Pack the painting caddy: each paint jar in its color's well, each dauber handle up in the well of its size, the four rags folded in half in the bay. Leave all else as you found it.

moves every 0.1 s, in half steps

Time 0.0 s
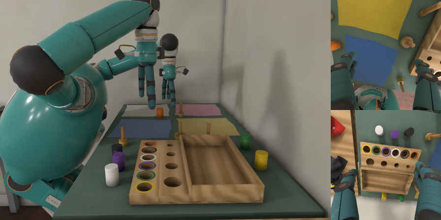C515 R487535408501600499482501598126t500425646i512574647m488574647e440512364 L504557496500600500518500402126t500575645i512426647m488426647e484510568

hold
B496497496
B485491486
B472484474
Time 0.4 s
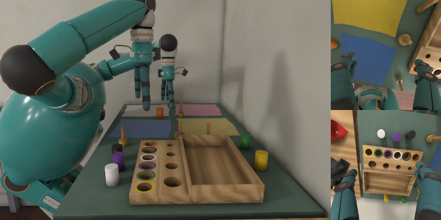C515 R482535403500600499485501599126t500425646i512574647m488574647e435512361 L501558491500600500516500401126t500575645i512426647m488426647e483510564

B461478465
B455474460
B456474460
B462478465
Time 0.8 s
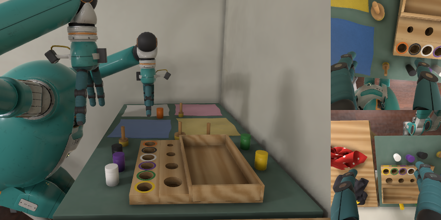C515 R456535381501600499495501600126t500425646i512574647m488574647e403512344 L484557466501600500505500400126t500575645i512426647m488426647e474510540

B472484474
B485492486
hold
hold
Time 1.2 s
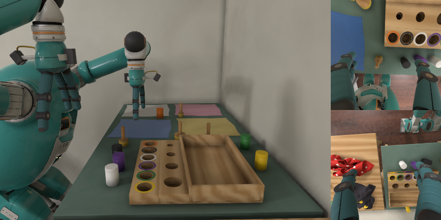C515 R443535372501600499500501600126t500425646i512574647m488574647e388512337 L476557456501600500500500400126t500575645i512426647m488426647e469510529

hold
hold
hold
hold
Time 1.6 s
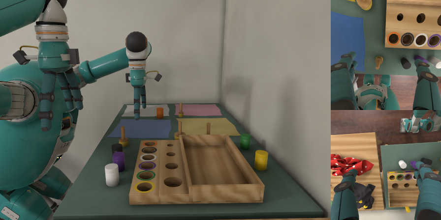C515 R444535372501600499500501600126t500425646i512574647m488574647e389512338 L476557456501600500500500400126t500575645i512426647m488426647e469510530

hold
L502500510500496500500t500495500i500505500m500505500
L504498522500490500500t500488500i500512500m500512500
L507498535500482500500t500488500i500512500m500512500
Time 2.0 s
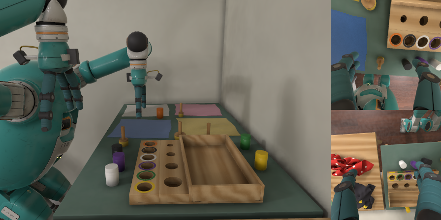C515 R444535372501600499500501600126t500425646i512574647m488574647e389512338 L477557459501600500505500400116t500567646i512435647m488435647e469510532

L507498546500478500500t500490500i500511500m500511500
L511498557500474500500t500493500i500511500m500511500
L513496564500468500500t500495500i500511500m500511500
L513496570502466501500t500495500i500511500m500511500
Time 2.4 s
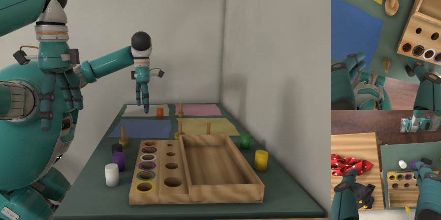C515 R444535372501600499500501600126t500425646i512574647m488574647e389512338 L479556471501600500524499403095t500558646i512446647m488446647e468509544

L513496570502466501500t500494500i500511500m500511500
L513498570500466500500t500492500i500510500m500510500
L515498571500466500500t500492500i500504500m500504500
L514496573502466501500t500491500i500504500m500504500e475494563
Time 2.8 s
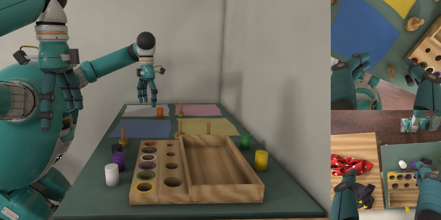C515 R444535372501600499500501600126t500425646i512574647m488574647e389512338 L482556488501600500552499414075t500549646i512457647m488457647e465510559

L513496570502466501500t500491500
L513496570500466500500t500498500i500505500m500505500
L513496570500468500500i500501500m500501500
L515496571502468501500t500498500i500502500m500502500
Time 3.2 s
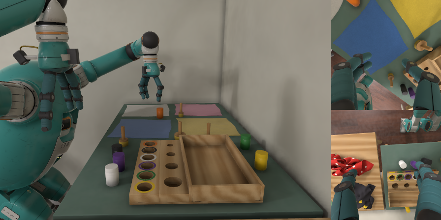C515 R444535372501600499500501600126t500425646i512574647m488574647e389512338 L485555504500600500572499430068t500545646i512460647m488460647e458509571

L515496571502466501500t500488499i500507499m500507499
L513496570500466500500t500498500i500499500m500499500
L513496570500466500500t500500499
L513496570502466501500i500496500m500496500
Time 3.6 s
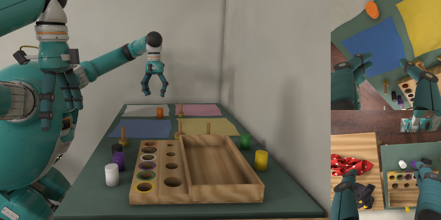C515 R444535372501600499500501600126t500425646i512574647m488574647e389512338 L488554520500600499588500452063t500541646i512461647m488461647e451511582

L515496571502466501500t500501500e466498536
L515498571501466498500e464498535
L513496570501466498500e468500531
L512496569500468500500
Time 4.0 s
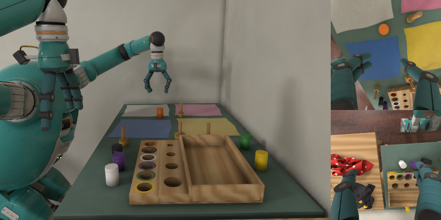C515 R444535372501600499500501600126t500425646i512574647m488574647e389512338 L491553536500600500597500476065t500541646i512460647m488460647e444511590

L513498564500468500500
L513498559502472501500
L510496549502478501500
L507498535501482498500
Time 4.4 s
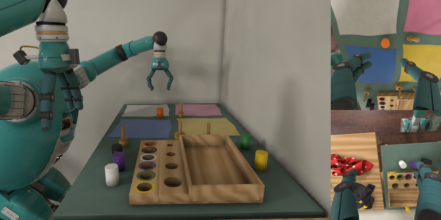C515 R444535372501600499500501600126t500425646i512574647m488574647e389512338 L493552548500600500600500496065t500541646i512460647m488460647e439512594

L505500525501488498500
L502500513500494500500
hold
hold
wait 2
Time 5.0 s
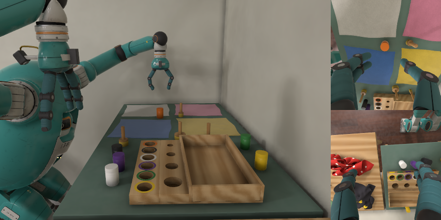C515 R444535372501600499500501600126t500425646i512574647m488574647e389512338 L494552550500600500600500500065t500541646i512460647m488460647e437512596

hold
R500502500500498500500
R502504501
R502506501503498500500e501506498
R502506501503496500500e503510497
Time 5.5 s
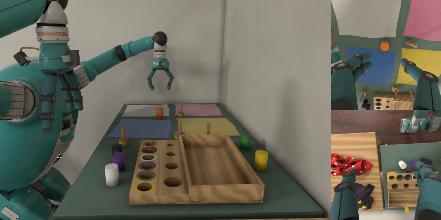C515 R444536373501600500499500600126t500425646i512574647m488574647e389513338 L494552550500600500600500500065t500541646i512460647m488460647e437512595

R502506501502494501500e503508497
R502508501502494501500e503508497
R503510503503494500500e503510497
R503512503501492498500e504510498
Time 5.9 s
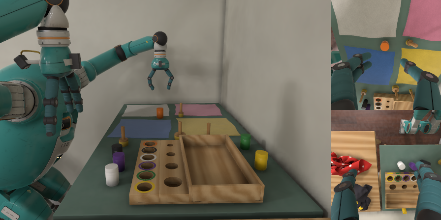C515 R444537373500600502495499600126t500425646i512574647m488574647e389515337 L494552550500600500600500500065t500541646i512460647m488460647e437512595

R503512503503492500500e503512497
R505512504503492500500e505512497
R505514504503490500500e505512497
R505516507503488500500e505512497
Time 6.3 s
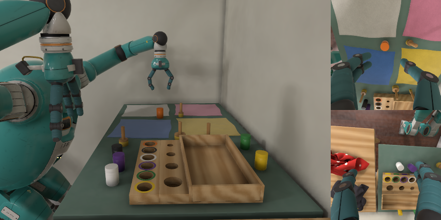C515 R445540374500600504487496599126t500425646i512574647m488574647e390517336 L494552550500600500600500500065t500541646i512460647m488460647e437512595

R505516507503488500500e507512498
R506516508503488500500e510514498
R506516508503486500500e513516498
R508516509503486500500e511516496
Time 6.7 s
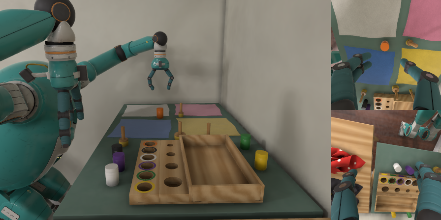C515 R447544376500600506477494597126t500425646i512574647m488574647e392521336 L494552550500600500600500500065t500541646i512460647m488460647e437512595

R508516509503486500500e514512499
R509518511503484500500e513514498
R511518512503482500500e513514498
R511516512503482500500e516510500
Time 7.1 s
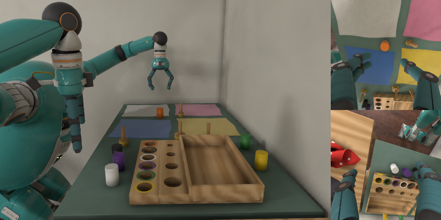C515 R449548378499600508465492593126t500425646i512574647m488574647e395523335 L494552550500600500600500500065t500541646i512460647m488460647e437512595

R511516512503482500500e514510499
R511516515503482500500e514510499
R511516515501482498500e520510501 L500500500
R511516515501482498500e518512500
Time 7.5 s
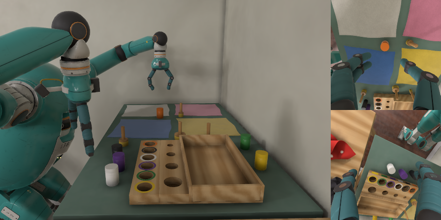C515 R451552381498600509452491587126t500425646i512574647m488574647e399526335 L494552550500600500600500500065t500541646i512460647m488460647e437512595

R512514516501480498500e516506500
R512514516501480498500e519504503
R511514515501480498500e519506503
R511512515501480498500e519504503
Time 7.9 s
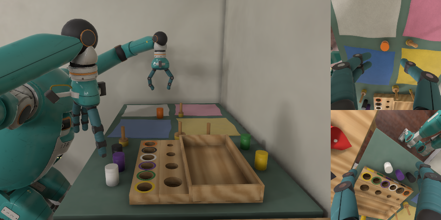C515 R454555385497599510441490580126t500425646i512574647m488574647e403527336 L494552550500600500600500500065t500541646i512460647m488460647e437512595

R512510516498480499500e519498503
R512510516498480499500e520498504
R511510515498480499500e519502503
R509508514500480497500e516500503
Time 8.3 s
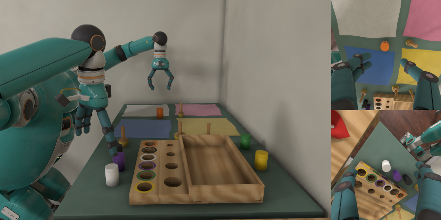C515 R456557389496600508427492568126t500425646i512574647m488574647e408526337 L494552550500600500600500500065t500541646i512460647m488460647e437512595

R509508514500480497500e514496505
R509508514498480499500e517496504
R509506511498480499500e519498506
R509504511498482499500e514494505
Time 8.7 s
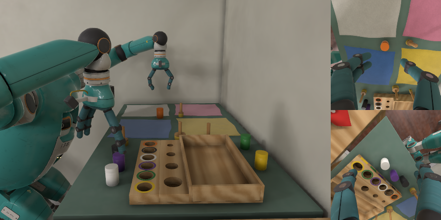C515 R459559392497600507417493556126t500425646i512574647m488574647e411525338 L494552550500600500600500500065t500541646i512460647m488460647e437512595

R508504509498484499500e512492505
R508502509497482497500e510492504
R506502508497482497500e510488506
R506502508498484499500e507490504
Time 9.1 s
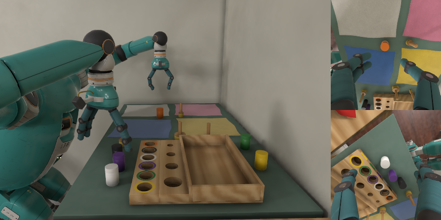C515 R460559394497600504410496544126t500425646i512574647m488574647e413523339 L494552550500600500600500500065t500541646i512460647m488460647e437512595

R506502505498484499500e505488504
R506502505498484499500e505488504
R503500505498486499500e503490503
R503500505498486499500e503490503
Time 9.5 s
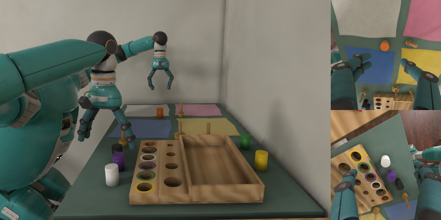C515 R461560395497600502406497534126t500425646i512574647m488574647e415521340 L494552550500600500600500500065t500541646i512460647m488460647e437512595

R503500503498486499500
R503500503498488499500e499490502
R502500501498488499500
R502498501500488497500e495486503
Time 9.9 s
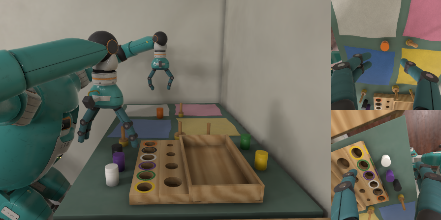C515 R462560396498600501403498525126t500425646i512574647m488574647e415519340 L494552550500600500600500500065t500541646i512460647m488460647e437512595

R502500501500488500500
R500500503500490500500
R499502502500490500500e496492502
R500500500498490499500e495486503
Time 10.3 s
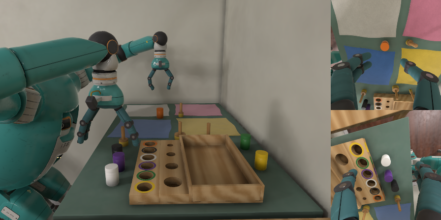C515 R462560396498600500401498516126t500425646i512574647m488574647e415517341 L494552550500600500600500500065t500541646i512460647m488460647e437512595

R499498502500492497500
R499500502501492498500
R500500500500492500500
R500500500500492500500
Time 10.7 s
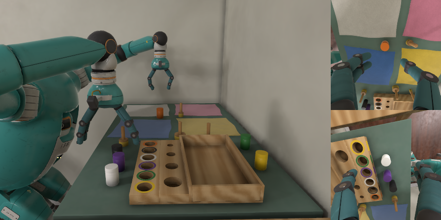C515 R462559396500600500400500508126t500425646i512574647m488574647e414516341 L494552550500600500600500500065t500541646i512460647m488460647e437512595

R499500502500494500500
R497500500500494500500
R497500500500494500500
R499500502500496500500e494494500
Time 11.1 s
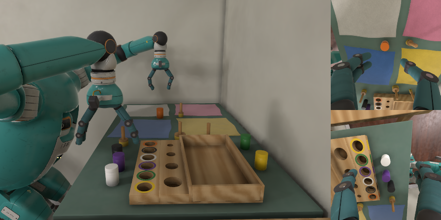C515 R462560396500600500400500504126t500425646i512574647m488574647e414516341 L494552550500600500600500500065t500541646i512460647m488460647e437512595

R500500500500496500500e494492500
R500500500501496498500
hold
R500500500500498500500
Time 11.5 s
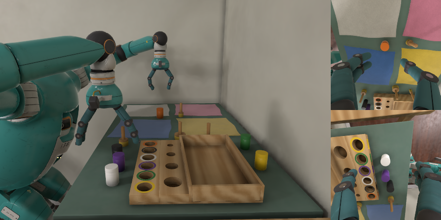C515 R461560396500600500400500501126t500425646i512574647m488574647e413515341 L494552550500600500600500500065t500541646i512460647m488460647e437512595

hold
hold
hold
R500512503t500508500i500492500m500492500
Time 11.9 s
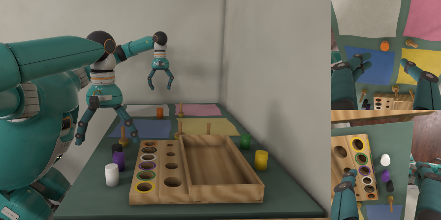C515 R462560397500600500400500500126t500425646i512573647m488573647e413515341 L494552550500600500600500500065t500541646i512460647m488460647e437512595

R500522503t500512500i500488500m500488500
R500528503t500511500i500489500m500489500
R502530504t500509499i500490499m500490499
R503532503t500507500i500489500m500489500
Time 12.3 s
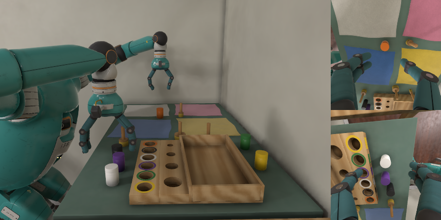C515 R462565397500600500400500500105t500438646i512560647m488560647e413516341 L494552550500600500600500500065t500541646i512460647m488460647e437512595

R503532503t500506500i500489500m500489500
R500532503t500506500i500488500m500488500
R500532503500498500500t500507500i500489500m500489500
R500532503t500507500i500489500m500489500
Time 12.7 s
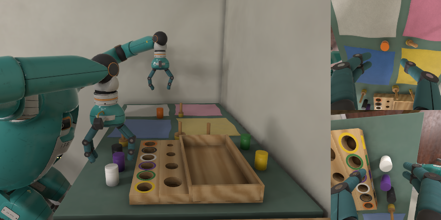C515 R462573398500600500400500499081t500447646i512545647m488545647e414517340 L494552550500600500600500500065t500541646i512460647m488460647e437512595

R502532501t500508500i500490500m500490500
R500532500t500509500i500495500m500495500
R500532500t500509500i500496500m500496500
R500528500t500509500
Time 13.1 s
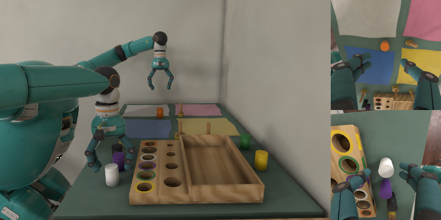C515 R462581398500600500400500499063t500457646i512538647m488538647e414518340 L494552550500600500600500500065t500541646i512460647m488460647e437512595

R500522500t500500499i500496500m500496500
R498512499t500507499i500491499m500491499
Rt500502500i500498500m500498500
Rt500511499i500495499m500495499
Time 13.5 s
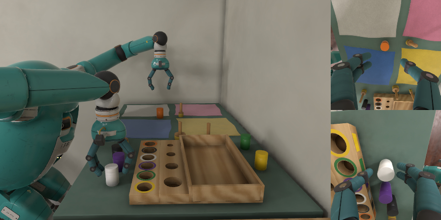C515 R462583398500600500400500499053t500462645i512532646m488532646e414518340 L494552550500600500600500500065t500541646i512460647m488460647e437512595

Rt500501500i500504500m500504500
hold
hold
Rt500505500i500495500m500495500
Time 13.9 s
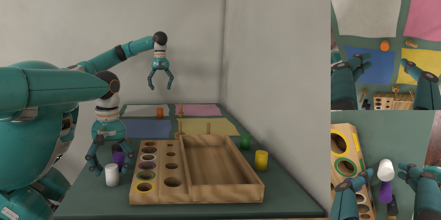C515 R462583398500600500400500499054t500464645i512535646m488535646e414518340 L494552550500600500600500500065t500541646i512460647m488460647e437512595

Rt500505500i500495500m500495500
hold
Rt500505500i500495500m500495500
Ri500495500m500495500
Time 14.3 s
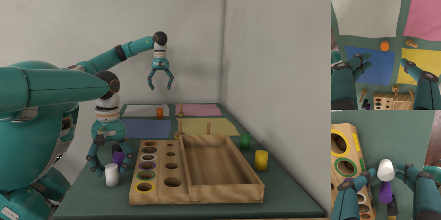C515 R462583398500600500400500499044t500469645i512530646m488530646e414518340 L494552550500600500600500500065t500541646i512460647m488460647e437512595

Rt500505500i500495500m500495500
Rt500504500i500495500m500495500
Rt500504500i500495500m500495500
Rt500504500i500495500m500495500
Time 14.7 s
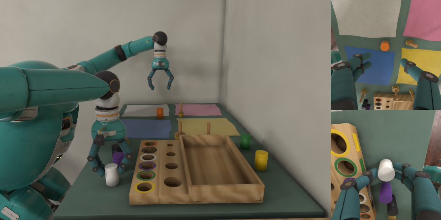C515 R462583398500600500400500499032t500474645i512524646m488524646e414518340 L494552550500600500600500500065t500541646i512460647m488460647e437512595

Rt500501500i500495500m500495500
Ri500500501m500499500
Rt500504499i500498499m500498499
Rt500508498i500496499m500496499
Rt500510497i500494498m500494498
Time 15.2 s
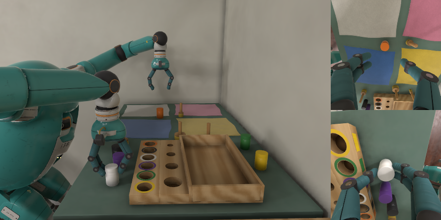C515 R462583398500600500400500499030t500475645i512522647m488522647e414518340 L494552550500600500600500500065t500541646i512460647m488460647e437512595

hold
Ri500493498m500493498
hold
hold
R500490500
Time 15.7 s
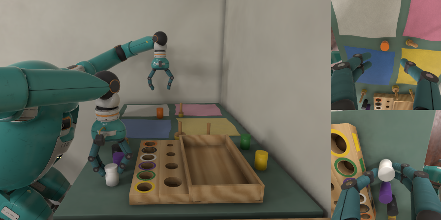C515 R462583398500600500400500499028t500476645i512522647m488522646e414518340 L494552550500600500600500500065t500541646i512460647m488460647e437512595

R500478500
R502464501500502500500
R502458501
R506460505
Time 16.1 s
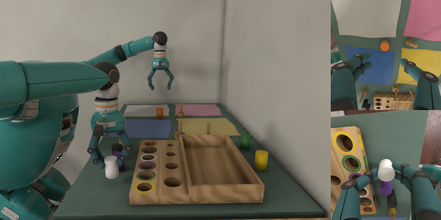C515 R462576398500600500400500500028t500476645i512522647m488522646e414518340 L494552550500600500600500500065t500541646i512460647m488460647e437512595

R514466512
R523480523e535494512
R530490529e545490518
R534496535
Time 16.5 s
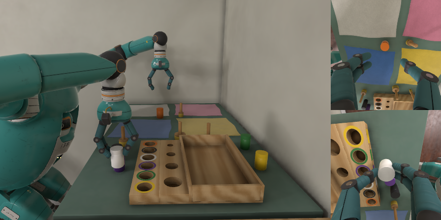C515 R467571403500600500400500500028t500476645i512522647m488522646e421516343 L494552550500600500600500500065t500541646i512460647m488460647e437512595

R535500536
R538502536
R538502536
R535500536
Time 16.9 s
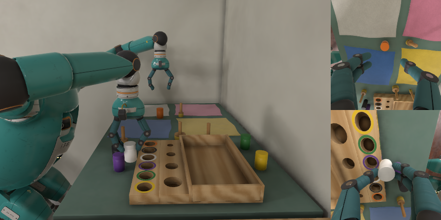C515 R475571411500600500400500500028t500476645i512522647m488522646e433516348 L494552550500600500600500500065t500541646i512460647m488460647e437512595

R535500536
R538500536
R536500534
R531502532
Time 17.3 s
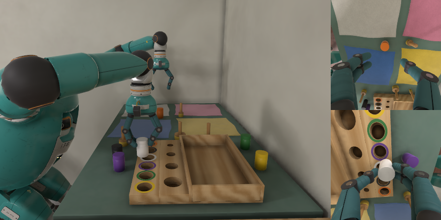C515 R483571419500600500400500500028t500476645i512522647m488522646e443517355 L494552550500600500600500500065t500541646i512460647m488460647e437512595

R527506526
R518512516
R506516505
R500512500
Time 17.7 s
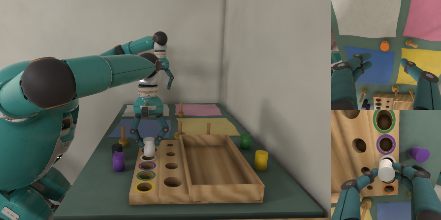C515 R487573423500600500400500500028t500476645i512521647m488522646e447518359 L494552550500600500600500500065t500541646i512460647m488460647e437512595

hold
R500500500
hold
hold
R497500500
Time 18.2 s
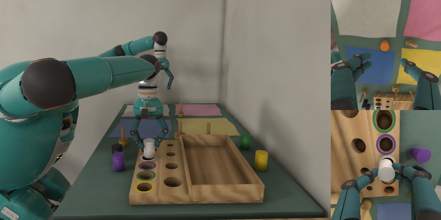C515 R487574423500600500400500500028t500476645i512522647m488522646e447518358 L494552550500600500600500500065t500541646i512460647m488460647e437512595

R494500500
hold
R497502500
R497504500
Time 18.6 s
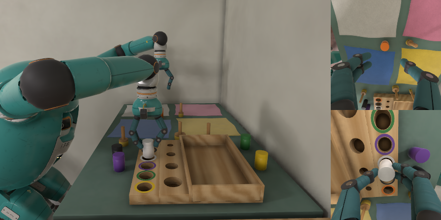C515 R486574423500600500400500500028t500476645i512522647m488522646e447518358 L494552550500600500600500500065t500541646i512460647m488460647e437512595

R499504502
R500506500
R500508500
R500510500
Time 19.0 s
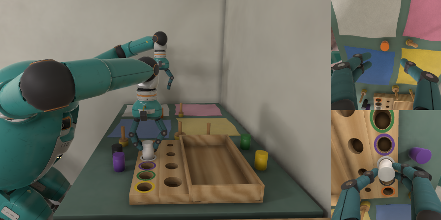C515 R486576423500600500400500500028t500476645i512522647m488522646e447519358 L494552550500600500600500500065t500541646i512460647m488460647e437512595

R500512500
R500512500
R500512500
R500514500
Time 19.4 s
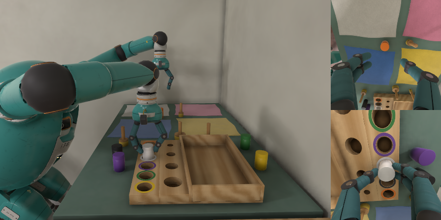C515 R486578423500600500400500500028t500476645i512522647m488522646e447520358 L494552550500600500600500500065t500541646i512460647m488460647e437512595

R500512500
R500508500
R500504500
R500502500
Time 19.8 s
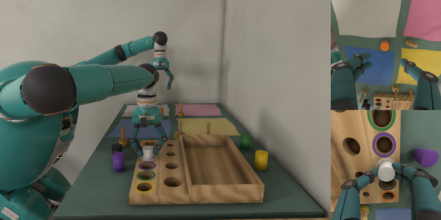C515 R486580423500600500400500500028t500476645i512522647m488522646e447520358 L494552550500600500600500500065t500541646i512460647m488460647e437512595

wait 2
R500500500t500506499i500494499m500494499
Rt500502500i500498500m500498500
Rt500499500i500501500m500501500
Rt500498500i500503500m500503500
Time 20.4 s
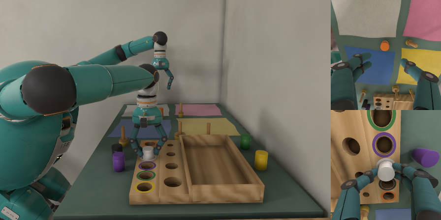C515 R486580423500600500400500500030t500475646i512522647m488522647e447521358 L494552550500600500600500500065t500541646i512460647m488460647e437512595

Rt500497500i500504500m500504500
Rt500496500i500505500m500504500
Rt500489500i500512500m500512500
Ri500512500m500511500
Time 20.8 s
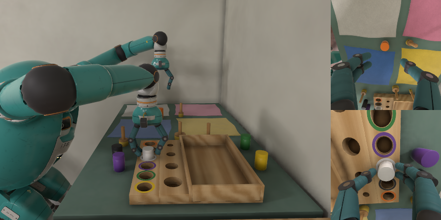C515 R486580423500600500400500500046t500467646i512531647m488531647e447521358 L494552550500600500600500500065t500541646i512460647m488460647e437512595

hold
hold
Rt500498500
hold
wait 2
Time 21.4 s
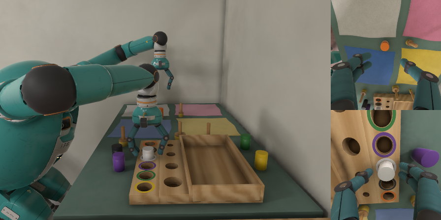C515 R486580423500600500400500500057t500462646i512537647m488536647e447521358 L494552550500600500600500500065t500541646i512460647m488460647e437512595

R500490500e497490500
R500476500e496484502
R498464499
R496462499
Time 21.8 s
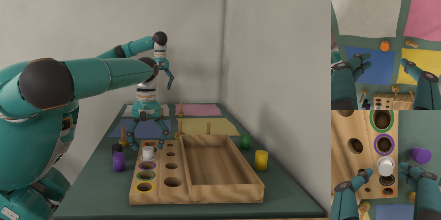C515 R486576423500600500400500500058t500462646i512537647m488536647e446518358 L494552550500600500600500500065t500541646i512460647m488460647e437512595

R484466497
R473476495
R461488490
R454496489
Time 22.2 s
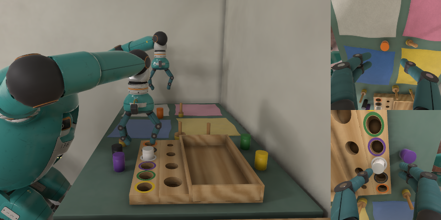C515 R479570421500600500400500500058t500462646i512537647m488536647e443516356 L494552550500600500600500500065t500541646i512460647m488460647e437512595

R450498488
R450500488
R451502489
R455506490
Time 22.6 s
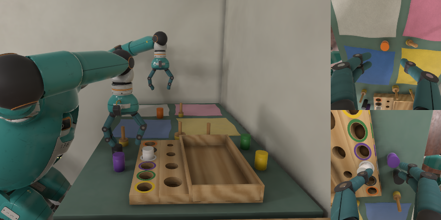C515 R468570418501600500400501500058t500462646i512537647m488536647e436516351 L494552550500600500600500500065t500541646i512460647m488460647e437512595

R468518491
R480532493
R490540496
R497542500
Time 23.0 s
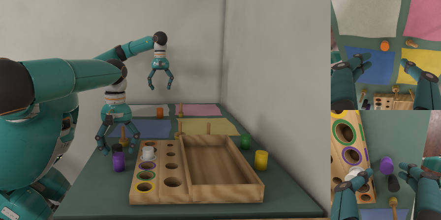C515 R464578417500600500400500500058t500462646i512537647m488536647e433517348 L494552550500600500600500500065t500541646i512460647m488460647e437512595

R500536500e504506501
R500528500e503498503
R500514500e502500501
hold
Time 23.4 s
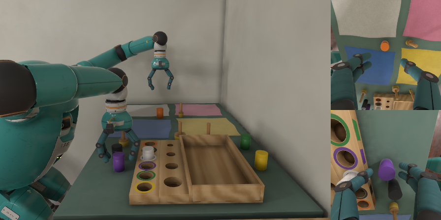C515 R464583417500600500400500500058t500462646i512537647m488536647e433518348 L494552550500600500600500500065t500541646i512460647m488460647e437512595

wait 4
R502498501
hold
hold
hold
Rt500505500i500495500m500495500
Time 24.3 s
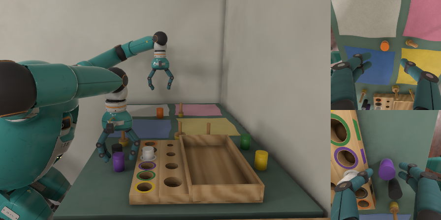C515 R464582417500600500400500500058t500462646i512537647m488536647e434518348 L494552550500600500600500500065t500541646i512460647m488460647e437512595

hold
Rt500505500i500495500m500495500
Rt500505500i500494500m500495500
Rt500505500i500494500m500494500
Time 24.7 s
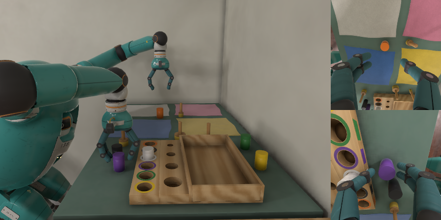C515 R464582417500600500400500500048t500467646i512532647m488532647e434518348 L494552550500600500600500500065t500541646i512460647m488460647e437512595

Rt500505500i500494500m500494500
Rt500505500i500494500m500494500
Rt500505500i500494500m500494500
Rt500505500i500494500m500494500
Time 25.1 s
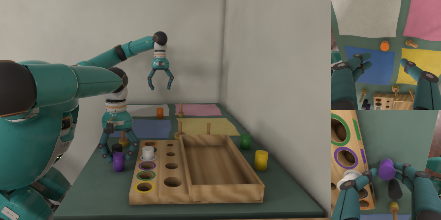C515 R464582417500600500400500500034t500474646i512525647m488524647e434518348 L494552550500600500600500500065t500541646i512460647m488460647e437512595

Rt500505500i500494500m500494500
Rt500501500i500498500m500499500
Rt500504499i500496499m500497499
Rt500507498i500494498m500495498
Rt500510496i500492497m500493497
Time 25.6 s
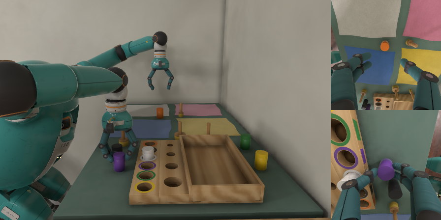C515 R464582417500600500400500500029t500475646i512522647m488521647e434518348 L494552550500600500600500500065t500541646i512460647m488460647e437512595

hold
Rt500510497i500492498m500493498
hold
R500500500i500492498
hold
R500494500
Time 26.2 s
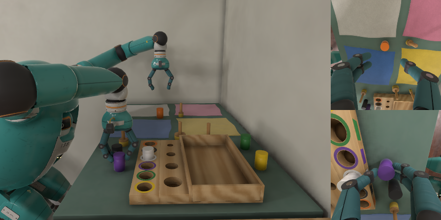C515 R464582417500600500400500500028t500476645i512522647m488521646e434518348 L494552550500600500600500500065t500541646i512460647m488460647e437512595

R500486500
R500474500
R500462500
R504458498
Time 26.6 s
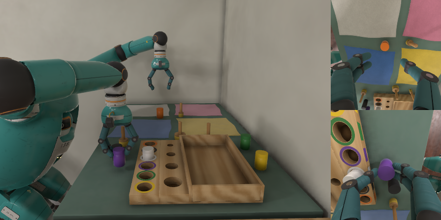C515 R464577417500600500400500500028t500476645i512522647m488521646e433517348 L494552550500600500600500500065t500541646i512460647m488460647e437512595

R510462495
R519472490
R532486485
R540496482
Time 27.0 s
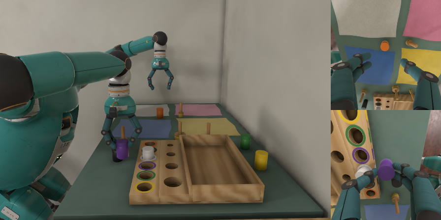C515 R468571415500600500400500500028t500476645i512522647m488521646e433516349 L494552550500600500600500500065t500541646i512460647m488460647e437512595

R542500479
R544500477
R544500477
R541504483
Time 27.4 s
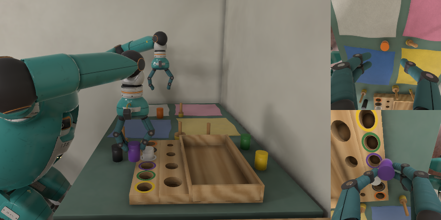C515 R478571410499600500400499500028t500476645i512522647m488521646e434517349 L494552550500600500600500500065t500541646i512460647m488460647e437512595

R539508489
R534510495
R524512500e510500506
R514510502e508496507
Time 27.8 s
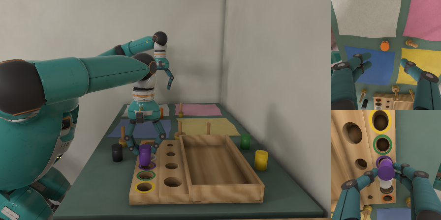C515 R485573409499600500400499500028t500476645i512522647m488521646e437518351 L494552550500600500600500500065t500541646i512460647m488460647e437512595

hold
hold
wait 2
R502500501
hold
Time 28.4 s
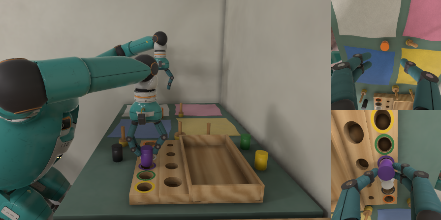C515 R486573409500600500400500500028t500476645i512522647m488521646e438518351 L494552550500600500600500500065t500541646i512460647m488460647e437512595

R500502500
R500504500
R500504500
R499506502
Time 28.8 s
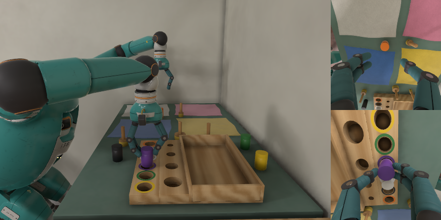C515 R486574409500600500400500500028t500476645i512522647m488521646e438518351 L494552550500600500600500500065t500541646i512460647m488460647e437512595

R499508502
R500510500
R500512500
R500514500
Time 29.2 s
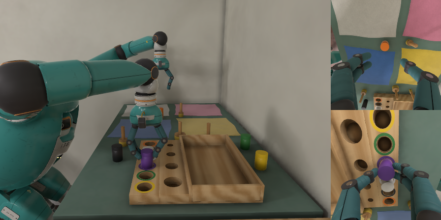C515 R486576410500600500400500500028t500476645i512522647m488521646e438519351 L494552550500600500600500500065t500541646i512460647m488460647e437512595

R500514500
R500512500
R500510500
R500508500
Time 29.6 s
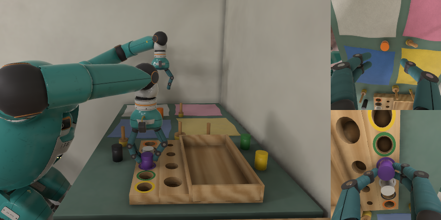C515 R486579410500600500400500500028t500476645i512522647m488521646e438519351 L494552550500600500600500500065t500541646i512460647m488460647e437512595

R500506500
hold
hold
hold
R500500500t500505499i500495499m500497500
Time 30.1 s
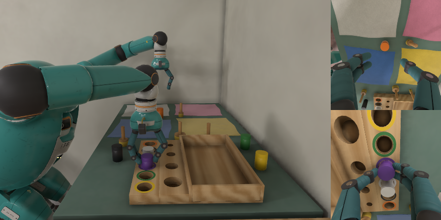C515 R486580410500600500400500500028t500476645i512522647m488521646e438520351 L494552550500600500600500500065t500541646i512460647m488460647e437512595

Rt500499500i500499500m500499500
Rt500499500i500502500m500501500
Rt500497500i500503500m500503500
Rt500497500i500504500m500504500
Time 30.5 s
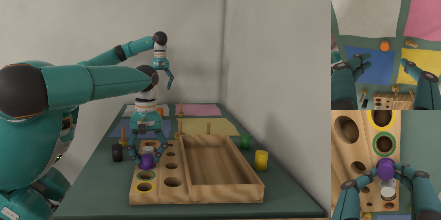C515 R486580410500600500400500500032t500474646i512524647m488522647e438520351 L494552550500600500600500500065t500541646i512460647m488460647e437512595

Rt500493500i500508500m500509500
Rt500489500i500512500m500513500
hold
hold
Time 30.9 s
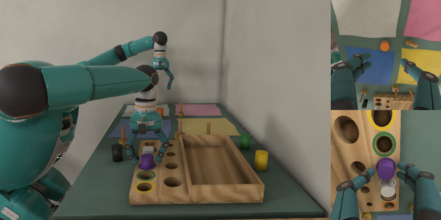C515 R486580410500600500400500500053t500464646i512534647m488534647e438520351 L494552550500600500600500500065t500541646i512460647m488460647e437512595

hold
hold
hold
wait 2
R500488500
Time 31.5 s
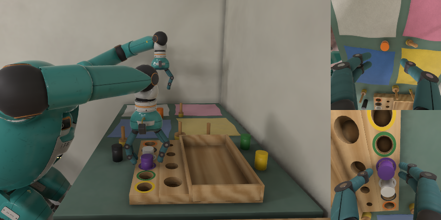C515 R486580410500600500400500500057t500462646i512537647m488536647e438520351 L494552550500600500600500500065t500541646i512460647m488460647e437512595

R500476500
R499462502
R496456505
R485464514
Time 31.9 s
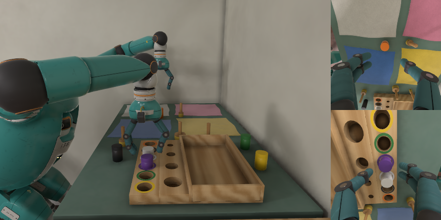C515 R485571410500600500400500500057t500462646i512537647m488536647e438518351 L494552550500600500600500500065t500541646i512460647m488460647e437512595

R472476526
R464488535
R457498540
R453502542
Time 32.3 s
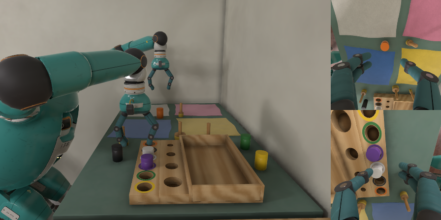C515 R477569418500600500400500500057t500462646i512537647m488536647e439516352 L494552550500600500600500500065t500541646i512460647m488460647e437512595

R453500542e509490511
R455500543e512488513
R455500543e514488515
R453502542
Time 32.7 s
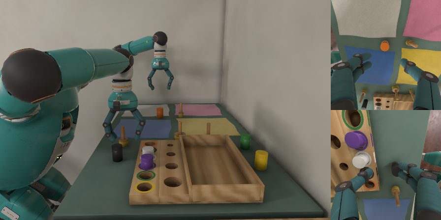C515 R467570426501600499400501500057t500462646i512537647m488536647e442514355 L494552550500600500600500500065t500541646i512460647m488460647e437512595

R457506540
R468518531
R479532518
R488544508
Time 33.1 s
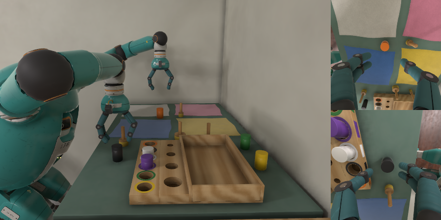C515 R460575433501600499400501500057t500462646i512537647m488536647e446514359 L494552550500600500600500500065t500541646i512460647m488460647e437512595

R496548502
R500540500
R500528500
R500516500
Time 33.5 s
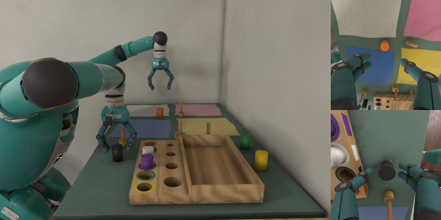C515 R459583433500600500400500500057t500462646i512537647m488536647e447518359 L494552550500600500600500500065t500541646i512460647m488460647e437512595

hold
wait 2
Rt500505500i500494500m500495500
hold
Rt500505500i500494499m500495500
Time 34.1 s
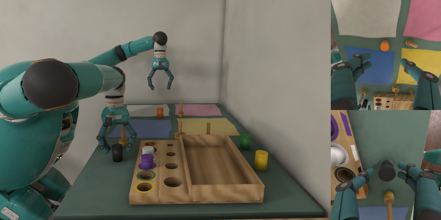C515 R460583433500600500400500500051t500465646i512533647m488533647e447518359 L494552550500600500600500500065t500541646i512460647m488460647e437512595

Rt500505500i500494499m500494500
Rt500505500i500494500m500494500
Rt500505500i500495500m500494500
Rt500506500i500495500m500494500
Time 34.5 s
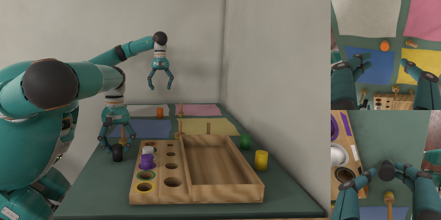C515 R460583433500600500400500500040t500470646i512527647m488528647e447518359 L494552550500600500600500500065t500541646i512460647m488460647e437512595

Rt500506500i500495500m500494500
Rt500506500i500495500m500494500
Rt500506500i500495500m500494500
Rt500502499i500498499m500498499
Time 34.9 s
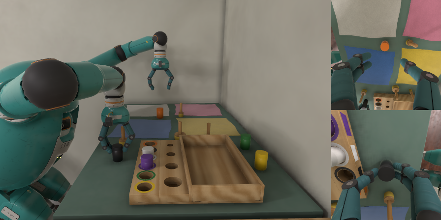C515 R459583433500600500400500500030t500476646i512523647m488523647e447518359 L494552550500600500600500500065t500541646i512460647m488460647e437512595

Rt500505498i500496498m500495498
Rt500509497i500494498m500493497
Rt500510497i500494498
Ri500494498m500493498
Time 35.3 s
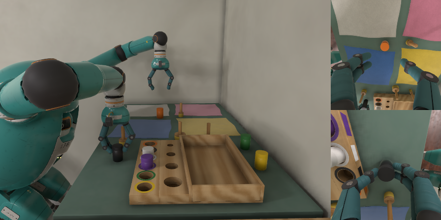C515 R460583433500600500400500500029t500476646i512522646m488522647e447518359 L494552550500600500600500500065t500541646i512460647m488460647e437512595

hold
hold
R500488500
R500476500
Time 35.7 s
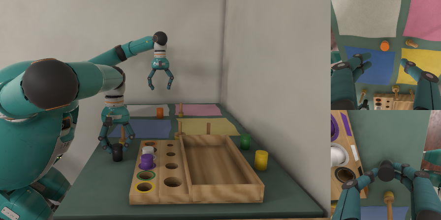C515 R459583433500600500400500500028t500477646i512522646m488522647e447518359 L494552550500600500600500500065t500541646i512460647m488460647e437512595

R502464501
R502454501
R509456502e495478503
R519466503e499480507
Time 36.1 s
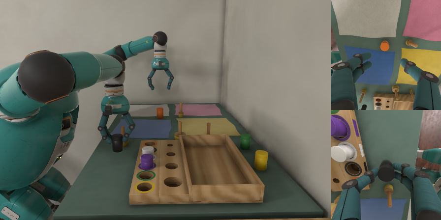C515 R460573433501600500400501500028t500477646i512522646m488522647e446514359 L494552550500600500600500500065t500541646i512460647m488460647e437512595

R534482503
R546496505
R551500505
R553500506
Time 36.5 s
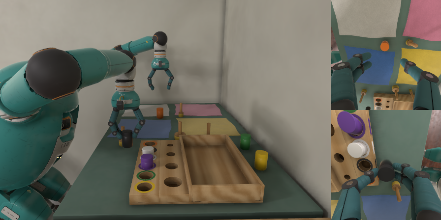C515 R469571434500600500400500500028t500477646i512522646m488522647e449514362 L494552550500600500600500500065t500541646i512460647m488460647e437512595

R552500508
R552502508
R549506505
R543510503
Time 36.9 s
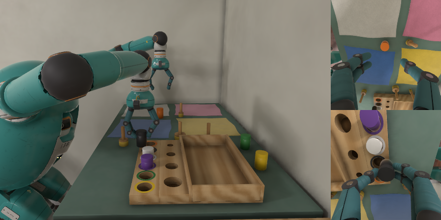C515 R481571436500600500400500500028t500477646i512522646m488522647e453516366 L494552550500600500600500500065t500541646i512460647m488460647e437512595

R533512502
R521512500
R511508499
hold
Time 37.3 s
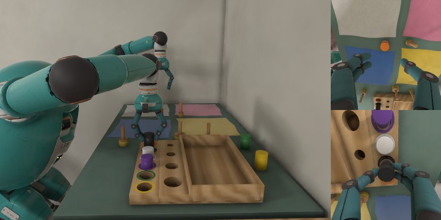C515 R486574436500600500400500500028t500477646i512522646m488522647e455517367 L494552550500600500600500500065t500541646i512460647m488460647e437512595

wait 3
R499500502
hold
R499502502
hold
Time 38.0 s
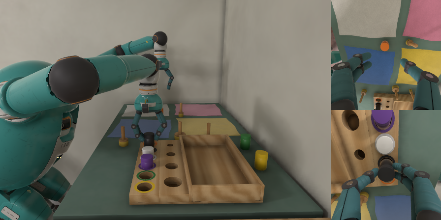C515 R486574436500600500400500500028t500477646i512522646m488522647e455518367 L494552550500600500600500500065t500541646i512460647m488460647e437512595

R498504499
R500504500
R500506500
R500508500
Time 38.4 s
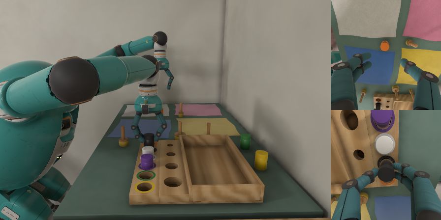C515 R486575436500600500400500500028t500477646i512522646m488522647e455518367 L494552550500600500600500500065t500541646i512460647m488460647e437512595

R500510500
R500512500
R500514500e500500500
R500514500e500500500
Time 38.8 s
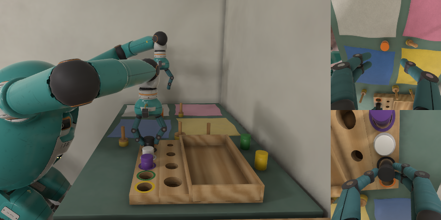C515 R486578436500600500400500500028t500477646i512522646m488522647e455519367 L494552550500600500600500500065t500541646i512460647m488460647e437512595

R500512500e500500500
R500512500
R500508500
R500506500
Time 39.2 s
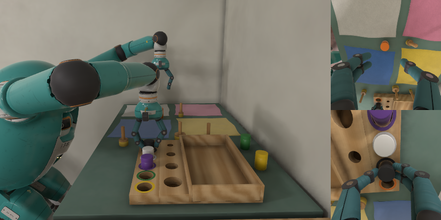C515 R486580436500600500400500500028t500477646i512522646m488522647e456519367 L494552550500600500600500500065t500541646i512460647m488460647e437512595

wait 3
Rt500505498i500497499m500496499
Rt500499500i500499500m500499500
Rt500498500i500501500m500502500
Rt500497500i500503500m500503500
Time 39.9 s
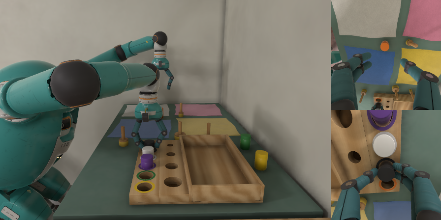C515 R486581436500600500400500500032t500474646i512523646m488523647e456519367 L494552550500600500600500500065t500541646i512460647m488460647e437512595

Rt500497500i500504500m500504500
Rt500493500i500508500m500508500
Rt500487500i500514500m500514500
hold
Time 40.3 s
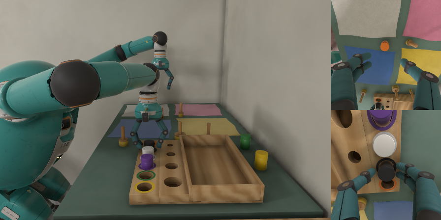C515 R486581436500600500400500500051t500465646i512533646m488533647e456519367 L494552550500600500600500500065t500541646i512460647m488460647e437512595

hold
hold
hold
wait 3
R500488500 L500502500
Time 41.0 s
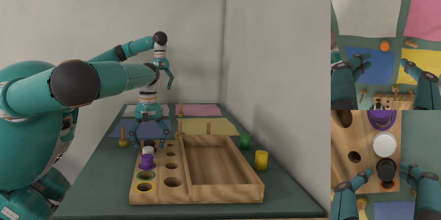C515 R486581436500600500400500500061t500460646i512538646m488538647e456519367 L494552550500600500600500500065t500541646i512460647m488460647e437512595

R500474500 L500506500
R500460500 L499510502
R501452498 L499510502
R507452495503508500500 L500512500
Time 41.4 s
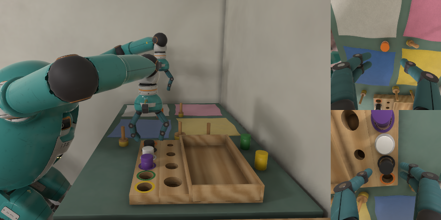C515 R486574436500600500400500500061t500460646i512538646m488538647e455516367 L494554550500600500600500500065t500541646i512460647m488460647e437513596

R515460492503516500500 L500514500
R523476486503526497500 L499516502
R527488484504532495500 L499518502
R529492482504534495500 L500520500
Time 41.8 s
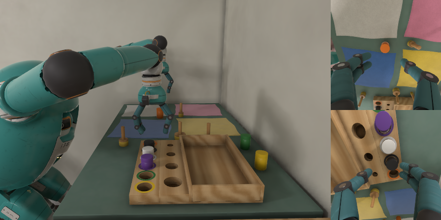C515 R490566434503600503402502519061t500460646i512538646m488538647e453515366 L493557550500600500600500500065t500541646i512460647m488460647e436514597

R529494482504534495500 L500522500
R530496481504536495500 L499524502
R530496481504536495500 L499526502
R530494481504534495500 L499528502
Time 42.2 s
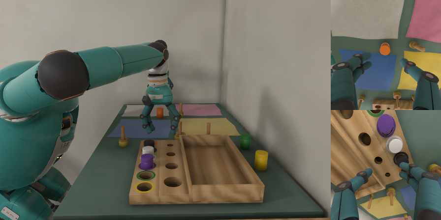C515 R496565430506600505409504541061t500460646i512538646m488538647e452515364 L493562550500600500600500500065t500541646i512460647m488460647e436515597

R529494482504534495500e493492496 L499528502
R530494481504536495500 L499530502
R530494481504536495500 L499530502
R530496481504534495500 L499528502
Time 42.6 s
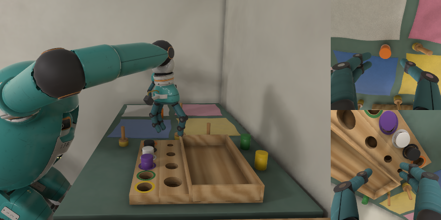C515 R504564426512599506426505567061t500460646i512538646m488538647e450514364 L493569551500600500600500500065t500541646i512460647m488460647e436517598

R529496482504534495500 L499528502e499502502
R529494482504536495500 L500526500e499500502
R529494482502536494500 L500524500
R529494482502534494500 L500524500
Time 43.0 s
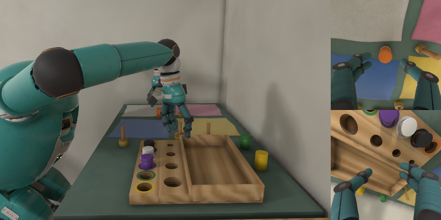C515 R510562422517598505447505585061t500460646i512538646m488538647e450514363 L493575551500600500600500500065t500541646i512460647m488460647e435518599

R530494484504534495500 L500524500
R531494482505534494500 L500520500
R529496482505534494500 L500518500
R529496482504536495500 L500516500
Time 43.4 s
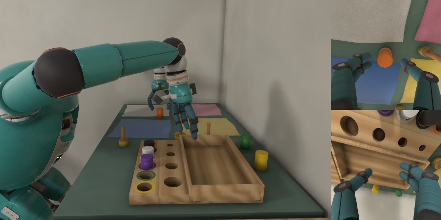C515 R516561419521598504468503595061t500460646i512538646m488538647e451514364 L493579551500600500600500500065t500541646i512460647m488460647e436520599

R529496482504534495500 L500514500
R525496487503528497500 L500512500
R520496489503524497500 L500510500
R516496490503518497500 L500508500
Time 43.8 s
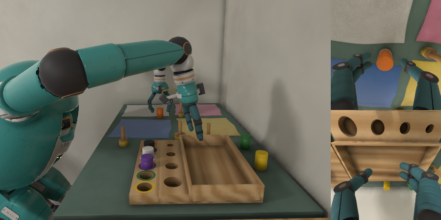C515 R523560415525597501494501600061t500460646i512538646m488538647e452514365 L493583551500600500600500500065t500541646i512460647m488460647e436520599

R511498494501512498500 L500506500
R505500497501506498500
hold
hold
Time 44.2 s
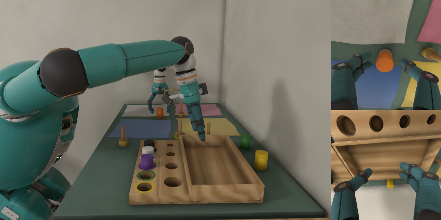C515 R525560414526597501500499600061t500460646i512538646m488538647e452514365 L493584551500600500600500500065t500541646i512460647m488460647e436521599

Lt500496500i500504500m500504500
Lt500495500i500505500m500505500
Lt500495500i500505500m500505500
Lt500495500i500505500m500505500
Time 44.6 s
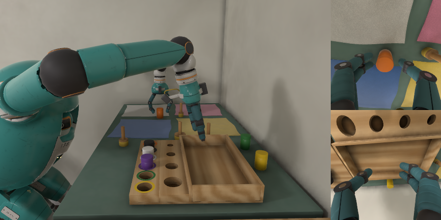C515 R524560414526597501499499600061t500460646i512538646m488538647e452514365 L493584551500600500600500500057t500537646i512464647m488464647e436521599

Lt500495500i500505500m500505500
Lt500495500i500505500m500505500
Lt500495500i500505500m500505500
Lt500494500i500505500m500505500
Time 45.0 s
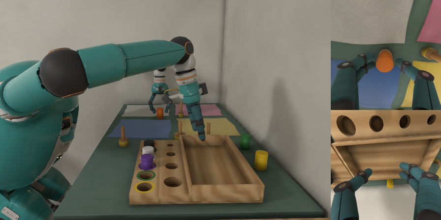C515 R524560414526597501499499600061t500460646i512538646m488538647e452514365 L493583551500600500600500500044t500531646i512470647m488470647e436521599

Lt500494500i500505500m500505500
Lt500494500i500505500m500505500
Lt500494500i500505500m500505500
Lt500494500i500505500m500505500
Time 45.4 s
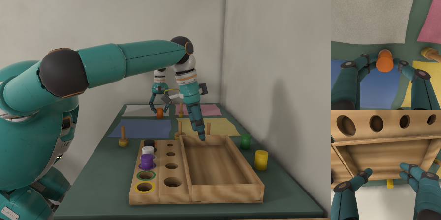C515 R524560414526597501499499600061t500460646i512538646m488538647e452514365 L493583551500600500600500500032t500524646i512475647m488475647e436521599

Lt500494500i500505500m500505500
Lt500498500i500501500m500501500
Lt500495498i500503499m500503499
Lt500492497i500505498m500506498
Lt500490496i500507498m500507498
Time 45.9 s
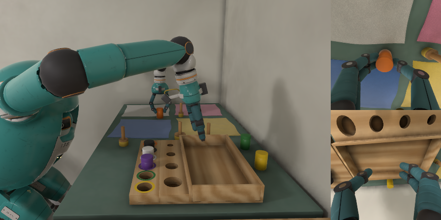C515 R524560414526597501499499600061t500460646i512538646m488538647e452514365 L493583551500600500600500500029t500522646i512476647m488476647e436521599

Lm500507498
Lt500490497i500508498m500508498
Lt500491497
hold
L500498500
L498488499
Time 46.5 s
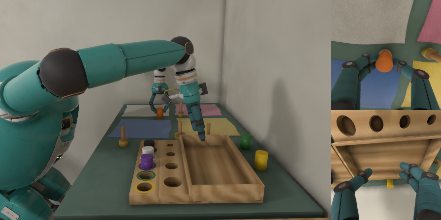C515 R524560414526597501499499600061t500460646i512538646m488538647e452514365 L493583551500600500600500500029t500522645i512477647m488476647e436521599

L500476500
L500464500
L500454497
L499450486
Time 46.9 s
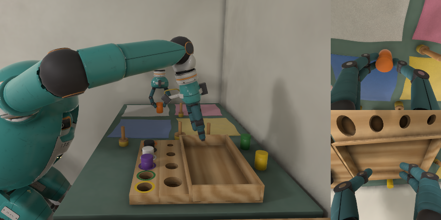C515 R524560414526597501499499600061t500460646i512538646m488538647e452514365 L493575550500600500600500500029t500522645i512477647m488476647e435519599

L498456472
L497474452e525486477
L496490435e532488472
L495498427e540494466
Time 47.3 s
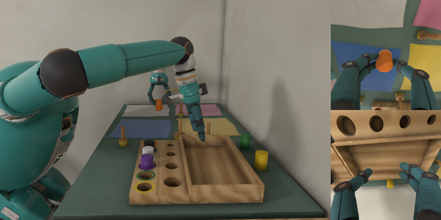C515 R524560414526597501499500600061t500460646i512538646m488538647e452514365 L492570541500600500600500500029t500522645i512477647m488476647e440516595

R500498500 L493500425e540492463
L492500424
L492500424500500500500
L495500424
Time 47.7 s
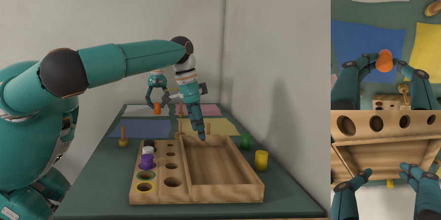C515 R524560414526597501499500600061t500460646i512538646m488538647e452514365 L490570522500600500600500500029t500522645i512477647m488476647e449515586

L495500424
L495500424
L495500424
L493500423
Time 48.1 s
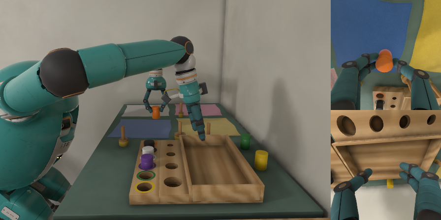C515 R524560414526597501499500600061t500460646i512538646m488538647e452514365 L489570505500600500600500500029t500522645i512477647m488476647e458514575

L492500424e530490441
L493498425
L493498425
L495500424
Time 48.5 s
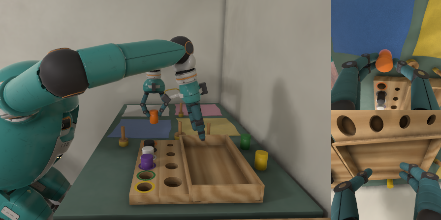C515 R524560414526597501499500600061t500460646i512538646m488538647e452514365 L488570488500600500600500500029t500522645i512477647m488476647e465513561

L495500424
L492500424
L492500424
L493500425
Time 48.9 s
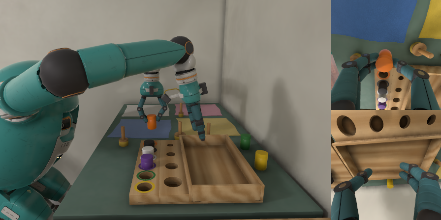C515 R524560414526597501499500600061t500460646i512538646m488538647e452514365 L487570473500600500600500500029t500522645i512477647m488476647e469513546

L495500424
L495502427
L494506431e498494435
L496512444e498500448
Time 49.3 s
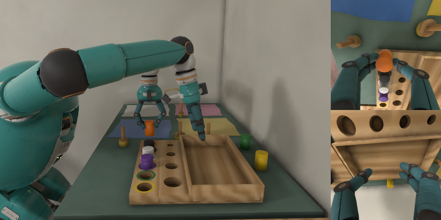C515 R524560414526597501499500600061t500460646i512538646m488538647e452514365 L485571455500600500600500500029t500522645i512477647m488476647e470513530

L498516456
L499520470
L500518482
L501510490
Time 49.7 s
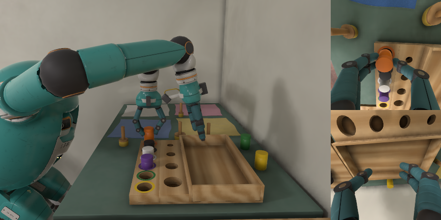C515 R524560414526597501499500600061t500460646i512538646m488538647e452514365 L485575449500600500600500500029t500522645i512477647m488476647e470515523

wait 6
L502498501
hold
hold
hold
hold
L502502501
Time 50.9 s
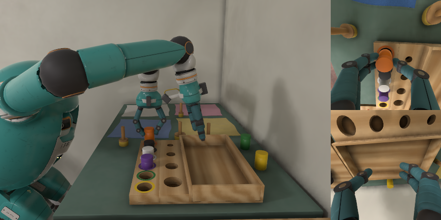C515 R524560414526597501499499600061t500460646i512538646m488538647e452514365 L485574449500600500600500500029t500522645i512477647m488476647e470515522

hold
L500502500
L500502500
L500504500
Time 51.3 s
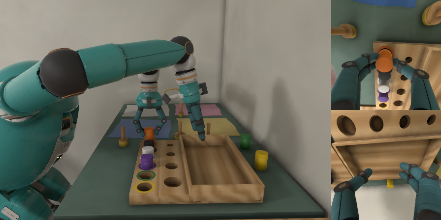C515 R524560414526597501499499600061t500460646i512538646m488538647e452514365 L486575449500600500600500500029t500522645i512477647m488476647e470515523

L500506500
L500508500
L500512500
L500514500
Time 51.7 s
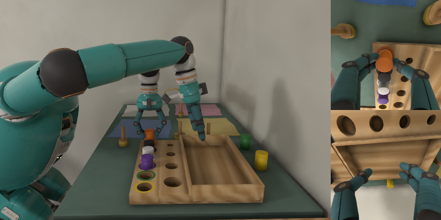C515 R524560414526597501499499600061t500460646i512538646m488538647e452514365 L486577449500600500600500500029t500522645i512477647m488476647e471516523

L500514500
L500514500
L500512500
L500510500
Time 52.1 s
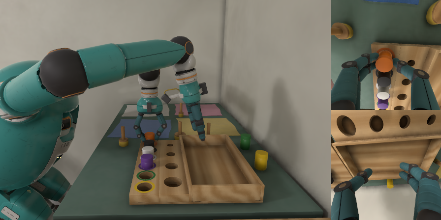C515 R524560414526597501499499600061t500460646i512538646m488538647e452514365 L486580449500600500600500500029t500522645i512477647m488476647e471518523

L500508500
L500506500
hold
hold
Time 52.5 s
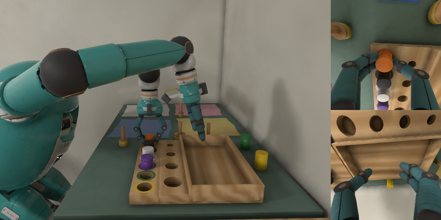C515 R524560414526597501499499600061t500460646i512538646m488538647e452514365 L486581449500600500600500500029t500522645i512477647m488476647e471519523

hold
L500500500t500496499i500504499m500504499
Lt500501500i500501500m500501500
Lt500501500i500498500m500498500
Lt500502500i500497500m500497500
Lt500503500i500496500m500496500
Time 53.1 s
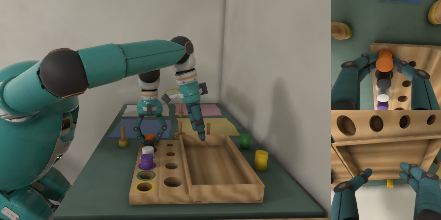C515 R524560414526597501499499600061t500460646i512538646m488538647e452514365 L486581449500600500600500500033t500524646i512475647m488475647e471519523

Lt500509500i500492500m500492500
Lt500512500i500490500m500490500
hold
hold
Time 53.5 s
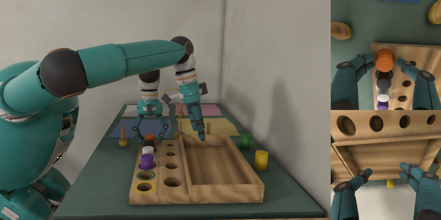C515 R524560414526597501499499600061t500460646i512538646m488538647e452514365 L486581449500600500600500500052t500535646i512466647m488466647e471519523

hold
hold
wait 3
L500490500t500499500i500501500m500501500
L500476500t500495499i500504499m500504499
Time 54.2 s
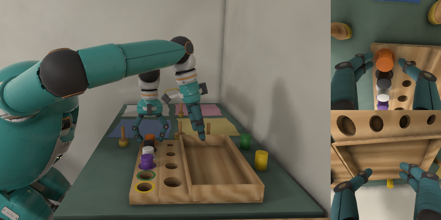C515 R524560414526597501499499600061t500460646i512538646m488538647e452514365 L486581449500600500600500500056t500537646i512464647m488464647e471518523

L500460500t500496500i500503500m500504500
L500450500i500502500m500502500
L501444508t500495499i500504500m500504500
L501446520t500499500i500501500m500501500
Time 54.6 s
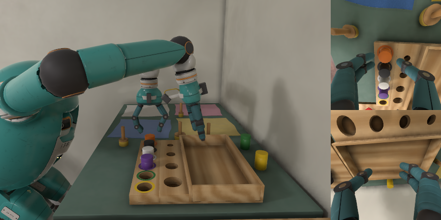C515 R524560414526597501499499600061t500460646i512538646m488538647e452514365 L486570450500600500600500500048t500532645i512468646m488468647e470513523

L501460538t500495499i500504499m500504499
L503478558t500501500i500501500m500501500
L503490569
L504496575
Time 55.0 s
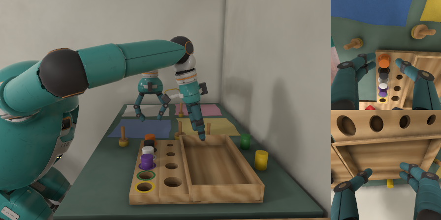C515 R524560414526597501499499600061t500460646i512538646m488538647e452514365 L486564459500600500600500500043t500530645i512470646m488470646e469510534

L504496578
L503496579
L503496579
L504496578e481494568
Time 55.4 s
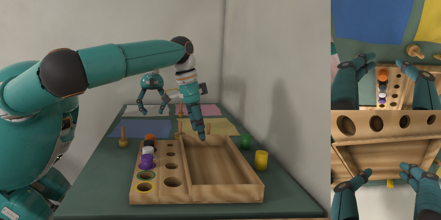C515 R524560414526597501499499600061t500460646i512538646m488538647e452514365 L487563479500600500600500500045t500531645i512470646m488470646e467511551

L504498578
L504498578
L504496578
L504496578
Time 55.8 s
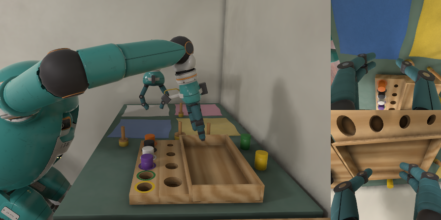C515 R524560414526597501499499600061t500460646i512538646m488538647e452514365 L488563494500600500600500500045t500531645i512470646m488470646e462511566

L504496578
L505496579
L504496578
L504496578
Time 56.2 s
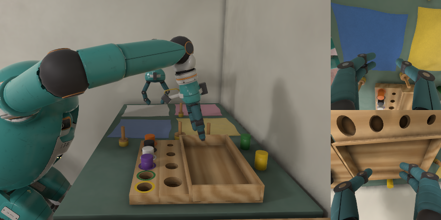C515 R524560414526597501499499600061t500460646i512538646m488538647e452514365 L489562514500600500600500500045t500531645i512470646m488470646e454512580

L504498578e457498550
L504498578e458500545
L504496578e459504541
L504496578
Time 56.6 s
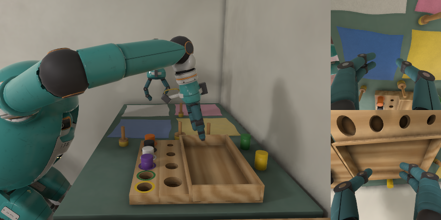C515 R524560414526597501499499600061t500460646i512538646m488538647e452514365 L490561531500600500600500500045t500531645i512470646m488470646e444513590

L504496578
L504496578
L504496575
L505496573
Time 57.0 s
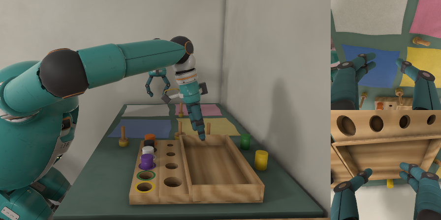C515 R524560414526597501499499600061t500460646i512538646m488538647e452514365 L490560548500600500600500500045t500531645i512470646m488470646e435515598

L504498565
L502498555
L503498540
L500498527
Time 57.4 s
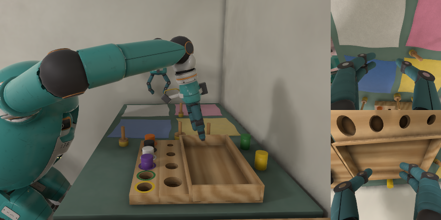C515 R524560414526597501499499600061t500460646i512538646m488538647e452514365 L491560561500600500600500500045t500531645i512470646m488470646e430516601

L499500513
hold
hold
B501500500
B509498500
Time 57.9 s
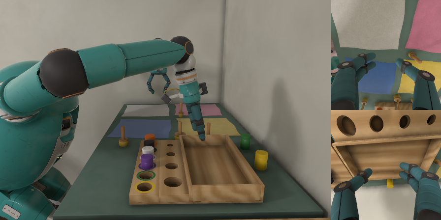C515 R524560414526597501499499600061t500460646i512538646m488538647e452514365 L491560562500600500600500500045t500531645i512470646m488470646e429516602

B523494500
B538490500
B548487501
L506502500 B550486501
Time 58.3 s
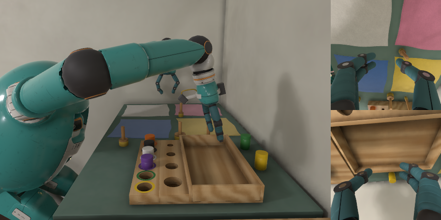C515 R536560411526597501499500600061t500460646i512538646m488538647e467514362 L503559559500600500600500500045t500531645i512470646m488470646e444516598

B545487500
B535490500
B520495500
hold
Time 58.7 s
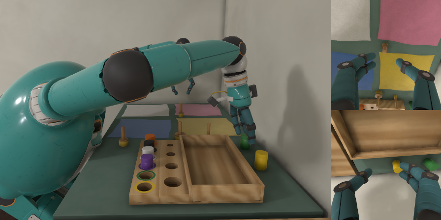C515 R556561406525597501499499600061t500460646i512538646m488538647e483514357 L523560554499600500600501500045t500531645i512470646m488470646e460516593

hold
hold
hold
hold
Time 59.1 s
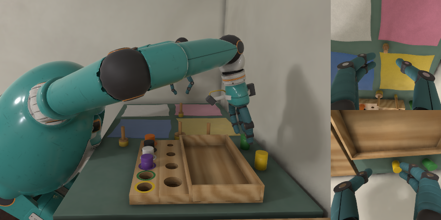C515 R555560406526597501499499600061t500460646i512538646m488538647e483514358 L521560555500600500600500500045t500531645i512470646m488470646e459516594

hold
hold
hold
hold
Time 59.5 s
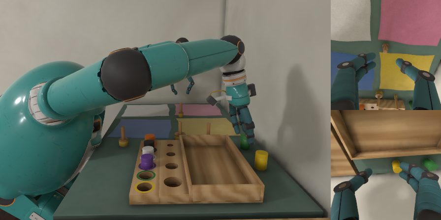C515 R555560406526597501499499600061t500460646i512538646m488538647e483514358 L521560555500600500600500500045t500531645i512470646m488470646e459516594

R509504505
R515510510
R525516517
R533518520
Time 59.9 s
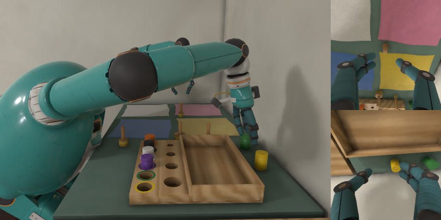C515 R559562409526597501499499600061t500460646i512538646m488538647e486515360 L521560555500600500600500500045t500531645i512470646m488470646e459516594

R536520523
R536522523
R537522524
R538520523
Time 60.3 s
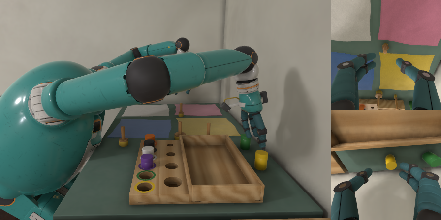C515 R567567415526597501499499600061t500460646i512538646m488538647e492518368 L521560555500600500600500500045t500531645i512470646m488470646e459516594

R533524520
R528530516
R521536510
R512540505
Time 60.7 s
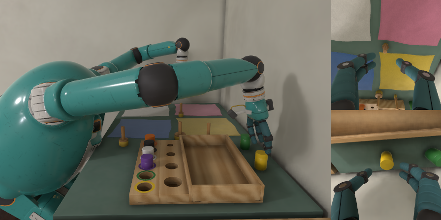C515 R573573418526597501499499600061t500460646i512538646m488538647e496521374 L521560555500600500600500500045t500531645i512470646m488470646e459516594

R506544502
R502542501
R500534500
R501522498
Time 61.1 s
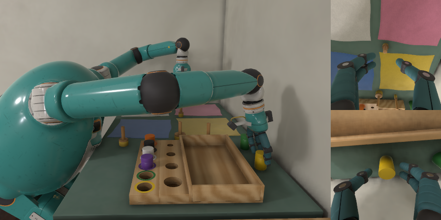C515 R573581418526597501499499600061t500460646i512538646m488538647e497525374 L521560555500600500600500500045t500531645i512470646m488470646e459516594

R500512500
hold
R500500500
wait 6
R497498500t500505500i500495500m500495500
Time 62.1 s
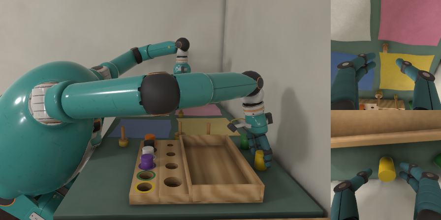C515 R574583418526597501499499600061t500460646i512538646m488538647e497526374 L521560555500600500600500500045t500531645i512470646m488470646e459516594

R496494502
Rt500505500m500495500
Rt500505500i500495500m500495500
Rt500505500i500495500m500495500
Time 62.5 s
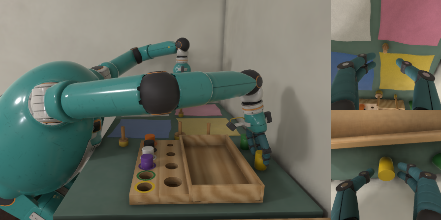C515 R573582418526597501499499600052t500465646i512534646m488534647e497526374 L521560555500600500600500500045t500531645i512470646m488470646e459516594

Rt500505500m500495500
Rt500505500i500495500m500495500
Rt500506500i500495500m500494500
Rt500506500m500494500
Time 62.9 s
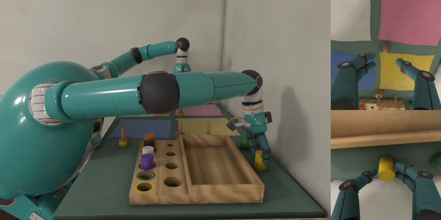C515 R573582418526597501499499600038t500472646i512528646m488527647e497526374 L521560555500600500600500500045t500531645i512470646m488470646e459516594

Rt500506500i500495500m500494500
Rt500506500i500496500m500494500
Rt500501500i500496501m500498500
Rt500502499i500500501
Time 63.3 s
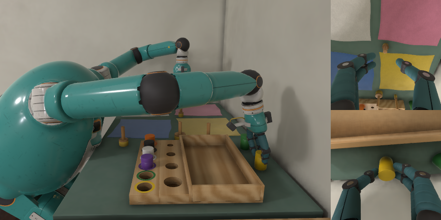C515 R573582418526597501499499600030t500476646i512524647m488523647e497526374 L521560555500600500600500500045t500531645i512470646m488470646e459516594

Rt500505498i500498499m500496498
Rt500509497i500496498m500493498
Rt500511497i500493498m500492498
Rt500510497m500492498
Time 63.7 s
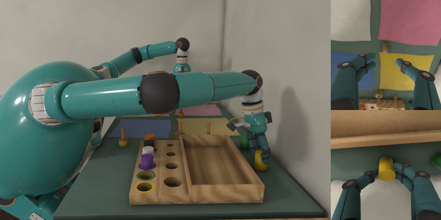C515 R573582418526597501499499600029t500478645i512524646m488523647e497526374 L521560555500600500600500500045t500531645i512470646m488470646e459516594

hold
R500498500
R499488502
R499476502
R497462500
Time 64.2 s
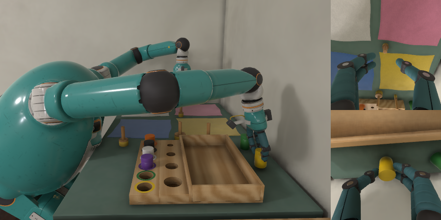C515 R573580418526597501499499600028t500478645i512524647m488523647e496525374 L521560555500600500600500500045t500531645i512470646m488470646e459516594

R496450499
R496440499
R491438498500498500500
R474452490500488500500e482472479
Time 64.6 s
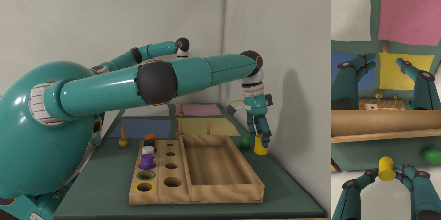C515 R571567418526597501499499600028t500478645i512524647m488523647e495519374 L521560555500600500600500500045t500531645i512470646m488470646e459516594

R456472483500476500500
R444488475500470500500
R440496474500468500500
R439500473499466502500
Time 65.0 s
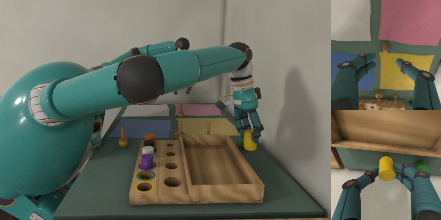C515 R560564413526596506478500597028t500478645i512524647m488523647e487517362 L521560555500600500600500500045t500531645i512470646m488470646e459516594

R437500475499466502500
R439500473502466501500
R439498473502466501500
R439498473500466500500
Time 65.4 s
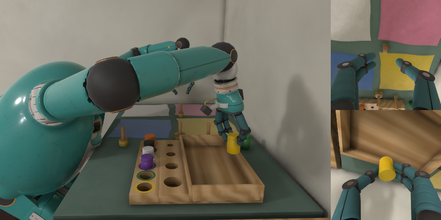C515 R546564407523596513453500588028t500478645i512524647m488523647e477517350 L521560555500600500600500500045t500531645i512470646m488470646e459516594

R439500473500466500500
R439498473500466500500
R439498473500466503500
R437498475500466503500
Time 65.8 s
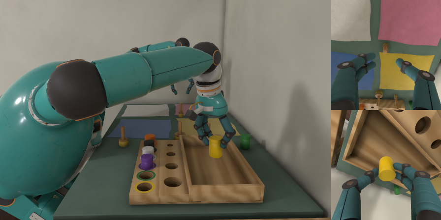C515 R532564401519597518431500573028t500478645i512524647m488523647e465518341 L521560555500600500600500500045t500531645i512470646m488470646e459516594

R439500473500466500500
R439500473500466500500
R439498473500466500500
R439500473499466502500
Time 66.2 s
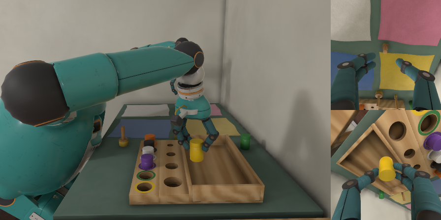C515 R520564396515596522416500555028t500478645i512524647m488523647e452518335 L521560555500600500600500500045t500531645i512470646m488470646e459516594

R439500473499466502500
R439498473502466501500
R439498473502466501500
R439500473500466500500
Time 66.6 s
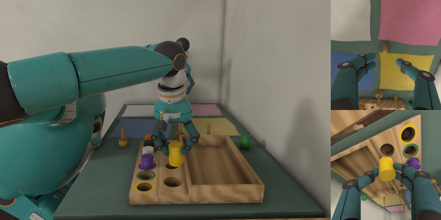C515 R505564389507596525404500528028t500478645i512524647m488523647e439517331 L521560555500600500600500500045t500531645i512470646m488470646e459516594

R439502476499466502500t500508498i500493498
R439508479499470502500
R442518484500474500500e444506494
R454528489500480500500
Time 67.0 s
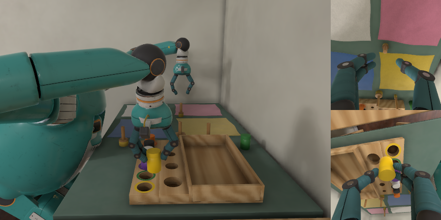C515 R491566384501597526400500505029t500477646i512523646m488522647e426517330 L521560555500600500600500500045t500531645i512470646m488470646e459516594

R468530494500488500500
R484530497
R494524500
R500512500499500502500
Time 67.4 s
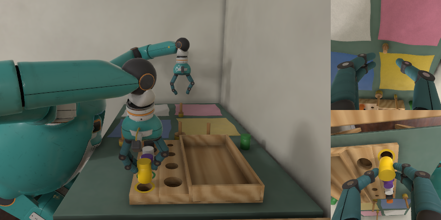C515 R487572383500597526400500500029t500477646i512523646m488522647e422517330 L521560555500600500600500500045t500531645i512470646m488470646e459516594

hold
R500500500
hold
hold
R500504497
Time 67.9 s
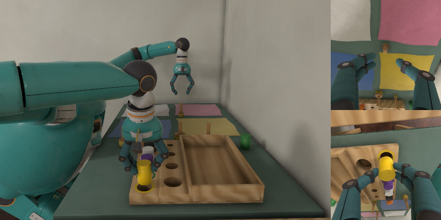C515 R487573383499597525400499500029t500477646i512523646m488522647e422517330 L521560555500600500600500500045t500531645i512470646m488470646e459516594

R500508494
R500508494
R498508496
R500506497
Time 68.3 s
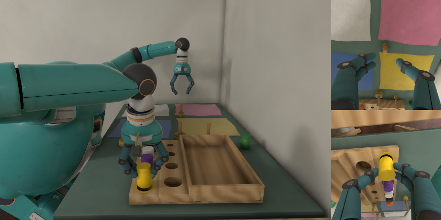C515 R487574382499597526400499500029t500477646i512523646m488522647e421517330 L521560555500600500600500500045t500531645i512470646m488470646e459516594

hold
R500500500
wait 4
R500502500
hold
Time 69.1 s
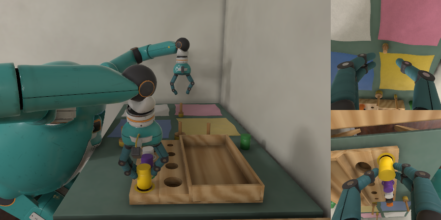C515 R487575382499597525400499500029t500477646i512523646m488522647e421517330 L521560555500600500600500500045t500531645i512470646m488470646e459516594

R500502500
R500504500
R500506500
R500506500
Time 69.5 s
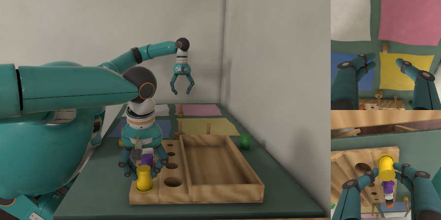C515 R486576382499597525400499500029t500477646i512523646m488522647e421517330 L521560555500600500600500500045t500531645i512470646m488470646e459516594

R500508500
R499512502
R499514502
R500512500
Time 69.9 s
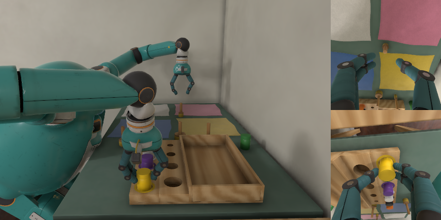C515 R486578382499597526400499500029t500477646i512523646m488522647e421517330 L521560555500600500600500500045t500531645i512470646m488470646e459516594

R500512500
R500510500
R500508500
hold
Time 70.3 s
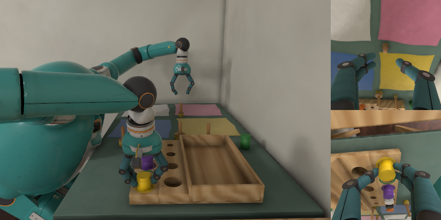C515 R486581382499597526400499500029t500477646i512523646m488522647e422517330 L521560555500600500600500500045t500531645i512470646m488470646e459516594

R500502500
hold
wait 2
Rt500504499i500496499m500496499
Rt500499500i500499500m500499500
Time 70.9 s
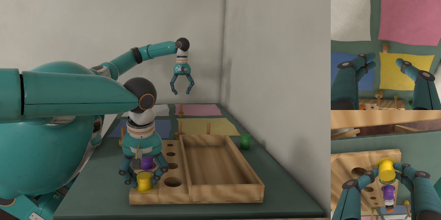C515 R486581382499597526400499500029t500477646i512523646m488522647e422517330 L521560555500600500600500500045t500531645i512470646m488470646e459516594

Rt500499500i500502500m500502500
Rt500498500i500503500m500503500
Rt500497500i500505500m500504500
Rt500492500i500508500m500508500
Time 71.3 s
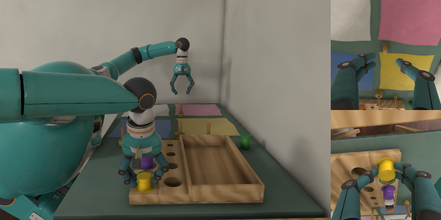C515 R486581382499597526400499500034t500474646i512526647m488525647e422517330 L521560555500600500600500500045t500531645i512470646m488470646e459516594

Rt500486500i500513500m500513500
Ri500510500
hold
hold
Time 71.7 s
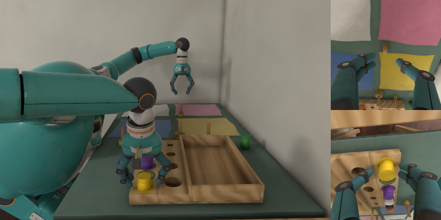C515 R486581382499597526400499500059t500461646i512537647m488537647e422517330 L521560555500600500600500500045t500531645i512470646m488470646e459516594

hold
hold
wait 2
R500488500
R500474500
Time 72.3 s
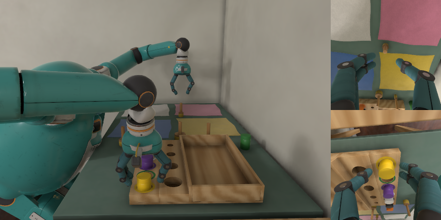C515 R486580382499597526400499500060t500461646i512538647m488538647e422517330 L521560555500600500600500500045t500531645i512470646m488470646e459516594

R500460500
R503452503
R512452511500506500500
R526460522502514501500
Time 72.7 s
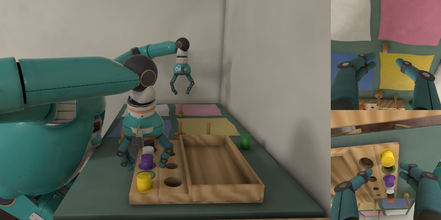C515 R488569384501597525400500503060t500461646i512538647m488538647e423517330 L521560555500600500600500500045t500531645i512470646m488470646e459516594

R542476534502522501500
R554492544500528500500
R559500551500530500500
R560500553500532500500
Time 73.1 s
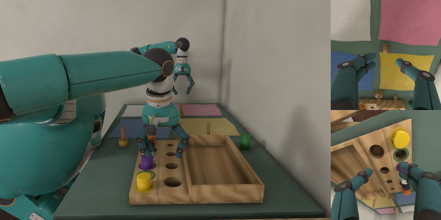C515 R500567394505597525403499524060t500460646i512538647m488538647e437517331 L521560555500600500600500500045t500531645i512470646m488470646e459516594

R562500551501532498500
R560502550501532498500
R559500551500532500500e574500525
R559500551500532500500e572494530
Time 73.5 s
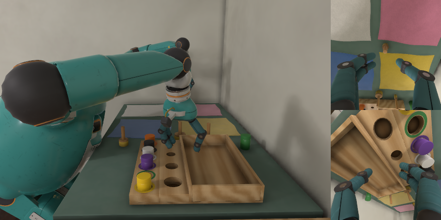C515 R513567405511597523412499547060t500460646i512538647m488538647e454518335 L521559555500600500600500500045t500531645i512470646m488470646e459516594

R560500553500532500500
R562502551500532500500
R560502550500532500500
R559500551500532497500
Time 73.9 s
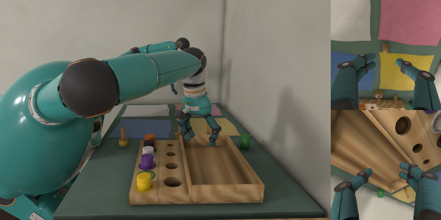C515 R527567417516597519426499568060t500460646i512538647m488538647e470518344 L521560555500600500600500500045t500531645i512470646m488470646e459516594

R560500553500532497500
R560500553500532500500e558492556
R560502550500532500500
R560500550501532498500
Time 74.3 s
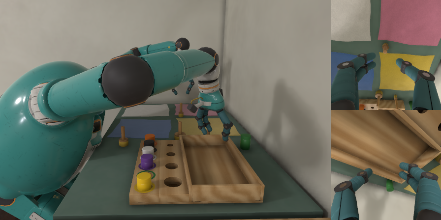C515 R540567428521597514445500584060t500460646i512538647m488538647e483517357 L521560555500600500600500500045t500531645i512470646m488470646e459516594

R559500551501532498500
R560502553498532499500
R560502553498532499500
R562500551500532500500
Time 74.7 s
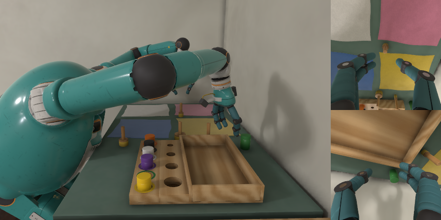C515 R554567440524597508467500595060t500460646i512538647m488538647e494517372 L521560555500600500600500500045t500531645i512470646m488470646e459516594

R560500550500532500500
R560502550500532497500
R560504550500530497500
R556508546500528500500
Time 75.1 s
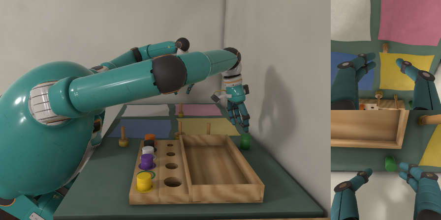C515 R565567450525597503488500599060t500460646i512538647m488538647e501518392 L521560555500600500600500500045t500531645i512470646m488470646e459516594

R542524534500522500500
R528542522500514497500
R516552509
R507552501
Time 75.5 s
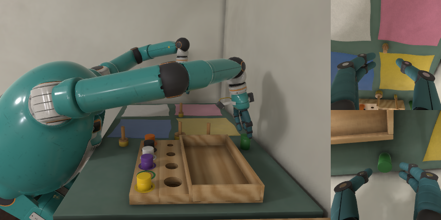C515 R573577455526597500500500600060t500460646i512538647m488538647e504523402 L521560555500600500600500500045t500531645i512470646m488470646e459516594

R504542498
R502528501
R500514500500500500500
hold
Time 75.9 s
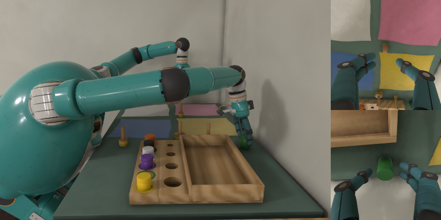C515 R573582455526597500500500600060t500460646i512538647m488538647e504526402 L521560555500600500600500500045t500531645i512470646m488470646e459516594

R500500500
hold
Rt500504500i500496500m500496500
R500500497t500505500i500495500m500495500
R498502496t500505500i500495500m500495500
Rt500506500i500495500m500495500
Rt500506500i500495500m500494500
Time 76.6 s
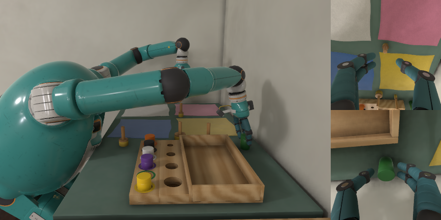C515 R573582455526597500500500600051t500465646i512534647m488533647e504526401 L521560555500600500600500500045t500531645i512470646m488470646e459516594

Rt500506500i500495500m500494500
Rt500506500i500495500m500494500
Rt500506500i500495500m500494500
Rt500506500i500495500m500494500
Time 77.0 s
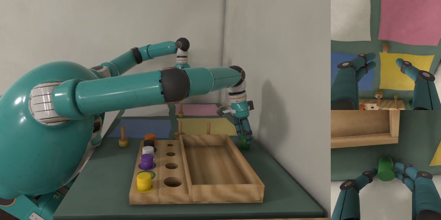C515 R573582455526597500500500600036t500473646i512527647m488526647e504526401 L521560555500600500600500500045t500531645i512470646m488470646e459516594

Rt500506500i500495500m500494500
Rt500504500i500495500m500494500
Rt500502499i500499500m500498499
Rt500506498i500497499m500496499
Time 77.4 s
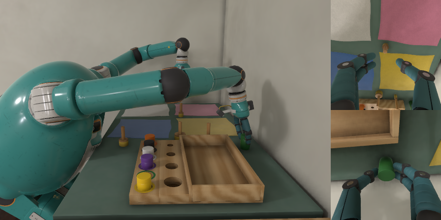C515 R573582455526597500500500600030t500476647i512524647m488522647e504526401 L521560555500600500600500500045t500531645i512470646m488470646e459516594

R501500498t500510497i500495499m500494498
Rt500511497i500493498m500492498
hold
Rt500510497i500492498
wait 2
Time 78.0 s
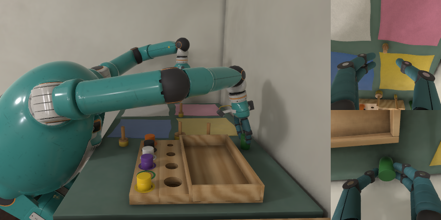C515 R573582454526597500500500600028t500478646i512524647m488522647e504526401 L521560555500600500600500500045t500531645i512470646m488470646e459516594

R499488502
R497474500
R497458500
R497448500
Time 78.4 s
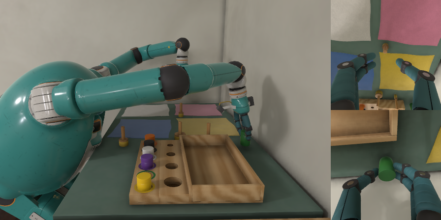C515 R572577454526597500500500600028t500477646i512524647m488522647e504524401 L521560555500600500600500500045t500531645i512470646m488470646e459516594

R494438500
R488434495500496500500
R472452481500486500500
R452476466500476500500e482478426
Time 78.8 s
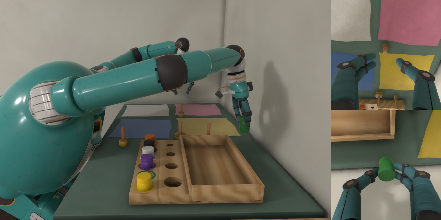C515 R570565454526596501497500600028t500477646i512524647m488522647e502517398 L521560555500600500600500500045t500531645i512470646m488470646e459516594

R442492457500468500500e475484410
R437498453500466500500
R434500454500466503500
R434498454500464503500
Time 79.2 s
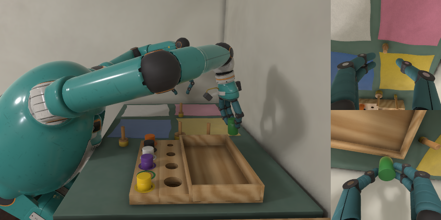C515 R555564443525596508470500596028t500478646i512524647m488522647e496515378 L521560555500600500600500500045t500531645i512470646m488470646e459516594

R437498453500464500500
R437498453500466500500
R436500455500466503500
R437500453500466503500
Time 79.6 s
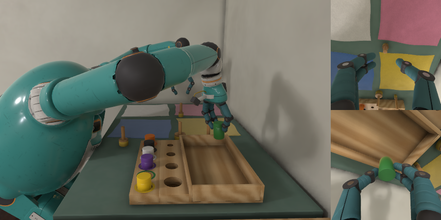C515 R543563433523596513449500586028t500478646i512524647m488522647e487516361 L521560555500600500600500500045t500531645i512470646m488470646e459516594

R437498453500464500500
R437498453500464500500
R437498453500466500500
R437500453499466502500
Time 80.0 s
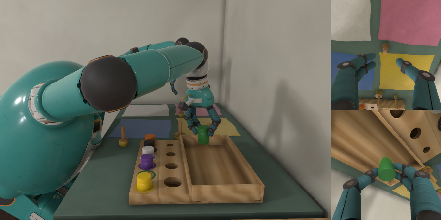C515 R529564423519596519427501569028t500478646i512524647m488522647e475517348 L521560555500600500600500500045t500531645i512470646m488470646e459516594

R436498455500466503500
R436498455500466503500
R437498453500464500500
R437500453500464500500
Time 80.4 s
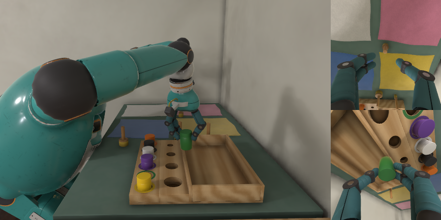C515 R513563411512597523410500544028t500478646i512524647m488522647e460517338 L521560555500600500600500500045t500531645i512470646m488470646e459516594

R439498455500466500500
R439498455499466502500
R436498455499466502500
R436502458500466500500
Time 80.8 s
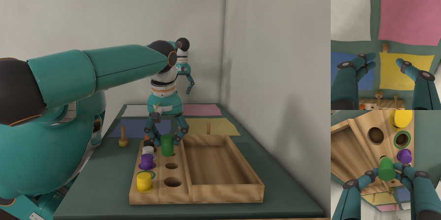C515 R499563401505597525402500519028t500478646i512524647m488522647e444517332 L521560555500600500600500500045t500531645i512470646m488470646e459516594

R437510469500470500500
R440520480499476502500
R461532490499484502500
R483540496e484506497
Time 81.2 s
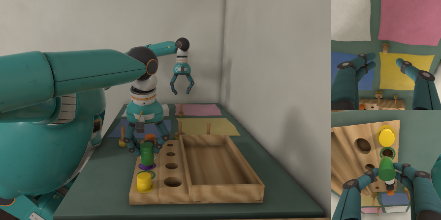C515 R487568396500597526400500501028t500478646i512524647m488522647e431516330 L521560555500600500600500500045t500531645i512470646m488470646e459516594

R494536498e494508498
R498526499
R500514500
hold
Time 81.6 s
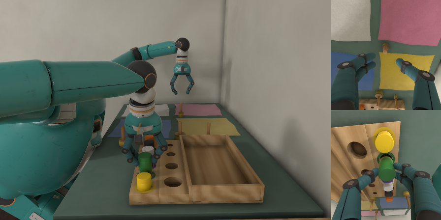C515 R486574395500597526400500500028t500478646i512524647m488522647e430517330 L521560555500600500600500500045t500531645i512470646m488470646e459516594

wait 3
R501500498
R501502498
hold
R500502500
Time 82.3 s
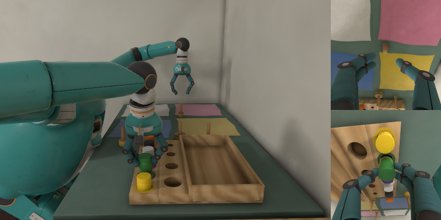C515 R486574395500597526400500500028t500478646i512524647m488522647e430517330 L521560555500600500600500500045t500531645i512470646m488470646e459516594

R500504500
R500506500
R500508500
R500510500
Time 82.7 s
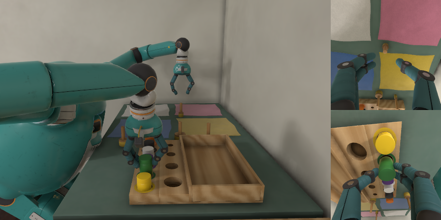C515 R486576395500597526400500500028t500478646i512524647m488522647e430517330 L521560555500600500600500500045t500531645i512470646m488470646e459516594

R498512499
R498514499
R500514500
R500514500
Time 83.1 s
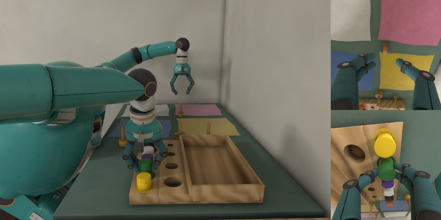C515 R486579395500597526400500500028t500478646i512524647m488522647e430517330 L521560555500600500600500500045t500531645i512470646m488470646e459516594

R500512500
R500508500
R500506500
hold
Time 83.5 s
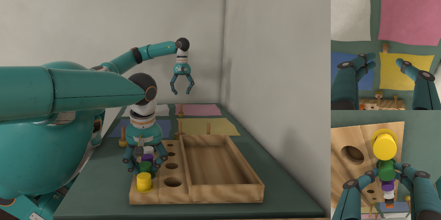C515 R486581395500597526400500500028t500478646i512524647m488522647e431517330 L521560555500600500600500500045t500531645i512470646m488470646e459516594

hold
hold
Rt500505499i500496499m500496499
Rt500501500i500499500m500499500
Rt500498500i500502500m500502500
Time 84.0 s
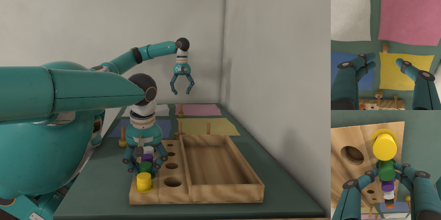C515 R486581395500597526400500500029t500477646i512524647m488522647e431517330 L521560555500600500600500500045t500531645i512470646m488470646e459516594

Rt500497500i500503500m500503500
R500500500t500496500i500504500m500504500
Rt500492500i500507500m500508500
Rt500490499i500508499m500510499
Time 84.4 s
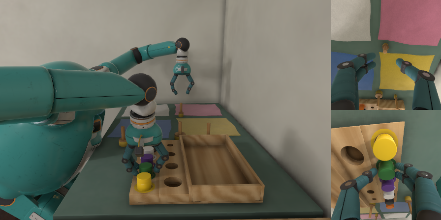C515 R486581395500597526400500500042t500470646i512530647m488528647e431517330 L521560555500600500600500500045t500531645i512470646m488470646e459516594

hold
Rt500496499
Ri500501500
hold
hold
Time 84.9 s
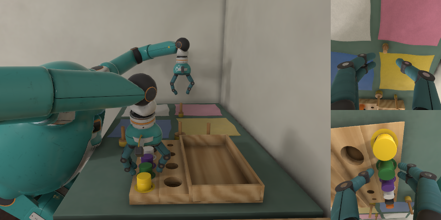C515 R486581395500597526400500500053t500465645i512534646m488534646e431517330 L521560555500600500600500500045t500531645i512470646m488470646e459516594

R500488500
R500476500
R500462500
R502452501
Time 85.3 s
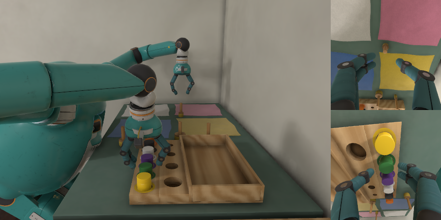C515 R486574395500597526400500500053t500465645i512534646m488534646e430517330 L521560555500600500600500500045t500531645i512470646m488470646e459516594

R503444505
R504444514
R511460533499498502500
R519478551496498502500
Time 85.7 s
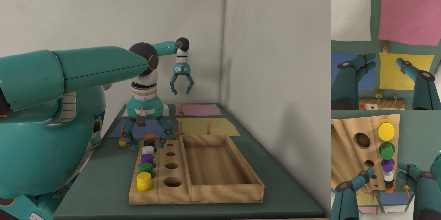C515 R488564400500597525400500500053t500465645i512534646m488534646e435516331 L521559555500600500600500500045t500531645i512470646m488470646e459516594

R524490564494500500500
R526498570494500500500e594492529
R525500575494500500500e598492537
R526500573493500499500e595492546
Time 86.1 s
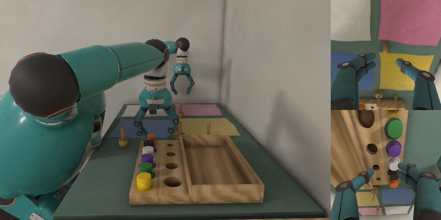C515 R493563414500598520400500500053t500465645i512534646m488534646e456515337 L521559555500600500600500500045t500531645i512470646m488470646e459516594

R526502573494500500500
R526500573494500500500
R526500573494500500500
R525502572494500500500
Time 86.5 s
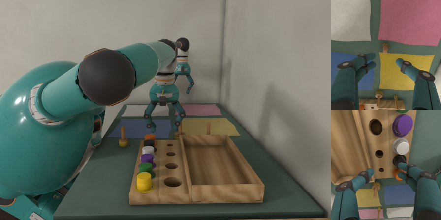C515 R499563432499599514400499500053t500465645i512534646m488534646e476514350 L521560555500600500600500500045t500531645i512470646m488470646e459516594

R526502573496500499500
R526500573496500499500
R525500572493500499500
R525500572493500499500e545486579
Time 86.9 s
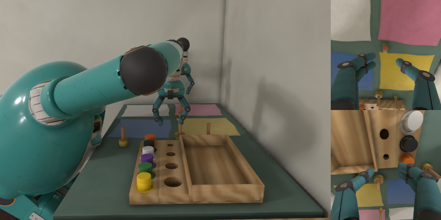C515 R505563448500600509400500500053t500465645i512534646m488534646e489513367 L521560555500600500600500500045t500531645i512470646m488470646e459516594

R526500573494500500500
R528500572494500500500
R528502572493500499500
R525502572494500498500
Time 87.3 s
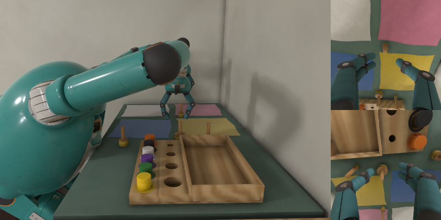C515 R510564464499600503400499500053t500465645i512534646m488534646e497511385 L521560555500600500600500500045t500531645i512470646m488470646e459516594

R523502571496500499500
R523508562496500499500
R516528546496500499500
R509544526
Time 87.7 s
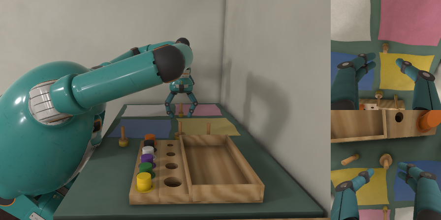C515 R514568476500600500400500500053t500465645i512534646m488534646e501513401 L521560555500600500600500500045t500531645i512470646m488470646e459516594

R505550512
R500548503
R500538500
R498526499
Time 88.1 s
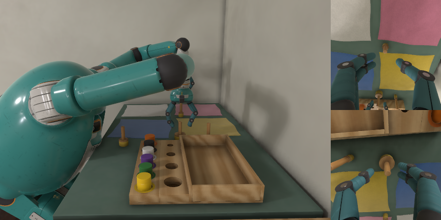C515 R515577477500600500400500500053t500465645i512534646m488534646e503518403 L521560555500600500600500500045t500531645i512470646m488470646e459516594

R500514500
hold
hold
hold
R500500497t500505500i500495500m500495500
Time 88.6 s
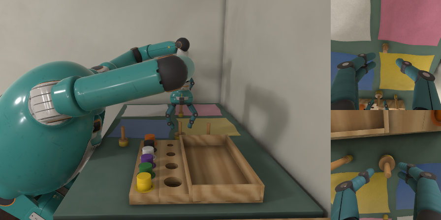C515 R515578477500600500400500500053t500465645i512534646m488534646e503519402 L521560555500600500600500500045t500531645i512470646m488470646e459516594

R498500496
hold
Rt500505500i500495500m500495500
Rt500505500i500495500m500495500
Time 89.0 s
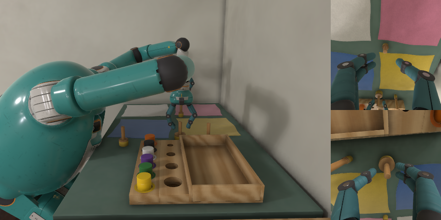C515 R515578477500600500400500500043t500470645i512529646m488529646e503519402 L521560555500600500600500500045t500531645i512470646m488470646e459516594

Rt500505500i500495500m500495500
Rt500505500i500495500m500495500
Rt500505500i500495500m500495500
Rt500505500i500495500m500495500
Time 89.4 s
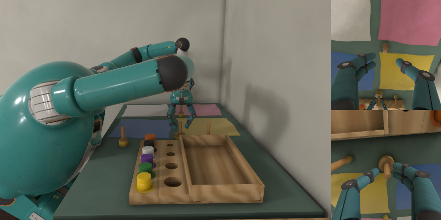C515 R515578477500600500400500500029t500477645i512522646m488523646e503519402 L521560555500600500600500500045t500531645i512470646m488470646e459516594

Rt500505500i500495500m500496500
Rt500504500i500495500m500496500
Rt500504500i500495500m500496500
Rt500504500i500495500m500496500
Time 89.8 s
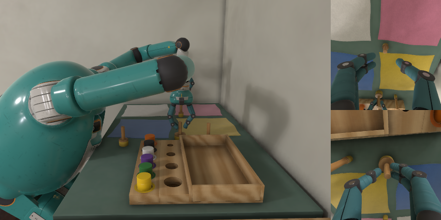C515 R515578477500600500400500500019t500481645i512518646m488519646e503519402 L521560555500600500600500500045t500531645i512470646m488470646e459516594

Rt500504500i500495500m500496500
Rt500504500i500495500m500496500
Rt500504500i500495500m500496500
Rt500504500i500495500m500495500
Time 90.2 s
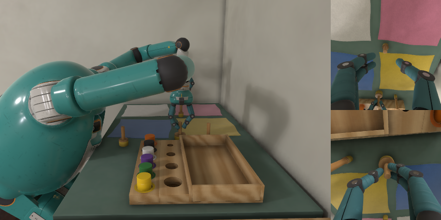C515 R515578477500600500400500500010t500486645i512512647m488514646e503519402 L521560555500600500600500500045t500531645i512470646m488470646e459516594

Rt500504500i500495500m500495500
Rt500505500i500495500m500495500
Rt500499500i500495500m500500499
Rt500503499i500498499m500498499
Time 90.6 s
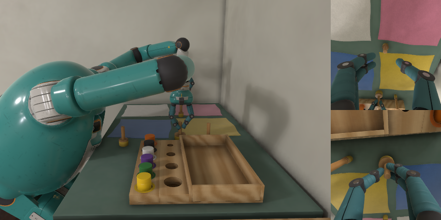C515 R515578477500600500400500500005t500487646i512508647m488511647e503519402 L521560555500600500600500500045t500531645i512470646m488470646e459516594

Rt500505497i500497498m500496498
Rt500505498i500499498m500497499
Ri500498499
hold
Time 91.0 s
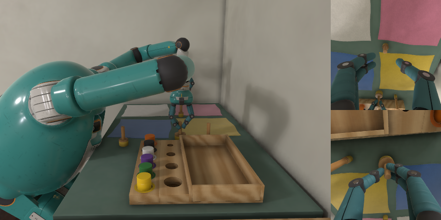C515 R515578477500600500400500500004t500489645i512508647m488511646e503519402 L521560555500600500600500500045t500531645i512470646m488470646e459516594

hold
R500488500
R500474500e495478503
R500460500
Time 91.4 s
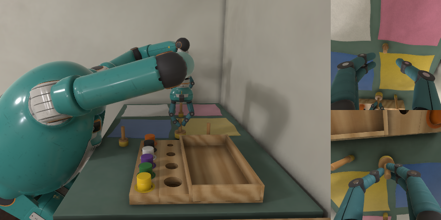C515 R515574477500600500400500500004t500489645i512508647m488511646e502516402 L521560555500600500600500500045t500531645i512470646m488470646e459516594

R500450500
R500444497
R496446489
R487462473
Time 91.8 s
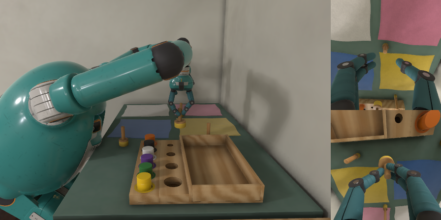C515 R514563475500600500400500500004t500489645i512508647m488511646e500511401 L521560555500600500600500500045t500531645i512470646m488470646e459516594

R479482458
R474494448
R470498443
R472500441
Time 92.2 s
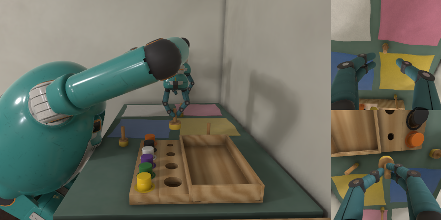C515 R508561463501600500400501500004t500489645i512508647m488511646e498509390 L521560555500600500600500500045t500531645i512470646m488470646e459516594

R475500441
R483500437
R491502437
R497502434
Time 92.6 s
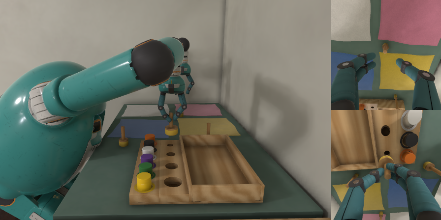C515 R505562449500600500400500500004t500489645i512508647m488511646e493510376 L521560555500600500600500500045t500531645i512470646m488470646e459516594

R500502433
R500502433e466500444
R498502435
R498500435
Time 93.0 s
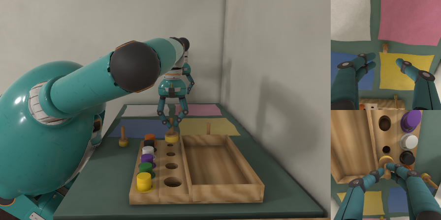C515 R505562434500600500400500500004t500489645i512508647m488511646e486511363 L521560555500600500600500500045t500531645i512470646m488470646e459516594

R500502433
R500502433
R500502433
R498500435498500499500
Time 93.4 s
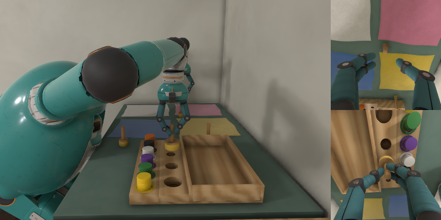C515 R505563419500600501400500500004t500489645i512508647m488511646e477513351 L521560555500600500600500500045t500531645i512470646m488470646e459516594

R500500433
R500502433
R500502433
R500502433
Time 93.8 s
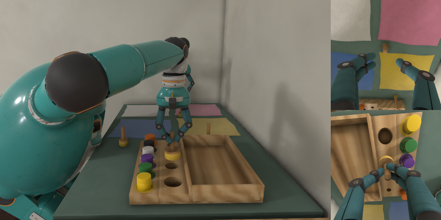C515 R505563405500600500400500500004t500489645i512508647m488511646e466515342 L521560555500600500600500500045t500531645i512470646m488470646e459516594

R500500433
R500502436
R500504439
R499514452497500500500
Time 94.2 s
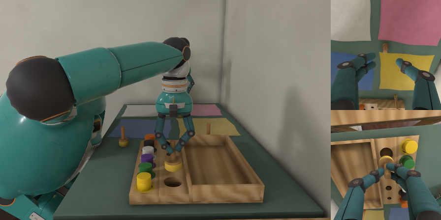C515 R505564391500600500400500500004t500489645i512508647m488511646e455516336 L521560555500600500600500500045t500531645i512470646m488470646e459516594

R499522467
R499526483
R500522494
R500514500
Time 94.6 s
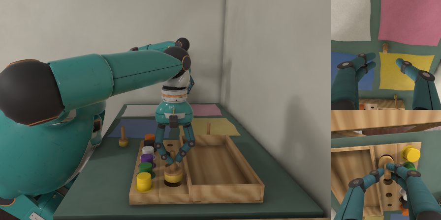C515 R505569388500600500400500500004t500489645i512508647m488511646e452517335 L521560555500600500600500500045t500531645i512470646m488470646e459516594

hold
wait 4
R499502502
hold
R500504500
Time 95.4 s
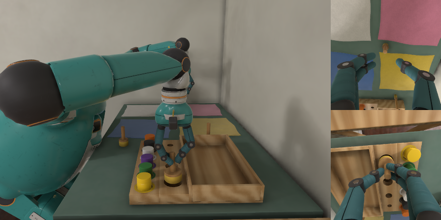C515 R505569388500600499400500500004t500489645i512508647m488511646e452517335 L521560555500600500600500500045t500531645i512470646m488470646e459516594

R500504500
R500506500
R500508500
R498512499
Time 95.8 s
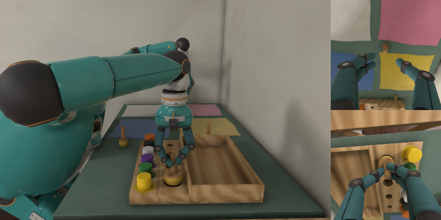C515 R505571388500600500400500500004t500489645i512508647m488511646e452518335 L521560555500600500600500500045t500531645i512470646m488470646e459516594

R498514499
R500514500
R500514500
R500514500
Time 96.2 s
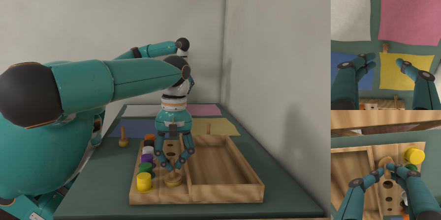C515 R505574388500600500400500500004t500489645i512508647m488511646e452518334 L521560555500600500600500500045t500531645i512470646m488470646e459516594

R500512500
R500510500
R500506500
hold
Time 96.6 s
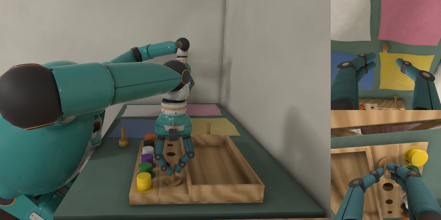C515 R505576388500600500400500500004t500489645i512508647m488511646e452519334 L521560555500600500600500500045t500531645i512470646m488470646e459516594

hold
R500500500t500503499m500498500
Rt500501500i500499500m500499500
Rt500499500i500501500m500501500
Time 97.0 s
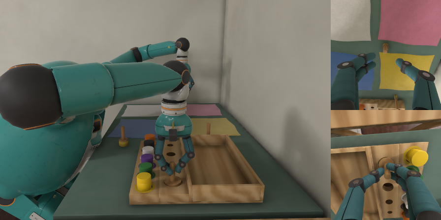C515 R505576388500600500400500500004t500489645i512509647m488511647e452519334 L521560555500600500600500500045t500531645i512470646m488470646e459516594

Rt500498500i500502500m500502500
Rt500497500i500504500m500504500
Rt500496500i500505500m500505500
Rt500488500i500514500m500512500
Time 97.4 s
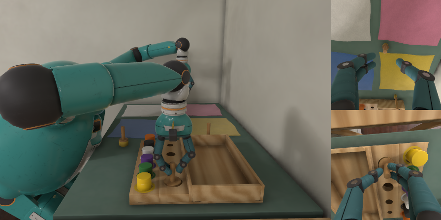C515 R505576388500600500400500500013t500484646i512513647m488516647e452519334 L521560555500600500600500500045t500531645i512470646m488470646e459516594

Rt500488500i500514500m500511500
hold
hold
Rt500498500
hold
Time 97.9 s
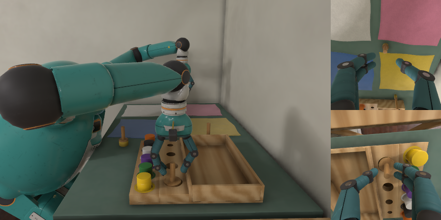C515 R505576388500600500400500500035t500474646i512525647m488525647e452519334 L521560555500600500600500500045t500531645i512470646m488470646e459516594

hold
hold
R500490500 L500510500t500496500i500505500m500505500
R500478500 L499522502
R500468500 L500532503
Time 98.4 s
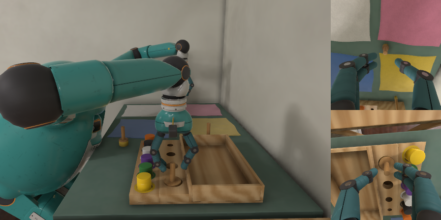C515 R505574388500600500400500500036t500473646i512526647m488526647e452518334 L521562555500600500600500500039t500529645i512473646m488473646e459516594

R501462498 L500538503i500501500
R500458497 L499544502t500495499i500503499m500504499
R497456495501500498500 L499544502t500500501i500501500m500501500
R497458492 L500542500t500497500i500503500m500503500
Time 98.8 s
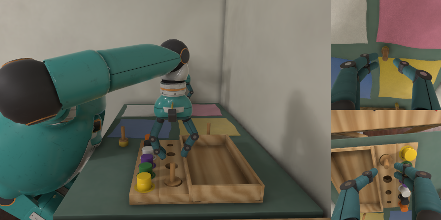C515 R504565387500600500400500500036t500473646i512526647m488526647e451517335 L521571555500600500600500500033t500525645i512475646m488476646e458518595

R495460490 L500540500t500501501i500500501m500499501
R495468493 L500534500
R498478496 L500524500
R500488497 Li500499500m500499500
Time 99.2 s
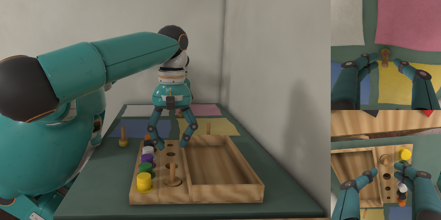C515 R504557385501600500400501500036t500473646i512526647m488526647e450516334 L521579555500600500600500500034t500526646i512475647m488476647e458520595

L500502500
hold
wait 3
L497500500
hold
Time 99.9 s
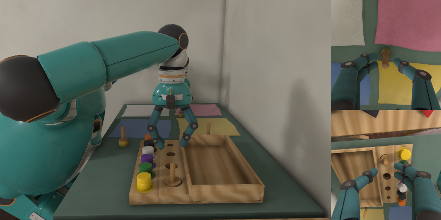C515 R504557385501600500400501500036t500473646i512526647m488526647e450516335 L521579555500600500600500500034t500526646i512475647m488475647e458520596

hold
hold
L504502501t500495500i500505500m500505500
L507500501
Lt500495500i500505500m500505500
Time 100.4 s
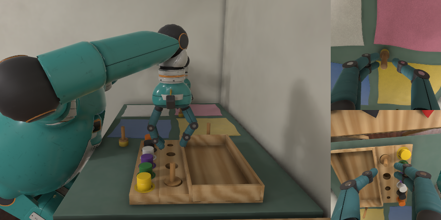C515 R504557385501600500400501500036t500473646i512526647m488526647e450516335 L522579555500600500600500500027t500522646i512479647m488479647e459520595

Lt500495500i500505500m500506500
L500500500t500495500i500505500m500505500
Lt500495500i500505500m500506500
Lt500495500i500505500m500506500
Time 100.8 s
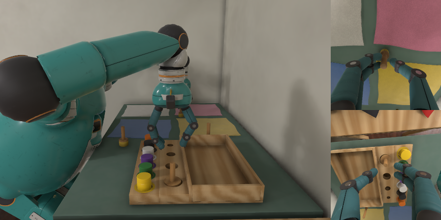C515 R504557385501600500400501500036t500473646i512526647m488526647e450516335 L522579555500600500600500500015t500516646i512484647m488485647e459520595

Lt500495500i500505500m500506500
Lt500495500i500505500m500506500
Lt500495500i500505500m500506500
Lt500495500i500505500m500506500
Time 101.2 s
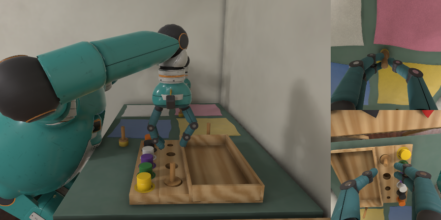C515 R504557385501600500400501500036t500473646i512526647m488526647e450516335 L522579555500600500600500500005t500512646i512488647m488491647e459520595

Lt500498499i500502499m500502499
Lt500496498i500504498m500503498
Lt500495497
Lt500494497i500505498m500504498
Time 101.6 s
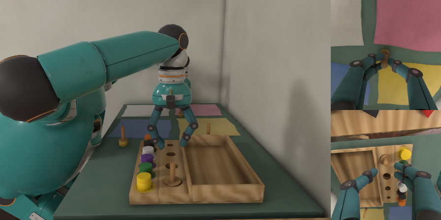C515 R504557385501600500400501500036t500473646i512526647m488526647e450516335 L522579555500600500600500500004t500511646i512489647m488492647e459520595

Lt500495498
Lm500504499
hold
hold
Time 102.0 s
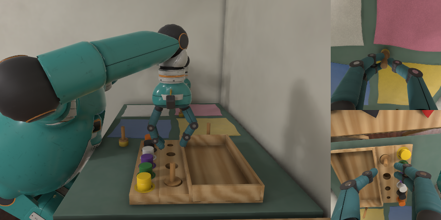C515 R504557385501600500400501500036t500473646i512526647m488526647e450516335 L522579555500600500600500500004t500511645i512489647m488492647e459520595

L500490500
L500476500
L501462498
L500454494
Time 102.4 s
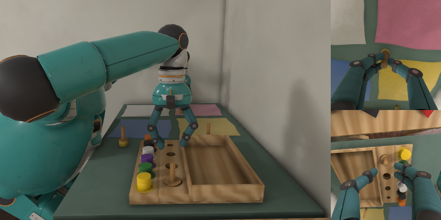C515 R504557385501600500400501500036t500473646i512526647m488526647e450516335 L522573555500600500600500500004t500511645i512489647m488492647e459519595

L496458480
L490468462
L486480446
L484490433e523488483
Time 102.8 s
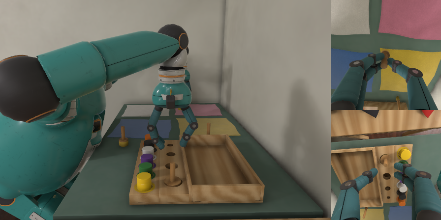C515 R504557385501600500400501500036t500473646i512526647m488526647e450516335 L520566546500600500600500500004t500511645i512489647m488492647e461518593

Re499496502 L485494429
L484496430
L482496429
L482496429
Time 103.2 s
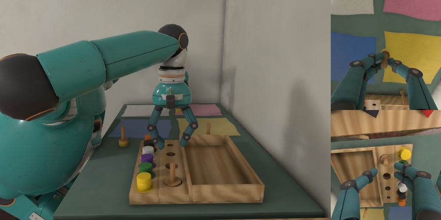C515 R504557385501600500400501500036t500473646i512526647m488526647e450515335 L516565530500600500600500500004t500511645i512489647m488492647e468515588

L482494429
L482494429
L482496429
L482496429
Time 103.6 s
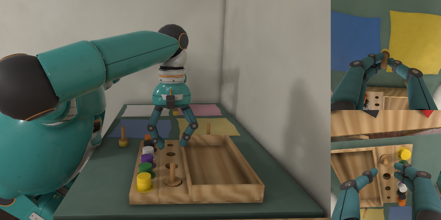C515 R504557385501600500400501500036t500473646i512526647m488526647e450515335 L512565516500600500600500500004t500511645i512489647m488492647e477514581

L484494430
L484494430e535486454
L484496430e533484449
L482496429e533486447
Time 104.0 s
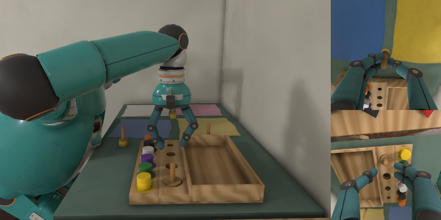C515 R504557385500600500400500500036t500473646i512526647m488526647e450515335 L508563498500600500600500500004t500511645i512489647m488492647e485512571

L482496429
L484494430
L487496430
L488498429
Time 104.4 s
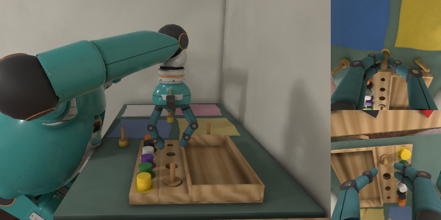C515 R504557385501600500400501500036t500473646i512526647m488526647e450515335 L505562482500600500600500500004t500511645i512489647m488492647e492509558

L494500428
L498500426
L499502428e517492432
L499502428e512490431
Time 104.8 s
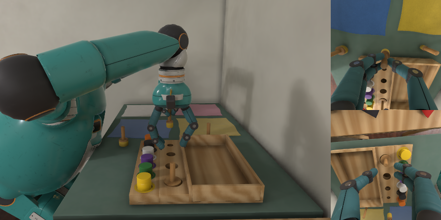C515 R504557385500600500400500500036t500473646i512526647m488526647e450515335 L504563466500600500600500500004t500511645i512489647m488492647e497508542

L499502428
L501502429
L502504428
L501504426
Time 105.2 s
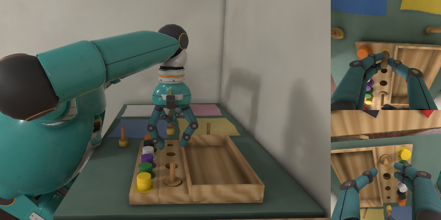C515 R504557385501600500400501500036t500473646i512526647m488526647e450515335 L504563452500600500600500500004t500511645i512489647m488492647e499508526

L499502428
L499502428
L499504428
L500506433
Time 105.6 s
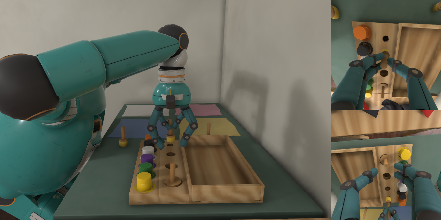C515 R504557385501600500400501500036t500473646i512526647m488526647e450515335 L504564434499600500600501500004t500511645i512489647m488492647e498509510

L499514452
L499522470
L501526487
L500524497
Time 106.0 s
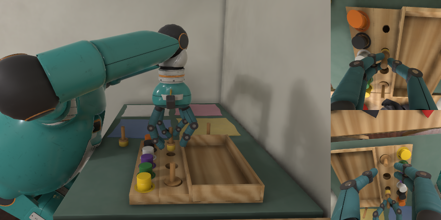C515 R504557385501600500400501500036t500473646i512526647m488526647e450515335 L504569428500600500600500500004t500511645i512489647m488492647e497512503

L500514500
hold
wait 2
L500500497
hold
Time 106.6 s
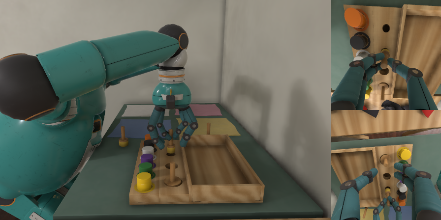C515 R504557385501600500400501500036t500473646i512526647m488526647e450515335 L504570428500600500600500500004t500511645i512489647m488492647e497513503

L500502497
L500504500
L500506500
L500506500
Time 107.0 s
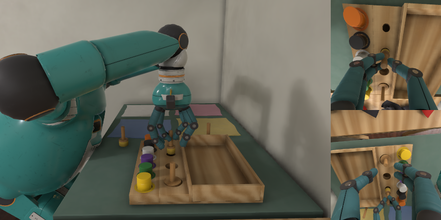C515 R504557385501600500400501500036t500473646i512526647m488526647e450515335 L504571428500600500600500500004t500511645i512489647m488492647e498513502

L500508500
L500510500
L500514500
L500516500
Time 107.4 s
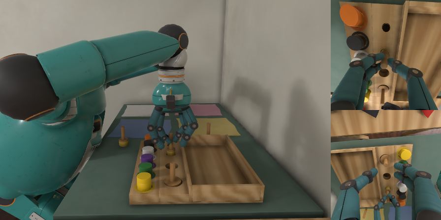C515 R504557385501600500400501500036t500473646i512526647m488526647e450515335 L504573428500600500600500500004t500511645i512489647m488492647e498514502

L500516500
L500514500
L500512500
L500508500
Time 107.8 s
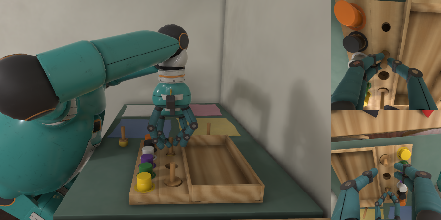C515 R504557385501600500400501500036t500473646i512526647m488526647e450515335 L504576428500600500600500500004t500511645i512489647m488492647e498516502

L500506500
hold
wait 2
Lt500498499i500503499m500502499
Lt500501500i500501500m500501500
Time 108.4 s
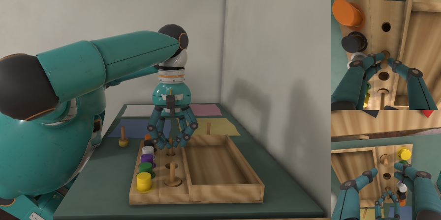C515 R504557385501600500400501500036t500473646i512526647m488526647e450515335 L504577428500600500600500500004t500511645i512489647m488492647e499516502

Lt500502500i500498500m500498500
Lt500502500i500497500m500497500
Lt500503500i500495500m500495500
Lt500507500i500492500m500489500
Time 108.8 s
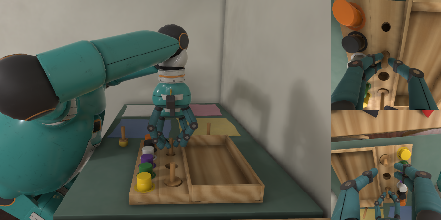C515 R504557385501600500400501500036t500473646i512526647m488526647e450515335 L504577428500600500600500500009t500514646i512486647m488489647e499516502

Lt500515500i500486500m500483500
Lt500512500i500489500
Lt500508500m500491500
hold
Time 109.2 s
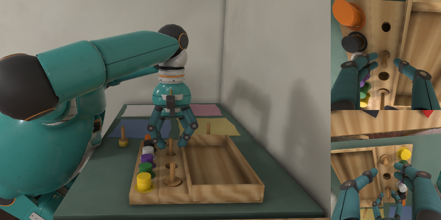C515 R504557385501600500400501500036t500473646i512526647m488526647e450515335 L504577428500600500600500500035t500526646i512475647m488475647e499516502

hold
hold
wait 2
L500490500
L500476500
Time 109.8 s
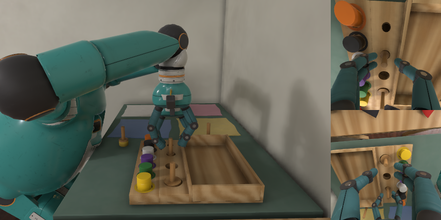C515 R504557385501600500400501500036t500473646i512526647m488526647e450515335 L504575428500600500600500500038t500528646i512473647m488473647e498516502

L500462500
L500452500
L503450505
L511454512
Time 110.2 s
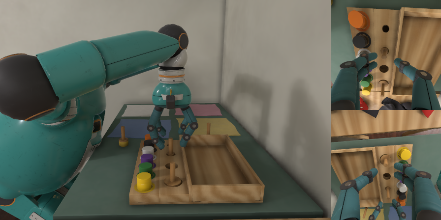C515 R504557385501600500400501500036t500473646i512526647m488526647e450515335 L505565428500600500600500500038t500528646i512473647m488473647e497511503

L523472525
L534488537
L540498545
L542502547
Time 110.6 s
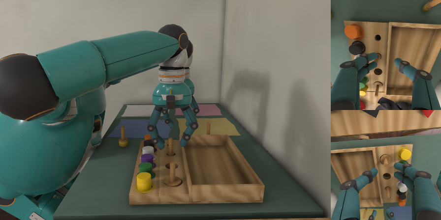C515 R504557385501600500400501500036t500473646i512526647m488526647e450515335 L512562437500600500600500500038t500528646i512473647m488473647e498510509

L543502548
L543502548
L543502548
L542502547
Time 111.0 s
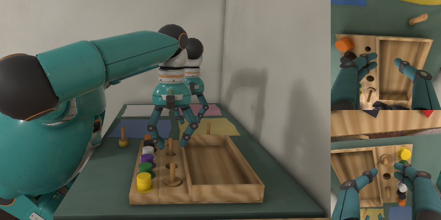C515 R504557385501600500400501500036t500473646i512526647m488526647e450515335 L522563448500600500600500500038t500528646i512473647m488473647e500511518

L542502547
L543502548
L543502548
L542502547
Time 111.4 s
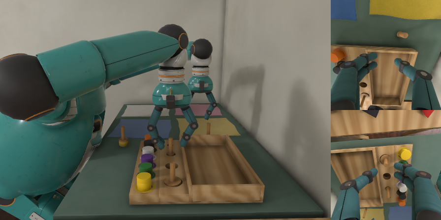C515 R504557385501600500400501500036t500473646i512526647m488526647e450515335 L530563457500600500600500500038t500528646i512473647m488473647e501513525

L542500547
L542502547
L540506543
L535514539e499504520
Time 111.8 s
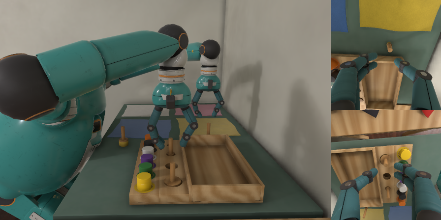C515 R504557385501600500400501500036t500473646i512526647m488526647e450515335 L540564468500600500600500500038t500528646i512473647m488473647e501514531

L523530525
L511546512
L503552505
L502550501
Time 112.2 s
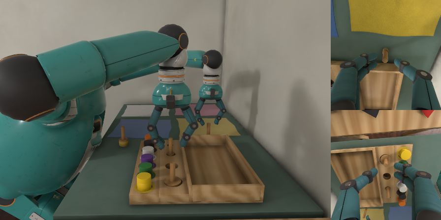C515 R504557385501600500400501500036t500473646i512526647m488526647e450516335 L542573471500600500600500500038t500528646i512473647m488473647e502518533

L500538500
L498526499
L498514499
L500504500
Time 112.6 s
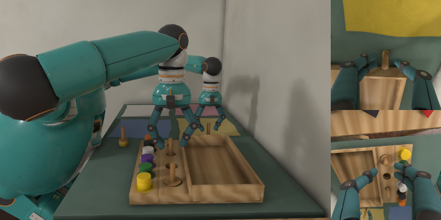C515 R504557385501600500400501500036t500473646i512526647m488526647e450516335 L542579471500600500600500500038t500528646i512473647m488473647e502521534

hold
hold
L501500498t500494500i500506500m500506500
L504500498
Lt500494500i500506500m500506500
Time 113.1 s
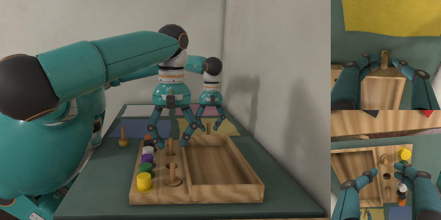C515 R504557385501600500400501500036t500473646i512526647m488526647e450516335 L543579471500600500600500500029t500523646i512478647m488477647e502521534

Lt500494500i500506500m500506500
Lt500494500i500506500m500506500
Lt500494500i500506500m500506500
Lt500494500i500506500m500506500
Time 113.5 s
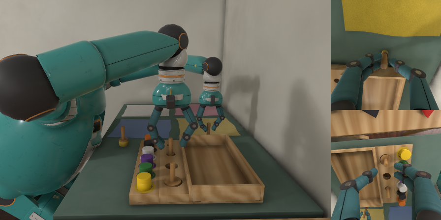C515 R504557385501600500400501500036t500473646i512526647m488526647e450516335 L543579471500600500600500500015t500516646i512484647m488484647e502521533

Lt500494500i500506500m500506500
Lt500494500i500506500m500506500
Lt500494500i500506500m500506500
Lt500499499i500507499m500507499
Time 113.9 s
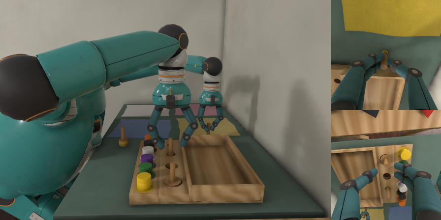C515 R504557385501600500400501500036t500473646i512526647m488526647e450516335 L543579471500600500600500500005t500511646i512489648m488489648e502521533

Lt500497498i500503498m500503498
Lt500494497i500503498m500503498
hold
Lt500494498
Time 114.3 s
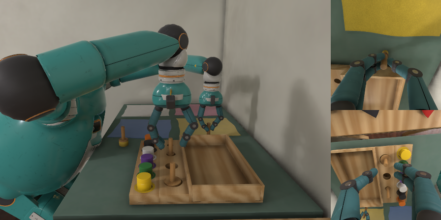C515 R504557385501600500400501500036t500473646i512526647m488526647e450516335 L543579471500600500600500500004t500511645i512490647m488490647e502521533

hold
hold
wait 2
L500488500
L500474500
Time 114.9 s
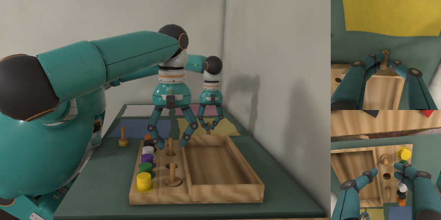C515 R504557385501600500400501500036t500473646i512526647m488526647e450516335 L543577471500600500600500500004t500510645i512490647m488489647e502521533

L500460500
L500450500
L498444499
L495446496
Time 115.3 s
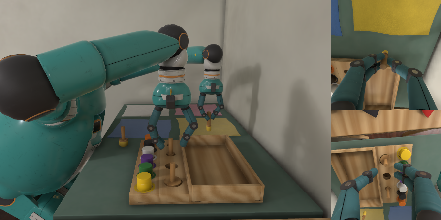C515 R504557385501600500400501500036t500473646i512526647m488526647e450516335 L543568471500600500600500500004t500510645i512490647m488489647e501516532

L484460488
L467476480
L457490473
L450498469
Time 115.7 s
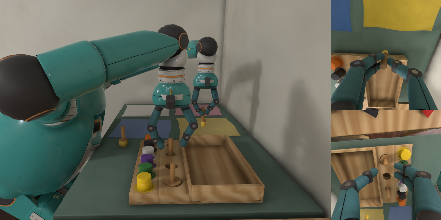C515 R504557385501600500400501500036t500473646i512526647m488526647e450516335 L535561466500600500600500500004t500510645i512490647m488489647e500513531

L448500468
L449500467
L448500465
L447500467
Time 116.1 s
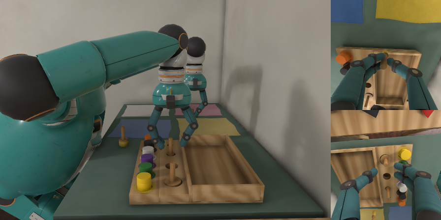C515 R504557385501600500400501500036t500473646i512526647m488526647e450516335 L523561458500600500600500500004t500510645i512490647m488489647e500511529

L448500468
L448500468e494482482
L448500468e494484482
L448500468
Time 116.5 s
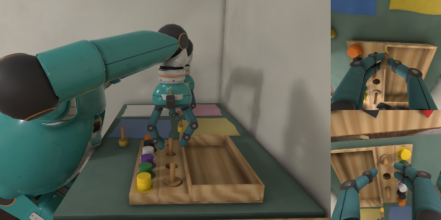C515 R504557385501600500400501500036t500473646i512526647m488526647e450515335 L512562451500600500600500500004t500510645i512490647m488489647e499508525

L453504469
R500500500 L457508473
L472524484
L487538491
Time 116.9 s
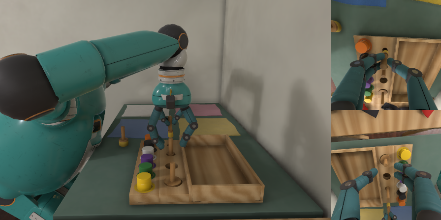C515 R503557385501600500400501500036t500473646i512526647m488526647e450515335 L504564446500600500600500500004t500510645i512490647m488489647e499508521

L497536497
L500526500
L500514500
hold
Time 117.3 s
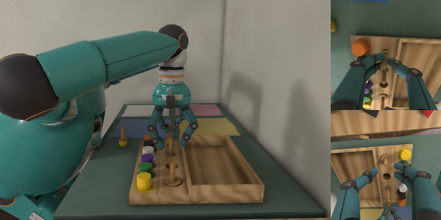C515 R504557385501600500400501500036t500473646i512526647m488526647e450515335 L504570446500600500600500500004t500510645i512490647m488489647e500511521

L500500500
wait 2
L502500501
L502502501
hold
L501502498
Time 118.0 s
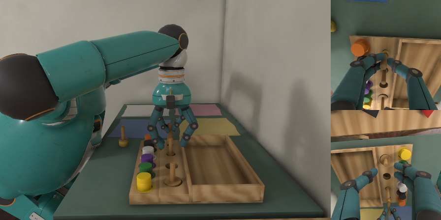C515 R504557385501600500400501500036t500473646i512526647m488526647e450515335 L504570446500600500600500500004t500510645i512490647m488489647e500511521

L501504498
L500504500
L499506502
L500508500
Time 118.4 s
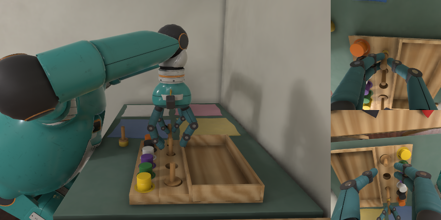C515 R504557385501600500400501500036t500473646i512526647m488526647e450515335 L504572446500600500600500500004t500510645i512490647m488489647e500512521

L500510500
L500512500
L500514500
L500516500
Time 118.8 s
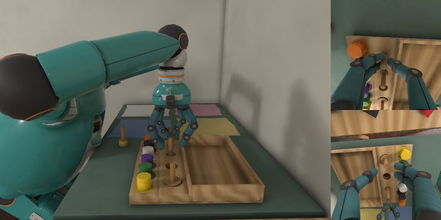C515 R504557385501600500400501500036t500473646i512526647m488526647e450515335 L504574446500600500600500500004t500510645i512490647m488489647e501513521

L500514500
L500510500
L500508500
L500506500
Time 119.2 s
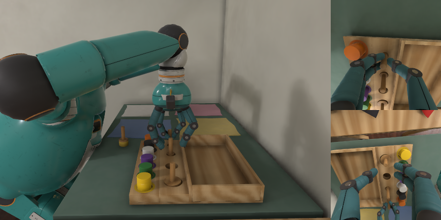C515 R504557385501600500400501500036t500473646i512526647m488526647e450515335 L504577446500600500600500500004t500510645i512490647m488489647e501514521

L500504500
hold
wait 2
Lt500498499i500502499m500502499
Lt500501500i500501500m500501500
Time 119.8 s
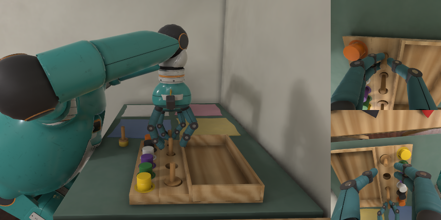C515 R504557385501600500400501500036t500473646i512526647m488526647e450515335 L504577446500600500600500500004t500510645i512490647m488489647e501515521

Lt500502500i500498500m500498500
Lt500503500i500497500m500497500
Lt500503500i500495500m500495500
Lt500507500i500492500m500492500
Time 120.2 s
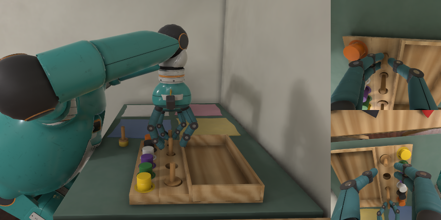C515 R504557385501600500400501500036t500473646i512526647m488526647e450515335 L504577446500600500600500500009t500513646i512488647m488487647e501515521

Lt500515500i500485500m500485500
Lt500514500
hold
hold
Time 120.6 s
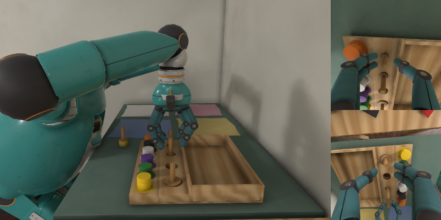C515 R504557385501600500400501500036t500473646i512526647m488526647e450515335 L504577446500600500600500500036t500527646i512474647m488474647e501515521

hold
hold
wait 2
L500488500
L500476500
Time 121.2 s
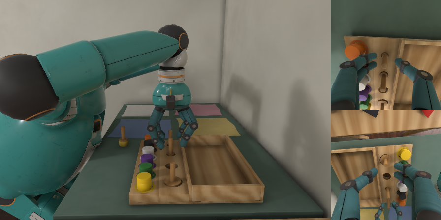C515 R504557385501600500400501500036t500473646i512526647m488526647e450515335 L504575446500600500600500500040t500529646i512472647m488472647e501514521

L500462500
L499452502
L499450510
L502452523
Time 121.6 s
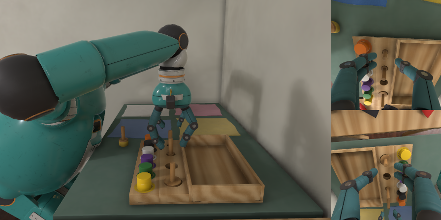C515 R504557385501600500400501500036t500473646i512526647m488526647e450515335 L504565448500600500600500500040t500529646i512472647m488472647e500510522

L500466543
L499484562
L499494574
L500498577
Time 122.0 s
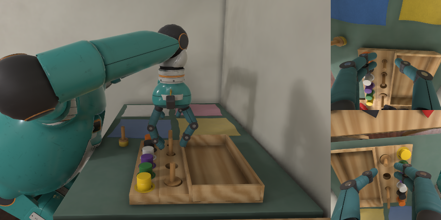C515 R504557385501600500400501500036t500473646i512526647m488526647e450515335 L504562462500600500600500500040t500529646i512472647m488472647e498508534

L498498575e485496569
L500498577
L501498575
L501498575
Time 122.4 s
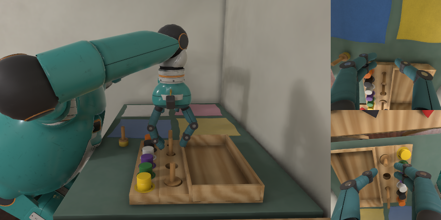C515 R504557385501600500400501500036t500473646i512526647m488526647e450515335 L504561479500600500600500500040t500529646i512472647m488472647e494508551

L498498575
L498496575
L500496577
L500498577
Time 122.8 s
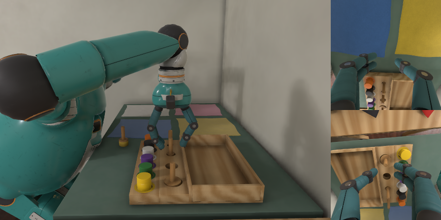C515 R504557385501600500400501500036t500473646i512526647m488526647e450515335 L504560496500600500600500500040t500529646i512472647m488472647e487510566

L500498577e455502561
L500498577
L499498574
L499498571
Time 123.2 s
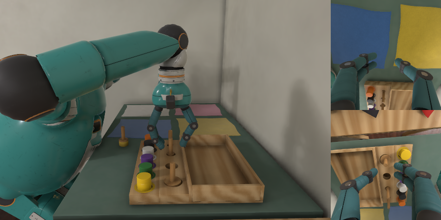C515 R504557385501600500400501500036t500473646i512526647m488526647e450516335 L503560510500600500600500500040t500529646i512472647m488472647e476511580

L500498561
L501496551
L500498540
L500500527
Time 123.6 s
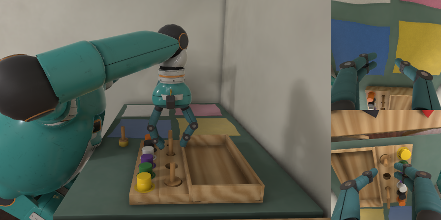C515 R504557385501600500400501500036t500473646i512526647m488526647e450516335 L503560523500600500600500500040t500529646i512472647m488472647e468513587

L499500513
hold
hold
L501500498 B499501500
B491504500
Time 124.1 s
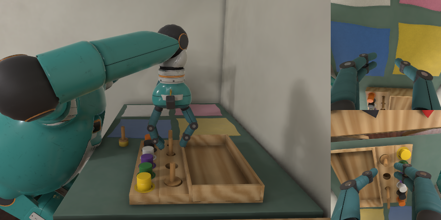C515 R503557386500600500400500500036t500473646i512526647m488526647e450516335 L503560524500600500600500500040t500529646i512472647m488472647e467513588

B478509500
R493496502500500500500 B465515500
B456520500
B453522500
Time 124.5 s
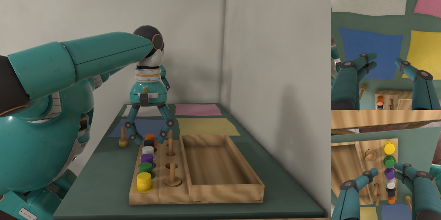C515 R487557393500600500400500500036t500473646i512526647m488526647e436516341 L487559531500600500600500500040t500529646i512472647m488472647e453513594

B456520500
B465516500
B479509500
hold
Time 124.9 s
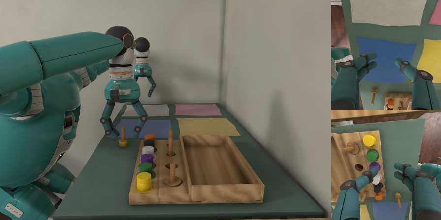C515 R473556399501600500400501500036t500473646i512526647m488526647e420516348 L473559537501600500600499500040t500529646i512472647m488472647e437513601

hold
hold
hold
hold
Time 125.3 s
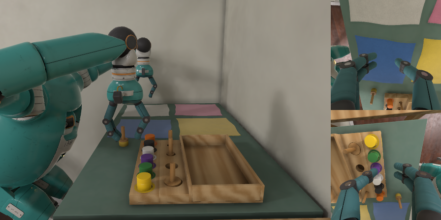C515 R474557398500600500400500500036t500473646i512526647m488526647e421516348 L474560537500600500600500500040t500529646i512472647m488472647e438513601

hold
hold
R498502511t500499500i500502500m500502500
R495502524
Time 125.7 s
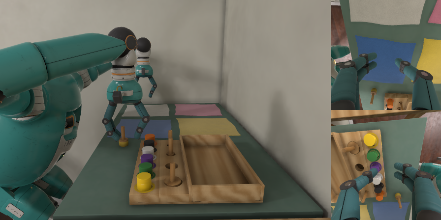C515 R474557400500600500400500500037t500473646i512526647m488527647e421516348 L474560536500600500600500500040t500529646i512472647m488472647e438513601

R493502536t500499500
R491502547
R488504559
R486506568
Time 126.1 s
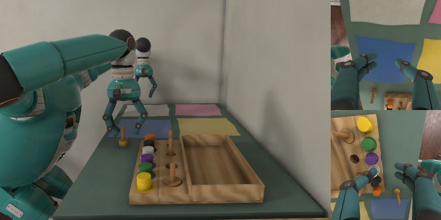C515 R471558411501600500400501500039t500472646i512528647m488528647e427515350 L474560537500600500600500500040t500529646i512472647m488472647e438513601

R484506573
R484504576502500501500
R485504575e551488536
R484506573e551486542
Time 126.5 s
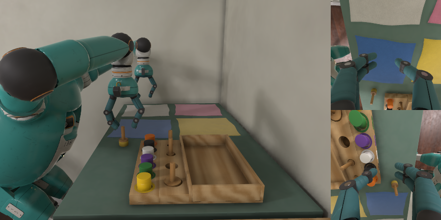C515 R468559428500600500400500500039t500472646i512528647m488528647e439513357 L474560537500600500600500500040t500529646i512472647m488472647e438513601

R484506573e551488545
R485506575
R485506575
R484504576502500501500
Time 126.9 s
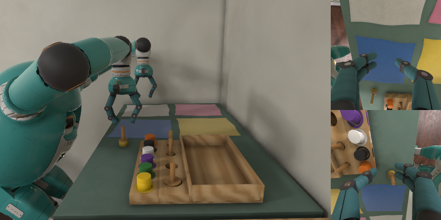C515 R464561444500600500400500500039t500472646i512528647m488528647e450511369 L474560537500600500600500500040t500529646i512472647m488472647e438513601

R484504573
R485506572
R485512569e537490561
R487520560e531494556
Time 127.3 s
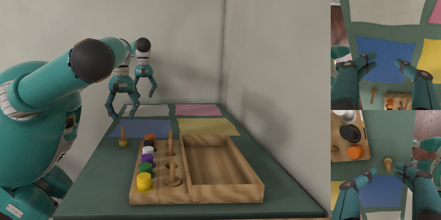C515 R460563460500600500400500500039t500472646i512528647m488528647e460509383 L474560537500600500600500500040t500529646i512472647m488472647e438513601

R491538540e524508537
R496554517
R499556504
R500548500
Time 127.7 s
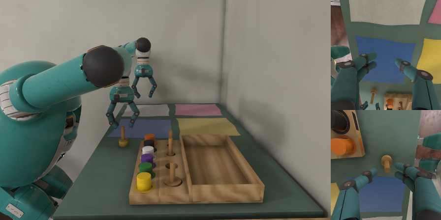C515 R460574464500600500400500500039t500472646i512528647m488528647e465513388 L474560536500600500600500500040t500529646i512472647m488472647e438513601

R498538499
R500526500
R500514500
hold
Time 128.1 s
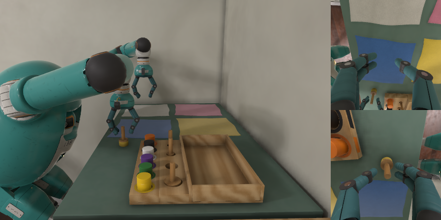C515 R459579464500600500400500500039t500472646i512528647m488528647e466516388 L474560537500600500600500500040t500529646i512472647m488472647e438513601

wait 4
R501500498
hold
hold
hold
Rt500506500i500494500m500494500
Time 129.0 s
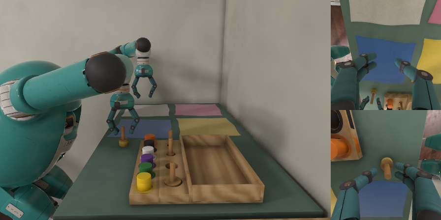C515 R460579463500600500400500500038t500472646i512528647m488528647e466516388 L474560537500600500600500500040t500529646i512472647m488472647e438513601

hold
Rt500506500i500494500
Rt500506500i500494500m500494500
Rt500506500i500494500m500494500
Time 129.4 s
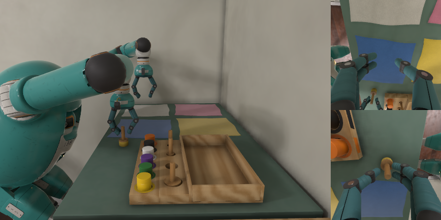C515 R460579463500600500400500500023t500480646i512520647m488520647e466516388 L474560537500600500600500500040t500529646i512472647m488472647e438513601

Rt500506500i500494500m500494500
Rt500506500i500494500m500494500
Rt500506500i500494500m500494500
Rt500506500i500494500m500494500
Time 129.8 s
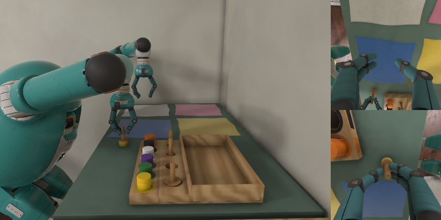C515 R460579463500600500400500500009t500487646i512513647m488513647e466516388 L474560537500600500600500500040t500529646i512472647m488472647e438513601

Rt500506500i500494500m500494500
Rt500506500i500494500m500494500
Rt500502499i500498499m500498499
Rt500505497i500496498m500496498
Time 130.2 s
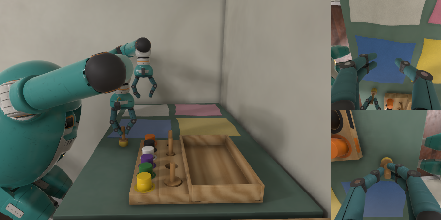C515 R460579463500600500400500500004t500489647i512510648m488511648e466516388 L474560537500600500600500500040t500529646i512472647m488472647e438513601

hold
Rm500496498
hold
hold
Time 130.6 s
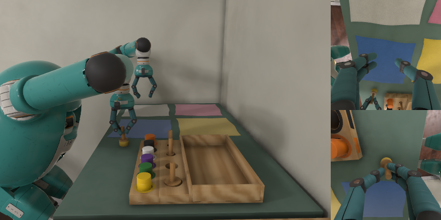C515 R460579463500600500400500500003t500490645i512510647m488511647e466516388 L474560537500600500600500500040t500529646i512472647m488472647e438513601

hold
hold
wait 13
R500488500
R500476500
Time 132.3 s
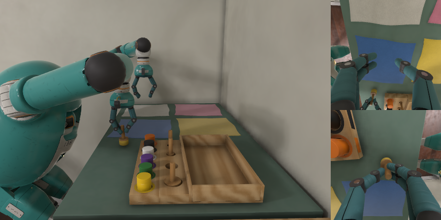C515 R460577463500600500400500500003t500490645i512510647m488511647e465516388 L474560537500600500600500500040t500529646i512472647m488472647e438513601

R502462501
R502450501
R502442501
R501440498
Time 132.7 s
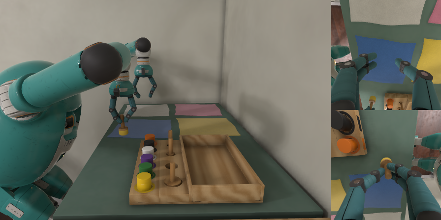C515 R460566464500600500400500500003t500490645i512510647m488511647e464511388 L474560537500600500600500500040t500529646i512472647m488472647e438513601

R508448488
R514460478e482482481
R523480464e479494466
R529494451
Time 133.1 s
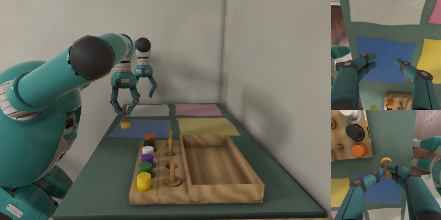C515 R463558459500600500400500500003t500490645i512510647m488511647e460508383 L474560537500600500600500500040t500529646i512472647m488472647e438513601

R534500445
R534500445
R534502445
R534502445
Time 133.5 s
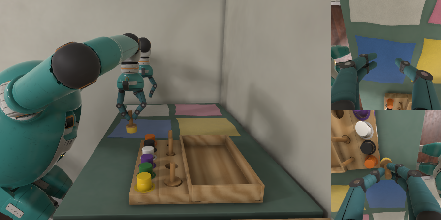C515 R471559445500600500400500500003t500490645i512510647m488511647e455511373 L474560537500600500600500500040t500529646i512472647m488472647e438513601

R534500445
R534500445498500499500
R533500447
R532500445
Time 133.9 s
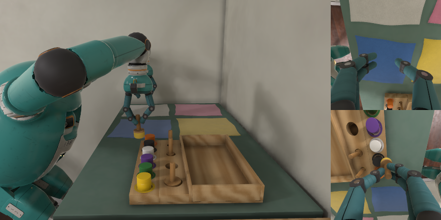C515 R479558433500600500400500500003t500490645i512510647m488511647e449514366 L474560537500600500600500500040t500529646i512472647m488472647e438513601

R533500444e474502475
R534500445
R534500445
R536502446
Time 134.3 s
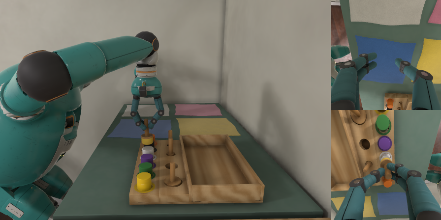C515 R487558421500600500400500500003t500490645i512510647m488511647e444515361 L474560537500600500600500500040t500529646i512472647m488472647e438513601

R539502452
R545502457498500499500
R551502462
R553504469
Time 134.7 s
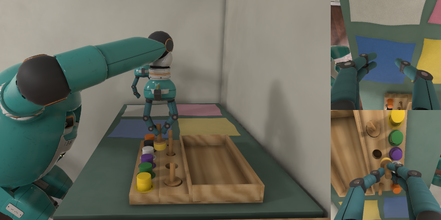C515 R497559412500600500400500500003t500490645i512510647m488511647e444517360 L474560537500600500600500500040t500529646i512472647m488472647e438513601

R549512474
R540522479
R523534488
R508540497
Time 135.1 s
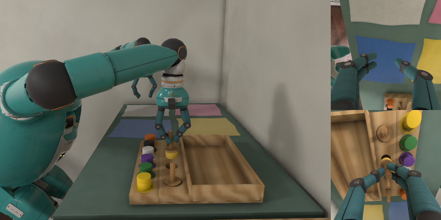C515 R505565409499600500400499500003t500490645i512509647m488511647e447519362 L474560537500600500600500500040t500529646i512472647m488472647e438513601

R501538498
R498528499
R498514499
hold
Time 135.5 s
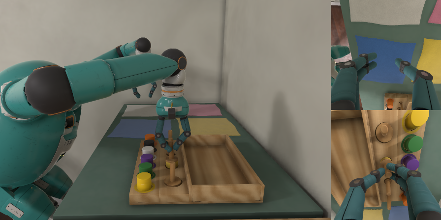C515 R504570409500600500400500500003t500490645i512509647m488511647e447521361 L474560537500600500600500500040t500529646i512472647m488472647e438513601

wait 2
R502500501
R502502501e499492502
hold
R499502502
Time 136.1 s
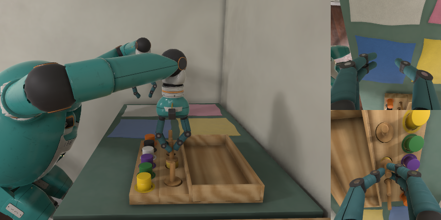C515 R505570409500600500400500500003t500490645i512509647m488511647e447520361 L474560537500600500600500500040t500529646i512472647m488472647e438513601

R499504502
R500506500
R500508500
R500510500
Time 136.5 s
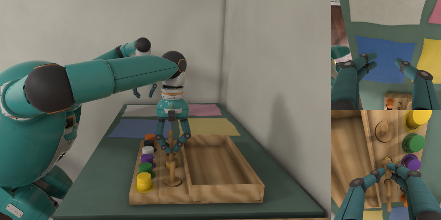C515 R505571409500600500400500500003t500490645i512509647m488511647e447521361 L474560537500600500600500500040t500529646i512472647m488472647e438513601

R500512500
R498514499
R498514499
R500512500
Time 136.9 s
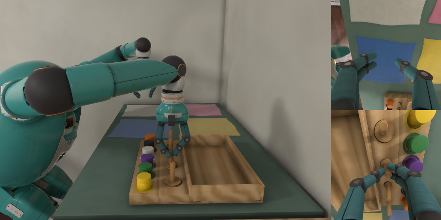C515 R504574409500600500400500500003t500490645i512509647m488511647e447522361 L474560537500600500600500500040t500529646i512472647m488472647e438513601

R502510501
R500508500
R500506500t500503499i500498499
R498506499
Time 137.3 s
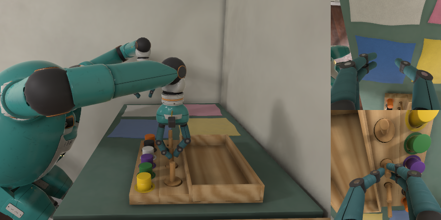C515 R505575409500600500400500500003t500490645i512509646m488510647e447522361 L474560537500600500600500500040t500529646i512472647m488472647e438513601

hold
R498506499
hold
Rt500503499i500499500m500497499
Rt500501500m500499500
Rt500499500i500501500m500501500
Rt500498500i500502500m500503500
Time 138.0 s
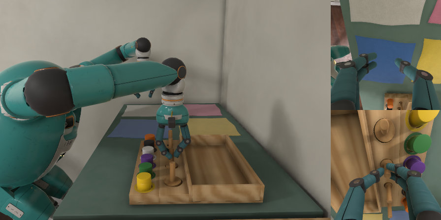C515 R505575409500600500400500500004t500489646i512508646m488510646e447522361 L474560537500600500600500500040t500529646i512472647m488472647e438513601

Rt500497500i500504500m500504500
Rt500496500i500505500m500505500
Rt500488499i500513500m500512500
Rt500485499i500516500m500514500
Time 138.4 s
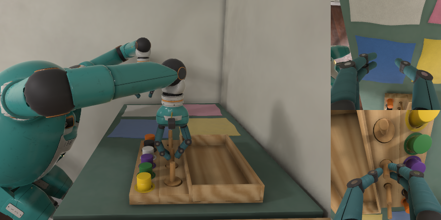C515 R504576409500600500400500500012t500485646i512513646m488515646e447522361 L474560537500600500600500500040t500529646i512472647m488472647e438513601

hold
hold
Rt500498500
hold
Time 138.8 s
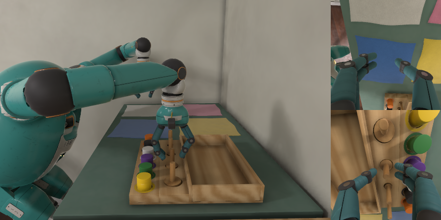C515 R504576409500600500400500500039t500471645i512527646m488528647e447522361 L474560537500600500600500500040t500529646i512472647m488472647e438513601

hold
hold
R500488500 L500502500
R502474501 L500506500
R502458501 L500510500
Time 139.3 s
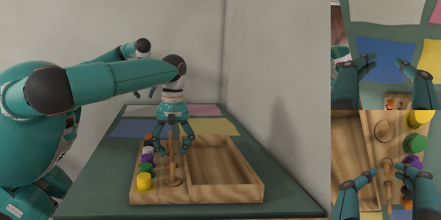C515 R505572409500600500400500500039t500471645i512527646m488528647e447522361 L474560537500600500600500500040t500529646i512472647m488472647e438513601

R500448503 L500510500500502500500
R497448513 L500512500
R491456529500502500500 L500514500500502500500
R482476548 L499514502500502500500
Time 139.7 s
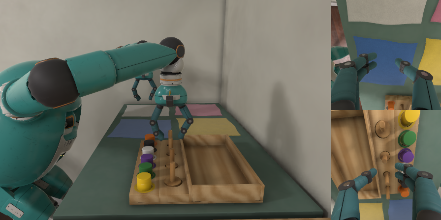C515 R503562413500600500400500501039t500471645i512527646m488528647e448518363 L474563537500600500600500499040t500529646i512472647m488472647e438514601

R475492566500502500500 L499516502500502500500
R471502573 L500518500500502500500
R470504577500502500500e525490529 L500520500500502500500
R471504576500504500500e523486531 L500522500500504500500
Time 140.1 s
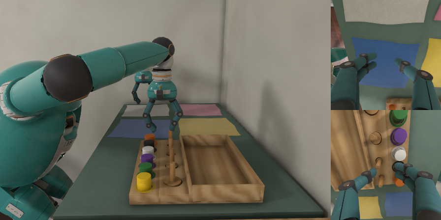C515 R497562427501600500400501502039t500471645i512527646m488528647e452517368 L474567537500600500600500497040t500529646i512472647m488472647e438515602

R468506576502504501500 L500524500
R470506574 L500526500500502500500
R471504576502502501500 L500528500500504500500
R470504577 L502528501
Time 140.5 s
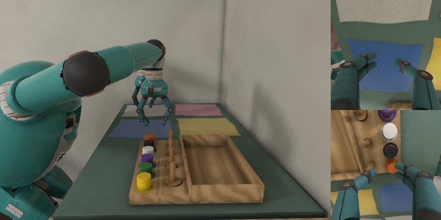C515 R490563444500600500400500504039t500471645i512527646m488528647e458515376 L474572537500600501600500495040t500529646i512472647m488472647e438517602

R468504576500504500500 L502528501498502499500
R470504574 L500526500
R470506574502502501500 L499526502500502500500
R471508573502502501500 L500526500
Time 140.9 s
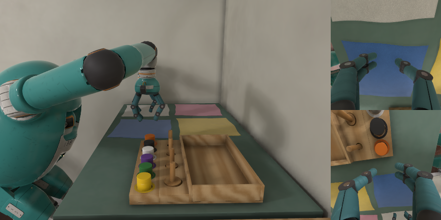C515 R482565463500600500400500507039t500471645i512527646m488528647e465515388 L474579537500600500600500493040t500529646i512472647m488472647e438519603

R471512573e522494557 L500524500
R474522570e521498558 L500522500
R475532568e521508558 L500520500
R475538566e520512560 L500518500
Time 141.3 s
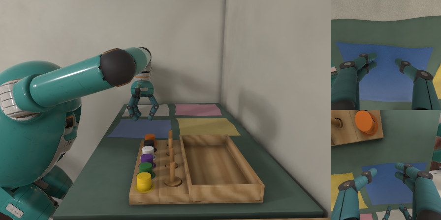C515 R476570478500600500400500507039t500471645i512527646m488528647e470515401 L474584537500600500600500493040t500529646i512472647m488472647e439521603

R473538564 L500516500
R477544557 L500516500
R482550545 L500514500
R489552528 L500510500
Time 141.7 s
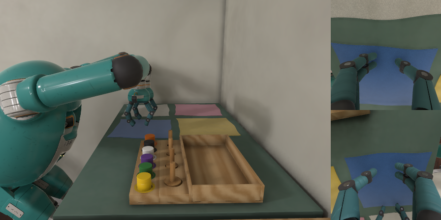C515 R471580489500600500400500507039t500471645i512527646m488528647e473519413 L474587537500600500600500493040t500529646i512472647m488472647e439522603

R495550509 L500508500
R499540502 L500508500
R500528500 L500506500
R500514500
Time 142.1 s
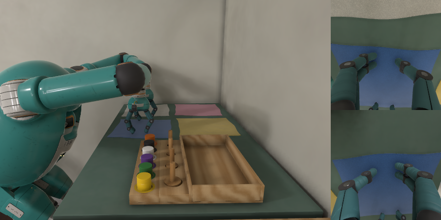C515 R471588490500600500400500507039t500471645i512527646m488528647e474524415 L474589537500600500600500493040t500529646i512472647m488472647e440523603

R500504500500502500500
hold
R501500498500500500500 L500500500
hold
R500500500
hold
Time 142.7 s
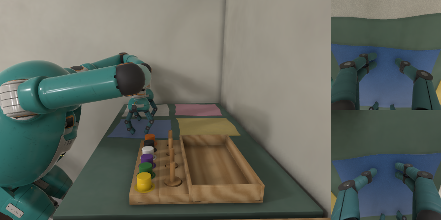C515 R471588490500600500400500507039t500471645i512527646m488528647e474524414 L474589537500600500600500493040t500529646i512472647m488472647e440523603

R497502500 L500504500
R497506500 L500508500
R497508500 L500510500
R498508499 L500508500
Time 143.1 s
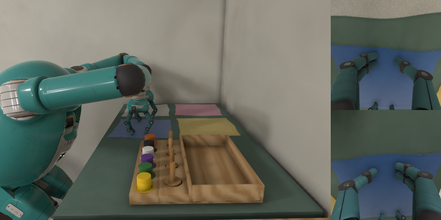C515 R471590490500600500400500507039t500471645i512527646m488528647e475524415 L474590537500600500600500493040t500529646i512472647m488472647e440523603

R500506500
L500504500
hold
Ri500501501
Li500499500
R500502500t500504500i500496500m500495500 L500504500t500495500i500505500m500506500
R500504500500500503500 L500504500500500503500
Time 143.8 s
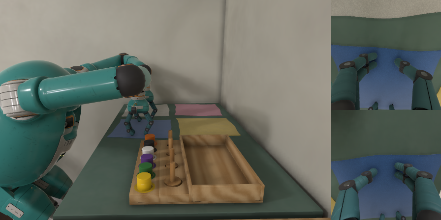C515 R471590490500600500400500507038t500472645i512527646m488527646e475525415 L474590537500600500600500493039t500528646i512473647m488472647e440524603

Rt500504500i500495500 Lt500495500
Rt500504500m500495500 Lt500494500i500506500m500506500
Rt500504500i500496500m500495500 Lm500506500
Rt500504500i500495500m500495500 Lt500494500m500506500
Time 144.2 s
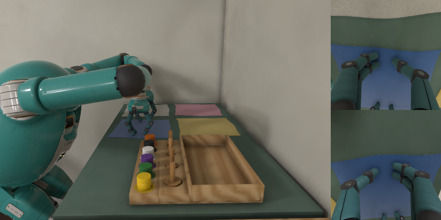C515 R471590490499600500400499507030t500474645i512522646m488520646e475525415 L474590537499600500600501493028t500522646i512475647m488480647e440524602

Rt500505500m500495500 Lt500494499i500501499m500506499
Ri500495500m500495500 Lt500494499m500506499
Rt500506500i500495500m500495500 Lt500494499m500506499
Ri500495500m500495500 Lt500495500i500501500m500505500
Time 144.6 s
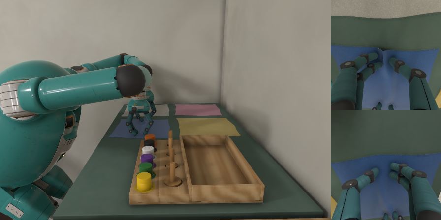C515 R471590490500600500400500508023t500476646i512517647m488515647e475525414 L474590537499600500600501493019t500516645i512474647m488486646e440524602

Rt500501499i500495500m500495500 L500504500t500496500m500504500
Ri500495500m500495500 Lt500496500i500501500m500505500
Ri500495500m500495500 Lt500495500m500506500
Ri500495500m500495500 Lt500495500m500501500
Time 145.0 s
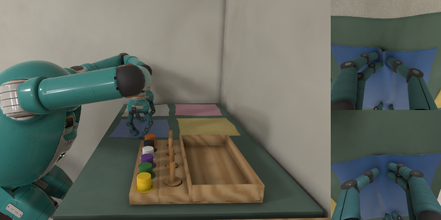C515 R471590490499600500400499507019t500475645i512512647m488509647e475525415 L474590537499600500600502493013t500511646i512474647m488488647e440524603

Rt500501500i500495500m500495500 Lt500495500
Ri500495500m500495500 Lt500495500
Ri500499500m500495500 Lt500494500
Rm500494500 Lt500494499
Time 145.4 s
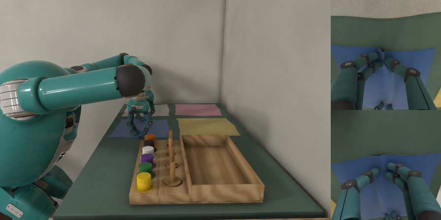C515 R470590490499600500400499507015t500475646i512511647m488504647e475525415 L474590537499600500600501493010t500507646i512474647m488486647e440524603

Rt500504499i500495498m500497499 Lt500493499
Rt500510497i500490496m500494496 Lt500493497i500505499m500506498
Rt500516495i500486495m500489494 Lt500489494i500510498m500511496
R501502498t500515494i500489495 Lt500485491i500514496m500515494
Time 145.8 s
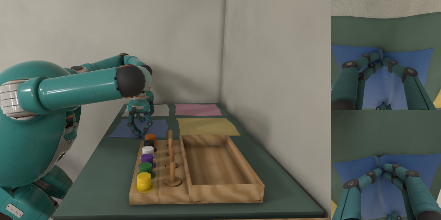C515 R471590490499600500400499507000t500484643i512501644m488500645e475525415 L474590537499600500600501493001t500501644i512479646m488488646e440524603

R500492500t500512496i500492497m500490496 Li500511497
R501486498500500497500i500494498m500491496 Lt500487493
hold
R500498500t500509497i500494498m500491496
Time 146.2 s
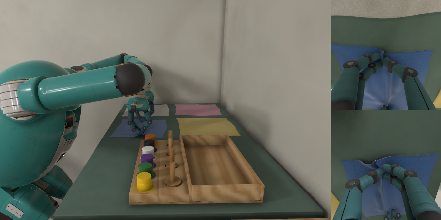C515 R471588490500600500400500507000t500486643i512499644m488498645e474524414 L474591537499600500600501493000t500501644i512480646m488488646e440524603

hold
Ri500493497
Ri500494497
R504500498t500501499i500505500m500503499
R506500500t500488502i500520503m500522502
R506500500t500480503i500526503m500527502
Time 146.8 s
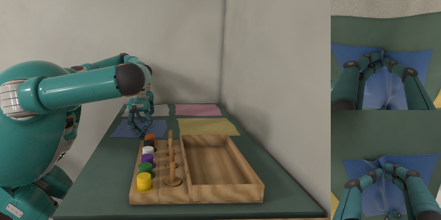C515 R471588490500600500400500507002t500485643i512504644m488503645e474524414 L474591537499600500600501493000t500501644i512480645m488488646e440524603

Rt500481502i500529502m500530501
Rm500520500
hold
Ri500504500
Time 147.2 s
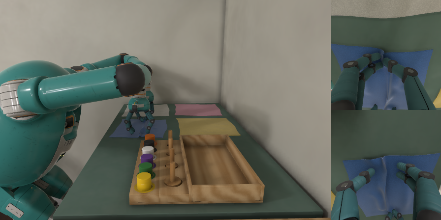C515 R472588490500600500400500507049t500466645i512532647m488532647e474524414 L474591537499600500600501493000t500501644i512481645m488488646e440524603

hold
hold
R494500500t500504500i500495500m500495500
R487500502
R482502503t500504500i500495500m500495500
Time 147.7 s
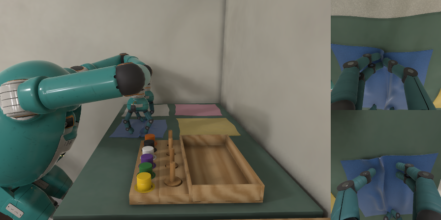C515 R470588490500600500400500507043t500469645i512529647m488529647e474524414 L474591537499600500600501493000t500501644i512481645m488488646e440524603

R482504503498500499500t500501500i500499500m500499500
R489506501t500505499i500496499m500496499
R497508500500500500500t500503500i500498500m500498500
R500510500t500504499i500496499m500496499
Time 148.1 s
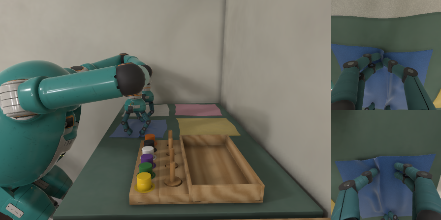C515 R468590490501600500400501507036t500473645i512526646m488526646e475524415 L474591537499600500600501493000t500501644i512481645m488488646e440524603

R500508500t500499500i500501500m500501500
Rt500499500i500501500m500501500
Rt500499501i500501501m500501501
hold
Rt500503500i500498500m500498500
Rt500508498i500494499m500494499 Lt500485491i500511497m500516494
Rt500515495i500488497m500488497 Lt500482488i500514495m500519492
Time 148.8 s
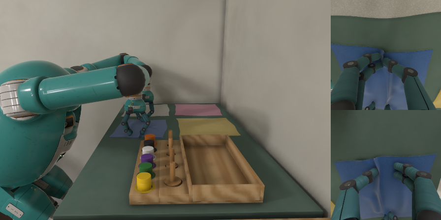C515 R468590490501600500400501507032t500475645i512525646m488525646e475525415 L474591537499600500600501493000t500501644i512481646m488488646e440524603

Rt500522492i500482495m500482495 Lt500481488
Rt500518493i500483495m500484495
Rt500513495i500487496m500488496
Rt500508498i500491498m500491498
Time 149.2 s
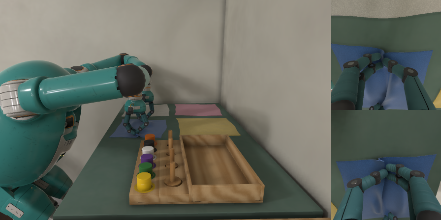C515 R468590490501600500400501507000t500496637i512507641m488507641e475525415 L474591537499600500600501493000t500501644i512481645m488488646e440524603

Rt500506499i500493499m500493499
Rt500507498i500492498m500494499
Rt500508497i500491497m500493498
Rt500509496i500490496
Rt500510496i500490496m500492498
Rm500492497
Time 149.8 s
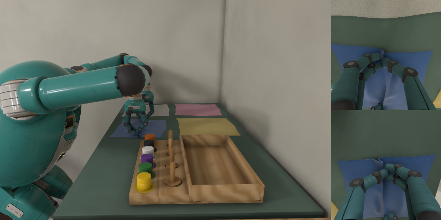C515 R468590490501600500400501507000t500497640i512506643m488503642e475525415 L474591537499600500600501493000t500501644i512481645m488488646e440524603

Rt500511495i500489496 L500502500
R501502498t500512494i500489495m500491496
R501500498i500489495 L500500500
Ri500489495m500490496
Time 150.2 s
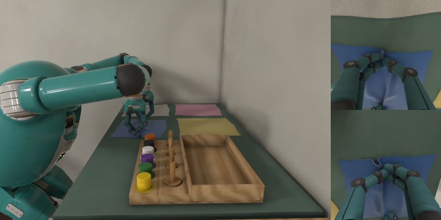C515 R468590490501600500400501507000t500501639i512502642m488501642e475525415 L474590537499600500600501493000t500501644i512481645m488488646e440524603

R500500500t500509495i500491496
Rm500492497
Rt500491506i500505504m500505504 L500498500
Rt500493506i500503504m500503504
Rt500495505i500501503m500501503
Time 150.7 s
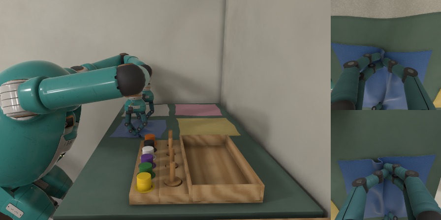C515 R468590490501600500400501507000t500499642i512503645m488502645e475525415 L474590537499600500600501493000t500501644i512481645m488488646e440524602

Rt500498504i500498502m500499502
R500496500t500499503i500497501m500498501
R500488500t500498502i500499500m500499500
R503484500500500503500t500507497i500491496m500491496
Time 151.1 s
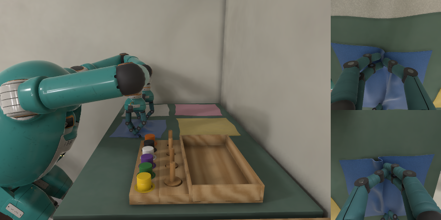C515 R468589490501600500400501507000t500499644i512503648m488502647e474524415 L474590537499600500600501493000t500501644i512481645m488488646e440524602

R507486498t500515491i500484491m500484492
R508492499t500519488i500480489m500481489
Ri500482490m500482490
hold
Rt500494503i500504501m500505501
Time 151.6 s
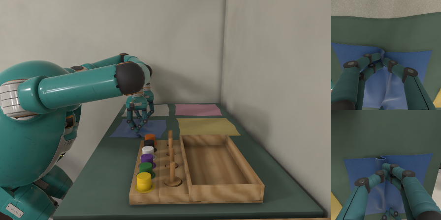C515 R469587490499600500400499507000t500501643i512500646m488499646e474523415 L474590537499600500600501493000t500501644i512481645m488488646e440524603

hold
Rt500494502i500504501m500505501
Rt500494501i500502500
Ri500502500m500503500
hold
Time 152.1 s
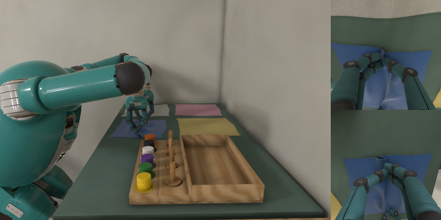C515 R469587490499600500400500507000t500499643i512503647m488502646e474523415 L474590537499600500600501493000t500501644i512481645m488488646e440524603

Rt500496501i500501500m500502500
Rt500497501
hold
Rt500489503i500510501m500510502
Rt500486502
Rt500484503i500509501
Rt500484502m500504500
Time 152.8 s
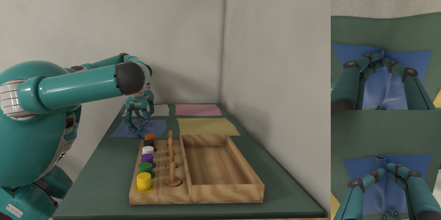C515 R469587490499600500400500507007t500487644i512511647m488511647e474523415 L474590537499600500600501493000t500501644i512481645m488488646e440524602

Rt500483502i500501500
Rt500483501
Rt500484500
Rt500486499i500499499m500499499
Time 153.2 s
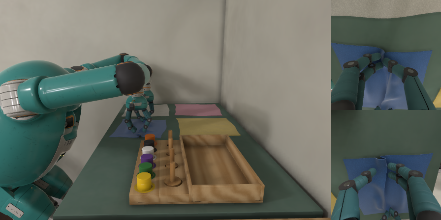C515 R469587490499600500400499507025t500470646i512512647m488512647e474523415 L474590537499600500600501493000t500501644i512481645m488488646e440524602

Rm500499500
hold
hold
hold
R500508500
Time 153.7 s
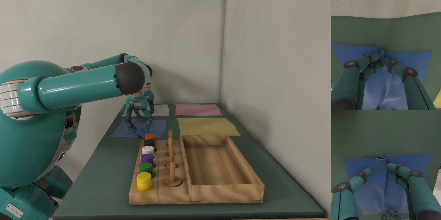C515 R469587490499600500400500507036t500458645i512511646m488511647e474523415 L474590537499600500600501493000t500501644i512481645m488488646e440524602

R499516502
R499516502
R500512500
R500508500
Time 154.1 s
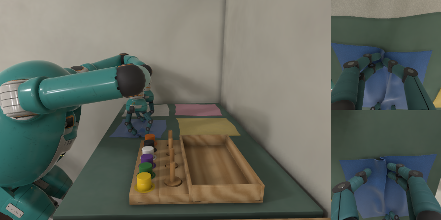C515 R469590490499600500400499507036t500458645i512511646m488511647e475525415 L474590537499600500600501493000t500501644i512481645m488488646e440524603

R500506500
hold
hold
Rt500488500
Rt500495502
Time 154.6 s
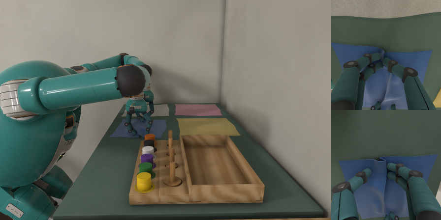C515 R469590490500600500400500507036t500458645i512511646m488511647e475525415 L474590537499600500600501493000t500501644i512481645m488488646e440524602

hold
Rt500497502
R501506498500500503500t500495501
Rt500493501
Rt500493501
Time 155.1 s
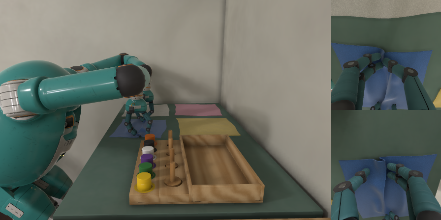C515 R469590490500600500400500507040t500454647i512511646m488511647e475525415 L474590537499600500600501493000t500501644i512481645m488488646e440524603

Rt500493501
Rt500492501
Rt500491500
Rt500490500
hold
Rt500490500
R506508500t500490500
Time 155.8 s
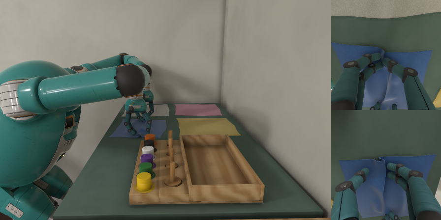C515 R468590490500600500400500507042t500452649i512511646m488511647e475525415 L474590537499600500600501493000t500501644i512481645m488488646e440524602

R506506500t500488499
R503506500t500484498
Rt500485497
R503504500t500484497
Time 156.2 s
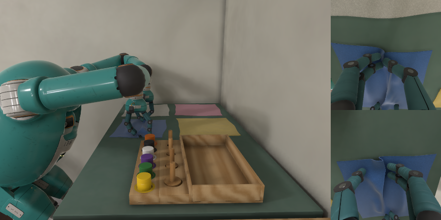C515 R468590490500600500400500507051t500442648i512511646m488511647e475525415 L474590537499600500600501493000t500501644i512481645m488488646e440524603

Rt500490499
Rt500496500
R501500498t500496500
Rt500495500
Rt500494499
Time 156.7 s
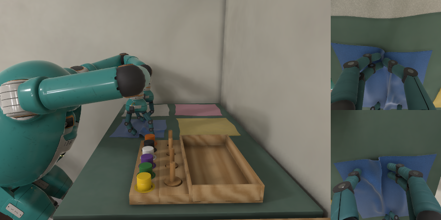C515 R469590490499600500400499507060t500434648i512511646m488511647e475525415 L474590537499600500600501493000t500501644i512481645m488488646e440524603

Rt500493499
Rt500491497
Rt500491497
Rt500490496
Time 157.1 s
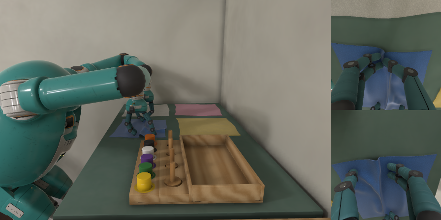C515 R469590490499600500400499507068t500426646i512511646m488511647e475525415 L474590537499600500600501493000t500501644i512481645m488488646e440524603

R500500500
R500490500
R500484500
R500488500
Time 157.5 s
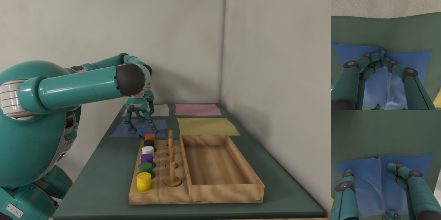C515 R469588490499600500400499507076t500418643i512511646m488511647e475524415 L474590537499600500600501493000t500501644i512481645m488488646e440524602

hold
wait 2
Rt500500499
Rt500502501
Rt500512505
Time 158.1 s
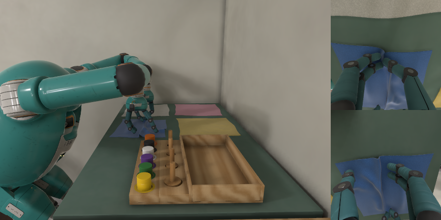C515 R469587490499600500400499507075t500418643i512511646m488511647e474524415 L474590537499600500600501493000t500501644i512481645m488488646e440524603

Rt500516506
Rt500513505
Rt500510503
Rt500509502
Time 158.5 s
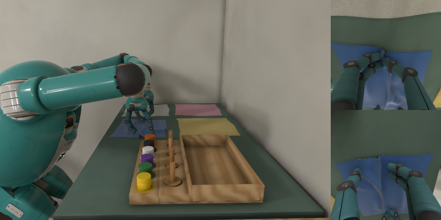C515 R469588490499600500400499507061t500433649i512511646m488511647e474524415 L474590537499600500600501493000t500501644i512481645m488488646e440524602

Rt500508501
Rt500507500
Rt500507500
Rt500508500
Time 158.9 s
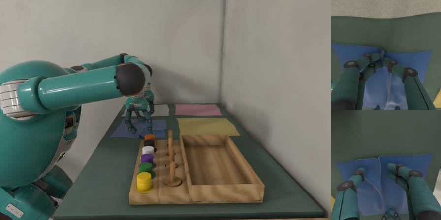C515 R469588490499600500400499507050t500444650i512511646m488511647e474524415 L474590537499600500600501493000t500501644i512481645m488488646e440524602

Rt500509499
Rt500508499
R500506500t500508499
R500512500t500509498
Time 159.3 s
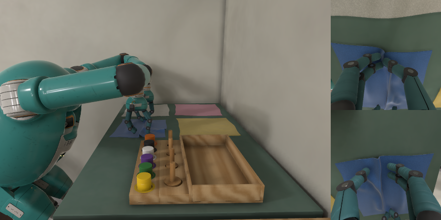C515 R469588490499600500400499507040t500454649i512511646m488511647e474524415 L474590537499600500600501493000t500501644i512481645m488488646e440524602

R500512500t500509498
R500508500500500497500t500508497
R499506502t500507498
R499504502t500505498
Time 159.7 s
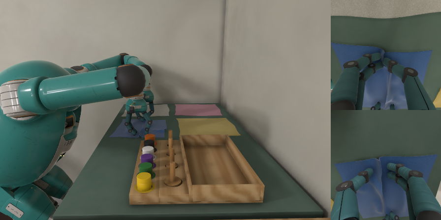C515 R469590490500600500400500507031t500463647i512511646m488511647e475525415 L474590537499600500600501493000t500501644i512481645m488488646e440524602

hold
hold
Rt500507500
Rt500511502
Rt500517499
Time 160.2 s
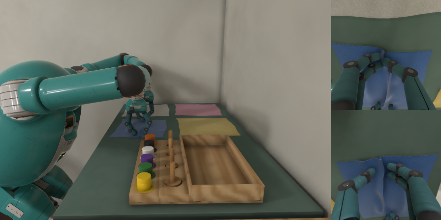C515 R469590490501600500400501507025t500469647i512511646m488511647e475525415 L474590537499600500600501493000t500501644i512481645m488488646e440524602

Rt500518498
R497504500500500503500t500519496 Lm500520492
Rt500518496
Rt500517496
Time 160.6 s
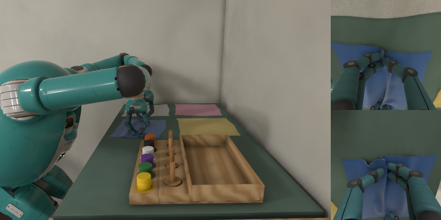C515 R469590490499600500400499507003t500491643i512511646m488511647e475525415 L474590537499600500600501493000t500501644i512481645m488488647e440524603

Rt500514496 Li500514495
Rt500508497
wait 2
R500498500
hold
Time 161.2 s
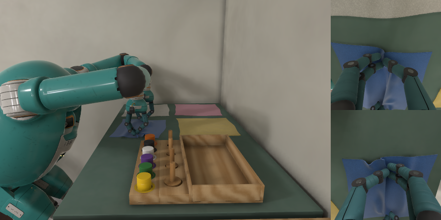C515 R469590490499600500400499507000t500499641i512511646m488511647e475525415 L474590537499600500600501493000t500501644i512481645m488488647e440524602

hold
hold
Rt500484505
Rt500483505
Rt500482506
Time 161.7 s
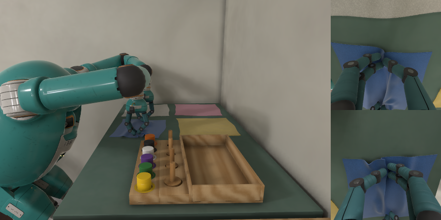C515 R469590490499600500400499507005t500489644i512511646m488511647e475525415 L474590537499600500600501493000t500501644i512481645m488488647e440524602

Rt500482503
Rt500483502
Rt500484501
Rt500484500
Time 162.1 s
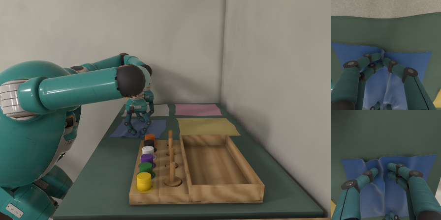C515 R469590490499600500400499507023t500471647i512511646m488511647e475525415 L474590537499600500600501493000t500501644i512481645m488488647e440524603

Rt500484499
Rt500485499
hold
hold
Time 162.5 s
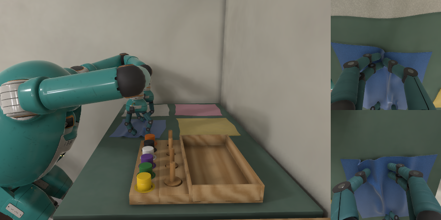C515 R469590490499600500400499507038t500456646i512511646m488511647e475525415 L474590537499600500600501493000t500501644i512481645m488488647e440524602

hold
hold
R503502500
R504502498
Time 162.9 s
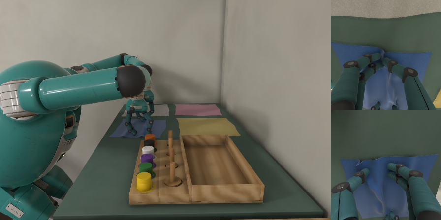C515 R469590490499600500400499507041t500454646i512511646m488511647e475525415 L474590537499600500600501493000t500501644i512481645m488488647e440524602

R504502498
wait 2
R500502500
Rt500505500
Rt500519500
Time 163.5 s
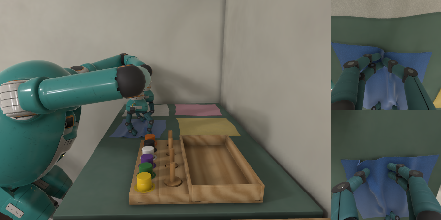C515 R470590490500600500400500507038t500456646i512511646m488511647e475525415 L474590537499600500600501493000t500501644i512481645m488488647e440524602

hold
Rt500515500
Rt500508499
Rt500511498
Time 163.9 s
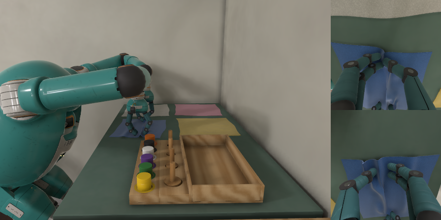C515 R470590490500600500400500508022t500472646i512511646m488511647e475525415 L474590537499600500600501493000t500501644i512481645m488488647e440524602

Rt500513497
hold
Rt500499500
Rt500494502
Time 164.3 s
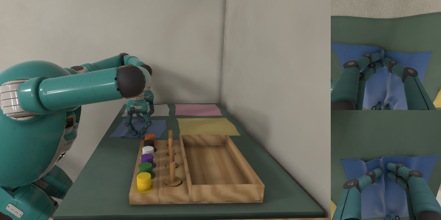C515 R470590490499600500400499507013t500481644i512511646m488511647e475525415 L474590537499600500600501493000t500501644i512481645m488488647e440524602

Rt500493502
hold
Rt500496501
Rt500495501
R503500500t500493501
R506500500t500493500
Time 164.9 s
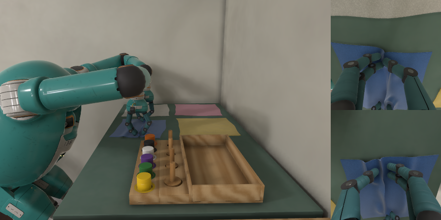C515 R470590490499600500400499507019t500474646i512511646m488511647e475525415 L474590537499600500600501493000t500501644i512481645m488488647e440524602

R506502500t500494500
Rt500498500
Rt500502500
Rt500506500
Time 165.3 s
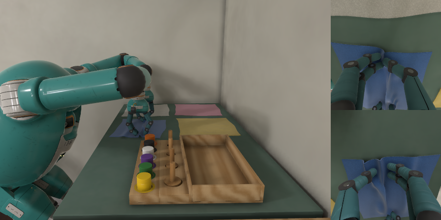C515 R470590490499600500400499507023t500471645i512511646m488511647e475526415 L474590537499600500600501493000t500501644i512481645m488488647e440524602

Rt500503500i500498501m500496500
Rt500505500i500496501m500494500
Rt500505500
Rt500505500i500494500m500493499
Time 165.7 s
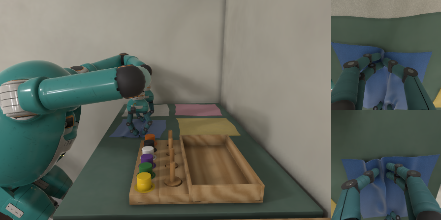C515 R470590490499600500400499507014t500477645i512509647m488507647e475526415 L474590537499600500600501493000t500501644i512481645m488488647e440524602

Rt500505500i500494499m500493499
Rt500505500i500498499m500494500
Rt500505500
Rt500505500
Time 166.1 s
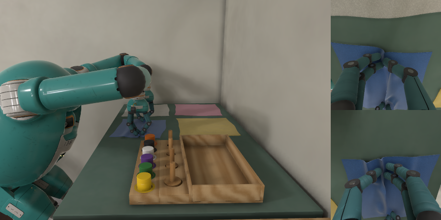C515 R470590490499600500400499507005t500482646i512508647m488501647e475526415 L474590537499600500600501493000t500501644i512481645m488488647e440524603

Rt500505500
Rt500505500
Rt500506500
Rt500506499
Rt500507499
Rt500505498i500498499m500496498
Rt500510495i500493497m500491495
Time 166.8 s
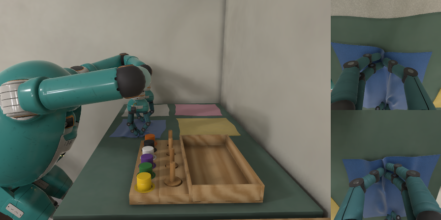C515 R470590490500600500400499507000t500488646i512507646m488502648e475525415 L474590537499600500600501493000t500501644i512481645m488488647e440524602

Rt500516492i500488495m500487493
Rt500517492i500488495m500485493
Rm500486493
Ri500491496
R500500500
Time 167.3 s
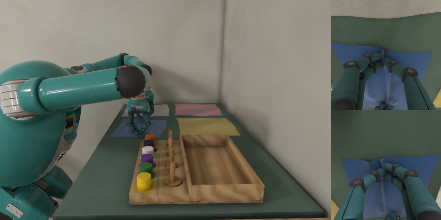C515 R470590490499600500400499507000t500490645i512503645m488501647e475526415 L474590537499600500600501493000t500501644i512481645m488488647e440524603

L500498500
R500498500
R500496500 L500496500
R500496500 L500496500
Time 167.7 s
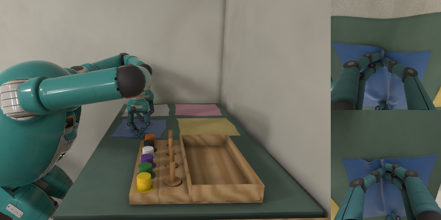C515 R470590490499600500400499507000t500490645i512503645m488501647e475525415 L474590537499600500600501493000t500501644i512481645m488488647e440524603

R501494498 L500494500
R501492498 L500492500
R502490501 L500490500
R502486501 L500486500
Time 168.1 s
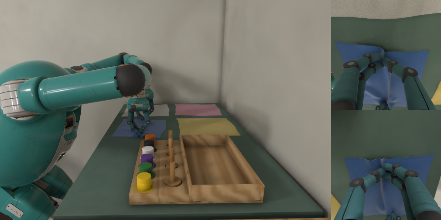C515 R470588490499600500400499507000t500490645i512503645m488501647e475525414 L474588537499600500600501493000t500501644i512481645m488488647e440523603

R500482500 L500484500
R500480500 L500480500
R500480500 L502478501
R500478500 L502478501
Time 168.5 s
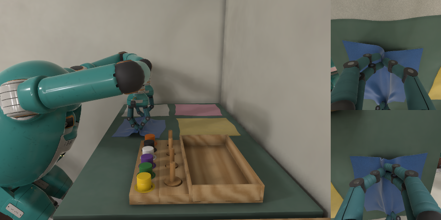C515 R470583490499600500400499507000t500490645i512503645m488501647e474522414 L474583537499600500600501493000t500501644i512481645m488488647e440522603

R500476500 L500476500
R500474500 L500474500
R500476500 L500476500
R500484500 L500486500
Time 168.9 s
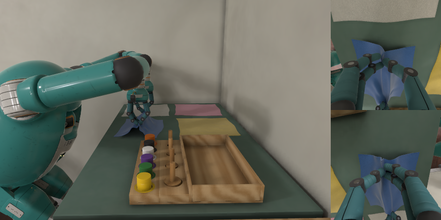C515 R470578490499600500400499508000t500490645i512503645m488501647e473520414 L474578537499600500600501493000t500501644i512481645m488488647e439520602

hold
hold
hold
R500500500 L500498500
hold
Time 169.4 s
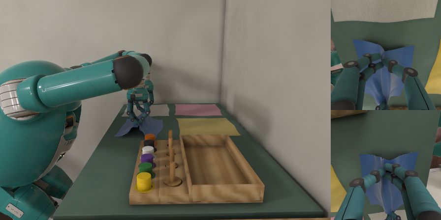C515 R470578490499600500400499508000t500490645i512503645m488501647e473519414 L474578537499600500600501493000t500501644i512481645m488488647e439520602

R500496500 L500496500
R500488500 L500490500
R500480500 L500482500
R500474500 L500474500
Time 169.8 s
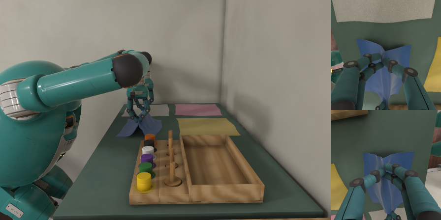C515 R470574490499600500400499507000t500490645i512503645m488501647e473518414 L474575537499600500600501493000t500501644i512481645m488488647e439519602

R500468500 L500470500
R502462501 L500466500
R503456500 L500460500500502500500
R501452498 L500454500
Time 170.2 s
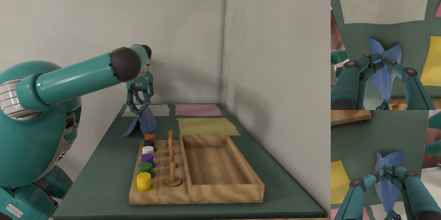C515 R470567490499600500400499507000t500490645i512503645m488501647e472514414 L474568537499600500600501492000t500501644i512481645m488488647e439517602

R503452500 L503452500
R508452499e490470502 L506454500500500497500e498480493
R515454498500498500500 L510456498
R520456496 L513456498500498500500
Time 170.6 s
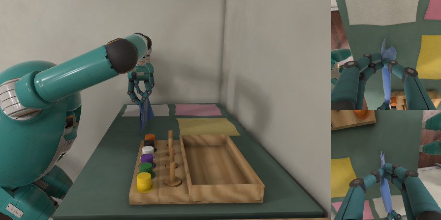C515 R473555490499600500400499507000t500490645i512503645m488501647e470508415 L476556536500600500600500492000t500501644i512481645m488488647e439513600

R525460495500498500500 L520458496500496500500
R532466494500496500500 L524462494500496500500
R538472493498496499500 L529468494500496500500
R541478493500496497500 L533474492500496500500
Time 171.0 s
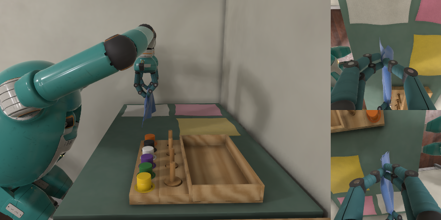C515 R479548489499600500400499505000t500490645i512503645m488501647e469506415 L480549535500600500600500495000t500501644i512481645m488488647e442511597

R542484491501496498500 L538480493500496500500
R545490488500496500500 L542488491
R546494490 L540494490501498498500
R542498491498498499500 L539496492501496498500
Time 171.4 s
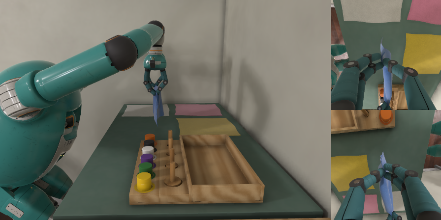C515 R490545487499600500400499502000t500490645i512503645m488501647e469506416 L490545533500600500600500498000t500501644i512481645m488488647e448511592

R536498492 L535496493500496500500
R531498492500498500500 L529496494
R527498494 L524498494
R521498494501498498500 L517498496501498498500
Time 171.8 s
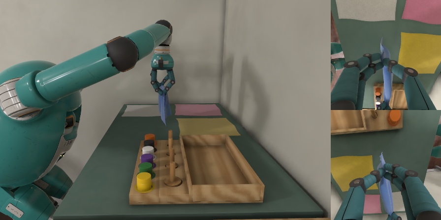C515 R496545485499600500400499500000t500490645i512503645m488501647e470507418 L496545532500600500600500499000t500501644i512481645m488489647e452511587

R513498498 L511498496t500480488
hold
R500500500 L502500501
R500500500 Le495494503
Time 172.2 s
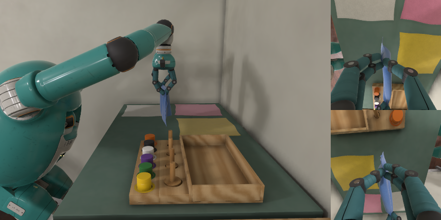C515 R497545485500600500400500500000t500490645i512503645m488501647e470507418 L497544532500600501600500500000t500501644i512481645m488489647e453511586

hold
hold
hold
B501499500
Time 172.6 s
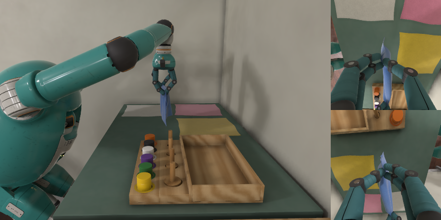C515 R497545485500600500400500500000t500490645i512503645m488501647e470507418 L497545532500600500600500500000t500501644i512482645m488489647e452510586

B509496500
B523490499
B536484499
B546479499
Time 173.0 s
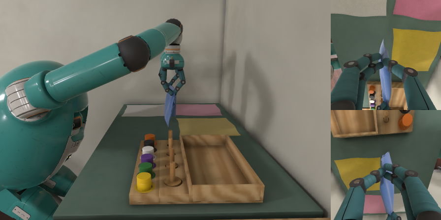C515 R506544481500600500400500500000t500490645i512503645m488501647e479507414 L506544528501600500600499500000t500501644i512482645m488489647e461510582

B549478499
B547479499
B539482499
B528487500
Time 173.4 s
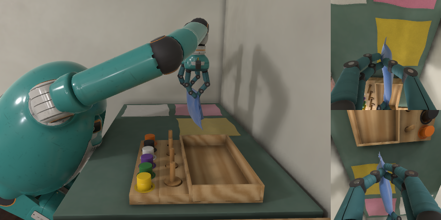C515 R529545470499600500400499500000t500490645i512503645m488501647e499507404 L529545517500600501600500499000t500501644i512482645m488489647e482510573

B513494500
hold
R493496505498500499500
hold
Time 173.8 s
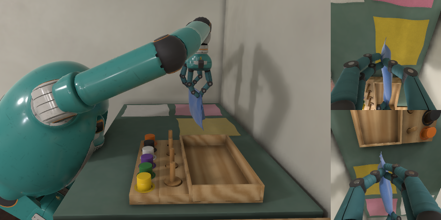C515 R529544470500600500400500500000t500490645i512503645m488501647e502507403 L530544517500600500600500499000t500501644i512482645m488489647e485510571

R503502497
R503502497
hold
hold
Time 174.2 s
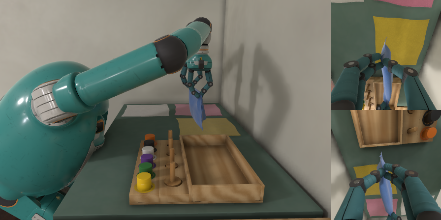C515 R530545470500600500400500500000t500490645i512503645m488501647e502507403 L530544516500600500600500499000t500501644i512482645m488489647e485510571

hold
hold
R498500490 L498500490
R497500479 L497500479
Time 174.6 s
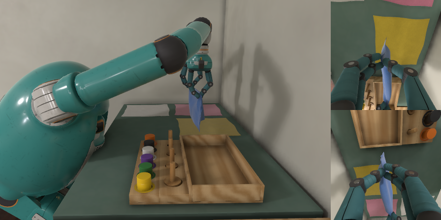C515 R530545469500600500400500500000t500490645i512503645m488501647e502507402 L530545516500600500600500499000t500501644i512482645m488489647e486510571

R498500466 L498500466
R497500458 L497500458
R495500448 L495500448
R493500441e485492442 L494500439
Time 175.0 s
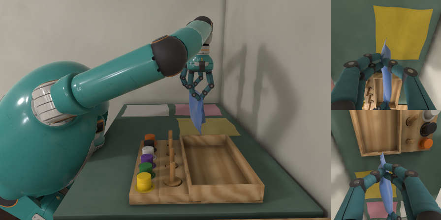C515 R529545460500600500400500500000t500490645i512503645m488501647e501508393 L529545507500600501600500499000t500501644i512482645m488489647e490509565

R492500432e476480436 L494500434
R492498430 L492500430
R492498427 L494500428
R492500427 L494500428
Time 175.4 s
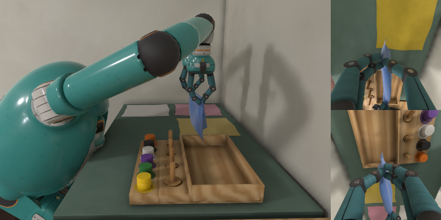C515 R528545442500600500400500500000t500490645i512503645m488501647e496506378 L528545489500600501600500499000t500501644i512482645m488489647e495507555

R492500430 L494500428
R492500430 L492500430
R492500430 L494500431e512488444
R492500430 L492500430
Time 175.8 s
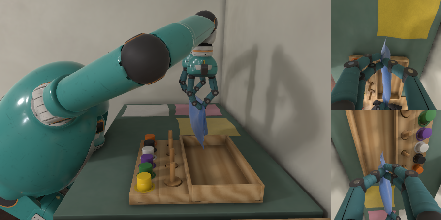C515 R526545427500600500400500500000t500490645i512503645m488501647e490508366 L526545473500600501600500499000t500501644i512482645m488489647e499506542

R491500428 L492500430
R491502428 L492502430
R491502428 L492502430
R491502428498500499500 L492502430
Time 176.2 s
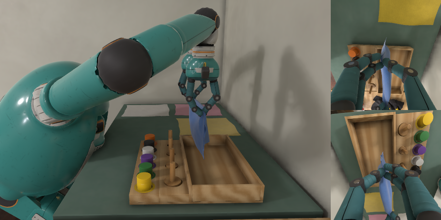C515 R524545413499600500400499500000t500490645i512503645m488501647e483510354 L525545459500600501600500499000t500501644i512482645m488489647e501505528

R491502428e457502458 L491502431
R489502430 L489502430
R490506435 L490506433
R490514441 L492514442
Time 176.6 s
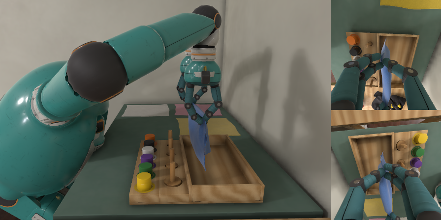C515 R522546396500600500400500500000t500490645i512503645m488501647e473511345 L522546442500600501600500499000t500501644i512482645m488489647e501504513

R490524457 L491526458
R491534474 L490536475498498499500
R492540488 L491540489
R494538498 L494538498
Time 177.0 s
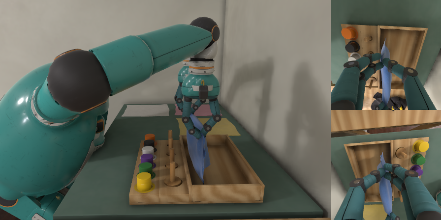C515 R520554391500600500400500500000t500490645i512503645m488501647e468514340 L521554437500600500600500500000t500501644i512482645m488489647e501507508

R494532500 L496532502
R497522500 L496522502
R497512500 L497512500
hold
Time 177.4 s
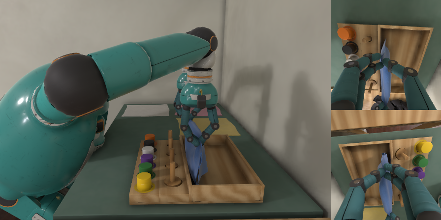C515 R520558391500600500400500500000t500490645i512503645m488501647e467515339 L520558437500600500600500500000t500501644i512482645m488489647e502510510

hold
hold
hold
hold
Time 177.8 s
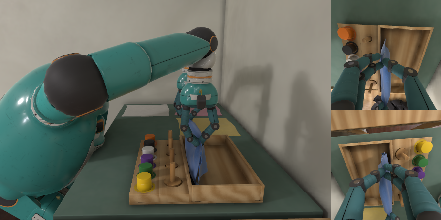C515 R520558391500600500400500500000t500490645i512503645m488501647e467515339 L520558437500600500600500500000t500501644i512482645m488489647e502510510

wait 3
R506506500 L506506500
R513514498 L513514501
R517520499 L518520500
R521524500 L521524500
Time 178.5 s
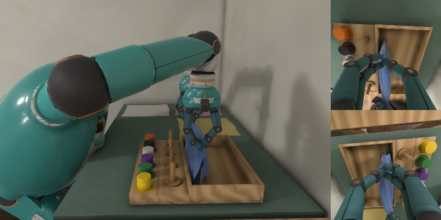C515 R522561391500600500400500500000t500490645i512503645m488501647e468516340 L522561437500600500600500500000t500501644i512482645m488489647e503511509

R523526498 L523526501
R524526500 L523528501
R524526500 L524528500
R524528500 L524528500
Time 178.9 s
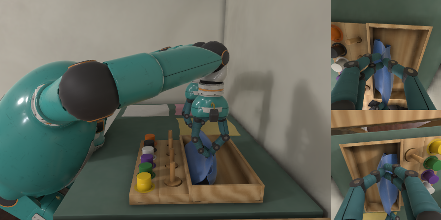C515 R527566391499600500400499500000t500490645i512503645m488501647e472518341 L527567437500600500600500500000t500501644i512482645m488489647e504515508

R524526500 L523526501
R524526497e512504508 L524526503
R524526497e512504508 L526526501500500500500
R524526500e512504508 L524526500
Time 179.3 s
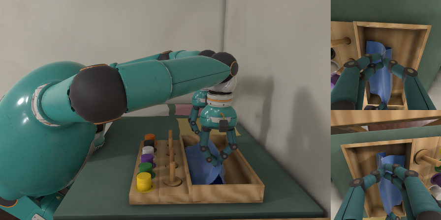C515 R533572391499600500400499500000t500490645i512503645m488501647e475520343 L533573438500600500600500500000t500501644i512482645m488489647e504519507

R524528500e516510509 L524526500
R525526498498500499500e515514507 L524526500
R525526498e513508509 L526526501
R524526500e512510508 L523526501
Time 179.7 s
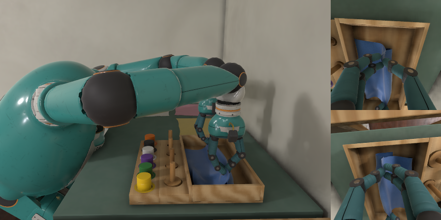C515 R538578391500600500400500500000t500490645i512503645m488501647e478522345 L538578437500600500600500500000t500501644i512482645m488489647e505523504

R521524500e515508510 L523524501
R520522499e512510508 L521522500
R517516499 L516518500
R513512498 L511512499
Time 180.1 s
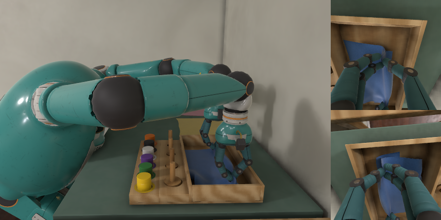C515 R543583391500600500400500500000t500490645i512503645m488501647e481524347 L543583437500600500600500500000t500501644i512482645m488489647e505526502

L507506501
R501502498
hold
hold
R500492500 L500492500
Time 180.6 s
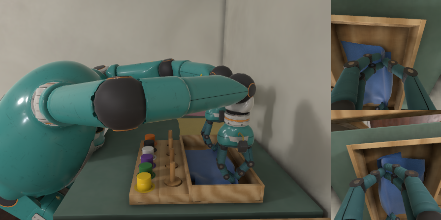C515 R544584391500600500400500500000t500490645i512503645m488501647e482525348 L544584437500600500600500500000t500501644i512482645m488489647e505527501

R499482502500500497500 L502484501500500497500
R499472502501500496500 L500478503
R499466502501500496500 L499474502501500496500
R500460500500500494500 L502468501501500496500
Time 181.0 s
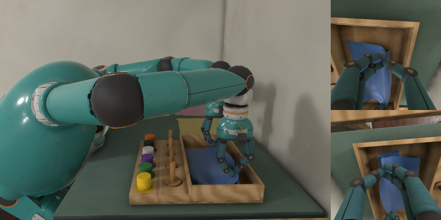C515 R543578391503600500400503500000t500490645i512503645m488501647e481523347 L544579438502600500600498500000t500501644i512482645m488489647e504524502

R499454502500500494500 L502464501500500494500
R500452503500500494500 L502460501500500494500
R502450504500500494500 L503458503500500494500
R503452503500500494500 L506458502501500493500
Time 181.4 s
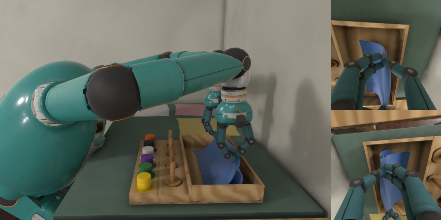C515 R544568392507600500400507500000t500490645i512503645m488501647e479520347 L544571438506600500600494500000t500501644i512482645m488489647e504519503

R506452502500500494500 L507460504501500493500
R507452501500500494500 L509462502501500493500
R511452502501500493500 L511462502501500493500
R511456502500500494500 L513466501500500494500
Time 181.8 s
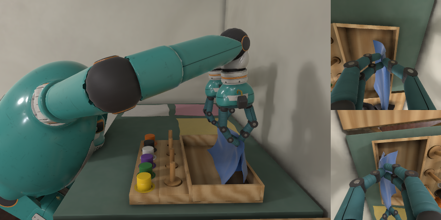C515 R545557392512599500401512500000t500490645i512503645m488501647e479517348 L546562439512599500599488500000t500501644i512482645m488489647e502514502

R511460502500500494500e501480508 L513468501500500494500
R510466501500500494500 L511474502500500494500
R507470501500500494500 L509478502500500494500
R507480501 L507484501
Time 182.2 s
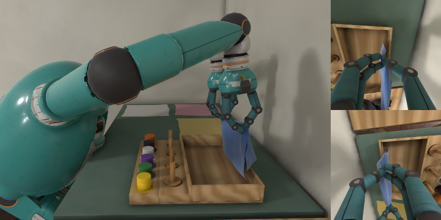C515 R547550393516599500401516500000t500490645i512503645m488501647e480513349 L549557439516599500599484500000t500501644i512482645m488489647e501511502

R504486501500500497500 L504490501500500497500
R503492500 L503496500
hold
hold
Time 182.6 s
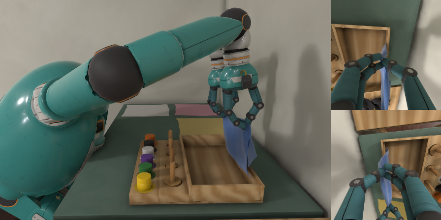C515 R548547393517598500402517500000t500491645i512503645m488501647e480513350 L550555439517598500598483500000t500500644i512484645m488489647e501511501

Lm500520491
hold
hold
hold
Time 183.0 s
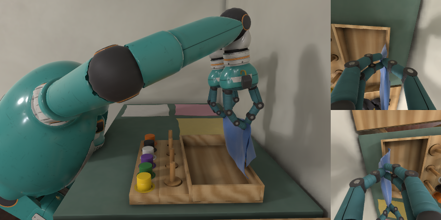C515 R548547393518598500402518500000t500491645i512503645m488501647e480513350 L550555439517598500598483500000t500500644i512484645m488489647e501511501

hold
hold
hold
hold
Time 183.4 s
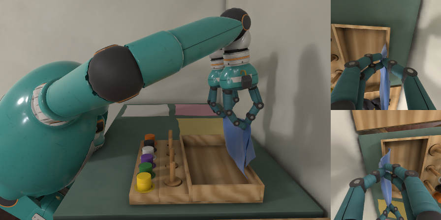C515 R548547393518598500402518500000t500491645i512503645m488501647e480513350 L550555439517598500598483500000t500500644i512484645m488489647e501511501

hold
R504506501 L500502500
R508514499 L499504502
R510518501 L499506502
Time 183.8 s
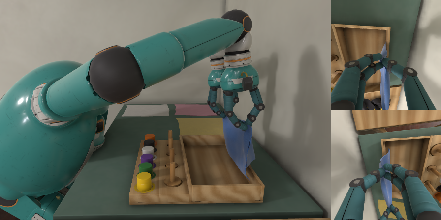C515 R549548393518598500402518500000t500491645i512503645m488501647e480513350 L550555439517598500598483500000t500500644i512484645m488489647e501511502

R510518501500502500500 L499506502
R506520500 L499508502
R500520500 L499508502i500511496
R493520499 L499508502
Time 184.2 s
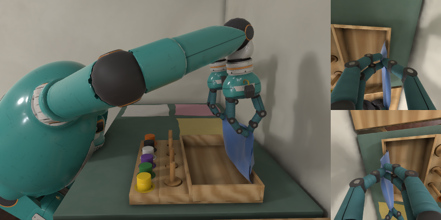C515 R550553393518598500402518500000t500491645i512503645m488501647e481515350 L549557439517598500598483500000t500500644i512484644m488489647e501511503

R489520498 L497506500
R490520499 L497506500
R492522501 L499506502
R494524500 L499504502
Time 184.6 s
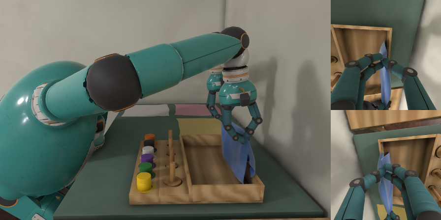C515 R548557393518598500402518501000t500490645i512503645m488501647e479516348 L549558439517598500598483500000t500500644i512484644m488489647e502512503

R496524499 L497504500
R497522500 L497504500
R497520500 L497504500
R498516499
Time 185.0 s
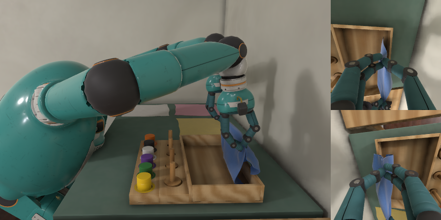C515 R547562393518598500402518500000t500490645i512503645m488501647e479518347 L548559439517598500598483500000t500500644i512485644m488489647e502512504

R498512499 L499502502
R498508499 L499500502
hold
R501500498
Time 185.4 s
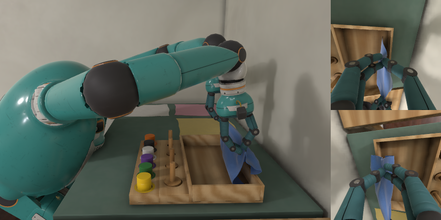C515 R547564393518598500402518501000t500490645i512503645m488501647e478519346 L548559439517598500598483500000t500500644i512485644m488489647e502512504

hold
R500500500
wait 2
R498504499 L497504500
R496510499499500502500 L492510501502500501500
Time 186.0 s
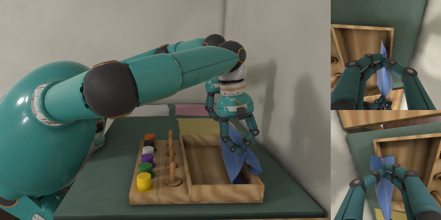C515 R547564393518598500402518500000t500490645i512503645m488501647e478519346 L548559439517598500598483500000t500500644i512485644m488489647e502512504

R493514502 L489516504
R492518503500500503500 L486520504500500503500
R490520502500500503500 L483522504
R487522502 L480522504500500503500
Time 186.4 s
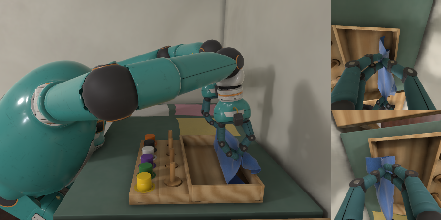C515 R545569394516599500401516500000t500490645i512503645m488501647e478520346 L544564440516599500599484500000t500500644i512485644m488489647e503514507

R487522502500500503500 L480522504500500503500
R487522502 L480524504500500503500
R487522502499500504500 L480524504499500504500
R486522501 L480522504499500504500
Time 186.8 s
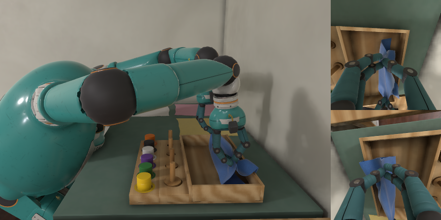C515 R542574394513599500401513500000t500490645i512503645m488501647e477521345 L540569441513599500599487500000t500500644i512485644m488489647e504516510

R485522502500500503500 L479520503500500503500
R485522502500500503500 L479520503502500504500
R485520502499500504500 L479522503
R485520502499500504500 L479522503499500504500
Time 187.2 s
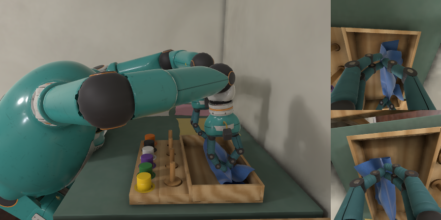C515 R539578395511599499401511500000t500490645i512503645m488501647e477522344 L535574441511599501599489500000t500500644i512485644m488489647e505518512

R487518502e495500496 L479518503
R489516501500502503500e496494499 L482516503500500503500
R489512501e498498499 L486514504e499502507
R492508501500500503500 L489510504500500503500e499494504
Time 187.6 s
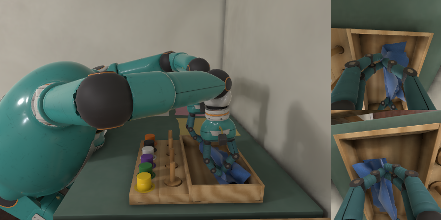C515 R536582395509600499400509500000t500490645i512503645m488501647e476522343 L531578442509600500600491500000t500500644i512485644m488489647e506519514

R497504500 L494502500e499496504
hold
L499500502
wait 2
R494500498500500503500 L497502503500500503500
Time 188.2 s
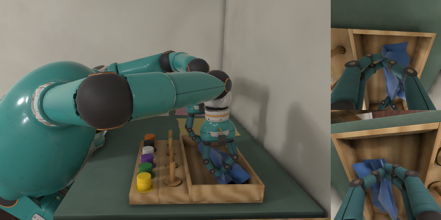C515 R536582395509600500400509500000t500490645i512503645m488501647e476523343 L531578442509600500600491500000t500500644i512485644m488489647e506519514

R486500495500500506500 L493504505502500504500
R480500496500500506500 L491506508500502506500
R480500496500500506500 L488506508500502506500
R480500496499500504500 L486506509500500506500
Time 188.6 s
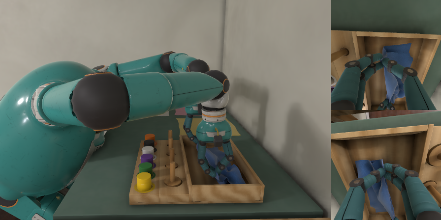C515 R532582395505600500400505500000t500490645i512503645m488501647e475522342 L529579443505600500600495499000t500500644i512485644m488489647e506520515

R480500496499502504500 L488506508500500506500
R480500496500502506500 L489506509500500506500
R483500496500500506500 L491506508502500504500
R486500495499500504500 L493506508502500504500
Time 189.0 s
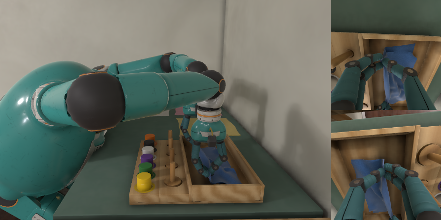C515 R527582395501600501400501499000t500490645i512503645m488501647e473522341 L526581444501600500600499499000t500500644i512485644m488489647e506521516

R488502495497502503500 L493504508
hold
hold
R500500494
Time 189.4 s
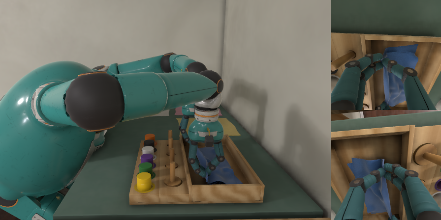C515 R526582395500600500400500500000t500490645i512503645m488501647e473522341 L525581444500600500600500499000t500500644i512485644m488489647e506521517

hold
R501498493
R507494492 L507496504
R512488492500500497500 L513488503501500498500
R518482492498500496500 L517482502501500496500
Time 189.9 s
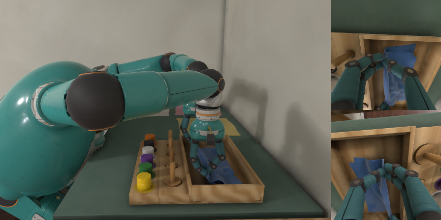C515 R527581395501600501400501499000t500490645i512503645m488501647e473522341 L526580444501600500600499499000t500500644i512485644m488489647e506521516

R522476490498502496500 L521476503500500494500
R526470491498502493500 L527472502501500493500
R529466491498502493500 L530468502501500493500
R530466489498502493500 L530466502501500493500
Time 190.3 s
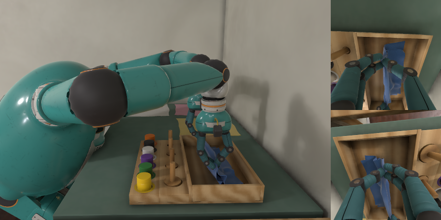C515 R532575394505600500400505500000t500490645i512503645m488501647e474521342 L531574443505600500600495499000t500500644i512485644m488489647e505518515

R530466489499500492500 L533466502502498491500
R532464488499500492500 L534466500502500491500
R532464488498502493500 L531466501501500493500
R532466488497502492500 L533466502501500493500
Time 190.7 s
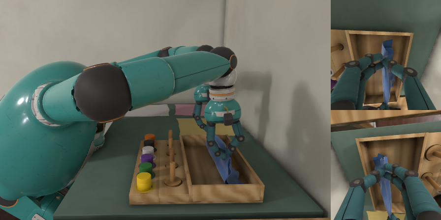C515 R539567394510599501401510500000t500490645i512503645m488501647e476519344 L538567442511599500599489499000t500500644i512485644m488489647e504515512

R532466488497502492500 L534466503502500491500
R530466487498502493500e503484508 L533466502502500491500
R532466485499502492500 L533466502502498491500
R530468487499502492500 L534470503501498493500
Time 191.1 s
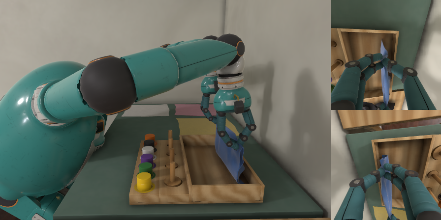C515 R546560393516599501401516500000t500490645i512503645m488501647e478517346 L545560441516599500599484500000t500500644i512485644m488489647e503512508

R530472487498502493500 L534476503501500493500
R527482487497502495500 L530484505501500493500
R525490487498502496500 L527490505
R520496489 L522496506
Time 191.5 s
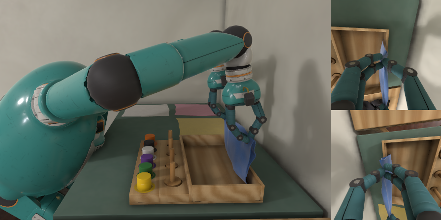C515 R551556392520598501402520500000t500490645i512503645m488502647e480516349 L551556441520598499598480500000t500500644i512485644m488489647e502511504

R515500489 L516500506
hold
R504500490 L506500508
L503500508
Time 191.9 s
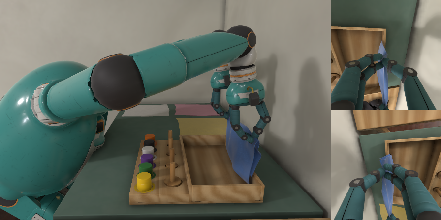C515 R553556392520598501402520499000t500490645i512503645m488502647e481516349 L553556440520598499598480500000t500500644i512485644m488489647e501511503

hold
hold
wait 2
R495506490 L498506509
R489512491 L491512511
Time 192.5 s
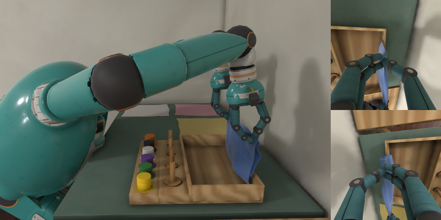C515 R553556392520598501402520499000t500490645i512503645m488502647e480516349 L553556440520598499598480500000t500500644i512485644m488489647e501511503

R484516491497504503500 L485516511503500503500
R479518490 L482516511502498504500
R477522490499502504500 L481520510502498504500
R477522490498502506500 L478520510502500504500
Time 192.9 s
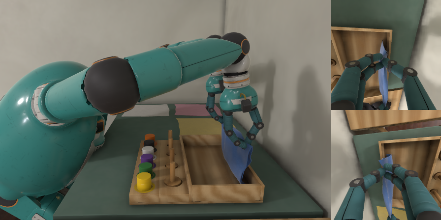C515 R549560392519598500402519500000t500490645i512503645m488502647e478517347 L549560441519598500598481500000t500500644i512485644m488489647e503512506

R478522492498502506500 L478522510502500504500
R477522493499502504500 L478522510502498504500
R475522492499502504500 L478522510503498505500
R475522492499502504500 L478520510503500505500
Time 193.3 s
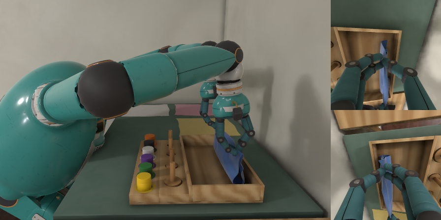C515 R544565392515599500401515500000t500490645i512503645m488502647e476518345 L543565441516599500599484500000t500500644i512485644m488489647e504514509

R477522493499502504500 L478522510500500506500
R477522493498502506500 L478522510500498506500
R477522493498502506500 L478522510502500504500
R477522490499502504500 L478520510503500505500
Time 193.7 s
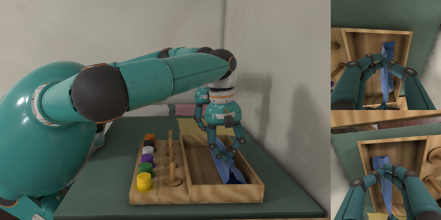C515 R538570392511599500401511500000t500490645i512503645m488502647e474520343 L537570441512599500599488500000t500500644i512485644m488489647e505516512

R478522492499502504500 L479522509503500505500
R477522493499502507500 L479522509502500507500
R477522493499502507500 L480524511502500507500
R480522493499502507500 L481522510502498507500
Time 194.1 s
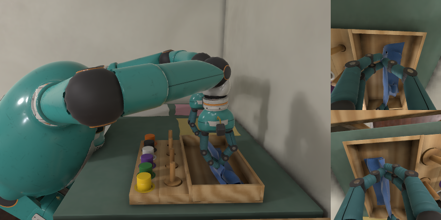C515 R533574392508600500400508500000t500490645i512503645m488502647e473521341 L533574442508600500600492499000t500500644i512485644m488489647e505518513

R478524492498502509500 L479522509502498507500
R478524492 L479522509502500507500
R480522493498502506500 L481522510502500507500
R482520493498502506500 L484518510500500506500
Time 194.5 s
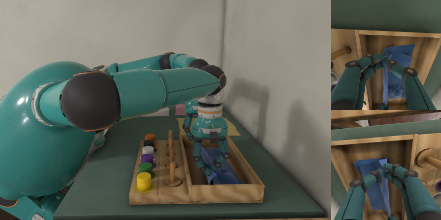C515 R528580393503600500400503500000t500490645i512503645m488502647e472522340 L527579442502600500600498500000t500500644i512485644m488489647e506521514

R488516492499502504500 L488514508502500504500
R491510492499502504500 L491510508
R495506490
L501502508502500501500
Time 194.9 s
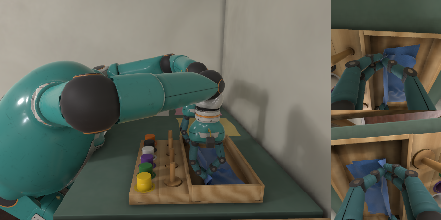C515 R526582393500600500400500500000t500490645i512503645m488502647e471523340 L525581442501600500600499500000t500500644i512485644m488489647e506522515

hold
hold
R497498492m500486493 L499500507
R494498492t500509495i500497498m500493496 L496498507t500490493i500506498m500513494
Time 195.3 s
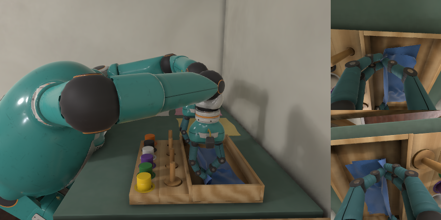C515 R525582393500600500400500500000t500490645i512503645m488502647e471523340 L525581442500600500600500500000t500500644i512485644m488489647e506522515

R494496492t500497499i500509501m500508499 L492496509t500508499i500499501m500501498
R491494492t500489500i500517501m500516499 L491494508t500520501i500494502m500492499
R488490495t500488501i500517501m500518500 L489490504t500522502i500493502m500489500
R487486499t500490501 L487486499
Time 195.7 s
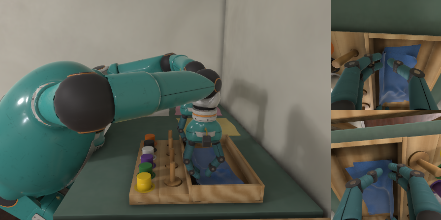C515 R523581392500600499400500501016t500482645i512516646m488515646e470522339 L523580443500600501600500500017t500516645i512481646m488484646e506521516

R489482501t500496500i500505500m500507500 L487484499t500507501i500498501m500495501
R487480502i500504501m500503500 L487480499t500501500
R492476501e493488499 L491476498
R497472500i500501500e496484502 L498472496t500499500
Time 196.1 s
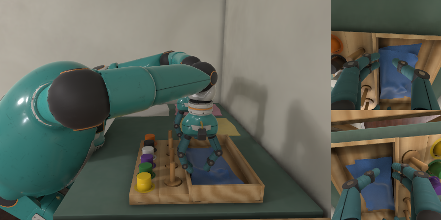C515 R521576392500600499400500501026t500478645i512521647m488521646e468520338 L520576443500600501600500500027t500523645i512479647m488479647e506519516

R507464501 L507468495
R517458502i500499500 L515466495
R526456501 L525466495
R531460501 L531468498
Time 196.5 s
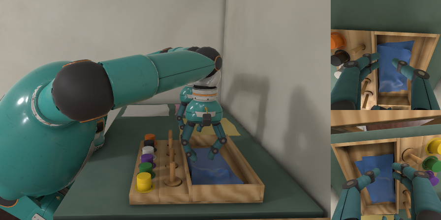C515 R524567392500600499400500501026t500478645i512521647m488521646e470518340 L524568442500600501600500500026t500522645i512479647m488479647e505515514

R535468499 L534474498
R534474498 L532482496
R527484500 L528488495
R518490500 L520492496
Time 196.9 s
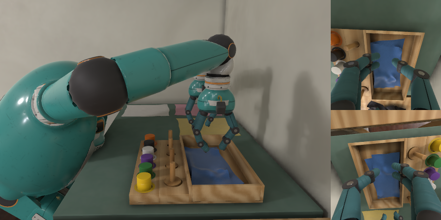C515 R531562392500600499400500501026t500478645i512521647m488521646e475517344 L531564441500600501600500500026t500522645i512479647m488479647e504514511

R511496499 L510496498
hold
R500500500
hold
R500502500
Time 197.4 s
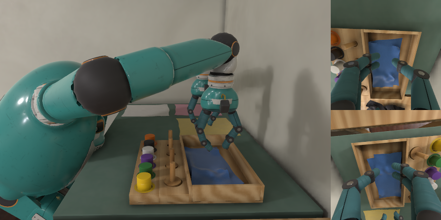C515 R532561392500600499400500501026t500478645i512521647m488521646e475517345 L532564441500600501600500500026t500522645i512479647m488479647e504514510

R500508500 L503508500
R500518500500500503500 L507518498500500503500
R500526500 L510526498499500504500
R502534501502500504500 L513530498499500504500
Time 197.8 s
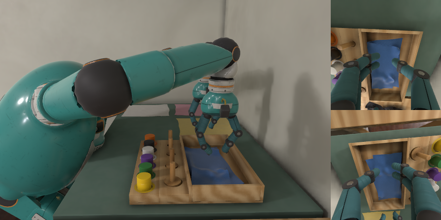C515 R532565392499600499400499501026t500478645i512521647m488521646e476518344 L533567441498600500600502500026t500522645i512479647m488479647e504516509

R502540501500500506500 L515536498500500506500
R502544501500500506500 L517542496500500506500
R502546501500500506500 L517544496499498504500
R500546500500500506500 L515544498499500504500
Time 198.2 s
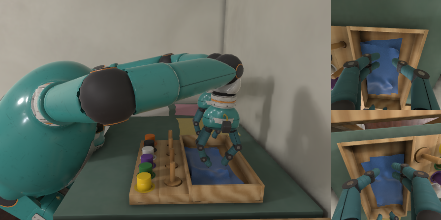C515 R533574392494600500400494501026t500478645i512521647m488521646e478521345 L536576440494600500600506500026t500522645i512479647m488479647e505522506

R500544500502500504500 L513542498499500504500
R500542500500500503500e504510501 L505538494500500503500
R500536500e502502501 L498530490
R502526501e500502500 L492524491
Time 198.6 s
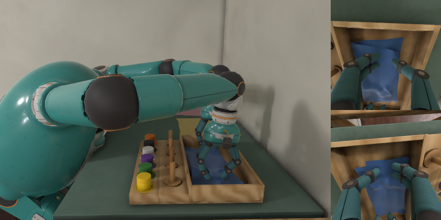C515 R533582392491600500400491501026t500478645i512521647m488521646e479524345 L538583439492600500600508500026t500522645i512479647m488479647e505527504

R500518500e500510497 L491516492
R500514500e501508498 L492508491
Re498500499 L495504493
R500502500 L498502499
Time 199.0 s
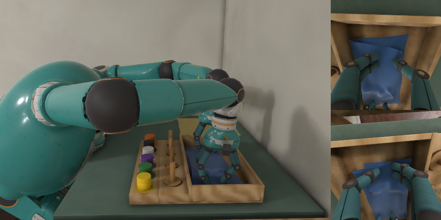C515 R533586392492600500400492501026t500478645i512521647m488521646e479525345 L536586437492600500600508500026t500522645i512479647m488479647e505528503

hold
hold
R500502500 L498502499
R500504500 L497504497
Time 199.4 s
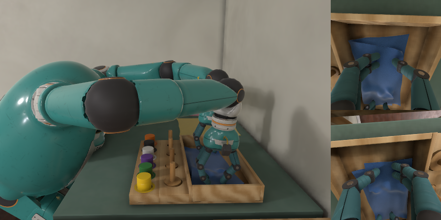C515 R533587392492600500400492501026t500478645i512521647m488521646e479525345 L536587437492600500600508500026t500522645i512479647m488479647e505529503

R500504500 L495504496
R500504500 L495502496
L497502497
hold
hold
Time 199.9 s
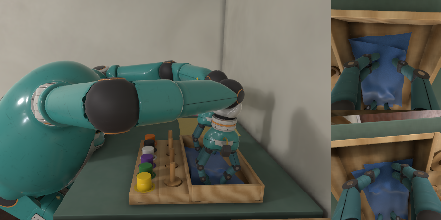C515 R533587392492600500400492501026t500478645i512521647m488521646e479525345 L535587436492600500600508500026t500522645i512479647m488479647e505529503

hold
Rt500499501
R500504500 L500502500
R503504500 L500502503
R504504501 L502502507
R507504504 L504502511
R510504504 L502502513
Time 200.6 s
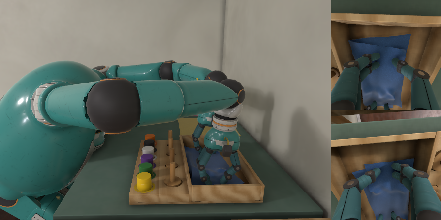C515 R533587392492600500400492501025t500479645i512521647m488521646e480525346 L535588437492600500600508500026t500522645i512479647m488479647e506529504

R512504505t500497501 L502502513
R512504505 L502500513
R510504504t500496501 L504502511
R509504502 L502502510t500501501
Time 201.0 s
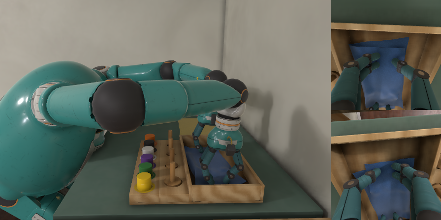C515 R536587394492600500400492501024t500480645i512521647m488521646e481526347 L536588440492600500600508500026t500522645i512479647m488479647e506529507

Rt500495501
hold
hold
Rt500495502
R502502501
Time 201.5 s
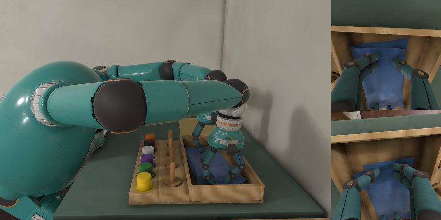C515 R536587394492600500400492501026t500478645i512521647m488521646e482526347 L536587441492600500600508500026t500522646i512479647m488479647e506529508

R500496500 Lt500502500
R498488499500498503500
R490484494
R481486491t500502499
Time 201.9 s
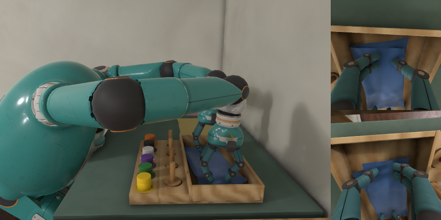C515 R535585393491600500400491500030t500474647i512521647m488521646e481525347 L536588441492600500600508500026t500522645i512479647m488479647e506529508

R477490490t500503499
R477492490t500503499
R481494491
R486496495
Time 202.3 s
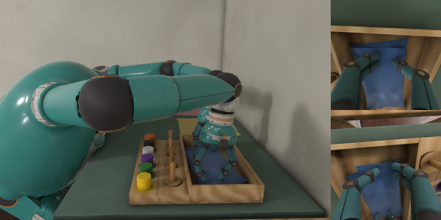C515 R530583391491600500400491500027t500477646i512521647m488521646e477524344 L536588441492600500600508500026t500522645i512479647m488479647e506529508

R493498496
hold
hold
Rt500491500
Rt500485502
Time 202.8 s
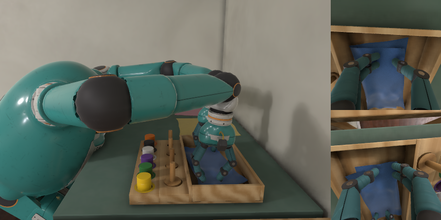C515 R529583390491600500400491500031t500473646i512521647m488521646e476523343 L536588441492600500600508500026t500522645i512479647m488479647e506529508

Rt500485502
Rt500485501
Rt500485500
Rt500485499
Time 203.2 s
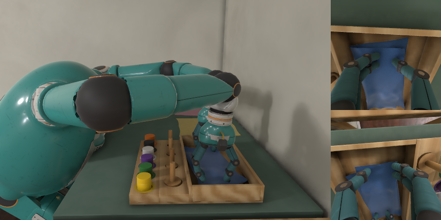C515 R529583390491600500400491500048t500456648i512521647m488521646e476524343 L536588441492600500600508500026t500522645i512479647m488479647e506529508

Rt500485498
Rt500488498
Rt500491499 Lt500502501
hold
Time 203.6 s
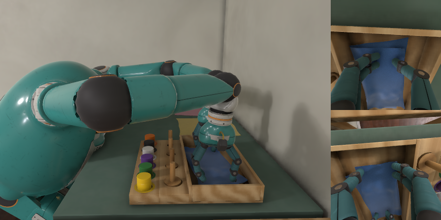C515 R529583390491600500400491500064t500440646i512521647m488521646e476524343 L536588441492600500600508500026t500522645i512479647m488479647e506529508

Rt500496500
Rt500496500
Rt500496500
R500506500t500496500
R501512498t500496500
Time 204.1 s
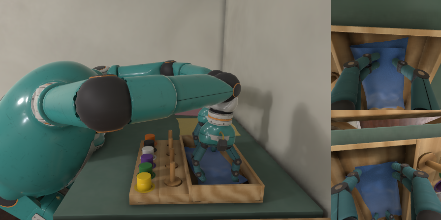C515 R529583390491600500400491500070t500434646i512521647m488521646e476524343 L536587441492600500600508500027t500522646i512479647m488479647e506529508

R503514500t500495499
R503512500t500495499
R500510500
R500506500
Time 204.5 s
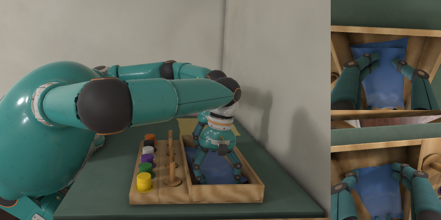C515 R530586390491600500400491500075t500429645i512521647m488521646e476525343 L536587441492600500600508500027t500522646i512479647m488479647e506529508

R500504500
R500504500
hold
hold
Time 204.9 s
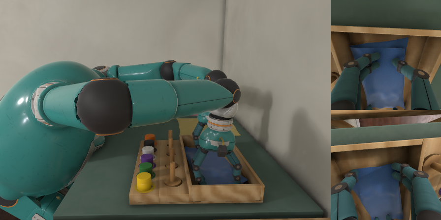C515 R530586390491600500400491500076t500428645i512521647m488521646e476525343 L536587441492600500600508500027t500522646i512479647m488479647e506529508

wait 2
R503502500
R508502499
R511502499
R511502502
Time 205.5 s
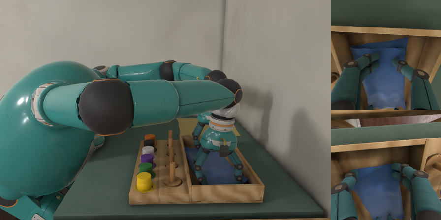C515 R531586391491600500400491500076t500428645i512521647m488521646e477525344 L536587441492600500600508500027t500522646i512479647m488479647e506529508

R511502502 Lt500501500
R514502502
R513502501
R510502501
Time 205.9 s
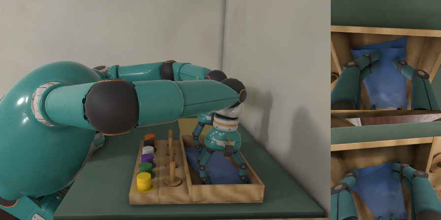C515 R534586391491600500400491500076t500428645i512521647m488521646e479525345 L536588441492600500600508500026t500522645i512479647m488479647e506529508

R507502501
R507502501
hold
hold
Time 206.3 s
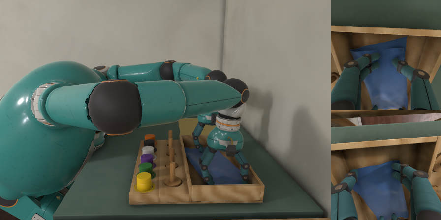C515 R535586391491600500400491500076t500428645i512521647m488521646e480526346 L536588441492600500600508500027t500522645i512479647m488479647e506529508

hold
R500494500 L500492500499500502500
R500484500 L500482500
R499472502 L502472501
R496464505501502498500 L502466501t500499500
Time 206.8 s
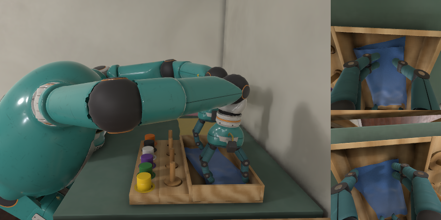C515 R535584391491600500400491500076t500428645i512521647m488521646e480525346 L536585441491600500600509500027t500523646i512479647m488479647e506527508

R496458510501502496500 L499458504501500498500
R497452513500500494500 L498452506501500496500
R497452513500500494500e495474503 L499452507501500493500
R497454513500500494500e493476502 L499452507501500493500e494464510
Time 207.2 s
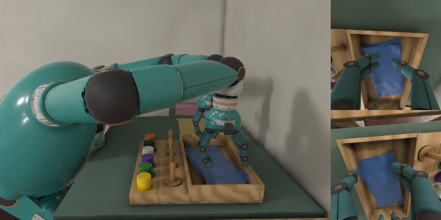C515 R534573394495600500400495500076t500428645i512521647m488521646e479520346 L536574442495600500600505500026t500522645i512479647m488479647e505521509

R497458513500500494500 L499458507500500494500
R496464510501500496500 L500464506498500496500
R498472509501500496500 L499474504500500497500
R499480507 L499482504500500497500
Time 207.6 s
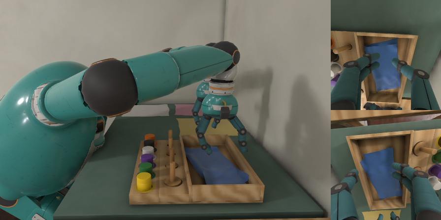C515 R533565396499600500400499501076t500428645i512521647m488521646e478518346 L536566444498600500600502500026t500522645i512479647m488479647e504516511

L499490502
R499498502
hold
hold
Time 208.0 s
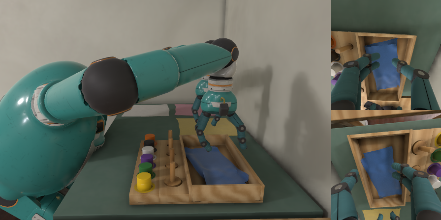C515 R533564396499600500400499500076t500428645i512521647m488521646e478517346 L536565444499600500600501500026t500522645i512479647m488479647e504515511

Lt500512500i500509500m500508500
Lt500517501m500509500
Lt500517500m500509500
Lt500513500
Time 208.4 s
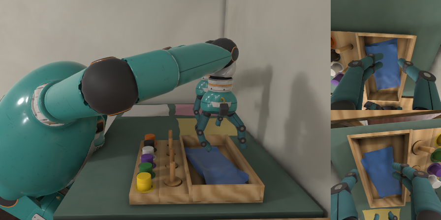C515 R533564396499600500400499500076t500428645i512521647m488521646e478517346 L536565444499600500600501500034t500538646i512487647m488487647e504515511

hold
Li500501500
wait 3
Rt500511502i500494500m500495501
Rt500512503
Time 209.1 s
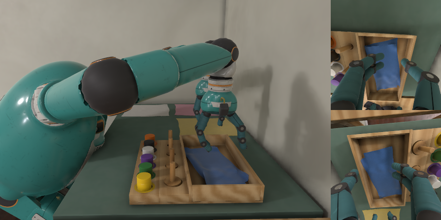C515 R533564396499600500400499500073t500430645i512520647m488521647e478517346 L536565444499600500600501500038t500544646i512488647m488489647e504515511

Rt500511502i500494500m500494500
Rt500509501i500494500m500493499
Rt500507500
Rt500507500
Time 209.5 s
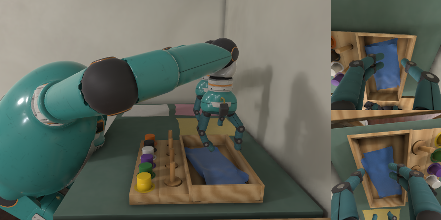C515 R533564396499600500400499500054t500442647i512513647m488514647e478517346 L536565444499600500600501500038t500544646i512488647m488489647e504515511

Rt500507499m500498500
Rt500507499
Rt500507499
Rt500506499
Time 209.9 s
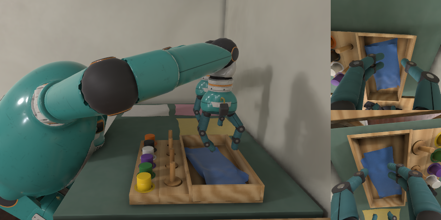C515 R533564396499600500400499500042t500452646i512511647m488512647e478517346 L536565444499600500600501500038t500544646i512488647m488489647e504515511

hold
hold
R502500510 L501500511
R503500524 L503500524
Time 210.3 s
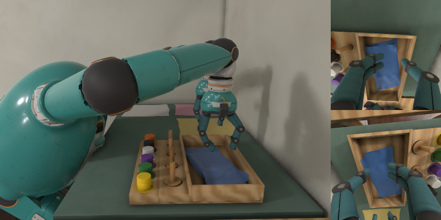C515 R533564397499600500400499501039t500456646i512511647m488511647e478517347 L536565444499600500600501500038t500544646i512488647m488489647e504515512

R504500538 L504500538
R505502546 L502502549
R507502559 L503502561
R509502572 L504502572
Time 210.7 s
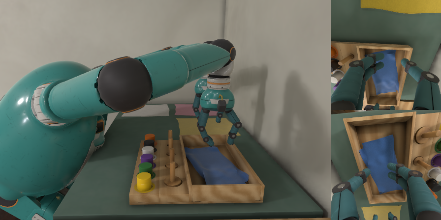C515 R534564407499600500400499500038t500456646i512511647m488511647e484517352 L536565455499600499600501500038t500544646i512488647m488489647e505515523

R508502582 L506500582
R509504584e541494554 L506500587
R507504586e539494558 L505502589501500498500
R509502587e538496563 L503502588
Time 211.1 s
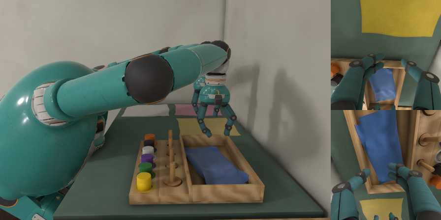C515 R536565426500600500400500500038t500456646i512511647m488511647e493517364 L537565474500600500600500500038t500544646i512488647m488489647e503515541

R509504587 L503502588
R510502586 L506500587
R509502584 L506500587
R509504584500500497500 L506502587
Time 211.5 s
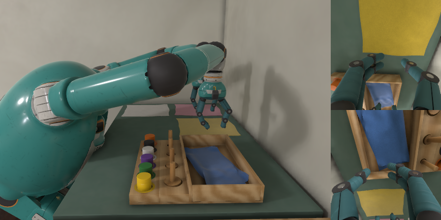C515 R537565443499600500400499501038t500456646i512511647m488511647e501517380 L538565491501600500600499500038t500544646i512488647m488489647e498516556

R509506587 L505504589
R510506586 L503506588e464502559
R508514582 L506514585e465502552
R508524579 L507522580
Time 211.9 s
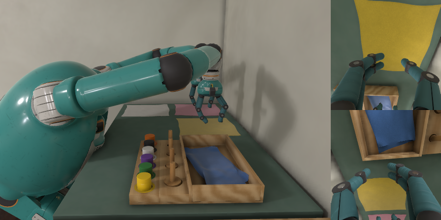C515 R539567464501600499400501500038t500456646i512511647m488511647e505518397 L540567513500600500600500500038t500544646i512488647m488489647e490517569

R510534577 L507532577
R509540574 L508540576
R508542568 L506540572
R508538560 L507536565
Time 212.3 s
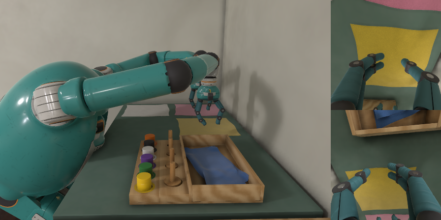C515 R541575481500600499400500500038t500456646i512511647m488511647e506522414 L541575530500600500600500500038t500544646i512489647m488489647e484521578

R506532551 L507532553
R506526542 L504526544
R505520531 L502518531
R503514521 L502514523
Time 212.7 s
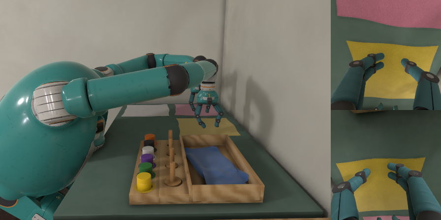C515 R542581490501600500400501500038t500456646i512511647m488511647e505526424 L542581540500600500600500500038t500544646i512488647m488489647e480524582

R501506511 L501508511
L500502503
hold
hold
R498510499 L500510500
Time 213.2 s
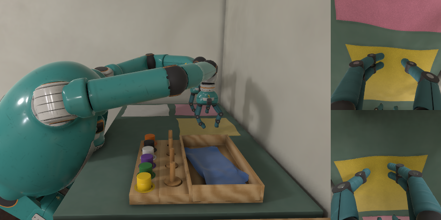C515 R542582492501600500400501500038t500456646i512511647m488511647e505527426 L542582542500600500600500500038t500544646i512488647m488489647e480524583

R498520499 L500520500
R497524497 L501524498
R497524497 L501524498
R498520499 L500522500
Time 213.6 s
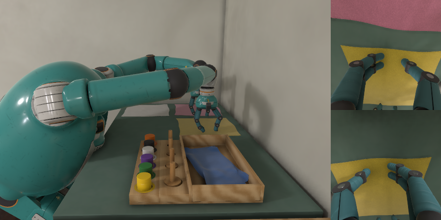C515 R542586491501600500400501500038t500456646i512511647m488511647e506529425 L542586541500600500600500500038t500544646i512488647m488489647e480526583

R497516500 L500518500
R497512500 L500512500
R500508500 L498508499
R501506498 L498504499
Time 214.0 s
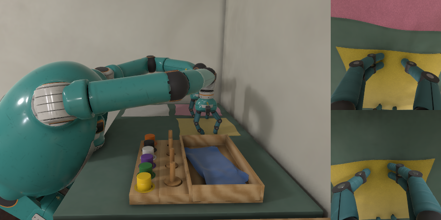C515 R541589491501600500400501500038t500456646i512511647m488511647e506530424 L542590541500600500600500500038t500544646i512488647m488489647e480527583

L500504500
R501506498 Le497492500
hold
hold
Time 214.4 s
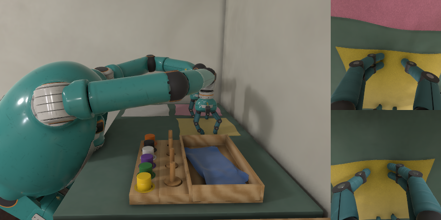C515 R541589491501600500400501500038t500456646i512511646m488511646e506531424 L542590541500600500600500500038t500544646i512489647m488489647e480526583

hold
R501508498500500503500
hold
R501508498500500503500
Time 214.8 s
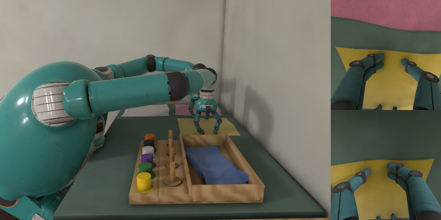C515 R541589491499600500400499500038t500456646i512511646m488511646e506531425 L542590541500600500600500500038t500544646i512489647m488489647e480526583

hold
hold
Lt500489500
Lt500482500
hold
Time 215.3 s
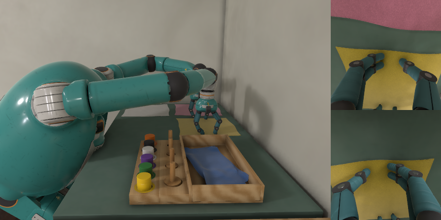C515 R541589491499600500400499500038t500456646i512511646m488511646e506531425 L542590541500600500600500500030t500535646i512489647m488489647e480526583

hold
hold
hold
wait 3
Rt500514500
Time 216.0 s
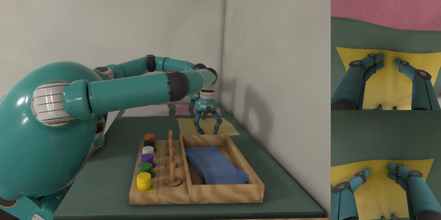C515 R541589491499600500400499500038t500456646i512511646m488511646e506531425 L542590541500600500600500500022t500527646i512488647m488489647e480526583

hold
Rt500514499
Rt500515498
Rt500516497
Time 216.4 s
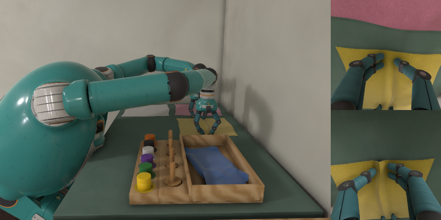C515 R541590491499600500400499501022t500472645i512511646m488511646e506531425 L542590541500600500600500500021t500527646i512488647m488489647e480526583

Rt500513498
Rt500503500
Rt500497501
Rt500495502
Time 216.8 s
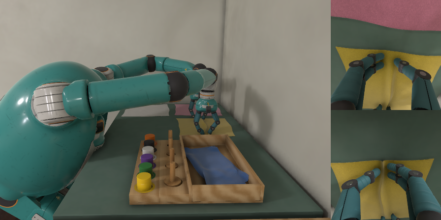C515 R541590491499600500400499501015t500479644i512511646m488511646e506531425 L542590541500600500600500500021t500526646i512488647m488489647e480526583

Rt500496501
hold
Rt500496501
Rt500495501
Rt500494502 L507502501
Rt500493502 L510502501
Rt500493502 L508504499500500503500
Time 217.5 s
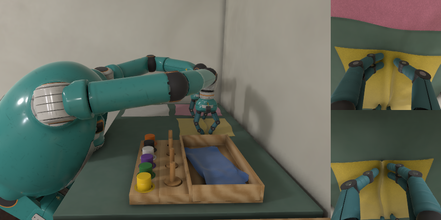C515 R541590491499600500400499500018t500475645i512510646m488511646e506531425 L543590541500600500600500500021t500526646i512487647m488489647e481526582

Rt500492502
L504504501500502503500
hold
hold
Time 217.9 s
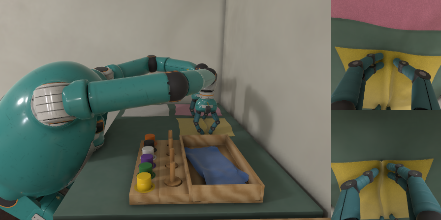C515 R541589491499600500400499500018t500475645i512510646m488511646e506531425 L543590541498600500600502499021t500525646i512487647m488489647e482526581

hold
Lt500492500
Rt500493501
hold
L500506500
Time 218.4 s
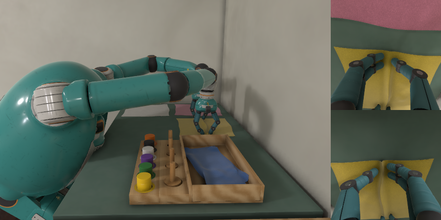C515 R541589491499600500400499500019t500474645i512510646m488511646e506531425 L544590541499600500600501499016t500521646i512488647m488489647e482526581

Rt500495501
Rt500497501
Rt500499501
Rt500500501
Rt500501500
Rt500502500
Rt500502500
hold
Rt500502500
L500502500
L497496500
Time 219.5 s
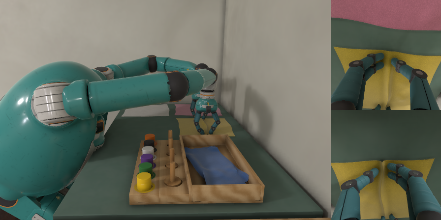C515 R541589491499600500400499501019t500475646i512511646m488511647e506531425 L544590541499600500600501499014t500520646i512488647m488489647e482526581

Rt500501499 L496492499
L494490500
L492492501
Rt500499500 L490494499
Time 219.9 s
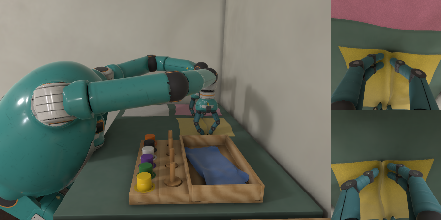C515 R541590491499600500400499501018t500476645i512511646m488511646e506531425 L543588541498600500600502499012t500517646i512488647m488489647e481525582

hold
hold
Rt500499501
Rt500498501
Lt500508500
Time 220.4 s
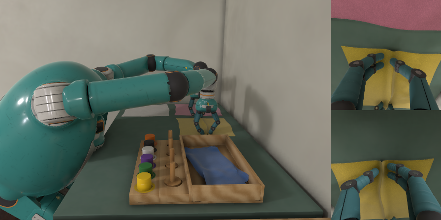C515 R541590491499600500400499501018t500475645i512511646m488511646e506531425 L541588541498600500600502499012t500517646i512488647m488489647e480525582

Rt500497501 Lt500515501
Rt500497502 Lt500516501
Rt500496502 Lt500516500
Lt500514499
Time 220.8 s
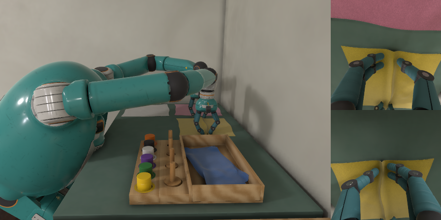C515 R541589491499600500400499501018t500475646i512511646m488511646e506531425 L541588541498600500600502499031t500536647i512488647m488489647e480525582

Rt500495501
Rt500494501
hold
Rt500493500
hold
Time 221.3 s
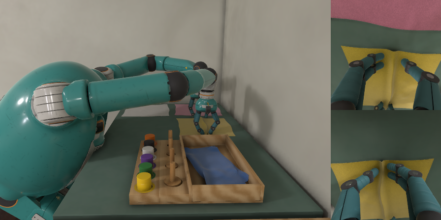C515 R541589491499600500400499500019t500474645i512510646m488511646e506531425 L541588541498600500600502499038t500543646i512488647m488489647e480525582

hold
Rt500497500
Rt500501500
Rt500505500
Rt500509500 L502506501
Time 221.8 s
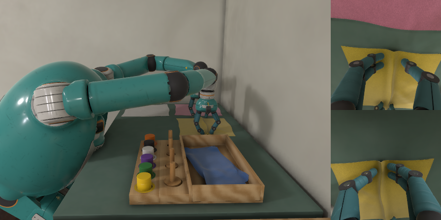C515 R541589491499600500400499501022t500472645i512511646m488511646e506531425 L541588541498600500600502499038t500543646i512488647m488489647e480525582

L502510501500498500500
Rt500509500 L502510501
Rt500505500 L500510500
Rt500501500 L500508500
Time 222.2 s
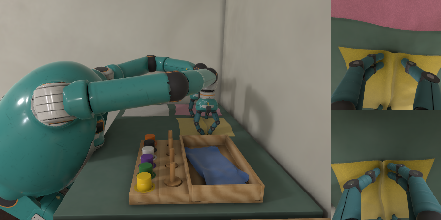C515 R542589491499600500400499501015t500479646i512511647m488511647e506531425 L542590541498600500600502500038t500543646i512488647m488489647e480526583

Rt500496500 L502506501
Rt500492500
Rt500491499
Rt500491499
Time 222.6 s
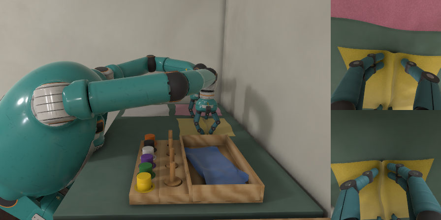C515 R541590491499600500400499501021t500472645i512510646m488511646e506531425 L542590541498600500600502500038t500543646i512488647m488489647e480526583

Rt500492499
Rt500500501 Lt500494500
Rt500504501 Lt500483500
Rt500506501 Lt500483500
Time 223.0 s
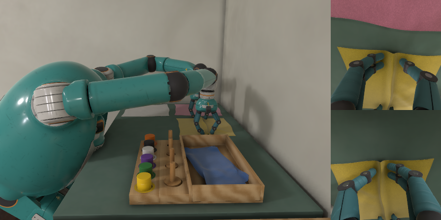C515 R541589491499600500400499501024t500470645i512511646m488511646e506531425 L542590541499600500600501500031t500536646i512488647m488489647e480526583

Rt500508500 L500504500t500485500
Rt500510500
Rt500511499
Rt500510499
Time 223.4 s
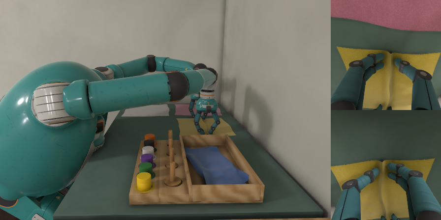C515 R542589491499600500400499501018t500476646i512512647m488511646e506531425 L542590541499600500600501500023t500528646i512488647m488489647e480526583

hold
Rt500501499
Rt500492499
Rt500491500
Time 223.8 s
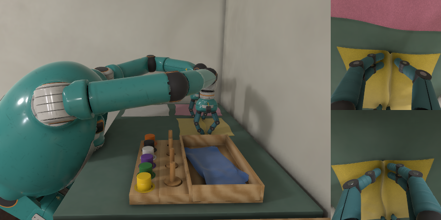C515 R541590491499600500400499501015t500478644i512511646m488511646e506531425 L542590541499600500600501500022t500528646i512488647m488489647e480526583

hold
Rt500498501
hold
Lt500498499i500502500m500501500
R503508500t500504500i500496500m500496500 L500506500i500506500m500505500
R504510498 L503506500
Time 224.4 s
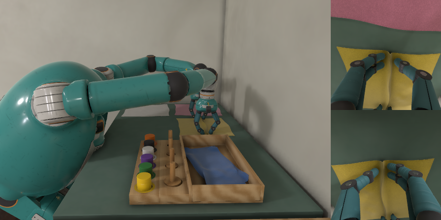C515 R541589491499600500400499501019t500475645i512511646m488510646e506531425 L542590541499600500600501500021t500527646i512490647m488490647e481526582

R506510500t500504500i500501500m500495500 L504506501t500499500i500506500m500505500
R508510499t500504500i500501500m500495500 L507506501i500507499m500506500
Rt500504500m500495500 L507506501i500503499m500506500
R507510498t500504500m500499499 L507506501m500506500
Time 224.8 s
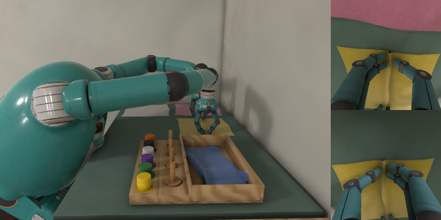C515 R542589491498600500400498500012t500481645i512512646m488508647e506531426 L543590541498600500600502501015t500526646i512491648m488497647e481526582

Rt500504500m500499499 Lt500493498i500509496m500504497
Rt500504500 Lt500486496i500513494m500507495
Rt500504500i500500501 Lt500483494i500516493m500510494
Rt500504500m500499500
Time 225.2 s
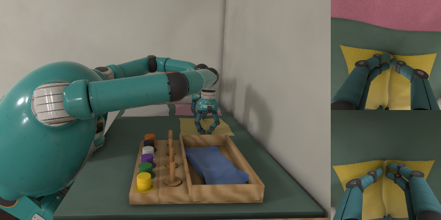C515 R542589491498600500400498500009t500485645i512514647m488507646e506531425 L543591542498600500600502500000t500517643i512502644m488503644e482527582

Rt500504500i500499500 Lt500490497
Rt500504500 Lm500507497
Rt500504500 Li500507497
Rt500505500i500499500 Lt500490496i500508497m500508496
Rt500505500i500499500
Rt500505500i500499500 Lt500489496
Rt500506500i500499500 Li500508496m500509496
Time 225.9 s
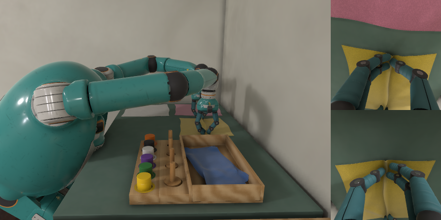C515 R543589491499600500400499501004t500490646i512516647m488508647e506531426 L543590542498600500600502500000t500516644i512503644m488503644e481527582

Rt500507499
Rt500507499 Li500509496
Rt500504498m500498499 L503504500
Rt500509496i500493498m500493498
Rt500515492i500489496m500488495
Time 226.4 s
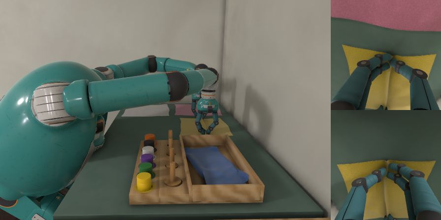C515 R543589491500600500400500501001t500493646i512514647m488508647e506531425 L543590542498600500600502500000t500516644i512503645m488503645e482527582

Rt500518491i500487495m500486494 Lt500488496
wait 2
Lt500488495
R497508500 L500502500
R497506500 L500500500
R497504500 L501498498
R497502500 L501496498
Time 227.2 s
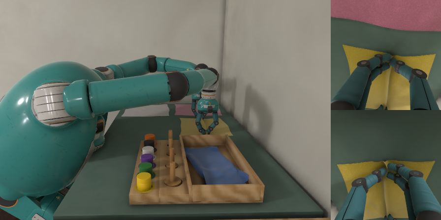C515 R543589491499600500400499501000t500493646i512511646m488508647e506531426 L543590541498600500600502500000t500516644i512503645m488503645e482526582

R497498500 L500494500
R498494499 L499492502
R500488500 L499488502
R501484498 L500484500
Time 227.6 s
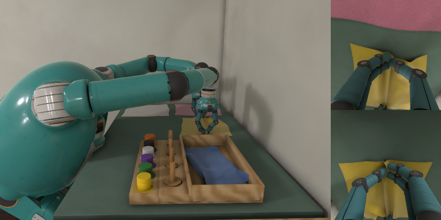C515 R543588491499600500400499500000t500493646i512511646m488508647e506530426 L543589541498600500600502500000t500516644i512503645m488503645e481526582

R501482498 L500480500
R503476500 L499474502
R502470501 L499470502
R500464500 L499464502
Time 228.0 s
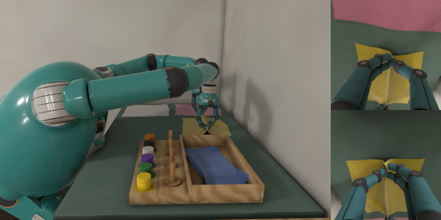C515 R543584491499600500400499500000t500493646i512511646m488508647e505528426 L543584542498600500600502500000t500516644i512503645m488503645e481524582

R501460498 L499460502
R501456498 L499454502
R501452498 L500452500
R501452498 L500452500
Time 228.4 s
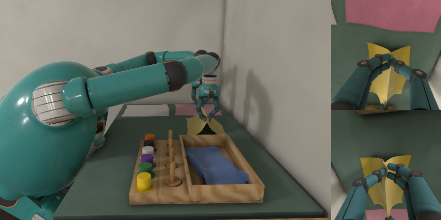C515 R543574491499600500400499501000t500493646i512511646m488508647e504523427 L543574542498600500600502500000t500516644i512503645m488503645e481521581

R503452500 L499452502
R503456500 L499452502
R500456500 L499456502e501480493
R501462498 L500460500e501482493
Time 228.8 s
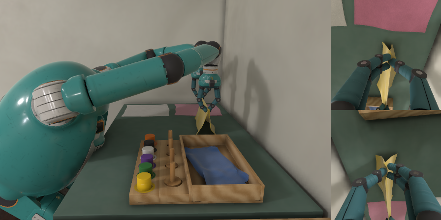C515 R543563491499600500400499500000t500493646i512511646m488508647e502518429 L542562542498600500600502500000t500516644i512503645m488503645e481517580

R501466498 L500466500e498488496
R501476498 L499474502e501492496
R500482500 L499480502e500494497
R501490498 Le498494499
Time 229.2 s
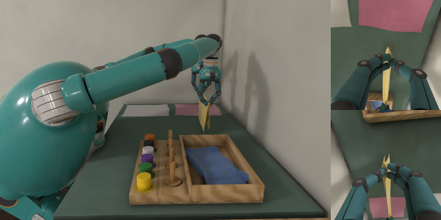C515 R543557491499600500400499501000t500493646i512511646m488508647e501515431 L542556542498600500600502500000t500516644i512503645m488503645e481515579

hold
L502500501
hold
hold
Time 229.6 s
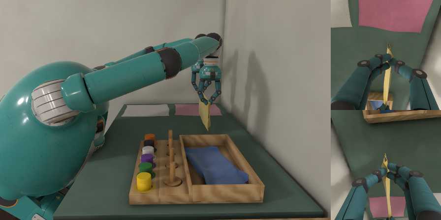C515 R544556491499600500400499500000t500493646i512511646m488508647e501514432 L542556542498600500600502500000t500516644i512503645m488503645e481515579

R501494493 L500494494498500499500
R502488486 L499488486
R503480476500498497500 L498480477500500497500
R503476469 L499476470
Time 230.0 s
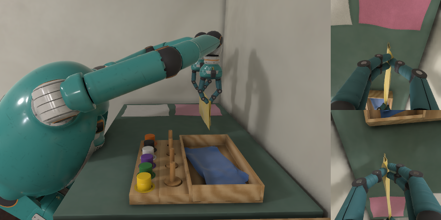C515 R544554488500600500400500500000t500493646i512511646m488508647e501513429 L542553539499600500600501500000t500516644i512503645m488503645e481514578

R503470463500500497500 L500470463501500496500
R504466459500500497500 L500466457500500494500
R506464450500500494500 L498466451500500494500
R504466440 L499470441
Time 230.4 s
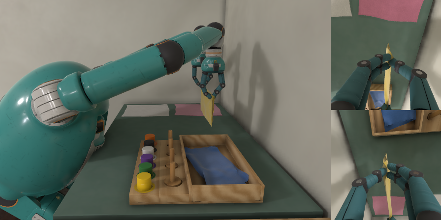C515 R545547479503600500400503500000t500493646i512511646m488508647e502509419 L542546530503600500600497500000t500516644i512503645m488503645e484511574

R504478429500500497500 L501480429500500497500
R503492420500500497500 L503492420500500494500
R504498416500500497500e494492413 L503498418
R501498416498500496500e492494418 L503500418500500497500
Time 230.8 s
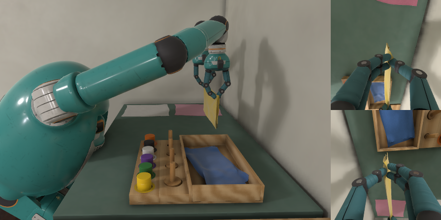C515 R546544462505600500400505500000t500493646i512511645m488508647e502507402 L543544513506600500600494500000t500516644i512503645m488503645e490509565

R501498416498500496500e489500421 L503500418500500497500
R501502416500500497500 L503500418500500494500
R503500415500500497500 L503500418
R503500415500500497500 L503500418500500497500e520488440
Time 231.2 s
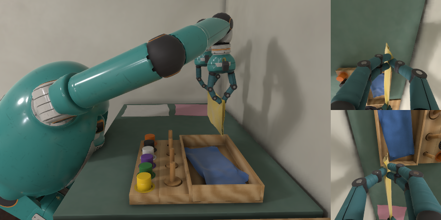C515 R547544443509600500400509500000t500493646i512511645m488508647e499507385 L543543494509600500600491500000t500516644i512503645m488503645e496507552

R501500416500500497500 L503500418500500497500
R501500416498500496500 L503500418500498494500
R501500416498500496500 L503500418
R501498416500500497500 L503500418498500496500
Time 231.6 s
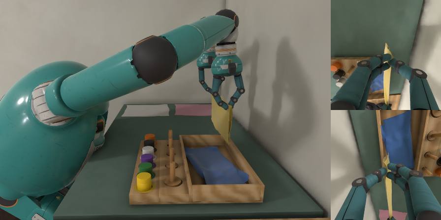C515 R547544427511599500401511499000t500493646i512511645m488508647e494509370 L544544478511599500599489500000t500516644i512504645m488503645e500505538

R503498415500500497500 L503500418498500496500
R503500415498500496500 L503498418501500496500
R501500416498502496500 L504500419501500496500
R501502419500502497500 L504502422500500494500
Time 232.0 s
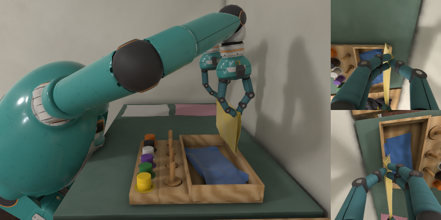C515 R548543406514599500401514500000t500493646i512511645m488508647e487511358 L544543457514599500599486500000t500516644i512504645m488503645e501505521

R508508427500500497500 L509508431
R511516438498500496500e474502472 L513516442498500496500
R511524454498500496500e482506479 L514526459
R511528469 L514530475500500497500
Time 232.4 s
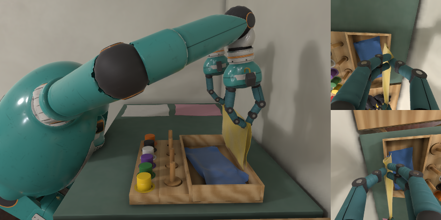C515 R550546394516599500401516500000t500493646i512511645m488508647e481512352 L546546445516599499599484500000t500516644i512504645m488503645e501507507

R509532484 L512532489
R505532494 L508532499
R503526500 L506526502
R503518500 L505518504
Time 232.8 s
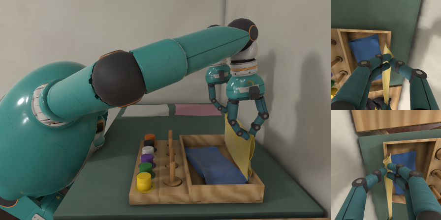C515 R552553391517599500401517499000t500493646i512511645m488508647e481515350 L548553442517599499599483500000t500516644i512504645m488503645e502510506

L503510505
R502504501
hold
hold
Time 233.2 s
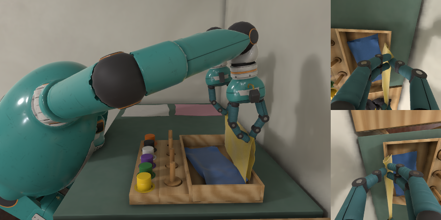C515 R552554391517599500401517500000t500493646i512511645m488508647e481515350 L548554442517598499598483499000t500516644i512504645m488503645e502510506

hold
hold
hold
hold
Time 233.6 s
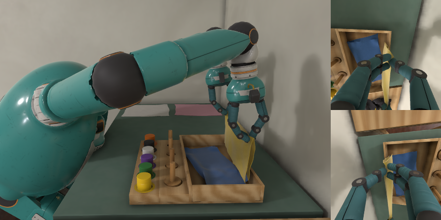C515 R552554391517599500401517500000t500493646i512511645m488508647e481515350 L548554442517598499598483499000t500516644i512504645m488503645e502511506

hold
hold
hold
hold
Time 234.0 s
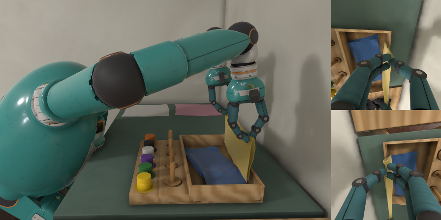C515 R552554391517599500401517500000t500493646i512511645m488508647e481515350 L548554442517598499598483499000t500516644i512504645m488503645e502511506

hold
hold
hold
hold
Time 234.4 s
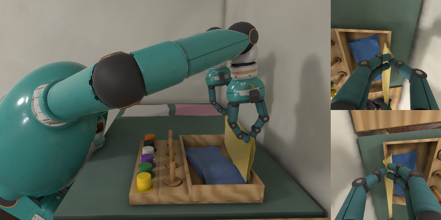C515 R552554391517599500401517500000t500493646i512511645m488508647e481515350 L548554442517598499598483499000t500516644i512504645m488503645e502511506

R499506502 L502508504501498498500
R496516502 L500518506
R493522502 L499524507
R487522502 L496524507502500501500
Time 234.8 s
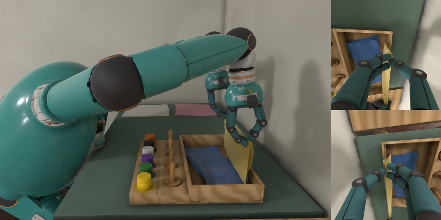C515 R551558391517599500401517499000t500493646i512511645m488508647e481516349 L548558442518598500598482500000t500516644i512504645m488503645e502512507

R483522501500502503500 L488524505500500503500
R479522500 L482524506500498503500
R477520502500500503500 L479522506502498504500
R476520500500500506500 L479520506500500506500
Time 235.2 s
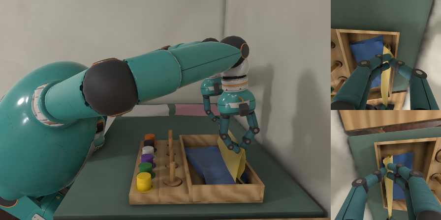C515 R546562391515599500401515500000t500493646i512511645m488508647e478518347 L543563442515599500599485500000t500516644i512504645m488503645e503514510

R476522500500500506500 L478522504500500506500
R477522502500500506500 L478522504500500506500e502502513
R477520502500500506500 L479522506500500506500
R477520502500500506500 L479522506500500506500
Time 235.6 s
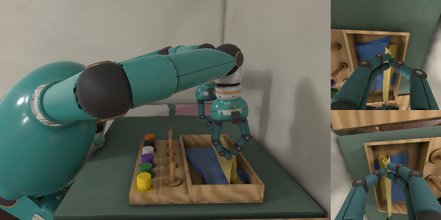C515 R541567391511599500401511500000t500493646i512511645m488508647e476519345 L538567442512599500599488500000t500516644i512504645m488503645e504515512

R476522500500500506500 L479524506500498506500
R476522500500500506500 L479522503500498506500
R477522502500502506500 L479524503500500506500
R477522502500502506500 L478524504500500506500
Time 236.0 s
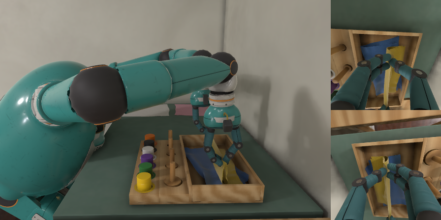C515 R536572391507600500400507500000t500493646i512511645m488508647e474520343 L533572442508600500600492500000t500516644i512504645m488503645e505517513

R477522502499500507500 L479524506500500506500
R477522502 L479522503500500506500
R477522502500500506500 L479522503500500506500
R477522499500500506500 L478524504500500506500
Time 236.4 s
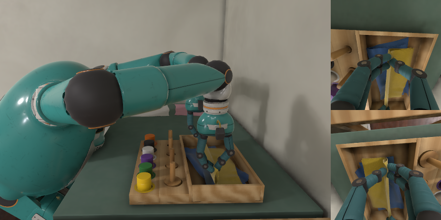C515 R531577391503600500400503500000t500493646i512511645m488508647e473521341 L528577442504600500600496500000t500516644i512504645m488503645e506519514

R479520500500500506500 L480522504500498506500
R483516501 L483518504500498506500
R486514501500500503500 L487514502
R489510501 L492510503500500503500
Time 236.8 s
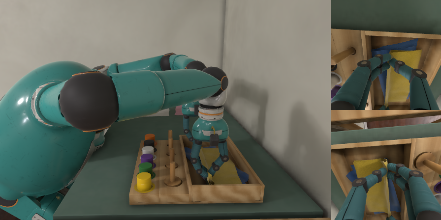C515 R528580391501600500400501500000t500493646i512511645m488508647e471522340 L525580442501600500600499500000t500516644i512504645m488503645e506521515

R494506500500500503500 L496506505
hold
hold
hold
R497498500t500514492i500492497m500488494 L497500503t500490496i500505497m500506497
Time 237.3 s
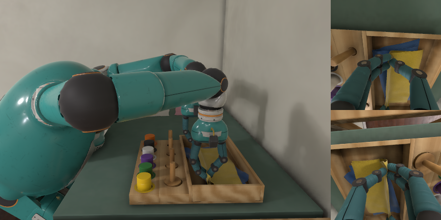C515 R527581391500600500400500499000t500493646i512511645m488508647e471522340 L524581442501600500600499500000t500516644i512504645m488503645e506522515

R493496502t500503496i500499499m500498497 L495500503t500496498i500494500m500494500
R490494502t500489499i500507501m500509499 L493496502t500504501i500483502m500482502
R489494501t500485500i500510501m500513500 L492494503t500507502i500477502m500479502
R487490502t500485501i500511501m500513501 L487490502t500508502i500480501m500480501
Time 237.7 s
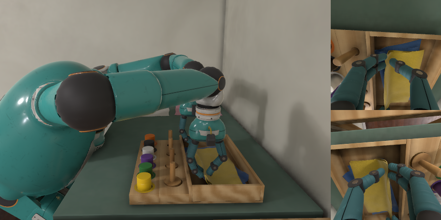C515 R525580391500600500400500500012t500486645i512515646m488514646e470522339 L522580443501600500600499501011t500518645i512491646m488490646e506521516

R487488502t500492501i500506501m500507501 L487488502t500504501i500488501m500489501
R487484502 L489484501m500495500
R490480502 L490480499
R493476502e494486500 L493476499
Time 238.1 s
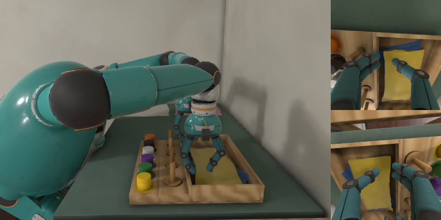C515 R523576391500600500400500500026t500478646i512521647m488521647e468521338 L520577443501600500600499501026t500522646i512479647m488479647e506519517

R497472500 L497472500
R504466501 L504466498
R513464501 L511464499
R518464500 L518464500
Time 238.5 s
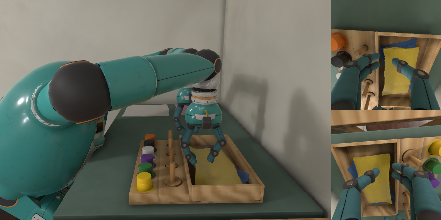C515 R524569391500600500400500500026t500478646i512521647m488521647e469518339 L521570443501600500600499501026t500522646i512479647m488479646e505516516

R523468498 L524468500
R527474500 L524474500
R524478500 L524478500
R518486500 L520484499
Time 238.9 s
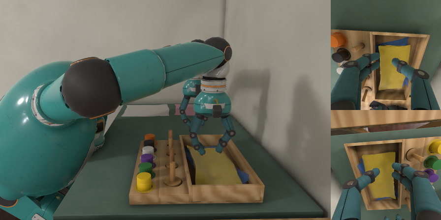C515 R529563391500600500400500500026t500478646i512521647m488521647e472517342 L526563443500600500600500500026t500522646i512479647m488479646e504513514

R513492501 L514490499
R507496498
R503498500
hold
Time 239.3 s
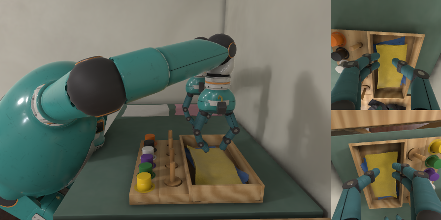C515 R531562391500600500400500500026t500478646i512521647m488521647e474517343 L528562443500600500600500500026t500522646i512479647m488479646e504513513

hold
Lt500510500i500507500m500505501
Lt500512501i500506501
Lt500512500i500506500m500506500
Lt500512500i500506499m500507499
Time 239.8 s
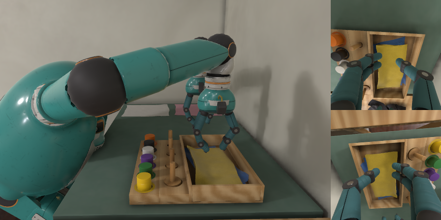C515 R531562391500600500400500500026t500478646i512521647m488521647e474517343 L528562443501600500600499501032t500533646i512484647m488483647e504513513

Lt500511499
hold
hold
hold
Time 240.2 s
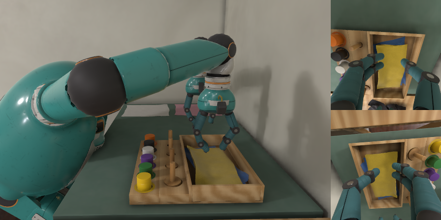C515 R531562391500600500400500500026t500478646i512521647m488521647e474517343 L528562443501600500600499501038t500543645i512488646m488488646e504513513

hold
hold
hold
L500498500
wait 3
Rt500488501i500494501m500494501
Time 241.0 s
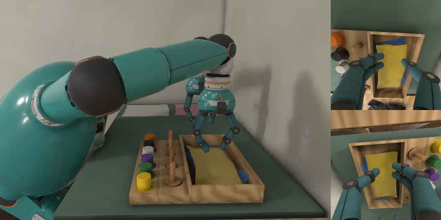C515 R531562391500600500400500500027t500477646i512521647m488521647e474517343 L528562443501600500600499501038t500544645i512488646m488489646e504513513

hold
Rt500488500i500493500m500493500
Rt500489499i500493499m500494499
Rt500490499
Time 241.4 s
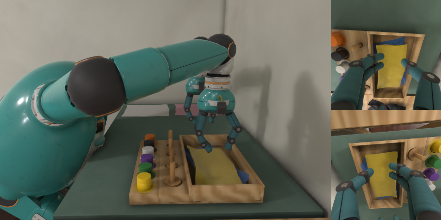C515 R531562391500600500400500500034t500462646i512513647m488513647e474517343 L528562443501600500600499501038t500544645i512488646m488489646e504513513

hold
Rt500496500
hold
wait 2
B498503500
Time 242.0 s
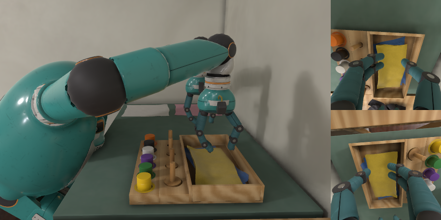C515 R531562391500600500400500500038t500457646i512511647m488512647e474517343 L528562443501600500600499501038t500544645i512488646m488489646e504513513

B493509500
B489516500
B486520501
B488518501
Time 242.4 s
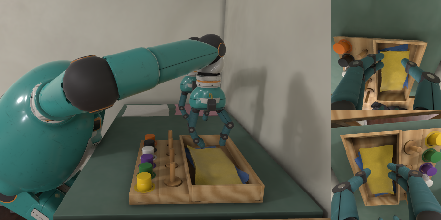C515 R526561399500600500400500499038t500456646i512511647m488512647e469517349 L522562450501600500600499501038t500544645i512488646m488489646e500513519

B493510500
L501502496 B499505503
B502507512
B503513522
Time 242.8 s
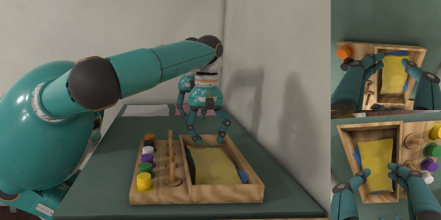C515 R526562402500600500400500498038t500456646i512511647m488512647e470517354 L522562454501600500600499502038t500544645i512488646m488489646e497513525

B503521531
B504527538
B504531544
B504533548
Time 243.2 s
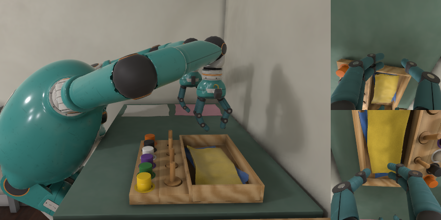C515 R534562429500600500401500487038t500456646i512511647m488512647e484517375 L525562480501600500599499514038t500544645i512488646m488489646e492513547

B504533549
B504532547
B504529542
B503525536
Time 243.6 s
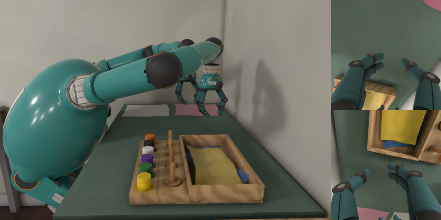C515 R541562468500600500404500471038t500456646i512511647m488512647e499517403 L523562516501600500596499529038t500544645i512488646m488489646e482513575

B503520529
B502513520
B501506509
hold
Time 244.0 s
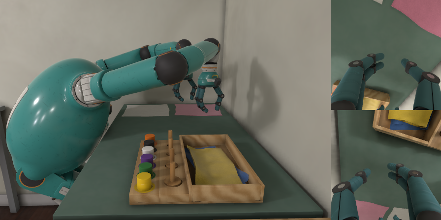C515 R542562480500600500406500466038t500456646i512511647m488512647e504517416 L522562528501600500594500534038t500544645i512488646m488489646e476513586

hold
hold
hold
hold
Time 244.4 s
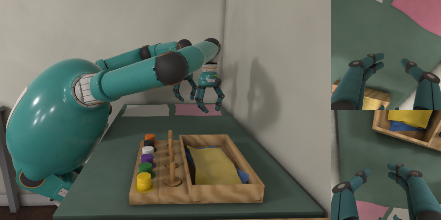C515 R542562479500600500406500467038t500456646i512511647m488512647e504517415 L522562527501600500594499534038t500544645i512488646m488489646e476513586

hold
R499500510 L502500510
R500502524500502500500 L506502521500502500500
R501502538500504500500 L509502535500504500500
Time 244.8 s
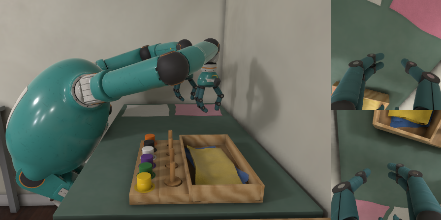C515 R542562483500600500405500468038t500456646i512511647m488512647e505517417 L522562530501600500595499533038t500544645i512488646m488489646e476513588

R501502548500506500500 L513502543500506500500
R500502561500506500500 L515502553500506500500
R499504571500508500500 L517502563500506500500
R501504578500508500500 L518504571500508500500
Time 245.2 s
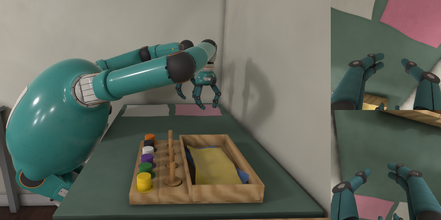C515 R541562495500600500404500472038t500456646i512511647m488512647e511517427 L525562541501600500596499529038t500544645i512489646m488489646e474514595

R501504581502508501500 L521504574500508500500
R500506582502508501500e522496569 L522504575500508500500
R500506582500508500500 L521504577502508501500
R500504582500508500500 L520504578502508501500
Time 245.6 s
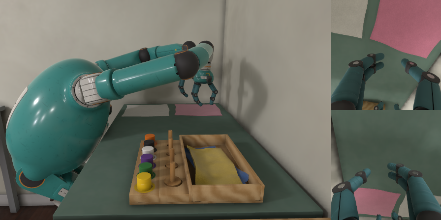C515 R541563513499600500402499478038t500456646i512511647m488512647e516517443 L530563558500600500597500523038t500544645i512489646m488489646e471516603

R500504582500508500500 L521502577500510500500
R500504582500508500500 L522504575500510500500
R500506582500510500500 L521506577500508500500
R500510582501510498500 L521508574500508500500
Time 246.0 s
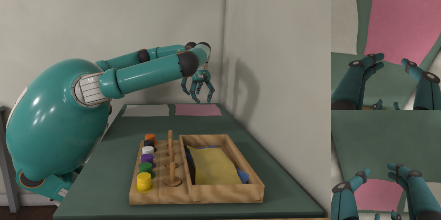C515 R541565534499600499401499486038t500456646i512511647m488512647e518518461 L535565577499600500599501515038t500544645i512489646m488489646e469518608

R500514582501508498500 L521512574500510500500
R500518579500510500500 L521518571502510501500
R500522577500510500500 L521522571502510501500
R499526574500510500500 L520526565500510500500
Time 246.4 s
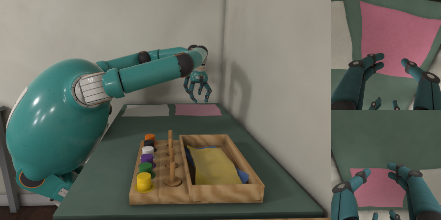C515 R541569551499600499400499493038t500456646i512511647m488512647e516520480 L540569593498600500600502507038t500544645i512489646m488489646e469521610

R499528568501510498500 L518528558501510498500
R498524557501508498500 L516524548501508498500
R499520544500506500500 L514518539500506500500
R501514533500504500500 L510514528500506500500
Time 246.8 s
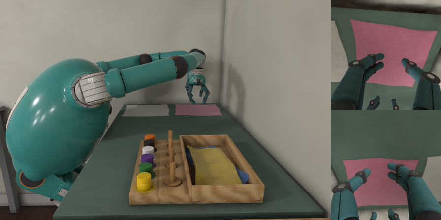C515 R540574563498600499400498499038t500456646i512511647m488512647e511523494 L543574603498600499600502501038t500544645i512489646m488489646e470525610

R502510523501504498500 L506510521
R499504513
L502500501
hold
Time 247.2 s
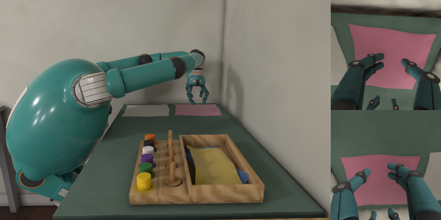C515 R540575566499600500400499500038t500456646i512511647m488512647e509524498 L544575605499600500600501500038t500544645i512489646m488489646e470525609

hold
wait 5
R500506500 L502504504503502500500
R500512500500502500500 L501510508
R499516502499504502500 L499514513503502500500
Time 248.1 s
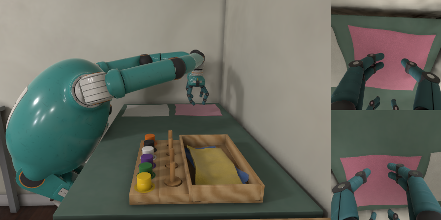C515 R540575566499600500400499500038t500456646i512511647m488512647e510525497 L544575605499600501600501499038t500544645i512489646m488489646e470526609

R497518500499504502500 L500516518504504501500
R497522500500504500500 L499518520504504501500
R498524499500506500500 L499522520504504501500
R496526502 L499522523504504501500
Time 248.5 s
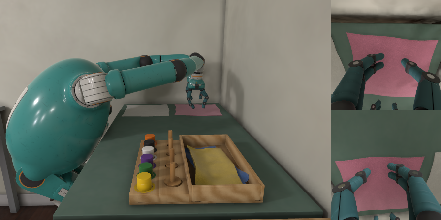C515 R540580566499600500400499504038t500456646i512511647m488512647e510527497 L543580610498600504600502496038t500544645i512489646m488489646e470528610

R497526503500504500500 L500522521506504500500
R499524502 L500524516
R498522499 L499526513503502500500
R500518500 L501524508
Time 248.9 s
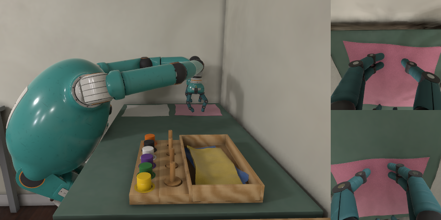C515 R539586566498600500400498506038t500456646i512511647m488512647e511530497 L543585614498600507600502494038t500544645i512489646m488489646e470530611

R500516500 L500522503
R500514500 L499518502
R500512500 L500514503
R500508500 L502510501
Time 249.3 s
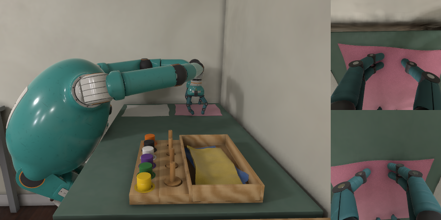C515 R539589566498600500400499506038t500456646i512511647m488512647e511532497 L543589614498600507600502494038t500544645i512489646m488489646e470532612

R500504500 L500508500
hold
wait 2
L500502500
hold
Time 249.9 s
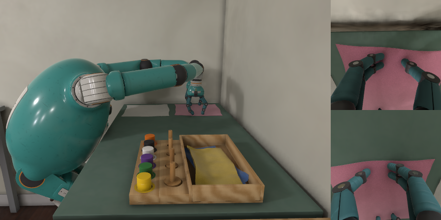C515 R539589566499600500400499506038t500456646i512511647m488512647e511532497 L543590615498600507600502494038t500544645i512489646m488489646e470533612

L500502500
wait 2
Rt500513500
hold
Rt500513500
R500504500t500512500
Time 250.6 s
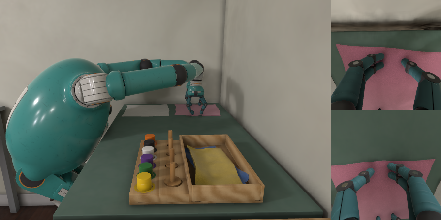C515 R539589566499600500400499506029t500466646i512511647m488512647e511532497 L543590615498600507600502494038t500544645i512489646m488489646e470533612

Rt500513499
Rt500514498
Rt500515497
hold
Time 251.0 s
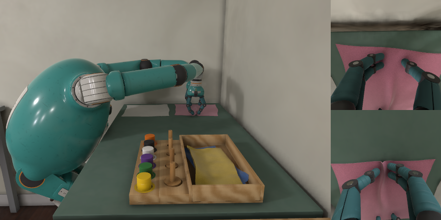C515 R539589566499600500400499506016t500478645i512511647m488511647e511532497 L543590615498600507600502494038t500544645i512489646m488489646e470533612

Rt500499500
Rt500494501
Rt500492502
hold
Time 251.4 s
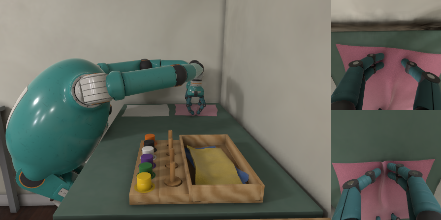C515 R539589566498600500400499506014t500480645i512510646m488511647e511532497 L543590615498600507600502494038t500544645i512489646m488489646e470533612

hold
Lt500493500
Lt500488500
hold
Lt500489500
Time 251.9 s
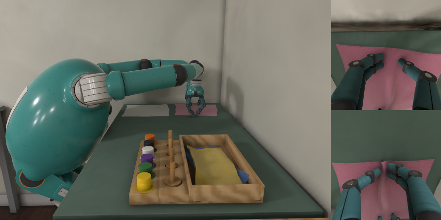C515 R539589566499600500400499506014t500479645i512510646m488511647e511532497 L543590615498600507600502494029t500535645i512489646m488489646e470533612

Lt500490500
Lt500490500
hold
Lt500491499
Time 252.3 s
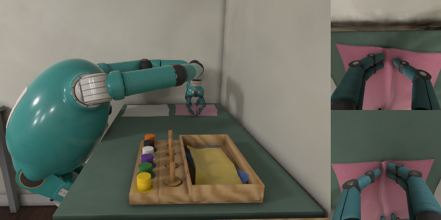C515 R539589566499600500400499506014t500479645i512510646m488511647e511532497 L543590614498600507600502494019t500525646i512488646m488489646e470533612

Lt500490499
Lt500490499
Lt500497500
Lt500502500
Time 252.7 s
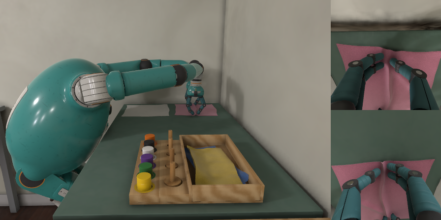C515 R539589566499600500400499506014t500479645i512510646m488511647e511532497 L543590614498600507600502494013t500518645i512488646m488489646e470533612

Rt500502501i500496500m500496500 L502504501t500496500i500504500m500503500
R503504500t500503501m500495500 Li500505500m500504500
R506504500t500503501i500495500m500495500 L504504501m500504500
R506506500t500504500i500495500m500495500 L504506501t500499499i500501499m500504500
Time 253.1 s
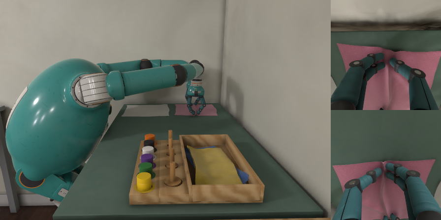C515 R540589566499600500400499506007t500483645i512507647m488507647e511532497 L544590614498600507600502494010t500516646i512487648m488492646e470533611

R506506500t500505500i500495500m500495500 L504506501i500501499m500505500
Ri500495500m500495500 Lm500505500
Rt500505500i500499499m500495500 Lm500505500
Rt500505500 L504506501m500501499
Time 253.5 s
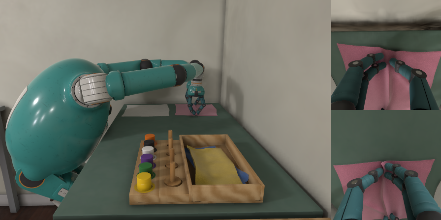C515 R540589566499600500400499506001t500486646i512505647m488503648e511532497 L544590614498600507600502494009t500517645i512487647m488494647e470533611

Rt500506500 Lt500494498i500506498m500505497
Rt500504498i500496499m500495498 Lt500488496i500511496m500510495
Rt500510495i500491497m500489495 Lt500484493i500514494m500512494
Rt500515492i500486494m500485492
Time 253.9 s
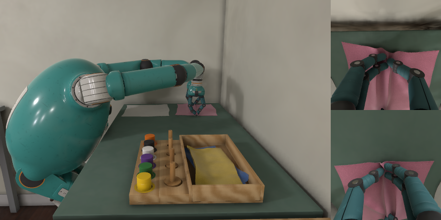C515 R540589566499600500400499506000t500487646i512504646m488503648e511532497 L544590614498600507600502494000t500511643i512492645m488499645e470533610

Rt500517492i500487494m500484492 Lt500489495m500509496
Li500506498
Rm500486493
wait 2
R500504500
R500502500 L500502503
L500500503
R501500498 L502498501
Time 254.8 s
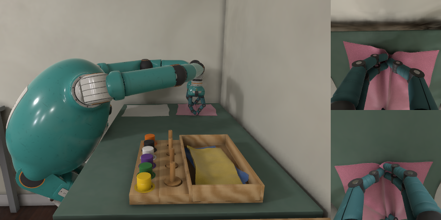C515 R540589566499600500400499506000t500488645i512502646m488502647e511532497 L544590614498600507600502494000t500510643i512496644m488499645e470533611

R501496498 L502496501t500489495
R501494498 L502496501i500505498m500510496
R500490500 L499492502
R500488500 L499488502m500511495
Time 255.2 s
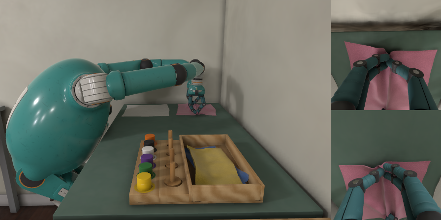C515 R540587566499600500400499506000t500489645i512502646m488501647e511531497 L544588615498600507600502494000t500509643i512499643m488498646e470532611

R500484500 L500484500t500490496i500503499
R501480498 L501480498
R500476497 L501474498m500512495
R500470497 L498470499498500499500t500490495i500504498
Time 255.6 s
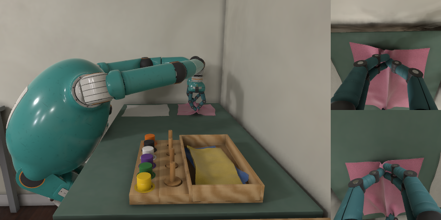C515 R540584566499600500400499506000t500489645i512502646m488501647e510529497 L544584614498600507600502494000t500508643i512500643m488498646e471530610

R498464496501500498500 L498464496m500513494
R498460493500500497500 L498460496498500499500
R498454490500500497500 L498454493498500496500
R497452492500500497500 L497452495497500495500t500489495
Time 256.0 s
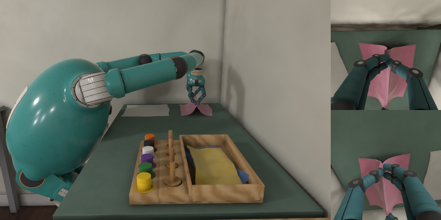C515 R540573564501600500400501506000t500489645i512502646m488501647e511524495 L544574613501600506600500494000t500508643i512500643m488498646e469526611

R496452489498500496500 L495452493
R496452489500500494500 L497452492495500496500
R498452487 L498452490497500495500
R498454490500500497500 L497454492497500495500
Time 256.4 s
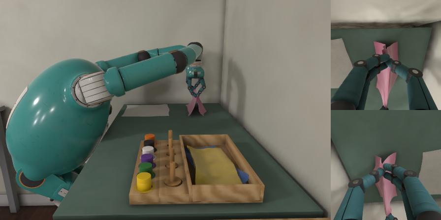C515 R539563562504600500400504506000t500489645i512502646m488501647e511518493 L543563611505600503600496494000t500508643i512500643m488498647e467520612

R498460490498500496500 L497462495
R498466490 L498466496497500497500
R500476494500500497500 L498474496
R500482497 L498480499498500499500
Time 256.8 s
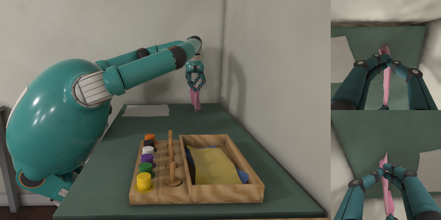C515 R539556560507600500400507506000t500489645i512502646m488501647e510514491 L543556610506600501600494494000t500508643i512500643m488498647e467517612

R500490497 L500490500
hold
hold
hold
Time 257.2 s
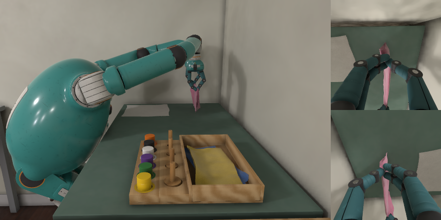C515 R539555560507600500400507506000t500489645i512502646m488501647e510513491 L543556610506600501600494494000t500508643i512500643m488498647e466516611

hold
L500500500
hold
hold
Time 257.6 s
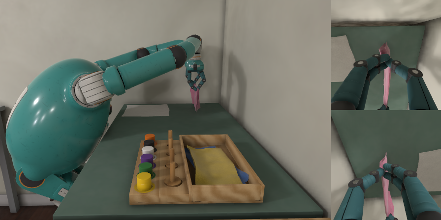C515 R539555560507600500400507506000t500489645i512502646m488501647e510513491 L543556609506600501600494494000t500508643i512500643m488498647e467516611

hold
hold
hold
hold
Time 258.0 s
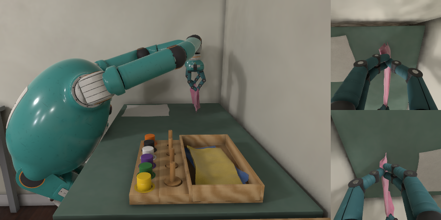C515 R539555560507600500400507506000t500489645i512502646m488501647e510513491 L543556609506600501600494494000t500508643i512500643m488498647e467516611

hold
hold
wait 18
R501498493 L500498494
R503494484500498500500 L499494486501498498500
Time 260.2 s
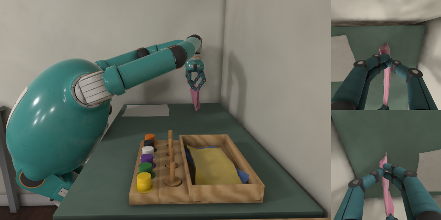C515 R539555559507600500400507506000t500489645i512502646m488501647e510513491 L543555608507600501600494494000t500508643i512500643m488498647e466516611

R505490473 L500490476501496498500
R506488468501496498500 L499488470500494497500
R509486460500494497500e510486455 L497486460500494497500
R511482451500492497500e509482450 L495484454498492499500
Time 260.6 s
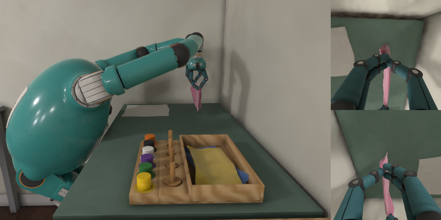C515 R541552551508600500400508502000t500489645i512502646m488501647e512511483 L542553601508600502600492498000t500508643i512500643m488498647e466515611

R512480441500492497500 L496482444498490499500
R512480434500490497500 L496480435500490497500
R514480430500490497500 L497480431500490497500e504478480
R515482428500490497500 L496482428500488497500e508482475
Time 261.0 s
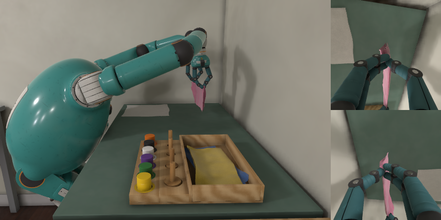C515 R544548537511599501401511494000t500489645i512502646m488501647e514508469 L541548587510599502599490505000t500508643i512500643m488498647e467511608

R516484427500488497500 L495484427500488497500e510484474
R516486427498488499500 L496486425500488497500
R516486427500490497500 L495486424500488497500
R516488427500490497500 L495490424500488497500
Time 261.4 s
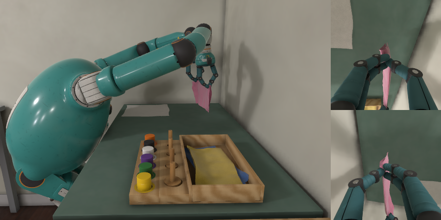C515 R548544521513599502402513486000t500489645i512502646m488501647e514508454 L541545570512599503598487514000t500508643i512500643m488498647e469508602

R516492427500488497500 L495490424500488497500
R516494427500488497500 L495492424500488497500
R515494425500490497500 L495494424500488497500
R515494428500490497500 L496496425500488497500
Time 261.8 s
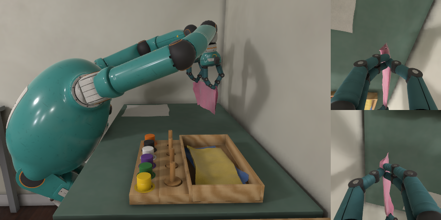C515 R551543505515599504404515477000t500489645i512502646m488501647e512509440 L540544553515599505596485523000t500508643i512500643m488498647e472506593

R515496434500490497500 L497498431500490497500
R513498442498492499500 L496498438500490497500
R511498451498492499500 L495498448500492497500
R509498460500494497500 L497500458500494500500
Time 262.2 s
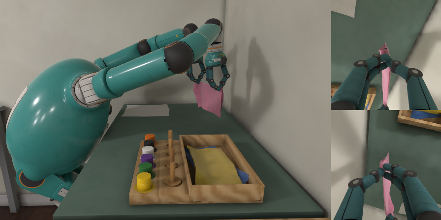C515 R554543493516599505406516471000t500489645i512502646m488501647e509510430 L539543540516599506594483529000t500508643i512500643m488498647e473505584

R508500467501496498500 L499500467500494500500
R507500474500496500500 L498500475
R505500486 L498500485500496500500
R504500493 L498500493
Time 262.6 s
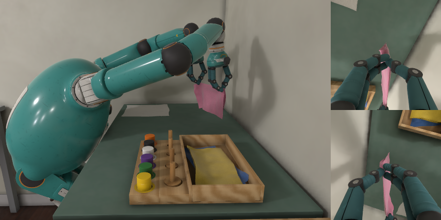C515 R555543489516599505407517468000t500489645i512502646m488501647e508511426 L539544535516599506593483531000t500507643i512500643m488498647e474505579

R504500493 L500500494500498500500
R502500491501500498500 L499500492
R502500494
R503498497498500499500
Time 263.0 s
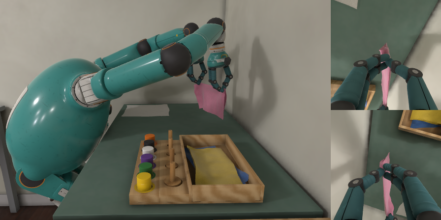C515 R555543487516598506407517468000t500489645i512502646m488501647e507511424 L539543534516598506593483532000t500507643i512500643m488498647e474505578

hold
R502500501
hold
hold
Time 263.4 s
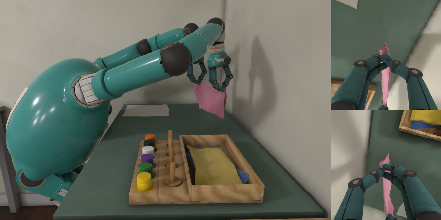C515 R555542487517598505407517468000t500489645i512502646m488501647e507511424 L539543534516598506593483532000t500507643i512500643m488498647e474505578

hold
hold
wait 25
B500497497
B499493492
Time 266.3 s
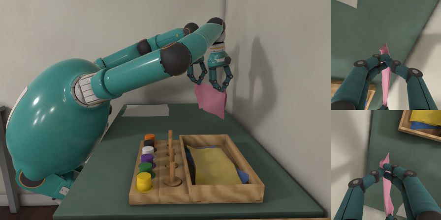C515 R555542487517598505407517468000t500489645i512502646m488501647e507511424 L539543533516598506593483532000t500507643i512500643m488498646e475505577

B498487486
B497481479
B496476474
B496472470
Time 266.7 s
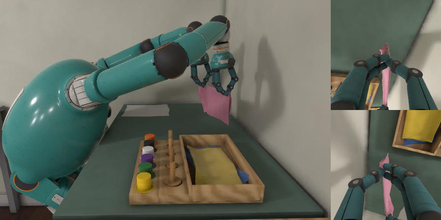C515 R555543466517598504405517475000t500489645i512502646m488501647e503511410 L542543514517598505595483525000t500507643i512500643m488498646e480505564

B496469466
B495467463
B494466462
B494465462
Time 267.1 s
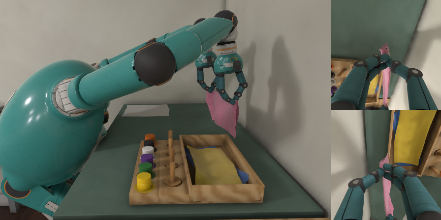C515 R552543433517598502403517486000t500489645i512502646m488501647e494511384 L545544482517598503598483514000t500508643i512500643m488498647e489505540

B495467463
B495469465
B495472468
B496475473
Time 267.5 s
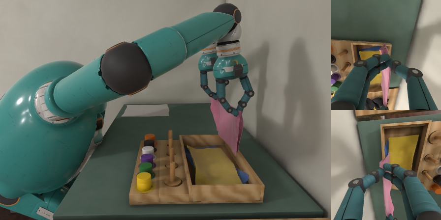C515 R546543403517598500402517496000t500489645i512502646m488501647e483511360 L543544453517598501598483503000t500508643i512500643m488498647e494505516

B497480478
B498486484
B499492490
hold
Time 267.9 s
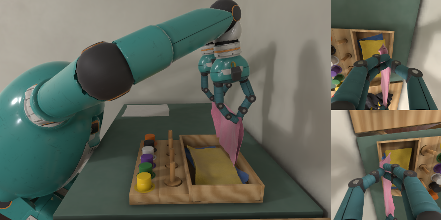C515 R542543391517598500402517501000t500489645i512502646m488501647e476511348 L542543441517598500598483499000t500508643i512500643m488498647e496505504

hold
R502500501500500500500 L502500501
R500500500 L500500500
hold
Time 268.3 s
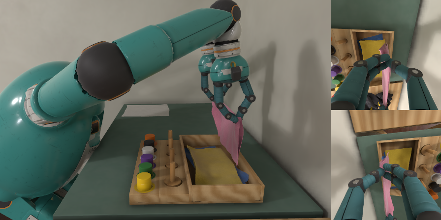C515 R542543392517598500402517500000t500489645i512502646m488501647e476511348 L542543441517598500598483499000t500508643i512500643m488498647e495505504

hold
hold
hold
hold
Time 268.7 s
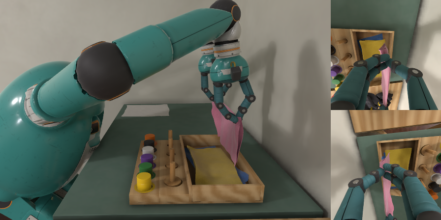C515 R542543392517598500402517500000t500489645i512502646m488501647e476511348 L542543441517598500598483499000t500508643i512500643m488498647e495505504

hold
hold
hold
hold
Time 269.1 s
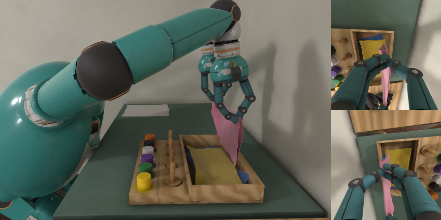C515 R542543392517598500402517500000t500489645i512502646m488501647e476511348 L542543441517598500598483499000t500508643i512500643m488498647e495505504

hold
hold
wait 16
R504502501 L503502503
R510506501 L506506502
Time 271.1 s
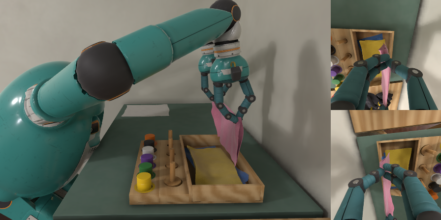C515 R542543392517598500402517500000t500489645i512502646m488501647e476511348 L542543441517598500598483499000t500508643i512500643m488498646e496505504

R513510501 L511508502
R516512500 L516510503
R520514501 L517514504
R524518503 L520516504
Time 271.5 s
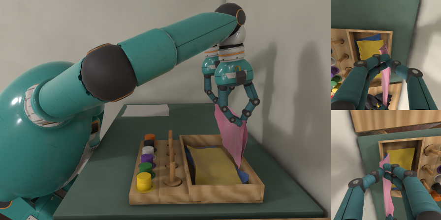C515 R545545392517598500402517500000t500489645i512502646m488501647e478512350 L545546442517599500599483499000t500508643i512500643m488498647e496507503

R523524501500500500500 L520520504498498499500
R520526499 L519524503
R513524501 L511524502500500500500
R508520499 L507522501
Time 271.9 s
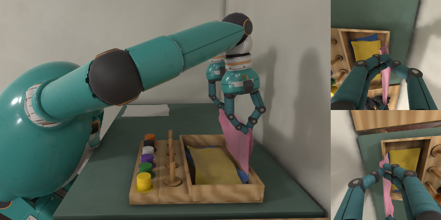C515 R549550392517599500401517500000t500489645i512502646m488501647e480514351 L549550442517598499598483500000t500508643i512500643m488498647e497509502

R504516498 L503518503
R503514500 L502514501
R503510500 L503510503
R503506500 L503508503
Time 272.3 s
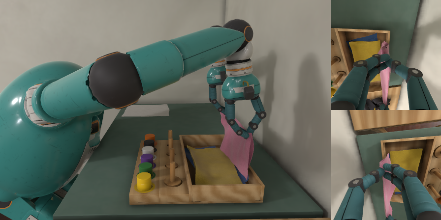C515 R550553392517598500402517500000t500489645i512502646m488501647e480516350 L549553442518598499598482500000t500508643i512500643m488498647e498511502

hold
R500502500 L500502503
hold
hold
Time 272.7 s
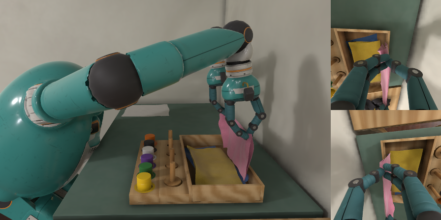C515 R550554392517598500402517500000t500489645i512502646m488501647e480516350 L549554442518598499598482500000t500508643i512500643m488498647e498511503

hold
hold
hold
hold
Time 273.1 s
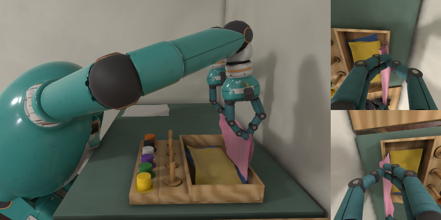C515 R550554392517598500402517500000t500489645i512502646m488501647e480516350 L549554442518598499598482500000t500508643i512500643m488498647e498511503

hold
hold
hold
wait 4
R501508498 L500508503
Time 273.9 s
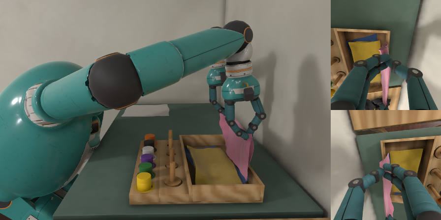C515 R550554392517598500402517500000t500489645i512502646m488501647e480516350 L549554442518598499598482500000t500508643i512500643m488498647e498511503

R501518498 L499518502
R494522498499502502500 L493524502502498501500
R487522497500502503500 L485524502502498504500
R480522499500502503500 L479522503502500504500
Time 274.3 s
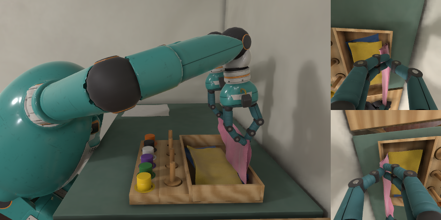C515 R548557392517599500401517500000t500489645i512502646m488501647e479517349 L548558441517599500599483500000t500508643i512500643m488498647e499513504

R477522499500502503500 L476522503502500504500
R476522500500500506500 L476522503500500506500
R476524500500500506500 L476524503500498506500
R476524500500502506500 L475526502500498506500
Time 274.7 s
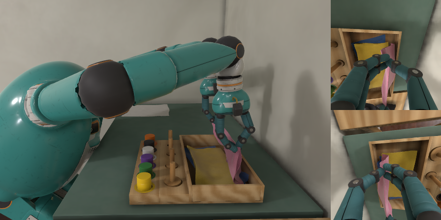C515 R543562392514599500401514500000t500489645i512502646m488501647e476519346 L543562441514599500599486500000t500508643i512500643m488498647e500515507

R479524500500502506500 L475526502500500506500
R479524500500500506500 L476524503500500506500
R477524502500500506500 L476524503500500506500
R476524500500502506500 L476524503501500508500
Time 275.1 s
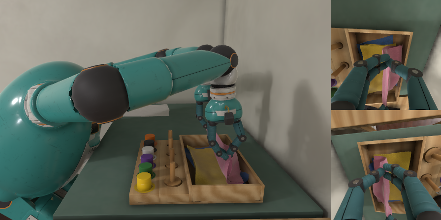C515 R537568392509600500400509500000t500489645i512502646m488501647e474520344 L537568441510600500600490500000t500508643i512500643m488498647e501517510

R476524500500502506500 L476524503
R477524499500500506500 L475524502500500506500
R479524500500500506500 L476524503500498506500
R477524502499500507500 L476524503500498506500
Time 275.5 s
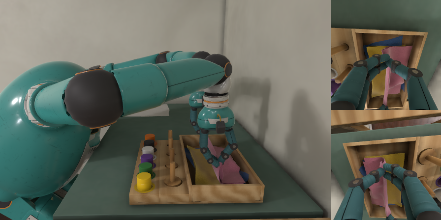C515 R532573392505600500400505500000t500489645i512502646m488501647e472521342 L531573441505600500600495500000t500508643i512500643m488498647e502520511

R477524502499502507500 L476526503502500507500
R479522500500502506500e491496495 L479524503502500507500
R482520500e491496495 L480520501500500506500
R486514501500500503500 L485514502499500504500
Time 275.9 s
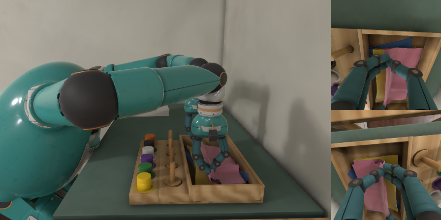C515 R527578392501600500400501501000t500489645i512502646m488501647e471521341 L527578442501600501600499500000t500508643i512500643m488498646e502522512

R492512501500500503500 L489510501
L493508502
hold
R500500500
hold
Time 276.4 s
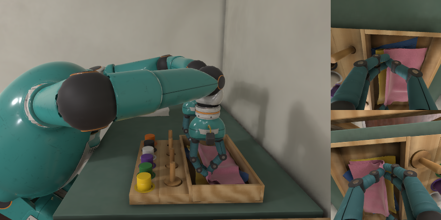C515 R526579392500600500400500500000t500489645i512502646m488501647e470522340 L525580442501600500600499500000t500508643i512500643m488498647e503523513

L500500503502500501500
R500500500t500512494i500492496m500490495 L499500502t500492496i500501499m500510495
R497500500t500503498i500504499m500503498 L494498500t500502499i500492502m500497498
R494498500t500492500i500516501m500516500 L492496501t500511502i500484503m500485500
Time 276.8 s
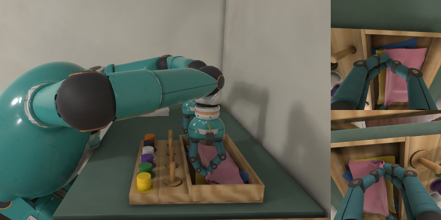C515 R525579392500600500400500500000t500489645i512502646m488501647e470522340 L525580442500600500600500500000t500508643i512500643m488498647e503523513

R492494501t500489501i500519501m500517500 L490494502t500514502i500484503m500482500
R489490504t500488501i500517501m500518500 L489492501t500513502i500485502m500483501
R487490502t500494500i500508500m500510500 L487490499t500507501m500491500
R489486501t500498500i500503500m500504500 L486486498t500502501
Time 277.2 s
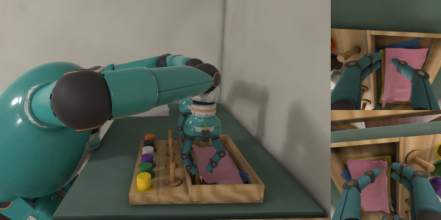C515 R523578392500600500400500501025t500478645i512521646m488520646e468521339 L522578442500600501600500500025t500522645i512481646m488480646e502522514

R489482501 L487482499m500499500
R490478502 L492478501
R496474502 L494474500
R503468500 L500468500
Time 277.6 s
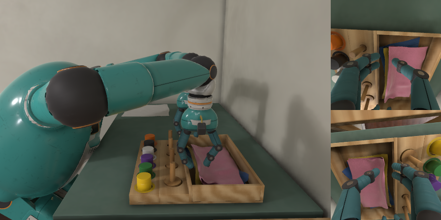C515 R521573392500600500400500501026t500478645i512521646m488521646e467520339 L520573442500600501600500500027t500522646i512479646m488479646e502519514

R508464499 L508464499
R516464500 L517464499
R523466501 L521466500
R526472501 L524470500
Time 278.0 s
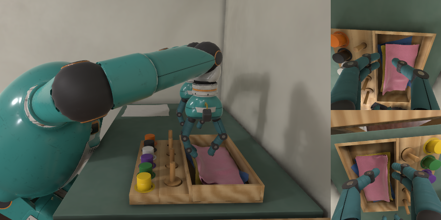C515 R524565392500600500400500501026t500478645i512521646m488521646e470518341 L523565442500600500600500500027t500522646i512479646m488479646e501516512

R525476498 L526476501
R523482498 L521484500
R516488500500500500500 L517488499
R508494499
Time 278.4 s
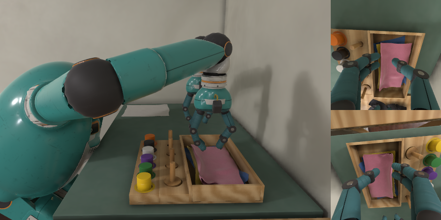C515 R528561392500600500400500501026t500478645i512521646m488521646e473517343 L528562442500600501600500500026t500522646i512479646m488479646e500514510

L503498500
hold
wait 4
R500500497
hold
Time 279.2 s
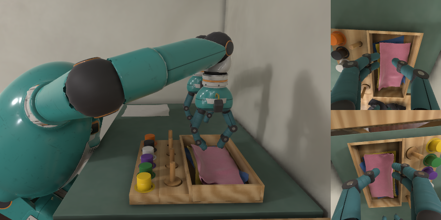C515 R529560392500600500400500501026t500478645i512521646m488521646e473517343 L528561442500600501600500500026t500522646i512479646m488479646e500514510

hold
Lt500502499i500502500m500502500
Lt500512500i500505501m500505501
Lt500512501i500505501
Lt500513501i500506501m500506501
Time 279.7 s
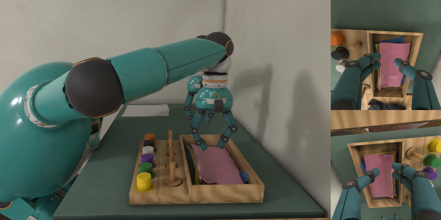C515 R529560391500600500400500501026t500478645i512521646m488521646e473517343 L528561442500600501600500500030t500528646i512481647m488481647e500514510

Lt500512500i500506500m500507500
Lt500510499i500505499
hold
hold
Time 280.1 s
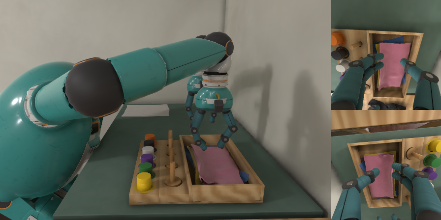C515 R529561391500600500400500501026t500478645i512521646m488521646e473517343 L528561442500600501600500500038t500543646i512488647m488488647e500514510

hold
hold
Rt500487501i500495501m500495501
hold
Rt500487501i500494501m500494501
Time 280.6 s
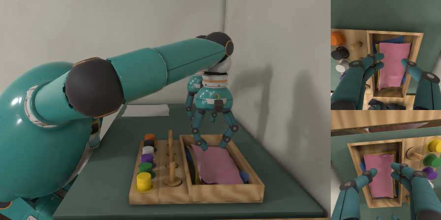C515 R529561391500600500400500501030t500472646i512519647m488519647e473517343 L528561442500600501600500500038t500544645i512488647m488489647e500514510

Rt500488500i500493500m500493500
Rt500491499i500495499
hold
hold
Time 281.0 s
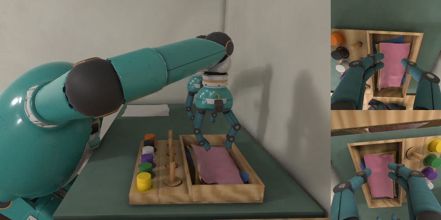C515 R529561391500600500400500501037t500458646i512512647m488512647e473517343 L528561442500600501600500500038t500544645i512488647m488489647e500514510

Ri500499500
Rt500499500
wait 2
B498500503
B493503514
B486508529
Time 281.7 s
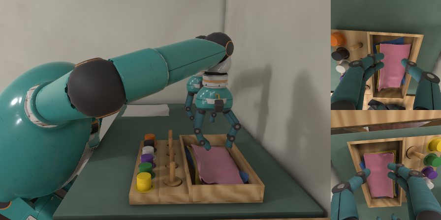C515 R529561394500600500400500499038t500456645i512511647m488511647e473517345 L528561444500600501600500502038t500544645i512488647m488489647e498514512

B479512543
B474515555
B470517563
B467517568
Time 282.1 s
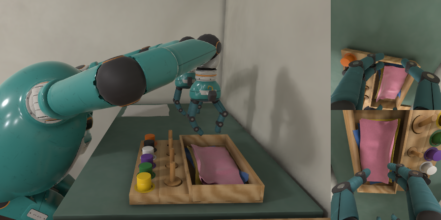C515 R528561417500600500401500485038t500456645i512511647m488511647e480517365 L520561467500600501599500515038t500544645i512488647m488489647e477514533

B466517570
B467517569
B470516563
B474514554
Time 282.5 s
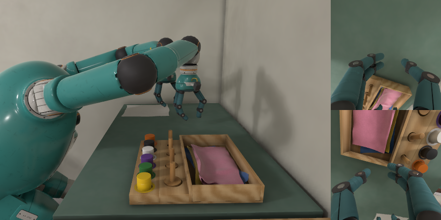C515 R519560453500600500406500465038t500456645i512511647m488511647e484517391 L500561500500600500593500536038t500544645i512488647m488489647e446514555

B480511542
R501502498 B486508529
B493504514
hold
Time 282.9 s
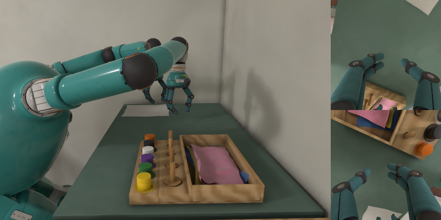C515 R511560472500600500411500454038t500456645i512511647m488511647e483517403 L487561516500600500589500546038t500544645i512488647m488489647e430514563

hold
hold
hold
hold
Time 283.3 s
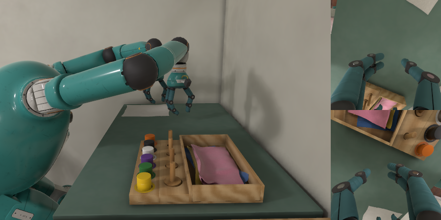C515 R511561471500600500411500454038t500456645i512511647m488511647e484517403 L487561516500600501589500546038t500544645i512488647m488489647e431514563

hold
hold
R495500512500502500500 L498500509500502500500
R489502522 L494502522
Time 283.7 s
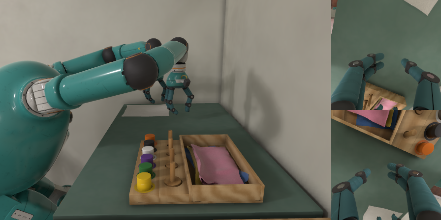C515 R510561473500600500411500455038t500456645i512511647m488511647e484517403 L487561517500600501589500545038t500544645i512488647m488489647e430514563

R483504535500504500500 L491504535500504500500
R478504547500506500500 L489504543500506500500
R472504560500508500500 L488504553500508500500
R468506570500510500500 L485506563499510502500
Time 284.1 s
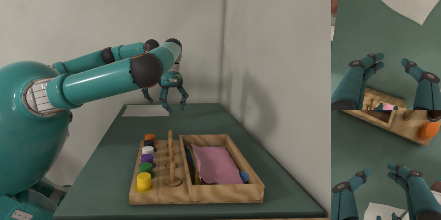C515 R505562484500600500408500460038t500456645i512511647m488511647e486517410 L484562527500600501591500541038t500544645i512488647m488489647e427515572

R464508578500510503500 L481506574499510502500
R463508582500510503500e513496567 L481506579500510500500
R462506583500510500500e509492572 L480508581500512500500
R460506582500512500500e507496575 L480506581500512500500
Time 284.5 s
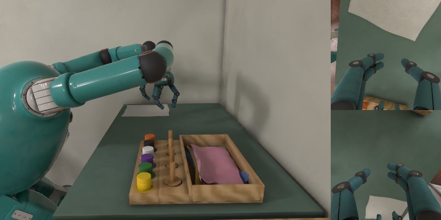C515 R496563502500600500406500467038t500456645i512511647m488511647e489517426 L480563545500600500594500533038t500544645i512488647m488489647e420517584

R460508582500512500500e502496574 L480506581499510502500
R462508583502510501500 L480506581500510503500
R462506583502510501500 L480508581502512501500
R462508581500510500500 L481508579500512500500
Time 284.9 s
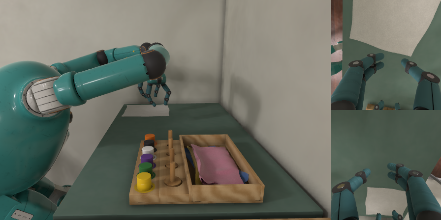C515 R489565518499600500403499474038t500456645i512511647m488511647e489516443 L476565561499600500597501526038t500544645i512488647m488489647e411519595

R463510582500512500500 L483510581500512500500
R463512582502512501500 L483512581502512501500
R463516582502512501500 L483516581502512501500
R464518580500512500500 L484520579502512501500
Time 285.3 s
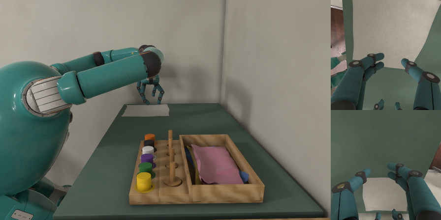C515 R479568538499600500401499484038t500456645i512511647m488511647e485518461 L472568581499600500599501515038t500544645i512488647m488489647e403521602

R466522582500512500500 L486520578503512500500
R467522580501512498500 L487522576503512500500
R468522576501512498500 L488522572503512500500e476504516
R471520570502512501500 L489520565502512501500
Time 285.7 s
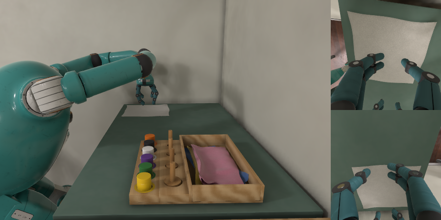C515 R472572554499600499400499493038t500456645i512511647m488511647e477520479 L469572596498600502600501507038t500544645i512488647m488489647e397524606

R474518560502510501500 L491516553502510501500
R481514547500508500500 L493514542503506500500
R485510535 L495510530503504500500
R489508525501504498500 L496506523502504501500
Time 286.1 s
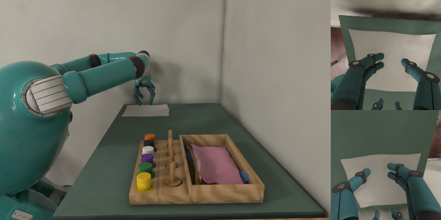C515 R467575565498600499400498499038t500456645i512511647m488511647e468523490 L467575605498600503600502502038t500544645i512488647m488489647e394525608

R497504513
L500500503
hold
L500500500
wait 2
R500500500
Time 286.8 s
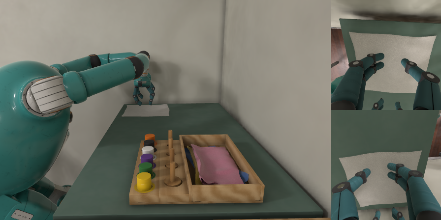C515 R467576566499600500400499500038t500456645i512511647m488511647e467523491 L467576607497600504600503500038t500544645i512488647m488489647e394525608

R500500503
hold
hold
hold
R500506497 L500506506
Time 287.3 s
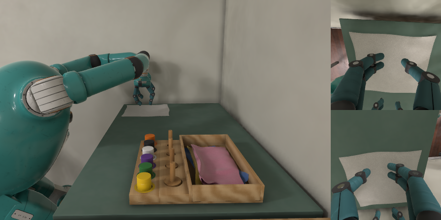C515 R467576567499600500400499500038t500456645i512511647m488511647e467523492 L467576607497600504600503500038t500544645i512488647m488489647e394525608

R498512496 L501512508501500498500
R498518496 L499516513503500500500
R498520493 L500518516
R498524493 L500522518503500500500
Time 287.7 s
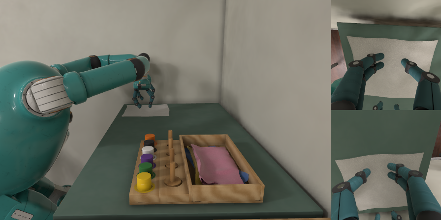C515 R467579566499600500400499500038t500456645i512511647m488511647e468525490 L467579610498600505600502500038t500544645i512488647m488489647e394527608

R498526493 L500526518504500501500
R498526493 L501526517
R498524496 L501528514
R498522499 L498526509
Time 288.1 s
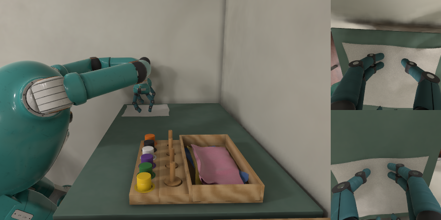C515 R466585564499600500400499500038t500456645i512511647m488511647e470527489 L467585613497600506600503501038t500544645i512488647m488489647e394529609

R500520500 L499524504
R500516500 L502520501
R500514500 L500516500
R500510500 L500510500
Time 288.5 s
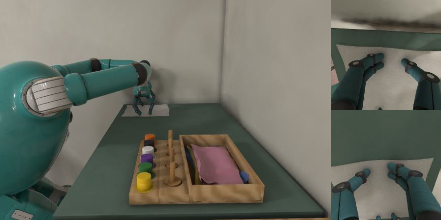C515 R466589564499600500400499500038t500456645i512511647m488511647e470529489 L467589614497600506600503501038t500544645i512488647m488489647e394531609

R500506500 L500506500
L500504500
hold
L502502501502500501500
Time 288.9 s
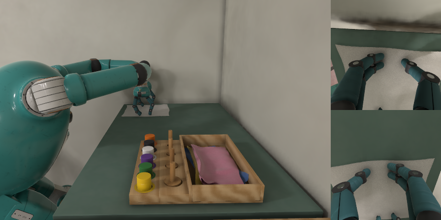C515 R466589564499600500400499500038t500456645i512511647m488511647e471530489 L467590614497600507600503501038t500544645i512488647m488489647e394531609

hold
R500502500
R500504500 L500504500
L500506500
R500504500 L500506500500500503500
Lm500500499
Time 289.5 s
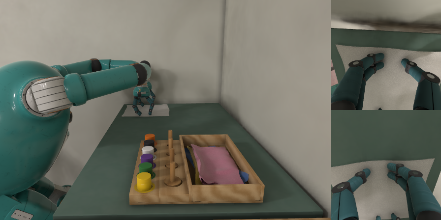C515 R466589564499600500400499500038t500456645i512511646m488511647e471530489 L467590614497600507600503501039t500544645i512488647m488489647e395531609

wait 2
Rt500513500
Lt500501501m500500501
Rt500512500
Rt500512500
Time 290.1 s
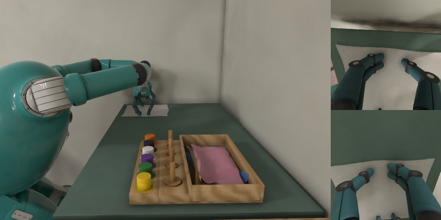C515 R466589564499600500400499500029t500464646i512511647m488511647e471530489 L467590614497600507600503501038t500544646i512488647m488489646e394531609

Rt500512500
Rt500512499
Rt500513498
R497506500t500514497 Lt500502500
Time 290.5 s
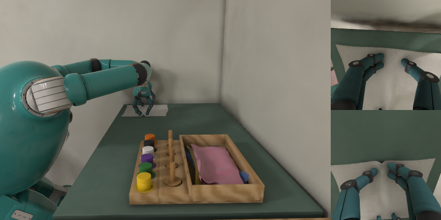C515 R467589564499600500400499500021t500473646i512511647m488511647e471530489 L467590614497600507600503501038t500543646i512488647m488489647e394531609

Rt500513497
Rt500501500m500501500 Lt500502499
Rt500494501 Lt500502499
hold
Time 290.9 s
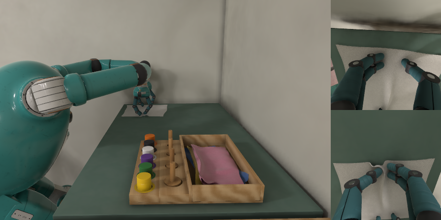C515 R466590564499600500400499500011t500482644i512510646m488510646e471530489 L467590614496600507600503501039t500544645i512488647m488489647e394531609

Rt500494501 Lt500494500m500499500
L502506501t500488501
hold
hold
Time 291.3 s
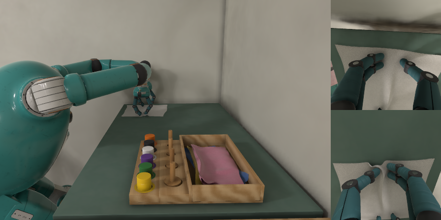C515 R466590564499600500400499500015t500478645i512510646m488510646e471530489 L468590614497600507600503501034t500539646i512488647m488488647e395531609

hold
hold
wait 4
L493508502
L490508502500500503500
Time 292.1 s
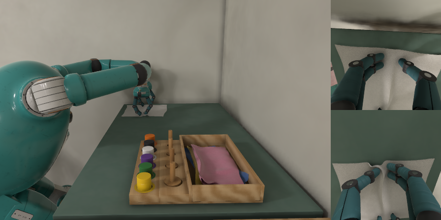C515 R466590564499600500400499500015t500478645i512510646m488510646e471530489 L468590614497600507600503501032t500537646i512488647m488488647e394531609

L492508501
hold
hold
Lt500487499
hold
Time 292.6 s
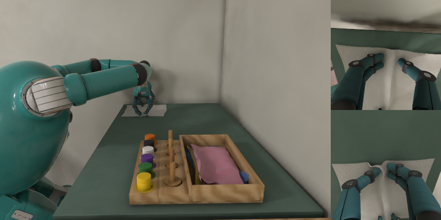C515 R466590564499600500400499500015t500478645i512510646m488510646e471530489 L467590614498600507600502501029t500534646i512488647m488488647e394531609

hold
hold
L496508502
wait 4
R503504500t500503501i500496501m500495500 L499508502t500494500i500505500m500505500
R506504500 L502510501
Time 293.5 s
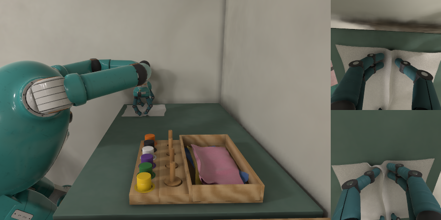C515 R466590564499600500400499500014t500478645i512510646m488510647e471530489 L467590614497600507600503501023t500529646i512489647m488489647e394531609

R506506500t500504500i500495500m500495500 L502510501i500505500m500506500
R508508499t500505500i500499499m500495500 Lt500494500i500505500m500506500
Rt500505500m500495500 L500510503t500493499i500505500m500502499
Rt500505500m500495500 Lt500493499i500505500
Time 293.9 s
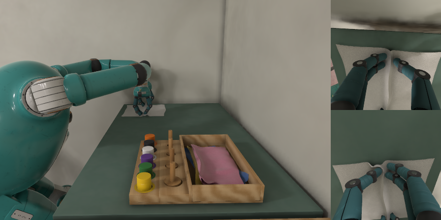C515 R466589564498600500400498500008t500483645i512510647m488505647e470530489 L467590614497600507600503501015t500525646i512494647m488492648e395531609

Rt500505500 Lt500493499i500505500
Rt500506500i500499500m500498500
Rt500506500m500498499 L499510502t500494500
Rt500507499 Lt500494500
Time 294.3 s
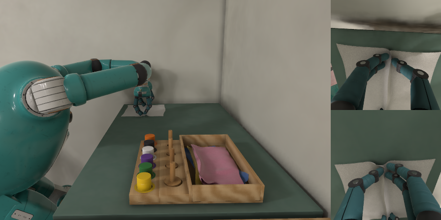C515 R467589564499600501400499500003t500487646i512509647m488504648e471530489 L468590614497600507600503501009t500521646i512499647m488491647e395532609

Rt500507499
Rt500507499 Lt500493499
Rt500507499m500498499 Lt500493499
R498508499499500502500t500508499 Lt500492499
Rt500506497i500496499m500495498
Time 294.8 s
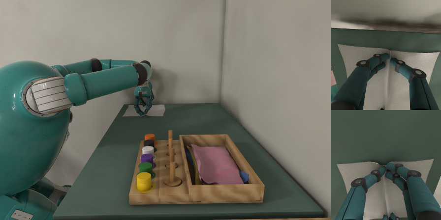C515 R468589564499600501400499500000t500491647i512509647m488506648e471530489 L469590614498600507600502501005t500518647i512500647m488492647e395531609

Rt500512494i500491497m500489496 Lt500492499
Rt500518490i500487494m500485493 Lt500492499
Rt500519490i500488494m500484493 Lt500492499
Lt500491498
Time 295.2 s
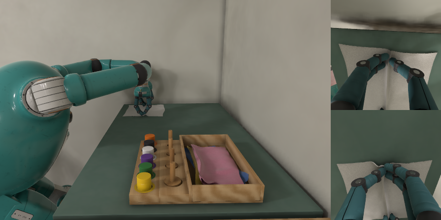C515 R467589564499600500400499500000t500492646i512504645m488504647e471530489 L468590614498600507600502501003t500516647i512499647m488492647e395531609

Ri500491496 Lt500491498
Lt500491498
hold
Lt500491498
hold
Lt500491498
R500506500 L495510503t500492497i500505498m500503499
R500504500 Lt500486494i500510495m500508497
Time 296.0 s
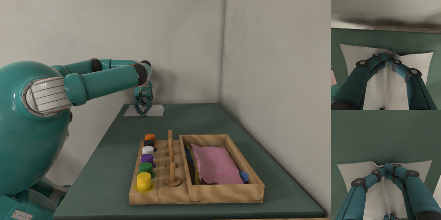C515 R467589564499600500400499500000t500492646i512504645m488504647e471530489 L468590614498600507600502501000t500512647i512497648m488492647e395531609

L495510503500500503500t500480490i500515492m500512495
L495508503t500480490m500512495
R499502502 Li500515492
L496506502
R500500500 L496504502
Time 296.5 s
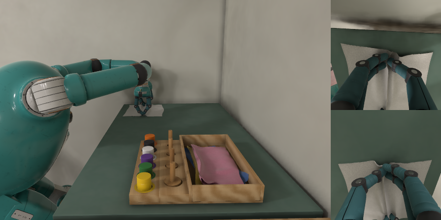C515 R467589564499600500400499500000t500493645i512500643m488504647e471530489 L468590614497600507600503501000t500511647i512498648m488494646e395531609

R500498500 L496502502
R500496500 L496500502
R502494501 L499496502
R502490501 L500492500
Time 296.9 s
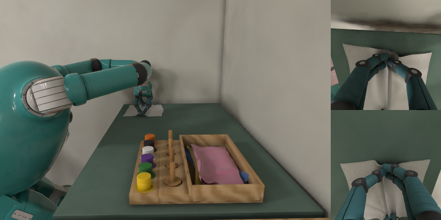C515 R467588564498600500400498500000t500494645i512500643m488504647e471529489 L468589614496600507600504501000t500511647i512497648m488494646e395531609

R500488500 L500488500
R500486500 L500484500
R500484500 L502482501
R500482500 L502482501
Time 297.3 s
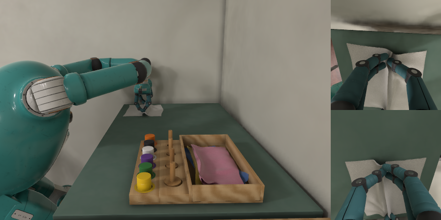C515 R467585564499600500400499500000t500494645i512500643m488504647e470528489 L468586614496600507600504501000t500511647i512498647m488494646e395530608

R501486498 L500488500
L500494500
hold
hold
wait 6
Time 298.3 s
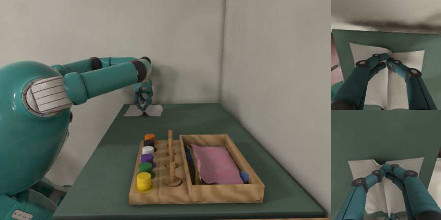C515 R467583564499600500400499500000t500494645i512500643m488504647e470527489 L468584614496600507600504501000t500511647i512498647m488494646e395529608

R500496500 L500496500
R500490500 L500490500
R500484500 L500484500
R500480500 L500480500
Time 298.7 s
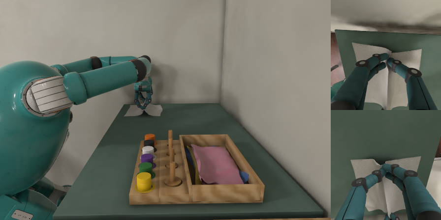C515 R467581564499600500400499500000t500494645i512500643m488504647e470526489 L468582614496600507600504501000t500511647i512498647m488494646e395528608

R500474500 L500474500
R501470498 L500470497498500499500
R501466496500500497500 L501464496
R501460493 L501460496497500497500
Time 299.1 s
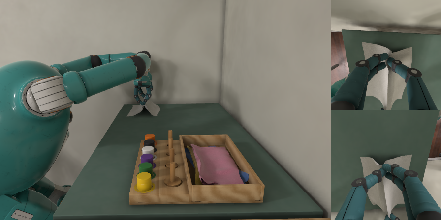C515 R467575564499600500400499500000t500494645i512500643m488504647e469522489 L468576614497600507600503501000t500511647i512498647m488494646e395526608

R502458491500500497500 L501458493498500496500
R502458491500500497500 L502458491498500496500
R502458489500500497500 L502458491497500495500
R504458490500500497500 L502458491497500495500
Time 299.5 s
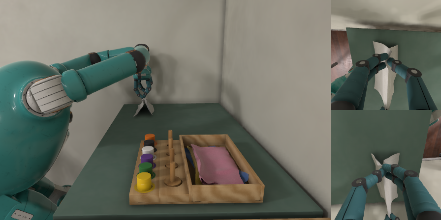C515 R468566562502600500400502500000t500494645i512500643m488504647e469517487 L468566612501600505600499500000t500511647i512498647m488494646e394522607

R504460490498500496500 L502458491497500495500e495476496
R501464490498500496500 L501462493495500496500
R501468493500500497500 L501468493497500497500
R502474494 L502476494500500497500
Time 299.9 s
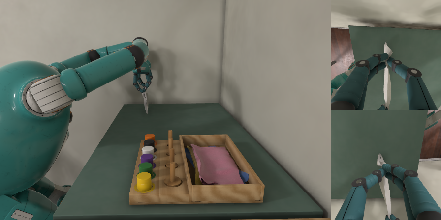C515 R468557560504600500400504500000t500494645i512500643m488504647e469512486 L469558610504600502600496500000t500511647i512498647m488494646e394518606

R502480494500500497500 L501482496
R501488496 L501486498498500499500
hold
L500498500
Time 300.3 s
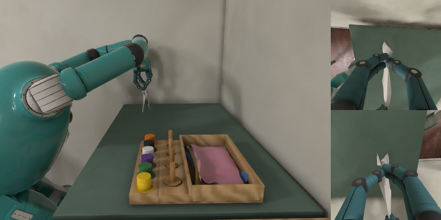C515 R469555559506600500400506500000t500494645i512500643m488504647e468511485 L469555609505600502600495500000t500511647i512498647m488494646e394517606

R500500500
hold
hold
R504498495 L501500496
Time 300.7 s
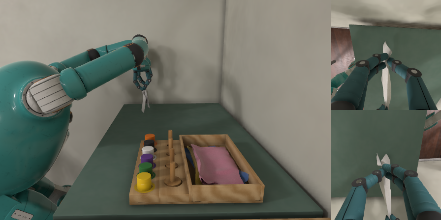C515 R469554559506600500400506500000t500494645i512500643m488504647e468511485 L469555609505600502600495500000t500511647i512498647m488494646e394517606

R508496488500498500500 L504498490
R513494479500496500500 L509494481500498500500
R515492473500496500500 L510490474501494498500
R522490466501494498500 L510488467500494497500
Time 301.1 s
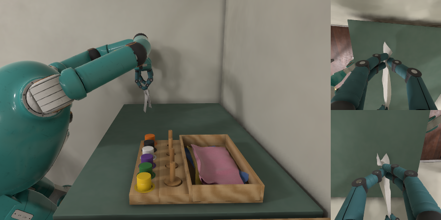C515 R472553554506600500400506497000t500494645i512500643m488504647e471510481 L471553604506600502600494503000t500511647i512498647m488494646e395516605

R525488459501494498500 L513488461500494497500
R531486453500492497500 L518486452500492500500
R536484446500490497500 L519484445501490498500
R538484441500490497500 L520484440500490497500
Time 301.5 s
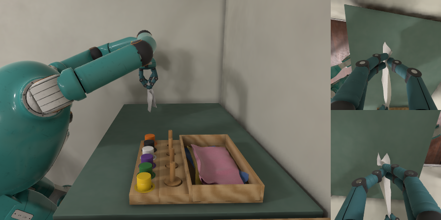C515 R479550543508600501401508490000t500494645i512500643m488504647e478508470 L475550593507600503599492509000t500511647i512498647m488494646e399515602

R540484436498490499500 L520484438500490497500
R541486438500490500500 L521484436500490497500
R542488436501490498500e521494433 L522486435500490497500
R541488435500490497500e515490434 L522488435500490497500
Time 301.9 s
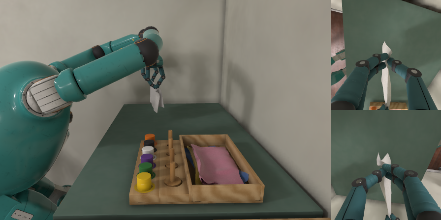C515 R487547531509600503402509483000t500494645i512500643m488504647e483507456 L479547581509600503598491516000t500511647i512498647m488494646e405513597

R541488435500490497500e514496438 L521488433500488497500
R542490436500490497500 L521488433500488497500
R542492436500490497500 L522492435500490497500
R542492436500490497500 L524492433500490497500
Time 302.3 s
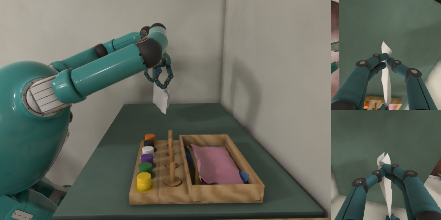C515 R498544515511599504404511475000t500494645i512500643m488504647e486507442 L484545564511599504596488525000t500511647i512498647m488494646e412510590

R542492436500488497500 L522492432500488497500
R542494436500488497500 L522494432500488497500
R542496436500490497500 L522496432500490497500
R542496436501490496500 L522496432500488497500
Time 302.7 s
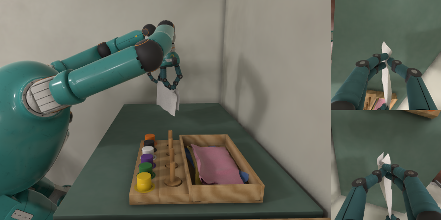C515 R508543502512599505407513466000t500494645i512500643m488504647e487509429 L489543548513599505593486533000t500511647i512498647m488494646e419508581

R544496435501490496500 L525496432501488496500
R542498436500490497500 L524496433501490496500
R540500442500490497500 L521498436501490498500
R533500449500492497500 L519500445501490498500
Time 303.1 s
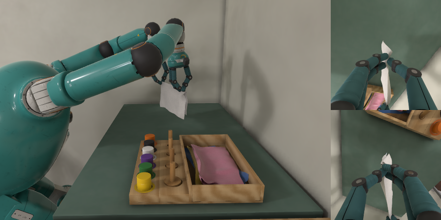C515 R516543490514599507410515460000t500494645i512499643m488504647e486511418 L494543535514599507590484540000t500511647i512498647m488494646e425507569

R529500454500492497500e492500467 L517500453500492497500
R524498463500494497500e491498471 L514500462500494497500
R519498472500496497500 L511500469501494498500
R516500479 L507500480
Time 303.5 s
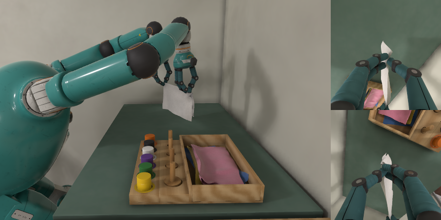C515 R522543481515599508412517455000t500494645i512499643m488504647e485511412 L497543525515599508588483545000t500511647i512498647m488494646e428506560

R510500485500498500500 L505500488500498500500
R506500490 L504500495
R505500494 L503500497500498500500
R504500495498500499500 L501500498
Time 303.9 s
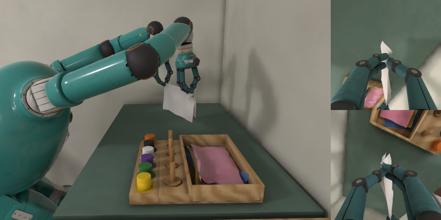C515 R523543479515599508413517454000t500494645i512499643m488504647e485512410 L498542522515599508587483546000t500511647i512498647m488494646e429506558

hold
R500500500
hold
hold
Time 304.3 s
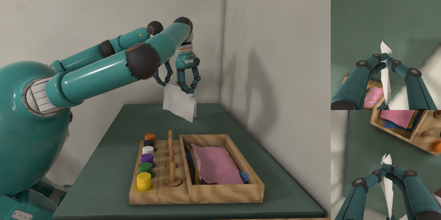C515 R523543479515599508413517454000t500494645i512499643m488504647e485512410 L498542522515599508587483546000t500511647i512498647m488494646e429506557

hold
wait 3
B502499497
B506496487
L502502504500500500500 B512491472
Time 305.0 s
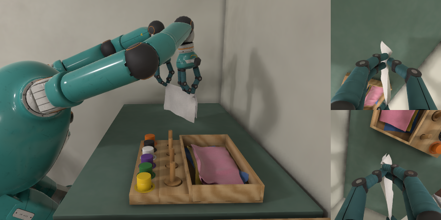C515 R525542475515599507412517456000t500494645i512499643m488504647e485512408 L501542519516598507588483543000t500511647i512498647m488494646e432506556

B519486457
B525482445
B529480437
B530478432
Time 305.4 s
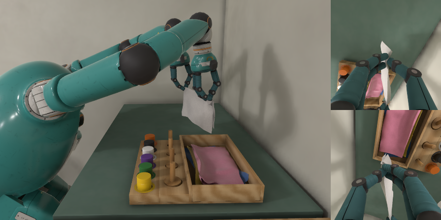C515 R537543444516599505405517472000t500494645i512499643m488504647e485512387 L521543491517598504595483527000t500511647i512498647m488494646e457506542

B530477431
B529478433
B527480438
B523483447
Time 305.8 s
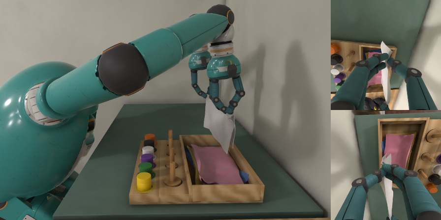C515 R543543406517599501402517492000t500494645i512499643m488504647e481512361 L537543455517599501598483508000t500511647i512498647m488494646e485506518

B518487459
B512492474
B505497489
hold
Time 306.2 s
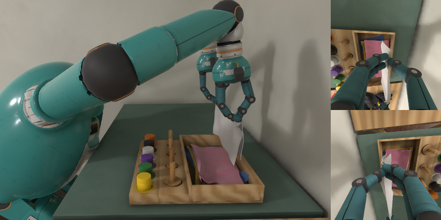C515 R543543393517599500401517499000t500494645i512499643m488504647e477512349 L541543443517599500599483501000t500511647i512498647m488494646e495506506

hold
hold
hold
L500500500
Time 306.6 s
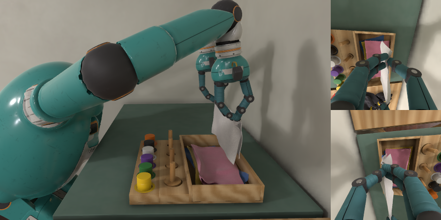C515 R543543394517599500401517498000t500494645i512499643m488504647e477512350 L540543443517598500598483501000t500511647i512498647m488494646e495506506

hold
hold
hold
hold
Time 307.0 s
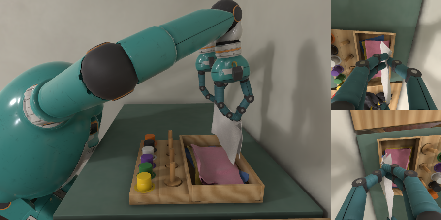C515 R543543394517599500401517499000t500494645i512499643m488504647e477512350 L540542443517598500598483501000t500511647i512498647m488494646e495506506

hold
L502500501
hold
hold
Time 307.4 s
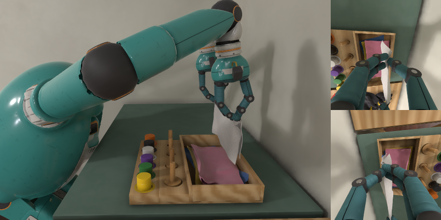C515 R543543394517599500401517499000t500494645i512499643m488504647e477512350 L540542443517598500598483501000t500511647i512498647m488494646e495506506

hold
hold
hold
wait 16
R501502498 L503502500
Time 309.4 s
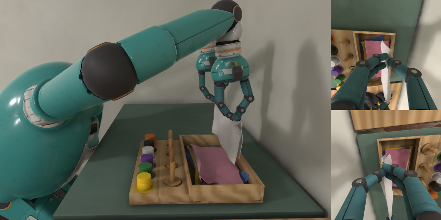C515 R543543394517599500401517499000t500494645i512499643m488504647e477512350 L540542443517598500598483501000t500511647i512498647m488494646e495506506

R504504495 L507506498
R507508492 L510508495
R508510491500502500500 L512510495500502500500
R511512491 L517512493
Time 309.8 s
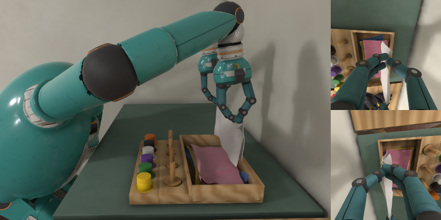C515 R544544393517599500401517499000t500494645i512499643m488504647e477512350 L542544442517599500598483501000t500511647i512498647m488494646e495507504

R513514488500502500500 L519516493
R516518488 L518520492
R516522490 L517522493
R515522492 L517520496
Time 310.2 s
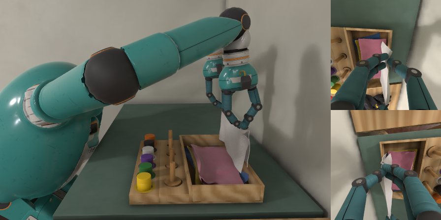C515 R547548391517599500401517500000t500494645i512499643m488504647e478514350 L546548441517599500599483500000t500511647i512498647m488494646e495510500

R514520493 L515518498
R512516495 L514514499
R511512496 L510512501
R507508498 L507510501
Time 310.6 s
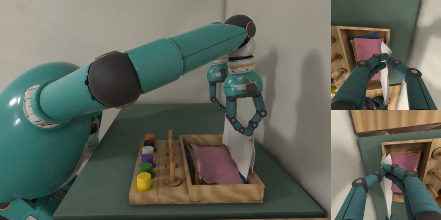C515 R550551390517599500401517500000t500494645i512499643m488505647e480515350 L549551440517599500599483500000t500511647i512498647m488494646e495512498

R504506498 L504506501
R503504497 L502504501
hold
hold
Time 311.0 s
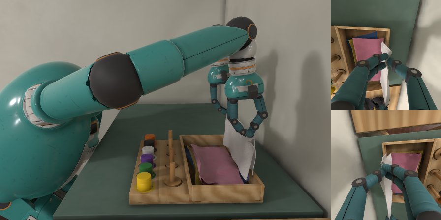C515 R551552390517599500401517500000t500494645i512499643m488505647e480516351 L549552440517599500599483500000t500511647i512498647m488494646e495512498

hold
hold
hold
hold
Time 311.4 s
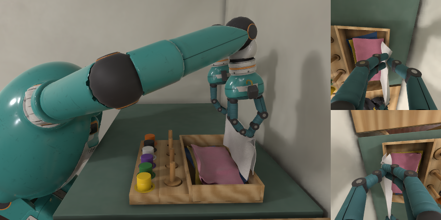C515 R551552390517599500401517500000t500494645i512499643m488505647e480516351 L549552440517598500598483500000t500511647i512498647m488494646e495512498

hold
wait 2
R498508499498502499500 L500506503500502500500
R496516499 L497514503
R490520499 L490518505502500501500
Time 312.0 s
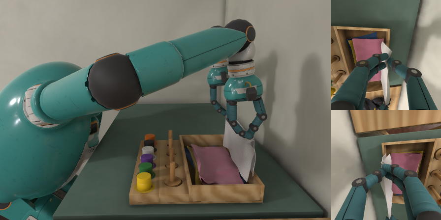C515 R550553390517598500402517500000t500494645i512499643m488505647e479516350 L549553440517598500598483499000t500511647i512498647m488494646e496513499

R486522498500500503500 L483520504
R479522497 L479522503500500503500
R476520497500502503500 L479522503500500506500
R477520499499500504500 L476520503500500506500
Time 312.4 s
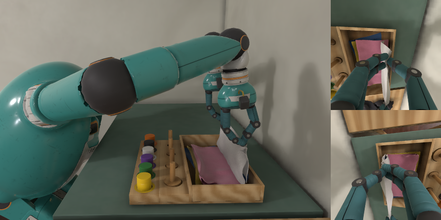C515 R547558390516599500401516500000t500494645i512499643m488505647e477518347 L546558440516599500599484499000t500511647i512498647m488494646e497515502

R477522499499500504500 L476520503500500506500
R477522499500502506500 L476522503
R476522497500500506500 L477522502500500506500
R476522497500500506500 L479522503500500506500
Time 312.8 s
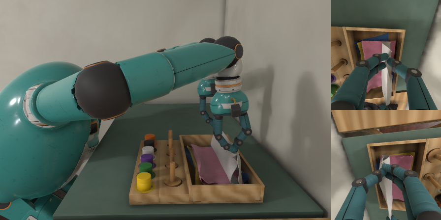C515 R541563390512599500401512500000t500494645i512499643m488505647e475519345 L540563440512599500599488499000t500511647i512498647m488494646e498517506

R477522499500500506500 L479522503500500506500
R479524500500500506500 L477522502500500506500
R477524499500500506500 L477522502500500506500
R479522497499502504500 L477522502500500506500
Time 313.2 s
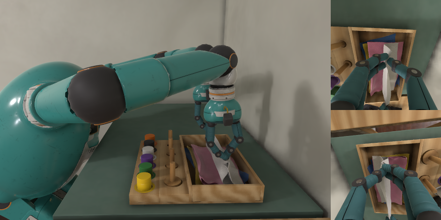C515 R536568390509600500400509500000t500494645i512499643m488505647e473520343 L535568440508600500600492499000t500511647i512498647m488494646e499519508

R477522499499502504500 L476524503500498506500
R477524499500500506500 L476524503500500506500
R477524499500500506500 L479522503500500506500
R477522499500500506500 L479522503500500506500
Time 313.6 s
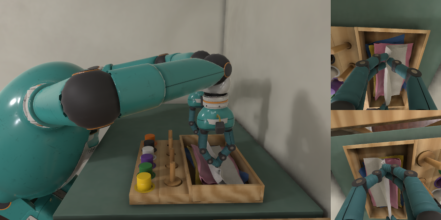C515 R531573390505600500400505501000t500494645i512499643m488505647e471521341 L530573440505600500600495499000t500511647i512498647m488494646e500522510

R477522499500500506500 L477522502500500506500
R480520499500500506500 L480520501500500506500
R483518498499500504500 L482518503
R486516498 L486514504500500503500
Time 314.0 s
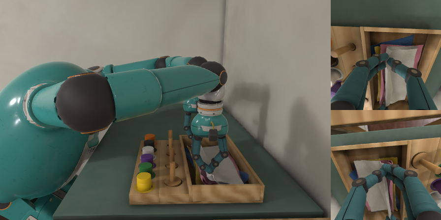C515 R527577390502600500400502500000t500494645i512499643m488505647e470523340 L526577440501600500600499499000t500511647i512498647m488494646e501524511

R490512499500500503500 L490510502500500503500
R494506498e497492500
Re497492500 L497502500
hold
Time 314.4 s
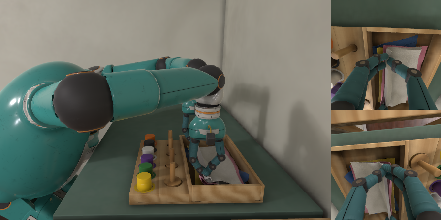C515 R526579390500600500400500500000t500494645i512499643m488505647e469522339 L525579440500600500600500499000t500511647i512498647m488494646e501525511

L499500502
hold
R498500499t500513493i500499499m500487494 Lt500483492i500512494m500509496
R496498499t500502497i500508502m500499497 L496498502t500494495i500500497m500499498
R493496499t500489500i500515503m500512499 L490496502t500507498i500486499m500489500
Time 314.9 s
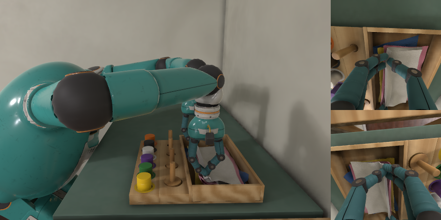C515 R525579390500600500400500500000t500494645i512502643m488506647e469522339 L524579440500600500600500499000t500511646i512496647m488493646e501525511

R490494499t500485501i500516503m500516500 L489494501t500511499i500484499m500485500
R489492501t500484501i500516502m500516500 L487492499t500513500i500482500m500486501
R487490502t500491500i500510501m500509500 L487488499t500508501i500490501m500492501
R486486501t500497500m500503500 L487486499t500503501m500497501
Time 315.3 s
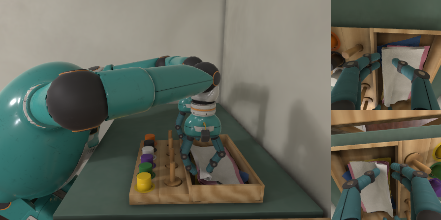C515 R522577390501600500400501500025t500478645i512520646m488521646e467521338 L521576441500600500600500499027t500523645i512479646m488479646e501524512

R487482499 L487482499
R492478501 L490478499t500499500
R496474502 L494474500
R502470501 L502470501
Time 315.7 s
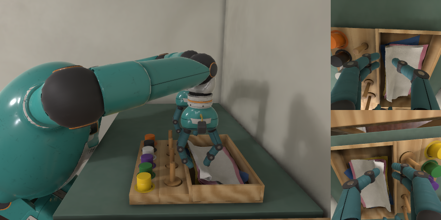C515 R521571390501600500400501500026t500478645i512521646m488521647e466520338 L519571441500600500600500499027t500522646i512479647m488478647e501522513

R508466499 L508464499
R516464500 L514462499
R521464500 L521466500
R524470500 L526470501
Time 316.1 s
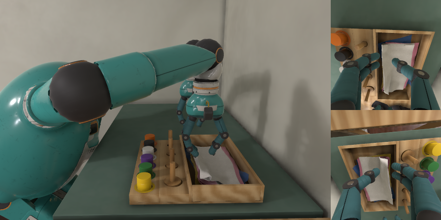C515 R524563390500600500400500500026t500478646i512521646m488521647e468518340 L523563441500600500600500499027t500522646i512479647m488478647e499518511

R524476500 L525476498
R521482500 L520482499
R517488499 L516488500
R511494499 L510494501
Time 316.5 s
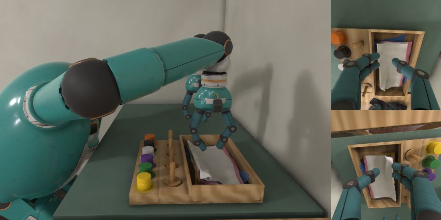C515 R528560390500600500400500500026t500478646i512521646m488521647e472517342 L527560441500600500600500499027t500522646i512479647m488478647e499516508

hold
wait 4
R499500502
hold
R499500502 L500500503
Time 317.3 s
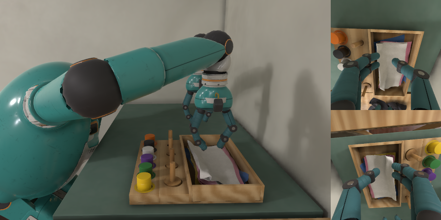C515 R529560390500600500400500500026t500478646i512521646m488521647e472517343 L528560441500600500600500499027t500522646i512479647m488478647e499516508

hold
L500500500
R501502498
R506508500 L500504500
R510516501 L500510500
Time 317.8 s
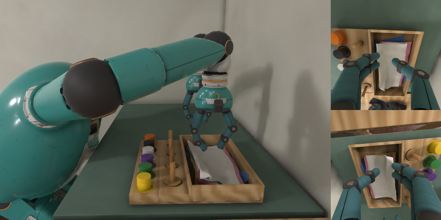C515 R529560390501600500400501500026t500478646i512521646m488521647e472518343 L528560441500600500600500499027t500522646i512479647m488478647e499516508

R516530500 L500518500
R523540498 L500524500
R525548498 L500528503
R523552498e513514506 L500530503
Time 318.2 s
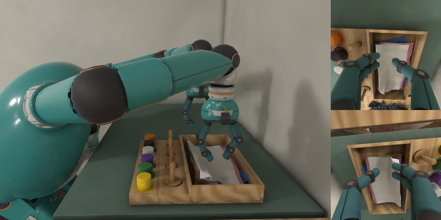C515 R534569390500600500400500500026t500478646i512521646m488521647e475521344 L527565441500600500600500499027t500522646i512479647m488478647e499519509

R518548500e509510505 L500532503
R514542499 L500532503
R506532500 L499530502
R497522500 L500528500
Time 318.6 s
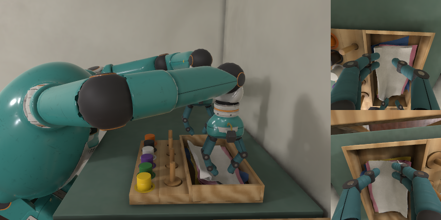C515 R537578390500600500400500500026t500478646i512521646m488521647e476523345 L528572442500600500600500499027t500522646i512479647m488478647e500522511

R489514501 L500528500
R482508500 L500524500
R477502499 L500522500
R476500500 L500522500
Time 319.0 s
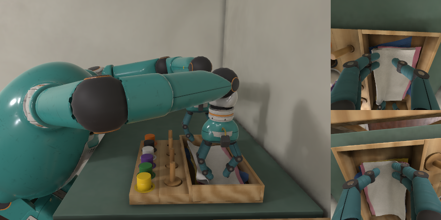C515 R534580390500600500400500500026t500478646i512521646m488521647e474524343 L528577442500600500600500499027t500522646i512479647m488478647e501525511

R477502502 L500520500
R480504501 L500516500
R486508501 L500514500
R492510501 L500514500
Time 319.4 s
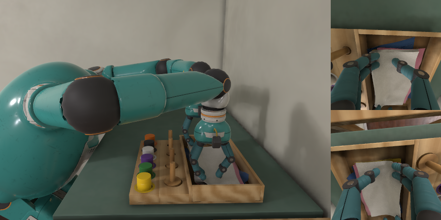C515 R529581390501600500400501500026t500478646i512521646m488521647e472524341 L528581442500600500600500499027t500522646i512479647m488478647e501527511

R496510499 L500512500
R498508499 L500508500
R500506500
hold
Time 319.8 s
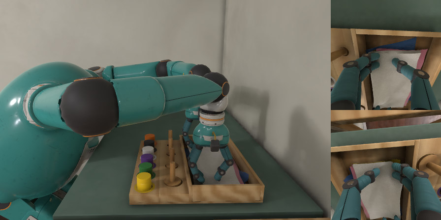C515 R528583390500600500400500500026t500478646i512521646m488521647e471524340 L528583442500600500600500499027t500522646i512479647m488478647e502528512

hold
R500498500
R500494500 L500494500
R500488500 L500486500
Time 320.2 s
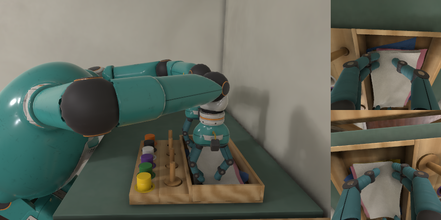C515 R528582390500600500400500500026t500478646i512521646m488521647e471524340 L528582442500600500600500499027t500522646i512479647m488478647e502528511

R500478500 L500478500
R500468500 L500468500
R503458500 L502458501
R503450500 L503450500
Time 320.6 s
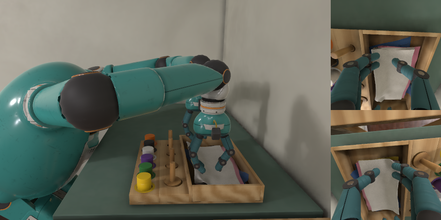C515 R529574390501600500400501500026t500478646i512521646m488521647e471522341 L528574442500600500600500499027t500522646i512479647m488478647e501524511

R502446501 L501446498
R503448500 L501446498
R503454500e500482506 L500454500
R500462500e500482506 L500462500
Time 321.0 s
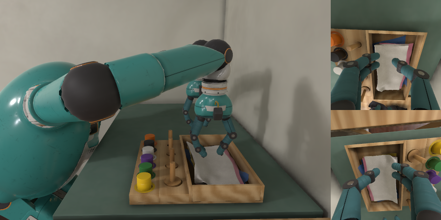C515 R529565390501600500400501500026t500478646i512521646m488521647e472519342 L528564442500600500600500499027t500522646i512479647m488479647e499518510

R500472500 L502474501
R502482501 L500482500
hold
R500498500
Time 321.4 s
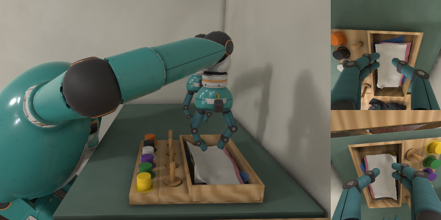C515 R529560390500600500400500500026t500478646i512521646m488521647e472517343 L528560442500600500600500499027t500522646i512479647m488479647e499516509

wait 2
R500496500t500492500i500509500m500508500 L500496500t500508500i500492500m500492500
R500490500t500483500i500517500m500517500 L500490500t500517500i500484500m500484500
R499484502t500476500i500524500m500524500 L500484500t500524500i500477500m500477500
R497478500t500473500i500527500m500527500 L496478502t500527500i500473500m500473500
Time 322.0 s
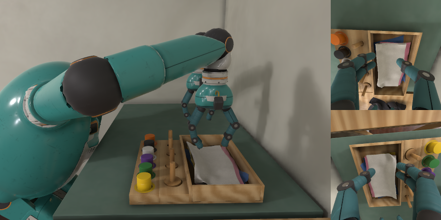C515 R529558390500600500400500500055t500463646i512535647m488535647e472517343 L528558442500600500600500499055t500537646i512465647m488465647e498515509

R493474499t500472500i500527500m500527500 L492472503t500528499i500472499m500472499
R489470498t500472499i500528499m500528499 L490468505t500528499i500472499m500474499
R486464498t500480499i500522499m500518500 L488464505t500520500i500482500m500482500
R483462498t500489500m500511500 L482462506t500510500i500490500
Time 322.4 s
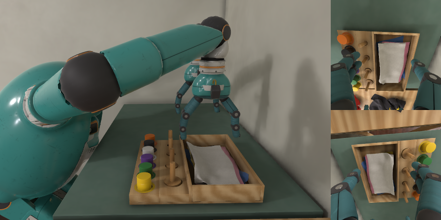C515 R526551390501600500400501500121t500430646i512569647m488568647e471515343 L526551443500600500600500499121t500570646i512432647m488433647e497512509

R479462497t500496500m500506500 L478462507t500504501i500494500m500493500e489468509
R476462497t500497500 L477462509t500504499e485460514
R474462496t500499499 L475462510t500502499e487466515
R473462498t500499500 L472462510
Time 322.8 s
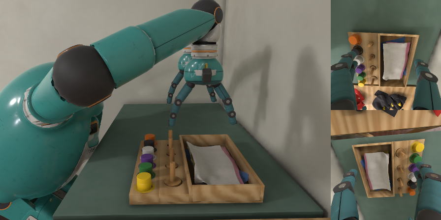C515 R521543389501600500400501500126t500425646i512574646m488574647e469512342 L520543444500600500600500499126t500575645i512426647m488426647e495504512

R473464498 L474464512
R473464498502500501500 L472464510
R473466498 L472466510
R473470498 L474468509
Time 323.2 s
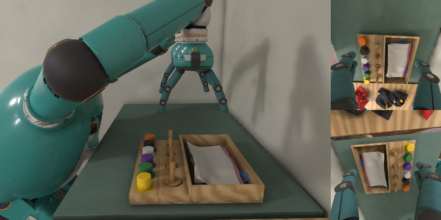C515 R515535388501600500400501500126t500424646i512574646m488574647e466510341 L514535447501600500600499499126t500575645i512426647m488426647e493500515

R477472496e487488497 L477472509
R480476499e486484498 L479476509
R483480498e486484498 L483480507
R486484498e487484499 L488484505
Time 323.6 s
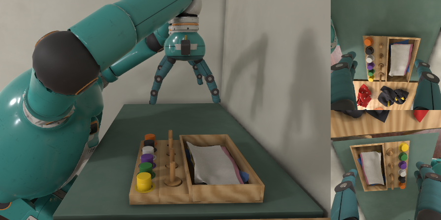C515 R510530388501600500400501500126t500425646i512574646m488574647e463507341 L510529449500600500600500499126t500575645i512426647m488426647e491497516

R491490498e490488499 L492490503
R494492500e494492500 L493492502
Re497496500
hold
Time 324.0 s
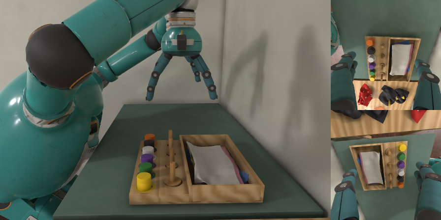C515 R509528388500600500400500500126t500425646i512574646m488574647e462505341 L508527449500600501600500499126t500575645i512426647m488426647e491496517

hold
hold
hold
hold
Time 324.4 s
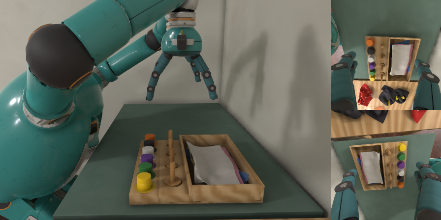C515 R509528388500600500400500500126t500425646i512574646m488574647e462505341 L508527449500600501600500499126t500575645i512426647m488426647e491496517

hold
hold
hold
hold
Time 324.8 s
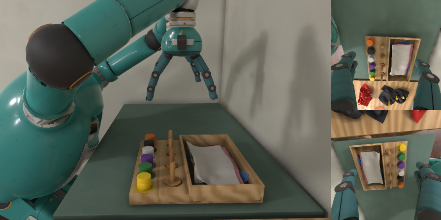C515 R509528388500600500400500500126t500425646i512574646m488574647e462505341 L508528449500600501600500499126t500575645i512426647m488426647e491496517

done
